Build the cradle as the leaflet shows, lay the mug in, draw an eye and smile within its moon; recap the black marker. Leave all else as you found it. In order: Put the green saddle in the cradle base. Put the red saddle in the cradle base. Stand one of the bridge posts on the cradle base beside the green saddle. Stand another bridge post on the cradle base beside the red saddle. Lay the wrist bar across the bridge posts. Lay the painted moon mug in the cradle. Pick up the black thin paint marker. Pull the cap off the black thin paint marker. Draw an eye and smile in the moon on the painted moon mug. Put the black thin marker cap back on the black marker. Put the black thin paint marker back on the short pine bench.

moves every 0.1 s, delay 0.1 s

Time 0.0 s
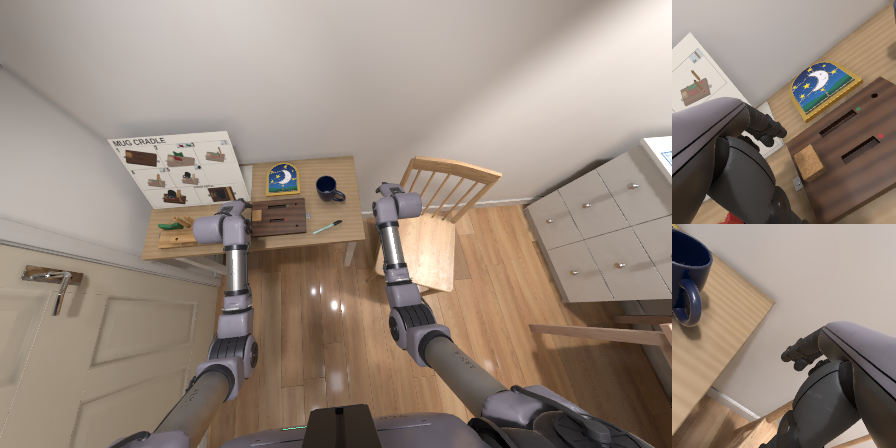C569 R541694343500600500489500599096t515488623i526605624m505606625r484606622l460602603e542645238 L415688322500600500510500401096t515512623i526395624m505394625r484394622l460398603e438648220 E495569

hold
E510492
E531474
E553456
E561449
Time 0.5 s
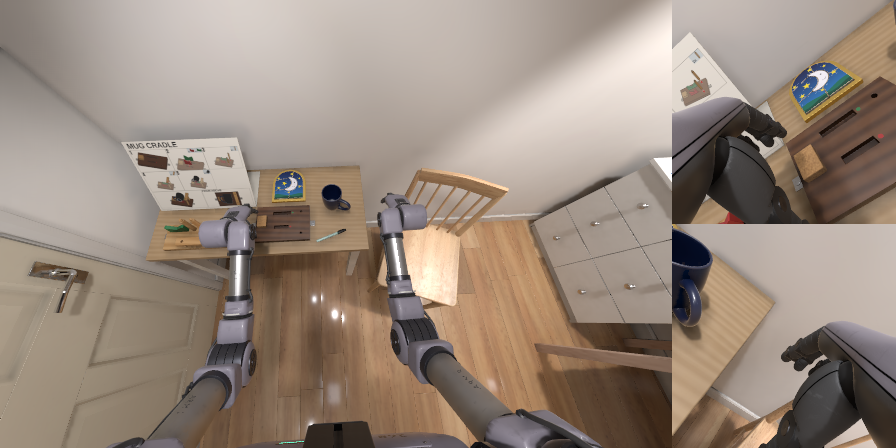C567 R545694340500600500494500600096t515488623i526605624m505606625r484606622l460602603e542646236 L419689324500600500506500400096t515512623i526395624m505394625r484394622l460398603e437649222 E501564

E547461
hold
hold
hold
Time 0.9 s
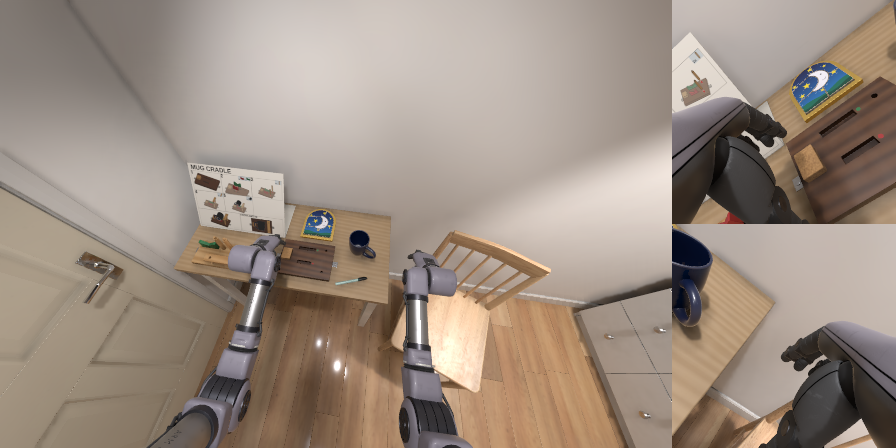C557 R571698330500600500515500599096t515488623i526605624m505606625r484606622l460602603e546650228 L444693342500600500485500401096t515512623i526395624m505394625r484394622l460398603e440653238 E510556

hold
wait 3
B499504493
B497512480
B495522464
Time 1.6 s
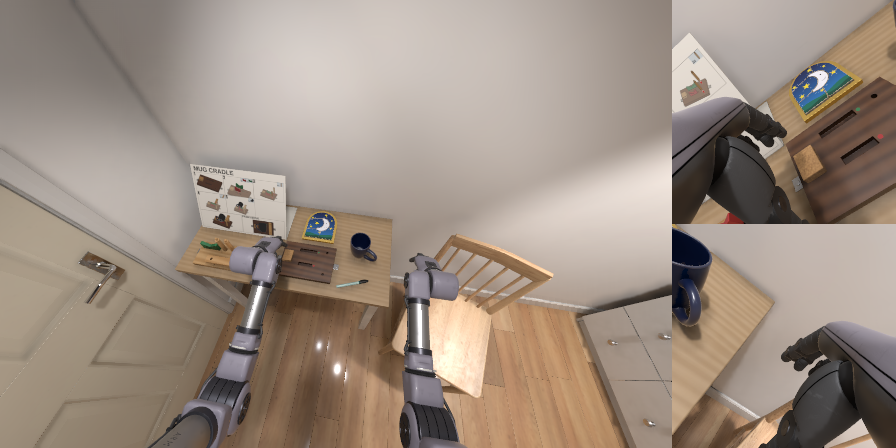C556 R573698328500600500518500598096t515488623i526605624m505606625r484606622l460602603e545650226 L446693343500600500482500402096t515512623i526395624m505394625r484394622l460398603e439653239 E510556

B494531450
B493539438
B492542433
B492542432
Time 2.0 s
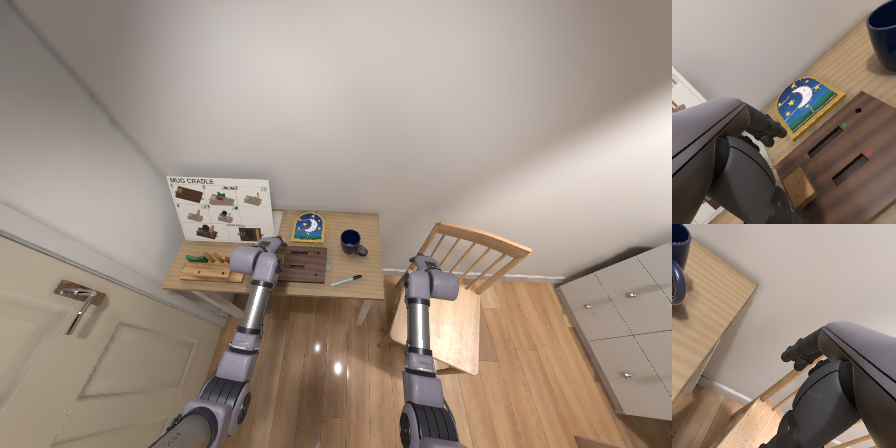C555 R577694324500600500522500598096t515488623i526605624m505606625r484606622l460602603e543646223 L451689345500600500478500402096t515512623i526395624m505394625r484394622l460398603e439649243 E510556

B493540435
B493535443
B494528455
B496519469
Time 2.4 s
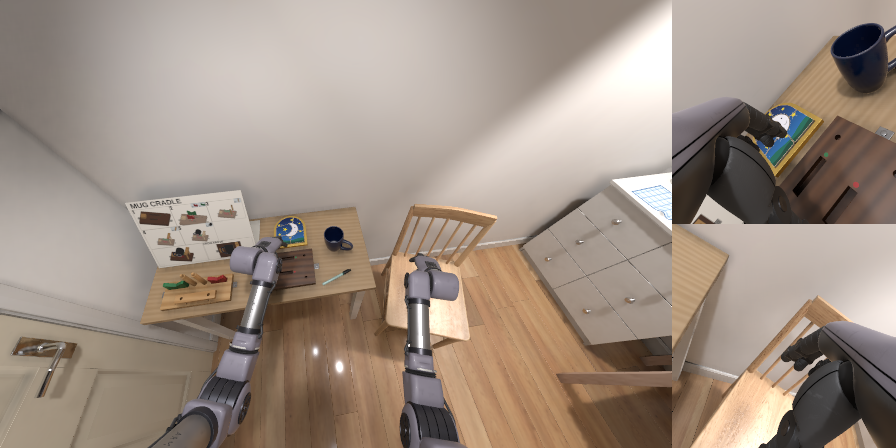C556 R572698324500600500520500598096t515488623i526605624m505606625r484606622l460602603e541650223 L446692343500600500479500402096t515512623i526395624m505394625r484394622l460398603e436653240 E510556

B498509484
hold
hold
hold
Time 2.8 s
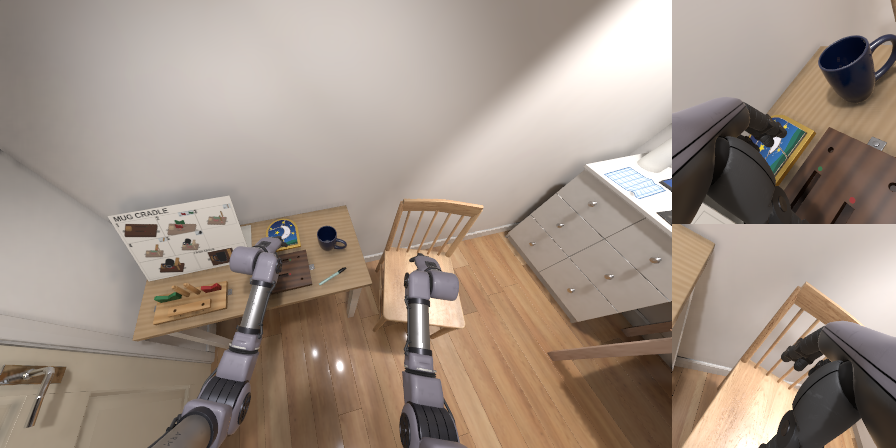C556 R572698327500600500518500598096t515488623i526605624m505606625r484606622l460602603e544650227 L445692342500600500482500402096t515512623i526395624m505394625r484394622l460398603e439652239 E510556

hold
hold
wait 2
Lr501513501l501503502
Lr503539494l505524506
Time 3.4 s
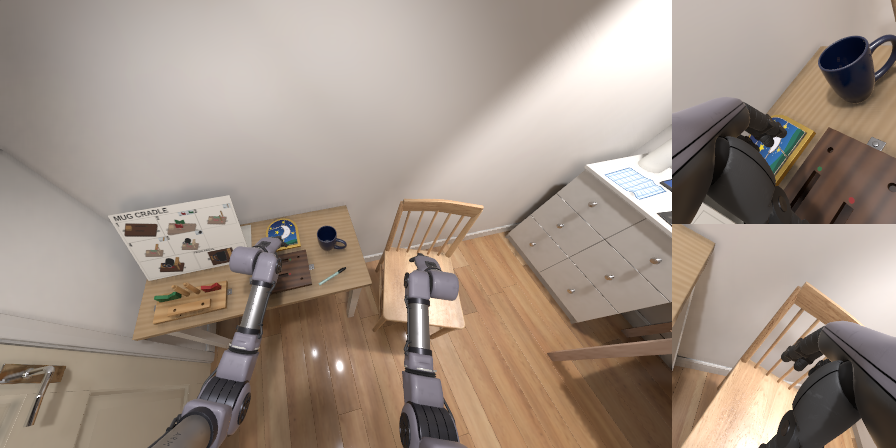C556 R572698327500600500518500598096t515488623i526605624m505606625r484606622l460602603e544650227 L445692342500600500482500402096t515512623i526395624m505394625r484394622l460398603e439652239 E510556

Lr505560468l511555493
Lr503549451l512558464
Lr501522454l506534452
Lr500504476
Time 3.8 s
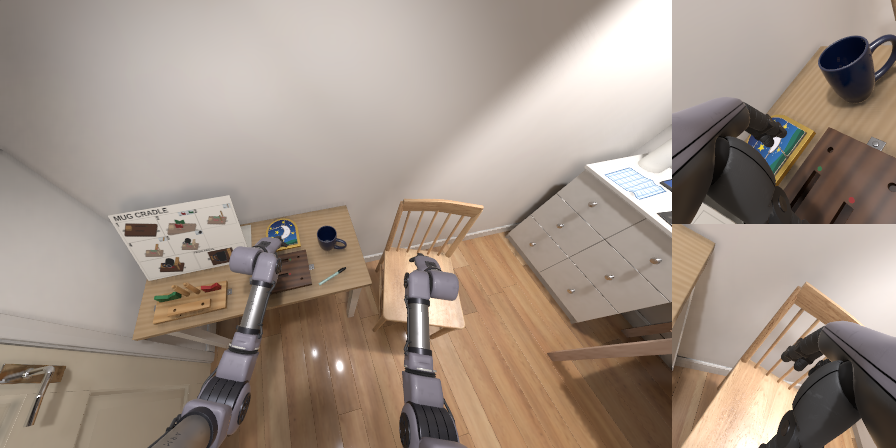C556 R572698327500600500518500598096t515488623i526605624m505606625r484606622l460602603e544650227 L445692342500600500482500402096t515512623i526395624m505394625r489459581l473462582e439652239 E510556

Ll500500490
Lt500499500i500501500m500501500r500500498l500499497
L493500498t500496501i500504501m500504500
L482501495500499500500t500493501i499507501m500508500
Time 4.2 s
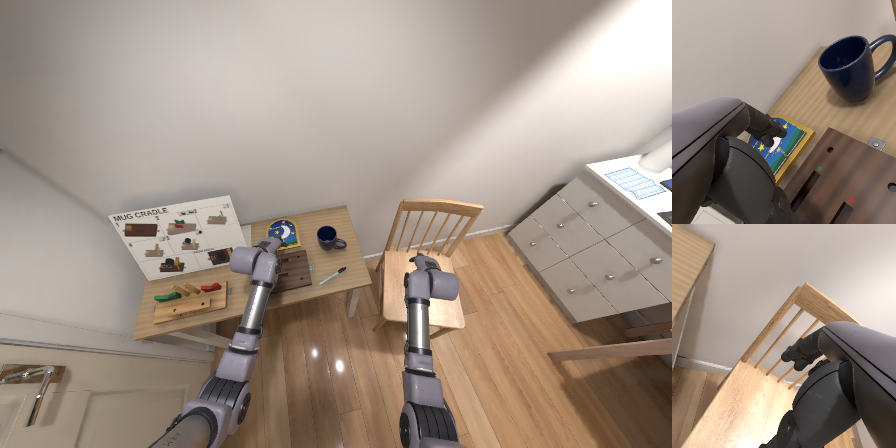C556 R572698327500600500518500598096t515488623i526605624m505606625r484606622l460602603e544650227 L445692342500600500482500402096t515511623i526396625m505394625r489460566l473463561e438653238 E510556

L469502491500497501500t500491501i499509501m500510500l500500499
L459501489500496501500t500490500i499510500m500510500
L453499488501496500500t500490500i499509500m500510500
L449498487501496500500t500490500i499509500m500510500
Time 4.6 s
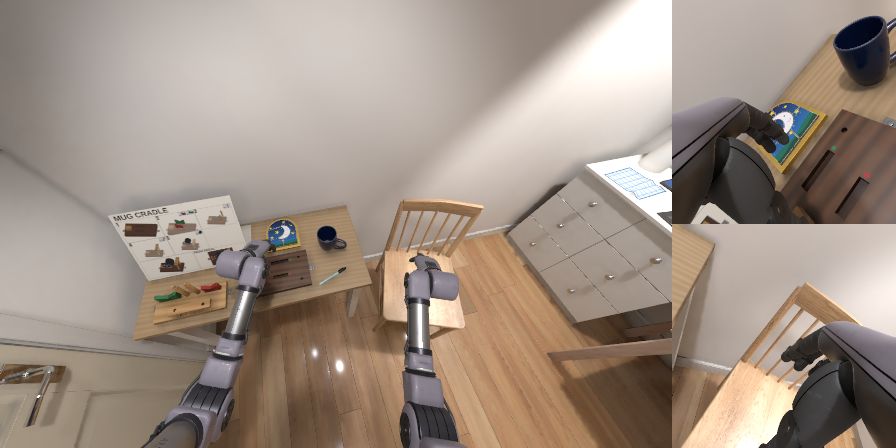C556 R572698327500600500518500598096t515488623i526605624m505606625r484606622l460602603e544650227 L430693339499600500486500401078t515500624i525408626m505407625r489460566l473462560e423652233 E510556

L447497486500495500500t500489500i499510500m500511500
L446495487500495500500t500489500i499510500m500511500
L447495488501495500500t500489500i499510500m500511500
L447495488501495500500t500490500i499510500m500511500
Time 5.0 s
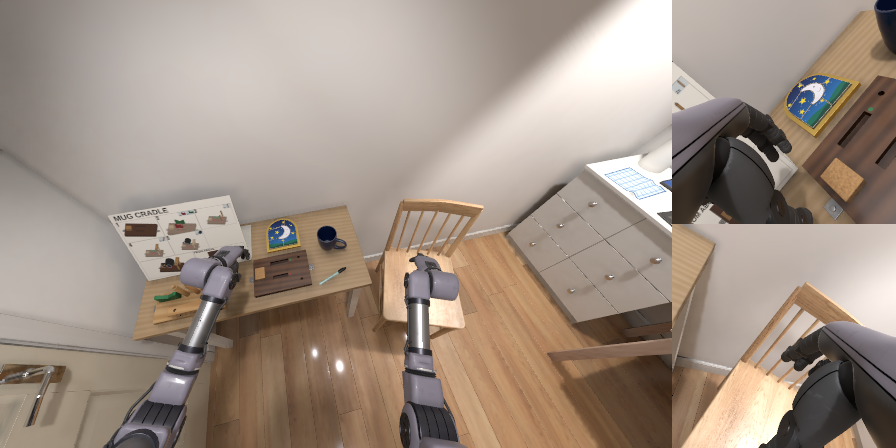C556 R572698327500600500518500598096t515488623i526605624m505606625r484606622l460602603e544650227 L407691333499600501493501400051t515486624i523420626m505421625r489460566l473462560e400646226 E510556

L447495487500495500500t500490500i499506500m500507500
L447495487500495500500t500496500i499506500m500505500
L447496488501495499500t500497500i500505500m500504500
L448497488501495499500t500500499i500503500m500501500
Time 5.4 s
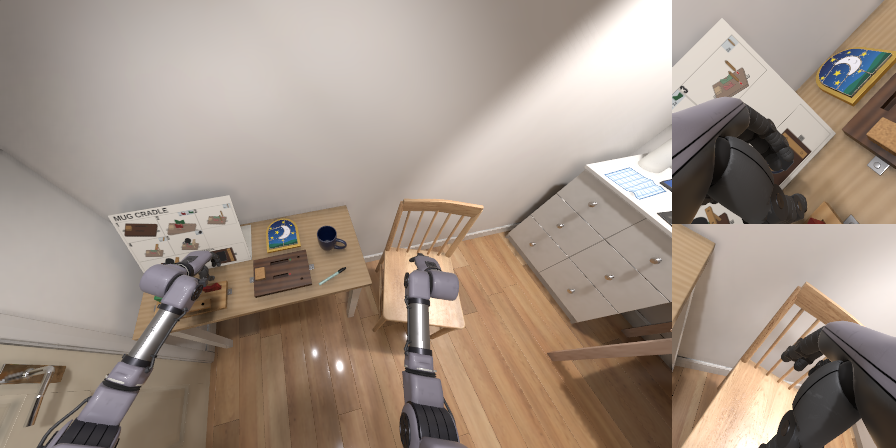C556 R572698327500600500518500598096t515488623i526605624m505606625r484606622l460602603e544650227 L384689328499600502501502400032t515477624i523430626m505430625r489460566l473462560e378631221 E510556

L448499488501494500500t500492499i500505499m500504499r500500499l500500499
L449501487500494500500t500499500i500500499m500501500r500500499l500501500
L449505486500495499500t500499500i500501499m500502499l500501500
L448508487500495500500i500498500m500499500r500500501l500500501
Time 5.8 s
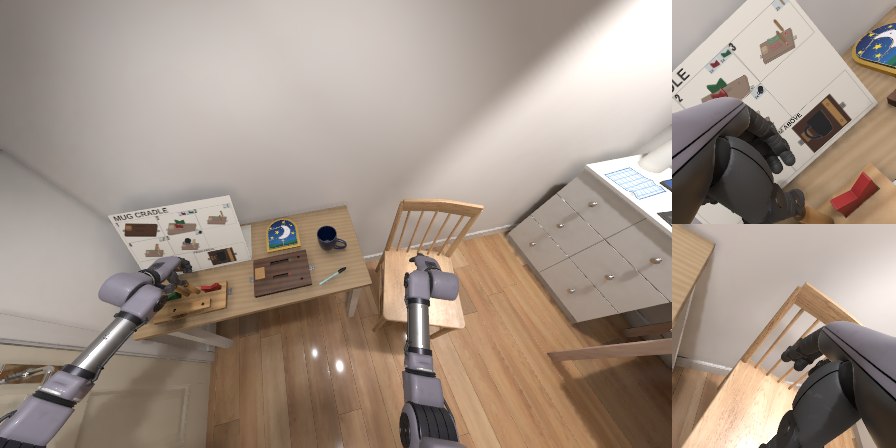C556 R572698327500600500518500598096t515488623i526605624m505606625r484606622l460602603e544650227 L362689322500600502509502400025t515473624i522433625m505433625r489460565l473463559e366616218 E510556

L450514487500494500500t500501500
L454521487499494500500
L459527487499495500500
L468531489499496501500
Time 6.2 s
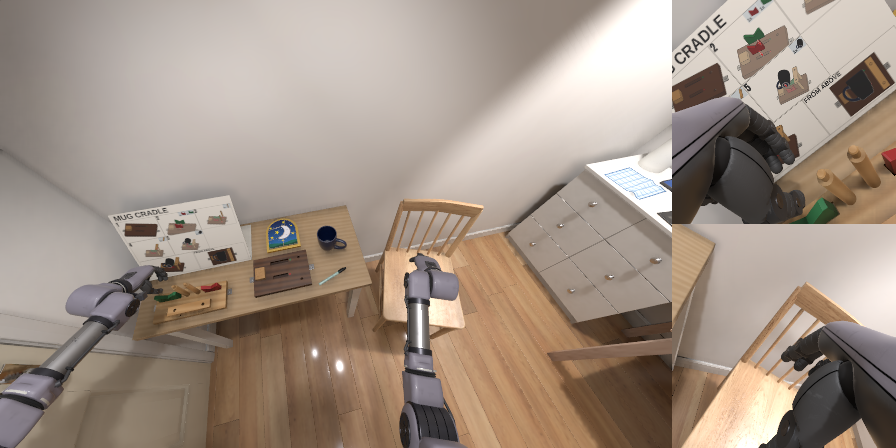C556 R572698327500600500518500598096t515488623i526605624m505606625r484606622l460602603e544650227 L340696317501600501518501402027t515474624i522432625m505432625r489460566l473463560e366616221 E510556

L479529491499496501500
L488522494
L494513497499499501500
hold
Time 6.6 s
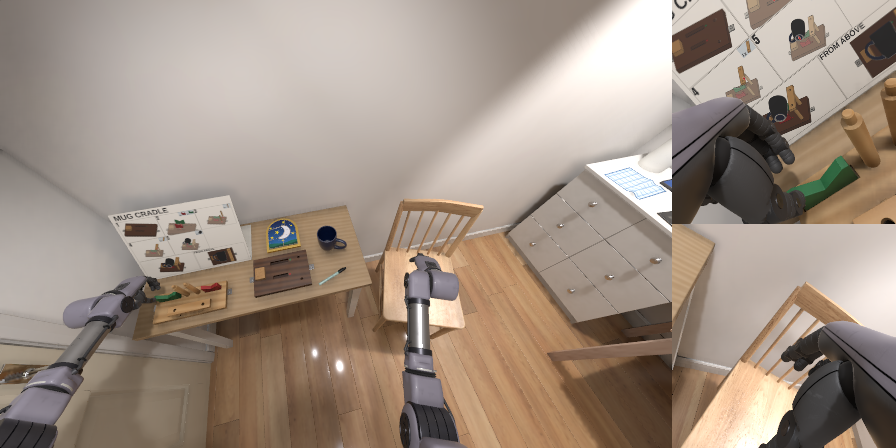C556 R572698327500600500518500598096t515488623i526605624m505606625r484606622l460602603e544650227 L332707313501600501522501402027t515474624i522432625m505432625r489460566l473463560e371623225 E510556

hold
hold
L500511500
L501521500
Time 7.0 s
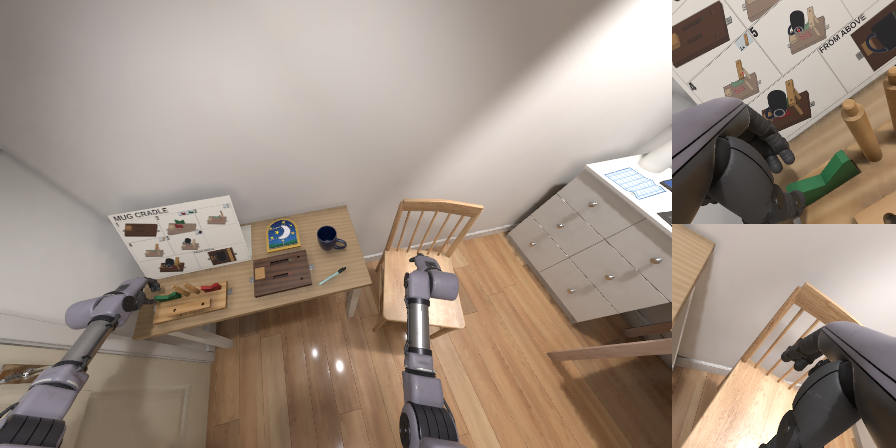C556 R572698327500600500518500598096t515488623i526605624m505606625r484606622l460602603e544650227 L332708313500600500522500402027t515474624i522432625m505432625r489460566l473463560e373624226 E510556

L502523500
L501519500
L500511500
hold
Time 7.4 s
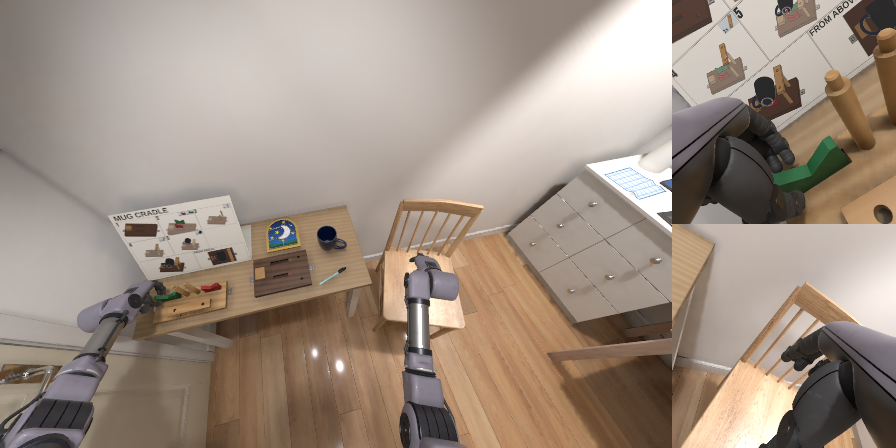C556 R572698327500600500518500598096t515488623i526605624m505606625r484606622l460602603e544650227 L332717313500600500522500402027t515474624i522432625m505432625r489460566l473463560e378628232 E510556

hold
hold
Lm500501500
Lt500496500i500504500m500504500
hold
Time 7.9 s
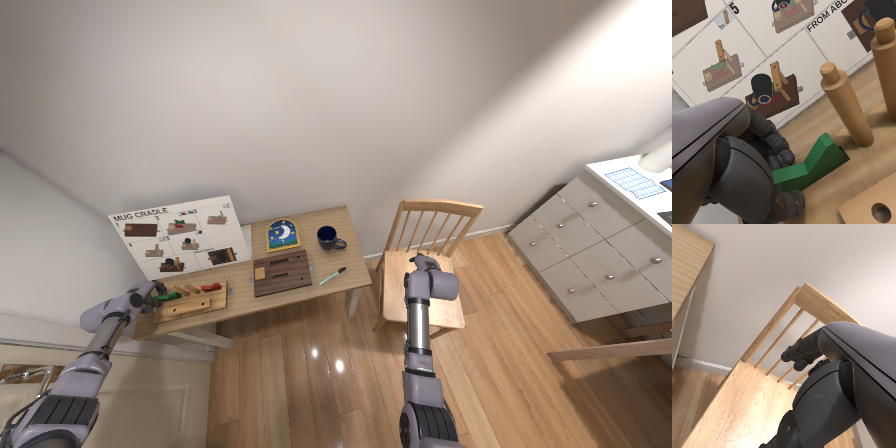C556 R572698327500600500518500598096t515488623i526605624m505606625r484606622l460602603e544650227 L332717313500600500522500402027t515474624i522432625m505433625r489460566l473463560e378628232 E510556

Li500504500m500504500
Lt500497500i500504500m500504500
Li500504500m500504500
Lt500497500i500504500m500504500
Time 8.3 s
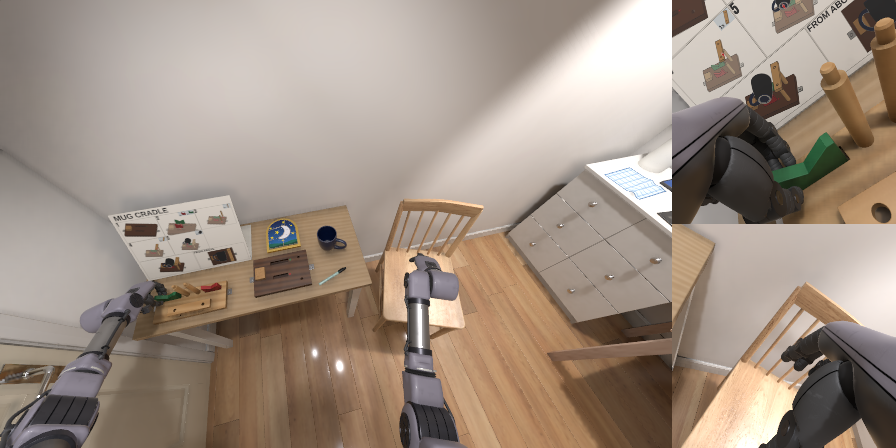C556 R572698327500600500518500598096t515488623i526605624m505606625r484606622l460602603e544650227 L332717313500600500522500402017t515470624i522438625m505438625r489460566l473463560e378628232 E510556

Lt500497500i500504500m500504500
Li500504500m500504500
Lt500502500m500499500
Lt501487496i500505498m500505497r500500498l500500498
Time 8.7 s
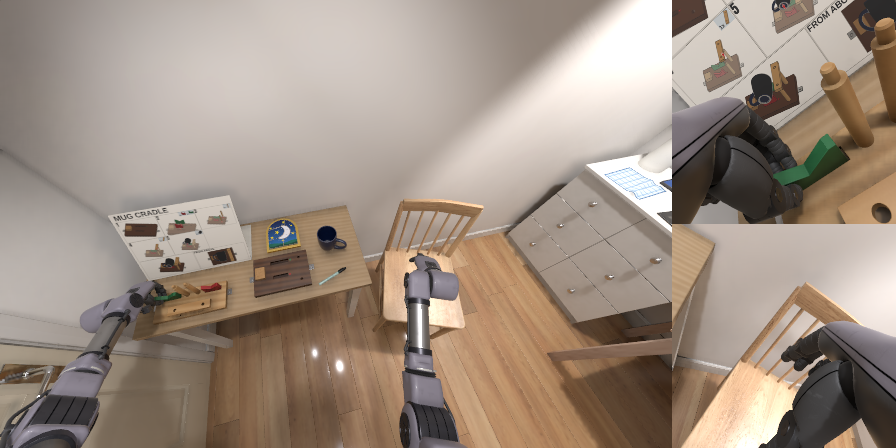C556 R572698327500600500518500598096t515488623i526605624m505606625r484606622l460602603e544650227 L332717313500600500522500402012t515469624i521442625m505442625r489460566l473463560e378628232 E510556

Lt503473489i499511495m500512494r500500497l500500497
L500499500t504464483i499516492m500517491r500500497
L500490499t504467484i499517492r500500497l500500497
L500479495i499518492m500517491r500500497
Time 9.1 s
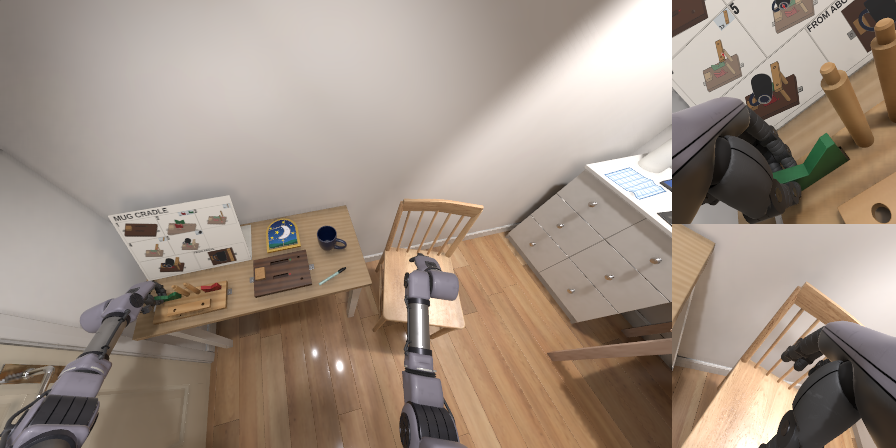C556 R572698327500600500518500598096t515488623i526605624m505606625r484606622l460602603e544650227 L332716313500600500522500402008t515465623i521442625m505442625r489460563l473463557e377628230 E510556

L503471485r500500497l500500498
L510469477r500500497l500500498
L527477479
L544486486r500499497l500499498
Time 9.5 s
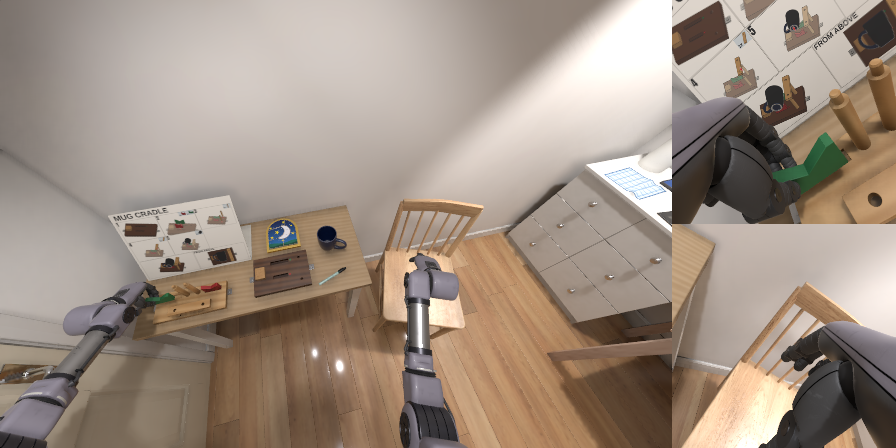C556 R572698327500600500518500598096t515488623i526605624m505606625r484606622l460602603e544650227 L335704306499600500522500402008t515465623i521442625m505443624r489460559l473463554e365615214 E510556

L554495493
L555499499
L555501505r500499499l500499498
L553501510
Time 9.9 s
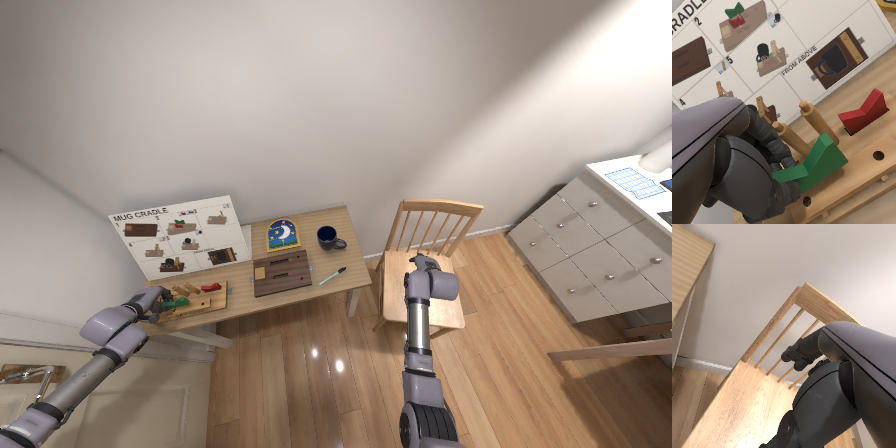C556 R572698327500600500518500598096t515488623i526605624m505606625r484606622l460602603e544650227 L358702304499600500522500403008t515465623i521442625m505443624r488459557l473462553e368619206 E510556

L552502516
L549503521t505467484r500499499l500499499
L547504527
L545504531
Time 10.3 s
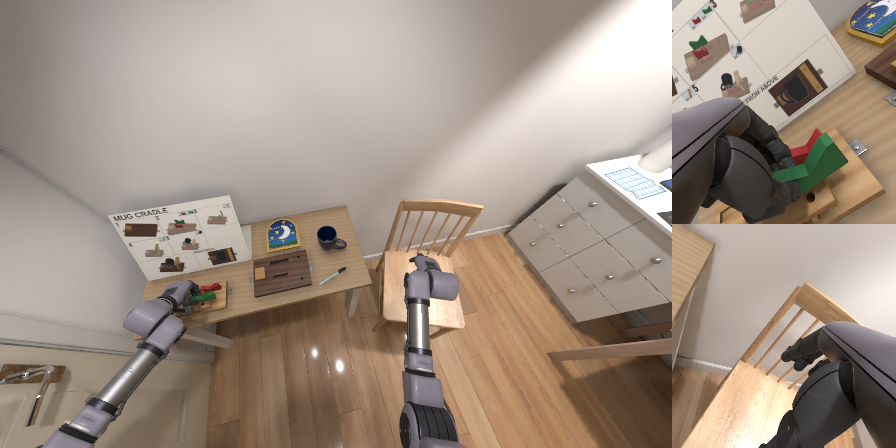C556 R572698327500600500518500598096t515488623i526605624m505606625r484606622l460602603e544650227 L380703311500600500522500402008t515465623i521442625m505443624r488458556l472460551e385637209 E510556

L542504533
L542504535
L542504536
L541503535
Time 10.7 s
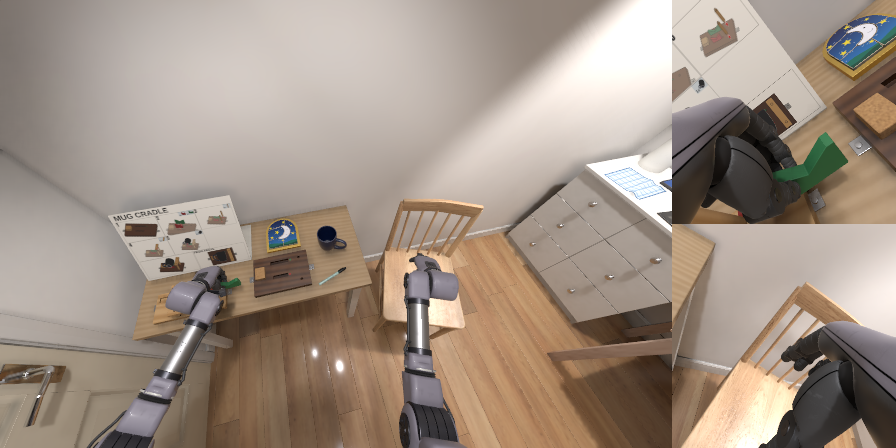C556 R572698327500600500518500598096t515488623i526605624m505606625r484606622l460602603e544650227 L399705326500600500522500402008t515465623i521442625m505443624r488457556l472460550e407650223 E510556

L542502534
L543502533
L543502531
L544502530
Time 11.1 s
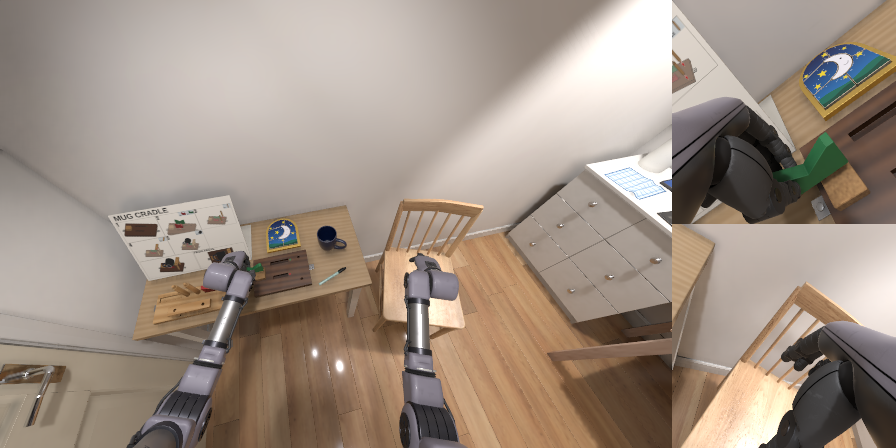C556 R572698327500600500518500598096t515488623i526605624m505606625r484606622l460602603e544650227 L417706340500600500522500402008t515465623i521442625m505443624r488457556l472460550e427652237 E510556

L540505526
L535509521
L520514511
L507516504
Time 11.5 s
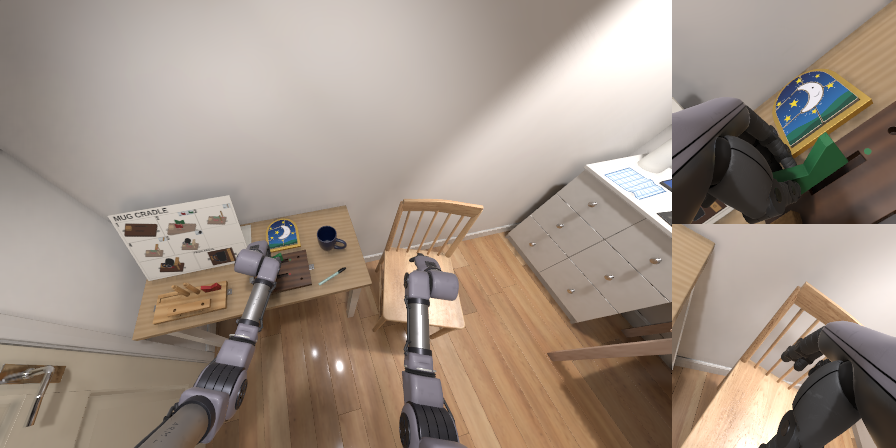C556 R572698327500600500518500598096t515488623i526605624m505606625r484606622l460602603e544650227 L433709351500600500522500402008t515465623i521442625m505443624r488457556l472460550e439650247 E510556

L500511500
hold
hold
L499500499
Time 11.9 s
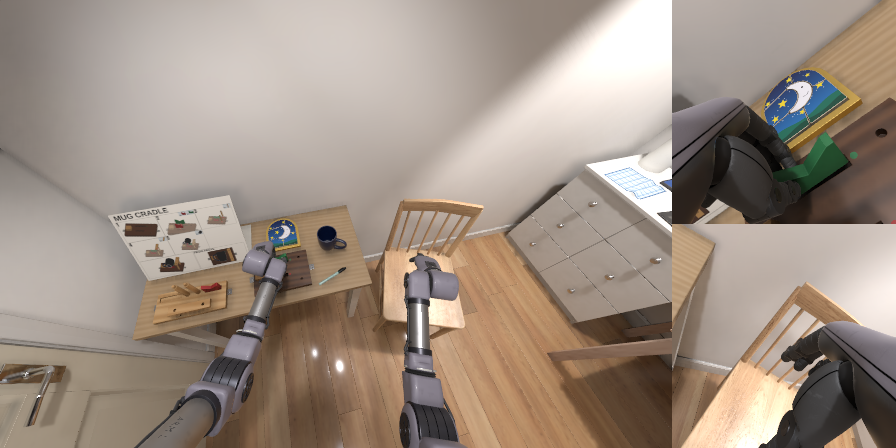C556 R572698327500600500518500598096t515488623i526605624m505606625r484606622l460602603e544650227 L434713351500600500522500402008t515465623i521442625m505443624r488457556l472460550e440649247 E510556

hold
L498503500503501497500
L497505501506503494500
L498505500
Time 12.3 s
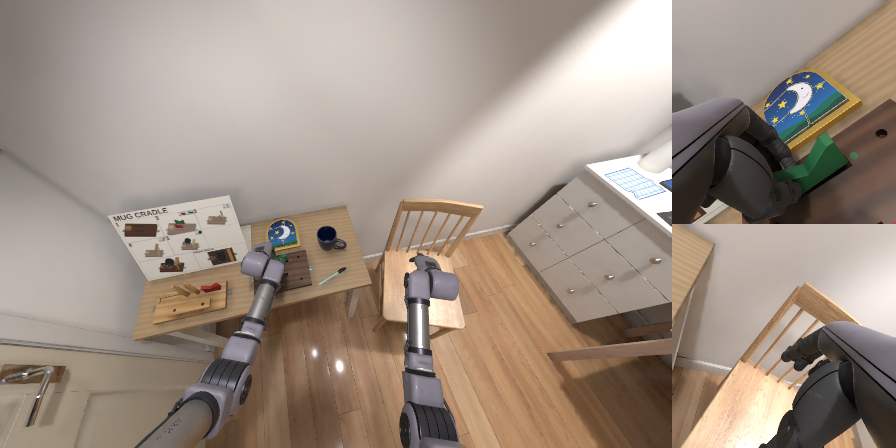C556 R572698327500600500518500598096t515488623i526605624m505606625r484606622l460602603e544650227 L433714351504600504520503402008t515465623i521442625m505443624r488457556l472460550e438650246 E510556

L499504500502501498500t506467484
L500503500
L499503500
L498502500
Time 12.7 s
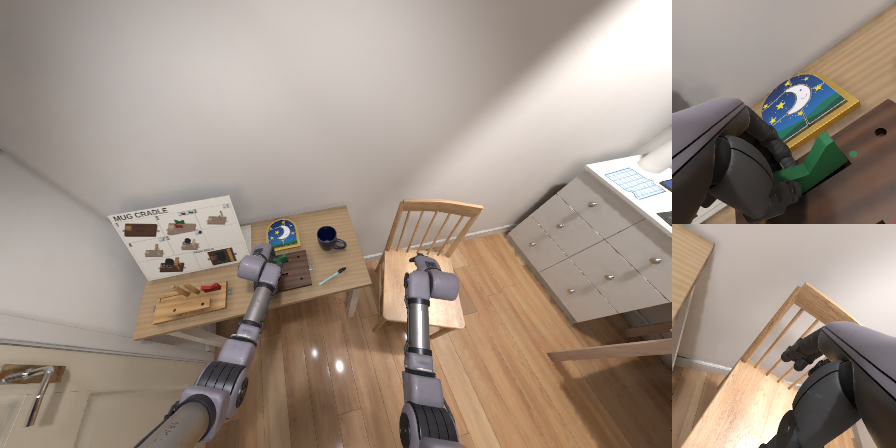C556 R572698327500600500518500598096t515488623i526605624m505606625r484606622l460602603e544650227 L433716351506600506519505402008t516465623i521442625m505443624r488457556l472460550e437650245 E510556

L498501500
L499501499499500502500
L500502500499500504500
L501504500499500504500
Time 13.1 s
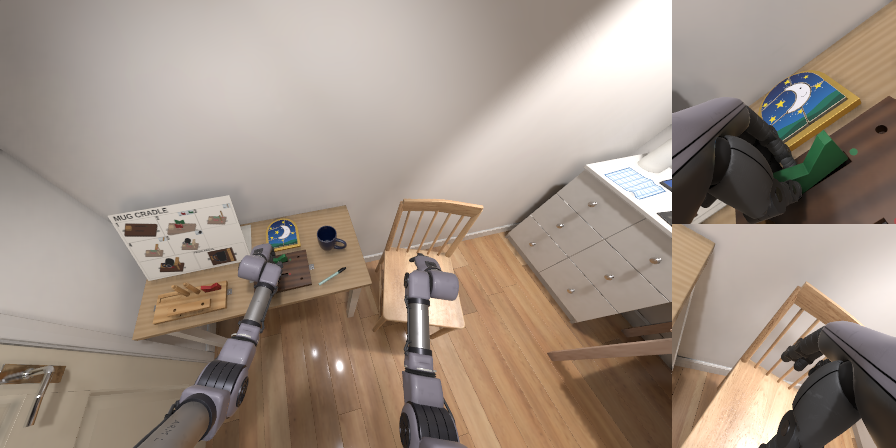C556 R572698327500600500518500598096t515488623i526605624m505606625r484606622l460602603e544650227 L433716351503600505519504402008t516465623i521442625m505443624r488457556l472460550e438650246 E510556

L501505500499500504500
L501506501
L501506500
L500503500
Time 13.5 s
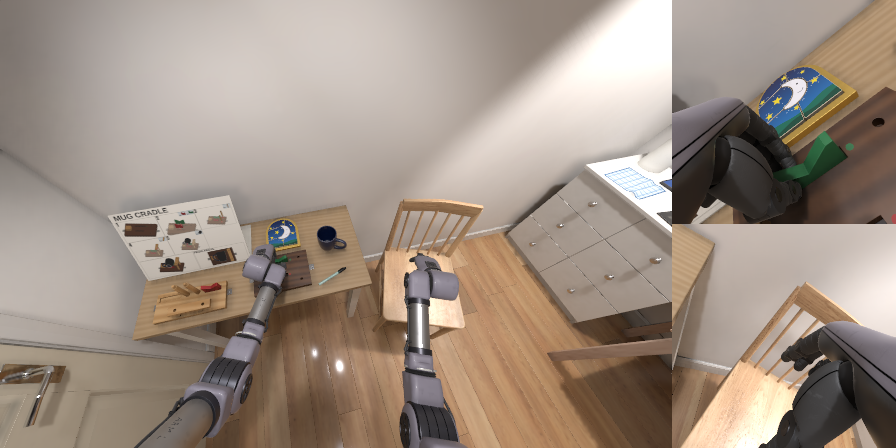C556 R572698327500600500518500598096t515488623i526605624m505606625r484606622l460602603e544650227 L433718351500600504519504402008t516465623i521442625m505443624r488457556l472460550e439649247 E510556

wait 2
Lt502482494i499509497m500509496
Lt501500500i500501500m500501500
Lt500501500i500499500m500499500
hold
Lt500500499i500499500m500499500
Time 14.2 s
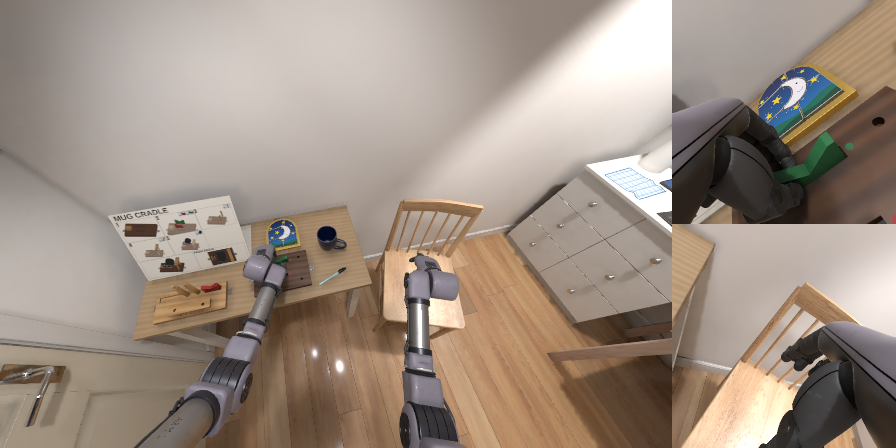C556 R572698327500600500518500598096t515488623i526605624m505606625r484606622l460602603e544650227 L433719351500600504519504402012t516468624i522441625m505441625r488457556l472460550e439649247 E510556

Li500499500m500499500
Lt500504500i500495500m500495500r500500501
Lt499507501i501492500m500491500r500502505l500501504
Lm500493500r500503506l501503505
Lt500503500r500502506l501502506
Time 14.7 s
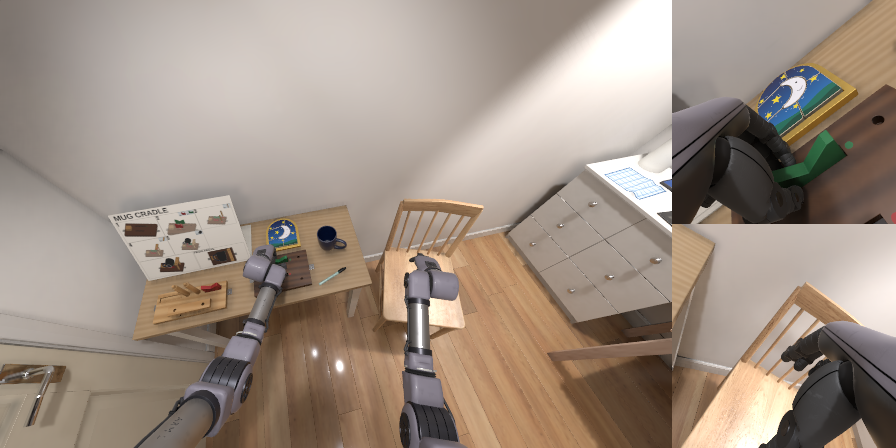C556 R572698327500600500518500598096t515488623i526605624m505606625r484606622l460602603e544650227 L433719351500600504519504402024t515473624i522434625m505434625r488459559l473461553e439649247 E510556

Lr500500505l500501505
Lt500500501r500500504
L500495500l500500502
L500486500
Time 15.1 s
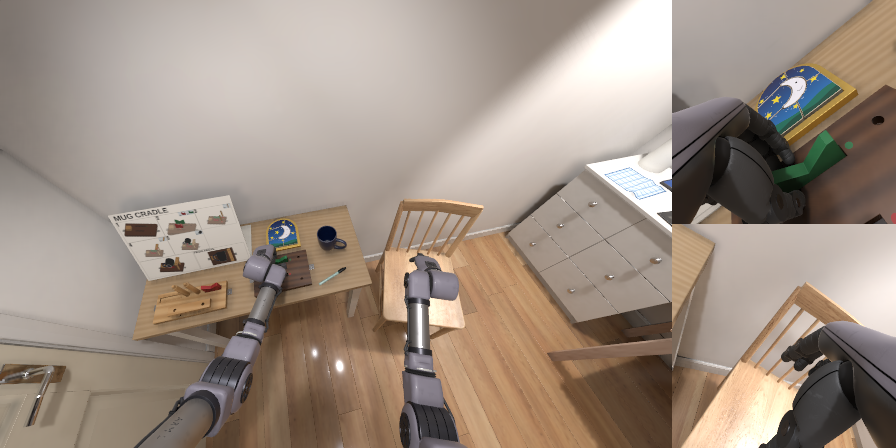C556 R572698327500600500518500598096t515488623i526605624m505606625r484606622l460602603e544650227 L433718351500600504519504402028t515475624i522432625m505433625r489460565l473463558e439649247 E510556

L494480497
L483478493499499500500t500500499
L471482487
L462489483499499500500
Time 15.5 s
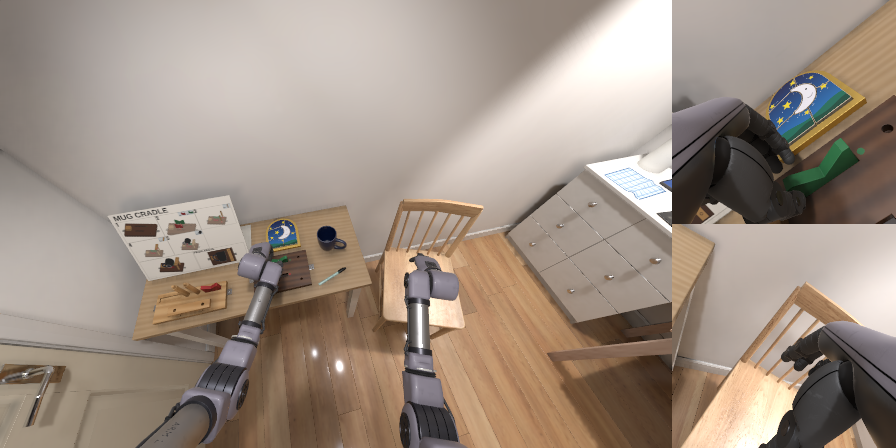C556 R572698327500600500518500598096t515488623i526605624m505606625r484606622l460602603e544650227 L429710349500600504520504402027t515474624i522432625m505432625r489460566l473463559e433651242 E510556

L457495479
L456498478498499500500
L456499478
L457499478
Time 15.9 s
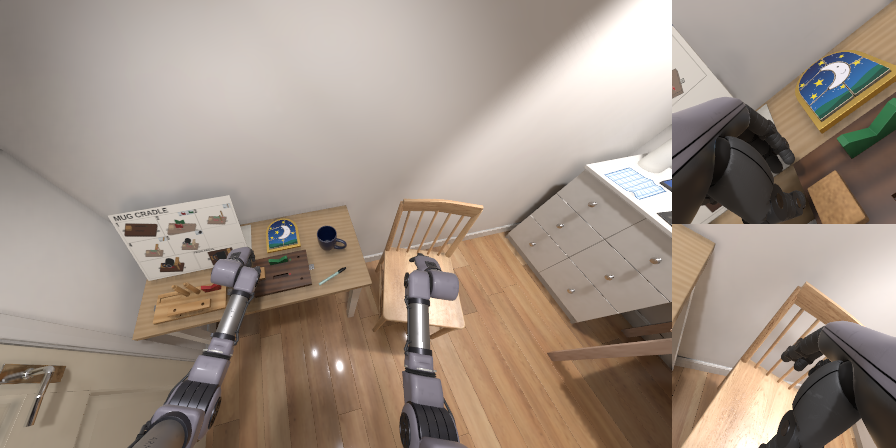C556 R572698327500600500518500598096t515488623i526605624m505606625r484606622l460602603e544650227 L410708340500600502521502402028t515475624i522432625m505432625r489460566l473463559e417651233 E510556

L457500477499500500500
L457500477499499500500
L460499479499499500500
L464499481
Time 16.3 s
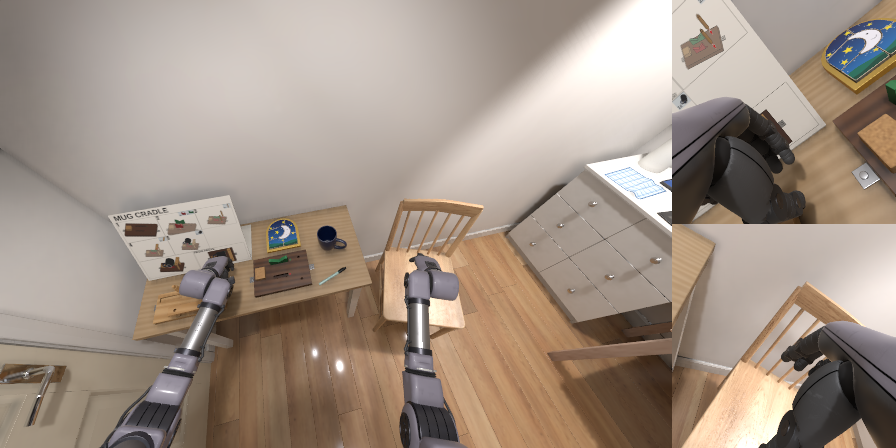C556 R572698327500600500518500598096t515488623i526605624m505606625r484606622l460602603e544650227 L392707330499600501522501402028t515475624i522432625m505432625r489460566l473463559e400646225 E510556

L471499485
L480499489
L488500493
hold
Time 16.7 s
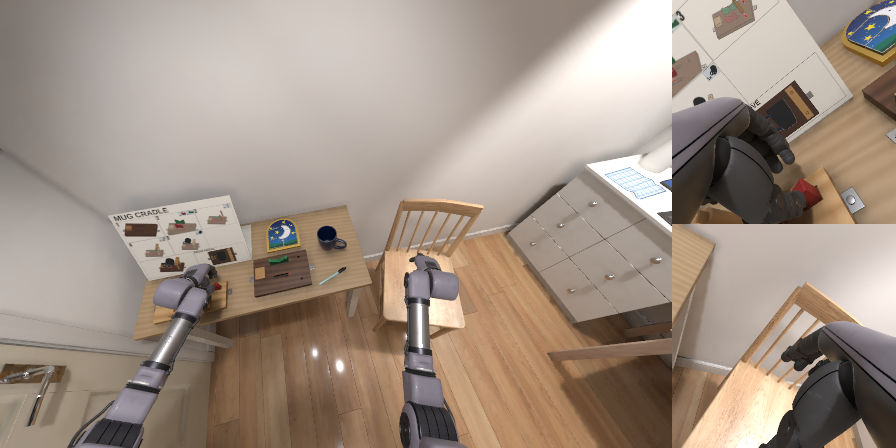C556 R572698327500600500518500598096t515488623i526605624m505606625r484606622l460602603e544650227 L380707324499600500522501402028t515475624i522432625m505432625r489460566l473463559e392642220 E510556

L499500500
hold
hold
L500506500499500499500
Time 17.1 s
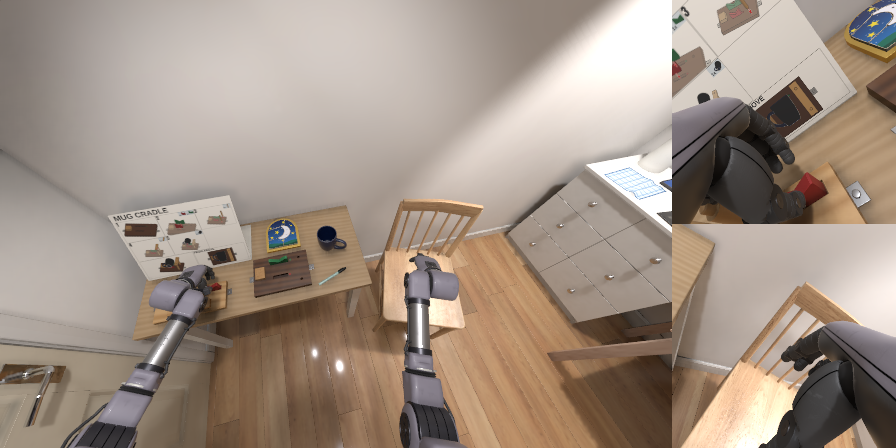C556 R572698327500600500518500598096t515488623i526605624m505606625r484606622l460602603e544650227 L380707324500600500522501402028t515475624i522432625m505432625r489460566l473463559e391642220 E510556

L500513500
L501518500
L501519500
L500516501
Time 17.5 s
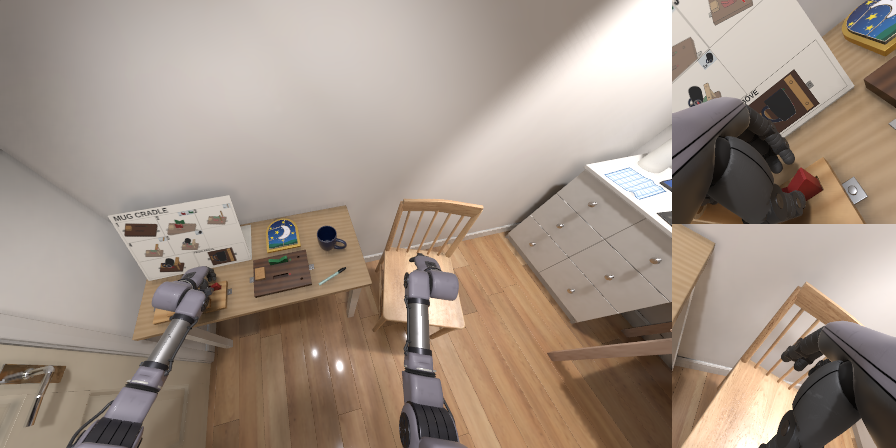C556 R572698327500600500518500598096t515488623i526605624m505606625r484606622l460602603e544650227 L380713324501600499522499402028t515475624i522432625m505432625r489460566l473463559e395644223 E510556

L500511501
L500506500
hold
L500500500
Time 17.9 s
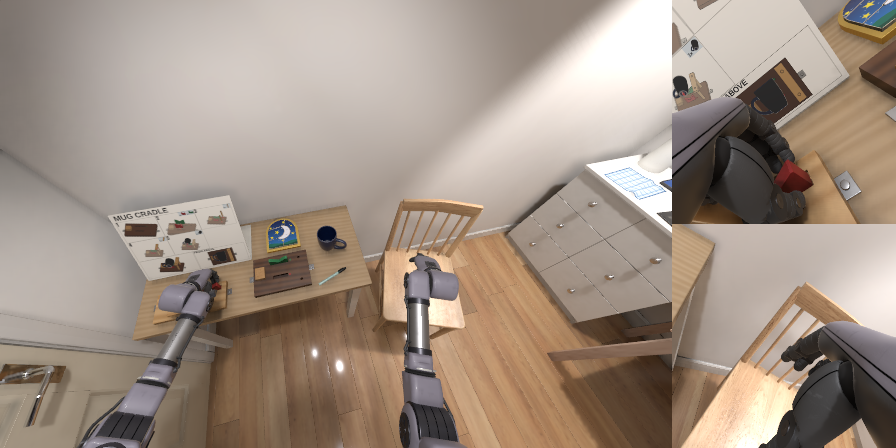C556 R572698327500600500518500598096t515488623i526605624m505606625r484606622l460602603e544650227 L380717324501600499522499402028t515475624i522432625m505432625r489460566l473463559e397645224 E510556

hold
L500500500500499500500i500501500m500501500
Lt500496500i500504500m500504500
L500500500
Li500504500m500504500
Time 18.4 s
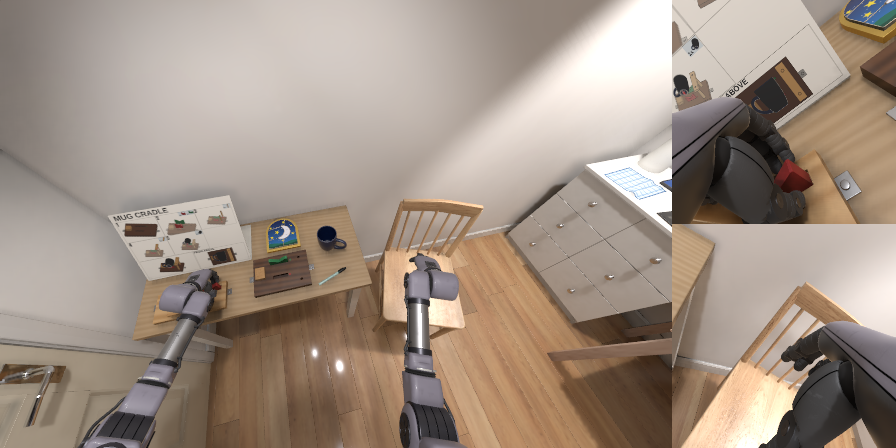C556 R572698327500600500518500598096t515488623i526605624m505606625r484606622l460602603e544650227 L380717324500600500523499403023t515473624i522434625m505435625r489460566l473463559e397645224 E510556

Lt500497500i500504500m500504500
Lt500497500i500504500m500504500
Lt500497500i500504500m500504500
Lt500497500i500504500m500504500
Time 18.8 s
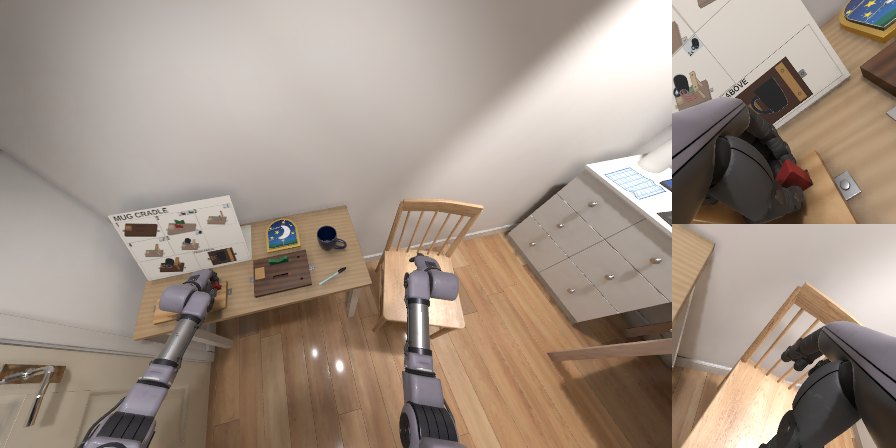C556 R572698327500600500518500598096t515488623i526605624m505606625r484606622l460602603e544650227 L380717324500600500523499403015t515469624i522439625m505440625r489460566l473463559e397645224 E510556

Lt500497500i500504500m500505500
Lt500501500m500499500
Lt501487496i500506498m500505497r500500499l500500499
Lt503473489i499511495m500512493r500500497l500500498
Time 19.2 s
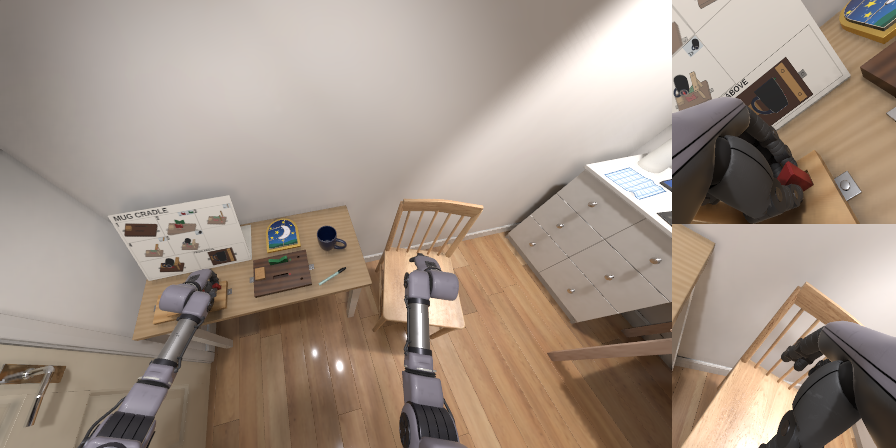C556 R572698327500600500518500598096t515488623i526605624m505606625r484606622l460602603e544650227 L380717324500600500523500403012t515469624i521442625m505442625r489460566l473463559e397645224 E510556

L500499500t505464482i499517492m500517491l500500497
L501490500t504466483r500500497
L503480501t504467484i499518492m500517491r500500497l500500498
L510473502l500500498
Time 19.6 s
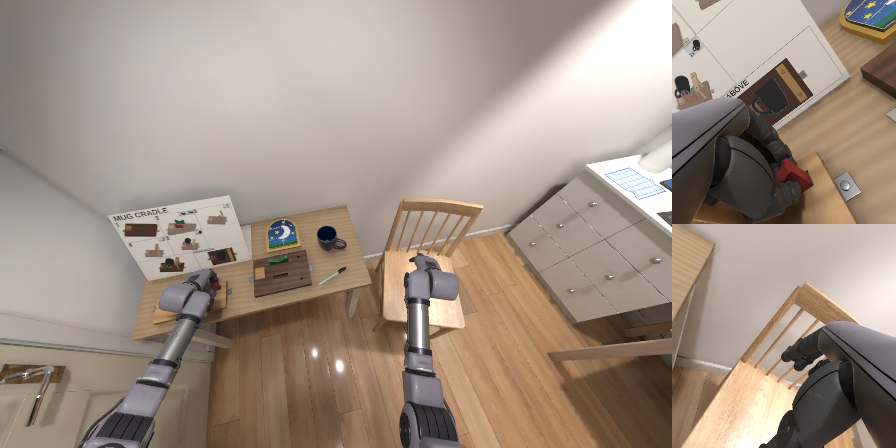C556 R572698327500600500518500598096t515488623i526605624m505606625r484606622l460602603e544650227 L380714324500600500523500403008t515465623i521442625m505442625r489460562l473463556e395644222 E510556

L521472505r500500497l500500498
L535481508
L546494510t505467484r500499497l500499498
L551501510
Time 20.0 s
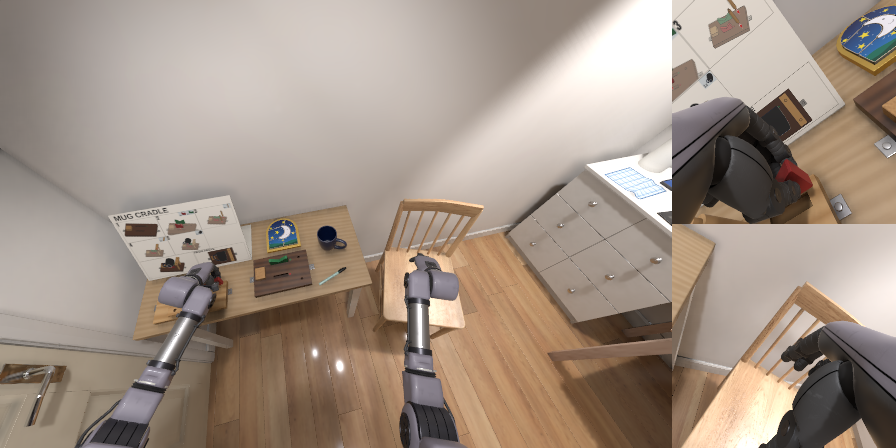C556 R571698327500600500518500598096t515488623i526605624m505606625r484606622l460602603e544650227 L391705327500600500523500403008t515465623i521442625m505442625r489460558l473463554e402647222 E510556

L550501509
L548501509r500499499l500499499
L549502510
L550502510
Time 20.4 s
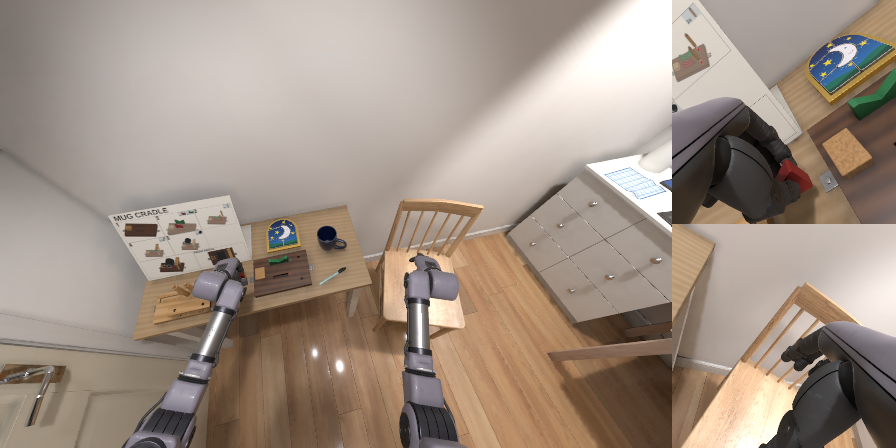C556 R572698327500600500518500598096t515488623i526605624m505606625r484606622l460602603e544650227 L413705331500600500523500403008t515465623i521442625m505442625r488458556l473461552e421653226 E510556

L550501510r500499499l500499499
L549502509
L547502509500501500500
L541506508
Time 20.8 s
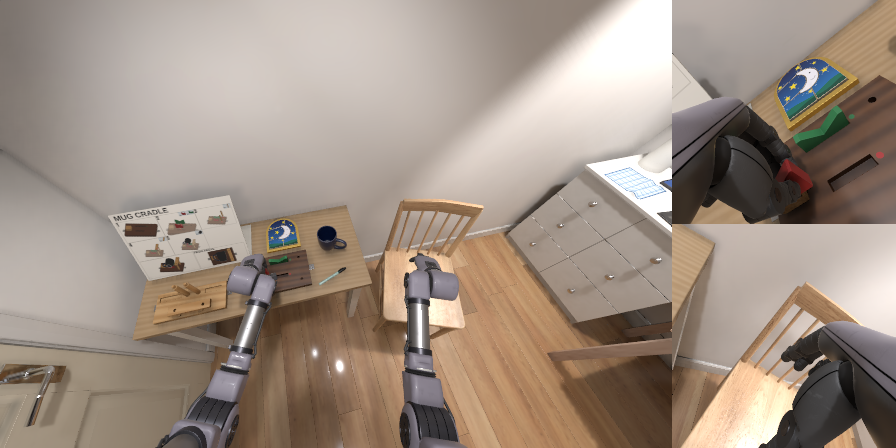C556 R572698327500600500518500598096t515488623i526605624m505606625r484606622l460602603e544650227 L435706335500600499523499403008t515465623i521442625m505442625r488457555l472460551e441654231 E510556

L532511507
L518514504
L506515501
L500510500
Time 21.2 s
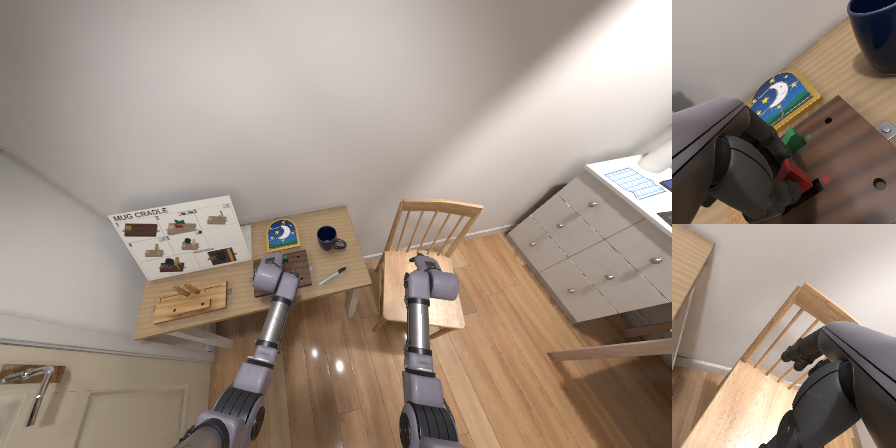C556 R572698327500600500518500598096t515488623i526605624m505606625r484606622l460602603e544650227 L446711337500600499522499402008t515465623i521442625m505442625r488457555l472460551e448653233 E510556

hold
hold
hold
L501503500500501504500
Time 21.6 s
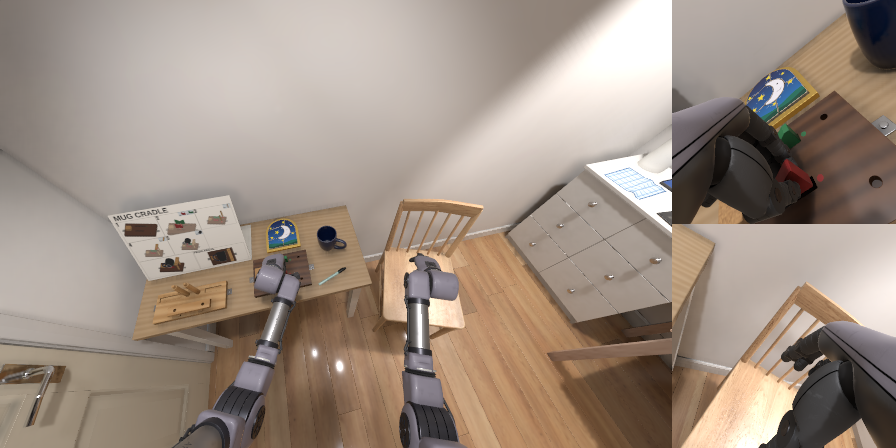C556 R572698327500600500518500598096t515488623i526605624m505606625r484606622l460602603e544650227 L446713337500600500522499402008t515465623i521442625m505442625r488457555l472460551e448653233 E510556

L503505500501502508500
L503505500501501506500
L500505500
L499503500500500501500
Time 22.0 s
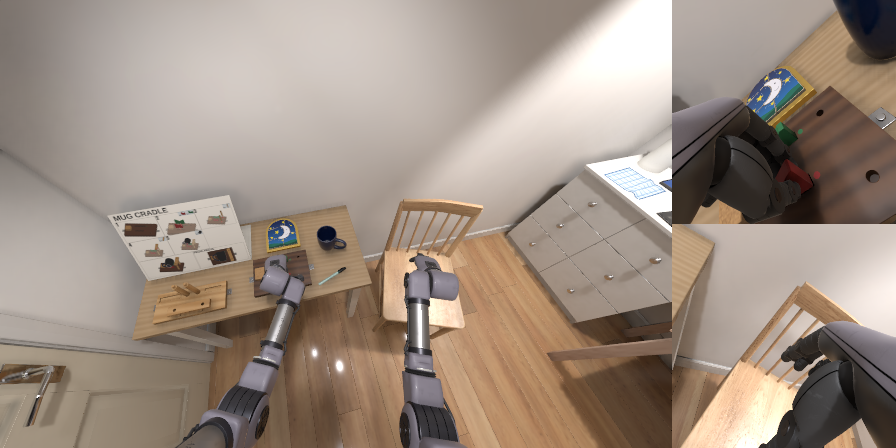C556 R572698327500600500518500598096t515488623i526605624m505606625r484606622l460602603e544650227 L447715337493600500521502402008t515465623i521442625m505442625r488457555l472460551e450653234 E510556

L500502500
L502502500
L502501501
L501501500500500497500
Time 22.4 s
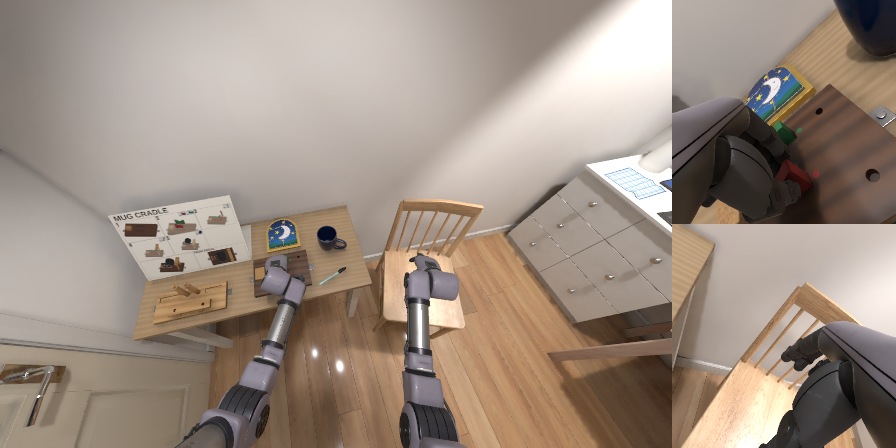C556 R572698327500600500518500598096t515488623i526605624m505606625r484606622l460602603e544650227 L447716338492600500520502402008t515465623i521442625m505442625r488457555l472460551e450653234 E510556

L500502499501500495500t506467484i498519491
L498504499501500495500
L498505499501500496500
L499506499
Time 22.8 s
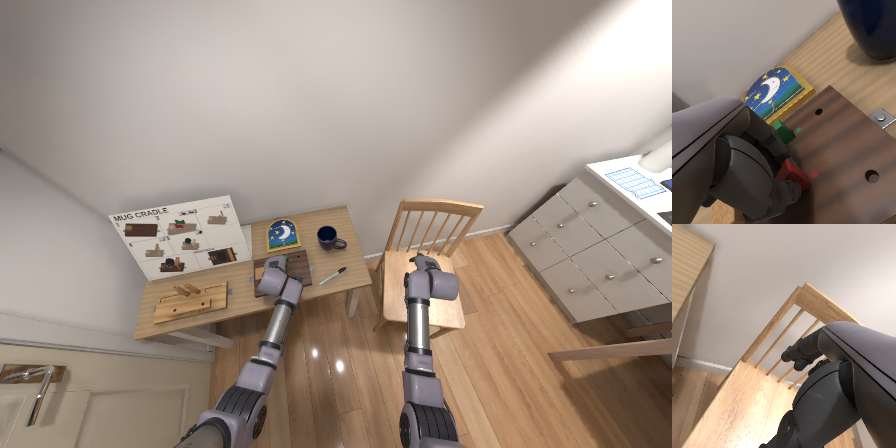C556 R572698327500600500518500598096t515488623i526605624m505606625r484606622l460602603e544650227 L447717337499600502521502402008t515465623i521442625m505443625r488457555l472460551e448653233 E510556

L500506499500500499500
L500504500
hold
hold
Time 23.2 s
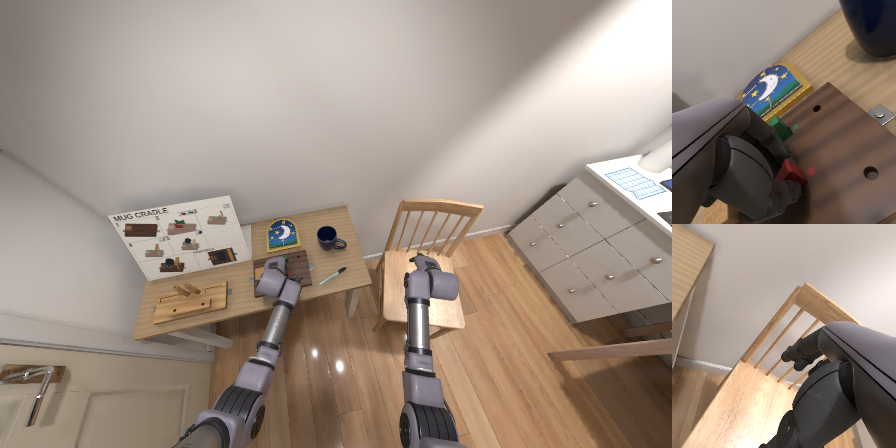C556 R572698327500600500518500598096t515488623i526605624m505606625r484606622l460602603e544650227 L446718337499600502521502402008t515465623i521442625m505442625r488457555l472460551e447653233 E510556

Lt504475489i499514494m500513494
Lt501491497i500505498m500504498
Lt500501500i500499500m500499500
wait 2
Lt500501500i500499500m500499500
Lt500502500i500497500m500497500
Lt500507500i501493500m500492500r500501503l500501502
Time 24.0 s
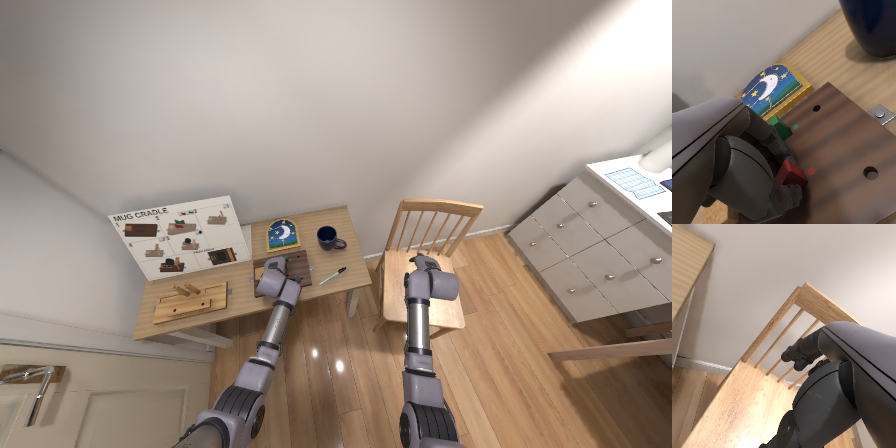C556 R572698327500600500518500598096t515488623i526605624m505606625r484606622l460602603e544650227 L446718337499600502521502402013t515468624i522440625m505440625r488457555l472460551e447653233 E510556

Lt500509500i501490500m500490500r500501505l500502505
Lt500510500i501490500m500490500r500501505l501502505
Lr500501506l500501505
Lr500501505l500500504
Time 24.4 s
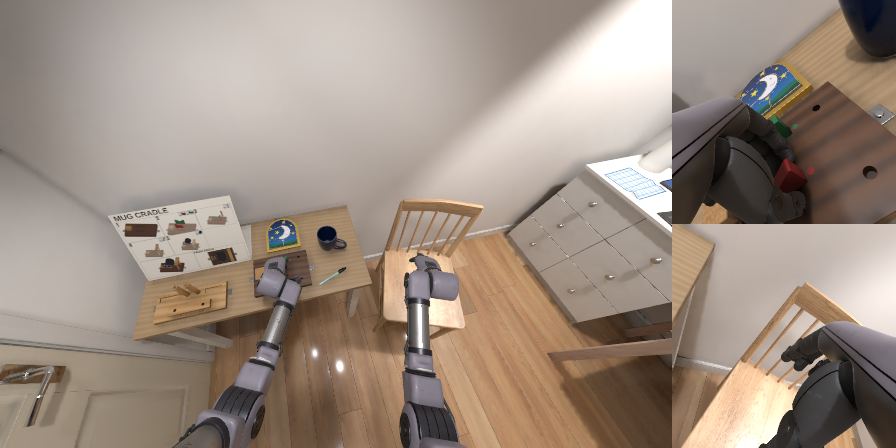C556 R572698327500600500518500598096t515488623i526605624m505606625r484606622l460602603e544650227 L446719337499600502521502402034t515478624i523429625m505429625r488459561l473462556e447653233 E510556

L500498500t500501501r500501504
L499490500
L497481499
L486476496
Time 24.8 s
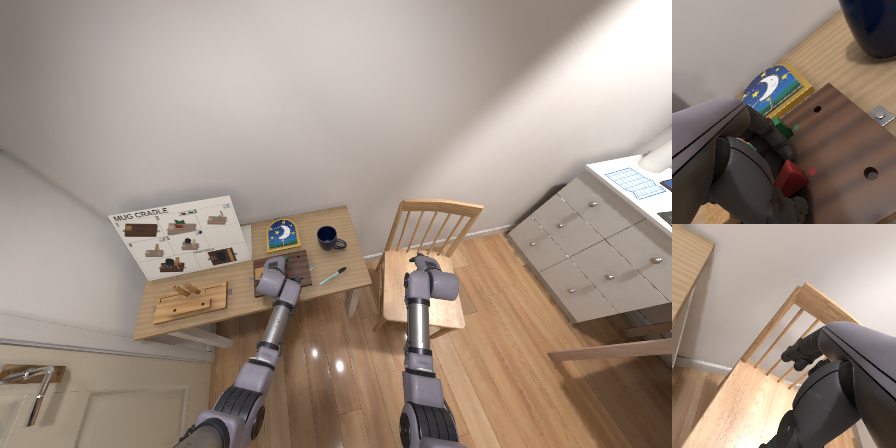C556 R572698327500600500518500598096t515488623i526605624m505606625r484606622l460602603e544650227 L446716337499600502521502402038t515480624i523427625m505427625r489460565l473462559e447654232 E510556

L473476493
L461481491
L454485491
L452487490
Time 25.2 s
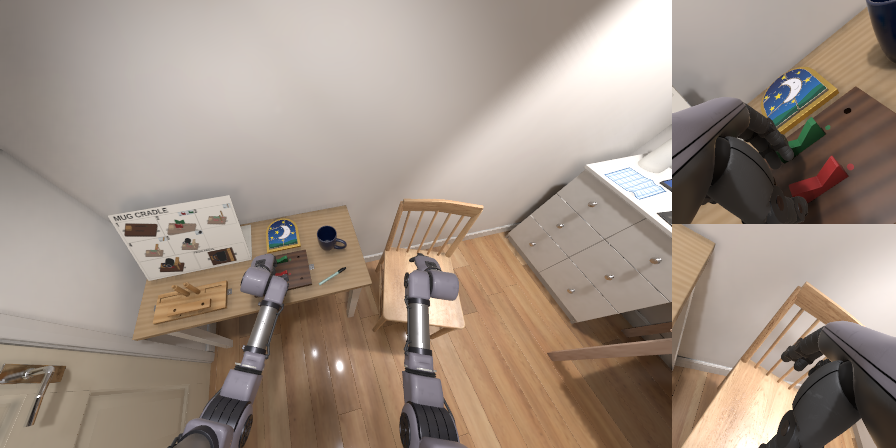C556 R572698327500600500518500598096t515488623i526605624m505606625r484606622l460602603e544650227 L433706334499600502521502402038t515480625i523427625m505427625r489460566l473462559e435655228 E510556

L451487489499499500500
L451487490
L450487491
L451487491
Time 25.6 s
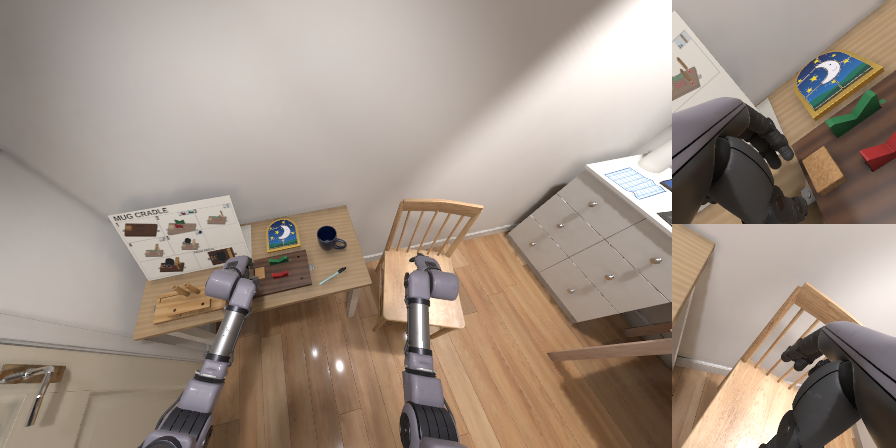C556 R572698327500600500518500598096t515488623i526605624m505606625r484606622l460602603e544650227 L412701330500600501521501402038t515480625i523427625m505427625r489460566l473462559e413652223 E510556

L451487490
L451489490500499499500
L450490491
L450490491
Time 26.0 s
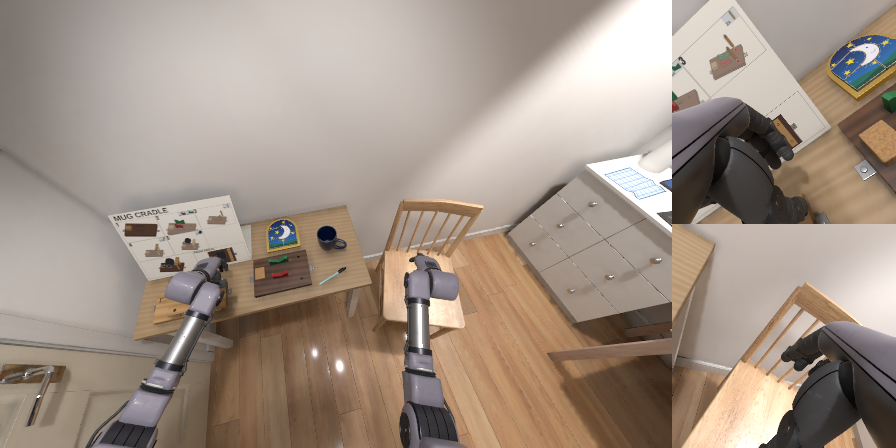C556 R572698327500600500518500598096t515488623i526605624m505606625r484606622l460602603e544650227 L391696326500600501522501402038t515480625i523427625m505427625r489460566l473462559e390641219 E510556

L451492490499500500500
L450494489
L451496490
L455498491
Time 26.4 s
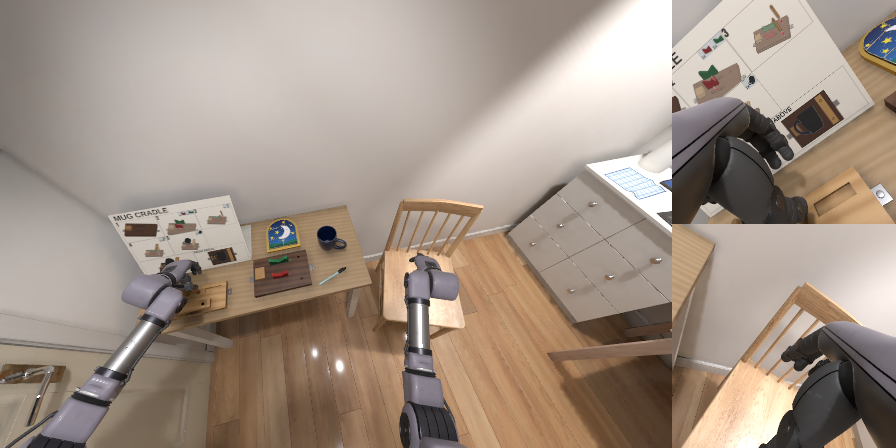C556 R572698327500600500518500598096t515488623i526605624m505606625r484606622l460602603e544650227 L369692321500600500522500402038t515480625i523427625m505427625r489460566l473462559e372625217 E510556

L461500491
L470501493
L481502495500499501500
L491501498
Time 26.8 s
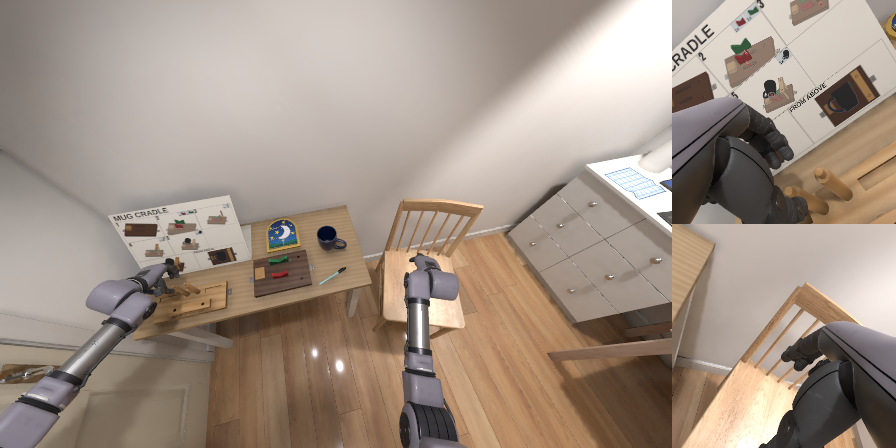C556 R572698327500600500518500598096t515488623i526605624m505606625r484606622l460602603e544650227 L354692318500600500522500402038t515480625i523427625m505427625r489460566l473462559e366617217 E510556

L497501499
hold
hold
L500508500
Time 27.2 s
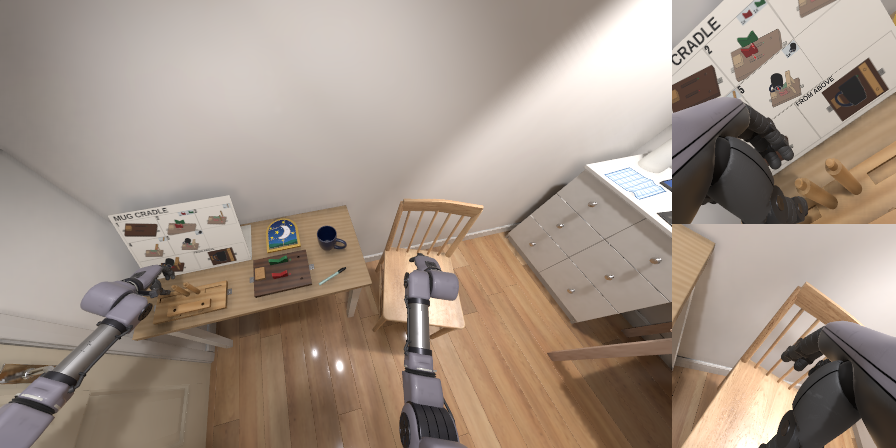C556 R572698327500600500518500598096t515488623i526605624m505606625r484606622l460602603e544650227 L352693318500600500523500403038t515480625i523427625m505427625r489460566l473462559e366617217 E510556

L500517500
L501524500
L501525500
L501521500500500500500
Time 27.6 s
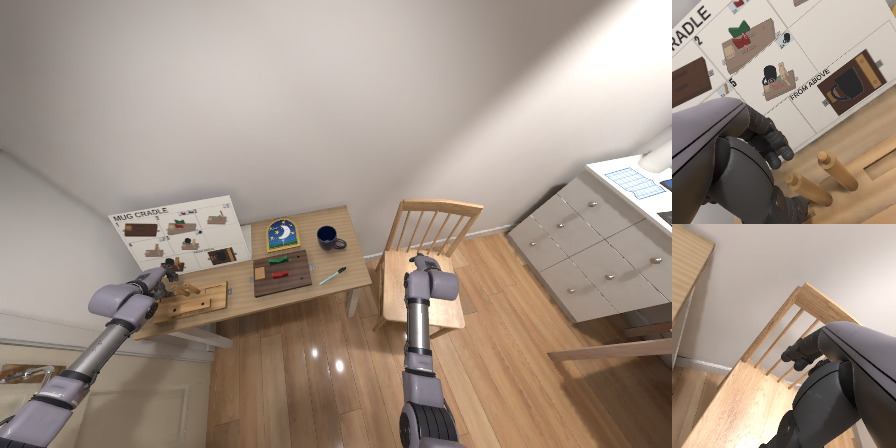C556 R572698327500600500518500598096t515488623i526605624m505606625r484606622l460602603e544650227 L352700318500600500523500403038t515480625i523427625m505427625r489460566l473462559e373625219 E510556

L501516500
L500509500
L500502500500500500500
hold
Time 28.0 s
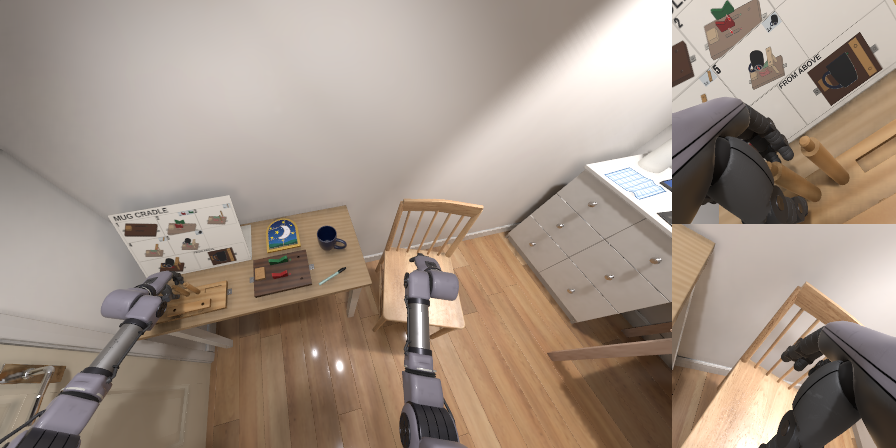C556 R572698327500600500518500598096t515488623i526605624m505606625r484606622l460602603e544650227 L353706318500600500523500403038t515480625i523427625m505427625r489460566l473462559e376629220 E510556

L500500500
Lt500497500i500501500m500501500
Lt500494500i500504500m500504500
Lt500494500m500504500
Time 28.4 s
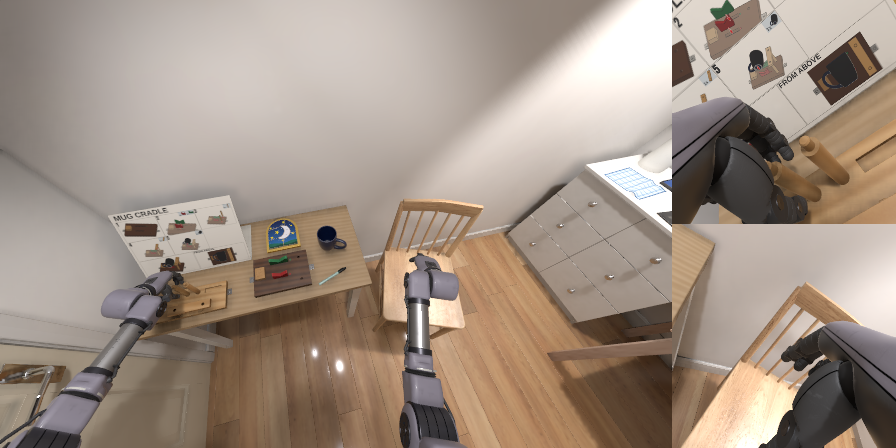C556 R572698327500600500518500598096t515488623i526605624m505606625r484606622l460602603e544650227 L353706318500600500523500403034t515477625i523429625m505428625r489460566l473462559e376629220 E510556

Lt500495500i500504500m500504500
Lt500495500i500504500m500504500
Lt500495500i500504500m500504500
Lt500495500i500504500m500504500
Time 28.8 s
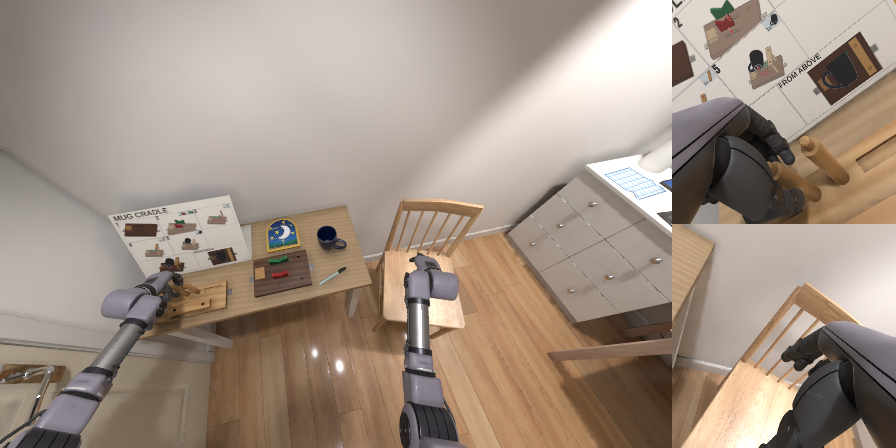C556 R572698327500600500518500598096t515488623i526605624m505606625r484606622l460602603e544650227 L353706318500600500523500403022t515470625i522434625m505434625r489460566l473462559e376629220 E510556

Lt500495500i500504500m500504500
Lt500495500i500504500m500504500
Lt500495500i500505500m500504500
Lt500500499i500505500m500505500
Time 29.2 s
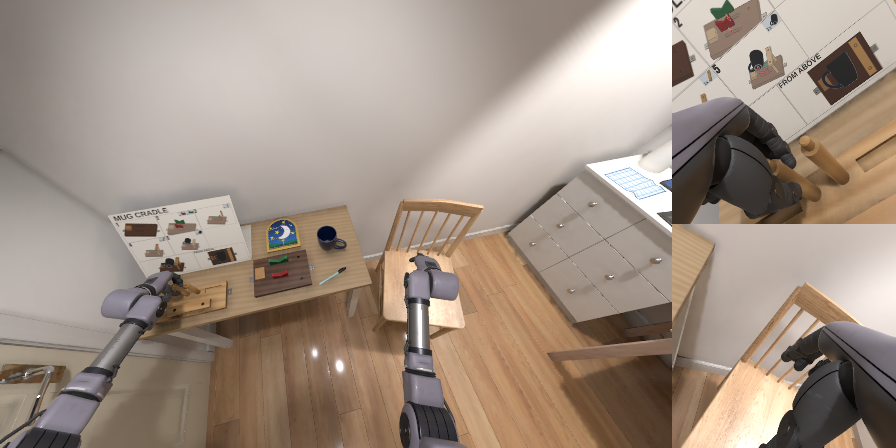C556 R572698327500600500518500598096t515488623i526605624m505606625r484606622l460602603e544650227 L353706318500600500523500403013t515466625i522438625m505438625r489460566l473462559e376629220 E510556

Lt500496499i500501500m500501500
Lt501490497i500502499m500502499r500500499l500500499
Lt502484495i500503498m500503497r500500497l500500497
L500499500i500505498m500505497
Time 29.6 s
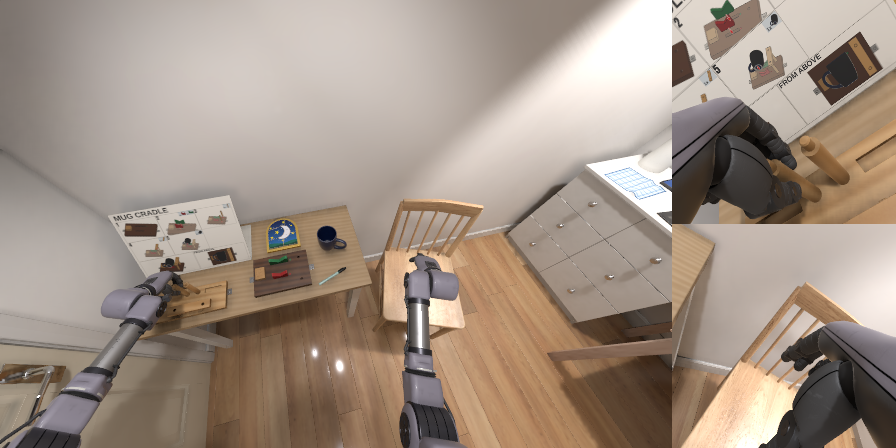C556 R572698327500600500518500598096t515488623i526605624m505606625r484606622l460602603e544650227 L353706318500600500523500403011t515464624i522438625m505438625r489460564l473462558e376629220 E510556

L500492500i499507498m500507497r500500497l500500498
L500483498r500500497l500500498
L502476490l500500498
L508474482r500500497l500500498
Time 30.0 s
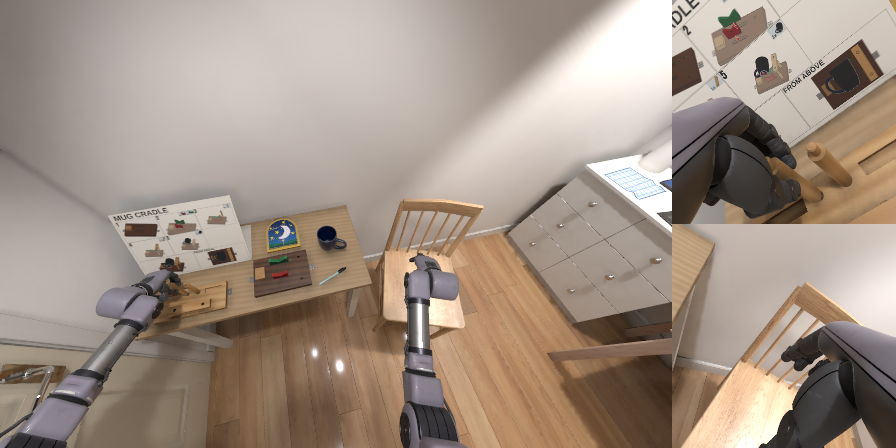C556 R572698327500600500518500598096t515488623i526605624m505606625r484606622l460602603e544650227 L353700316500600500523500403010t515464624i522439625m505438625r489460560l473462555e370623217 E510556

L520476484
L531480493r500499497l500499498
L539488507
L544496518
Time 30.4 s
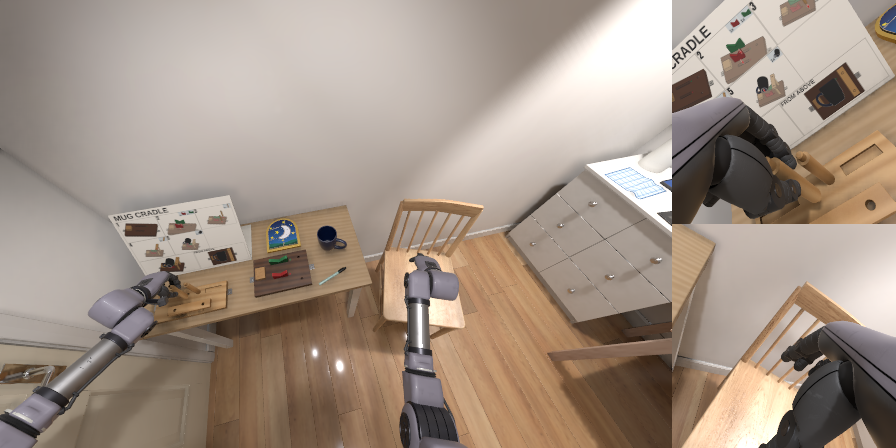C556 R572698327500600500518500598096t515488623i526605624m505606625r484606622l460602603e544650227 L365691313500600500523500403010t515464624i522439625m505438625r488459557l473461553e365616212 E510556

L549500524t501488497r500499499l500499498
L549500525
L547500524
L548499524
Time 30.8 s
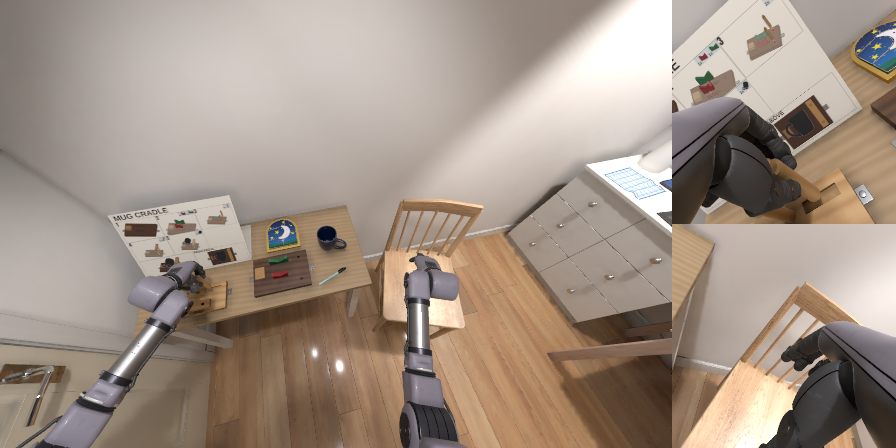C556 R572698327500600500518500598096t515488623i526605624m505606625r484606622l460602603e544650227 L385691323500600500523500403010t515464625i522439625m505439625r488458556l472460551e385637218 E510556

L547499523
L547500523
L547500522
L546500522
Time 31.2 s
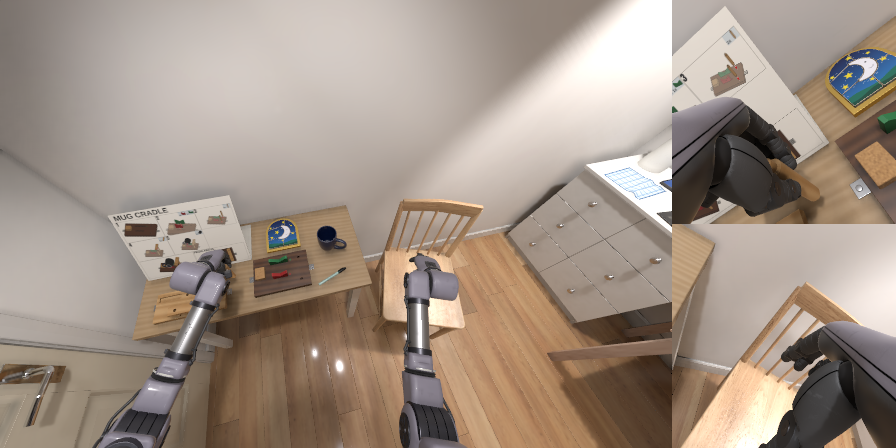C556 R572698327500600500518500598096t515488623i526605624m505606625r484606622l460602603e544650227 L406691333500600500523500403010t515464625i522439625m505439625r488458556l472460551e408649228 E510556

L547499522
L547499522
L548500522
L547500522
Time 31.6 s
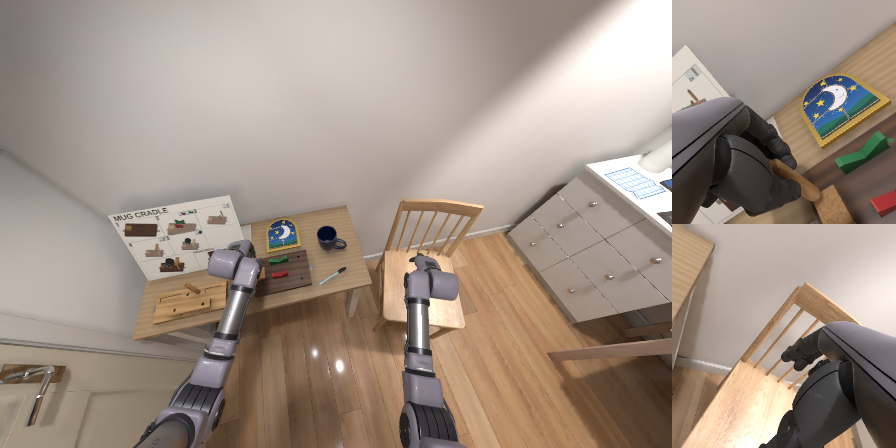C556 R572698327500600500518500598096t515488623i526605624m505606625r484606622l460602603e544650227 L427691343500600500523500403010t515464625i522439625m505439625r488458556l472460551e431652238 E510556

L546500522
L547500523
L547501522
L545503521
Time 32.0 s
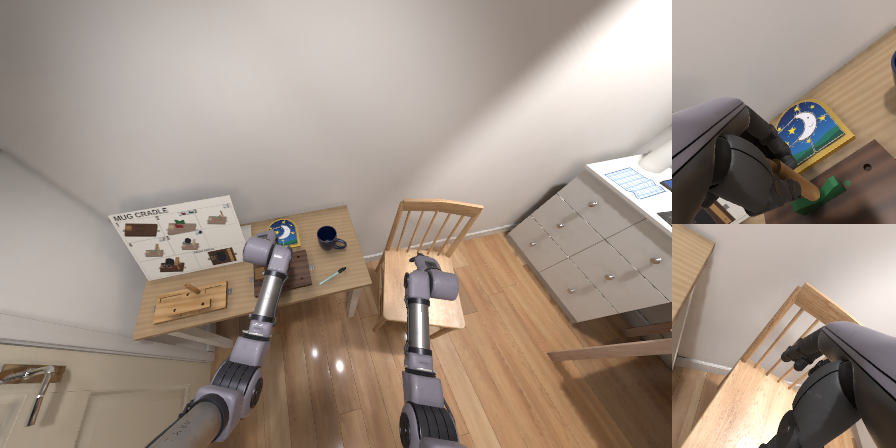C556 R572698327500600500518500598096t515488623i526605624m505606625r484606622l460602603e544650227 L447691352500600500523500403010t515464625i522439625m505439625r488458556l472460551e449648248 E510556

L536510517
L526518513
L513521506
L504518501
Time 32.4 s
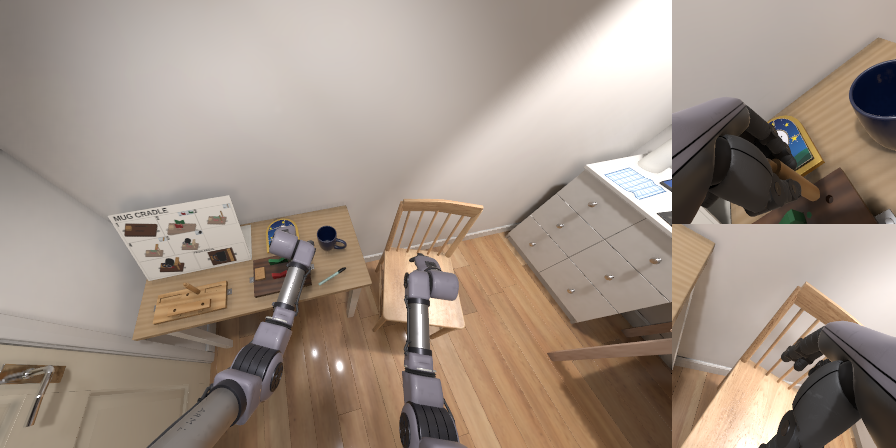C556 R572698327500600500518500598096t515488623i526605624m505606625r484606622l460602603e544650227 L459697358500600499523499403010t515464625i522439625m505439625r488458556l472460551e457644254 E510556

L499510500
L499503500
hold
hold
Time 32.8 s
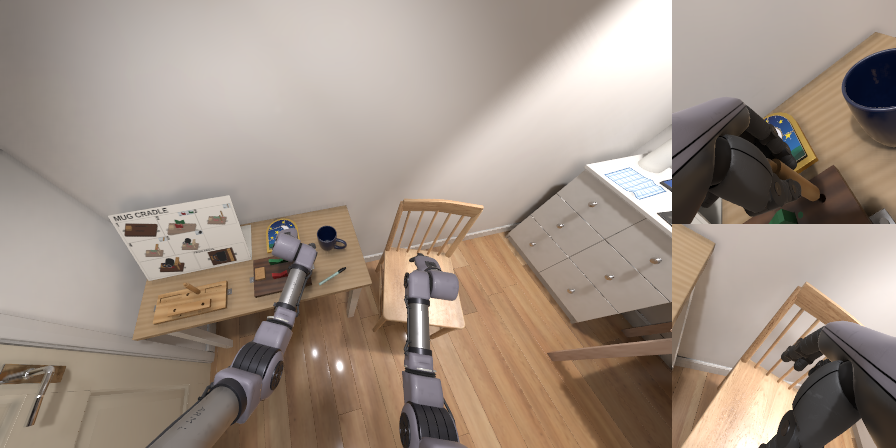C556 R572698327500600500518500598096t515488623i526605624m505606625r484606622l460602603e544650227 L459700358500600500523500403010t515464625i522439625m505439625r488458556l472460551e457644254 E510556

L500503499501500498500
L500506498501500497500
L499506498501500498500
L500505499
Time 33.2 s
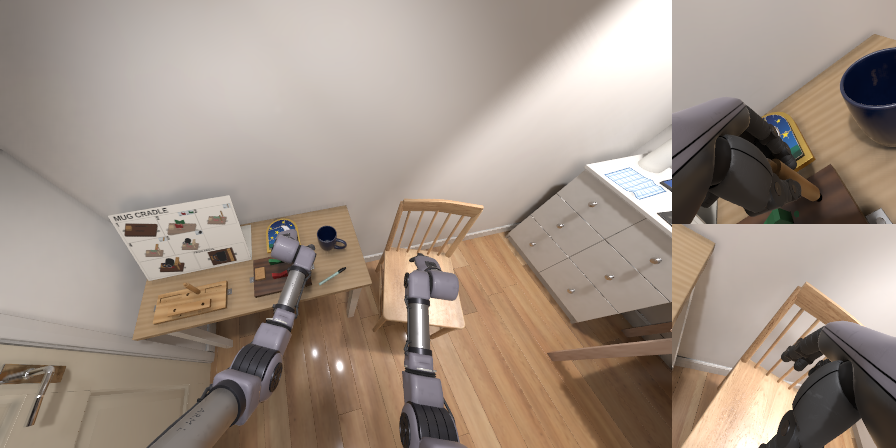C556 R572698327500600500518500598096t515488623i526605624m505606625r484606622l460602603e544650227 L459702357503600501523500403010t515464625i522439625m505439625r488458556l472460551e456645253 E510556

L500504500
L500504500
L499505500
L500506500
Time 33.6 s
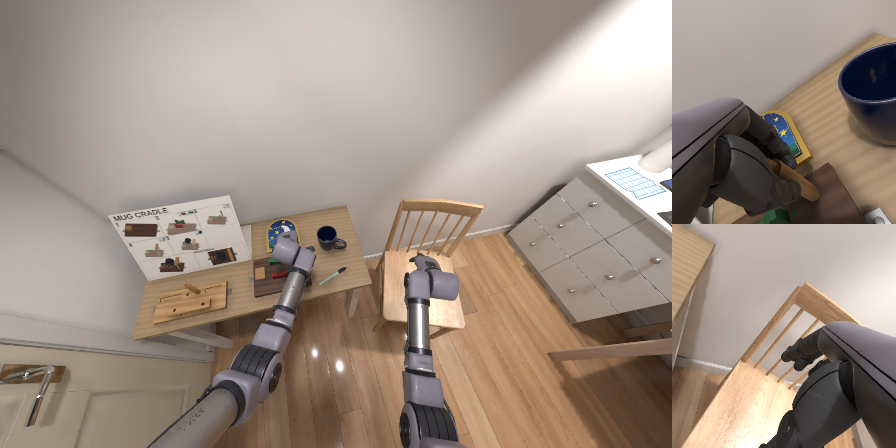C556 R572698327500600500518500598096t515488623i526605624m505606625r484606622l460602603e544650227 L459704357503600501523500403010t515464625i522439625m505439625r488458556l472460551e456645253 E510556

L500506500
L500506500
hold
hold
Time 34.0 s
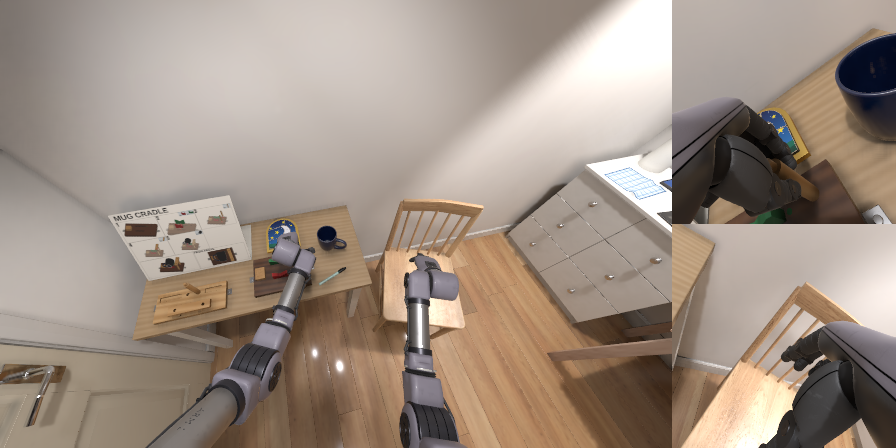C556 R572698327500600500518500598096t515488623i526605624m505606625r484606622l460602603e544650227 L459706357503600501523501403010t515464625i522439625m505439625r488458556l472460551e456645253 E510556

L500502499
hold
Lt500490497i500505499m500504499r500499500
Lt500497499i500502500m500501500
Lt500501500i500499500m500499500r500501500
Lr500501500
Li500499500m500499500
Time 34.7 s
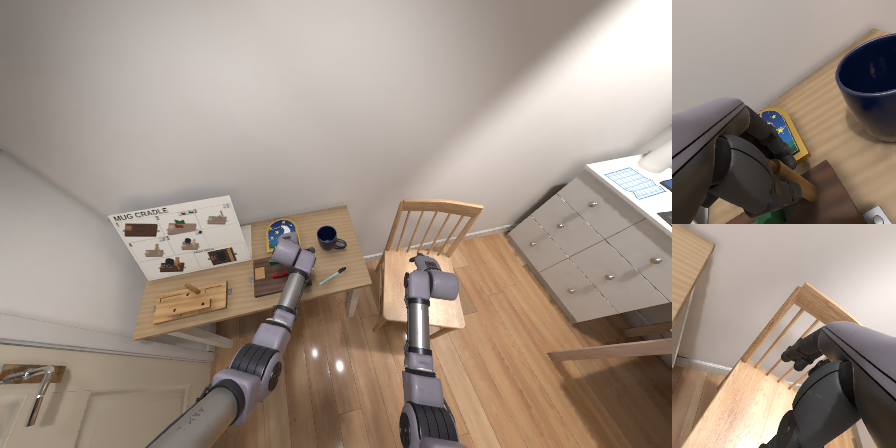C556 R572698327500600500518500598096t515488623i526605624m505606625r484606622l460602603e544650227 L459706357503600501523501403013t515466625i522438626m505437625r488458556l472460551e456645253 E510556

Lt500501500i500499500m500499500
Lt500503500i500497500m500497500
Lt500509500i501493500m500493500r500501503l500501502
Lt500511500i501491500m500491500r500501505l500501504
Lt500511500i501491500m500490500r500501505l500501505
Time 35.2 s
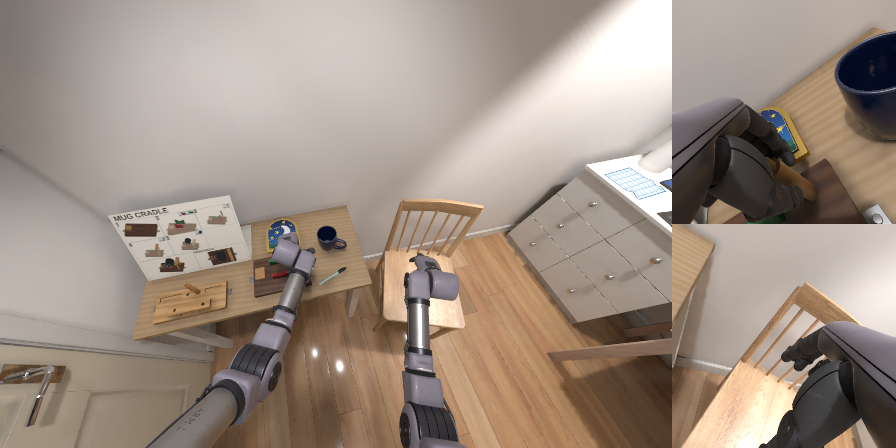C556 R572698327500600500518500598096t515488623i526605624m505606625r484606622l460602603e544650227 L459706357503600501523500403028t515474625i522431626m505430625r488459559l473461553e456645253 E510556

Li500495500m500495500r500501506l500501505
Li500499500m500499500l500501504
Lr500500503l500501503
Lm500501500r500500502
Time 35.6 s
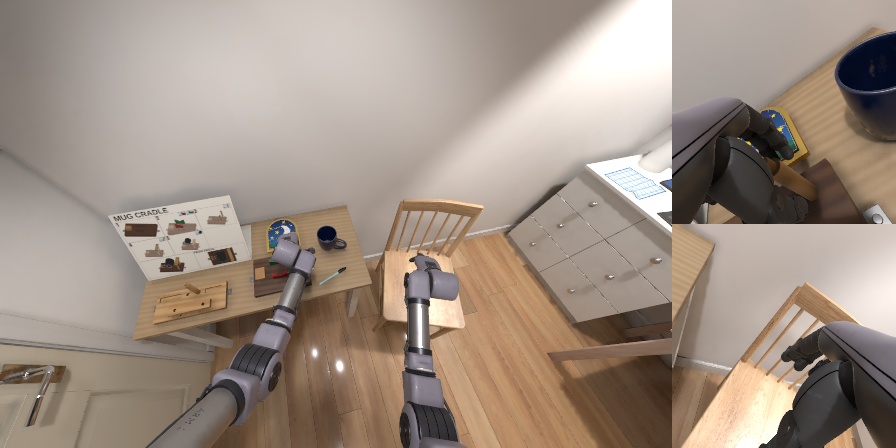C556 R572698327500600500518500598096t515488623i526605624m505606625r484606622l460602603e544650227 L459706357503600501523501403039t515480625i523427626m505426625r489460565l473463559e456645253 E510556

L500498500m500501500l500500501
L500490500t500499500
L499481500
L494473498
L486470494
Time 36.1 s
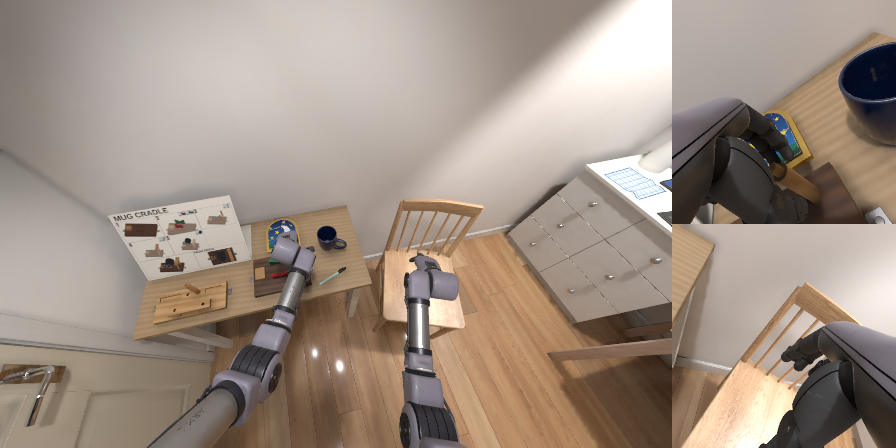C556 R572698327500600500518500598096t515488623i526605624m505606625r484606622l460602603e544650227 L459700357503600501523501403038t515480625i523427626m505427625r489460566l473463559e455646252 E510556

L471479489
L458491485
L451497483
L451499482
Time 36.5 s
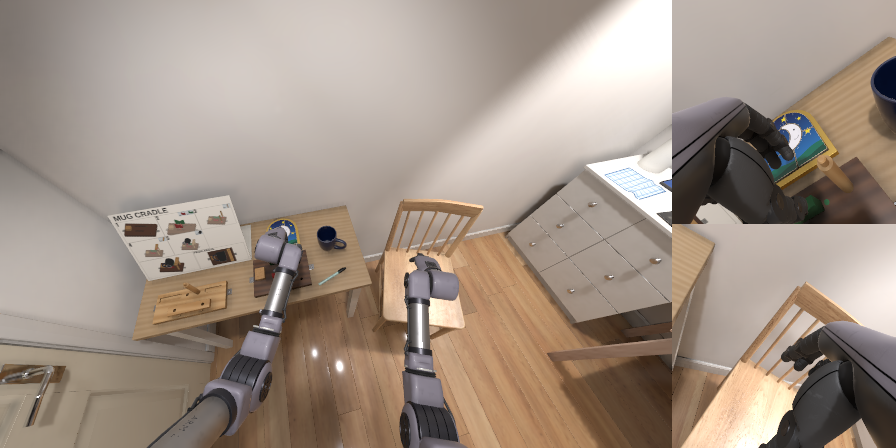C556 R572698327500600500518500598096t515488623i526605624m505606625r484606622l460602603e544650227 L445693352503600501523501403038t515479625i523427626m505427625r489460566l473463559e444650246 E510556

L453499483499500501500
L454499483
L452499482
L452501482
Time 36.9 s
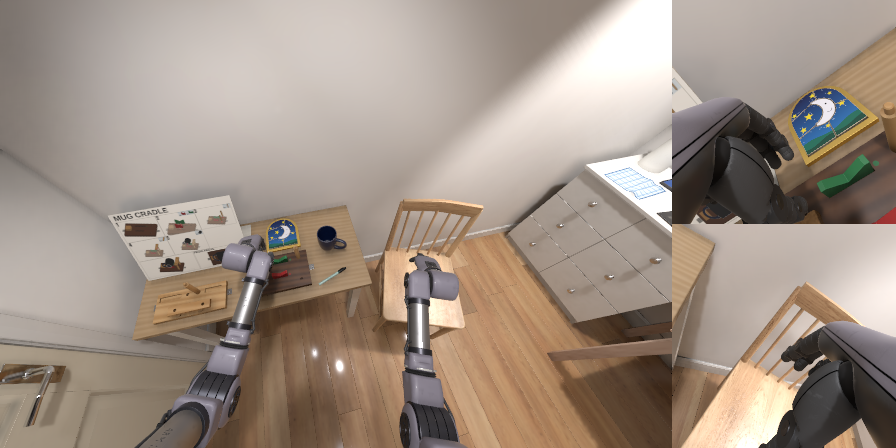C556 R572698327500600500518500598096t515488623i526605624m505606625r484606622l460602603e544650227 L424692345502600501523500403038t515479625i523427626m505427625r489460566l473463559e426652238 E510556

L452501482
L454500483
L453500482500500501500
L452501481
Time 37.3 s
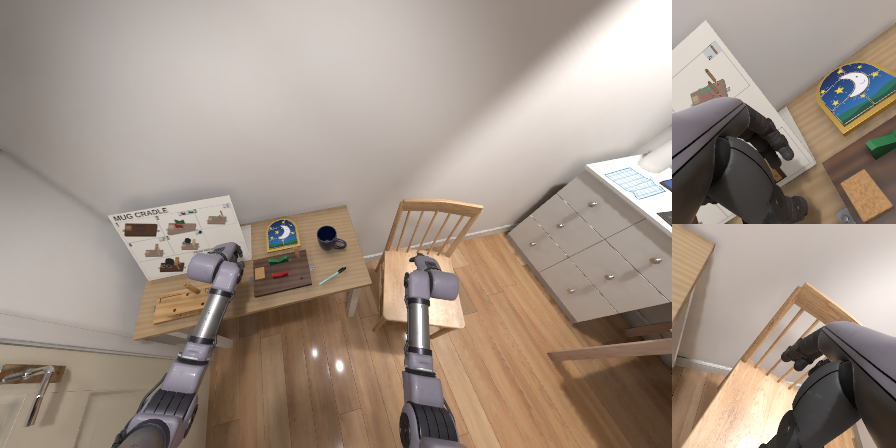C556 R572698327500600500518500598096t515488623i526605624m505606625r484606622l460602603e544650227 L403693337502600501523500403038t515479625i523427626m505427625r489460566l473463559e405648230 E510556

L453501481
L453501481
L454500481
L454500481
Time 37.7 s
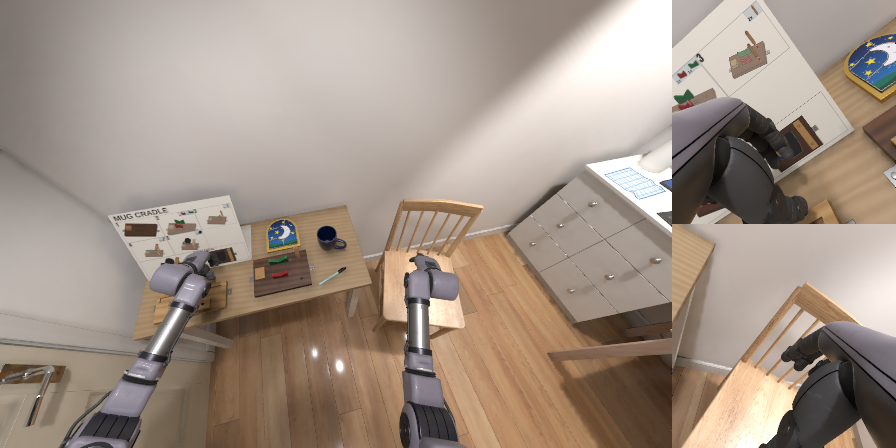C556 R572698327500600500518500598096t515488623i526605624m505606625r484606622l460602603e544650227 L383693329501600501522500403038t515479625i523427626m505427625r489460566l473463559e385637222 E510556

L458499483499500501500
L465499486
L474500489
L481500491
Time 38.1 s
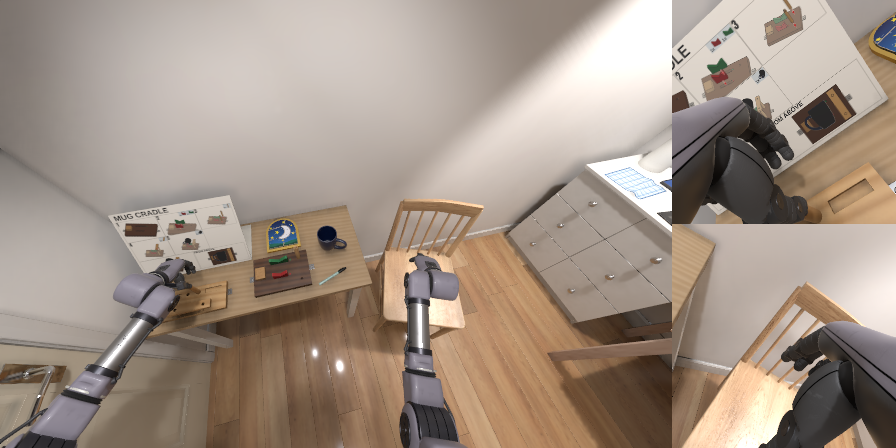C556 R572698327500600500518500598096t515488623i526605624m505606625r484606622l460602603e544650227 L366693322500600500522500403038t515479625i523427626m505427625r489460566l473463559e372625218 E510556

L491500496
L497500499
L500500500
hold
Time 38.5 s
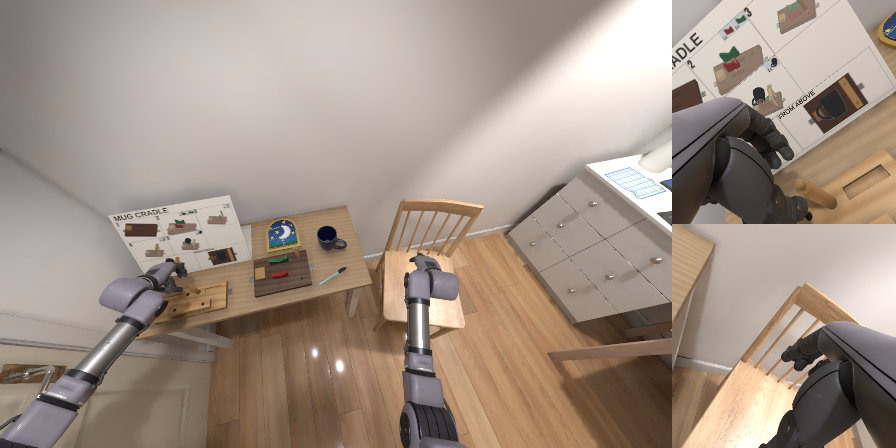C556 R572698327500600500518500598096t515488623i526605624m505606625r484606622l460602603e544650227 L362693320500600500522500403038t515479625i523427626m505427625r489460566l473463559e370622217 E510556

L500501500
L501509500
L501517500
L500522500
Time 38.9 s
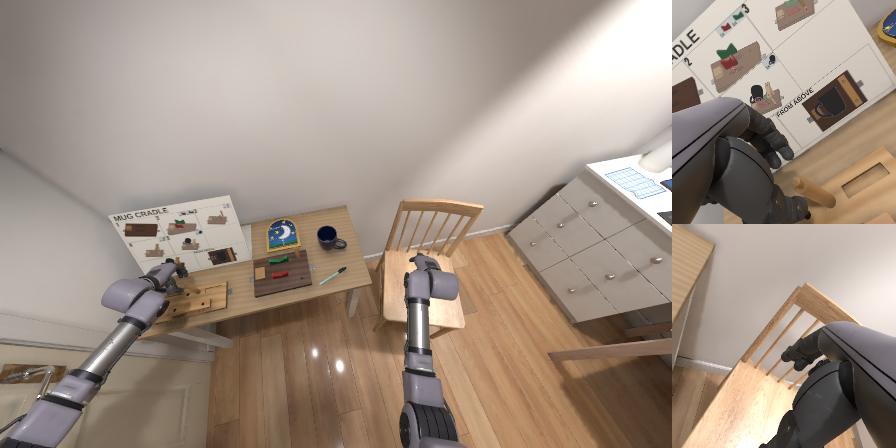C556 R572698327500600500518500598096t515488623i526605624m505606625r484606622l460602603e544650227 L362696320500600500522500403038t515479625i523427626m505427625r489460566l473463559e373626218 E510556

L500524500
L501522500
L501516500
L500508500
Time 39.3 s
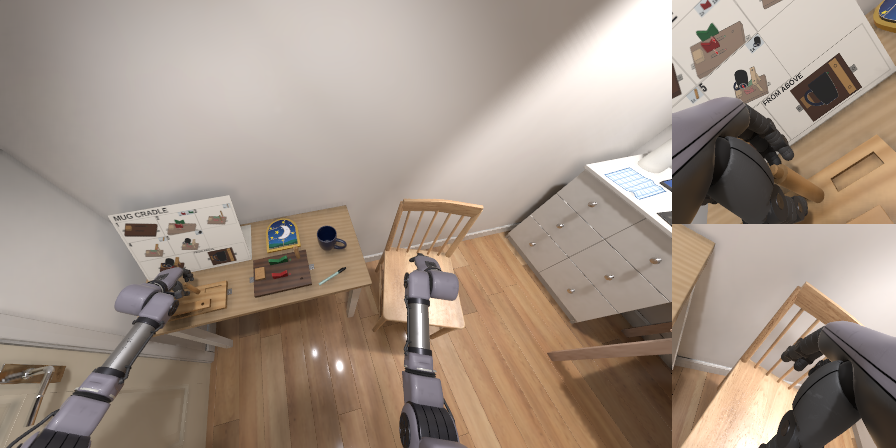C556 R572698327500600500518500598096t515488623i526605624m505606625r484606622l460602603e544650227 L362705320500600499522499403038t515479625i523427626m505427625r489460566l473463559e379633219 E510556

L500502500
hold
hold
Lt500495500i500504500m500503500
Lt500493500i499506500m500505500
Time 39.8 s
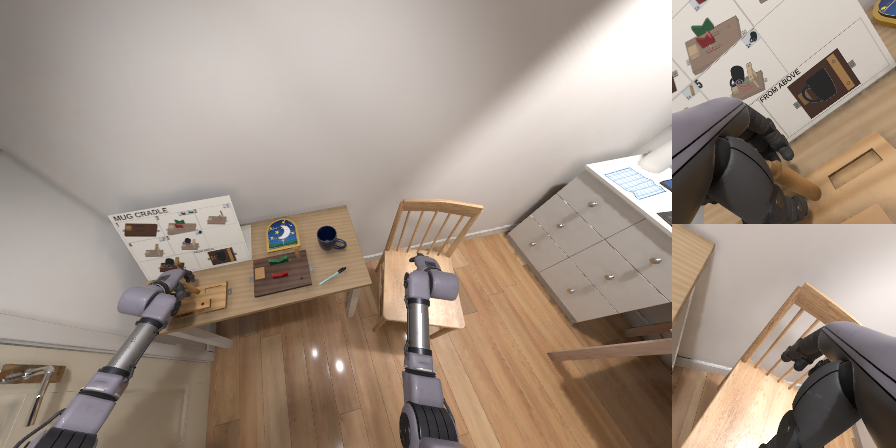C556 R572698327500600500518500598096t515488623i526605624m505606625r484606622l460602603e544650227 L362706320500600500522500403036t515478625i523428626m505427625r489460566l473463559e380633219 E510556

Lt500493500i499506500m500505500
Lt500494499i499506499m500505500
Lt500494499i499506499m500505500
Li500505500m500505500
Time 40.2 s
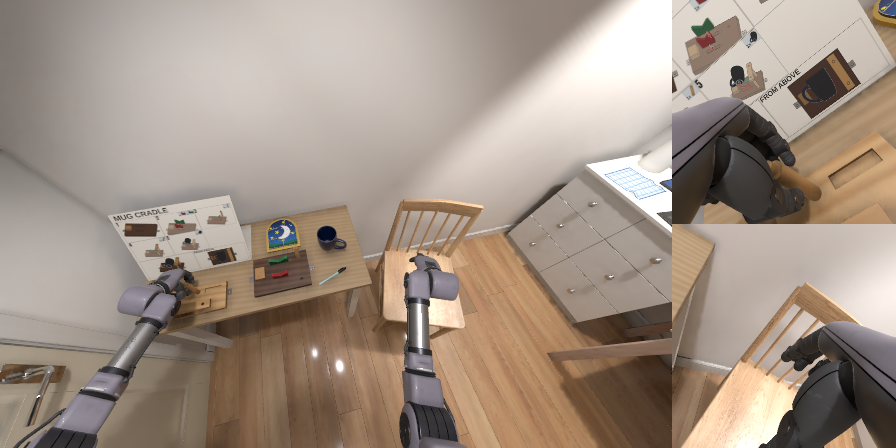C556 R572698327500600500518500598096t515488623i526605624m505606625r484606622l460602603e544650227 L362706320500600500523500403020t515470624i522436625m505434625r489460566l473463559e380633219 E510556

Lt500497500i500504500m500505500
Lt500497500i500504500m500505500
Lt500499500i500505500m500505500
Lt500501500i500499500m500505500
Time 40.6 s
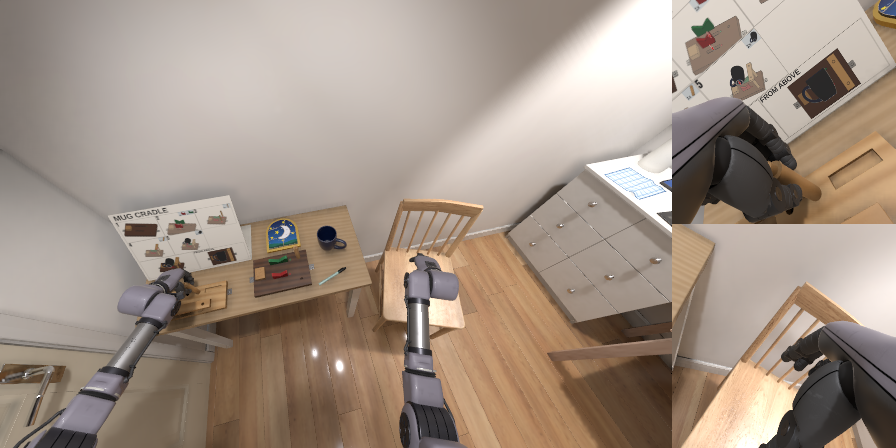C556 R572698327500600500518500598096t515488623i526605624m505606625r484606622l460602603e544650227 L362706320500600500523500403013t515468625i522440626m505440626r489460566l473463559e380633219 E510556

Lt501497499i500501499m500501499
Lt501490498i500503499m500501499r500499498l500500499
Lt501488497i500505499m500502498r500500497l500500497
Lt501491497m500504498r500500497
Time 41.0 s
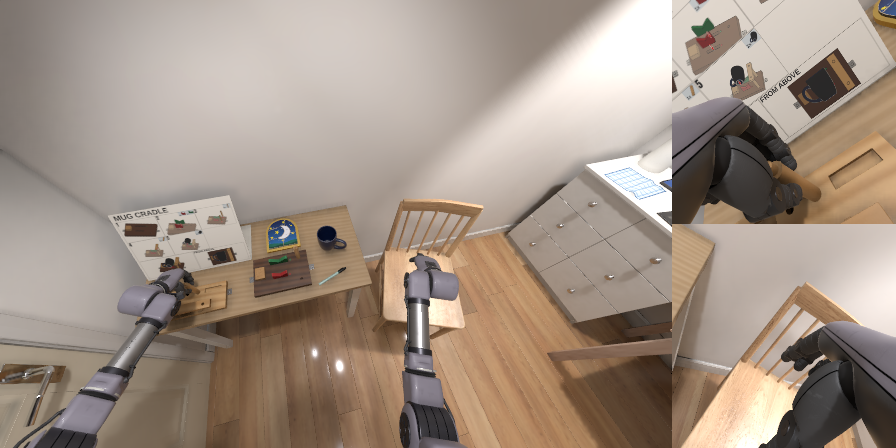C556 R572698327500600500518500598096t515488623i526605624m505606625r484606622l460602603e544650227 L362706320500600500523500403011t515466624i522440625m505440625r489460564l473462558e380633219 E510556

L500496500i500506498m500505498r500500497l500500497
L500488500t501492498r500500497l500500498
L501480495t501491498r500500497l500500498
L504475485
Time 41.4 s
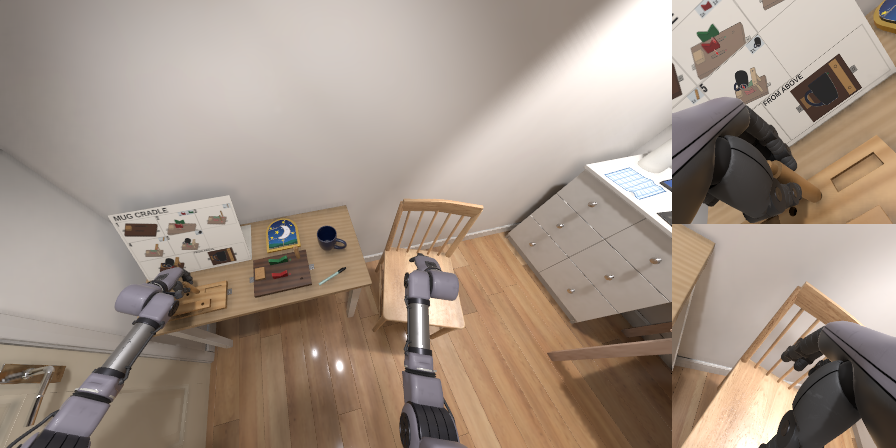C556 R572698327500600500518500598096t515488623i526605624m505606625r484606622l460602603e544650227 L362701319500600500523500403011t515467624i522441625m505441625r489460561l473462555e376629218 E510556

L513474480500501500500t501489497r500499497l500499498
L525476482500503500500t501488496i500506498m500505498l500499498
L537484492500506499500t501487496m500506498r500499498l500499498
L545493503500509499500i499507498r500499498l500499498
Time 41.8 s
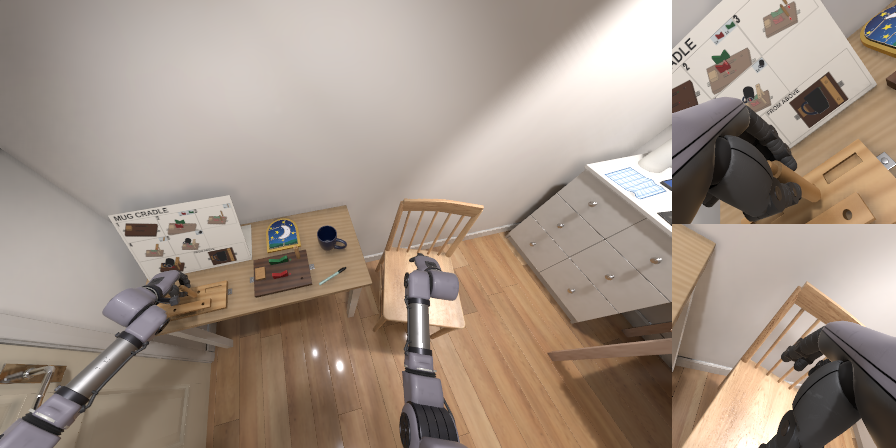C556 R572698327500600500518500598096t515488623i526605624m505606625r484606622l460602603e544650227 L372691313499600500518500402011t515466624i522440625m505441625r488459558l473461553e368619210 E510556

L551498510500510499500
L552500512500511500500
L551500512500511500500
L550500512499510500500
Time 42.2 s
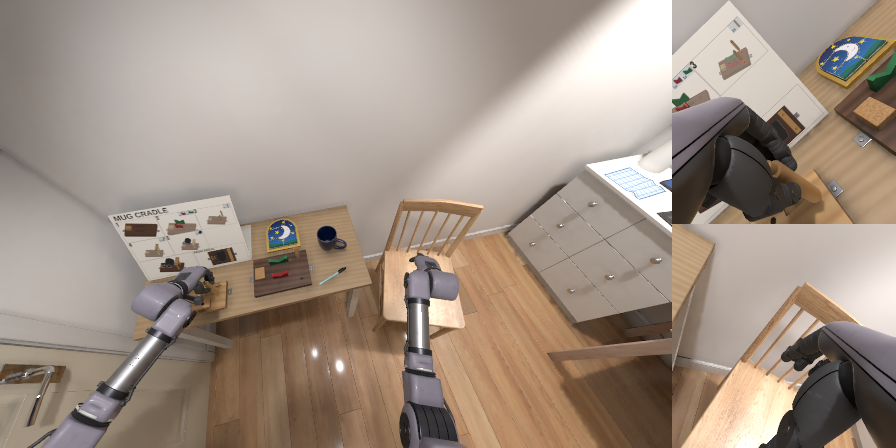C556 R572698327500600500518500598096t515488623i526605624m505606625r484606622l460602603e544650227 L394691317500600501503501400011t515466624i522441625m505441625r488458556l472461551e383636212 E510556

L550500512499510500500
L551500513500511499500
L551500512500511499500
L549500511500510500500
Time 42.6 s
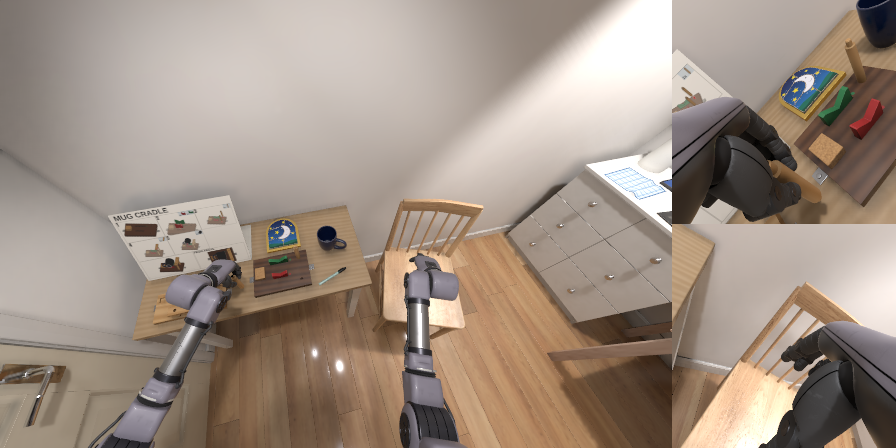C556 R572698327500600500518500598096t515488623i526605624m505606625r484606622l460602603e544650227 L416691322500600500487500401011t515466624i522441625m505441625r488458556l472461551e404649218 E510556

L551500512500510500500
L550500512500510500500
L550500512500510500500
L549500511500510499500
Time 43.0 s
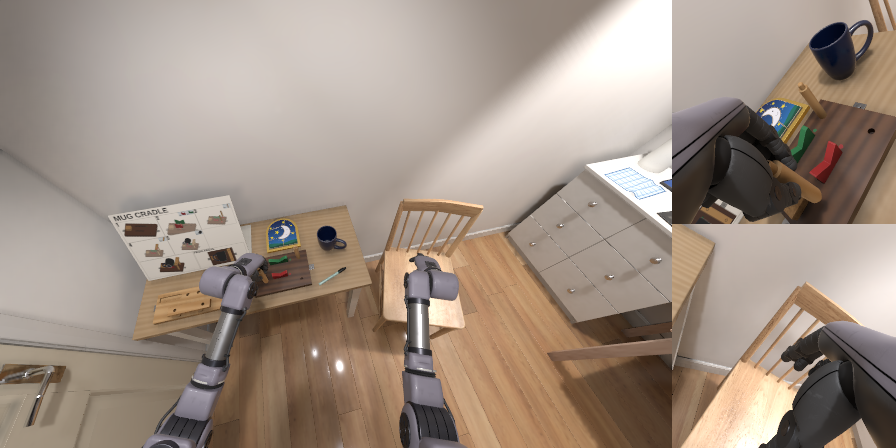C556 R572698327500600500518500598096t515488623i526605624m505606625r484606622l460602603e544650227 L438691327500600500472500404011t515466624i522441625m505441625r488458556l472461551e427655225 E510556

L551500512500510499500
L549500512500510500500
L544505510500509500500
L534514508500507500500
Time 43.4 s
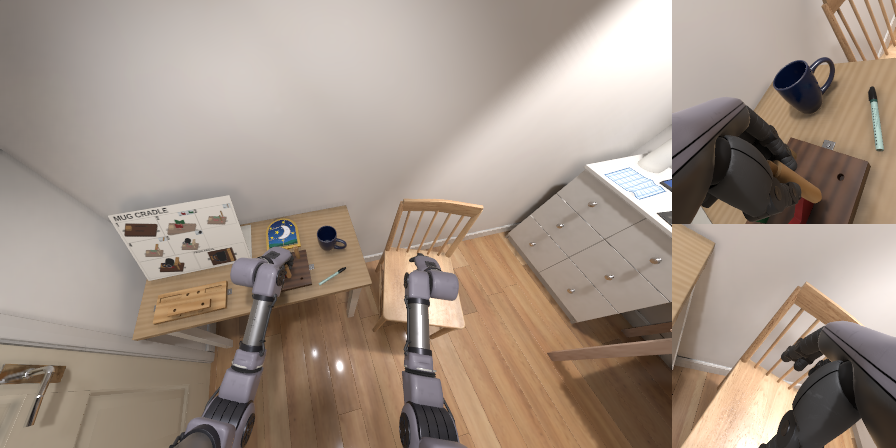C556 R572698327500600500518500598096t515488623i526605624m505606625r484606622l460602603e544650227 L459692332500600500458500409011t515466624i522441625m505441625r488458556l472461551e446654231 E510556

L521520504500504500500
L508519502
L501514500
hold
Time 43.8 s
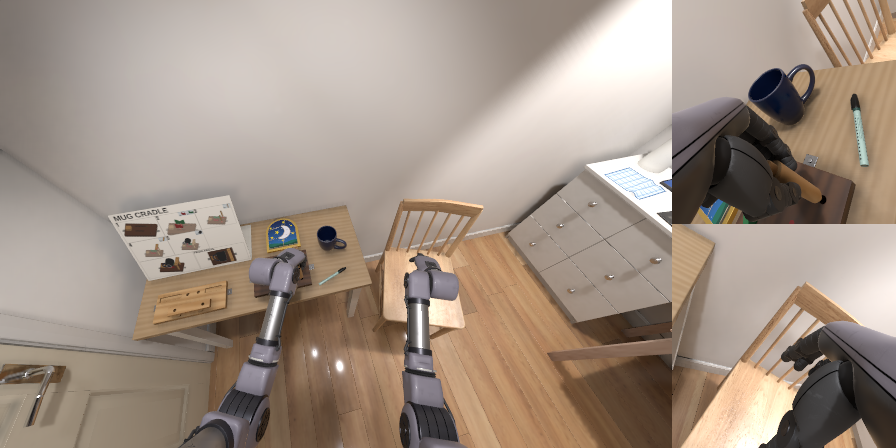C556 R572698327500600500518500598096t515488623i526605624m505606625r484606622l460602603e544650227 L465700333500600500455500411011t515466624i522441625m505441626r488458556l472461551e450653232 E510556

hold
hold
L499502501500500499500
L499505501501500498500
L499505500
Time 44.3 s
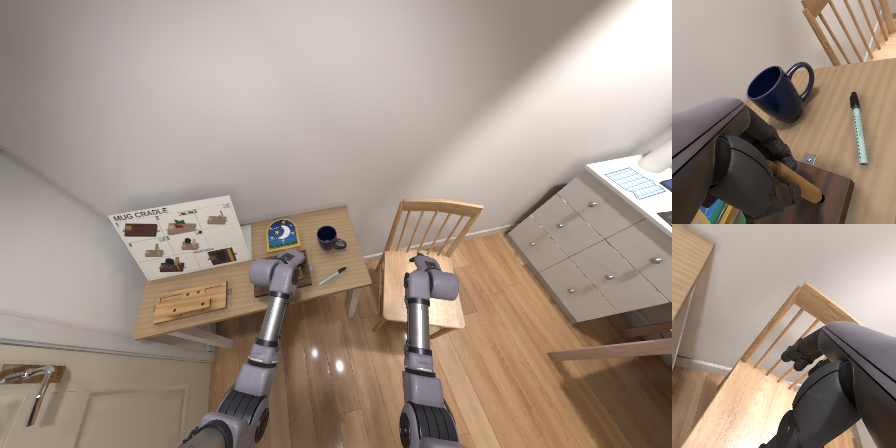C556 R572698327500600500518500598096t515488623i526605624m505606625r484606622l460602603e544650227 L464701333501600500455500411011t515466624i522441625m505441626r488458556l472461551e449654232 E510556

L500505499
L500504500
L500504500
L500505500
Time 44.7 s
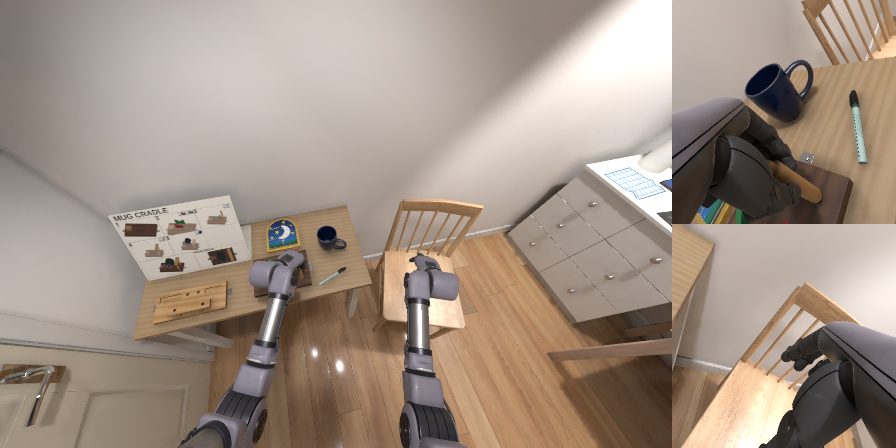C556 R572698327500600500518500598096t515488623i526605624m505606625r484606622l460602603e544650227 L464703333502600501455501411011t515466624i522441625m505441626r488458556l472461551e449654232 E510556

L500506500
L500506500
L500505500
L500503500
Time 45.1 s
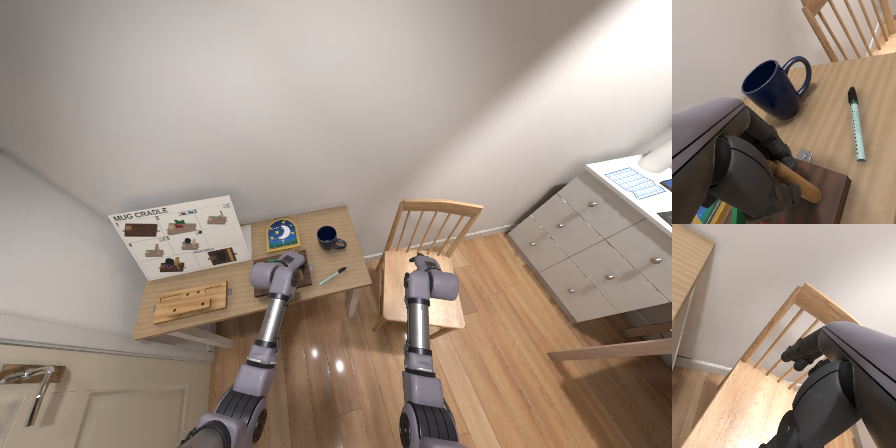C556 R572698327500600500518500598096t515488623i526605624m505606625r484606622l460602603e544650227 L464705333502600501455501411011t515466624i522441625m505441625r488458556l472461551e449654232 E510556

hold
L499501500
hold
L500501500t502491498i500505498m500505498r500499500l500499500
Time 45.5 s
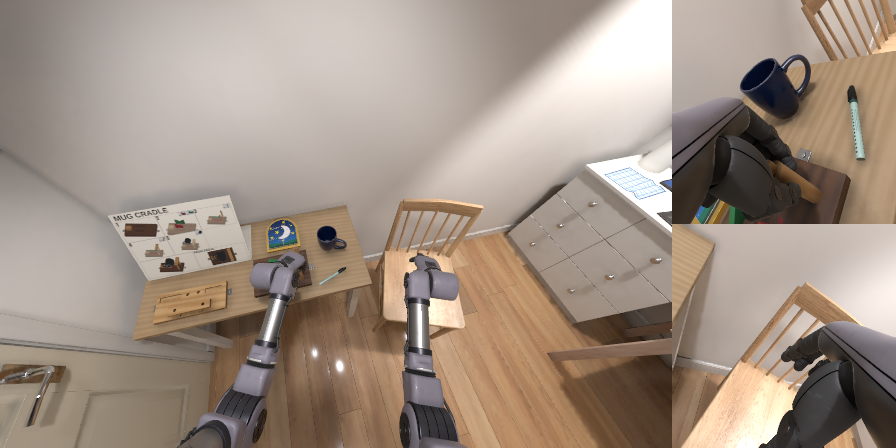C556 R572698327500600500518500598096t515488623i526605624m505606625r484606622l460602603e544650227 L464706333502600501455502411010t515466624i522441625m505441625r488458556l472461551e448654232 E510556

Lt501497499i500502499m500502499
Lt500501500i500499500m500499500r500501500l500501500
Lr500501500l500501500
Li500499500m500499500
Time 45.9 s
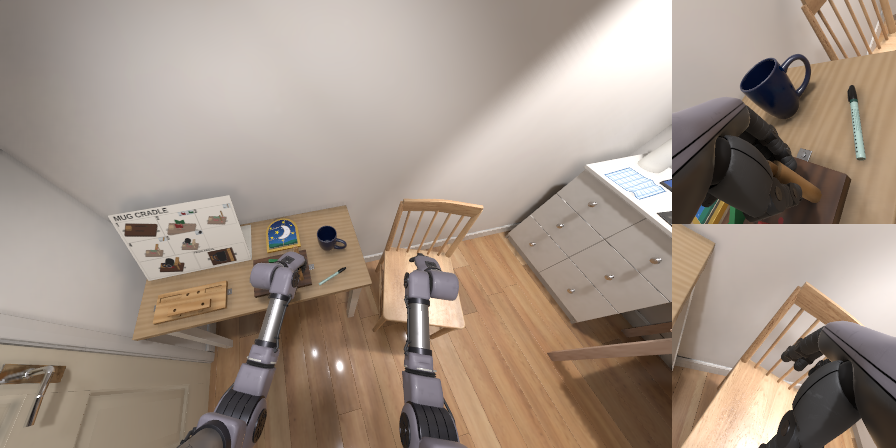C556 R572698327500600500518500598096t515488623i526605624m505606625r484606622l460602603e544650227 L464706333502600501455502411013t515468624i522440625m505440625r488458556l472461551e449654232 E510556

L500500500t500501500i500499500m500499500
Lt500503500i500497500m500497500
Lt500507500i501493500m500492500r500501503l500501502
Lt500509500i501491500m500490500r500501505l500501505
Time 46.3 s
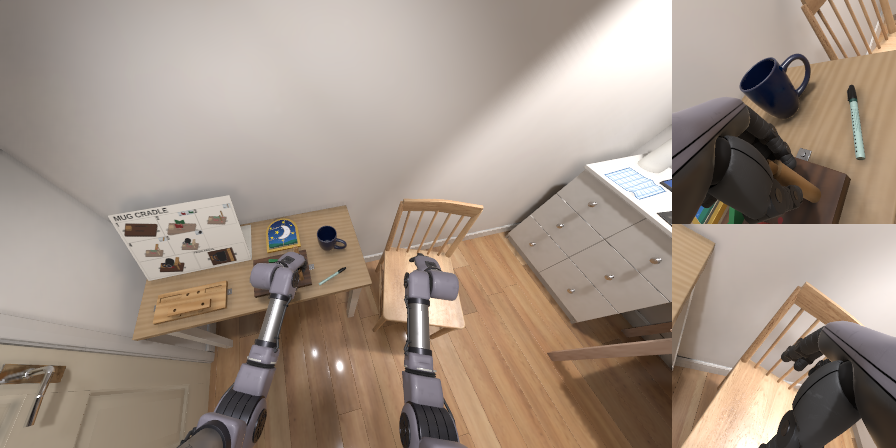C556 R572698327500600500518500598096t515488623i526605624m505606625r484606622l460602603e544650227 L464706333502600501455502411021t515471624i522436625m505436626r488459557l473461552e449654232 E510556

Lt500510500i501489500m500489500r500500506
Lt500511500i501489500m500490500r500501506l500501505
Lt500511500i501490500m500490500
Lt500507500r500501503l500500503
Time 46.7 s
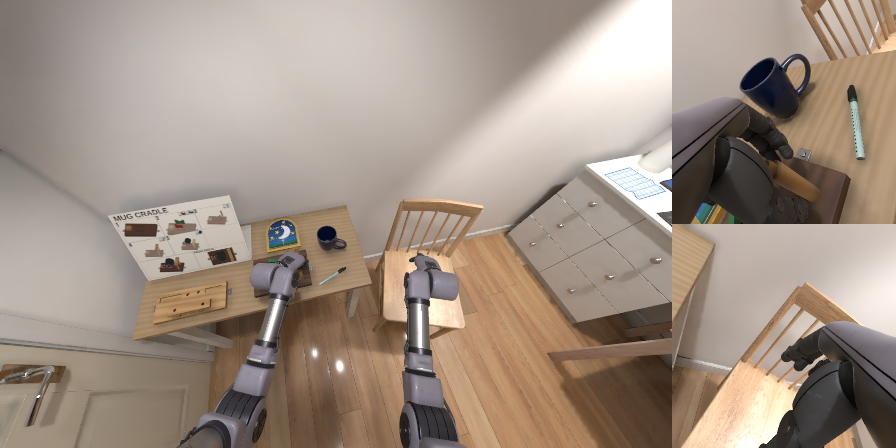C556 R572698327500600500518500598096t515488623i526605624m505606625r484606622l460602603e544650227 L464706333502600501455502411048t515484624i523422625m505422626r489460564l473463558e449654232 E510556

hold
hold
hold
L500498500
L500489500
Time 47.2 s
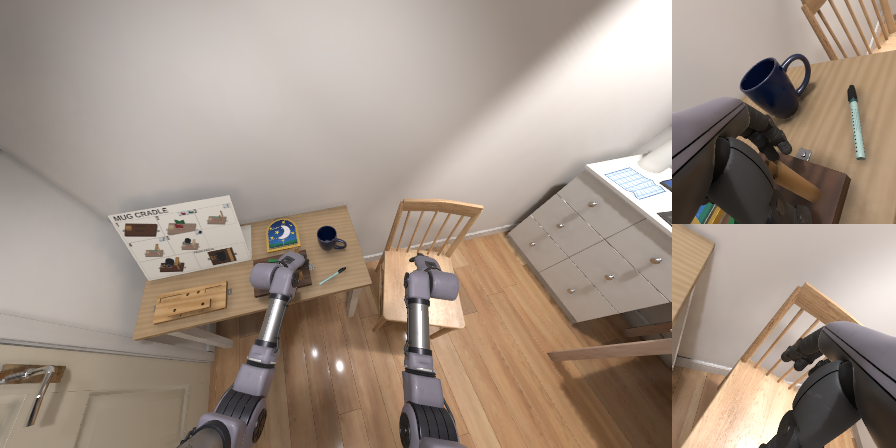C556 R572698327500600500518500598096t515488623i526605624m505606625r484606622l460602603e544650227 L464705333502600501455502411054t515488624i524419625m505418626r489460566l473462560e449654232 E510556

L499480500
L492472500500499500500
L482470500500497500500
L466479500500494499500
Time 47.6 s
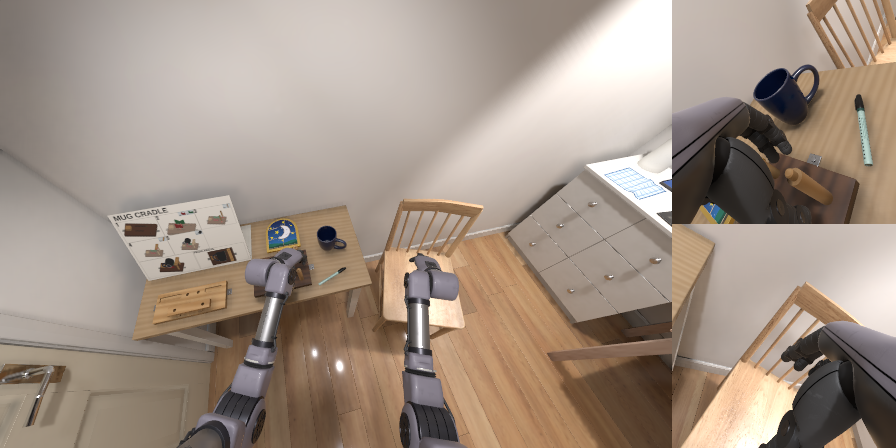C556 R572698327500600500518500598096t515488623i526605624m505606625r484606622l460602603e544650227 L461695333502600501457502410054t515488624i524419625m505418626r489460566l473462560e446654232 E510556

L453492499501491499500
L447500495501490499500
L447502492501490500500
L448505490501490500500
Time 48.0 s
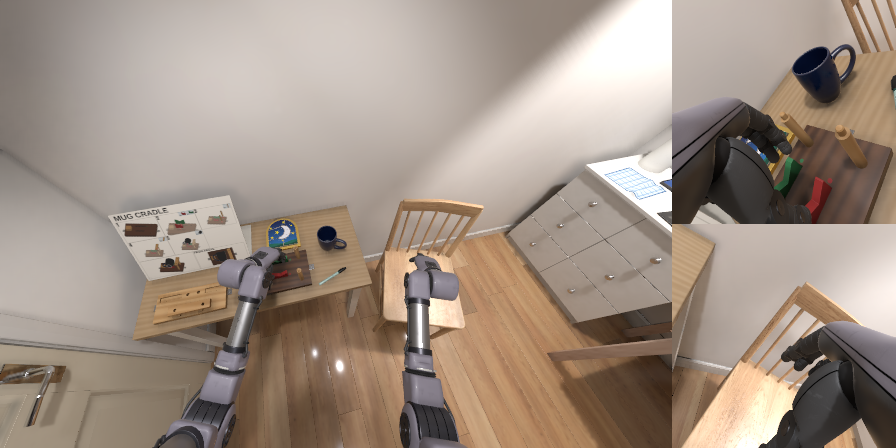C556 R572698327500600500518500598096t515488623i526605624m505606625r484606622l460602603e544650227 L439693332503600503470504405054t515488624i524419625m505418626r489460566l473462560e427654228 E510556

L449507488501490500500
L449509485501490500500
L452510483501491500500
L452512482501491501500
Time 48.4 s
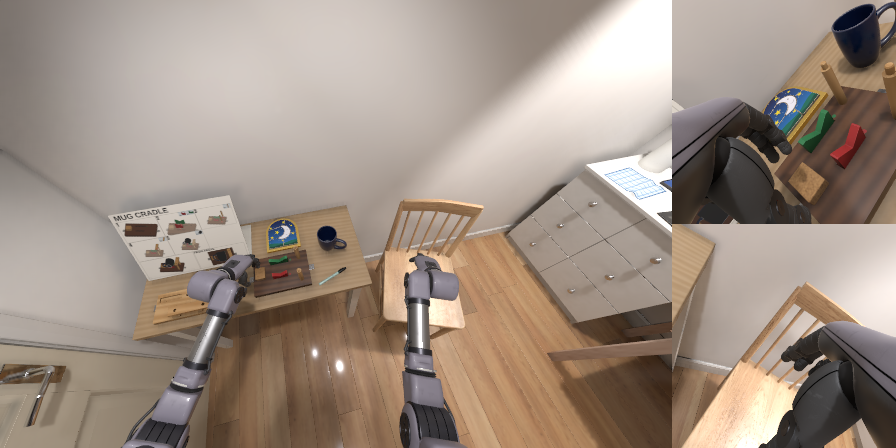C556 R572698327500600500518500598096t515488623i526605624m505606625r484606622l460602603e544650227 L417696326502600505484505401054t515488624i524419625m505418626r489460566l473462560e407650219 E510556

L452512481500490501500
L453513481500490501500
L452513480500491501500
L452514479500491500500
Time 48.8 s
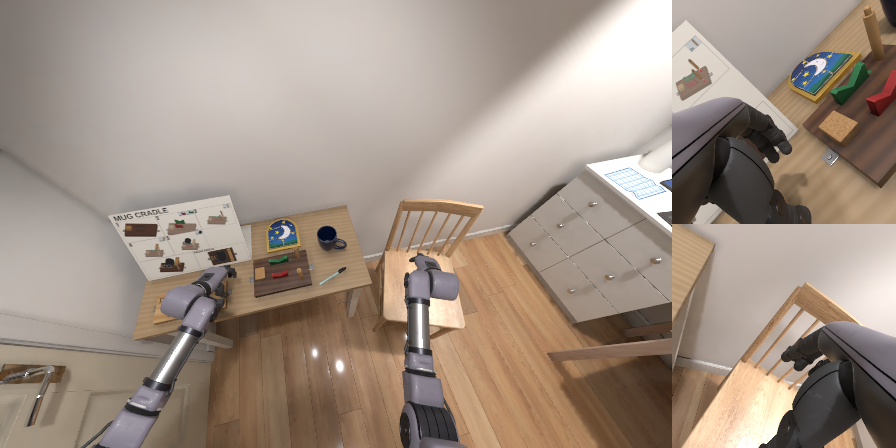C556 R572698327500600500518500598096t515488623i526605624m505606625r484606622l460602603e544650227 L396702317500600505498505400054t515488624i524419625m505418626r489460566l473462560e390641210 E510556

L454513480499490500500
L453513480499490500500
L453511482498491501500
L456509484498491501500
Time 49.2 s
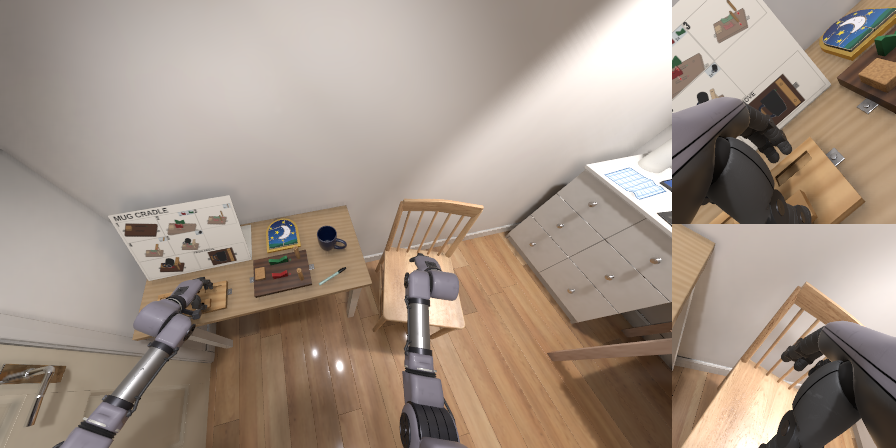C556 R572698327500600500518500598096t515488623i526605624m505606625r484606622l460602603e544650227 L376707309500600503512503401054t515488624i524419625m505418626r489460566l473462560e379632206 E510556

L461508487498492500500
L470506490498494500500
L480503495498496500500
L490502498
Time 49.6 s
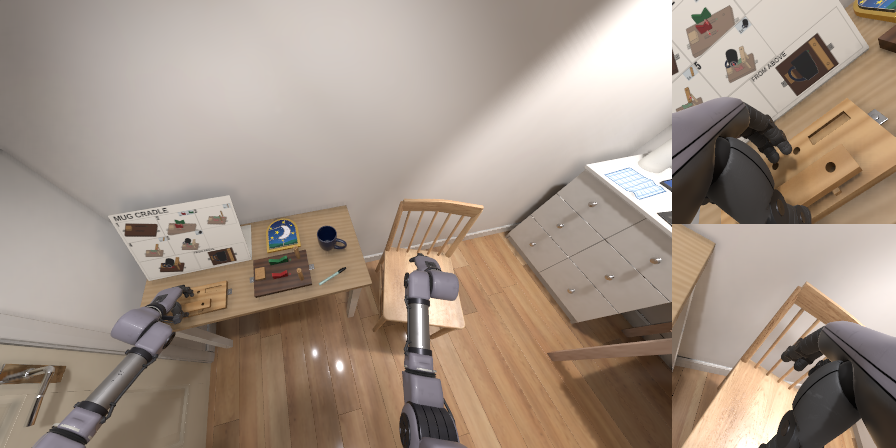C556 R572698327500600500518500598096t515488623i526605624m505606625r484606622l460602603e544650227 L362710305500600500522500402054t515488624i524419625m505418626r489460566l473462560e375627207 E510556

hold
hold
hold
L500509500
L500517500
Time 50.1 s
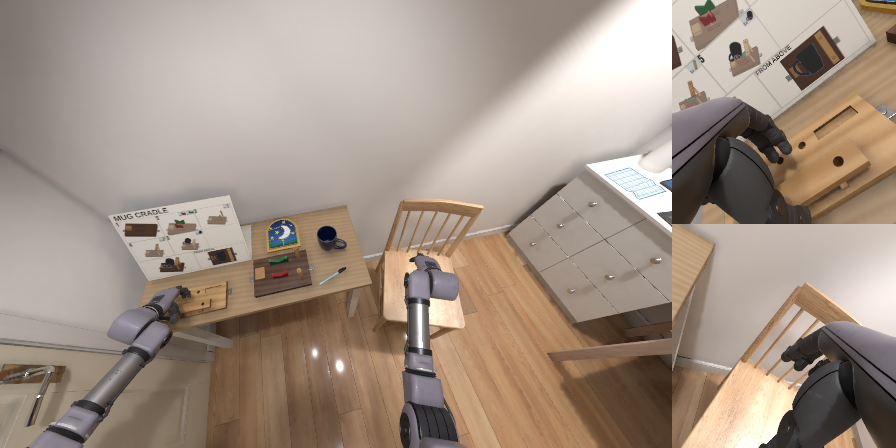C556 R572698327500600500518500598096t515488623i526605624m505606625r484606622l460602603e544650227 L361710305500600500522500402054t515488624i524419625m505418626r489460566l473462560e375628207 E510556

L501519500500499500500
L501516500
L500510500500500501500
hold
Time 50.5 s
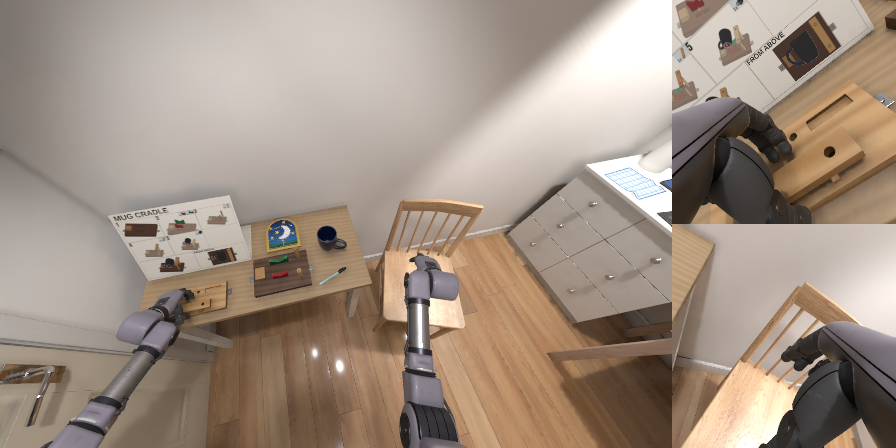C556 R572698327500600500518500598096t515488623i526605624m505606625r484606622l460602603e544650227 L362718304500600500523500403054t515488624i524419625m505418626r489460566l473462560e381634209 E510556

hold
hold
Lt500497500i500502500m500502500
Lt500494500i500505500m500505500
Lm500505500
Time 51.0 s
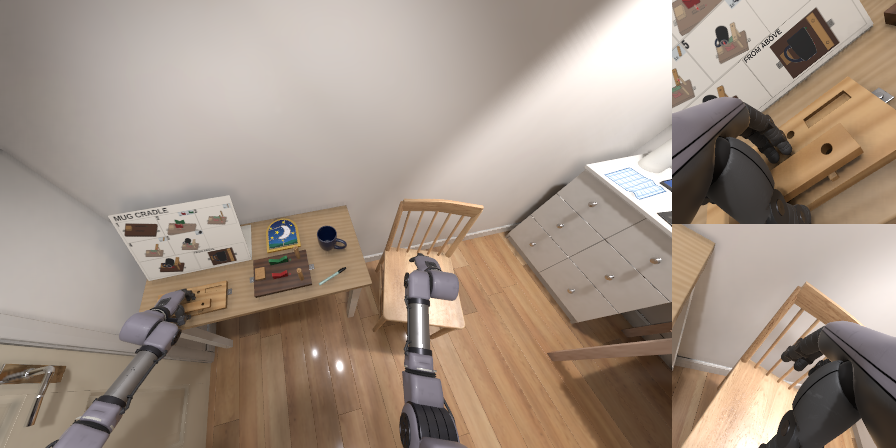C556 R572698327500600500518500598096t515488623i526605624m505606625r484606622l460602603e544650227 L362718304500600500523500403049t515485624i523421625m505421626r489460566l473462560e381634209 E510556

Lt500495500i500505500m500506500
Lt500496500i500505500m500506500
Lt500496500i500505500m500506500
Lt500496500i500505500m500506500
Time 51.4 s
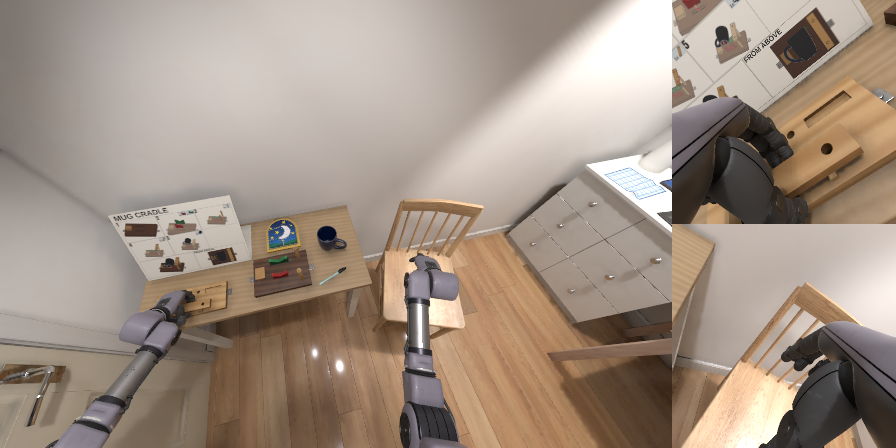C556 R572698327500600500518500598096t515488623i526605624m505606625r484606622l460602603e544650227 L362718304500600500523500403037t515479624i523428625m505428626r489460566l473462560e381634209 E510556

Lt500496500i500505500m500506500
Lt500496500i500505500m500506500
Lt500498500i500505500m500501500
Lt501495499i500502500m500503499
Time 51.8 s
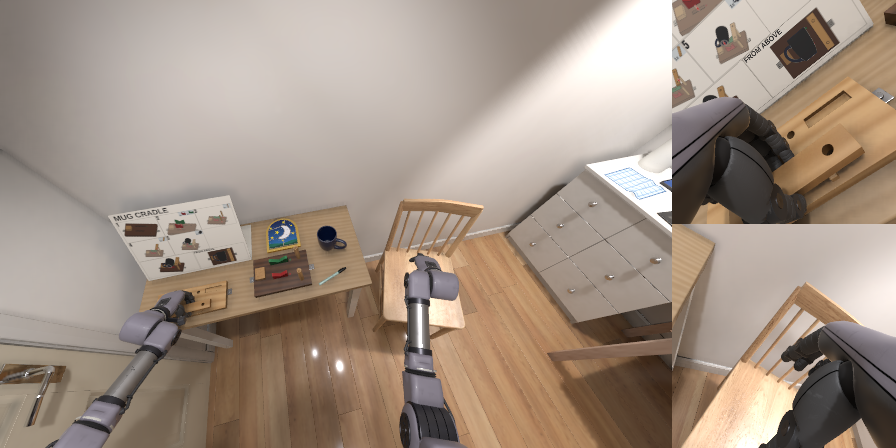C556 R572698327500600500518500598096t515488623i526605624m505606625r484606622l460602603e544650227 L362718305500600500523500403029t515477625i522433626m505433626r489460566l473462560e381634209 E510556

Lt501483496i500506498m500508497r500499498l500500498
Lt502474492i499511497m500513495r500500497
Lt503471491i499513496m500515494r500500497l500500497
L500498500t503471490i499515495m500516493r500500497
L501489499r500500497l500500498
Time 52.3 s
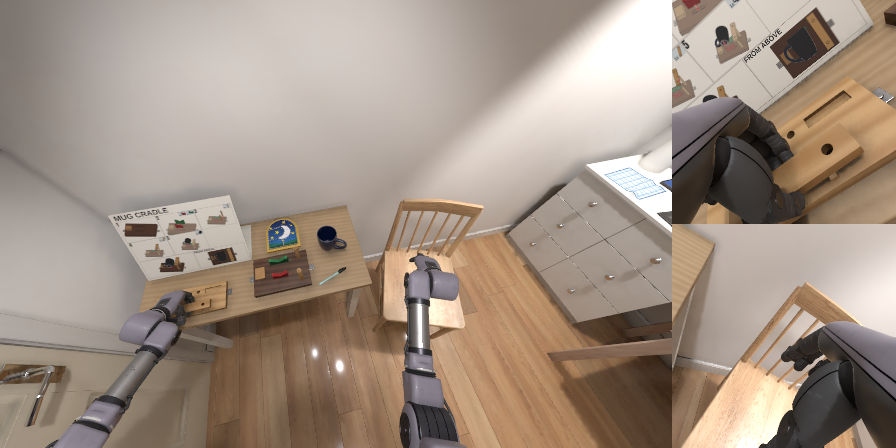C556 R572698327500600500518500598096t515488623i526605624m505606625r484606622l460602603e544650227 L362718304500600500523500403026t515475624i522433625m505434626r489460562l473462556e381634209 E510556

L503479499i499514496r500500497l500500498
L510471499500503500500m500515494r500499497l500500498
L521469499500506500500
L531477505501511500500r500499498l500499498
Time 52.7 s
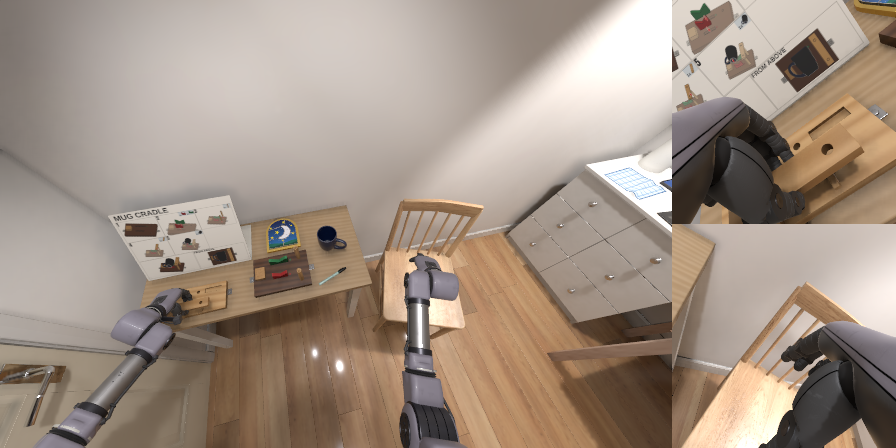C556 R572698327500600500518500598096t515488623i526605624m505606625r484606622l460602603e544650227 L366707304499600500519500402026t515475624i522433625m505434626r488459558l473462554e373625205 E510556

L537487512501516499500
L540493517500518499500r500499498l500499498
L538493517500518500500
L539492517500519500500
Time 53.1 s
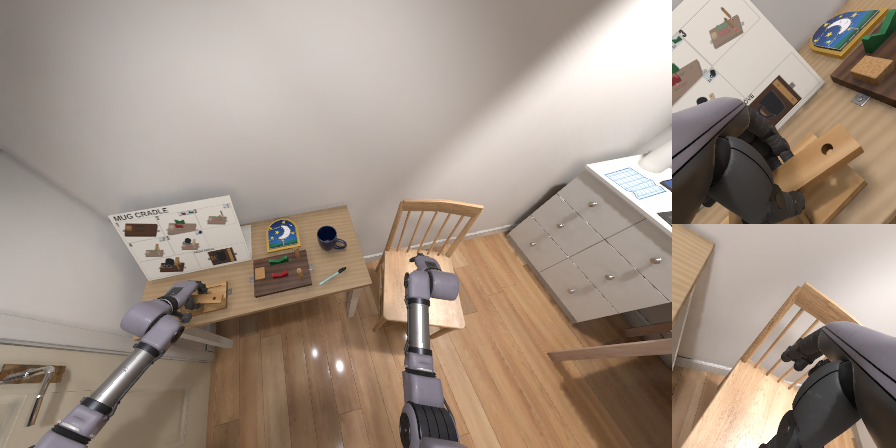C556 R572698327500600500518500598096t515488623i526605624m505606625r484606622l460602603e544650227 L383702310499600501494501400026t515475624i522433625m505434626r488458556l473461552e376629208 E510556

L540491517500519500500r500499499l500499499
L539492517499518499500
L538492518499518499500
L539491519500518500500
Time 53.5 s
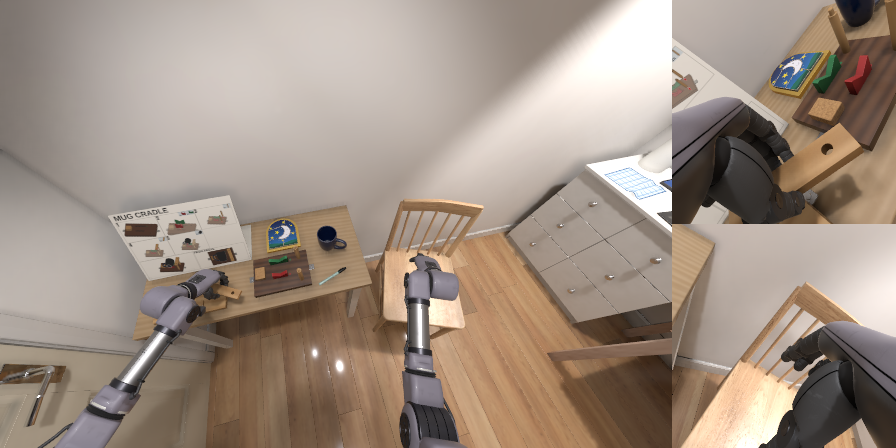C556 R572698327500600500518500598096t515488623i526605624m505606625r484606622l460602603e544650227 L400699317500600500466500406026t515475624i522433625m505434626r488457555l472460551e385637215 E510556

L539492518500518500500
L539492518499519500500
L538492518499518500500
L539492518500518499500
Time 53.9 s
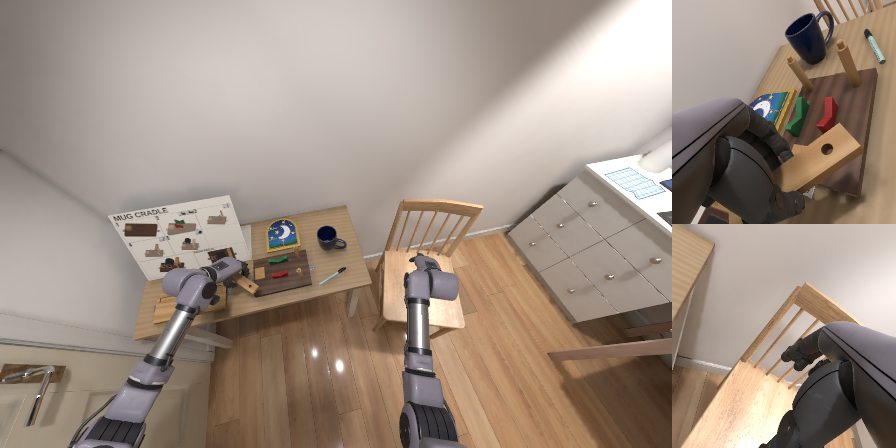C556 R572698327500600500518500598096t515488623i526605624m505606625r484606622l460602603e544650227 L417695325499600500442500419026t515475624i522433625m505434626r488457555l472460551e397644226 E510556

L540493518500518499500
L539493518500518500500
L540493519500519500500
L540494519499518500500
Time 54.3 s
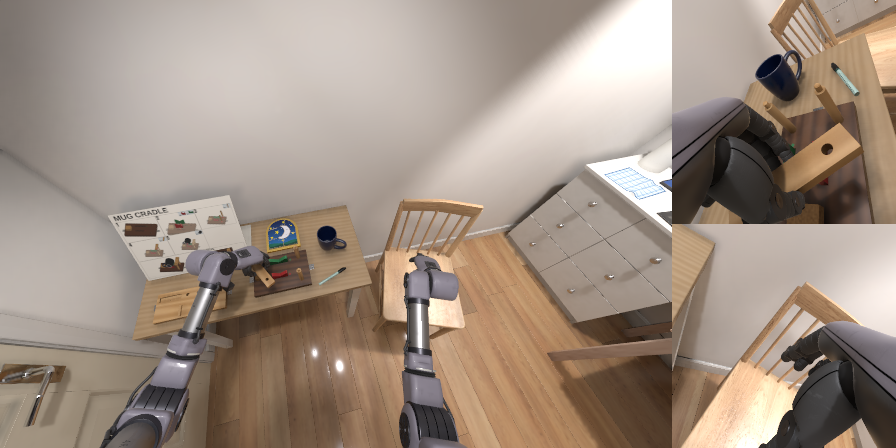C556 R572698327500600500518500598096t515488623i526605624m505606625r484606622l460602603e544650227 L434692333500600500421500438026t515475624i522433625m505434626r488457555l472460551e413648240 E510556

L539494518499518500500
L540494518500518500500
L539495518501518500500
L536496516500516500500
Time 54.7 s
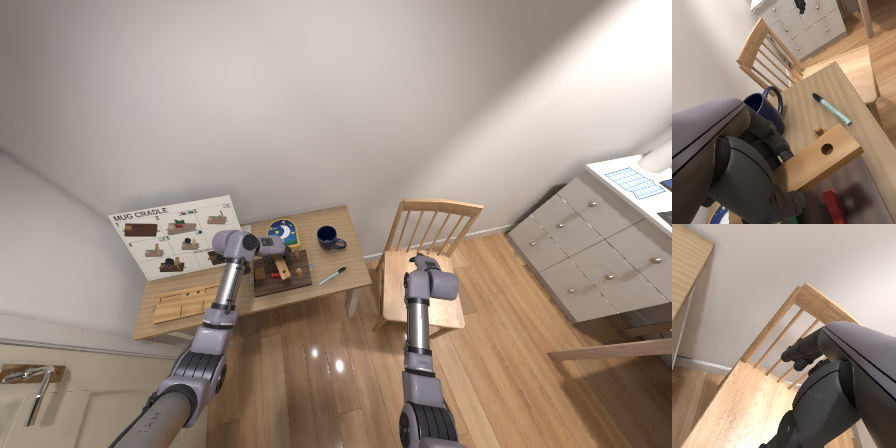C556 R572698327500600500518500598096t515488623i526605624m505606625r484606622l460602603e544650227 L452690341500600500408500462026t515475624i522433625m505434626r488457555l472460551e429645254 E510556

L531498513500514501500
L520504509500509501500
L511509505500505500500
L504507502
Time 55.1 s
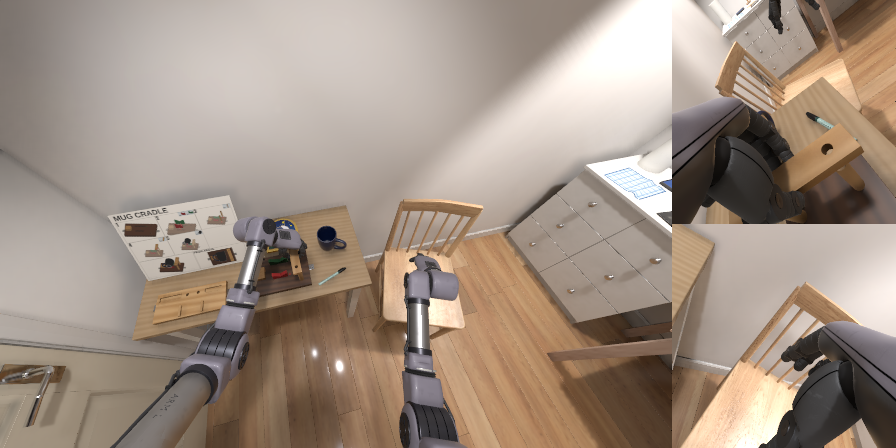C556 R572698327500600500518500598096t515488623i526605624m505606625r484606622l460602603e544650227 L461692345499600500403499476026t515475624i522433625m505434626r488457555l472460551e438641262 E510556

hold
hold
hold
L500502500500502500500
L501504500500504500500
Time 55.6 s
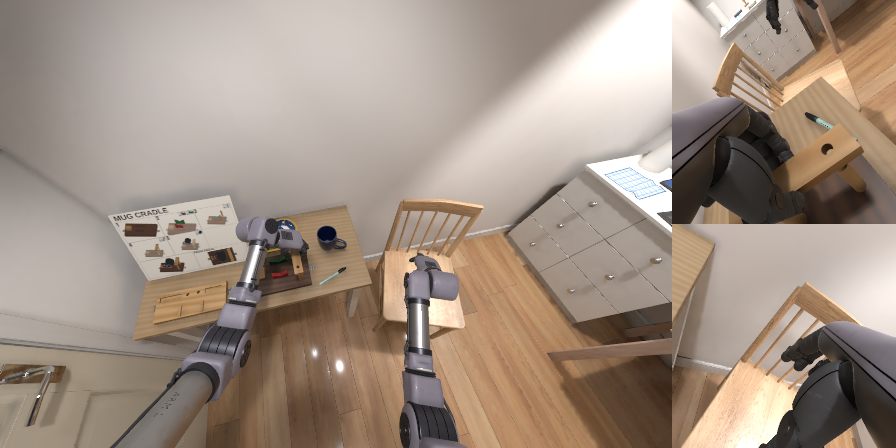C556 R572698327500600500518500598096t515488623i526605624m505606625r484606622l460602603e544650227 L462692345500600500403500477026t515475624i522433625m505434626r488457555l472460551e438641263 E510556

L501504501
L500504500
L500504500
L500505500
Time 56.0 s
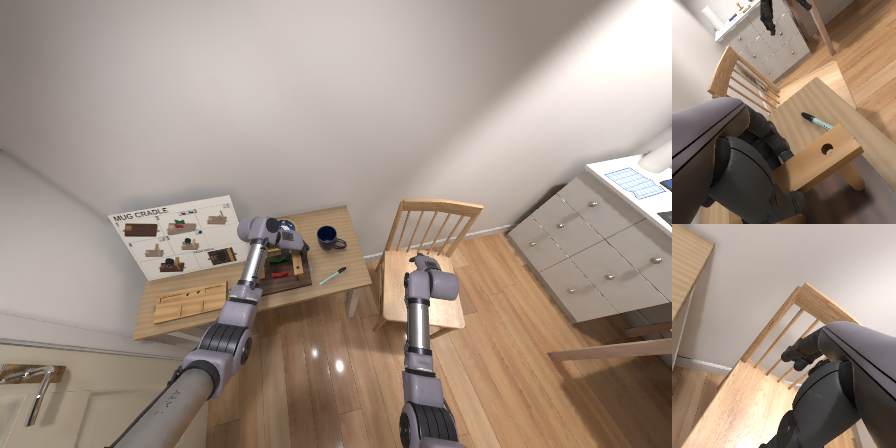C556 R572698327500600500518500598096t515488623i526605624m505606625r484606622l460602603e544650227 L462694345500600500402500480026t515475624i522433625m505434626r488457555l472460551e438640264 E510556

L500505501
L500505501
L500505500
L500506499
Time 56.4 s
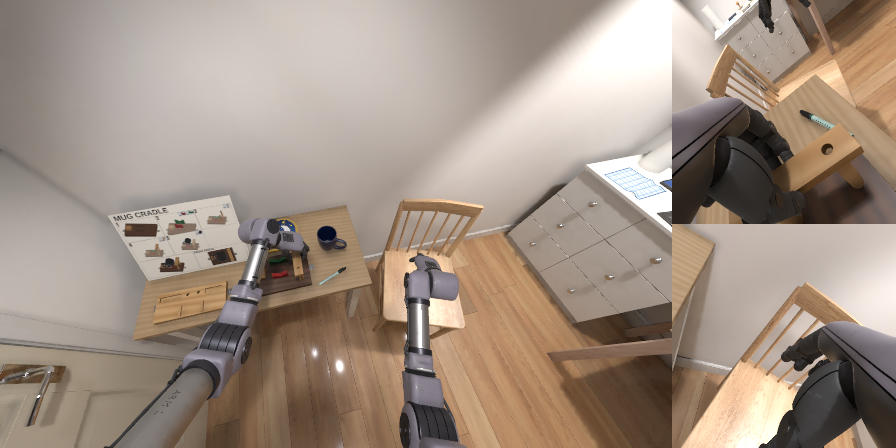C556 R572698327500600500518500598096t515488623i526605624m505606625r484606622l460602603e544650227 L462697345500600500402500480026t515475624i522433625m505434626r488457555l472460551e439640264 E510556

hold
hold
hold
Lt503479494i499511497m500512496
Lt501493499i500504499m500504499
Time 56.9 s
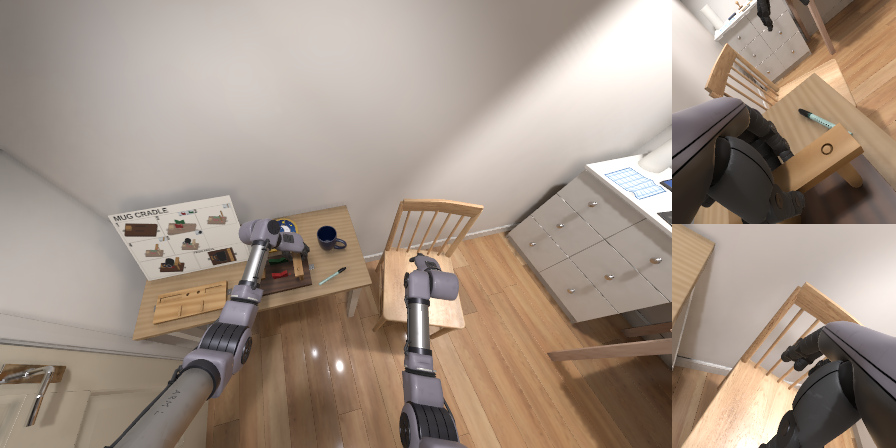C556 R572698327500600500518500598096t515488623i526605624m505606625r484606622l460602603e544650227 L462698345500600500402500480026t515475624i522433625m505434626r488457555l472460551e439640264 E510556

Lt500501500i500499500m500499500
hold
Li500499500m500499500
L500501500t500500499i500499500m500499500
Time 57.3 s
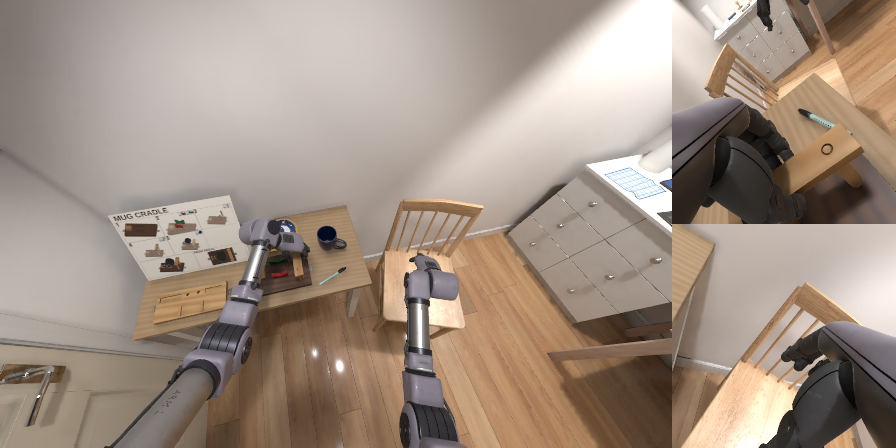C556 R572698327500600500518500598096t515488623i526605624m505606625r484606622l460602603e544650227 L462698345500600500402500480030t515477624i522431625m505432626r488457555l472460551e439640264 E510556

Lt500502500i500497500m500497500
Lt500506500i501493500m500493499r500501503l500501502
Lt500508500i501491500m500491499r500503506l500501504
Lt500509500i501490500m500490500r500503507l500501504
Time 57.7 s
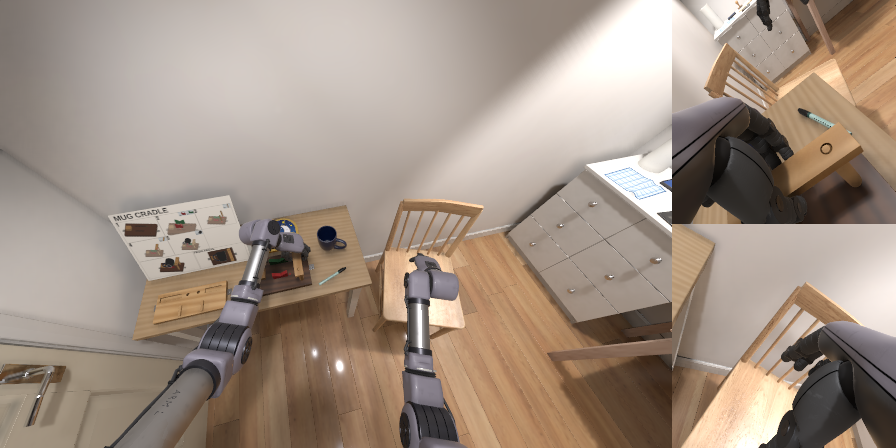C556 R572698327500600500518500598096t515488623i526605624m505606625r484606622l460602603e544650227 L462698345500600500402500480042t515482624i523425626m505425625r488459558l473461553e439640264 E510556

Li501494500r500501506l500501505
Lr500500504l500501504
Lr500500503l500501503
hold
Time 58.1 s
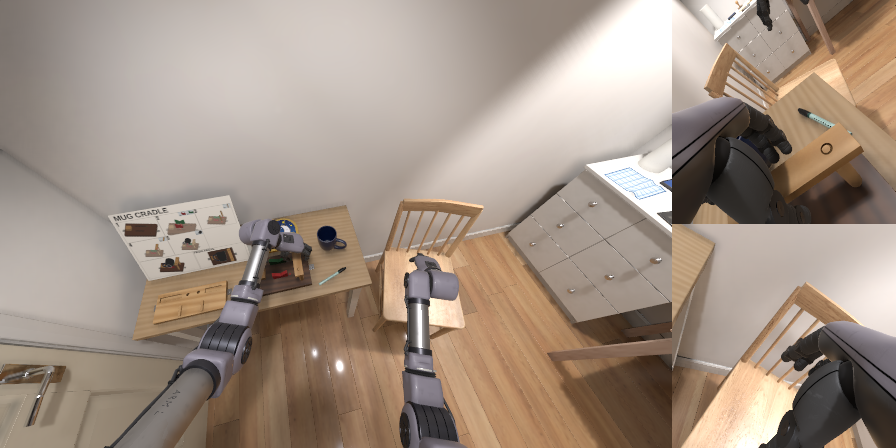C556 R572698327500600500518500598096t515488623i526605624m505606625r484606622l460602603e544650227 L462698345500600500402500480054t514488624i524419625m505419626r489460565l473462559e439640264 E510556

R500499500 L500498500l500500501
R500491500 L500490500
R500482500 L500481500
R500474501 L500473500
R500471500 L500469500
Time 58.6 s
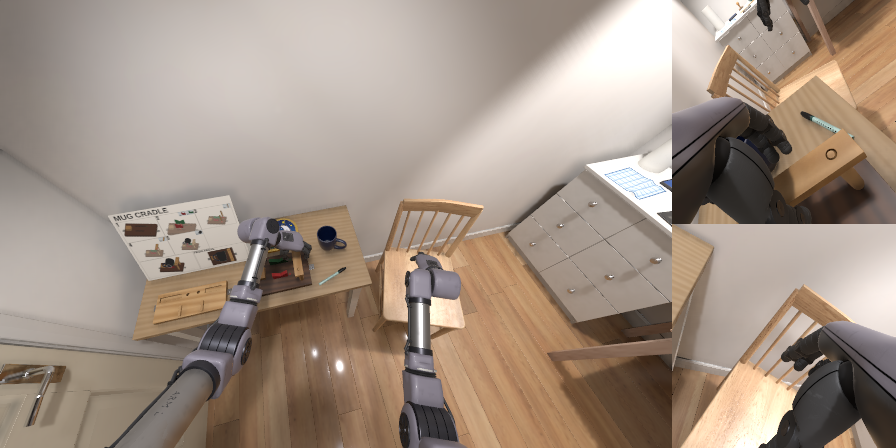C556 R572693327500600500518500598096t515488623i526605624m505606625r484606622l460602603e544649227 L462692345500600500402500480055t514488624i524419625m505419626r489460566l473462559e438640263 E510556

R500475500 L500474500
R500482500 L499481500
R500491500 L500490500
hold
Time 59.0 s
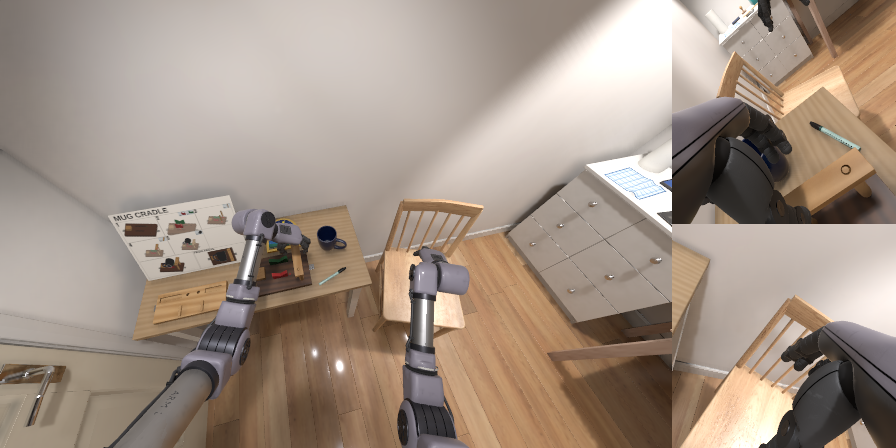C556 R572683327500600500518500598096t515488623i526605624m505606625r484606622l460602603e543649228 L462682345499600500402500480055t514488624i524419625m505419626r489460566l473462559e437640264 E510556

hold
R500500500
hold
B501498504
B502494510
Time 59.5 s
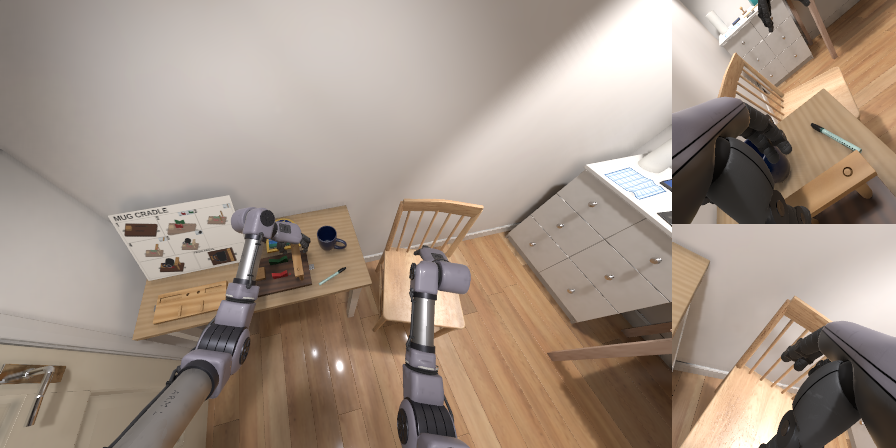C556 R571683327500600500517500598096t515488623i526605624m505606625r484606622l460602603e543649229 L461682345500600500402500480055t514488624i524419625m505419626r489460566l473462559e438640264 E510556

B503491517
B505487524
L499500500 B507484531
B508480538
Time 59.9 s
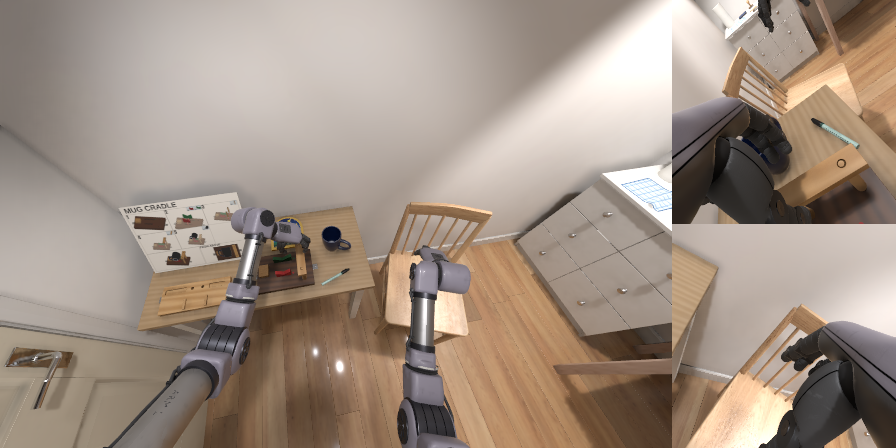C556 R572681331500600500515500599096t515488623i526605624m505606625r484606622l460602603e546647231 L461680346500600500403500477055t514488624i524419625m505419626r489460566l473462559e439639264 E510556

B510477545
B511474551
B512471557
B513468561
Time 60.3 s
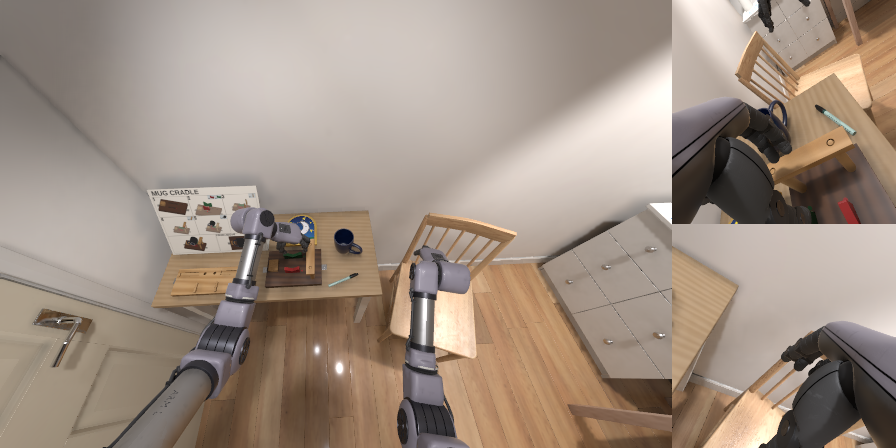C557 R568684331500600500512500599096t515488623i526605624m505606625r484606622l460602603e544650231 L457683343500600500403500475055t514488624i524419625m505419626r489460566l473462559e437641260 E510556

B515466566
B516464570
B517462574
R500500500 B518461577
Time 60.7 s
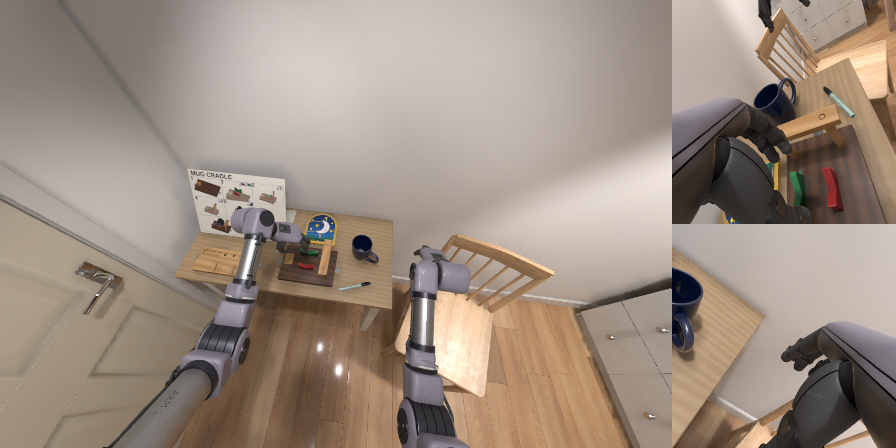C556 R570684334500600500512500599096t515488623i526605624m505606625r484606622l460602603e547650234 L459683346500600500403500474055t514488624i524419625m505419626r489460566l473462559e439641263 E510556

B519459581
B519459581
B519457583
B520457585
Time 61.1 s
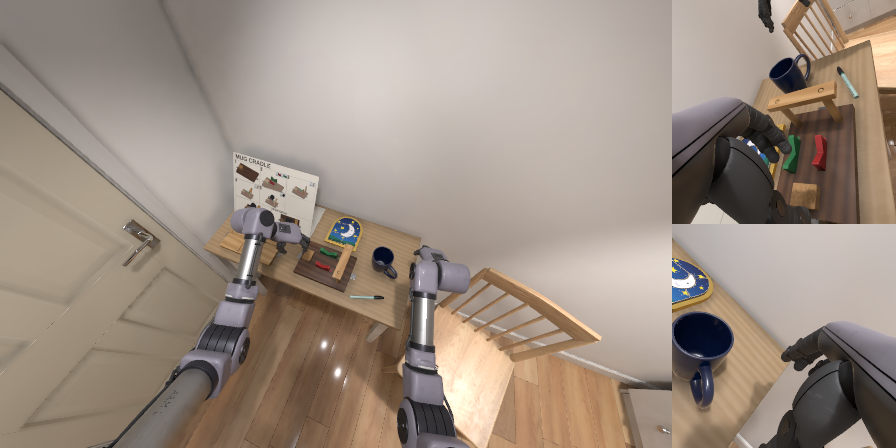C557 R568685331500600499511500599096t515488623i526605624m505606625r484606622l460602603e547650230 L457683341500600500404500473055t514488624i524419625m505419626r489460566l473462559e439642258 E510556

B520458583
B519458583
B519458583
B518459579
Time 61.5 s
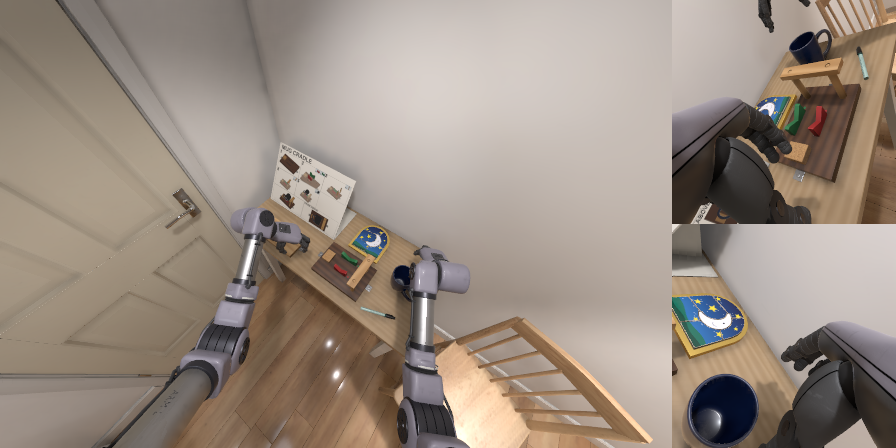C556 R569682332500600499511501599096t515488623i526605624m505606625r484606622l460602603e547648232 L458681342500600500404500473055t514488624i524419625m505419626r489460566l473462559e439640260 E510556

B518460577
B518461576
B517463573
B515465569
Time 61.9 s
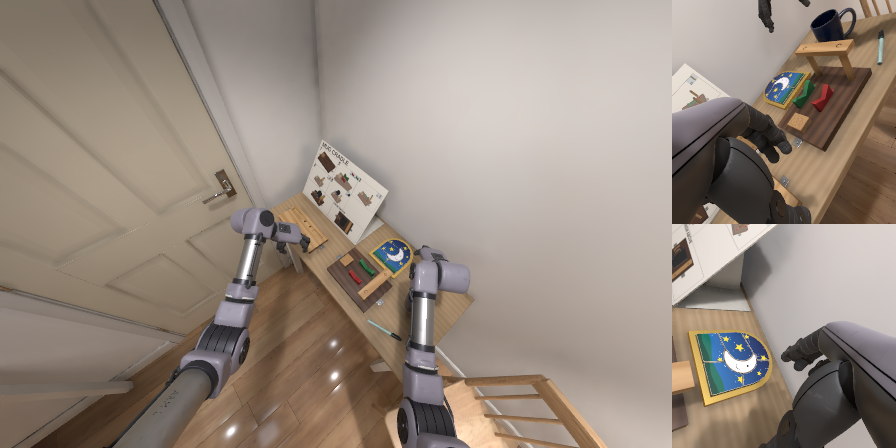C555 R571683334500600500511500599096t515488623i526605624m505606625r484606622l460602603e548649234 L460682345500600500404500474055t514488624i524419625m505419626r489460566l473462559e440640262 E510556

B514468564
B513471557
B512473552
B510475548
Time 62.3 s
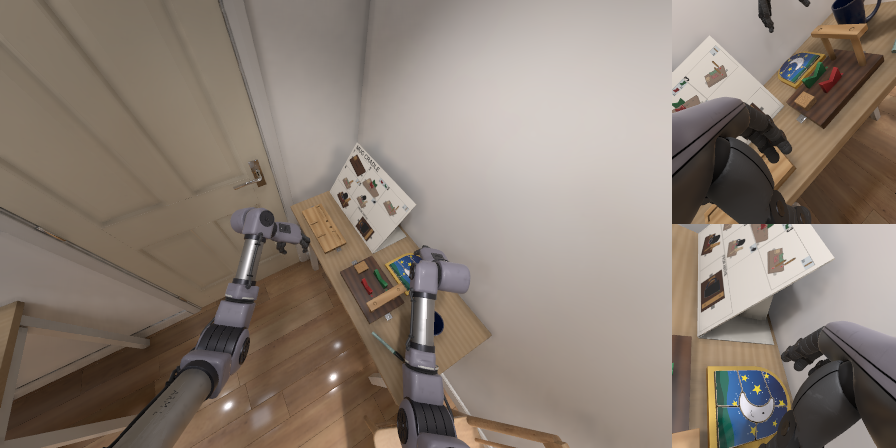C556 R571682330500600500514500599096t515488623i526605624m505606625r484606622l460602603e546648230 L460681344500600500403500476055t514488624i524419625m505419626r489460566l473462559e439639261 E510556

B508479540
B507483534
B506486527
B504489521
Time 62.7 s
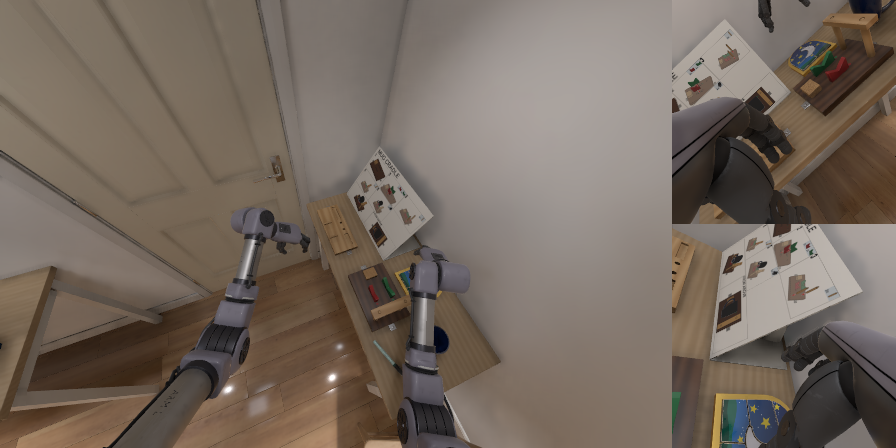C556 R572684328500600500516500599096t515488623i526605624m505606625r484606622l460602603e546649229 L462682344500600500402500478055t514488624i524419625m505419626r489460566l473462559e439641262 E510556

B502493513
hold
hold
hold
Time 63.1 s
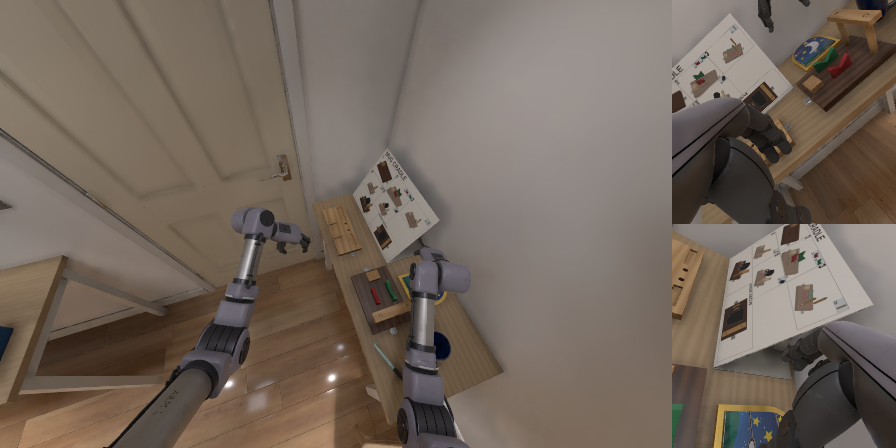C556 R573684326500600500518500598096t515488623i526605624m505606625r484606622l460602603e545649227 L463682344500600500402500480055t514488624i524419625m505419626r489460566l473462559e439641262 E510556

hold
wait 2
Rr500495501
Rr502472499l503485506
Rr505441477l510454501
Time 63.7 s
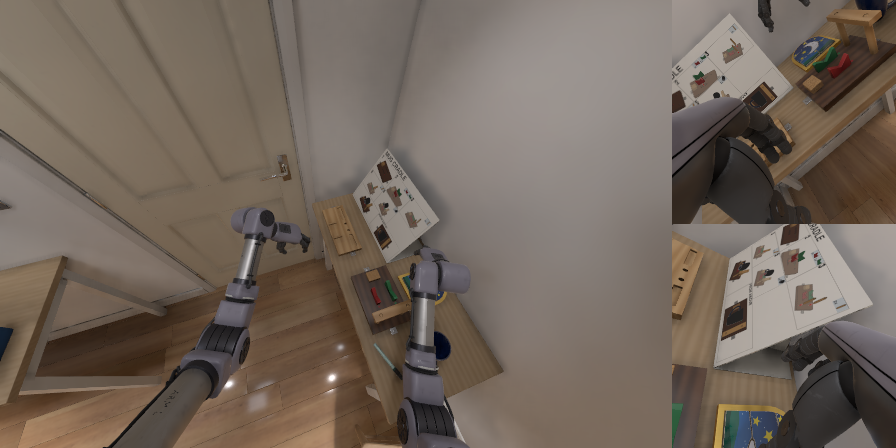C556 R573684326500600500518500598096t515488623i526605624m505606625r485595623l461598605e545650227 L463682344500600500402500480055t514488624i524419625m505419626r489460566l473462559e439641262 E510556

Rr504443451l512439476
Rr502470453l508457452
Rr500494470l503484461
Rr500500490
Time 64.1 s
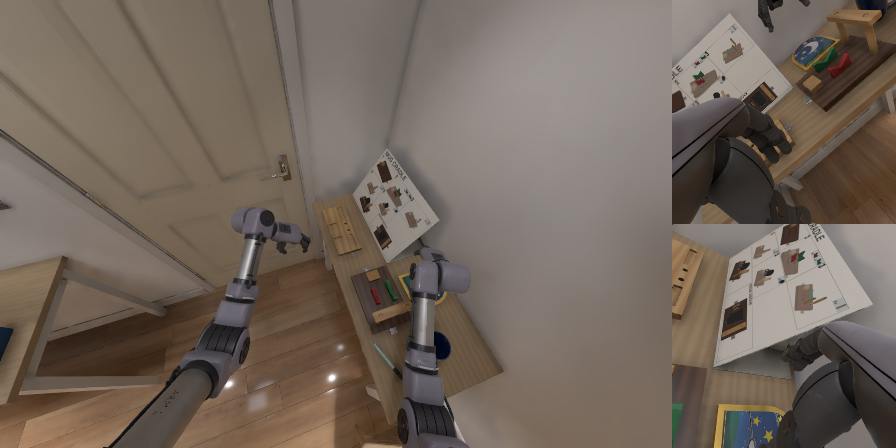C556 R573684326500600500518500598096t515488623i526605624m505606625r489540571l473537566e545650227 L463682344500600500402500480055t514488624i524419625m505419626r489460566l473462559e439641262 E510556

Rr500500495l500500495
R500500498500499500500l500501496
R501501494500496500500
R502502488500492500500
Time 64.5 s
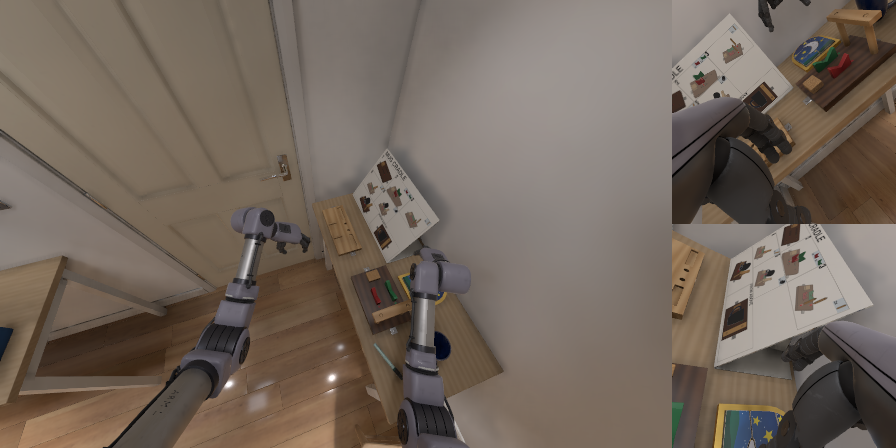C556 R573684325500600500515500599096t515488623i526605624m505606625r489540566l473538560e545650226 L463682344500600500402500480055t514488624i524419625m505419626r489460566l473462559e439641262 E510556

R503503483500488500500
R503504479500485500500
R503504476500483500500
R504504475500483501500
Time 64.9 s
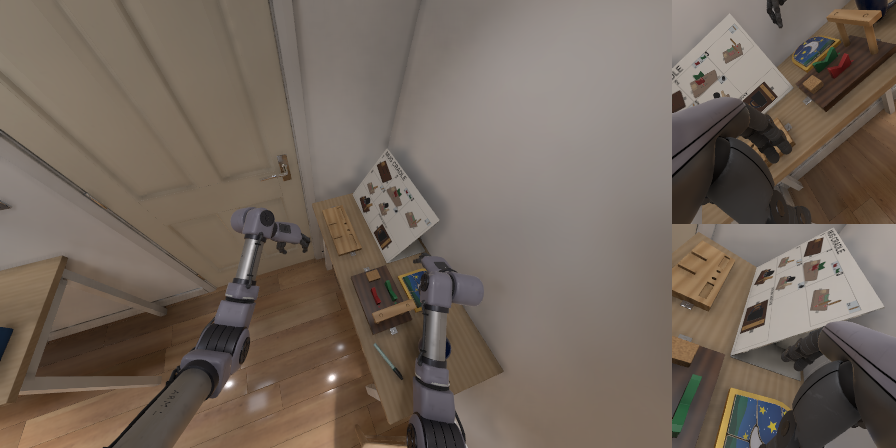C556 R575685316501600500494500600096t515488623i526605624m505606625r489540566l473538559e551653218 L463682344500600500402500480055t514488624i524419625m505419626r489460566l473462559e439641262 E510556

R504504475499482501500
R504504476499482500500
R503504476500483500500
R503504475500483501500
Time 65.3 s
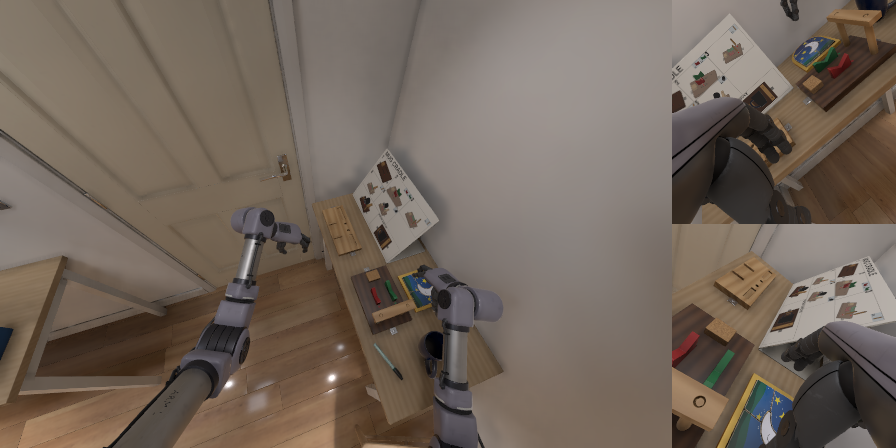C556 R576687305501600500467500595096t515488623i526605624m505606625r489540566l473538559e560655209 L463682344500600500402500480055t514488624i524419625m505419626r489460566l473462559e439641262 E510556

R504504475500483501500
R504504475499482501500
R504504475499482501500
R504504475500482500500
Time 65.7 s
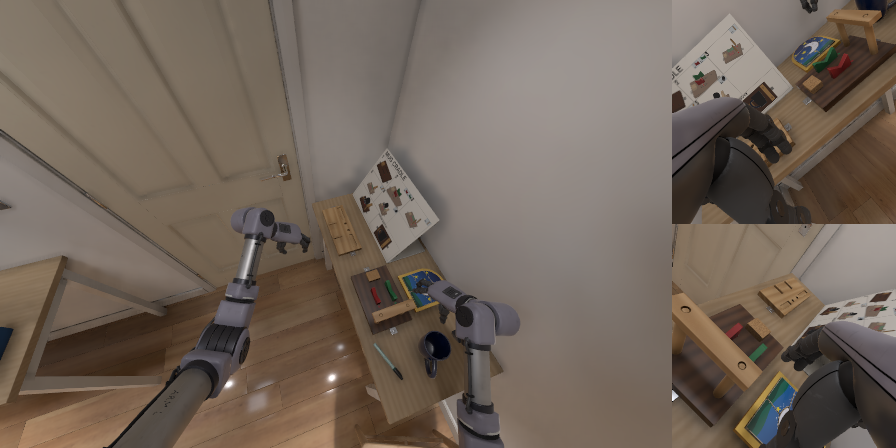C556 R577689294500600500443500582096t515488623i526605624m505606625r489540566l473538559e571654200 L463682344500600500402500480055t514488624i524419625m505419626r489460566l473462559e439641262 E510556

R504504475500483500500
R503505476499483501500
R504504476499483501500
R504504475500483501500
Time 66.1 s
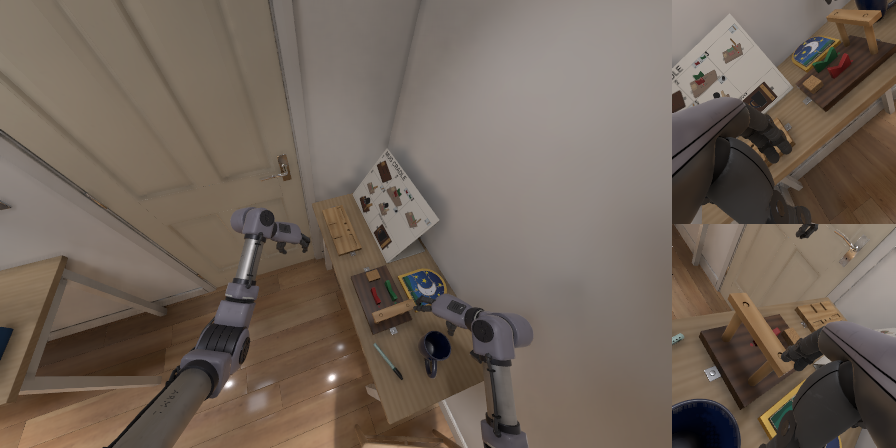C556 R579690284500600500424500565096t515488623i526605624m505606625r489540566l473538559e581651192 L463682344500600500402500480055t514488624i524419625m505419626r489460566l473462559e439641262 E510556

R504504475500483501500
R503504477500483500500
R503504479499485500500
R502503482499488500500
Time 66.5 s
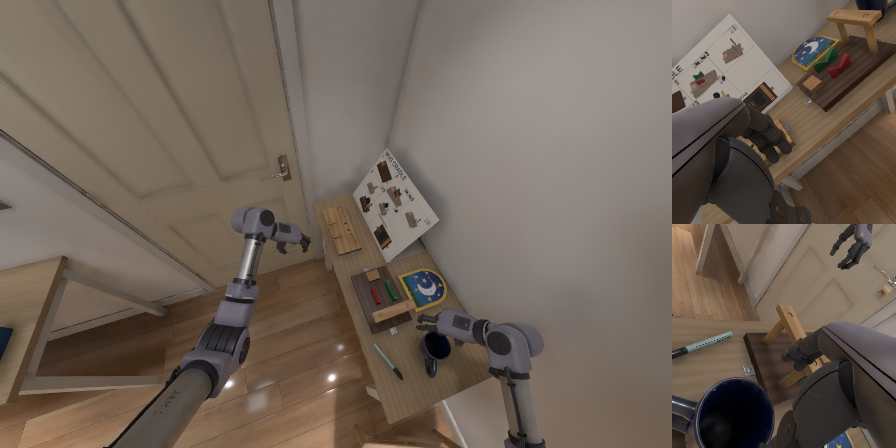C556 R580692273500600500410500544096t515488623i526605624m505606625r489540566l473538559e588648187 L463682344500600500402500480055t514488624i524419625m505419626r489460566l473462559e439641262 E510556

R502502487500491500500
R501501492500494501500
hold
hold
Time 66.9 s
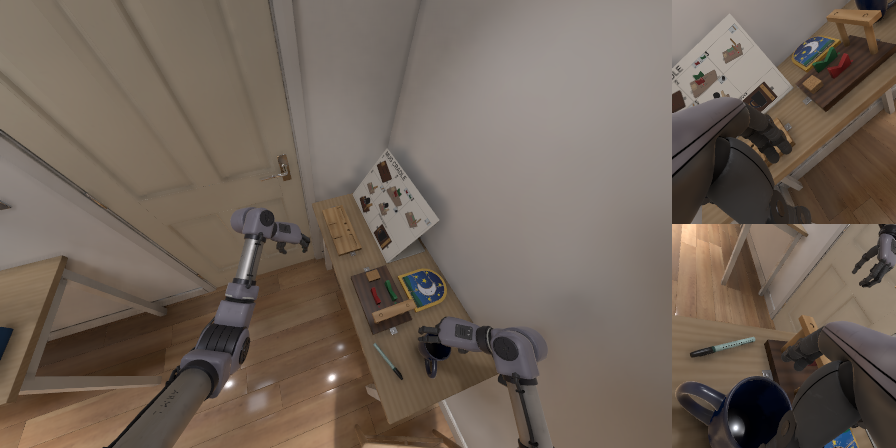C556 R581693269500600500406500535096t515488623i526605624m505606625r489540566l473538559e591647185 L463682344500600500402500480055t514488624i524419625m505419626r489460566l473462559e439641262 E510556

R500500500
hold
R500503500
R500509500
R500514500
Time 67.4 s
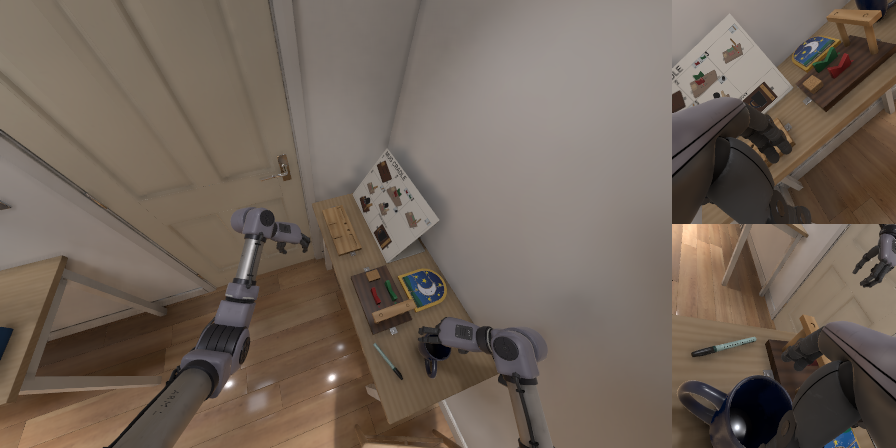C556 R581694269500600500406500535096t515488623i526605624m505606625r489540566l473538559e590647185 L463682344500600500402500480055t514488624i524419625m505419626r489460566l473462559e439641262 E510556

R500518500500499499500
R500518500
R499515500
R500510500
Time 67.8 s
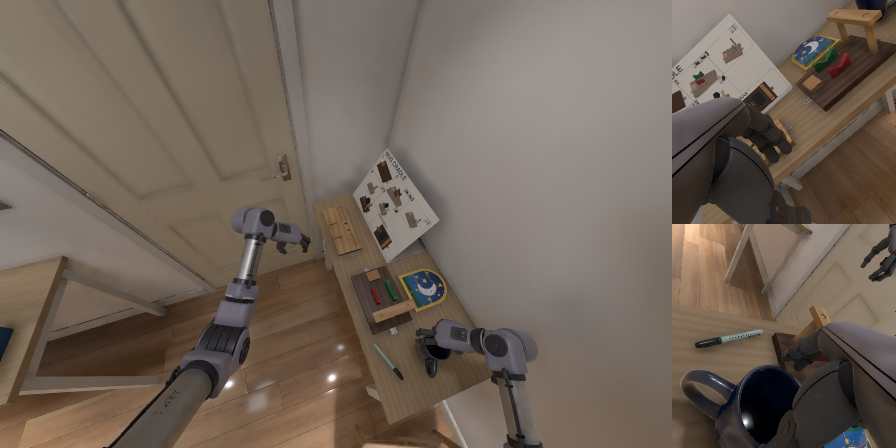C556 R581702269500600500406500534096t515488623i526605624m505606625r489540566l473538559e586649186 L463682344500600500402500480055t514488624i524419625m505419626r489460566l473462559e439641262 E510556

R500505500
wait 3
Rt500503501i500498501m500497500
Rt500505501i500495501m500495500
Rm500495500
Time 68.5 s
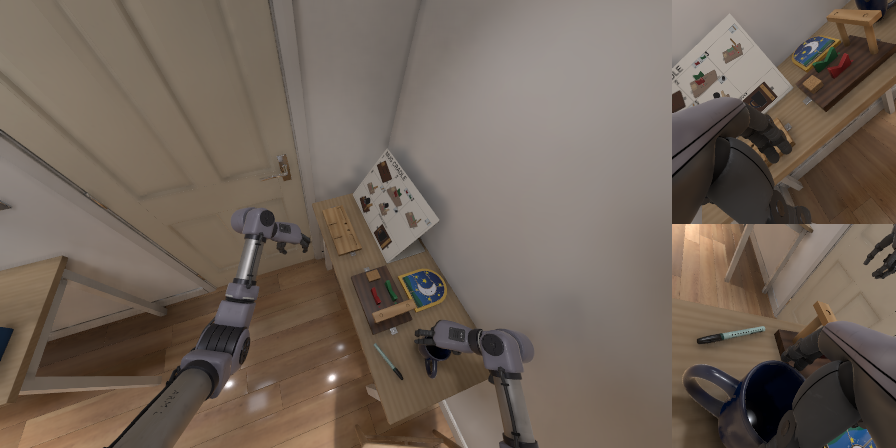C556 R581703269501600500406500534096t515489623i526604625m505605625r489540566l473538559e585649186 L463682344500600500402500480055t514488624i524419625m505419626r489460566l473462559e439641262 E510556

Rt500504500i500495500m500495500
Rt500506500i500495500m500495500
Rt500506500i500495500m500495500
Ri500495500m500495500
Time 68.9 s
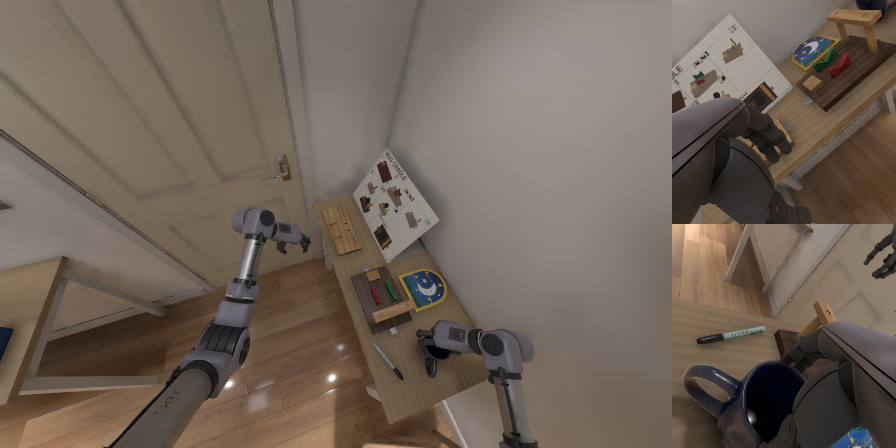C556 R581703269501600500406501534086t515496624i525596626m505598625r489540566l473538559e585649186 L463682344500600500402500480055t514488624i524419625m505419626r489460566l473462559e439641262 E510556

Rt500500501i500496500m500495500
Rt500499500i500501500m500495500
Ri500501500m500495500
Rt500503500i500499500m500499500
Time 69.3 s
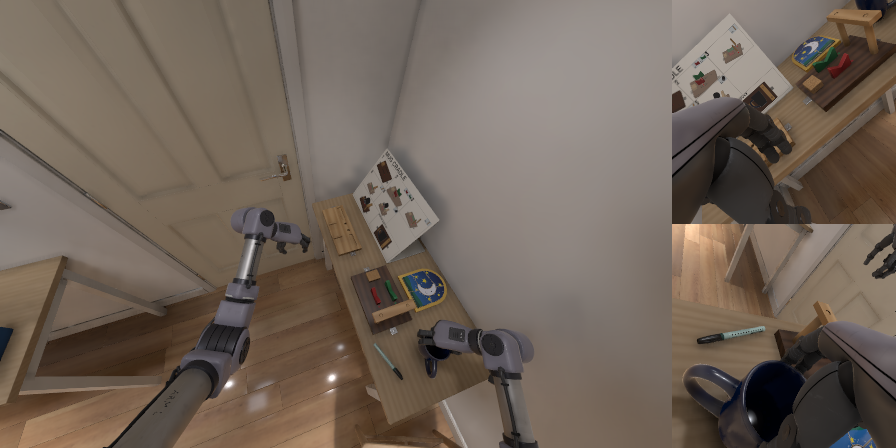C556 R581703269500600500406500534082t515496624i525594625m505592625r489540566l473538559e585649186 L463682344500600500402500480055t514488624i524419625m505419626r489460566l473462559e439641262 E510556

Rt500512502i500493501m500496500r500500498l500500499
Rt500520502i499490501m500492500r500500497l500500497
Rt501524501i499489500m500489499r500500497
R500500500500501500500t501522501i499489500r500500497l500500498
R500500500500505500500i499489500m500488499r500500497l500500498
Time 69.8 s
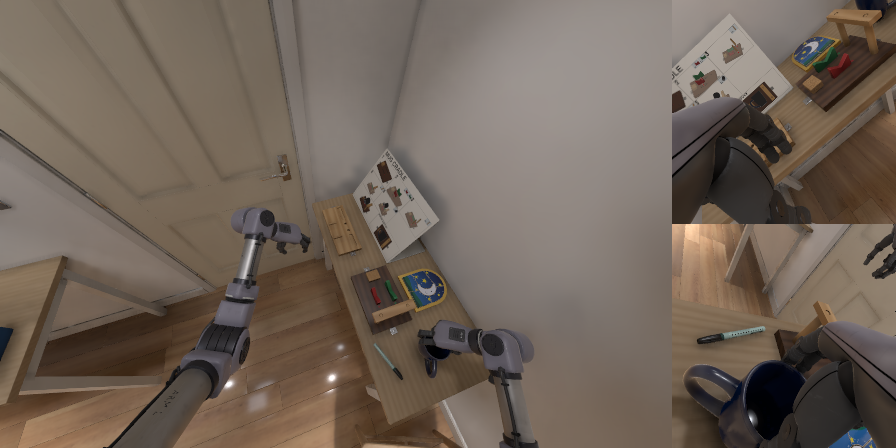C556 R581703269500600500406500535078t514499625i525592625m505592625r489540563l473538556e585649186 L463682344500600500402500480055t514488624i524419625m505419626r489460566l473462559e439641262 E510556

R500499500500509500500r500500497l500500498
R500499500500513501500t502522501r500500497l500500498
R500499501500516501500
R500499501500518500500r500501497l500501498
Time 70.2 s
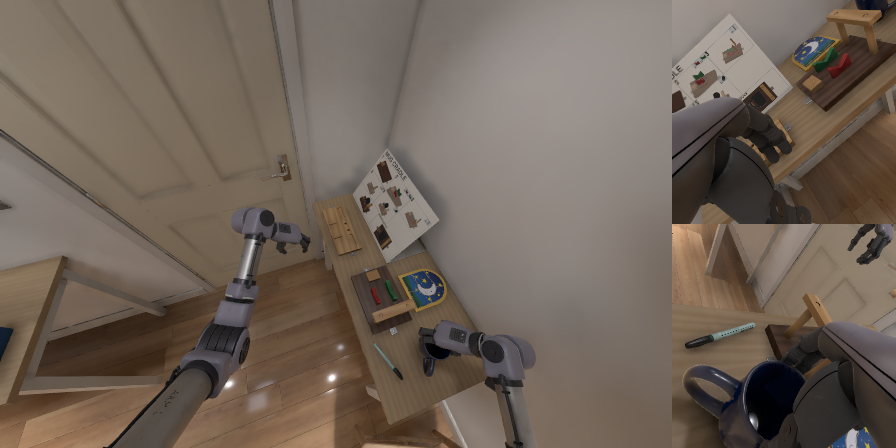C556 R581703269500600500414500552078t515499625i525592625m505592625r489541559l473538554e585649181 L463682344500600500402500480055t514488624i524419625m505419626r489460566l473462559e439641262 E510556

R500499500500518500500
R500499500501518500500
R501499501501519500500r500501499l500501498
R500499501500519500500
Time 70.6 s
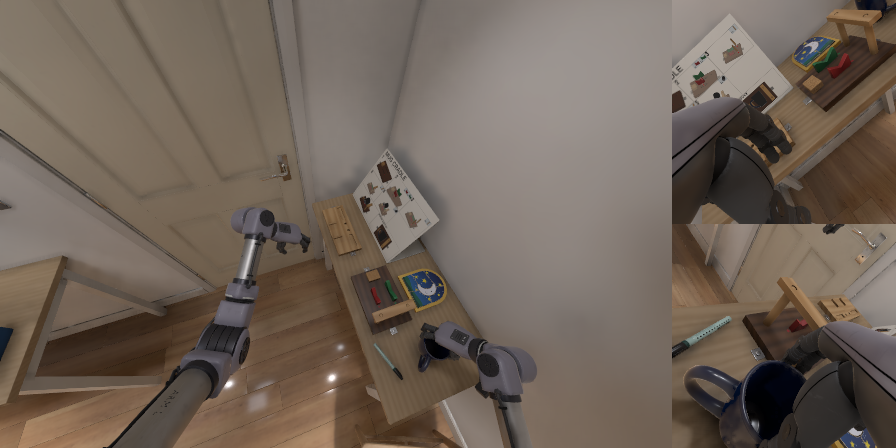C556 R581703269500600500432500573078t515499625i525592625m505592625r488542557l472539552e583649175 L463682344500600500402500480055t514488624i524419625m505419626r489460566l473462559e439641262 E510556

R500499501500519500500
R500499500500518500500
R500499500500518499500
R500499500500518499500
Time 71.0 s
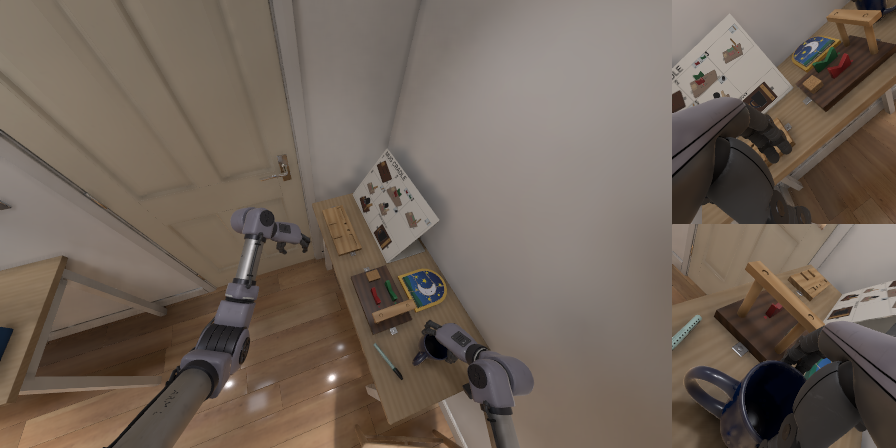C556 R581703269500600500455500589078t515499625i525592625m505592625r488542556l472540551e577650171 L463682344500600500402500480055t514488624i524419625m505419626r489460566l473462559e439641262 E510556

R500499501500518500500
R501499500500518500500
R501499500501518500500
R500499500501518499500
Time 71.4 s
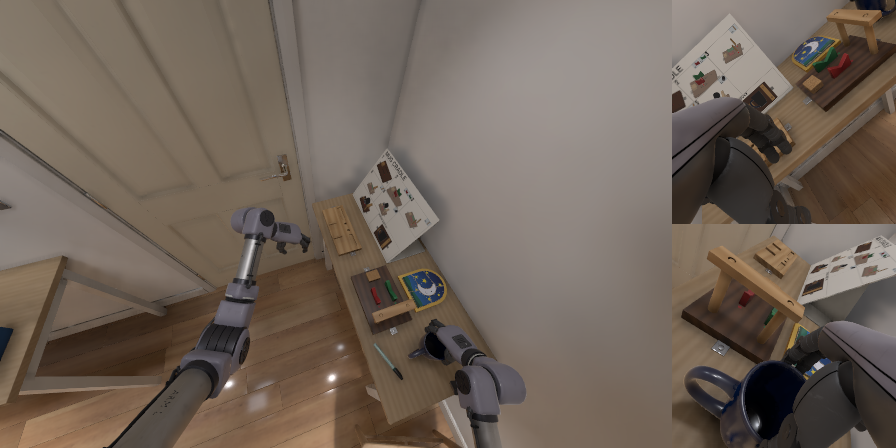C556 R581703270499600500481500598078t515499625i525592625m505592625r488542556l472540551e568651168 L463682344500600500402500480055t514488624i524419625m505419626r489460566l473462559e439641262 E510556

R500500500500518499500
R500500501500516500500
R501500501500514500500
R500500500500510500500
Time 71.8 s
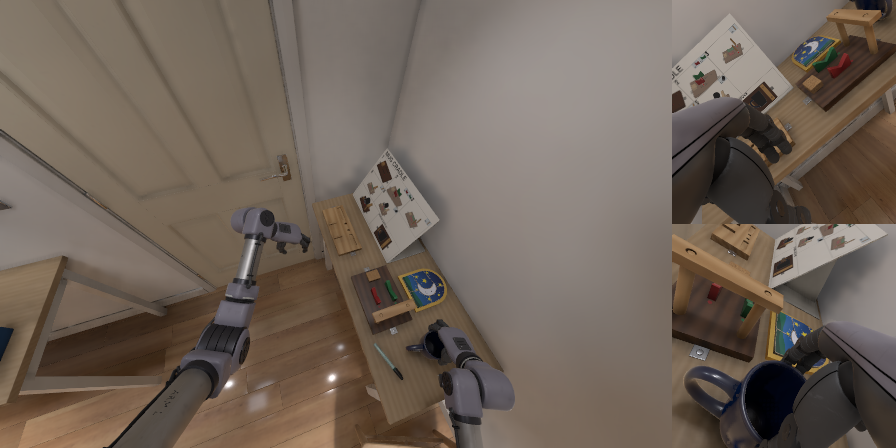C556 R582703270500600500506500600078t515499625i525592625m505592625r488542556l472540551e559653168 L463682344500600500402500480055t514488624i524419625m505419626r489460566l473462559e439641262 E510556

R499500500500507500500
hold
hold
Rt502519501i499490501m500490499r500501500
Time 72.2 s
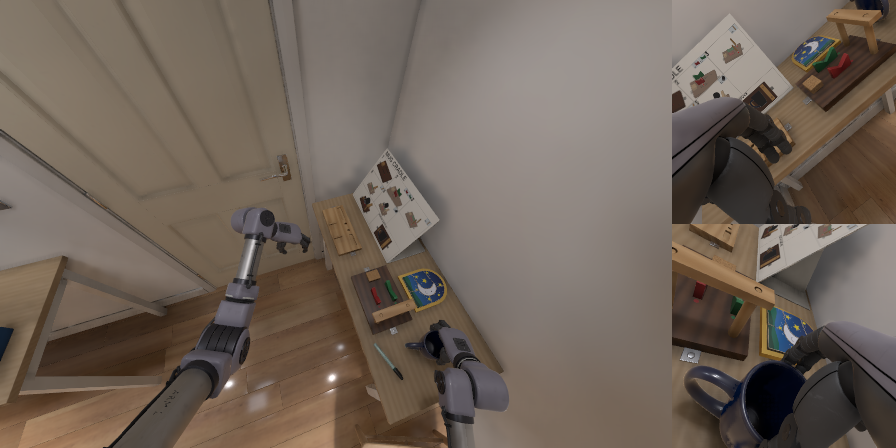C556 R582703270500600500512500599079t515498625i525592626m505592625r488543556l472540551e556653168 L463683344500600500402500480055t514488624i524419625m505419626r489460566l473462559e439641262 E510556

Rt501508501i500496501m500496500
Rt500499500i500501500m500501500r500499500
Rr500499500
Ri500501500
Rt500500501i500501500m500501500
R500500500t500498500i500502500m500502500
Rt500495499i501507500m500508500r500499502l500499502
Rt501492498i501510499m500511500r500499505l500499504
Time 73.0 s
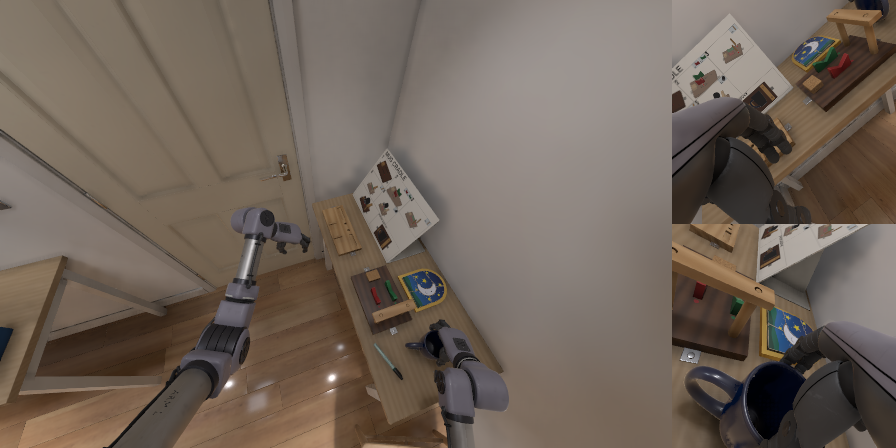C556 R581703270500600500512500599086t514494625i525596626m505595625r488542556l472540551e556653168 L463683344500600500402500480055t514488624i524419625m505419626r489460566l473462559e439641262 E510556

Ri501508499m500510500r500499505l500499504
Rt500497499r500499506l500499505
Rr500499505l500499504
Rl500499503
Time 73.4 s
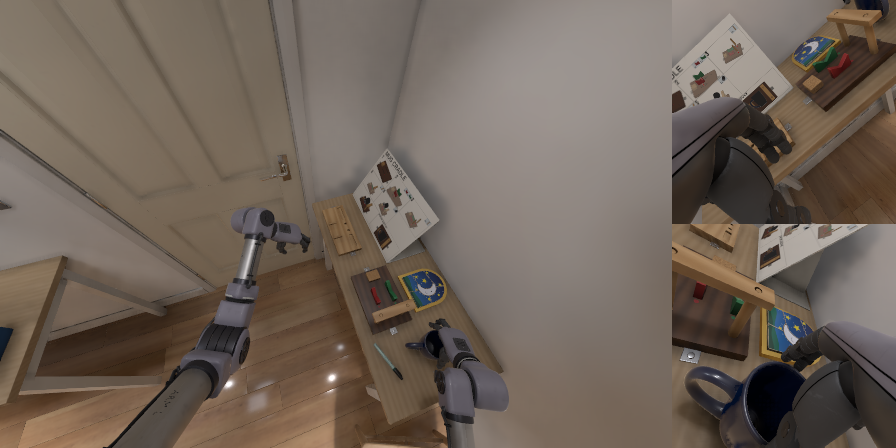C556 R581703270500600500512500599096t515488623i526606624m505606626r489540563l473538557e556653168 L463682344500600500402500480055t514488624i524419625m505419626r489460566l473462559e439641262 E510556

Rr500500502l500500502
hold
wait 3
R500499500
R500491500
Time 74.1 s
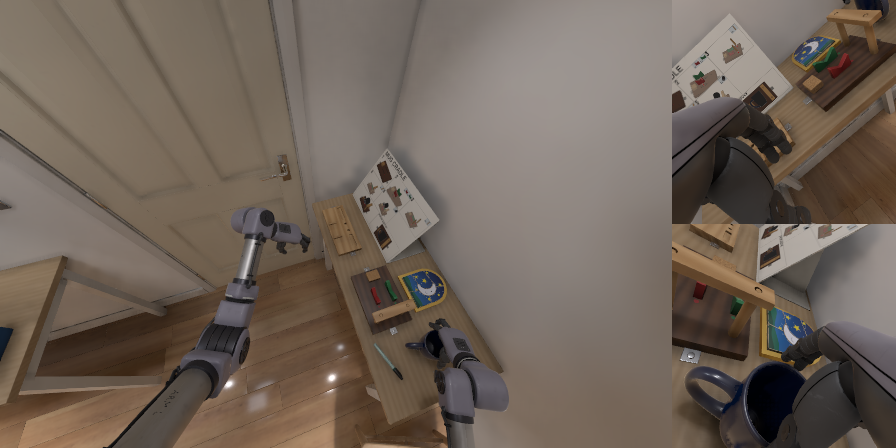C556 R581703270500600500512500599096t515488623i526606624m505606625r489540566l473538559e556653168 L463682344500600500402500480055t514488624i524419625m505419626r489460566l473462559e439641262 E510556

R500481500500499499500
R500480498502494498500
R499484495504488497500
R500489493505485496500
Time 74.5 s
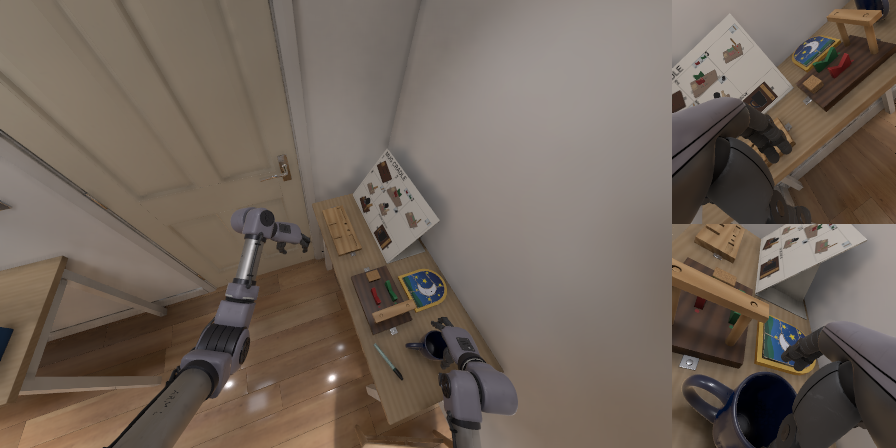C556 R581695269503600504502496600096t515488623i526605624m505606625r489540566l473538559e560652165 L463682344500600500402500480055t514488624i524419625m505419626r489460566l473462559e439641262 E510556

R500493493505484496500
R499495493506483497500
R499496493506482497500
R500497493506483496500
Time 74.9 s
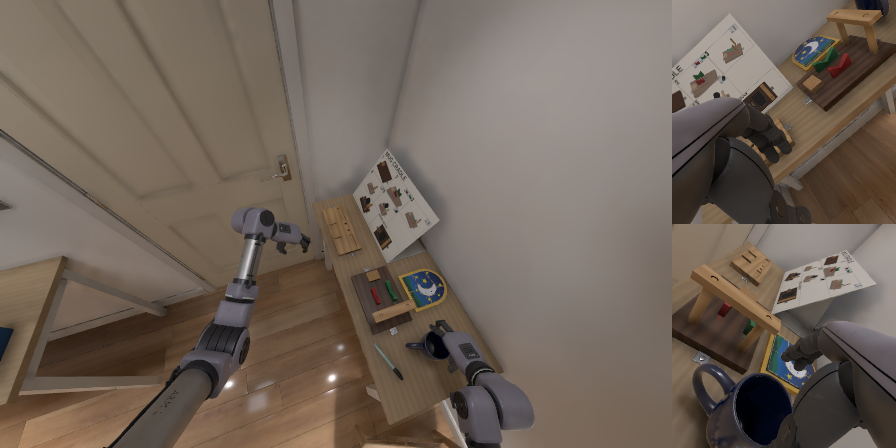C556 R581692266506599513477489597096t515488623i526605624m505606625r489540566l473538559e570647158 L463683344500600500402500480055t514488624i524419625m505419626r489460566l473462559e439641262 E510556

R500497493507483496500
R500497493507483496500
R500497493506483496500
R499497494506483496500
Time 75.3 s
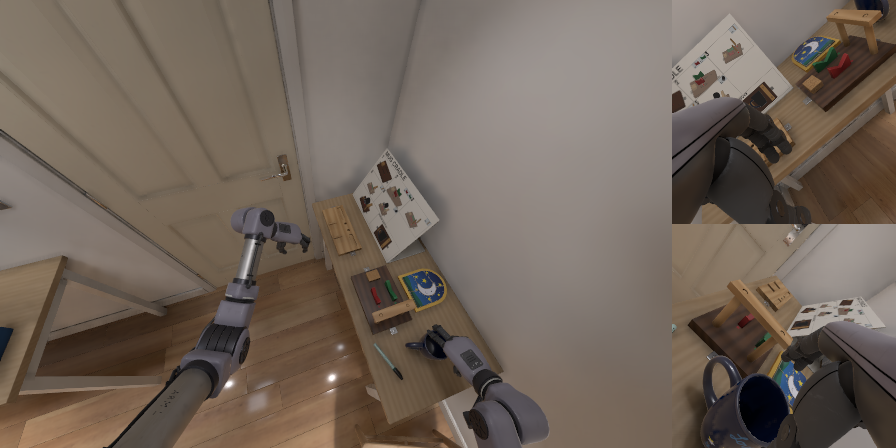C556 R581691264508597524452482586096t515488623i526605624m505606625r489540566l473538559e582640152 L463682344500600500402500480055t514488624i524419625m505419626r489460566l473462559e439641262 E510556

R500498494506483496500
R500499494506483496500
R501499494506483496500
R501500494506483496500
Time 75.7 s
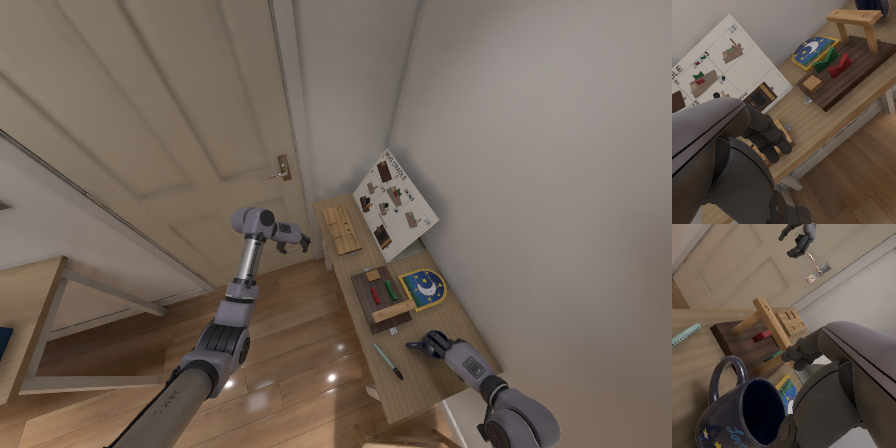C556 R581690261507593535430479569096t515488623i526605624m505606625r489540566l473538559e595631150 L463682344500600500402500480055t514488624i524419625m505419626r489460566l473462559e439641262 E510556

R501500495506483496500
R500500495507483496500
R501500495507483496500
R501502496506483496500
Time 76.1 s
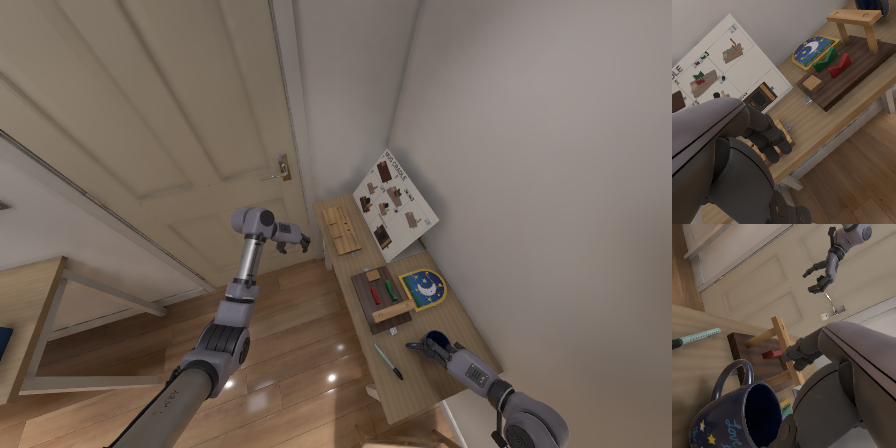C556 R581690259503589546414479547096t515488623i526605624m505606625r489540566l473538559e606622152 L463683344500600500402500480055t514488624i524419625m505419626r489460566l473462559e439641262 E510556

R501502497506483496500
R501502497507483496500
R502504497507483495500
R502505497507483495500
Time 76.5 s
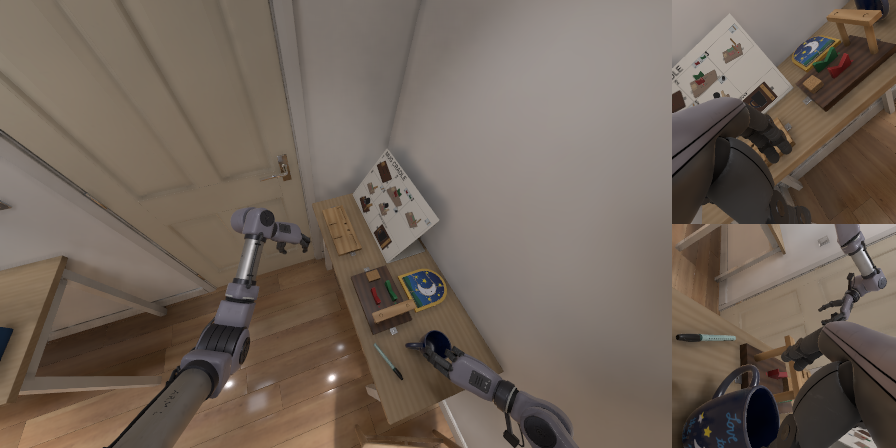C556 R582691258496584555404482521096t515488623i526605624m505606625r489540566l473538559e613618157 L463683344500600500402500480055t514488624i524419625m505419626r489460566l473462559e439641262 E510556

R502505498507483496500
R503506499507484496500
R504508500507483495500
R504510501507483495500
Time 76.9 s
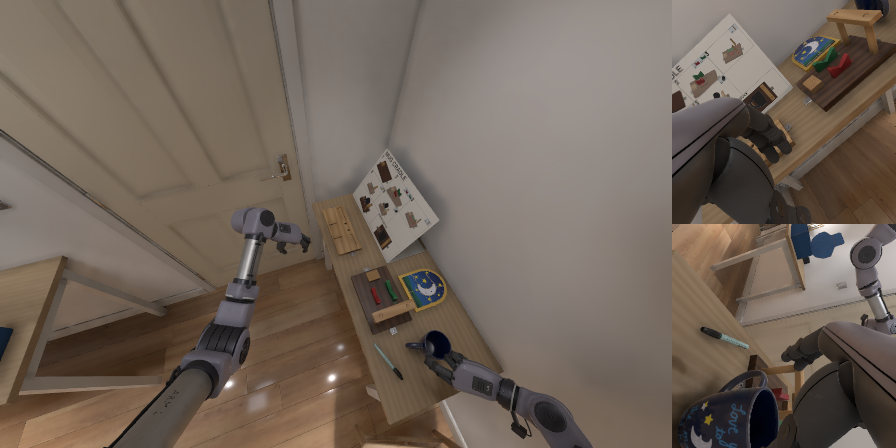C556 R582694258487578562401488495096t515488623i526605624m505606625r489540566l473538559e613620160 L463683344500600500402500480055t514488624i524419625m505419626r489460566l473462559e439641262 E510556

R504511503508484495500
R504512504507486495500
R505512504507487495500
R504510504506489497500
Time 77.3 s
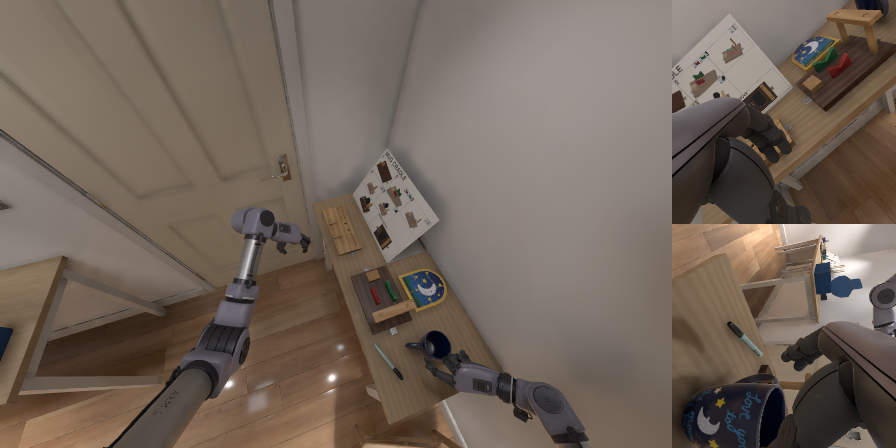C556 R584698260478571566404497472096t515488623i526605624m505606625r489540566l473538559e609628165 L463682344499600500402500480055t514488624i524419625m505419626r489460566l473462559e439641262 E510556

R503508503504493498500
R501505502
R500502501500499499500
hold
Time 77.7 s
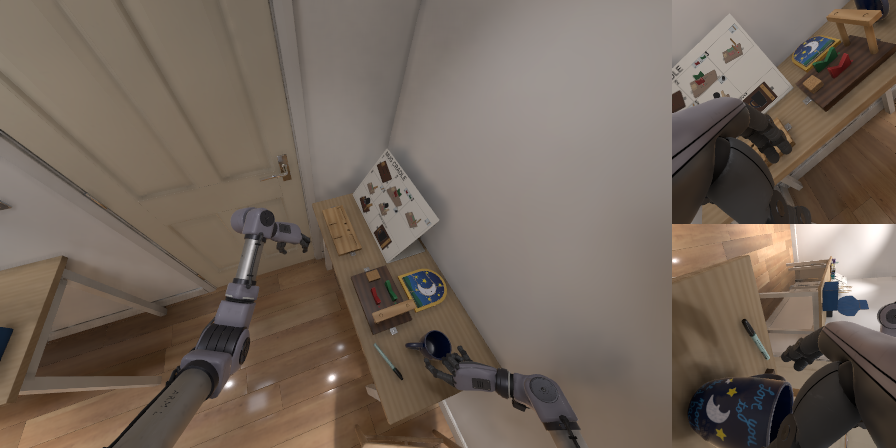C556 R584701261475569567406500465096t515488623i526605624m505606625r489540566l473538559e606631167 L463682344500600500402500480055t514488624i524419625m505419626r489460566l473462559e439641262 E510556

hold
R499507505
R498515509
R496520512
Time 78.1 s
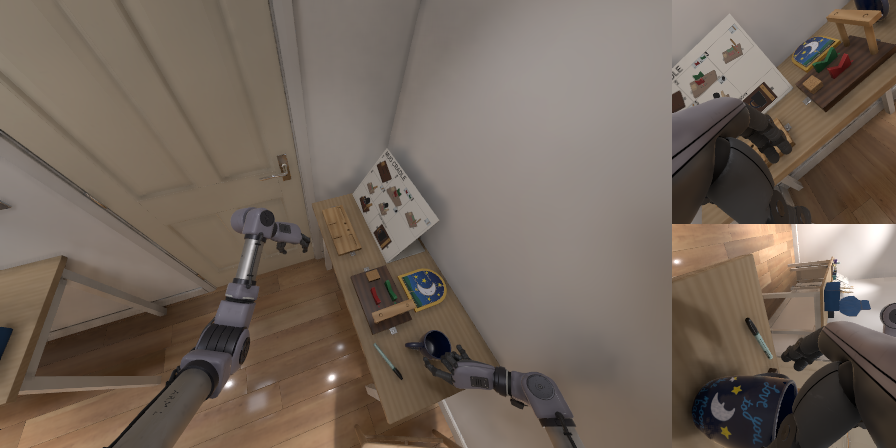C556 R584704263475570567406500465096t515488623i526605624m505606625r489540566l473538559e603635169 L463682344500600500402500480055t514488624i524419625m505419626r489460566l473462559e439641262 E510556

R496521513
R496519512
R497514509
R499507504
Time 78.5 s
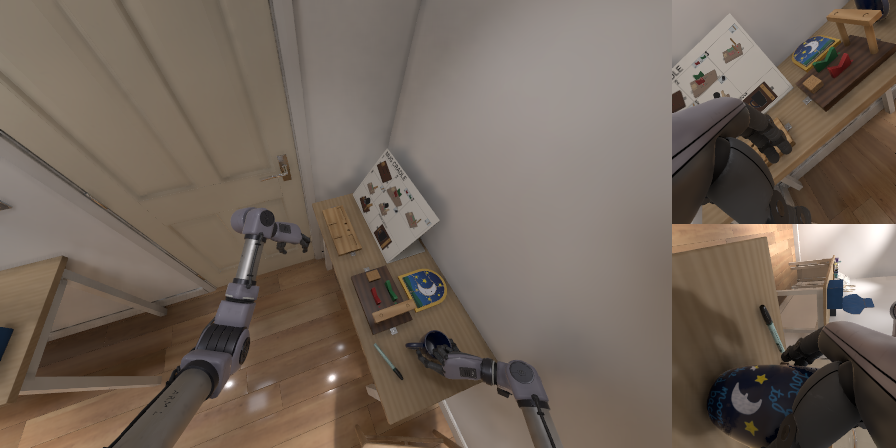C556 R582712267475569567406500465096t515488623i526605624m505606625r489540566l473538559e595643176 L463682344499600500402500480055t514488624i524419625m505419626r489460566l473462559e439641262 E510556

hold
hold
R500500500
Rt500507502i500499501m500498500
Rt500510502i500496501m500495500
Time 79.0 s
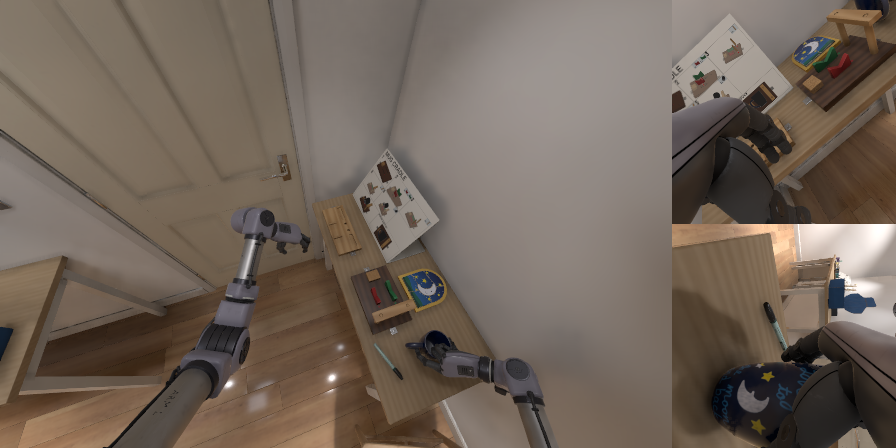C556 R582712268475570567406500465096t515489623i526605624m505606625r489540566l473538559e595643177 L463682344500600500402500480055t514488624i524419625m505419626r489460566l473462559e439641262 E510556

Rt500509501i500495501
Ri500497500m500495500
Rt500503500i500503499m500495500
Rt500504500i501506498m500495500
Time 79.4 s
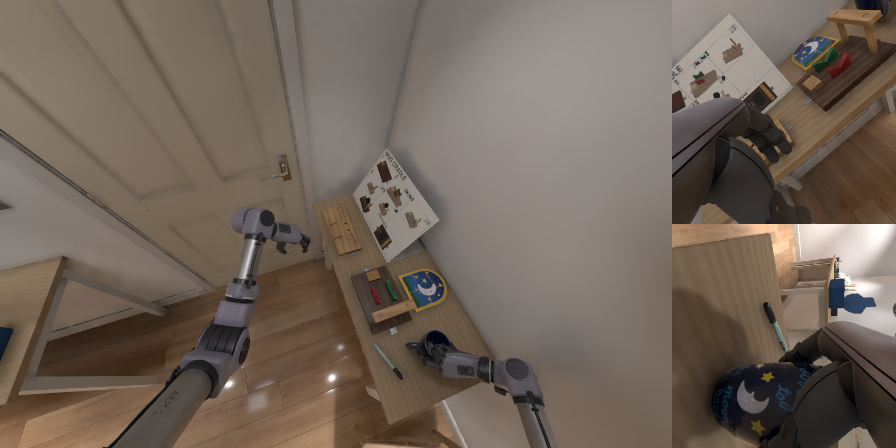C556 R582712268475570567406500465085t515498624i525597627m505599625r489540566l473538559e595643177 L463682344500600500402500480055t514488624i524419625m505419626r489460566l473462559e439641262 E510556

Rt500505500m500495500
Rt500499500m500495500
Rm500500499
R500500500t500516501i500497501m500494500r500500499l500500499
Rt501532498i499490502m500486499r500500497l500500497
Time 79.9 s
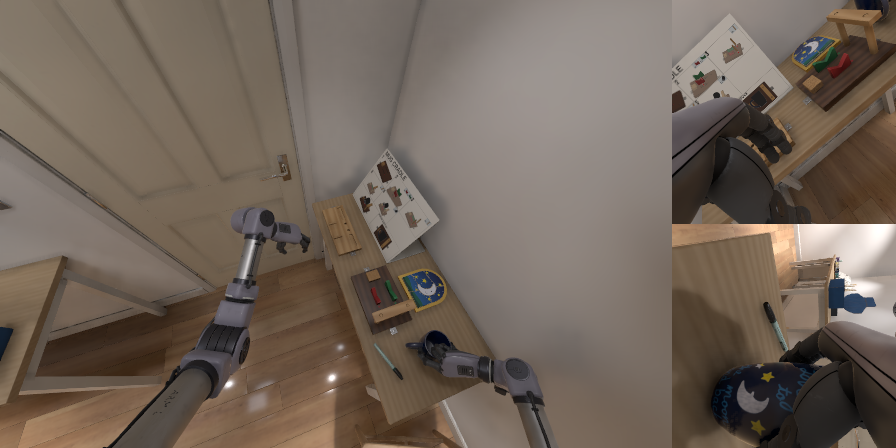C556 R582712268475570567406500465081t515501625i525599627m505595625r489540566l473538559e595643177 L463682344500600500402500480055t514488624i524419625m505419626r489460566l473462559e439641262 E510556

Rt502542494i499484502m500480498
R499498500i499485502m500478498r500500497l500500498
R500489500i499485502m500475498r500500497l500500498
R499478501498501501500i499485502m500475497l500500498
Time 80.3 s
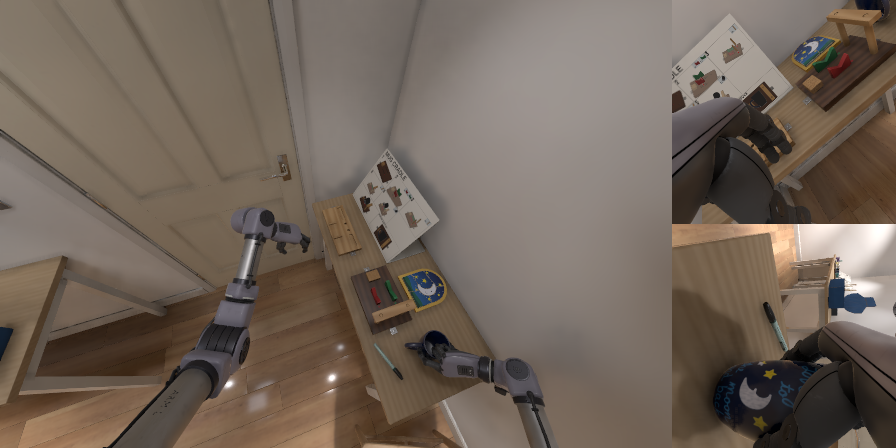C556 R582711268475570567406500466076t515506625i525596627m505597625r489540562l473538556e596642176 L463682344500600500402500480055t514488624i524419625m505419626r489460566l473462559e439641262 E510556

R496471503494504503500i499485502r500500497l500500498
R492469505490508505500
R490471507488510506500i499485502r500501497l500501498
R490474508487511506500
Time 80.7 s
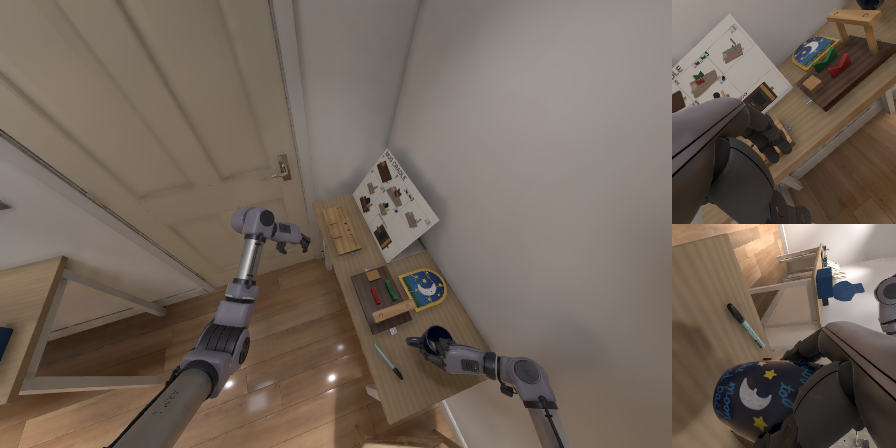C556 R580699269478577560403490476076t515505625i525595627m505596625r489540558l473538554e600639174 L463682344500600500402500480055t514488624i524419625m505419626r489460566l473462559e439641262 E510556

R489476511487511507500
R489477513486511507500i499486502r500501499l500501498
R488478515486511507500
R489480517487511507500
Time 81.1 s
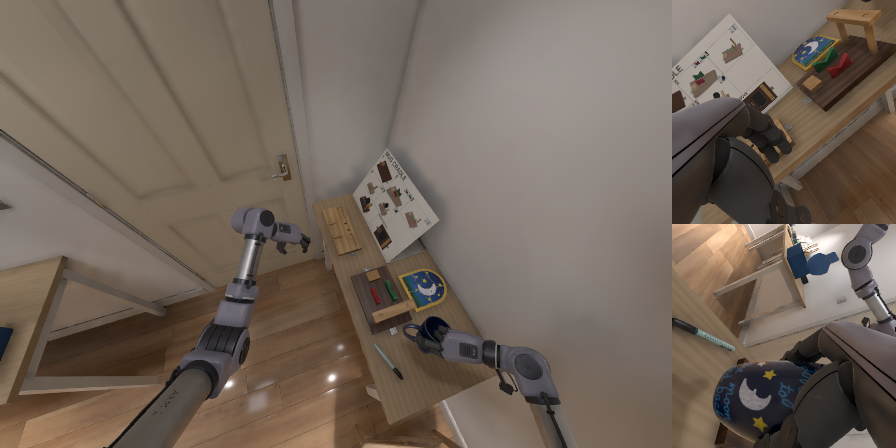C556 R575689274479586546403478496076t515505625i525595627m505596625r488542557l472539551e599640177 L463682344500600500402500480055t514488624i524419625m505419626r489460566l473462559e439641262 E510556

R489482517487511507500r500501499l500501499
R489482518486512507500
R488484519486511507500
R488485520487511507500
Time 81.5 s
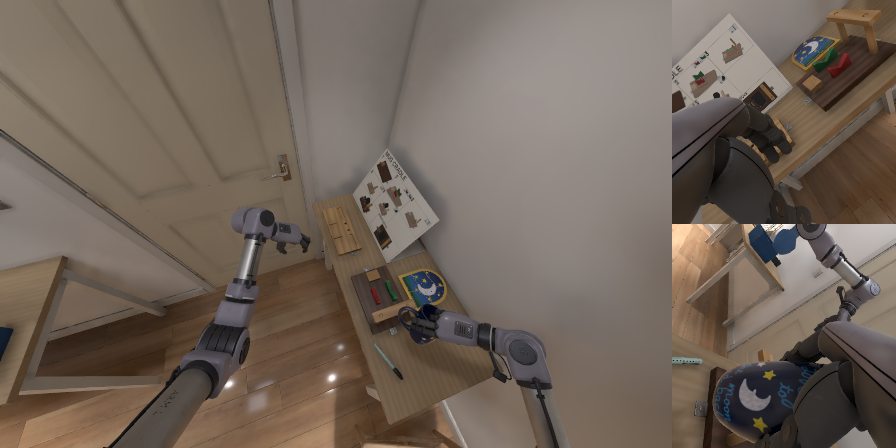C556 R570682282476592531406470518076t515505625i525595627m505596625r488543556l472540550e595644185 L463682344500600500402500480055t514488624i524419625m505419626r489460566l473462559e439641262 E510556

R489487521487511506500
R489489521487511506500
R489491522487511507500
R489492522486511507500
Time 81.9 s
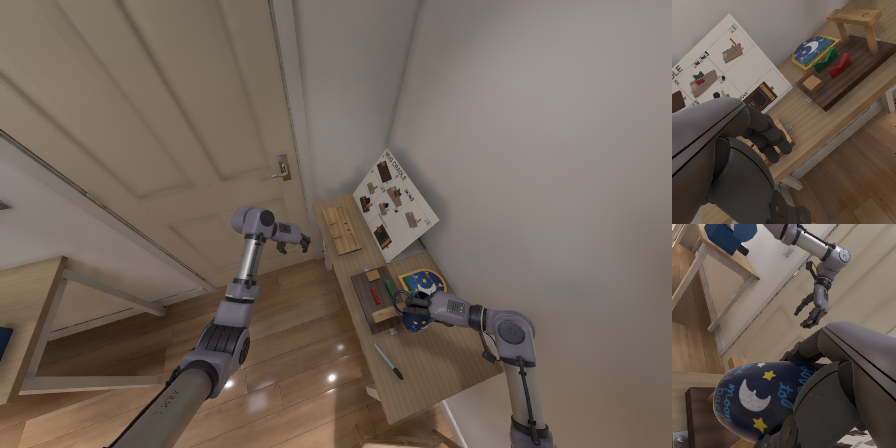C556 R565678290471594517415467540076t514505625i525595627m505596625r488543556l472540550e587649196 L463683344499600500402500480055t514488624i524419625m505419626r489460566l473462559e439641262 E510556

R489493522486511507500
R489495522487511506500
R489498522487511506500
R490500522487511506500
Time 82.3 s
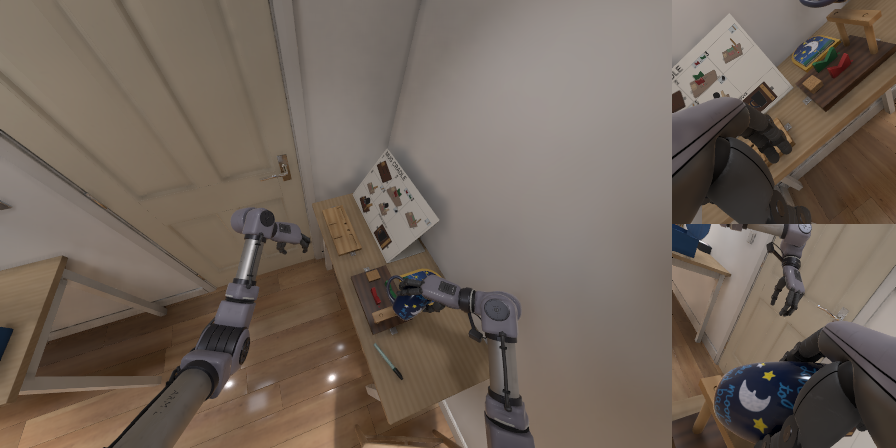C556 R559676299463593502426469560076t514505625i525595627m505596625r488543556l472540550e579651208 L463682344499600500402500480055t514488624i524419625m505419626r489460566l473462559e439641262 E510556

R490502522486511506500t504539493i499487501
R490504521486511506500
R490507520486511506500
R490510518486511506500
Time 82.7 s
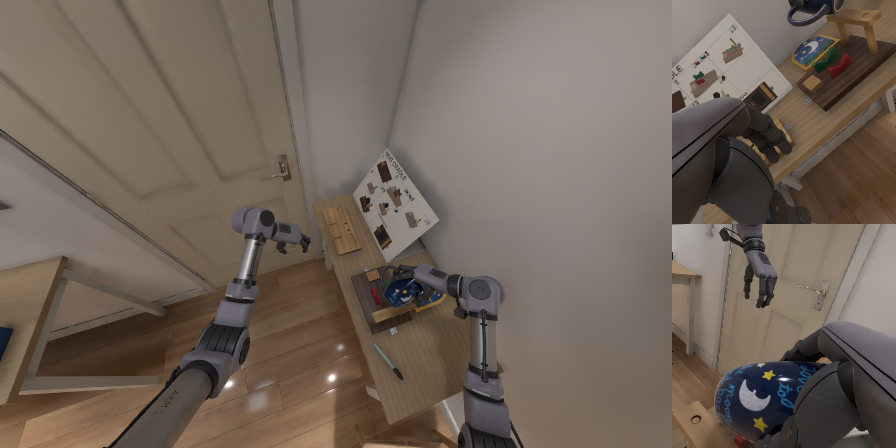C556 R555678308454588489440478577075t514505625i525595627m505596625r488543556l472540550e571650219 L463683344499600500402500480055t514488624i524419625m505419626r489460566l473462559e439641262 E510556

R491513517487510506500
R491516516487511506500
R491520513486511505500
R492525510486511505500
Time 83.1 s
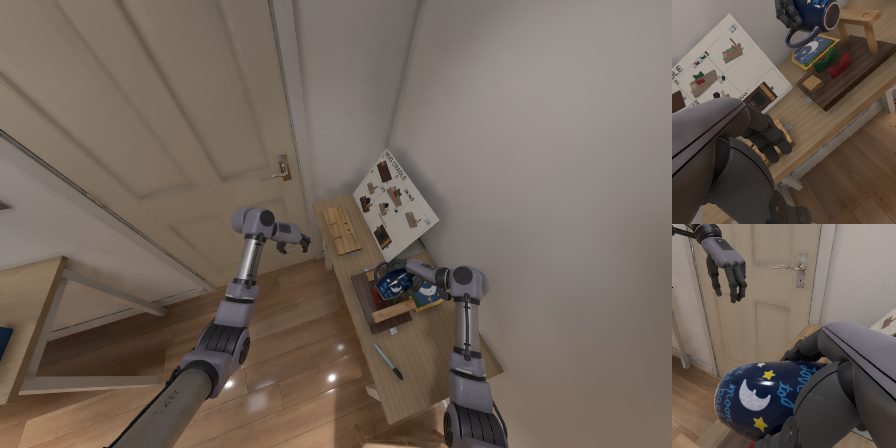C556 R550686314443580479455491589075t514505624i525595627m505596625r488543556l472540550e566648226 L463683344500600500402500480055t514488624i524419625m505419626r489460566l473462559e439641262 E510556

R493527507488510504500
R495528503489509503500
R496523501491507502500
R498517500494505501500
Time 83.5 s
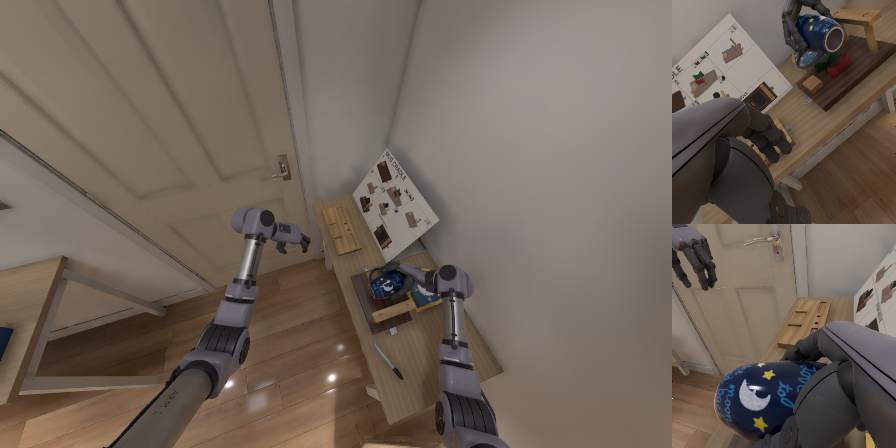C556 R547697316436572474467505594075t514505624i525595627m505596625r488543556l472540550e564647230 L463683344499600500402500480055t514488624i524419625m505419626r489460566l473462559e439641262 E510556

R500508500
hold
R500499500500500500500
R500499501t505538494i500487502
hold
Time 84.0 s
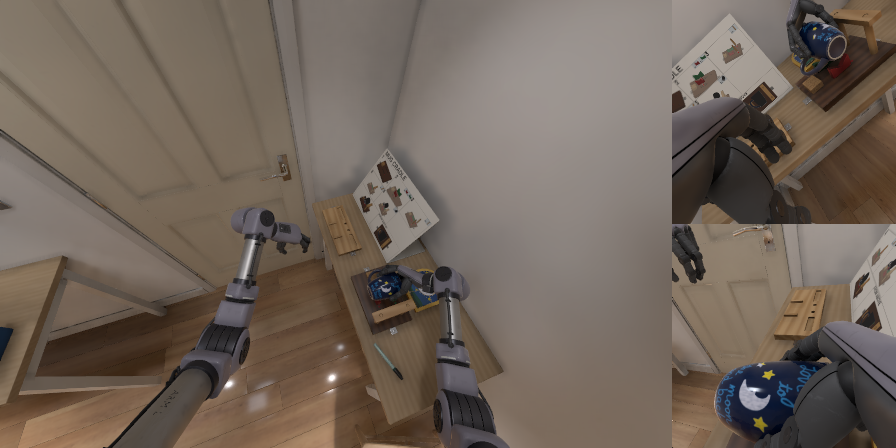C556 R547699315435572473469507595075t514505624i525595627m505596625r488543556l472540550e563647230 L463682344500600500402500480055t514488624i524419625m505419626r489460566l473462559e439641262 E510556

hold
hold
hold
R500505499499500502500
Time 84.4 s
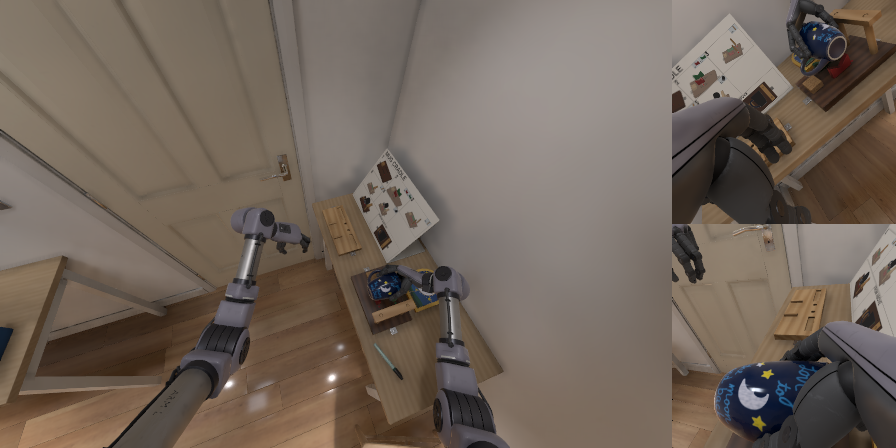C556 R547699316436572473469507595076t516505625i525595627m505596625r488543556l472540550e563647230 L463682344500600500402500480055t514488624i524419625m505419626r489460566l473462559e439641262 E510556

R501511499499500504500
R501514499499500505500
R501513499499501504500
R501510499
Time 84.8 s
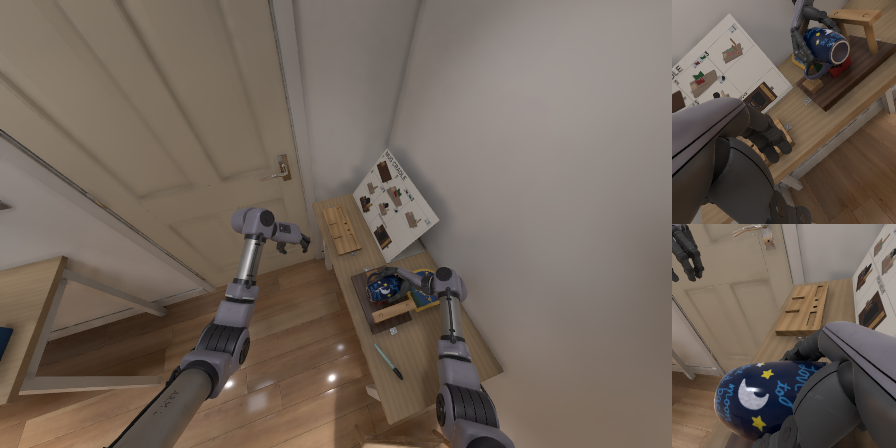C556 R547705315431567472469507595076t516505625i525595627m505596625r488543556l472540550e565645233 L463682344500600500402500480055t514488624i524419625m505419626r489460566l473462559e439641262 E510556

R500507500
R500503501
R500502500500500500500t502539494i500487502
hold
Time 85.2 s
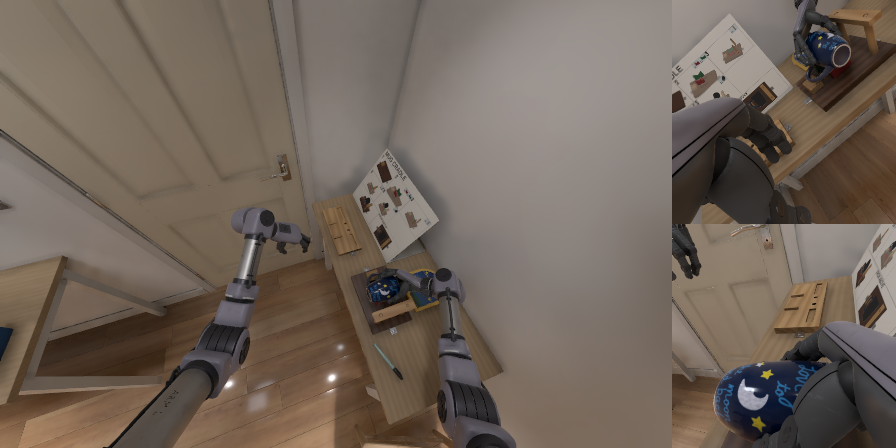C556 R547707315431567473469506595076t516505625i525595627m505596625r488543556l472540550e565645234 L463683344500600500402500480055t514488624i524419625m505419626r489460566l473462559e439641262 E510556

hold
R500503499t501520499i500493501m500488500
Rt501500500i500499500m500500501
R500502499i500501500m500501500
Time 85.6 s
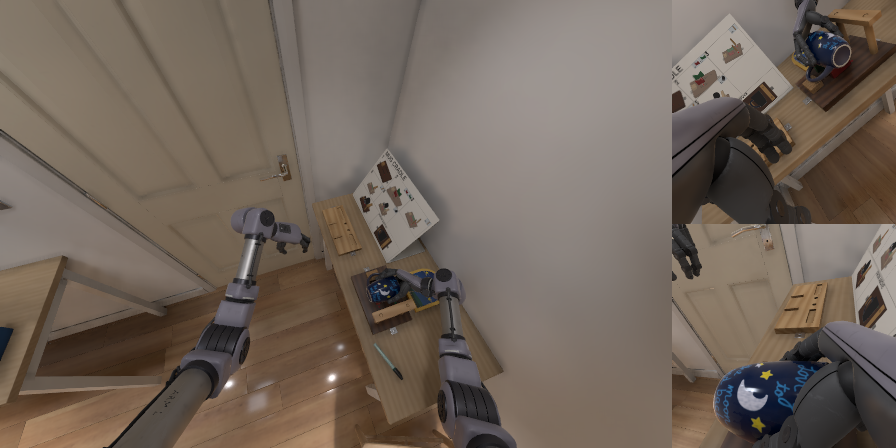C556 R547707315431567473469506595077t516503624i525595627m505596625r488543556l472540550e565645234 L463683344500600500402500480055t514488624i524419625m505419626r489460566l473462559e439641262 E510556

Rt500501500m500501500
Rt500501500i500501500m500501500
Rt500501500m500501500
Rt500497500i500501500m500504500
Rt500490500i500504499m500508500r500498505l500499504
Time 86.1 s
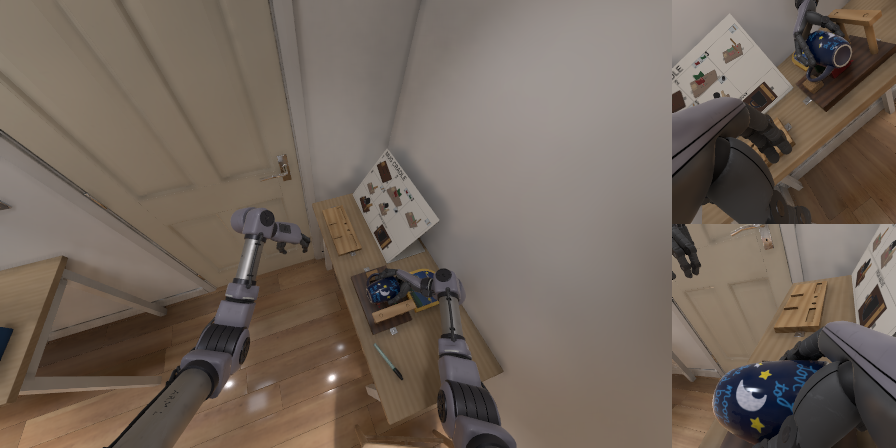C556 R547707315431567473469506595083t516501624i525599627m505599625r488543556l472540550e565645234 L463682344500600500402500480055t514488624i524419625m505419626r489460566l473462559e439641262 E510556

Rt500485498i501506498m500508500r500497506l500499505
Rt500491499i501507498m500504500r500498507l500499504
Rt500498500i500504499r500500505l500499504
Rm500499500r500500504l500499504
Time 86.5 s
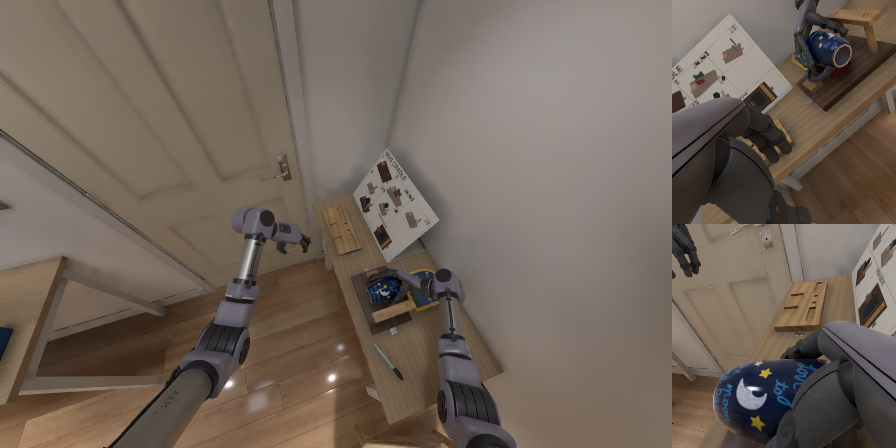C556 R547707315431567473469507595096t515488623i526605624m505606625r489540564l473539556e565645234 L463682344500600500402500480055t514488624i524419625m505419626r489460566l473462559e439641262 E510556

R503496502l500499503
R507490504m500499500l500499502
R512481505
R515474506
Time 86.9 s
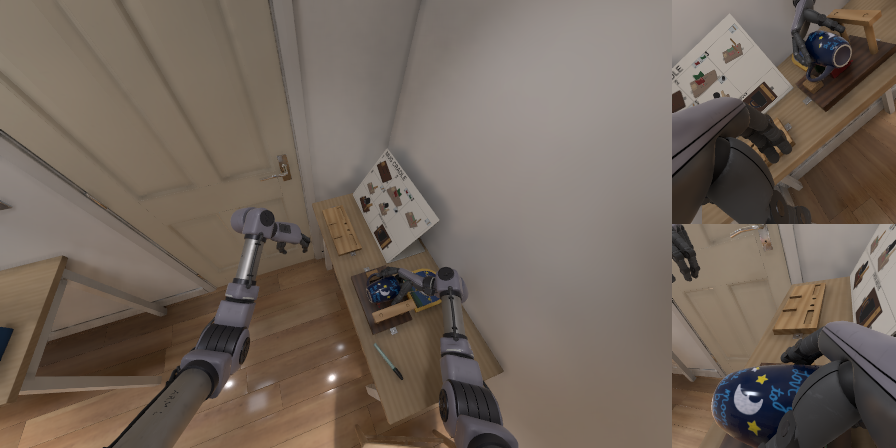C556 R550703316431567473469507595096t516489624i526604625m505605625r489540566l473538559e567644234 L463682344500600500402500480055t514488624i524419625m505419626r489460566l473462559e439641262 E510556

R514468505
R511462505
R506461503
R503464501
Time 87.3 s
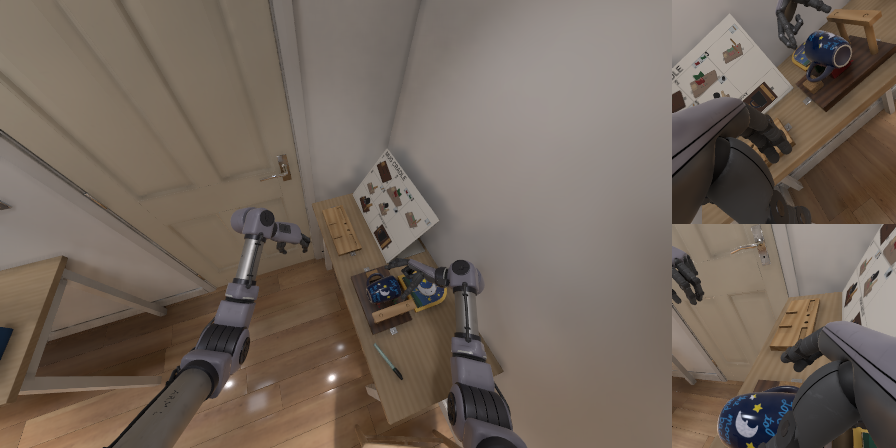C556 R554687318431567473469507595096t516489624i526604625m505605625r489540566l473538559e571644232 L463682344500600500402500480055t514488624i524419625m505419626r489460566l473462559e439641262 E510556

R500471500
R499478500
R500486500i500501500
R500494500i500500501
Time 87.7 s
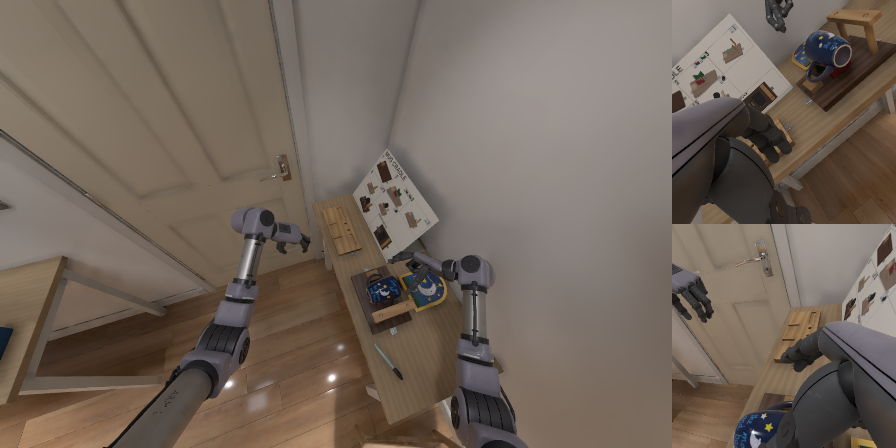C556 R554677318431567473469507595096t516489624i526604625m505605625r489540566l473538559e572645231 L463682344500600500402500480055t514488624i524419625m505419626r489460566l473462559e439641262 E510556

hold
hold
hold
B498500497
B493501490
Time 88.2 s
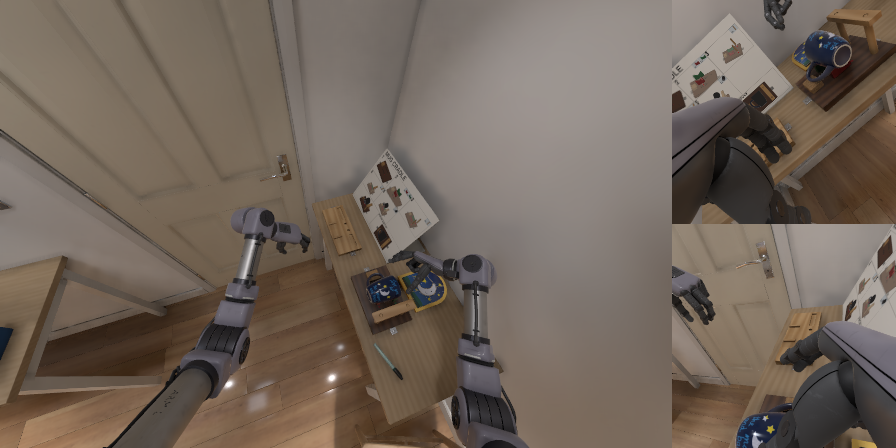C556 R554677318431567473469507595096t516489624i526602626m505605625r489540566l473538559e572645231 L463682344500600500402500480055t514488624i524419625m505419626r489460566l473462559e439641262 E510556

B486502479
B478502467
B470503456
B464504447
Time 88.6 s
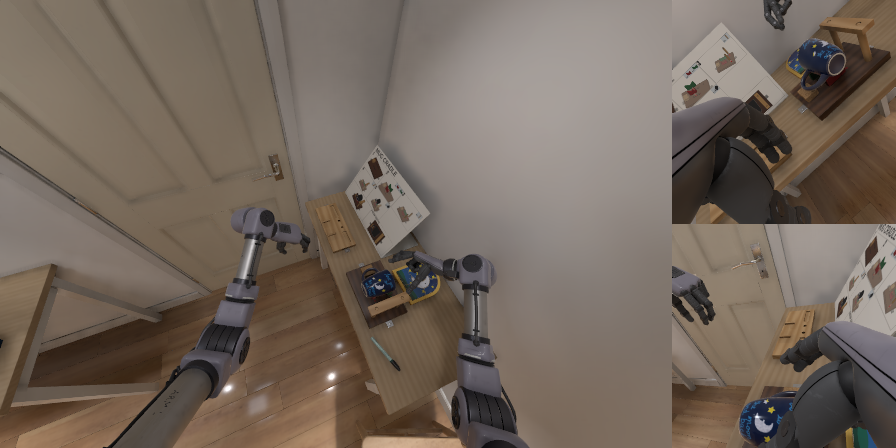C556 R557676315430567475473507596096t516489624i526602626m505605625r489540566l473538559e571643224 L467681344500600500401500483055t514488624i524419625m505419626r489460566l473462559e440640262 E510556

B459505440
B454506433
B451507428
B449507425
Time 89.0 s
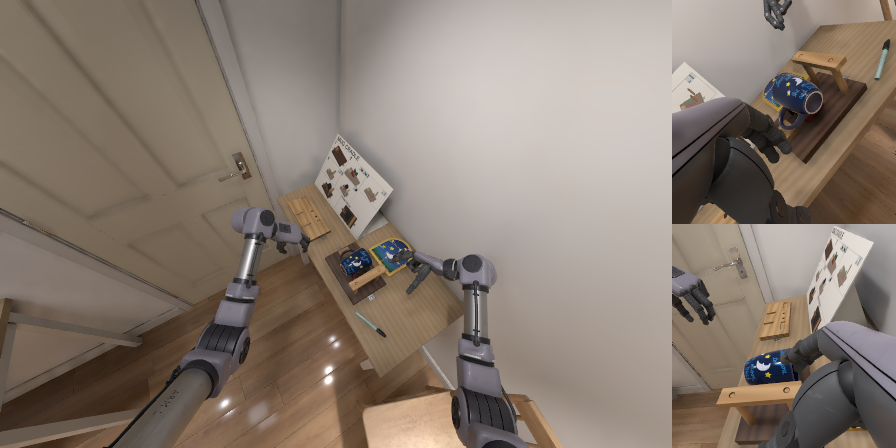C556 R560678310430567476473507596096t516489624i526602626m505605625r489540566l473538559e573646217 L470684339499600500401499484055t514488624i524419625m505419626r489460566l473462559e443642258 E510556

B448508423
B448508423
B449507424
B450507426
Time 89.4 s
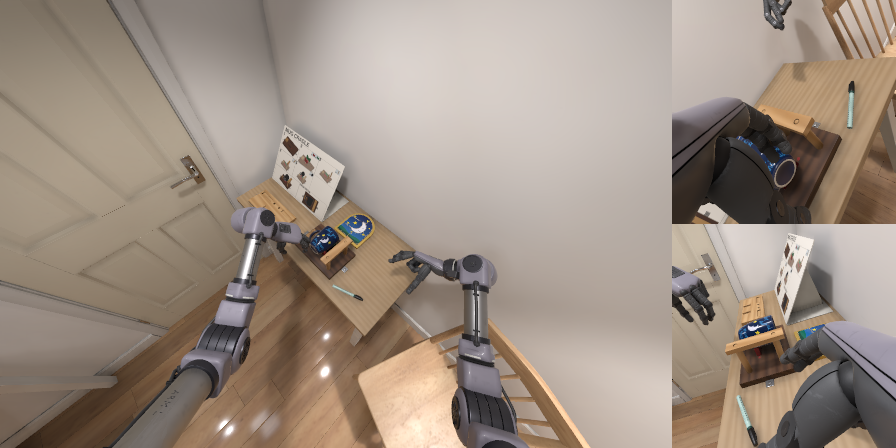C556 R562677314429567477474507596096t516489624i526602626m505605625r489540566l473538559e575645221 L472683344499600500401499485055t514488624i524419625m505419626r489460566l473462559e445641263 E510556

B453507430
B458506437
B463505444
B468503453
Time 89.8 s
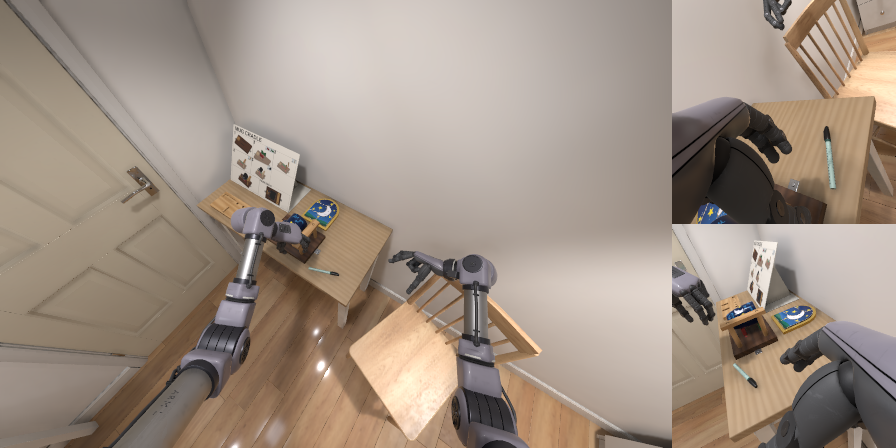C556 R560674313430567476473507596096t516489624i526602626m505605625r489540566l473538559e574642222 L470680342499600500401499484055t514488624i524419625m505419626r489460566l473462559e443638262 E510556

B474502462
B483502474
B491501485
hold
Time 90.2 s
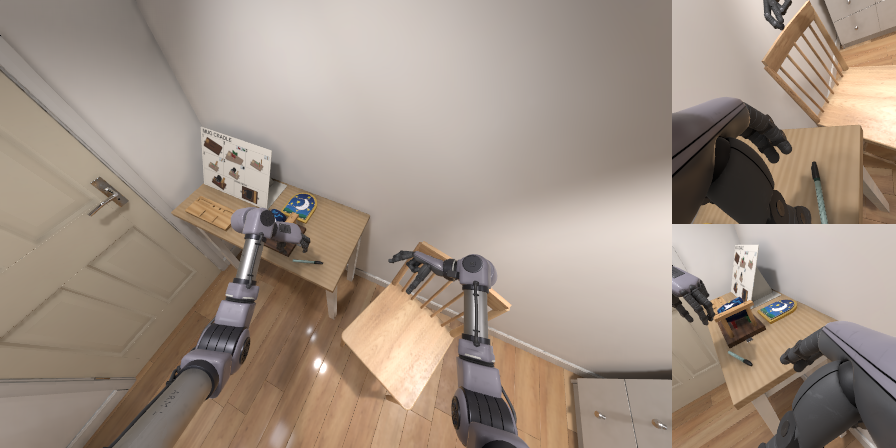C556 R553676315430567473470507595096t516489624i526602626m505605625r489540566l473538559e570643228 L462681342499600500402499481055t514488624i524419625m505419626r489460566l473462559e437639261 E510556

hold
hold
hold
hold
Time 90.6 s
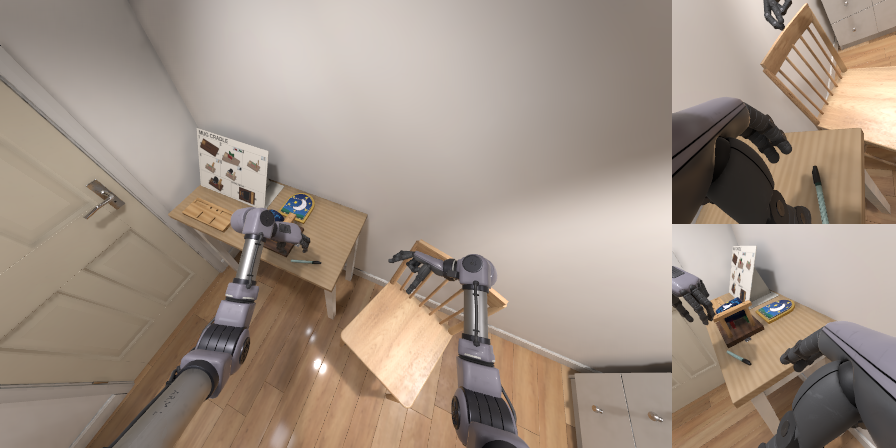C555 R551675320431567472469507595096t516489624i526602626m505605625r489540566l473538559e569642233 L459680345500600500402500479055t514488624i524419625m505419626r489460566l473462559e436638264 E510556

R497499500504499500500t499505501i500499500m500498500 L500502501500498500500t501497500i500503500m500503500
R494498500508498499500t499509501i500496500m500494500 L501504501500495500500t501493500i499506500m500507500
R491497500512498499500t500511501i499493500m500491500 L501506501500494500500t500490500i499509500m500510500
R488496500515497499500t500511500i500495499m500490500 L501507501500493500500t500489500i499510500m500510500
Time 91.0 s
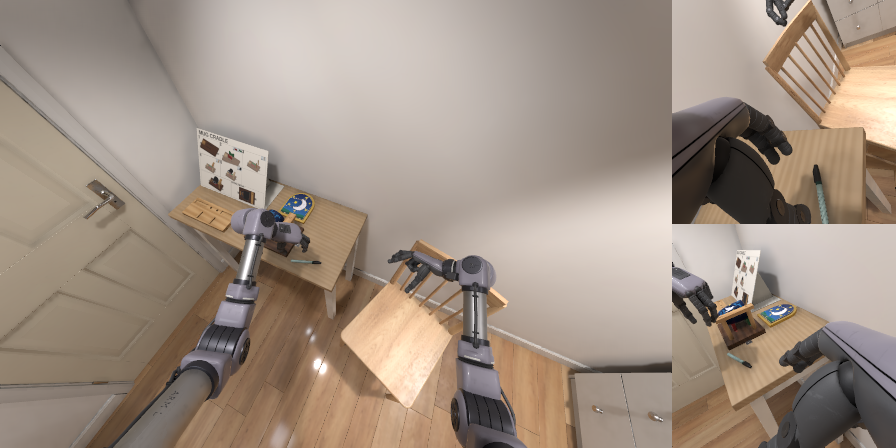C555 R549674320432570477467499594087t515496625i525596627m505601625r489540566l473538559e567644231 L460681345500600500403500475046t515484624i523423626m505424626r489460566l473462559e436639263 E510556

R486496501517497498500t500510500i500496498m500490500 L501508502500491500500t500495500i499505500m500506500
R486496501518497498500t500510500i500496499m500489500 L502508502500490500500t500497500i500505500m500504500
R486496501518496498500t500510500i499493500m500489500 L502509502500490500500t500501500i500501500m500501500
R487496501518496498500t500510500i499491500m500489500 L502510502501489500500t500494499i500505499m500504499r500500499l500500499
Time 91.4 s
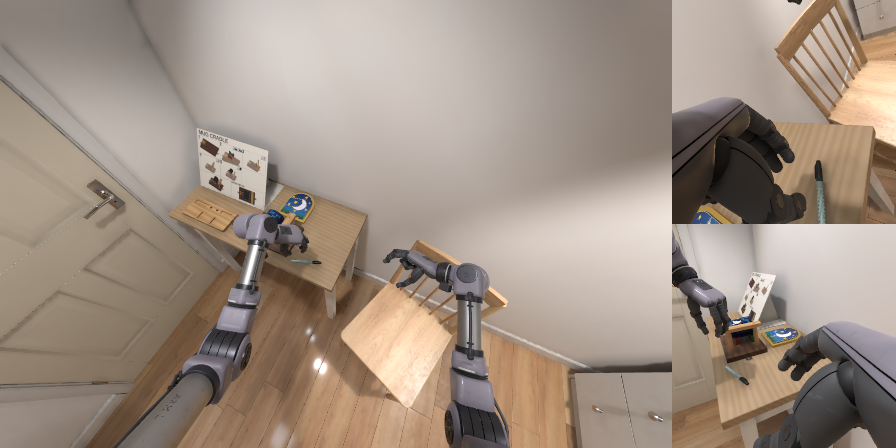C555 R543673321435576492462476589064t515509625i524590626m505587625r489540566l473538559e564647226 L460685346500600500408500462030t515476624i522431626m505432626r489460566l473462559e437641260 E510556

R486496500519496499500t500509500i499490500m500489500 L502510503501488500500t500499500i500501500m500501500r500500501l500500501
R486496500518496499500t500509500i499490500m500489500 L502510503500489500500t500499500i500501500m500501500r500500501l500500501
R486496501518497499500t500502500i499490500m500495500 L502510503500489500500i500499500m500499500
R487496501518497498500t500503500i499495500m500496500 L502510503501489500500m500499500
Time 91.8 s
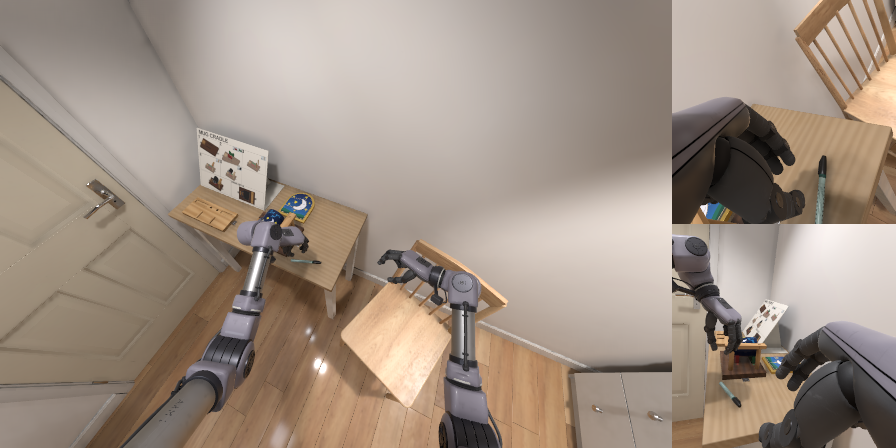C556 R537671322437577510456454577039t515521625i523577626m505573625r489540566l473538559e560649221 L461689348500600500415500447026t515474624i522433625m505434625r489460566l473462560e439643257 E510556

R487498500518496498500t500500499m500499500 L502511502501489500500
R486497501519496499500t500507499i500497499m500496499 L502510503500488500500
R486497501519497499500t500501500i500497500m500499500 L501510503500488500500
R487497500518497498500t500503499i500497499m500498499 L502510502500489501500t500499500
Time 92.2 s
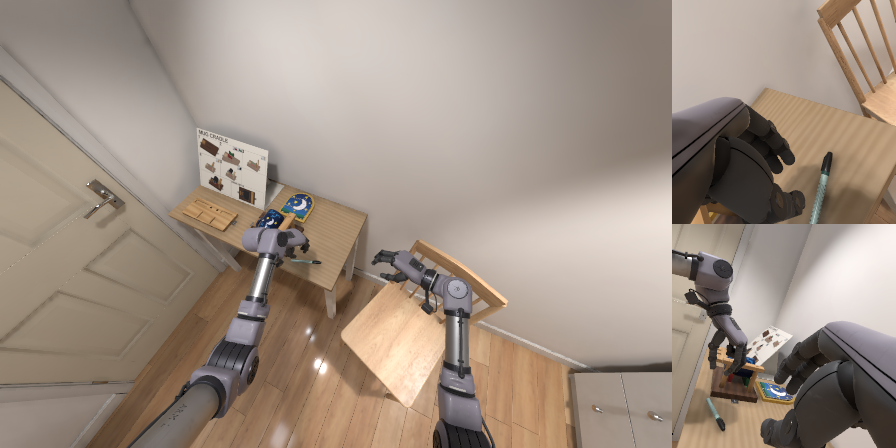C556 R532669323438573528451436559031t515524624i523572625m505570625r489540566l473538559e558651218 L462693349500600500426500433027t515474624i522433625m505433625r489460566l473462560e442644254 E510556

R486497500518496498500t500499500i500499500m500501500 L502511502500488501500
R486497501518496498500 L502510503501488500500
R486497501518496499500 L502510503501489500500
R487498501518496499500 L502510502500489500500
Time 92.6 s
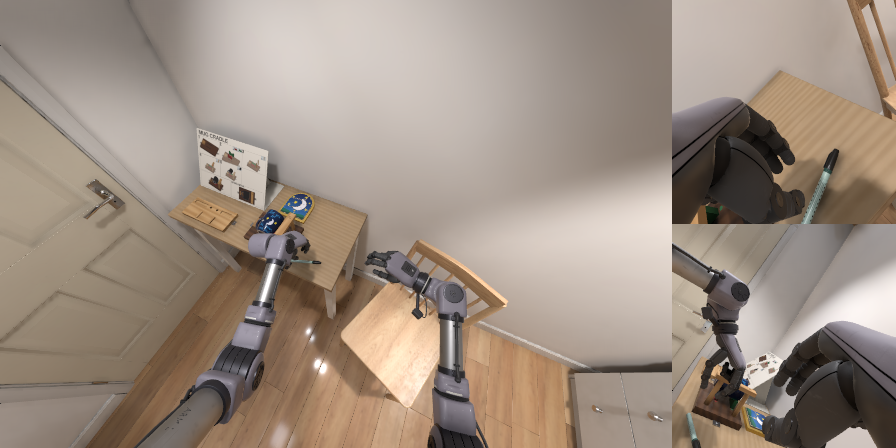C555 R525668324438565544446424537031t515524624i523570625m505570625r489540566l473538559e555651217 L462698350500600500439500421026t515473624i522433625m505433625r489460566l473462560e445645252 E510556

R488497502518496498500 L502510503500489500500
R487497502518496498500 L502510503501489500500
R486498501519496498500 L502510502501488500500
R487498501518496498500 L502510502500488501500
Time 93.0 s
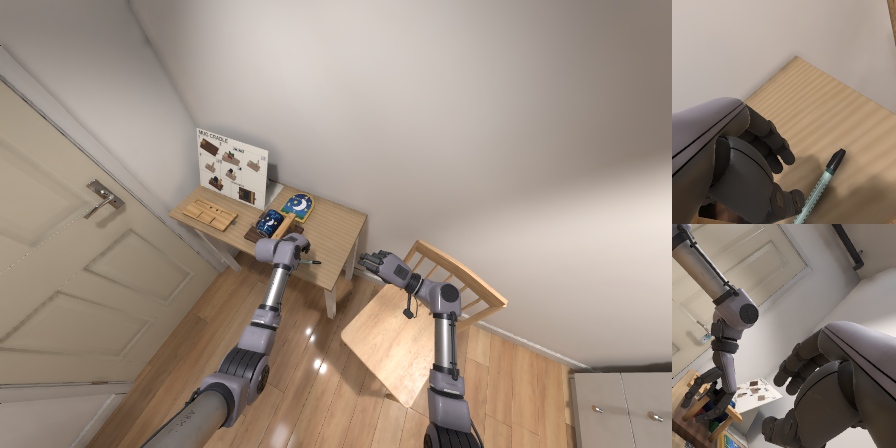C555 R520666325437553557442419511031t515524624i523570625m505570625r489540566l473538559e553651219 L464703351501600500453500412026t515473624i522433625m505433625r489460566l473462560e448645251 E510556

R487498502518496499500 L502510503500489501500
R487497502518496499500 L502509504501489500500
R487498502518497498500 L501510503500489500500
R487498502518497498500 L502511502500489500500
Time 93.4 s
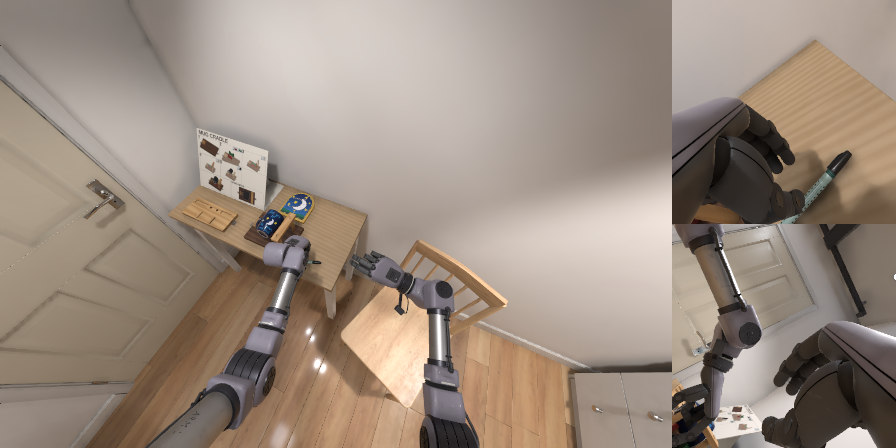C555 R514664326434537566441421486031t515524624i523570625m505570625r489540566l473538559e552650223 L464707352500600500470500405026t515473624i522433625m505433625r489460566l473462560e452645251 E510556

R487498502518496498500 L502509503500490500500
R487498502518496498500 L502508502500491500500
R488498502517496498500 L501506502501492500500
R490498502514497498500 L501505501501494500500
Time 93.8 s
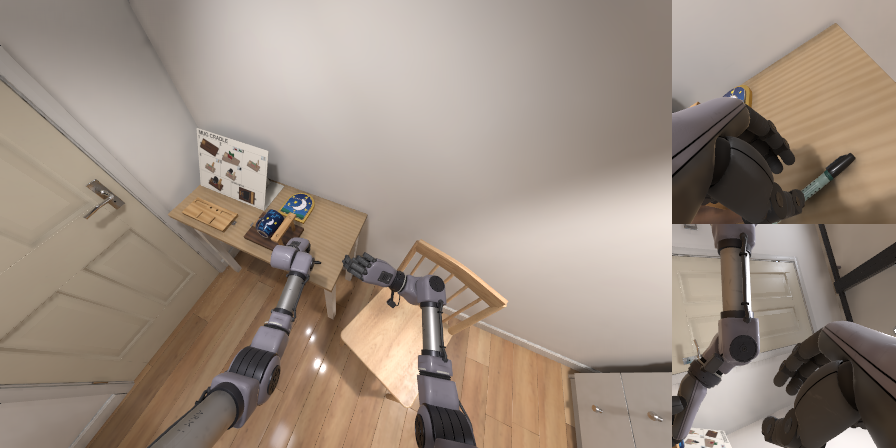C556 R508663327432520570440430462031t515524624i523570625m505570625r489540566l473538559e550647229 L465711354500600500484500401026t515473624i522433625m505433625r489460566l473462560e454644252 E510556

R492499502511498499500 L501505501500495501500
R494499501508498499500 L501504501500496501500
hold
L500501499500499500500
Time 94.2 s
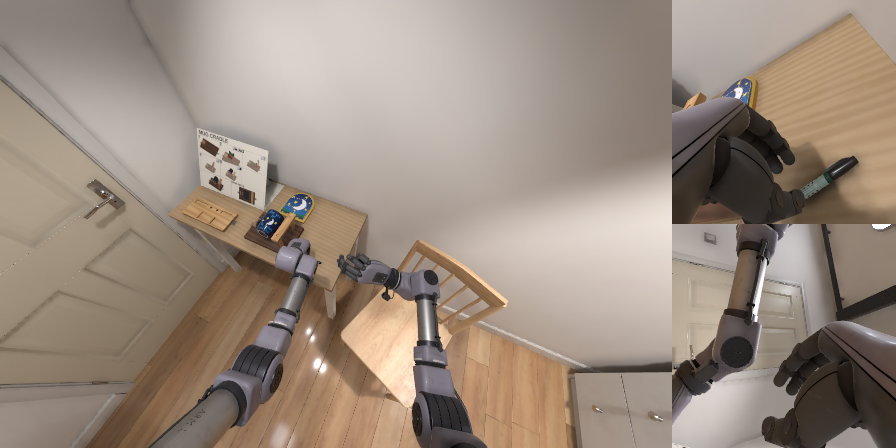C555 R505662328430511570440438450031t515524624i523570625m505570625r489540566l473538559e549646232 L465713354500600500491500400026t515473624i522433625m505433625r489460566l473462560e455643252 E510556

hold
L500500500
hold
hold
L500507500
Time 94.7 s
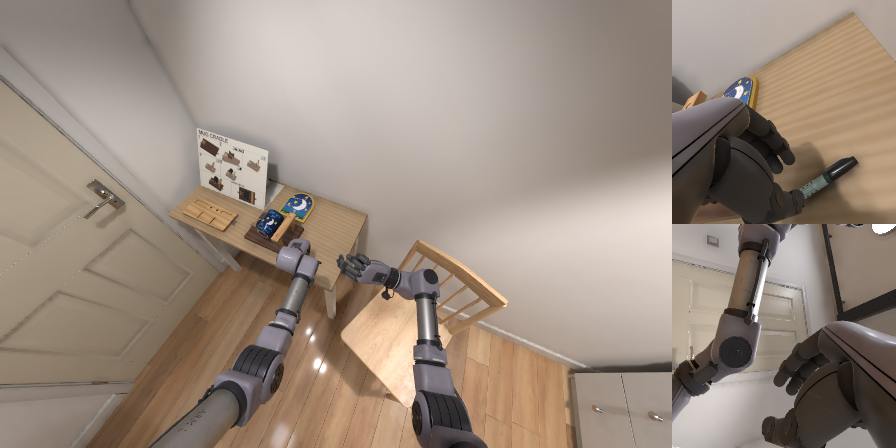C555 R505662328430511570440438450031t515524624i523570625m505570625r489540566l473538559e549646232 L465713354500600500491500400026t515473624i522433625m505433625r489460566l473462560e455643252 E510556

L499514500
L499517500
L500517501
L500515501
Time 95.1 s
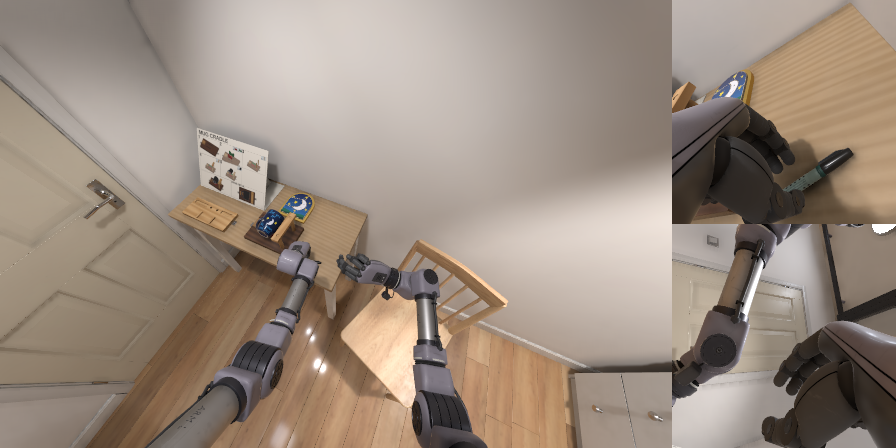C555 R505662328430511570440438450031t515524624i523570625m505570625r489540566l473538559e549646232 L465719354500600500491500400026t515473624i522433625m505433625r489460566l473462560e455642255 E510556

L499513500
L499508500
L500503500
hold
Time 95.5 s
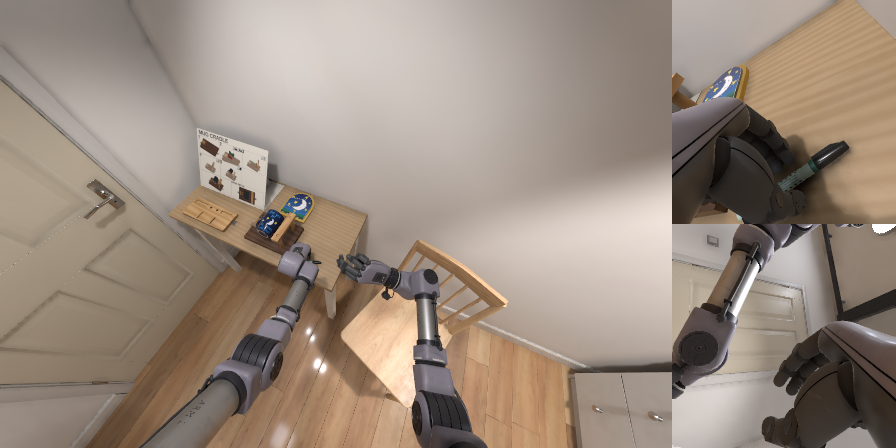C555 R505662328430511570440438450031t515524624i523570625m505570625r489540566l473538559e549646232 L465723354500600500491500400027t515474624i522433625m505433625r489460566l473462560e455640258 E510556

hold
Lt500497500i500503500m500504500
L500501499t500495500i500504500m500505500
Li500504500m500505500
L500501499t500495500i500504500m500505500
Lt500495500i500504500m500505500
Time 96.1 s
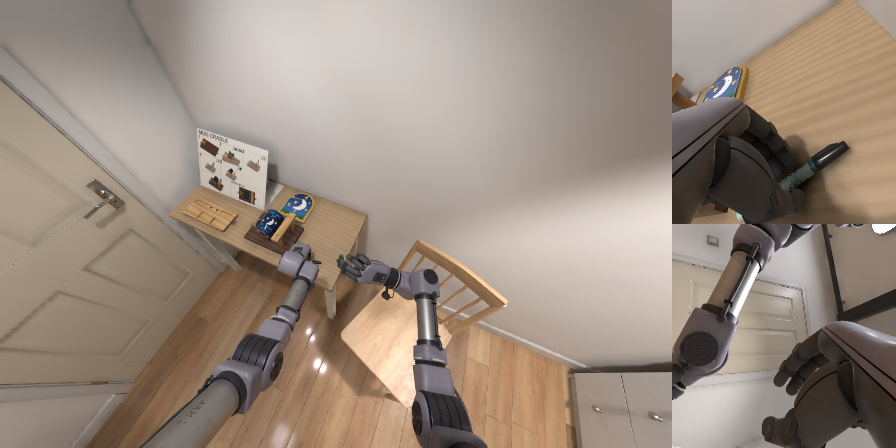C555 R505662328430511570440438450031t515524624i523570625m505570625r489540566l473538559e549646232 L465723354500600500491500400019t515471624i522437625m505438625r489460566l473462560e455640258 E510556

Lt500495500i500504500m500505500
Lt500494500i500504500m500505500
Lt500493500i500505500m500506500
Lt500497499i500505500m500503499
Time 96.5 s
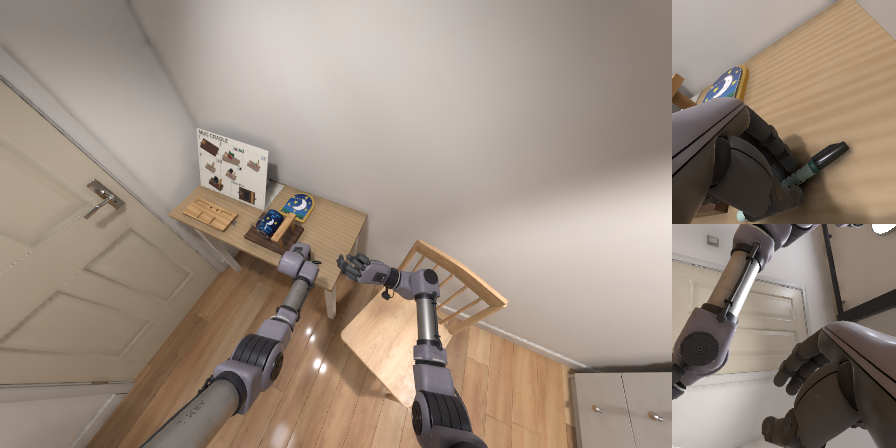C555 R505662328430511570440438450031t515524624i523570625m505570625r489540566l473538559e549646232 L465722354500600500491500400011t515468625i521442625m505444626r489460566l473462560e455640258 E510556

Li500505500m500500499
Lt501494499i500501500m500503499
L499500499t501489498i500502499m500505499r500500498l500500498
L500492498t501486497i500503498m500506498r500500497
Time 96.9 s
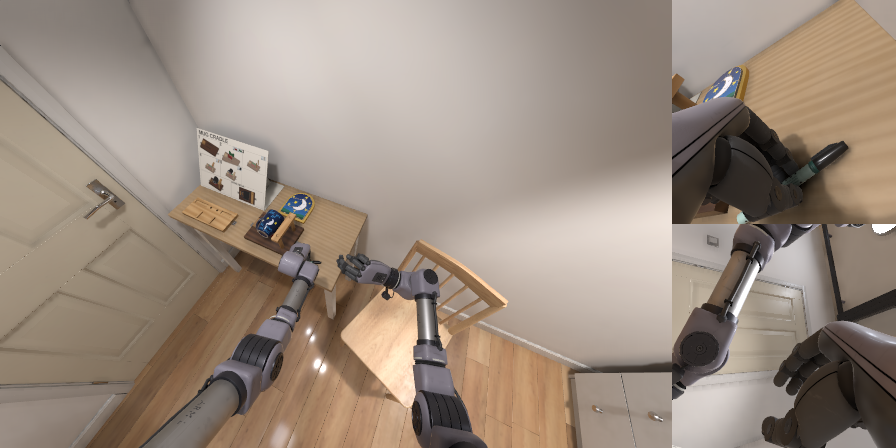C555 R505662328430511570440438450031t515524624i523570625m505570625r489540566l473538559e549646232 L465722354500600500491500400008t514468625i521444626m505445626r489460566l473462560e455641257 E510556

L501483498501501499500i500504498r500500497l500500497
L504476498504504497500t501489497i500505498m500506497r500500497
L507474496507507495500r500500497l500500498
L509472495510509494500r500500497l500500498
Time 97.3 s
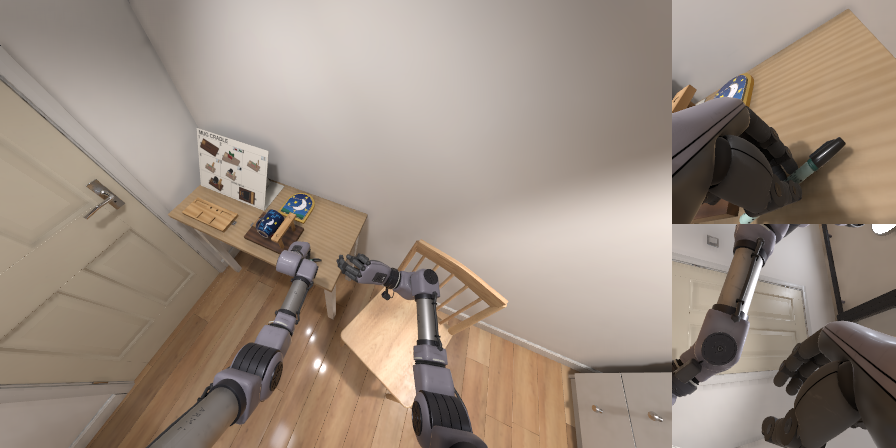C555 R505662328430511570440438450031t515524624i523570625m505570625r489540566l473538559e549646232 L466714354503600504487505401007t515466625i521444625m505445626r489460562l473462557e454645249 E510556

L510470494511510493500
L511469494512510492500r500499497l500500498
L511470495511510492500
L510470495511510492500r500499498l500499498
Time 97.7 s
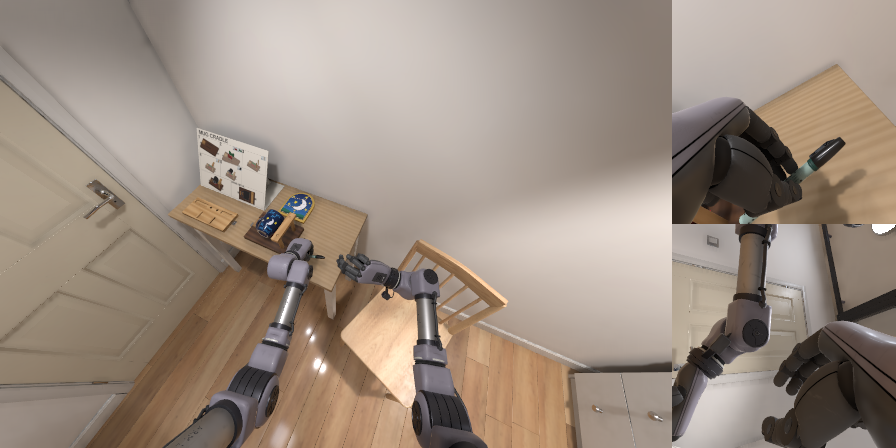C555 R505662328430511570440438450031t515524624i523570625m505570625r489540566l473538559e549646232 L471701352515597520475523406007t515466625i521444625m505445626r488459559l473462554e452649239 E510556

R500500501 L510471496511510492500
L510471495512511492500r500499499l500499498
L510470495512511492500
L510471495511510492500
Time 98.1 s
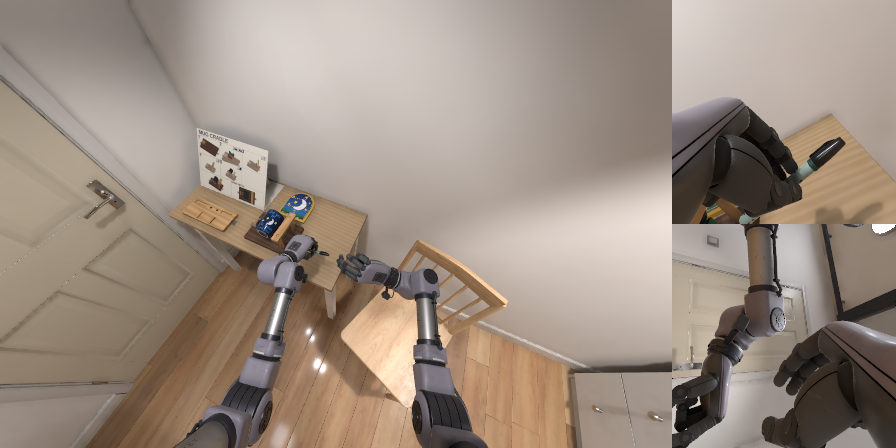C556 R505662328430511570440438450031t515524624i523570625m505570625r489540566l473538559e549646232 L476688350529590533464542417007t515466625i521444625m505445626r488458557l473461552e448652234 E510556

L510471496511510492500
L510471496511511492500
L509471496511511492500
L509473496510510493500
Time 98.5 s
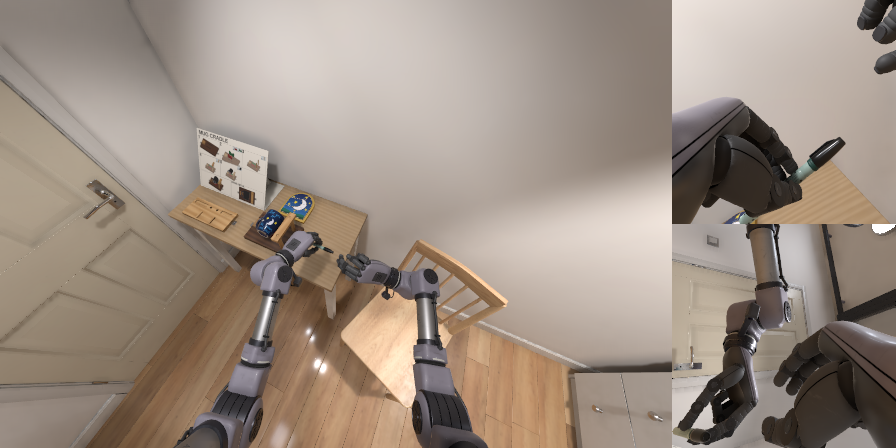C555 R505662328430511570440438450031t515524624i523570625m505570625r489540566l473538559e549646232 L482674348544579542458560432007t515466625i521444625m505445626r488458557l473461552e443652232 E510556

L508478497509508494500
L506484498507506495500
L503489499504504496500
L501494499
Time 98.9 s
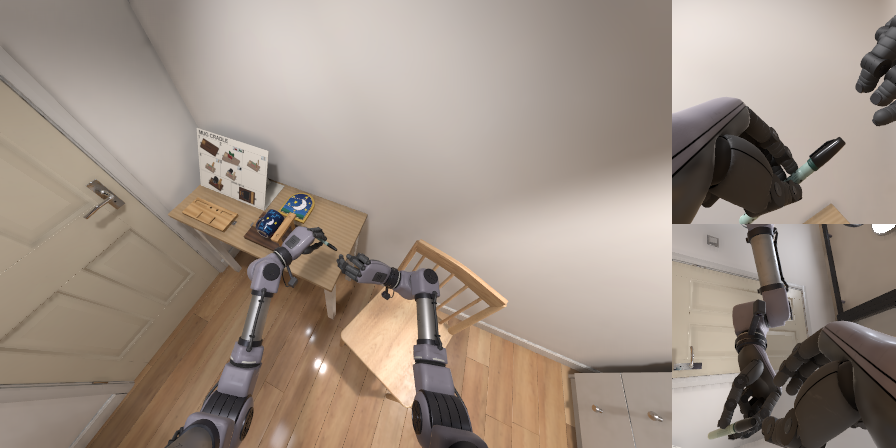C555 R505662328430511570440438450031t515524624i523570625m505570625r489540566l473538559e549646232 L485665347555570546456571444007t515466625i521444625m505445626r488458557l473461552e439652233 E510556

hold
hold
hold
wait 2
R494500507498499498500 Lt500490497i500506498m500506497r500499499l500499500
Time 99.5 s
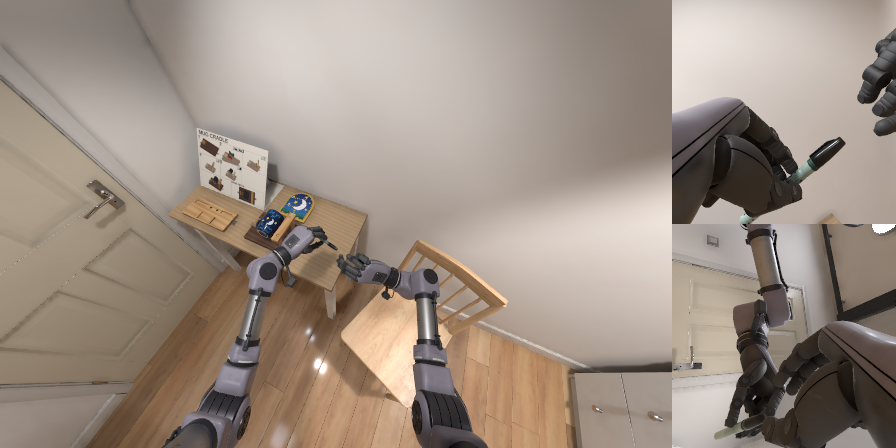C555 R505662328430511570440438450031t515524624i523570625m505570625r489540566l473538559e549646232 L485664347556569546457572445007t515466625i521444625m505445626r488458557l473461552e438652233 E510556

R487500515496498496500
R482500521496499496500 L500500501
R481502521496499496500
R484503517
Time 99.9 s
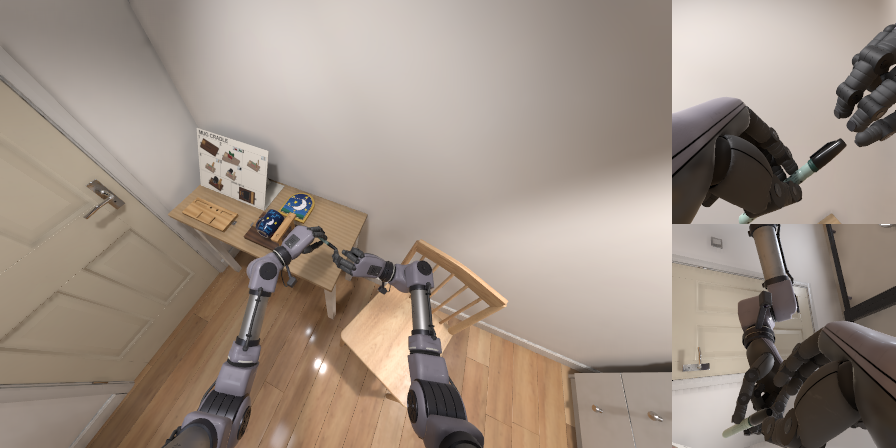C555 R499662334429518568438438452031t515524624i523570625m505570625r489540566l473538559e545641241 L485664347556569546457572445007t514467625i521444625m505445626r488457556l472460552e438652233 E510556

R488503512
R494502506
R498501502
hold
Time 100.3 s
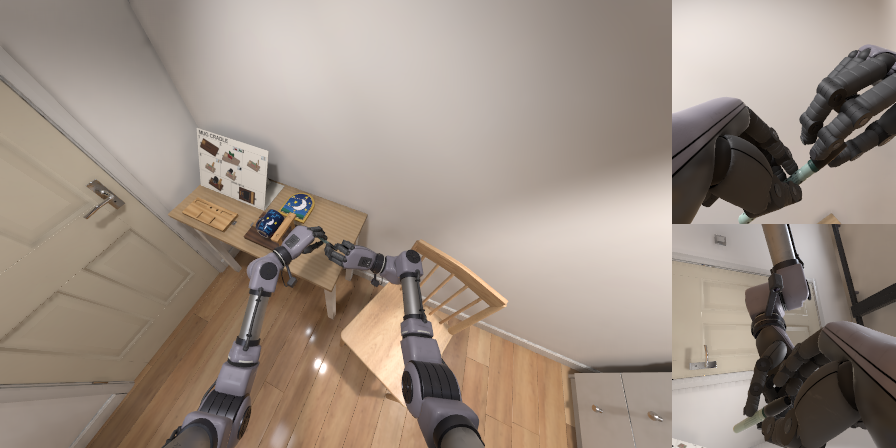C555 R495663339429519568438438452031t515524624i523570625m505570625r489540566l473538559e544638245 L485664347556569546457572445007t514467625i521444625m505445626r488457556l472460552e438652233 E510556

hold
Rt500501500i500499500m500499500
Rt500504500i500495500m500496500
hold
Rt500504500i500495500m500496500
Rt500503500i500495500m500496500
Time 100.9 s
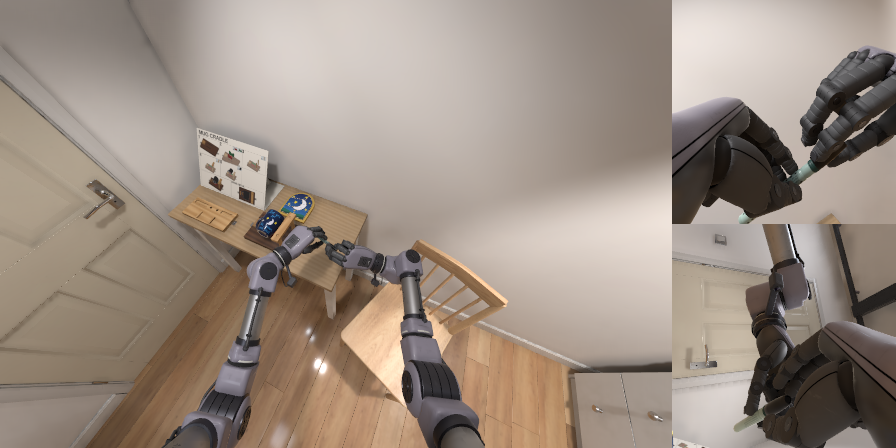C555 R495664339429520568437438452024t515527624i522566625m505567625r489540566l473538559e544638245 L485664347556569546457572445007t514467625i521444625m505445626r488457556l472460552e438652233 E510556

Rt500503500i500495500m500496500
Rt500503500i500495500m500496500
Rt500504500i500495500m500496500
Ri500495500m500496500
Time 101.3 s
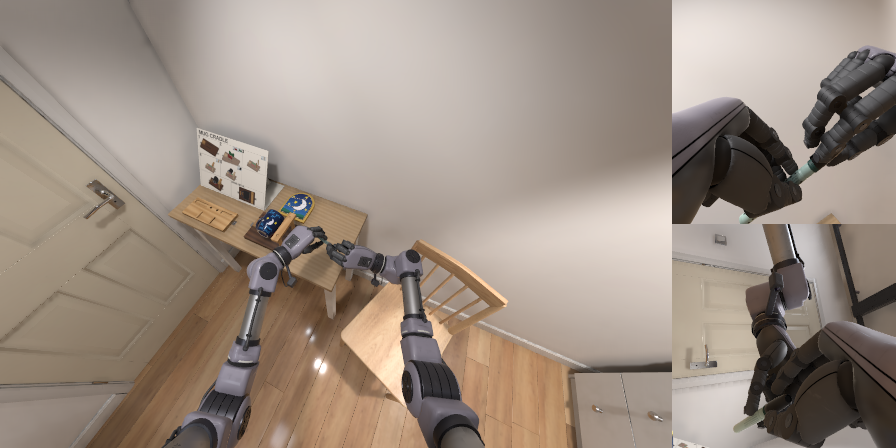C555 R495664339429520568437438452015t515531624i522560625m505562625r489540566l473538559e544638245 L485664347556569546457572445007t514467625i521445625m505445626r488457556l472460552e438652233 E510556

Rt500504500i500495500m500496500
Rt500499500i499494500m500496500
Ri500499499m500495500
Ri500500499m500495500
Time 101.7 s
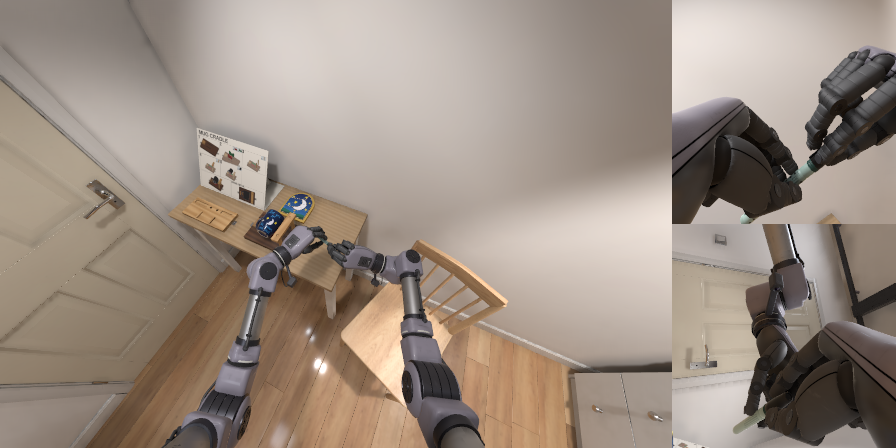C555 R495664339429520568437438452010t515531625i521555626m505556625r489540566l473538559e544638245 L485664347556569546457572445007t514467625i521445625m505446626r488457556l472460552e438652233 E510556

Rm500495500
Rt500505499i500497499m500500499
Rt500510498i500495499m500499498r500500498l500500498
Rt500508498r500500497
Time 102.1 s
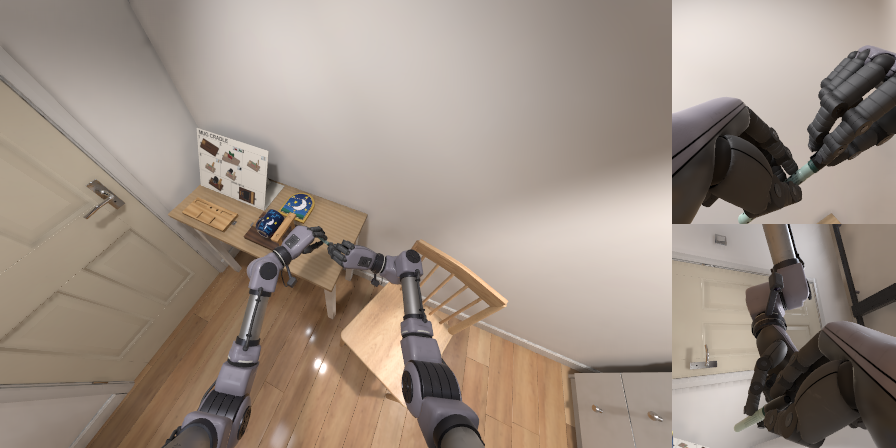C555 R495664339429520568437438452008t515531624i521555625m505554625r489540566l473538559e544638245 L485664347556569546457572445007t514467625i521445625m505446626r488457556l472460552e438652233 E510556

Rt501507498m500497499r500500497l500500497
Rt501508498i500494498r500500497
Rm500496498r500500497l500500498
Rt501509498r500500497l500500498
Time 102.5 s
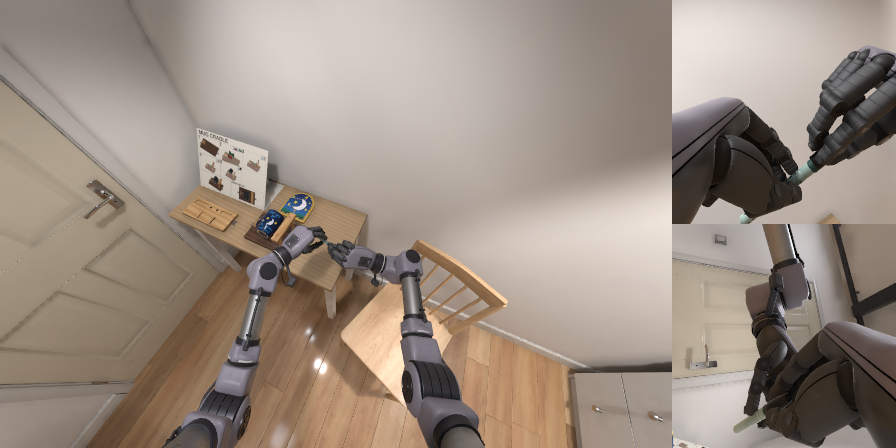C555 R495664339429520568437438452007t515532624i521554625m505554625r489540562l473538556e544638245 L485664347556569546457572445007t514467625i521445625m505446626r488457556l472460552e438652233 E510556

Rt501511497i499494498m500496498r500501497l500500498 Lt500491498i500503499m500504498
Rt502517494i499490496m500494497l500501498 Lt500497499i500501499m500501499
Rt502519493i499489496m500493496r500501498l500501498 Lt500501500i500499500m500499500
Rt502520493i499488495m500492496r500501498l500501498
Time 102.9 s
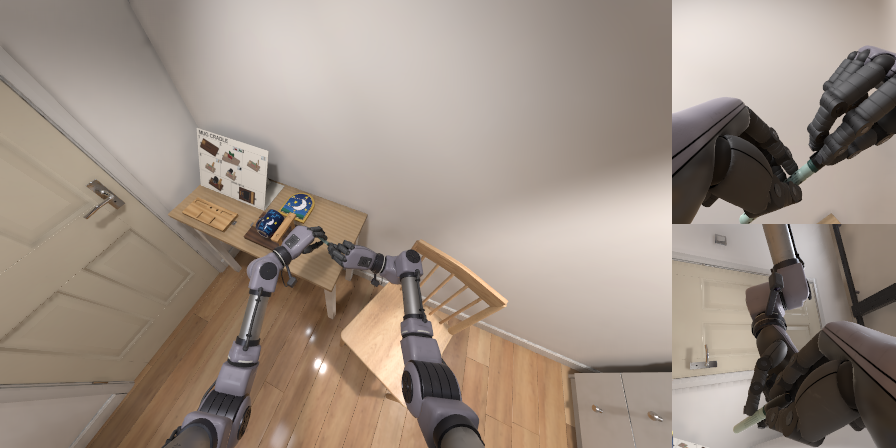C555 R495664339429520568437438452005t515533624i521554625m505553624r488541558l473538554e544638245 L485664347556569546457572445008t514467625i521444625m505445626r488457556l472460552e438652233 E510556

Lt500501500i500499500m500499500
Ri499487495r500501499l500501499 Lt500501500i500499500m500499500
Lt500503500i500497500m500497500
Lt500505499i501494500m500492499r500501503l500501502
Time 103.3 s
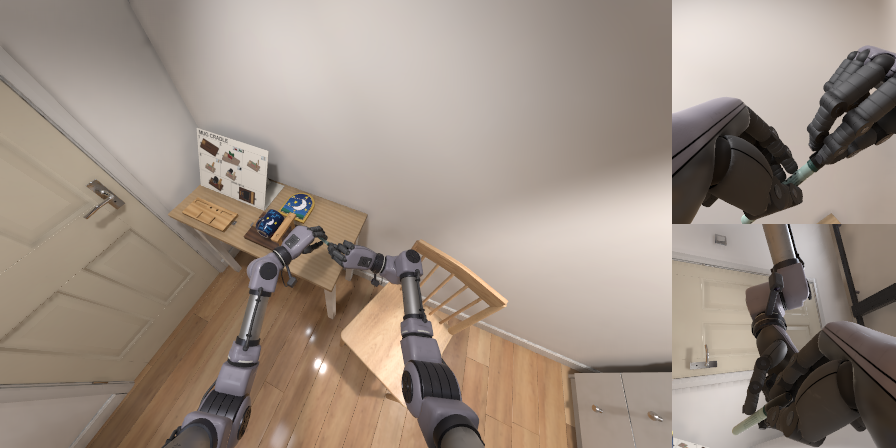C555 R495664339429520568437438452005t514534624i521554626m505553624r488542556l472539552e544638245 L485664347556569546457572445011t514469625i521443625m505443626r488457556l472460552e438652233 E510556

Lt501506499i501491500m500490499r500501505l500501504
Lt501503499r500501505l501502505
Lr500501505l500501504
Lt500499500r500501505l500501503
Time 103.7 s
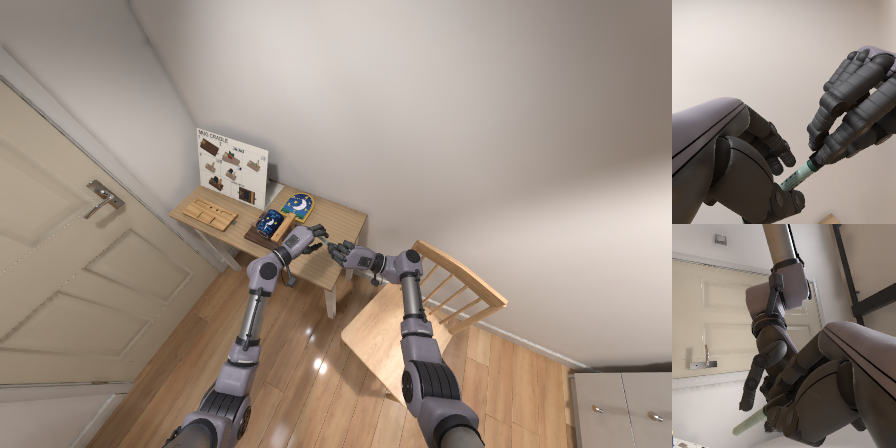C555 R495663339429520568437438452005t514534624i521554626m505553624r488542556l472539552e544638245 L485664347556569546457572445026t515474624i522434625m505433625r488458561l473462556e438652233 E510556

Lr500501504l500500502
Ll500500502
Rt504519494r500501499l500501499
L500501500500502499500
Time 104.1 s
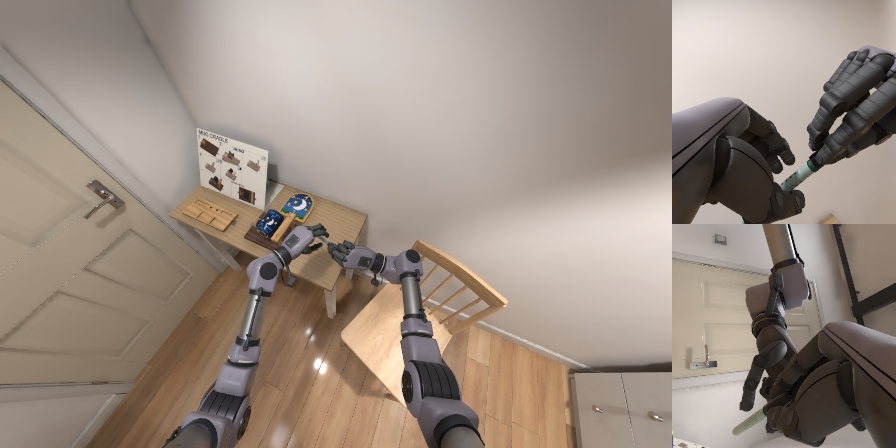C555 R495663339429520568437438452005t514534624i521554626m505553624r488542556l472540552e544638245 L485664347556569546457572445026t515473624i522433625m505433625r489460566l473462559e438652233 E510556

L500502501499503498500
L500502501498503497500
L500502501498503497500
hold
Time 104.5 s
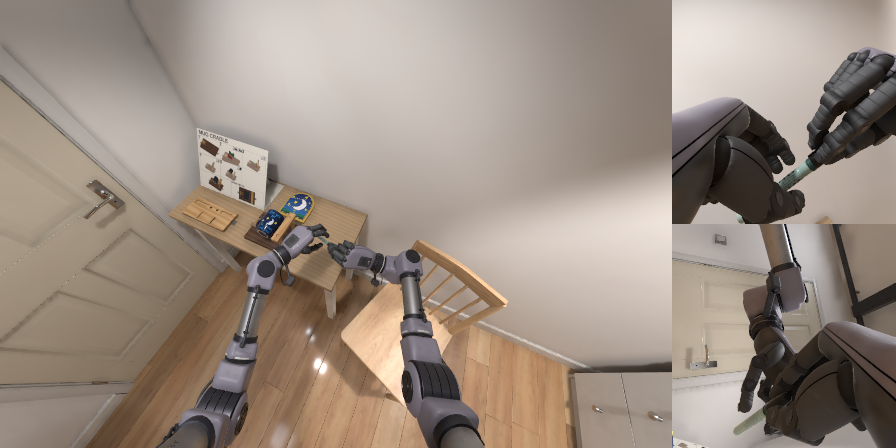C555 R495664339429520568437439452005t515533624i521554626m505553624r488543555l472540551e544638245 L486665347560568542457572445026t515473624i522433625m505433625r489460566l473462560e436652235 E510556

hold
hold
Lt500498500i500501500m500501500
L500500500500501500500t500495500i500504500m500504500
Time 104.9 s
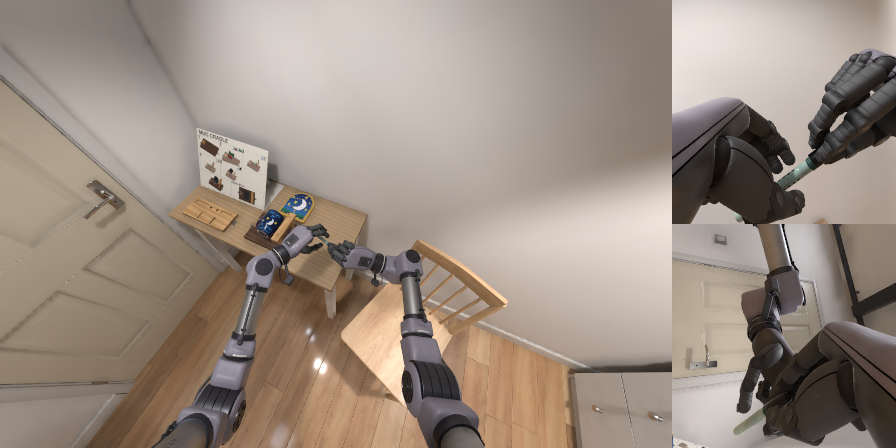C555 R495664339429520568437438452005t515533624i521554626m505553624r488543555l472540551e544638245 L486665347561568541457572446025t515473624i522433625m505433625r489460566l473462560e435652235 E510556

Ri499487494m500493497 Lt500495500m500504500
Lt500495500i500504500m500505500
Lt500495500i500504500m500505500
Lt500496500i500504500m500505500
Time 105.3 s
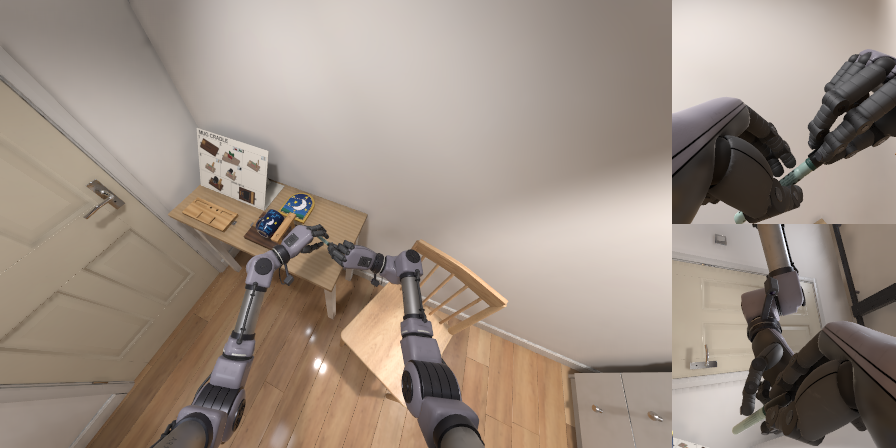C555 R495664339429520568437438452005t515533624i521554625m505553625r488543555l472540551e544638245 L486665347561568541457572446015t515467624i522438625m505438625r489460566l473462560e435652236 E510556

Lt500495500i500505500m500505500
Lt500500499i500505500m500505500
Lt500498499i500501500m500501500
Lt501485495i500505498m500505497r500500499l500500499
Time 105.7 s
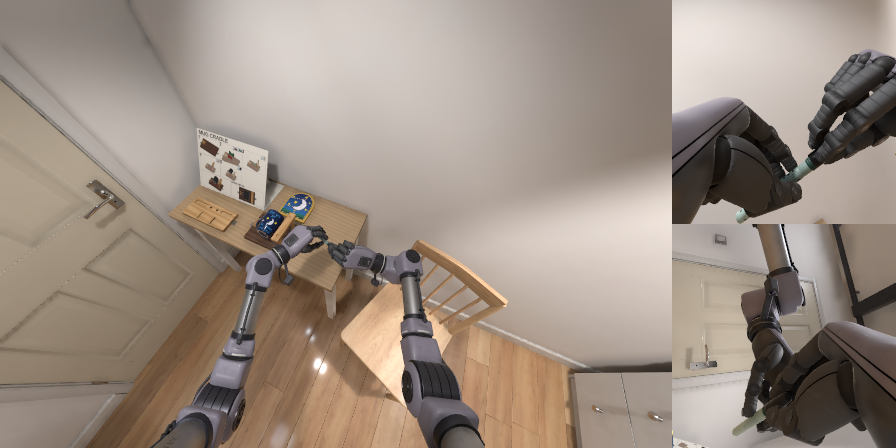C555 R495664339429520568437439452005t515533624i521554625m505553625r488543555l472540551e544638245 L486665347561568541457572446009t515467625i521442626m505443626r489460566l473462560e435652236 E510556

Lt503473490i499510496m500509495r500500497l500500497
Lt504467485i499515493m500514492
L500500501r500500497l500500498
L497500504i499516493m500515492r500500497l500500498
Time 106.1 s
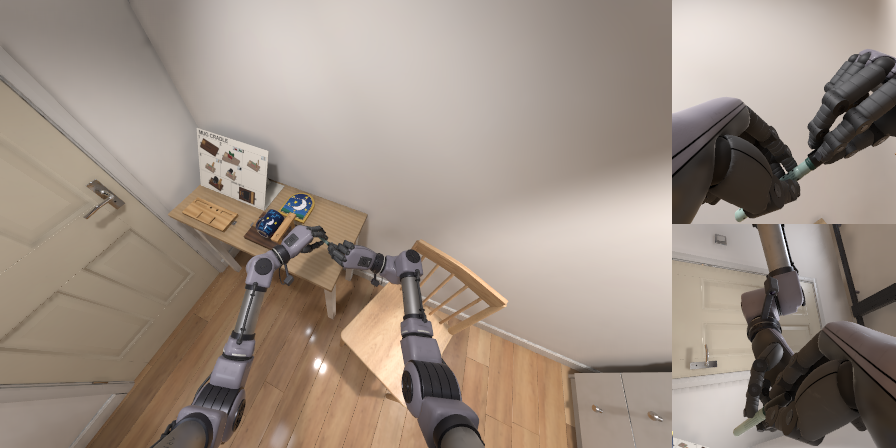C555 R495663339429520568437438452005t515533624i521554625m505553625r488543555l472540551e544638245 L486665347561568541457572446006t514463624i521442625m505443625r489460563l473462557e435652236 E510556

L493501508l500500498
Rt502521492i499486494 L488502512r500500497l500500498
Rt502519493i499487495m500494497 L486503514
L485504515501500502500r500499497l500499498
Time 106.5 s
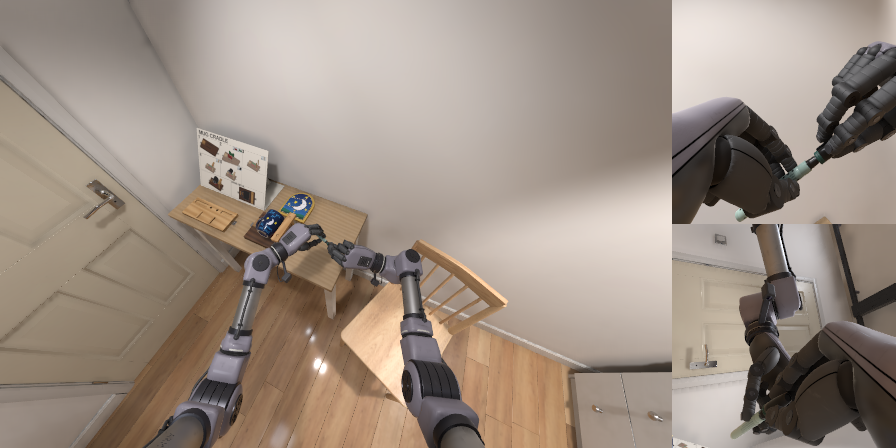C555 R495664339429520568437438452005t515533624i521554625m505553625r488543555l472540551e544638245 L482666351561568541456572446006t514463624i521442625m505443625r489460559l473462555e431650240 E510556

L483504517503500505500
L483503515506500510500
L485503512509500513500t505469486r500499499l500499498
L487504510509500515500
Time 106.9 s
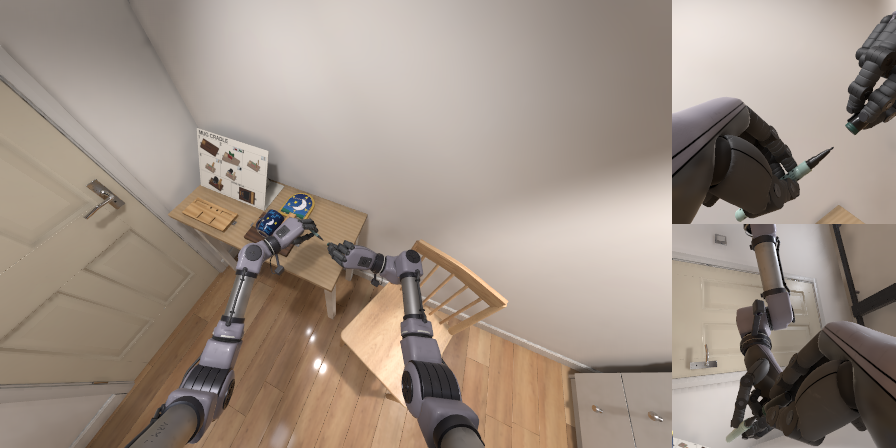C555 R495663339429520568437438452005t515534624i521554626m505553625r488543555l472540551e544638245 L475668357554571545449570451006t514463624i521442625m505443625r488459557l473461553e428648245 E510556

L486503510509499515500
L486502510510499515500
L486503509510500515500
L487504510510500516500
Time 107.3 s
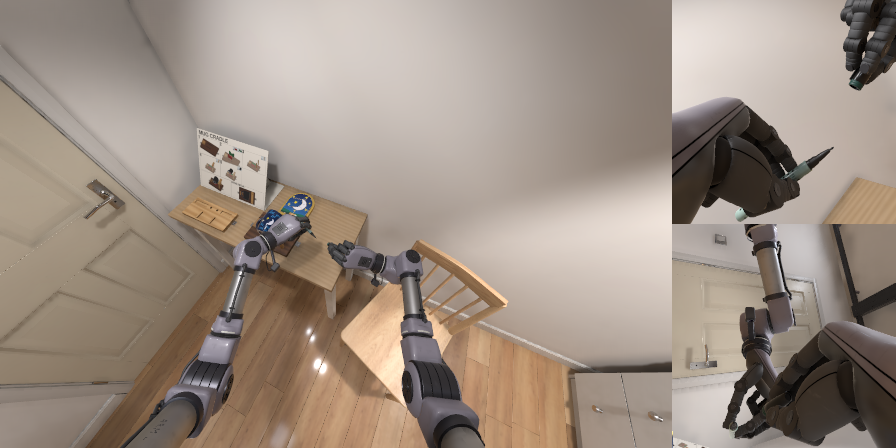C555 R495664339429520568437438452005t515534624i521554626m505553625r488543555l472540551e544638245 L468669362538574556434564460005t514463624i521442625m505443625r488458556l472460551e427647247 E510556

L487504510509499516500
L487503510509499515500
L486503510510500515500
Ri499486494 L485504510510500516500
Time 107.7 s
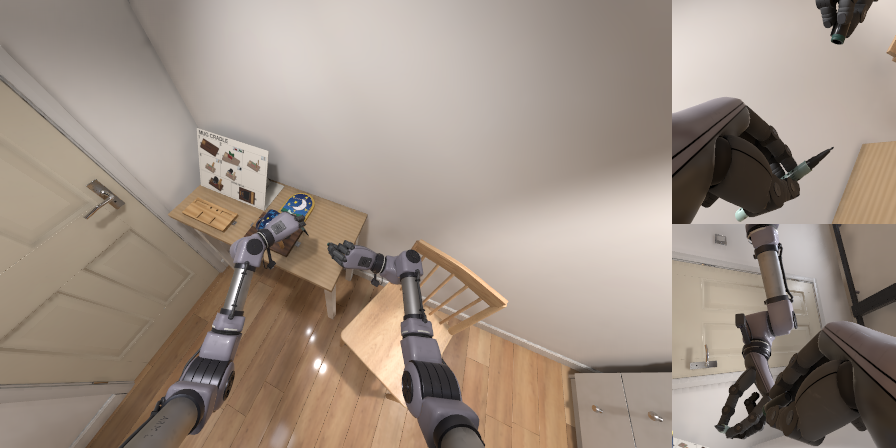C555 R495664339429520568437439452005t515534624i521554626m505553625r488543555l472540551e544638245 L462671367520572567421552468005t514463624i521442625m505443625r488458556l472460551e428647249 E510556

L486504510510499515500
L487504510509499515500
L487505510509500515500
L487505510509500515500
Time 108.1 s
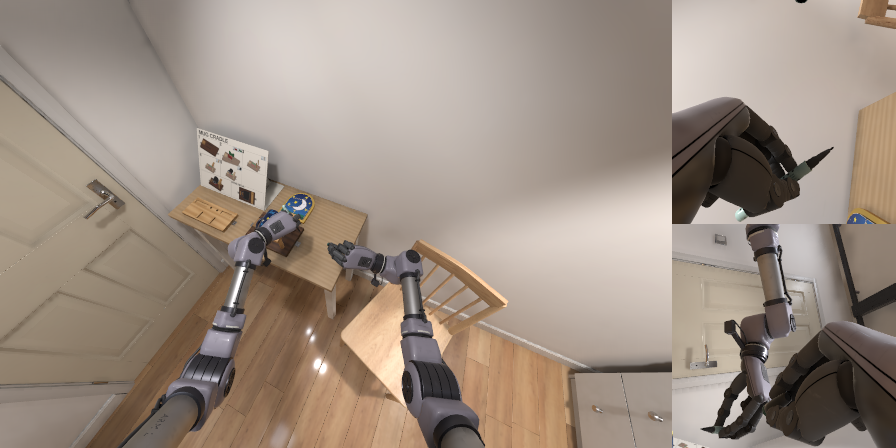C555 R495664339429520568437438452005t515534624i521554626m505553625r488543555l472540551e544638245 L455672372504564577410536474005t514463624i521442625m505443625r488458556l472460551e428646250 E510556

L486504510510499515500
L486504510510499515500
L486505510510500515500
L485505510509500516500
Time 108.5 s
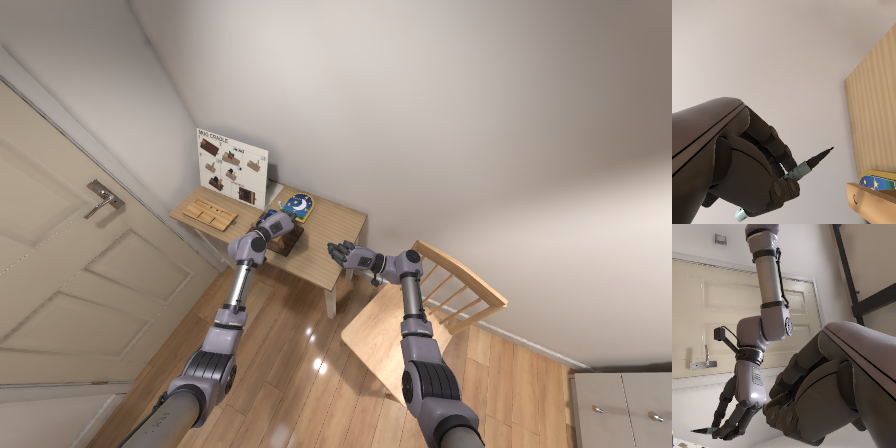C555 R495664339429520568437438452005t515534624i521554626m505553625r488543555l472540551e544638245 L448674377491552585404519478005t514463624i521442625m505443625r488458556l472460551e429645251 E510556

L485505510509499515500
L486505510510499515500t506469485m500516491r500499499l500499500
L486505510510500515500
L486505511509500515500
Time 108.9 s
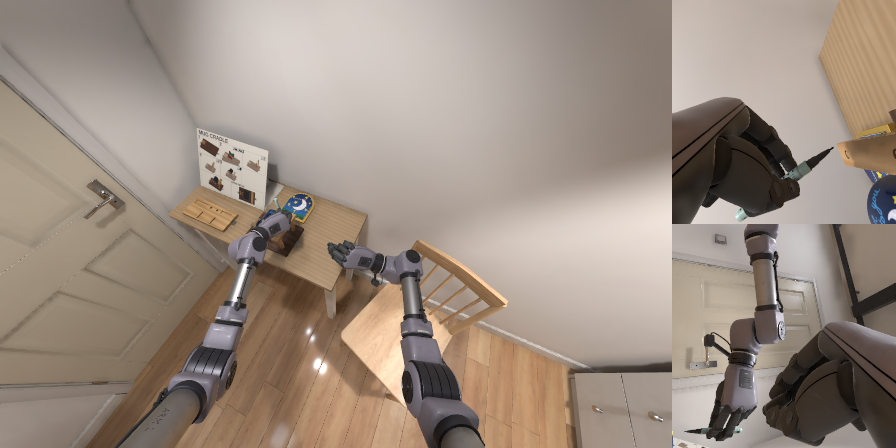C555 R495664339429520568437438452005t515534624i521554626m505553625r488543555l472540551e544638245 L442675381480535591402499479005t515463624i521442625m505443625r488457556l472460551e429644253 E510556

L485506511509500515500
L486510511508500512500
L485514510506499509500
L487514508503499505500
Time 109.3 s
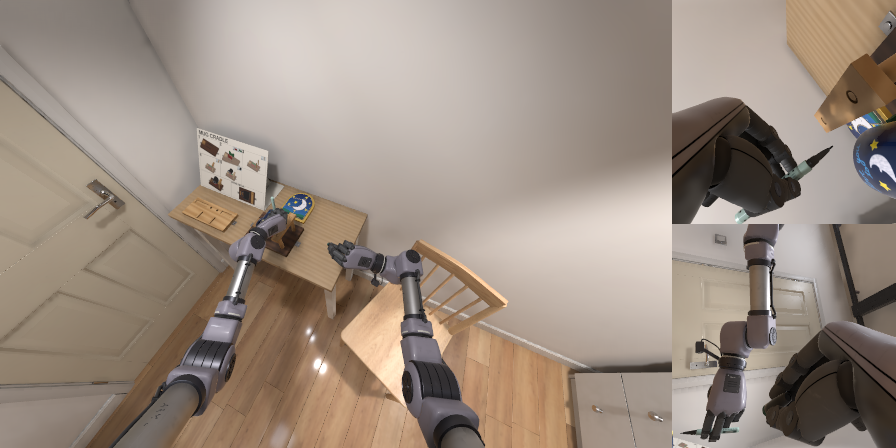C555 R495664339429520568437438452005t515534624i521554626m505553625r488543555l472540551e544638245 L435678386475519595404483478005t515463624i521442625m505443625r488457556l472460551e427642258 E510556

L491513506501500502500
L495509504
L499503501
hold
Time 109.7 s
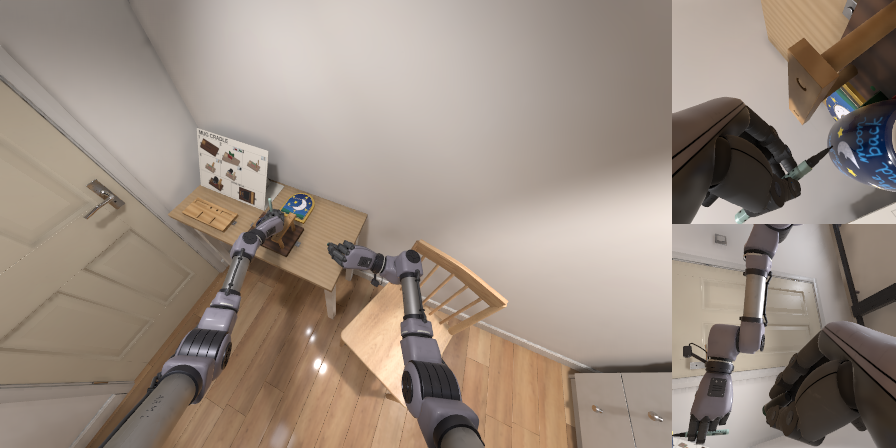C555 R495663339429520568437438452005t515534624i521554626m505553625r488543555l472540551e544638245 L431683389474516595405480477005t515463624i521442625m505443625r488457556l472460551e426639261 E510556

hold
Ri499485493m500494497 L497501500
L495502501
L496502501
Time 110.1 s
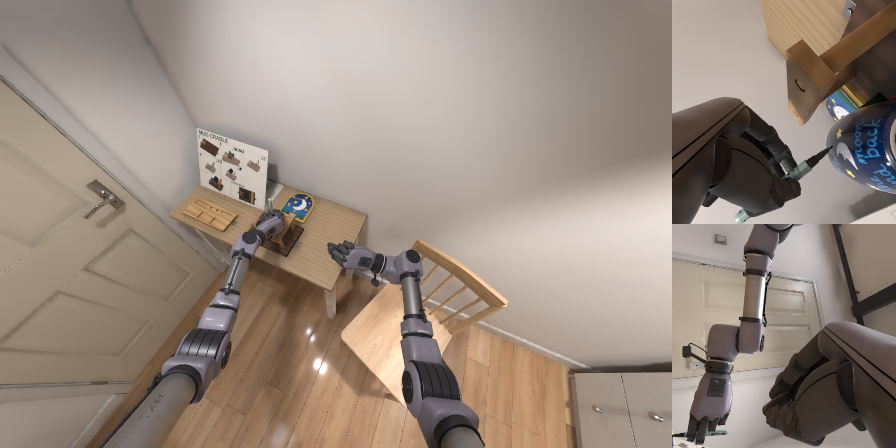C555 R495664339429520568437438452005t515533624i521554625m505553625r488543555l472540551e544638245 L431683388474516595405480477005t515463624i521442625m505443625r488457556l472460551e425639262 E510556

L498502501m500515492
hold
L500501500
L500501500
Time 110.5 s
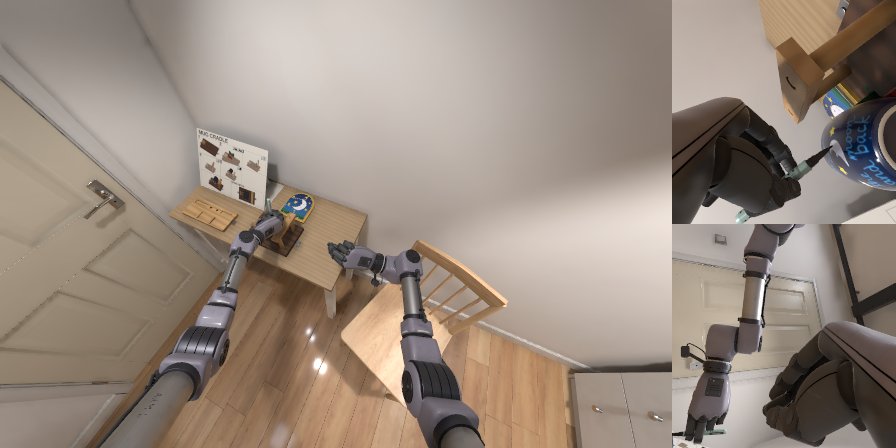C555 R495663339429520568437439452005t514533624i521553625m505553625r488543555l472540551e544638245 L430684389474516595405480477005t515463624i521442625m505443625r488457556l472460551e424638262 E510556

hold
L499500500
hold
hold
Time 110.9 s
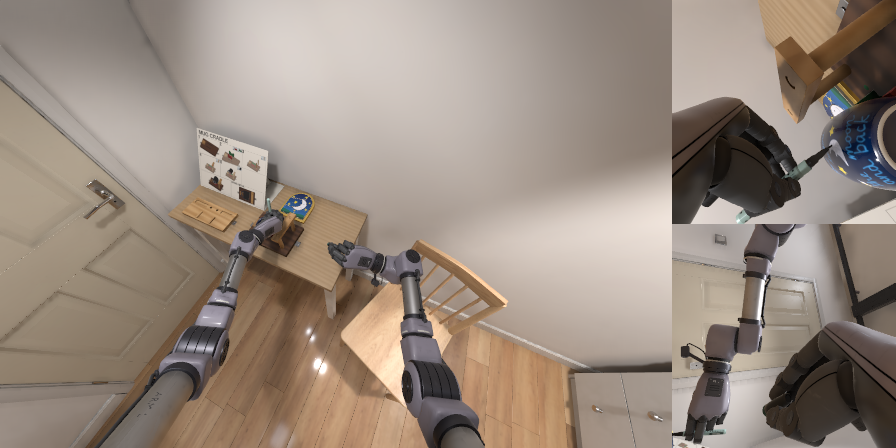C555 R495664339429520568437438452005t514533624i521553625m505553625r488543555l472540551e544638245 L430684389474516595405480477005t515463624i521442625m505443625r488457556l472460551e424638262 E510556

Rt504519493i499486494 L500501499
hold
hold
hold
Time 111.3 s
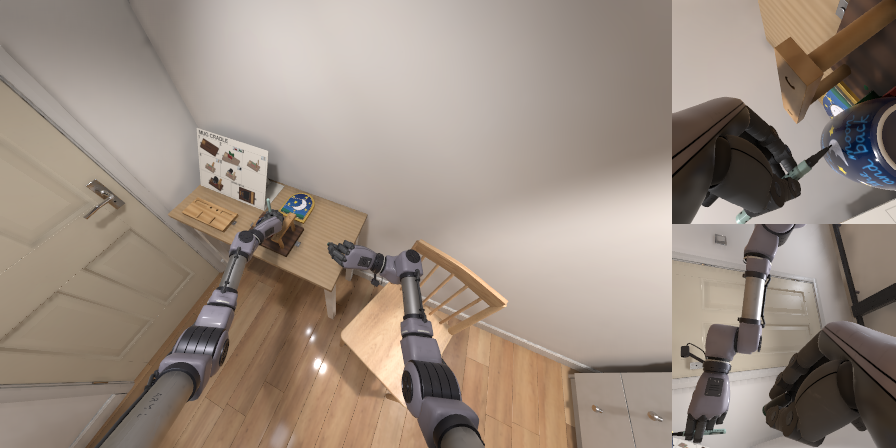C555 R495663339429520568437439452005t515533624i521554625m505553625r488543555l472540551e544638245 L430684389474516595405480477005t515463624i521442625m505444625r488457556l472460551e424638262 E510556

L501501500
hold
hold
hold
L499499500
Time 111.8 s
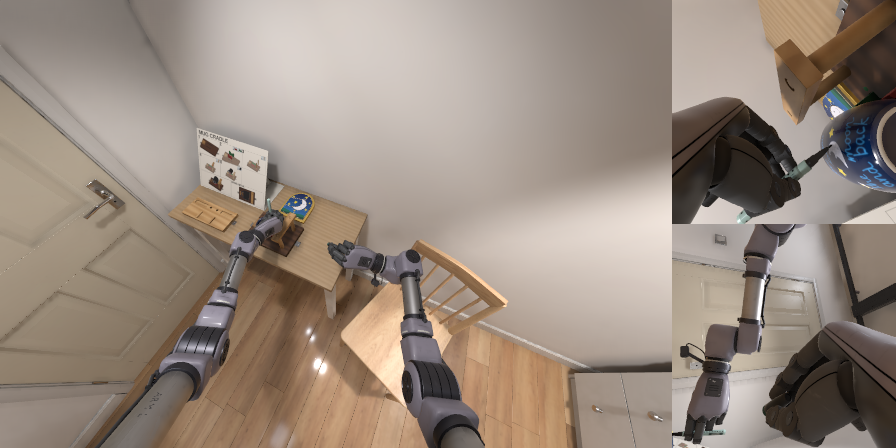C555 R495663339429520568437438452005t515533624i521554625m505553625r488543555l472540551e544638245 L430684389474516595405480477005t515463624i521442625m505443625r488457556l472460551e424638262 E510556

L500498500
L501498499
L502497499
L501497498t504469485
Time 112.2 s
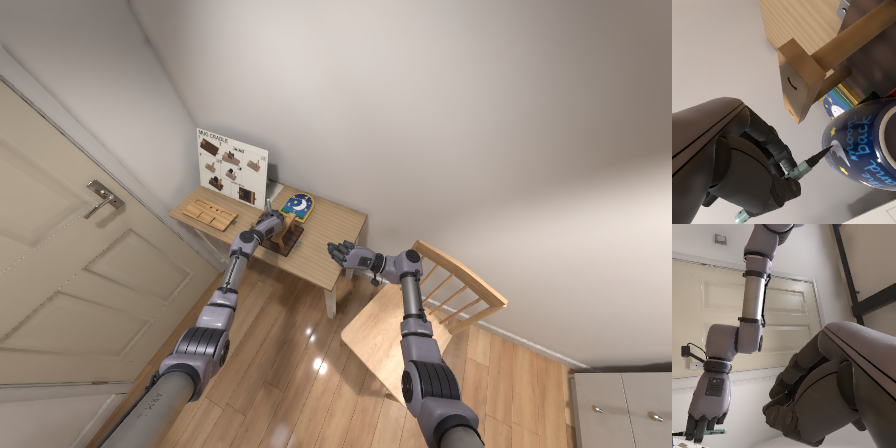C555 R495664339429520568437438452005t515533624i521554625m505553625r488543555l472540551e544638245 L430683388474516595405480477005t515463624i521442625m505444625r488457556l472460551e425639261 E510556

L499498495
L498499492
L498501494
L498502498
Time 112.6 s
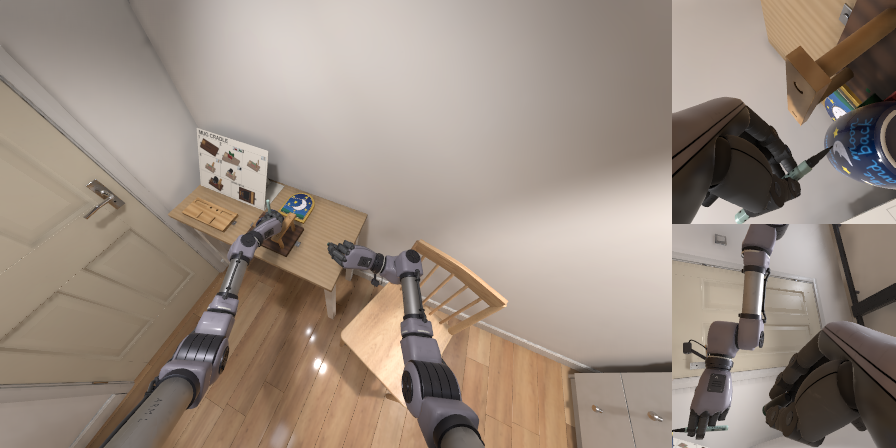C555 R495664339429520568437438452005t515533624i521554625m505553625r488543555l472540551e544638245 L430683386474517595405480477005t515463624i521442625m505443625r488457556l472460551e424641258 E510556

L499501501
hold
hold
hold
L500501501
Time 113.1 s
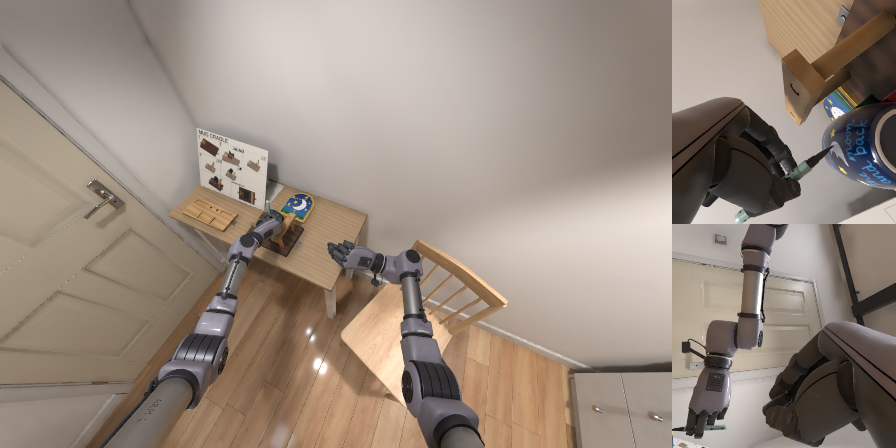C555 R495664339429520568437438452005t515533624i521554625m505553625r488543555l472540551e544638245 L430683386474516595405480477005t515463624i521442625m505443625r488457556l472460551e424641259 E510556

L499501502
L498501502
L499502501
hold
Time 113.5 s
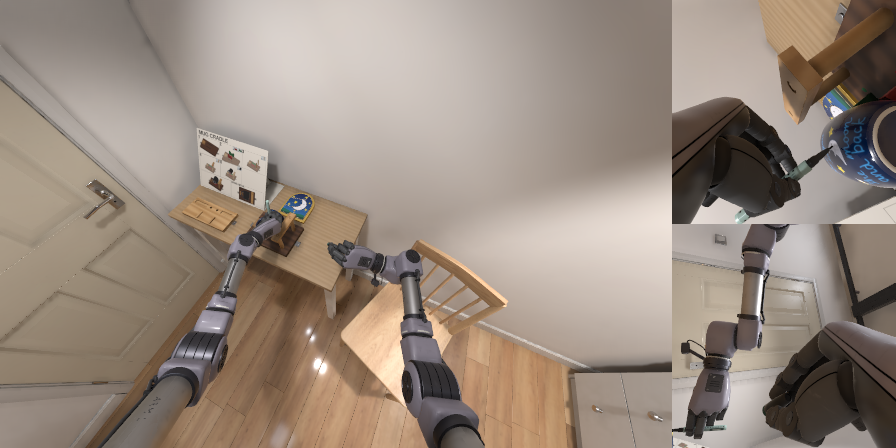C555 R495664339429520568437438452005t515533624i521554625m505553625r488543555l472540551e544638245 L429684387474516595405480477005t515463624i521442625m505443625r488457556l472460551e424640260 E510556

L499501499
Lt504469485m500514493
Rt503518494i499485493m500495498
L499500499
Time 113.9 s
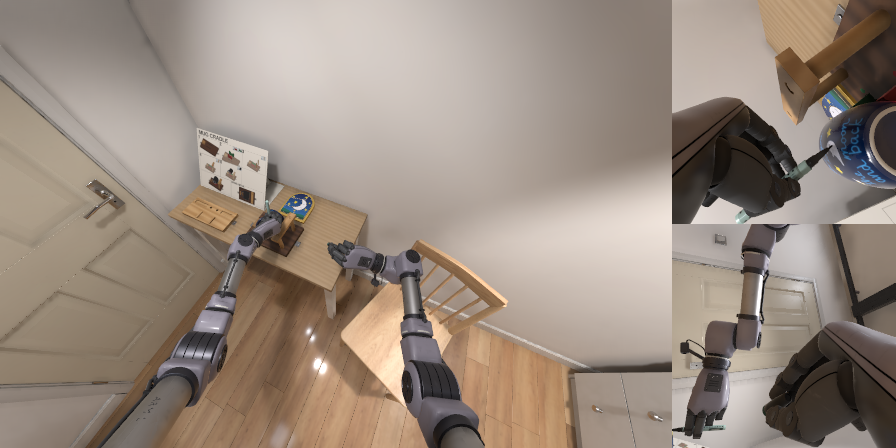C555 R495664339429520568437438452005t515533624i521554625m505553625r488543555l472540551e544638245 L429684387474516595405480477005t515463624i521442625m505443625r488457556l472460551e423640260 E510556

L498500499
hold
L499500500
L499500500
L498499500
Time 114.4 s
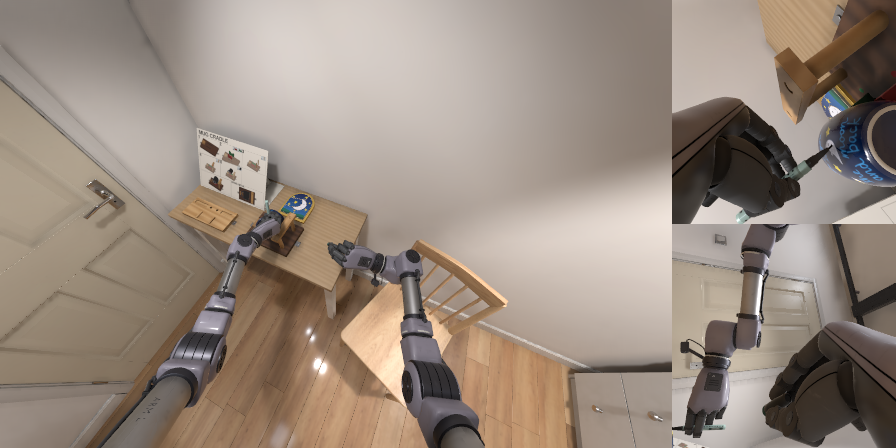C555 R495663339429520568437439452005t515533624i521553625m505552625r488543555l472540551e544638245 L428684386474516595405480477005t515463624i521442625m505443625r488457556l472460551e423640259 E510556

hold
L499499501
hold
L499499501
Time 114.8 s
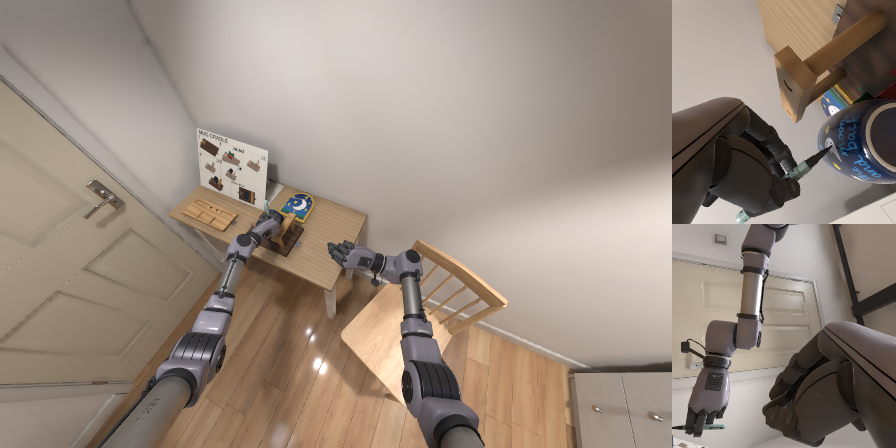C555 R495664339429520568437438452005t515533624i521553625m505552625r488543555l472540551e544638245 L428684387474516595405480477005t515463624i521442625m505443625r488457556l472460551e423640259 E510556

L499500501
L499500501
L500500501
L500499501
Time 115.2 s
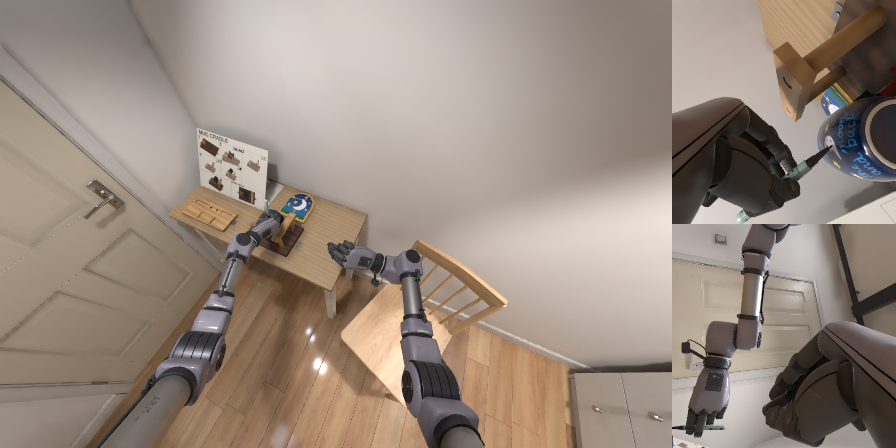C555 R495663339429520568437439452005t515533624i521553625m505552625r488543555l472540551e544638245 L428684387474516595405480477005t515463624i521442625m505443625r488457556l472460551e423639260 E510556

hold
L501497500
L501496499
L501497498
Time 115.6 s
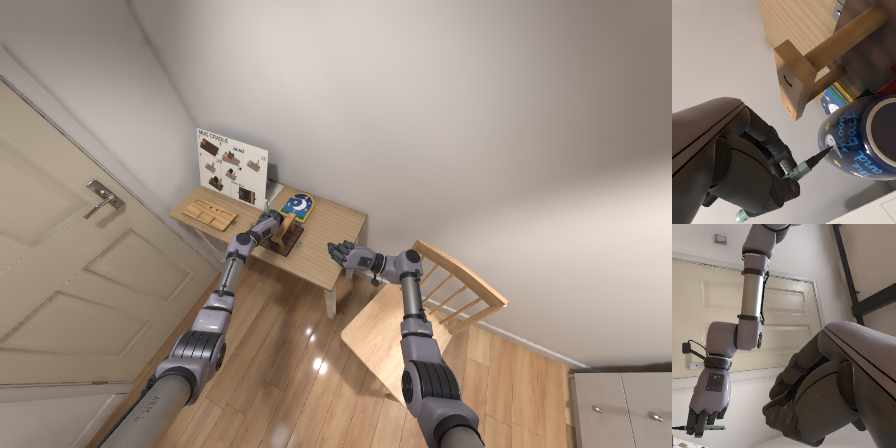C555 R495664339429520568437438452005t515533624i521553625m505552625r488543555l472540551e544638245 L428683387474516595405480477005t515463624i521442625m505443625r488457556l472460551e423640260 E510556

L501496499
L501495499
hold
hold
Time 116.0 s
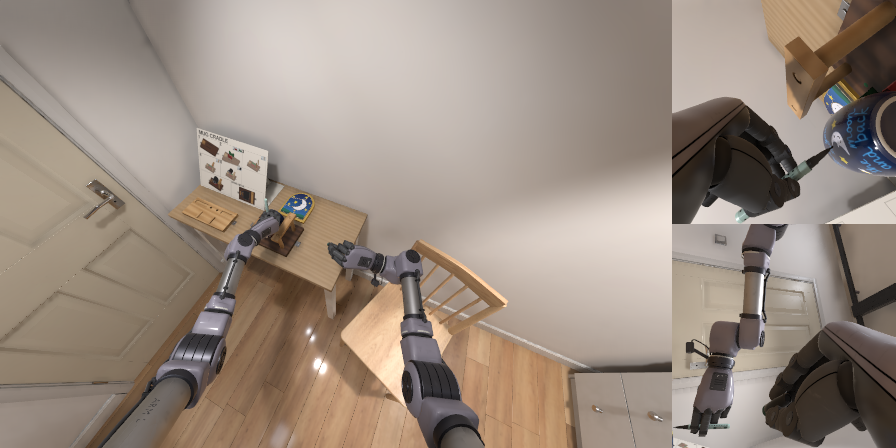C556 R495663339429520568437439452005t515533624i521553625m505552625r488543555l472540551e544638245 L428681386474516595405480477005t515463624i521442625m505443625r488457556l472460551e423641258 E510556

hold
L505492497
L510484493499500498500
L514485491496500494500
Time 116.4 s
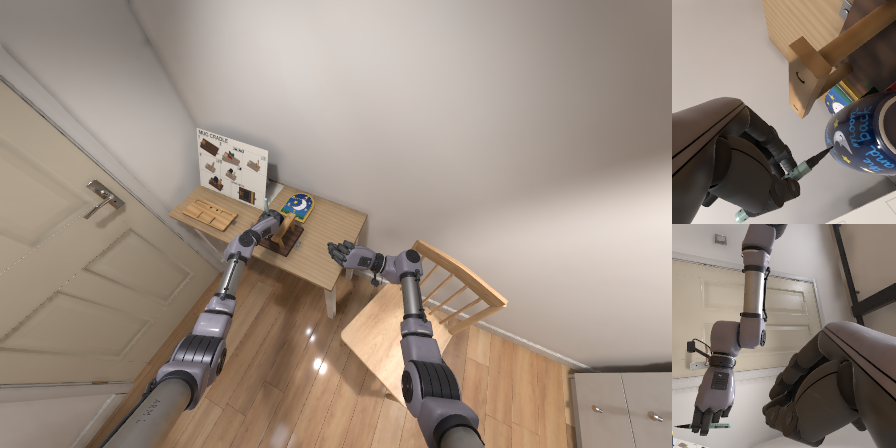C555 R495663339429520568437438452005t515533624i521553625m505552625r488543555l472540551e544638245 L429679386474517595405480478005t515463624i521442625m505443625r488457556l472460551e424642256 E510556

L514489491493500489500
L515492491491500486500
L516494490491500485500
L516496490491500485500
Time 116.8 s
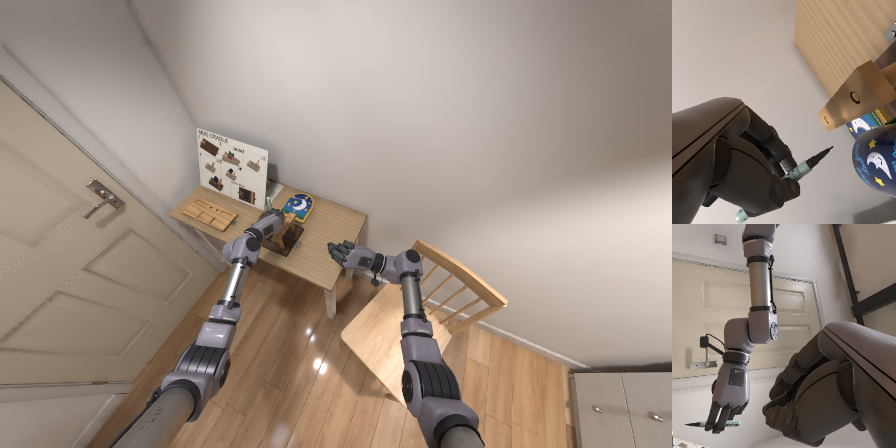C555 R495664339429520568437438452005t515533624i521553625m505552625r488543555l472540551e544638245 L436675381478531593402494479005t515463624i521442625m505443625r488457556l472460551e426645252 E510556

L515496490491501485500
L515495491491501485500
L515495492490500485500
L515496491490500484500
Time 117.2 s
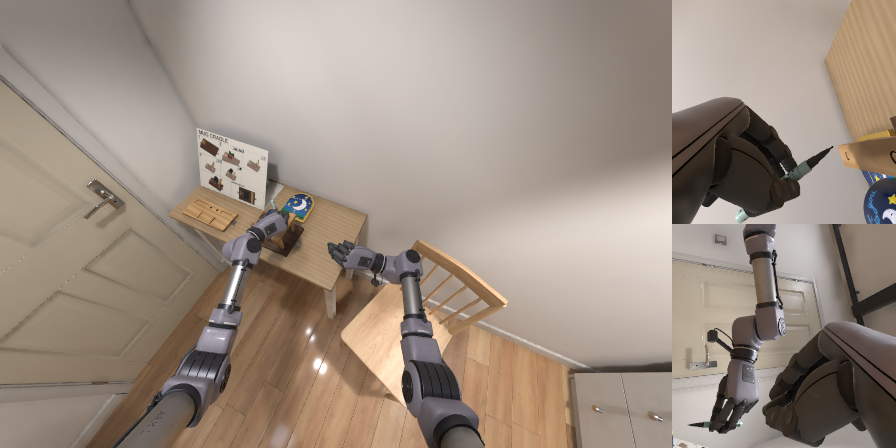C555 R495663339429520568437438452005t515533624i521553625m505552625r488543555l472540551e544638245 L443674377488548587403514479005t515463624i521442625m505443625r488457556l472460551e426645250 E510556

L514496491491500484500
L514496491491501485500
L515496491491501485500
L515496491490501485500
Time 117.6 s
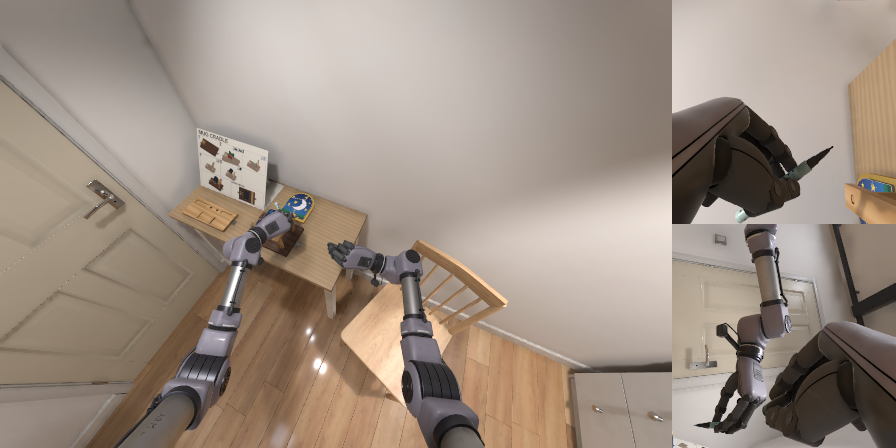C556 R495664339429520568437438452005t515533624i521553625m505552625r488543555l472540551e544638245 L450672373501561579409532476005t515463624i521442625m505443625r488457556l472460551e426646249 E510556

L514496491490500485500
L514496492490500485500
L515497491490501484500
L514496492491501485500
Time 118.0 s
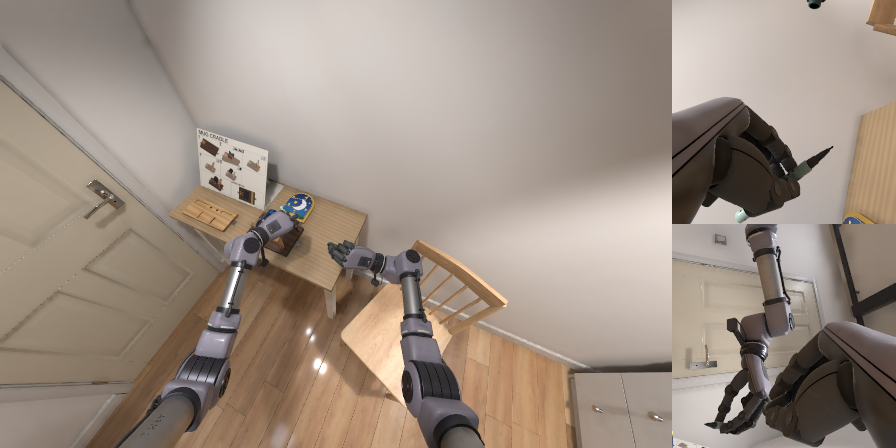C555 R495664339429520568437438452005t515533624i521553625m505552625r488543555l472540551e544638245 L457671368516570569418548470005t515463624i521442625m505443625r488457556l472460551e425646249 E510556

L514497491491500485500
L514497491491500485500
L514497491491500484500
Rt502518494 L514497492490501484500
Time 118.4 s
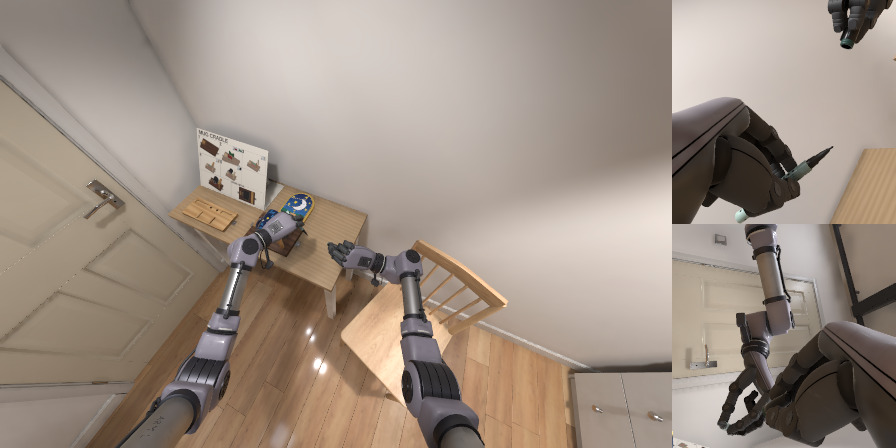C555 R495664339429520568437438452005t515533624i521553625m505552625r488543555l472540551e544638245 L464670364533574559430561462005t515463624i521442625m505443625r488457556l472460551e425647247 E510556

L515498491490501484500
L514498491491500485500
L514498490491500485500
L515497490492500487500
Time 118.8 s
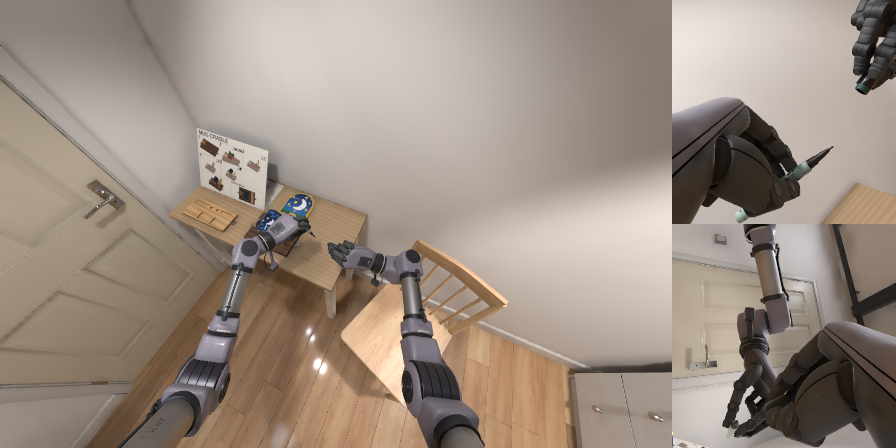C555 R495664339429520568437438452005t514533624i521553625m505553625r488543555l472540551e544638245 L471669360550572549446570453005t515463624i521442625m505443625r488457556l472460551e426647246 E510556

L516497489493501489500
L515497488496501493500
L511497489
L506498493
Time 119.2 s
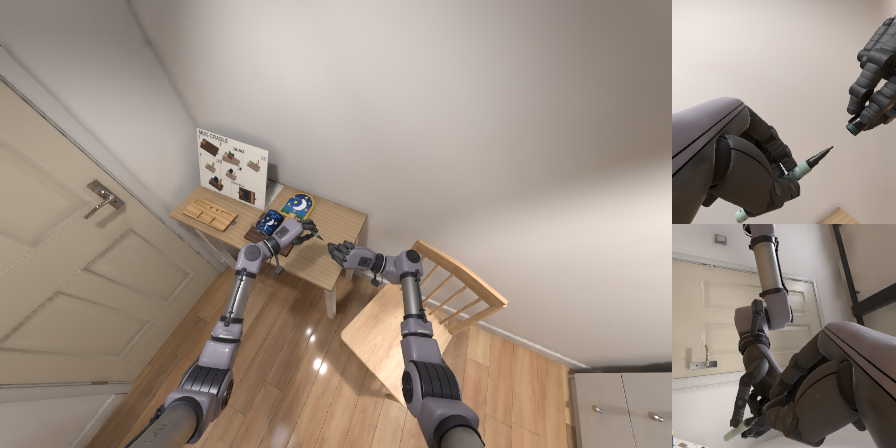C555 R495663339429520568437438452005t514533624i521553625m505553625r488543555l472540551e544638245 L478667354560568542455572447005t515463624i521442625m505443625r488457556l472460551e429649242 E510556

hold
hold
L500500500
hold
L503501499499500499500
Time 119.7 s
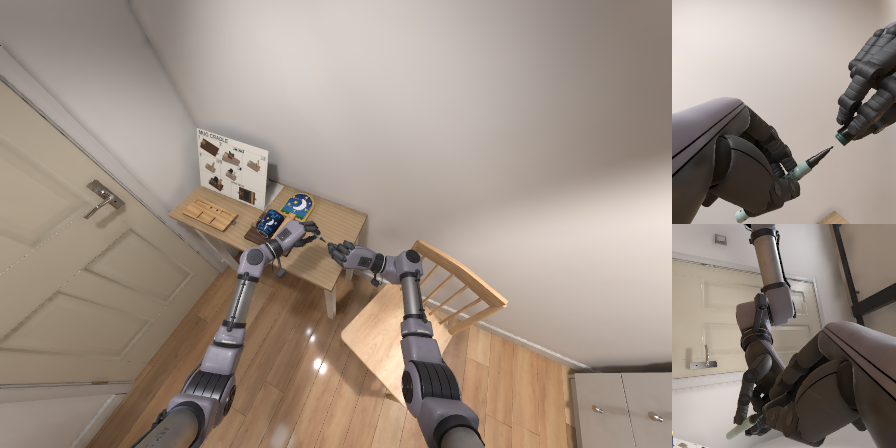C555 R495663339429520568437438452005t514533624i521553625m505553625r488543555l472540551e544638245 L479667353560568542455572448005t515463624i521442625m505443625r488457556l472460551e429649242 E510556

L505501497498501498500
L506500495498501498500
L507498493
L508497491
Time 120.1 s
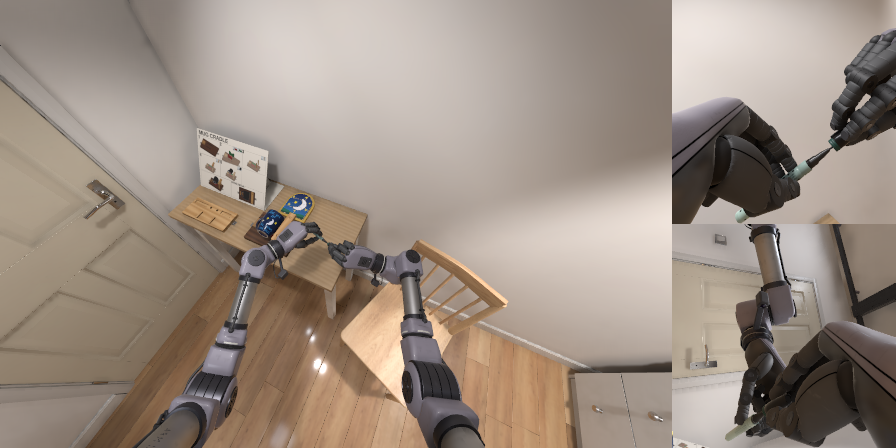C555 R495663339429520568437438452005t514533624i521553625m505553625r488543555l472540551e544638245 L481667351562568540456572446005t515463624i521442625m505443625r488457556l472460551e431650240 E510556

L509497491
L508498492
L507499492
L507498493
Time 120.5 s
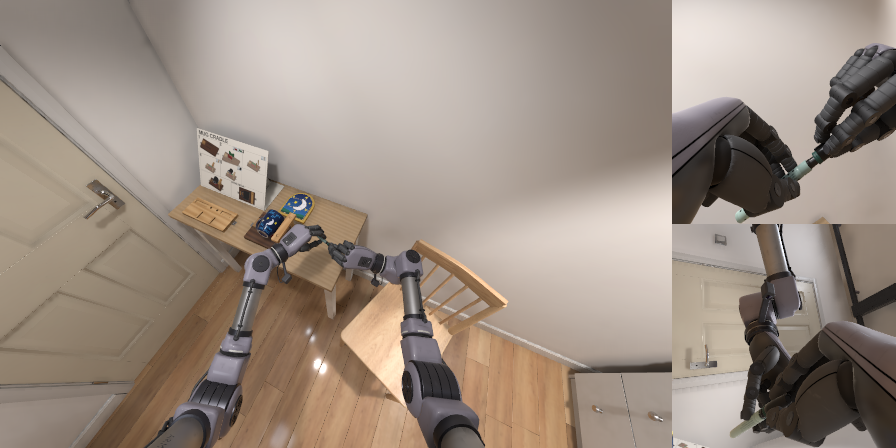C555 R495663339429520568437438452005t514533624i521553625m505553625r488543555l472540551e544638245 L485666348562568540456572446005t515463624i521442625m505443625r488457556l472460551e434651237 E510556

Rt504519494i499486494m500495497 L506498494
Rt504520494i499485494m500494497 L505498494
Rt504523492i499484493m500493496 L505499494
Rt504525490i499482492m500492496 L506499494
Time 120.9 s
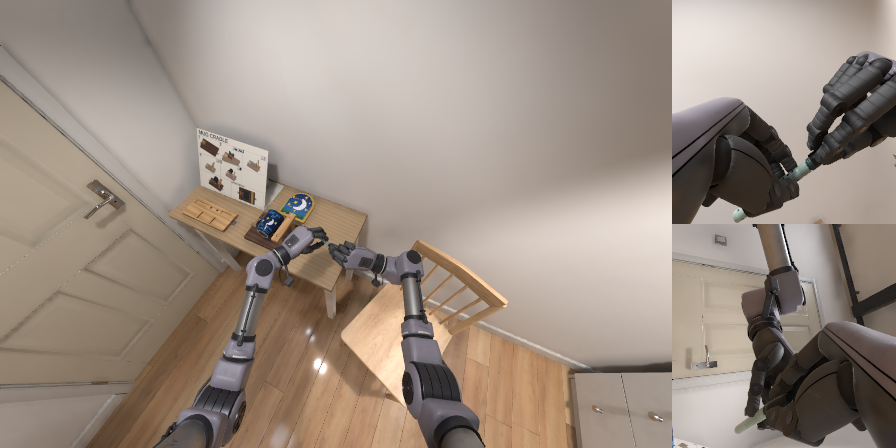C555 R495664338429520567437439452005t515533624i521553625m505552625r488543555l472540551e545638245 L486665346561568541456572446005t513463624i521442625m505443625r488457556l472460551e436652234 E510556

Rt505527489i499482491m500491495 L506498495t507470486m500515492
L505498495
Rt504526490 L504499496
L501500500
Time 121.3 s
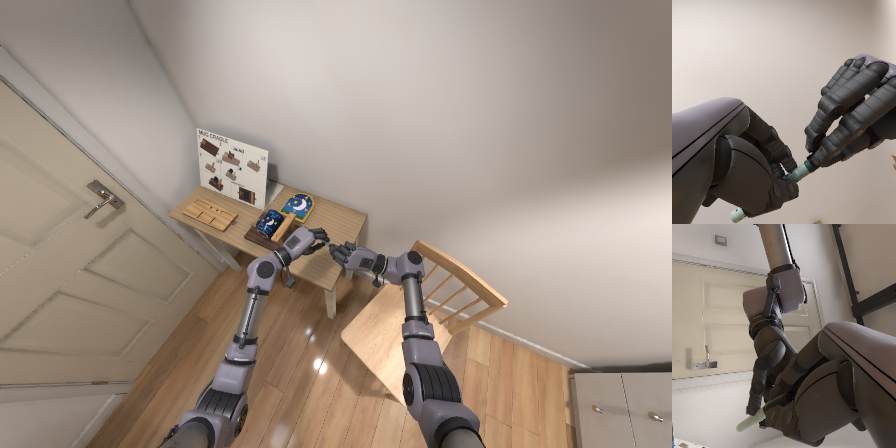C555 R496664338429520567437439452004t515533624i521553625m505552624r488543555l472540551e545639244 L487665345561568541456572446005t513463624i521443625m505443625r488457556l472460551e437652234 E510556

L498501503
L496501505
L496501505
L496501504
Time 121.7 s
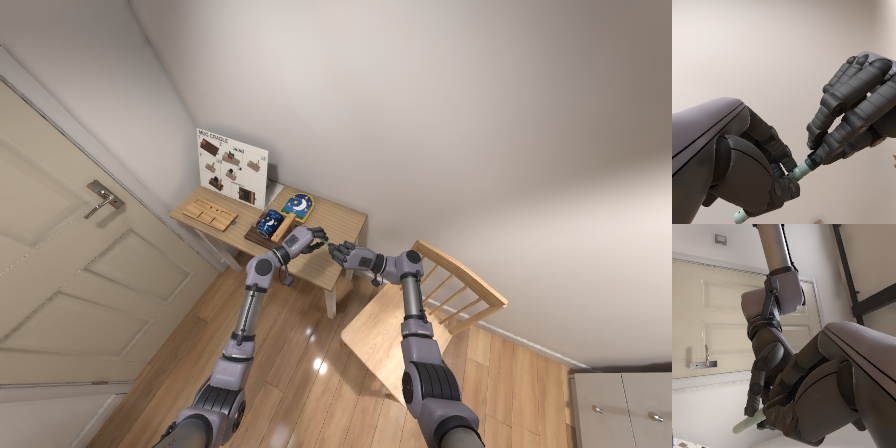C555 R495664339429520568437439452005t515533624i521553625m505552624r488543555l472540551e544638245 L486665347562568540456572446005t515463624i521443625m505444625r488457556l472460551e435652236 E510556

Rt504520493i499486493m500496498 L497501503
Rt504522492i499485493m500495497 L498501503
Rt504524491i499483492m500493497
Rt505527490i499482492m500492496
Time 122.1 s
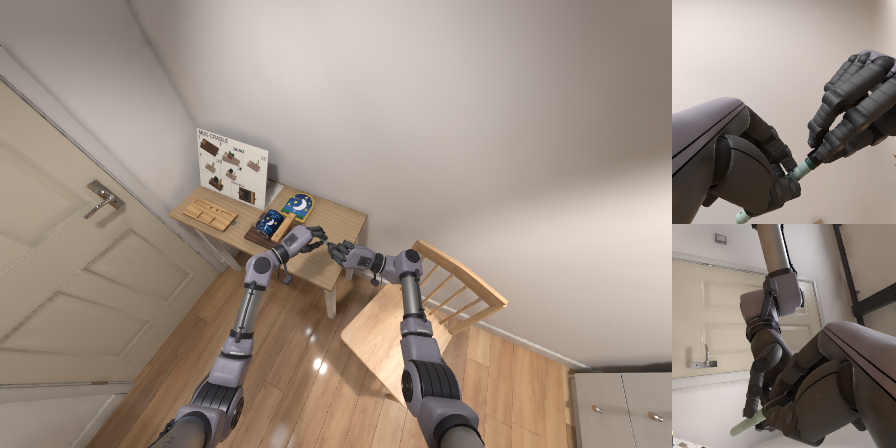C555 R494663339429520568437439452005t515533624i521553625m505552625r488543555l472540551e544638246 L485666347562567540456572446005t515463624i521443625m505444625r488457556l472460551e434651237 E510556

hold
Rt503520493i499486494m500494497
Rt501507498i500495498m500498499
Rt500499500i500500499m500501500
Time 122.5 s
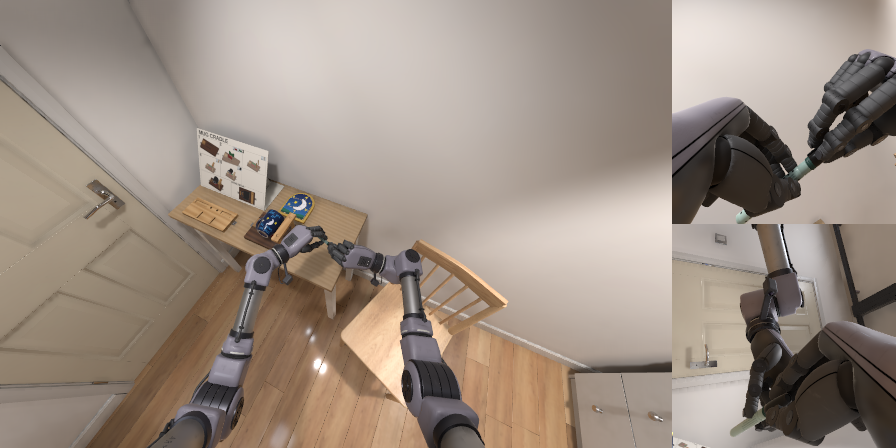C555 R494663339429520568437439452006t515532625i521554625m505553625r488543555l472540551e544638246 L485666347562567540456572446005t515463624i521443625m505444625r488457556l472460551e434651237 E510556

Ri500501500
Rt500500499m500501500
Rt500500499i500501500
Rt500498500i500503500m500503500
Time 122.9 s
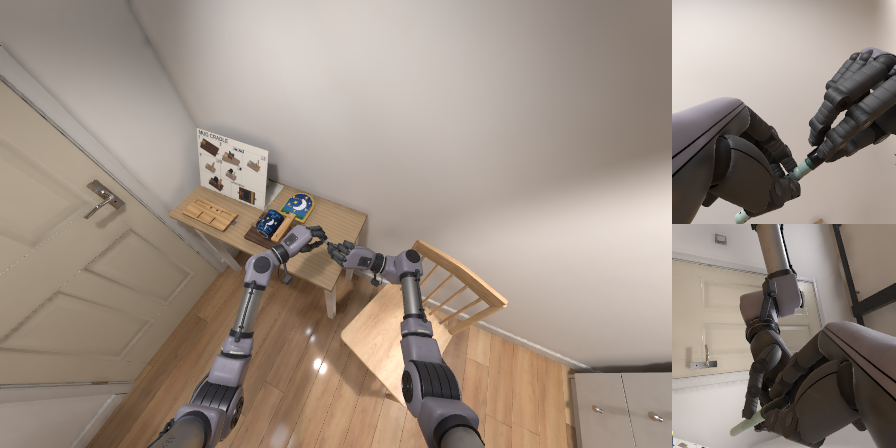C555 R495663339429520568437439452010t515530624i521555625m505554625r488543555l472540551e544638245 L485666348562568540456572446005t515463624i521443625m505444625r488457556l472460551e434651237 E510556

Rt500495500i501509500m500509500r500499503l500499502
Rt501492500i501511500m500512500r500497506l501498505
Rt501491500i501512500m500513500r500497506l501497506
Rt500491500i501512500m500512500r500498506l500499505
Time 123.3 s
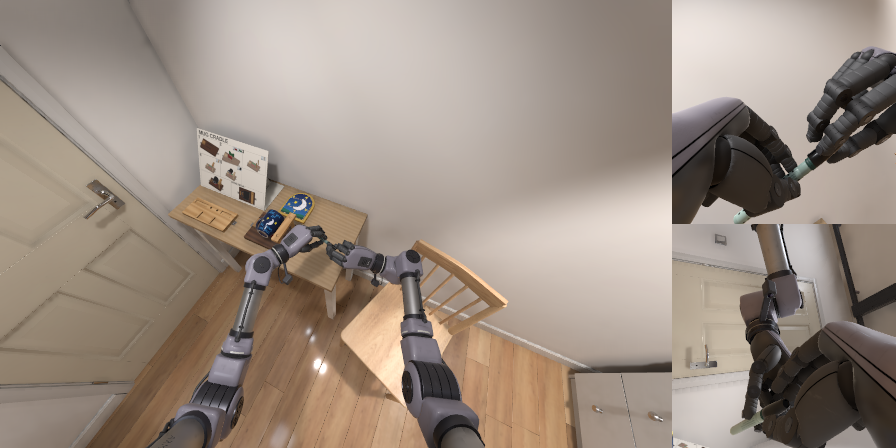C555 R495664339429520568437438452029t515522624i522566625m505567625r489540561l473538555e544638245 L485666348562568540456572446005t515463624i521442625m505444625r488457556l472460551e434651237 E510556

Rt500495500r500500505l500500504
Rt500499500
Rt500501500i500501500
R501499499
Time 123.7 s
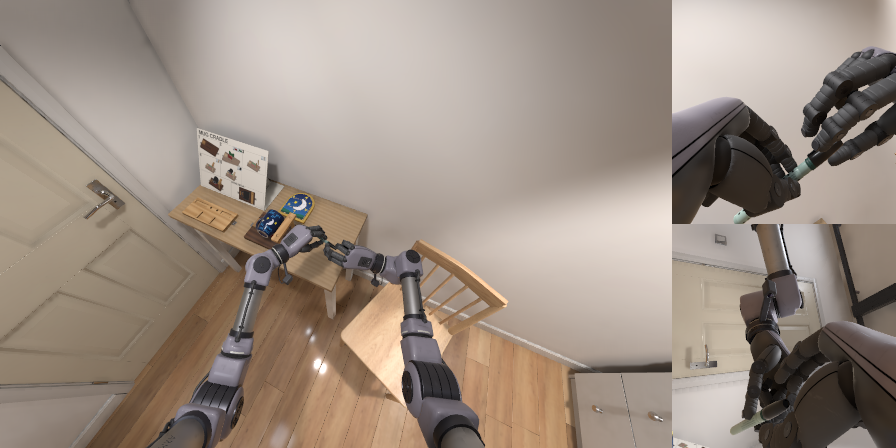C555 R495664339429520568437438452041t515518624i523574625m505574625r489540566l473538559e544638245 L485666348562568540456572446005t515463624i521442625m505444625r488457556l472460551e434651237 E510556

R506498494t500501500
R512497488
R518496482
R522494478 L499501500
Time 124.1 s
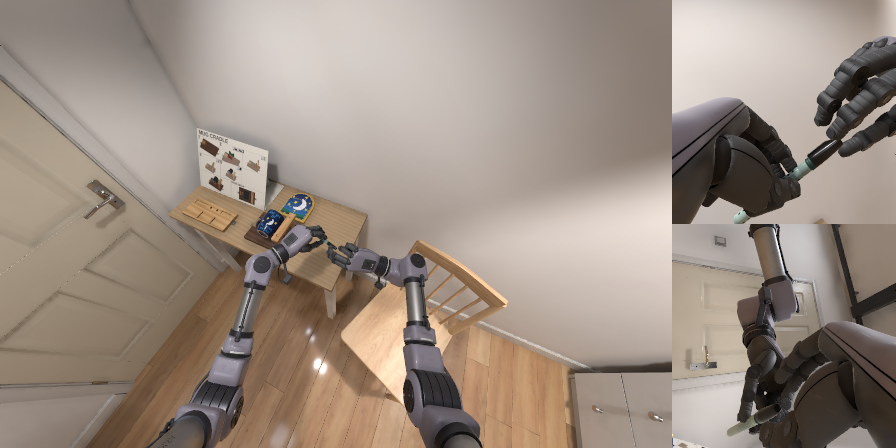C555 R499662334429520568437439452040t515519624i523574625m505574625r489540566l473538559e546642239 L485666348562568540456572446005t515463624i521442625m505444625r488457556l472460551e434651237 E510556

R524493477 L498506500498498502500
R523493479 L496512501496496504500
R518495483 L494518502493493506500
R512497488 L492522504491491508500
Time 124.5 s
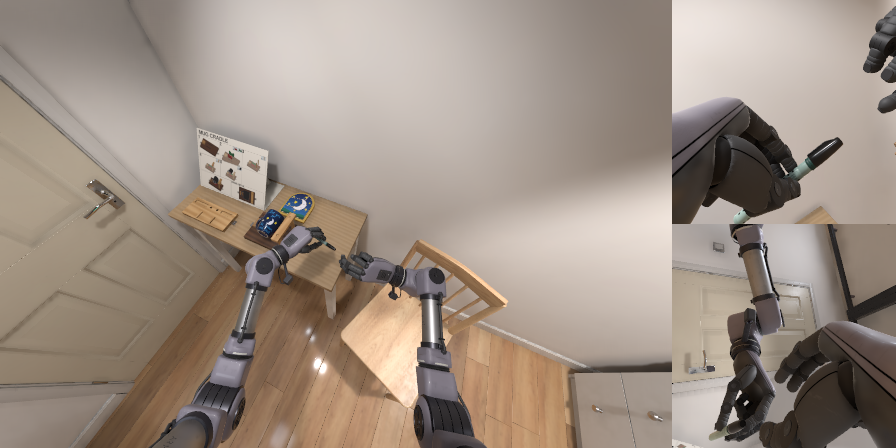C556 R509659325429520568437439452040t515519624i523574625m505574625r489540566l473538559e551648228 L483671348556573539456566439005t515463624i521442625m505444625r488457556l472460551e436652236 E510556

R506499494 L491525504490490509500
L491527504490490510500
L490529504489489510500
L490528505489489510500
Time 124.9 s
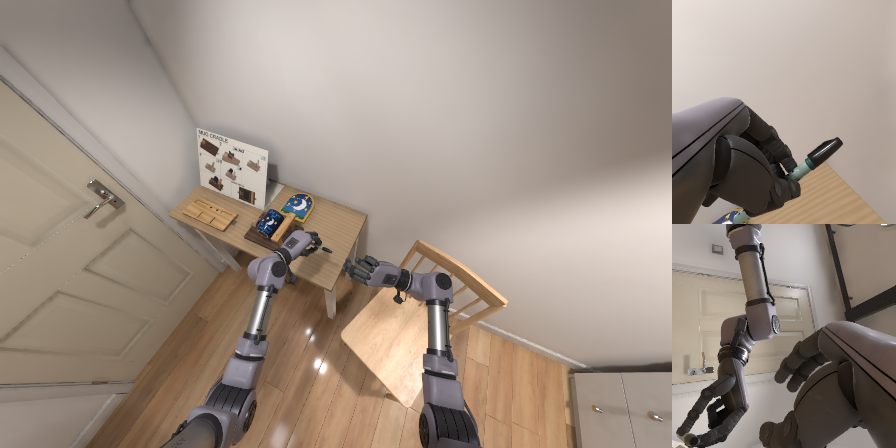C555 R511659323429520568437438452040t515519624i523574625m505574625r489540566l473538559e553648226 L478683350540585534458550424005t515463624i521442625m505444625r488457556l472460551e443652236 E510556

L490528505489489510500
L491528505490489510500
L491529505490489511500
L491529505489489511500
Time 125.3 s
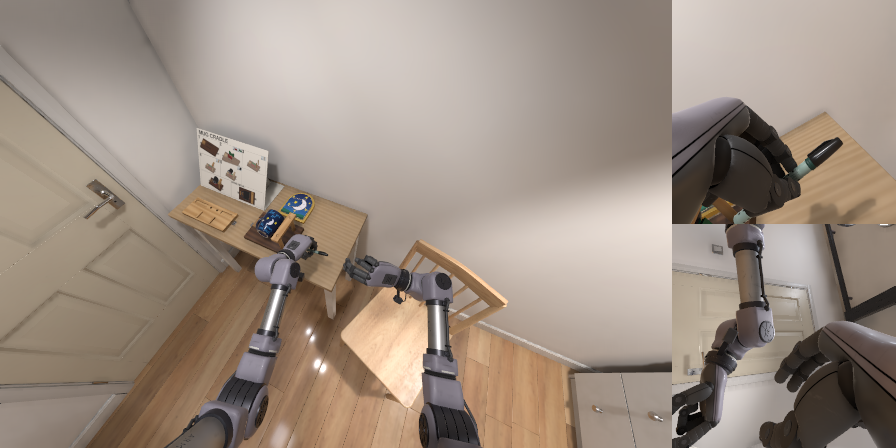C555 R511659323429520568437438452040t515519624i523574625m505574625r489540566l473538559e553648226 L473696351522594524465531411005t515463624i521442625m505444625r488457556l472460551e449650239 E510556

L490529506489489510500
L490528506489490510500
L490529505489489511500
L491529505490490510500
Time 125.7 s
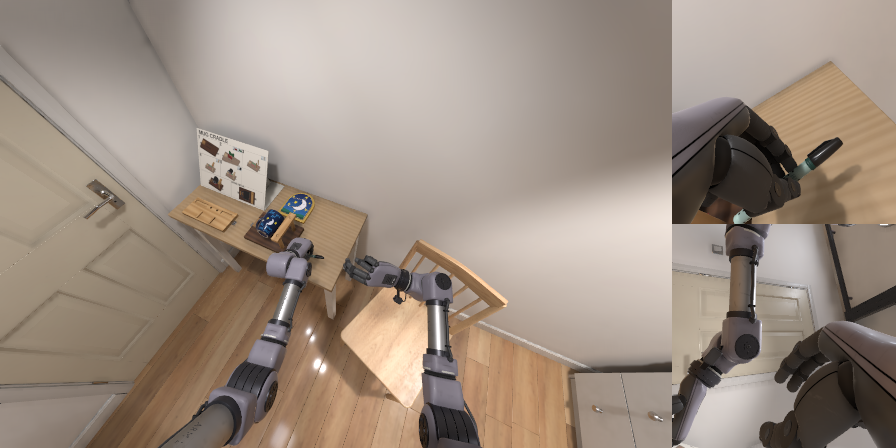C556 R511659324429520568437438452040t515519624i523574625m505574625r489540566l473538559e552648226 L468709353505599510477511403005t515463624i521442625m505444625r488457556l472460551e453646247 E510556

L493529504492492508500
L494527504494494506500
L497522502
L499516500
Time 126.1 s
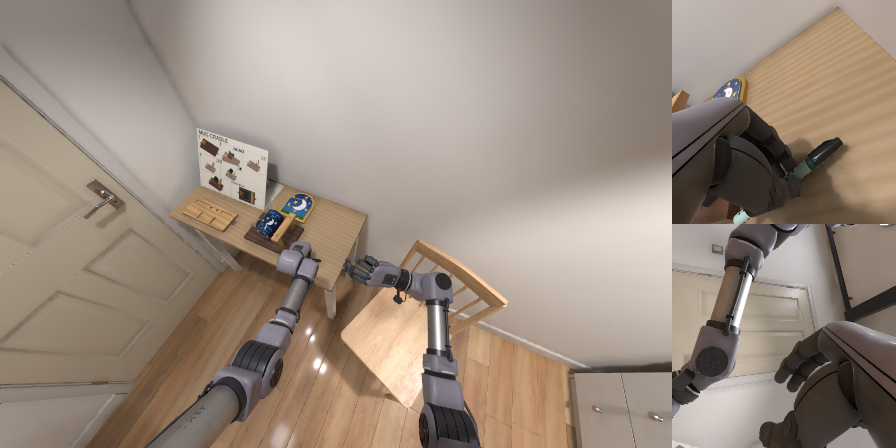C555 R511659324429520568437439452040t515519624i523574625m505574625r489540566l473538559e553648226 L465720354497600500485500401005t515463624i521442625m505444625r488457556l472460551e455641256 E510556

L500509499500499501500
hold
L500501500500500500500
hold
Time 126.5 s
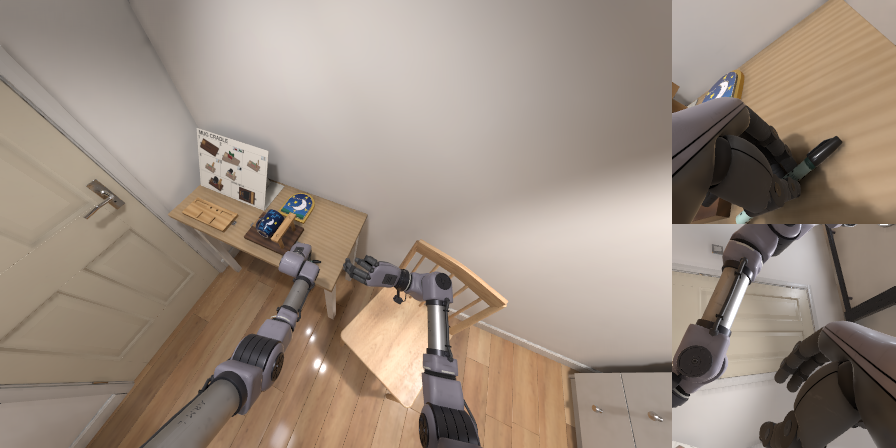C555 R511659323429520568437438452040t515519624i523574625m505574625r489540566l473538559e553648226 L465723354496600500486500401005t515463624i521442625m505444625r488457556l472460551e455640258 E510556

hold
Lt504476490i499512496m500510495
Lt501491498i500504499m500504499
Lt500501500i500500499m500499500
Li500499500
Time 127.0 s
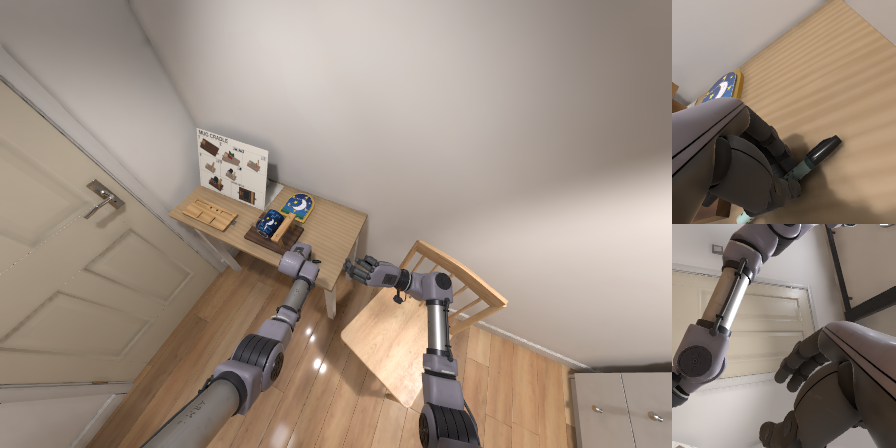C555 R511659324429520568437438452040t515519624i523574625m505574625r489540566l473538559e553648226 L465722354496600500486500401007t515464625i521442625m505443625r488457556l472460551e455640258 E510556

Lt500500499
Lt500501500i500499500m500500499
Lt500503500i500498500m500498500
Lt500507500i501493500m500493500r500501503l500501502
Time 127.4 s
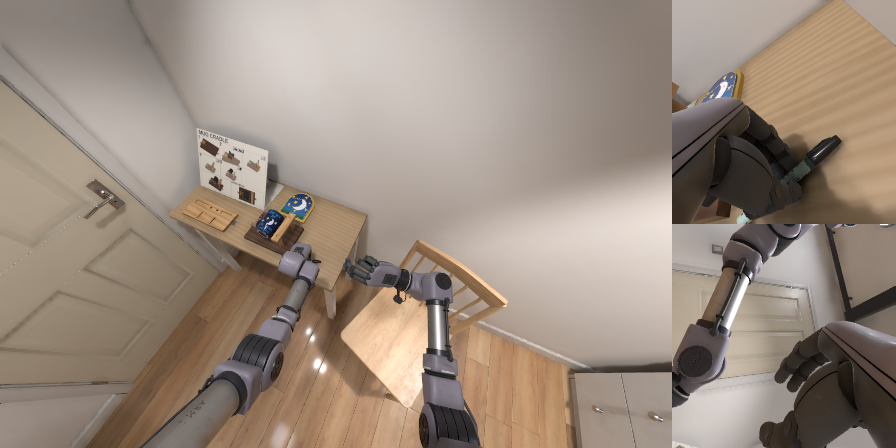C555 R511659323429520568437438452040t515519624i523574625m505574625r489540566l473538559e553648226 L465723354496600500486500401010t515466624i522440625m505442625r488457556l472460551e455640257 E510556

Lt501512500i501490500m500490500r500503506l500501504
Lt501515499i501486500m500489500r500503507l500501504
Lt500513499i501487499m500493500r500501506l500501504
Lt500506500i501490500r500500504l500501504
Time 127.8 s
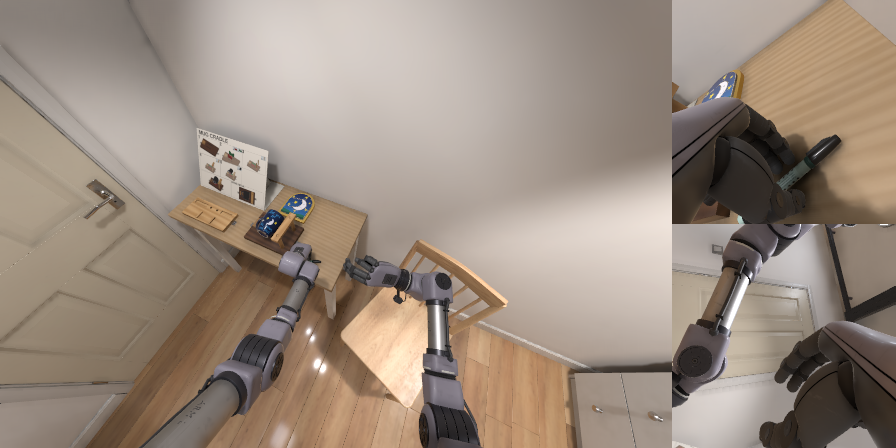C555 R511659323429520568437438452040t515519624i523574625m505574625r489540566l473538559e553648226 L465723354496600500486500401035t516479624i523428625m505430625r489460562l473461555e455640257 E510556

L500498500t500498500l500501503
L500491500t500495501r500500502l500501502
L500482500i500504500
L498473501i499507500
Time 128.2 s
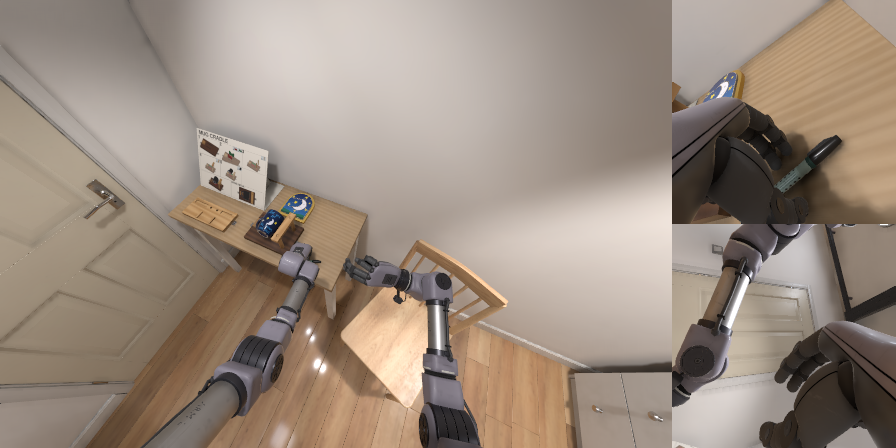C555 R511659323429520568437438452040t515519624i523574625m505574625r489540566l473538559e553648227 L465720354496600500486500401040t515479624i523421625m505428625r489460566l473462559e455642255 E510556

L496467502i499507500
L494465502
L493469501
L493475501
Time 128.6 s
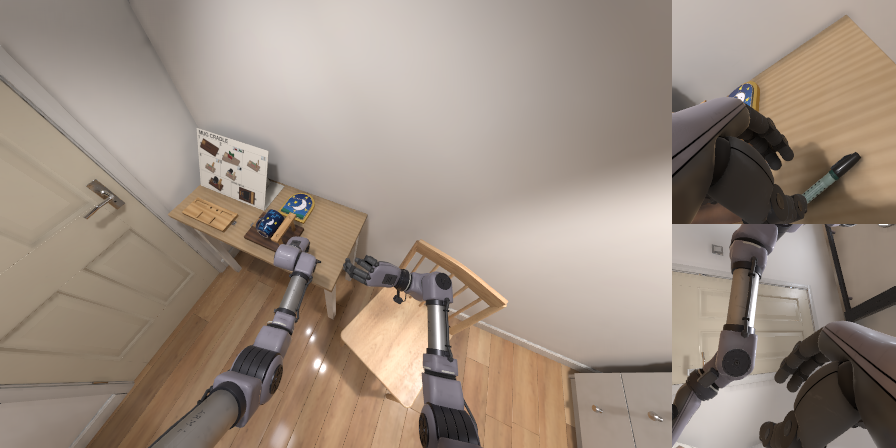C555 R511659323429520568437438452040t515519624i523574625m505574625r489540566l473538559e553648227 L463706354496600501486500401035t515478625i523428625m505428625r489460566l473462559e454644251 E510556

L495483501
L498492501
hold
hold
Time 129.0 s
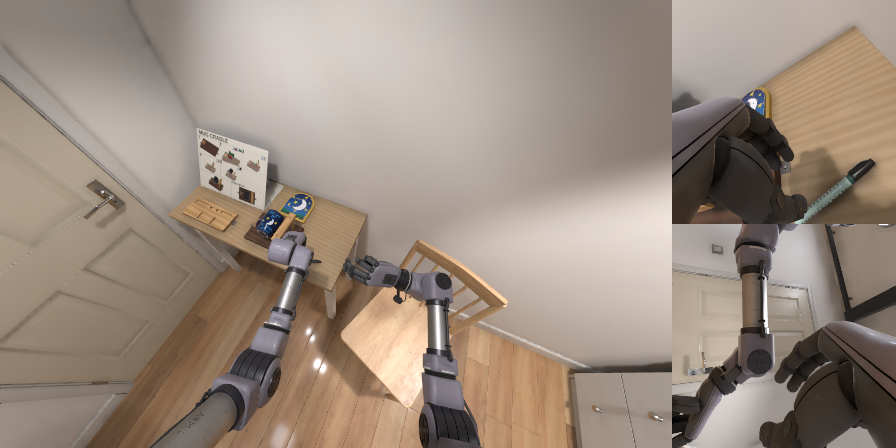C555 R511659323429520568437438452040t515519624i523574625m505574625r489540566l473538559e553648226 L462700355496600500486500401035t515478625i523428625m505428625r489460566l473462559e454644251 E510556

hold
hold
hold
hold
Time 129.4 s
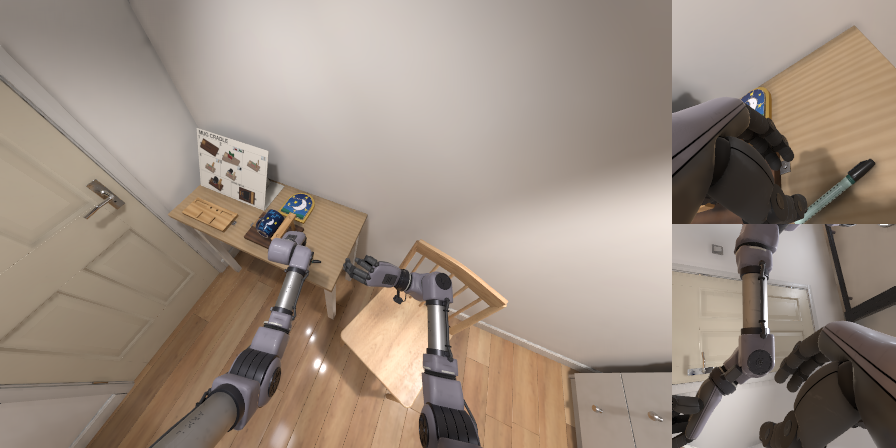C555 R511659323429520568437438452040t515519624i523574625m505574625r489540566l473538559e553648226 L462700355496600500486500401035t515478625i523428625m505428625r489460566l473462559e454644251 E510556

hold
hold
hold
hold
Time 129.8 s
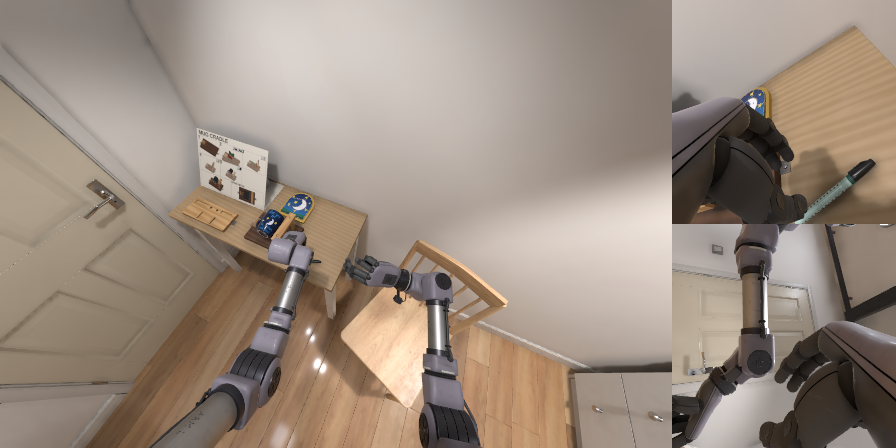C555 R511659323429520568437438452040t515519624i523574625m505574625r489540566l473538559e553648226 L461700355496600500486500401035t515478625i523428625m505428625r489460566l473462559e454644251 E510556

done
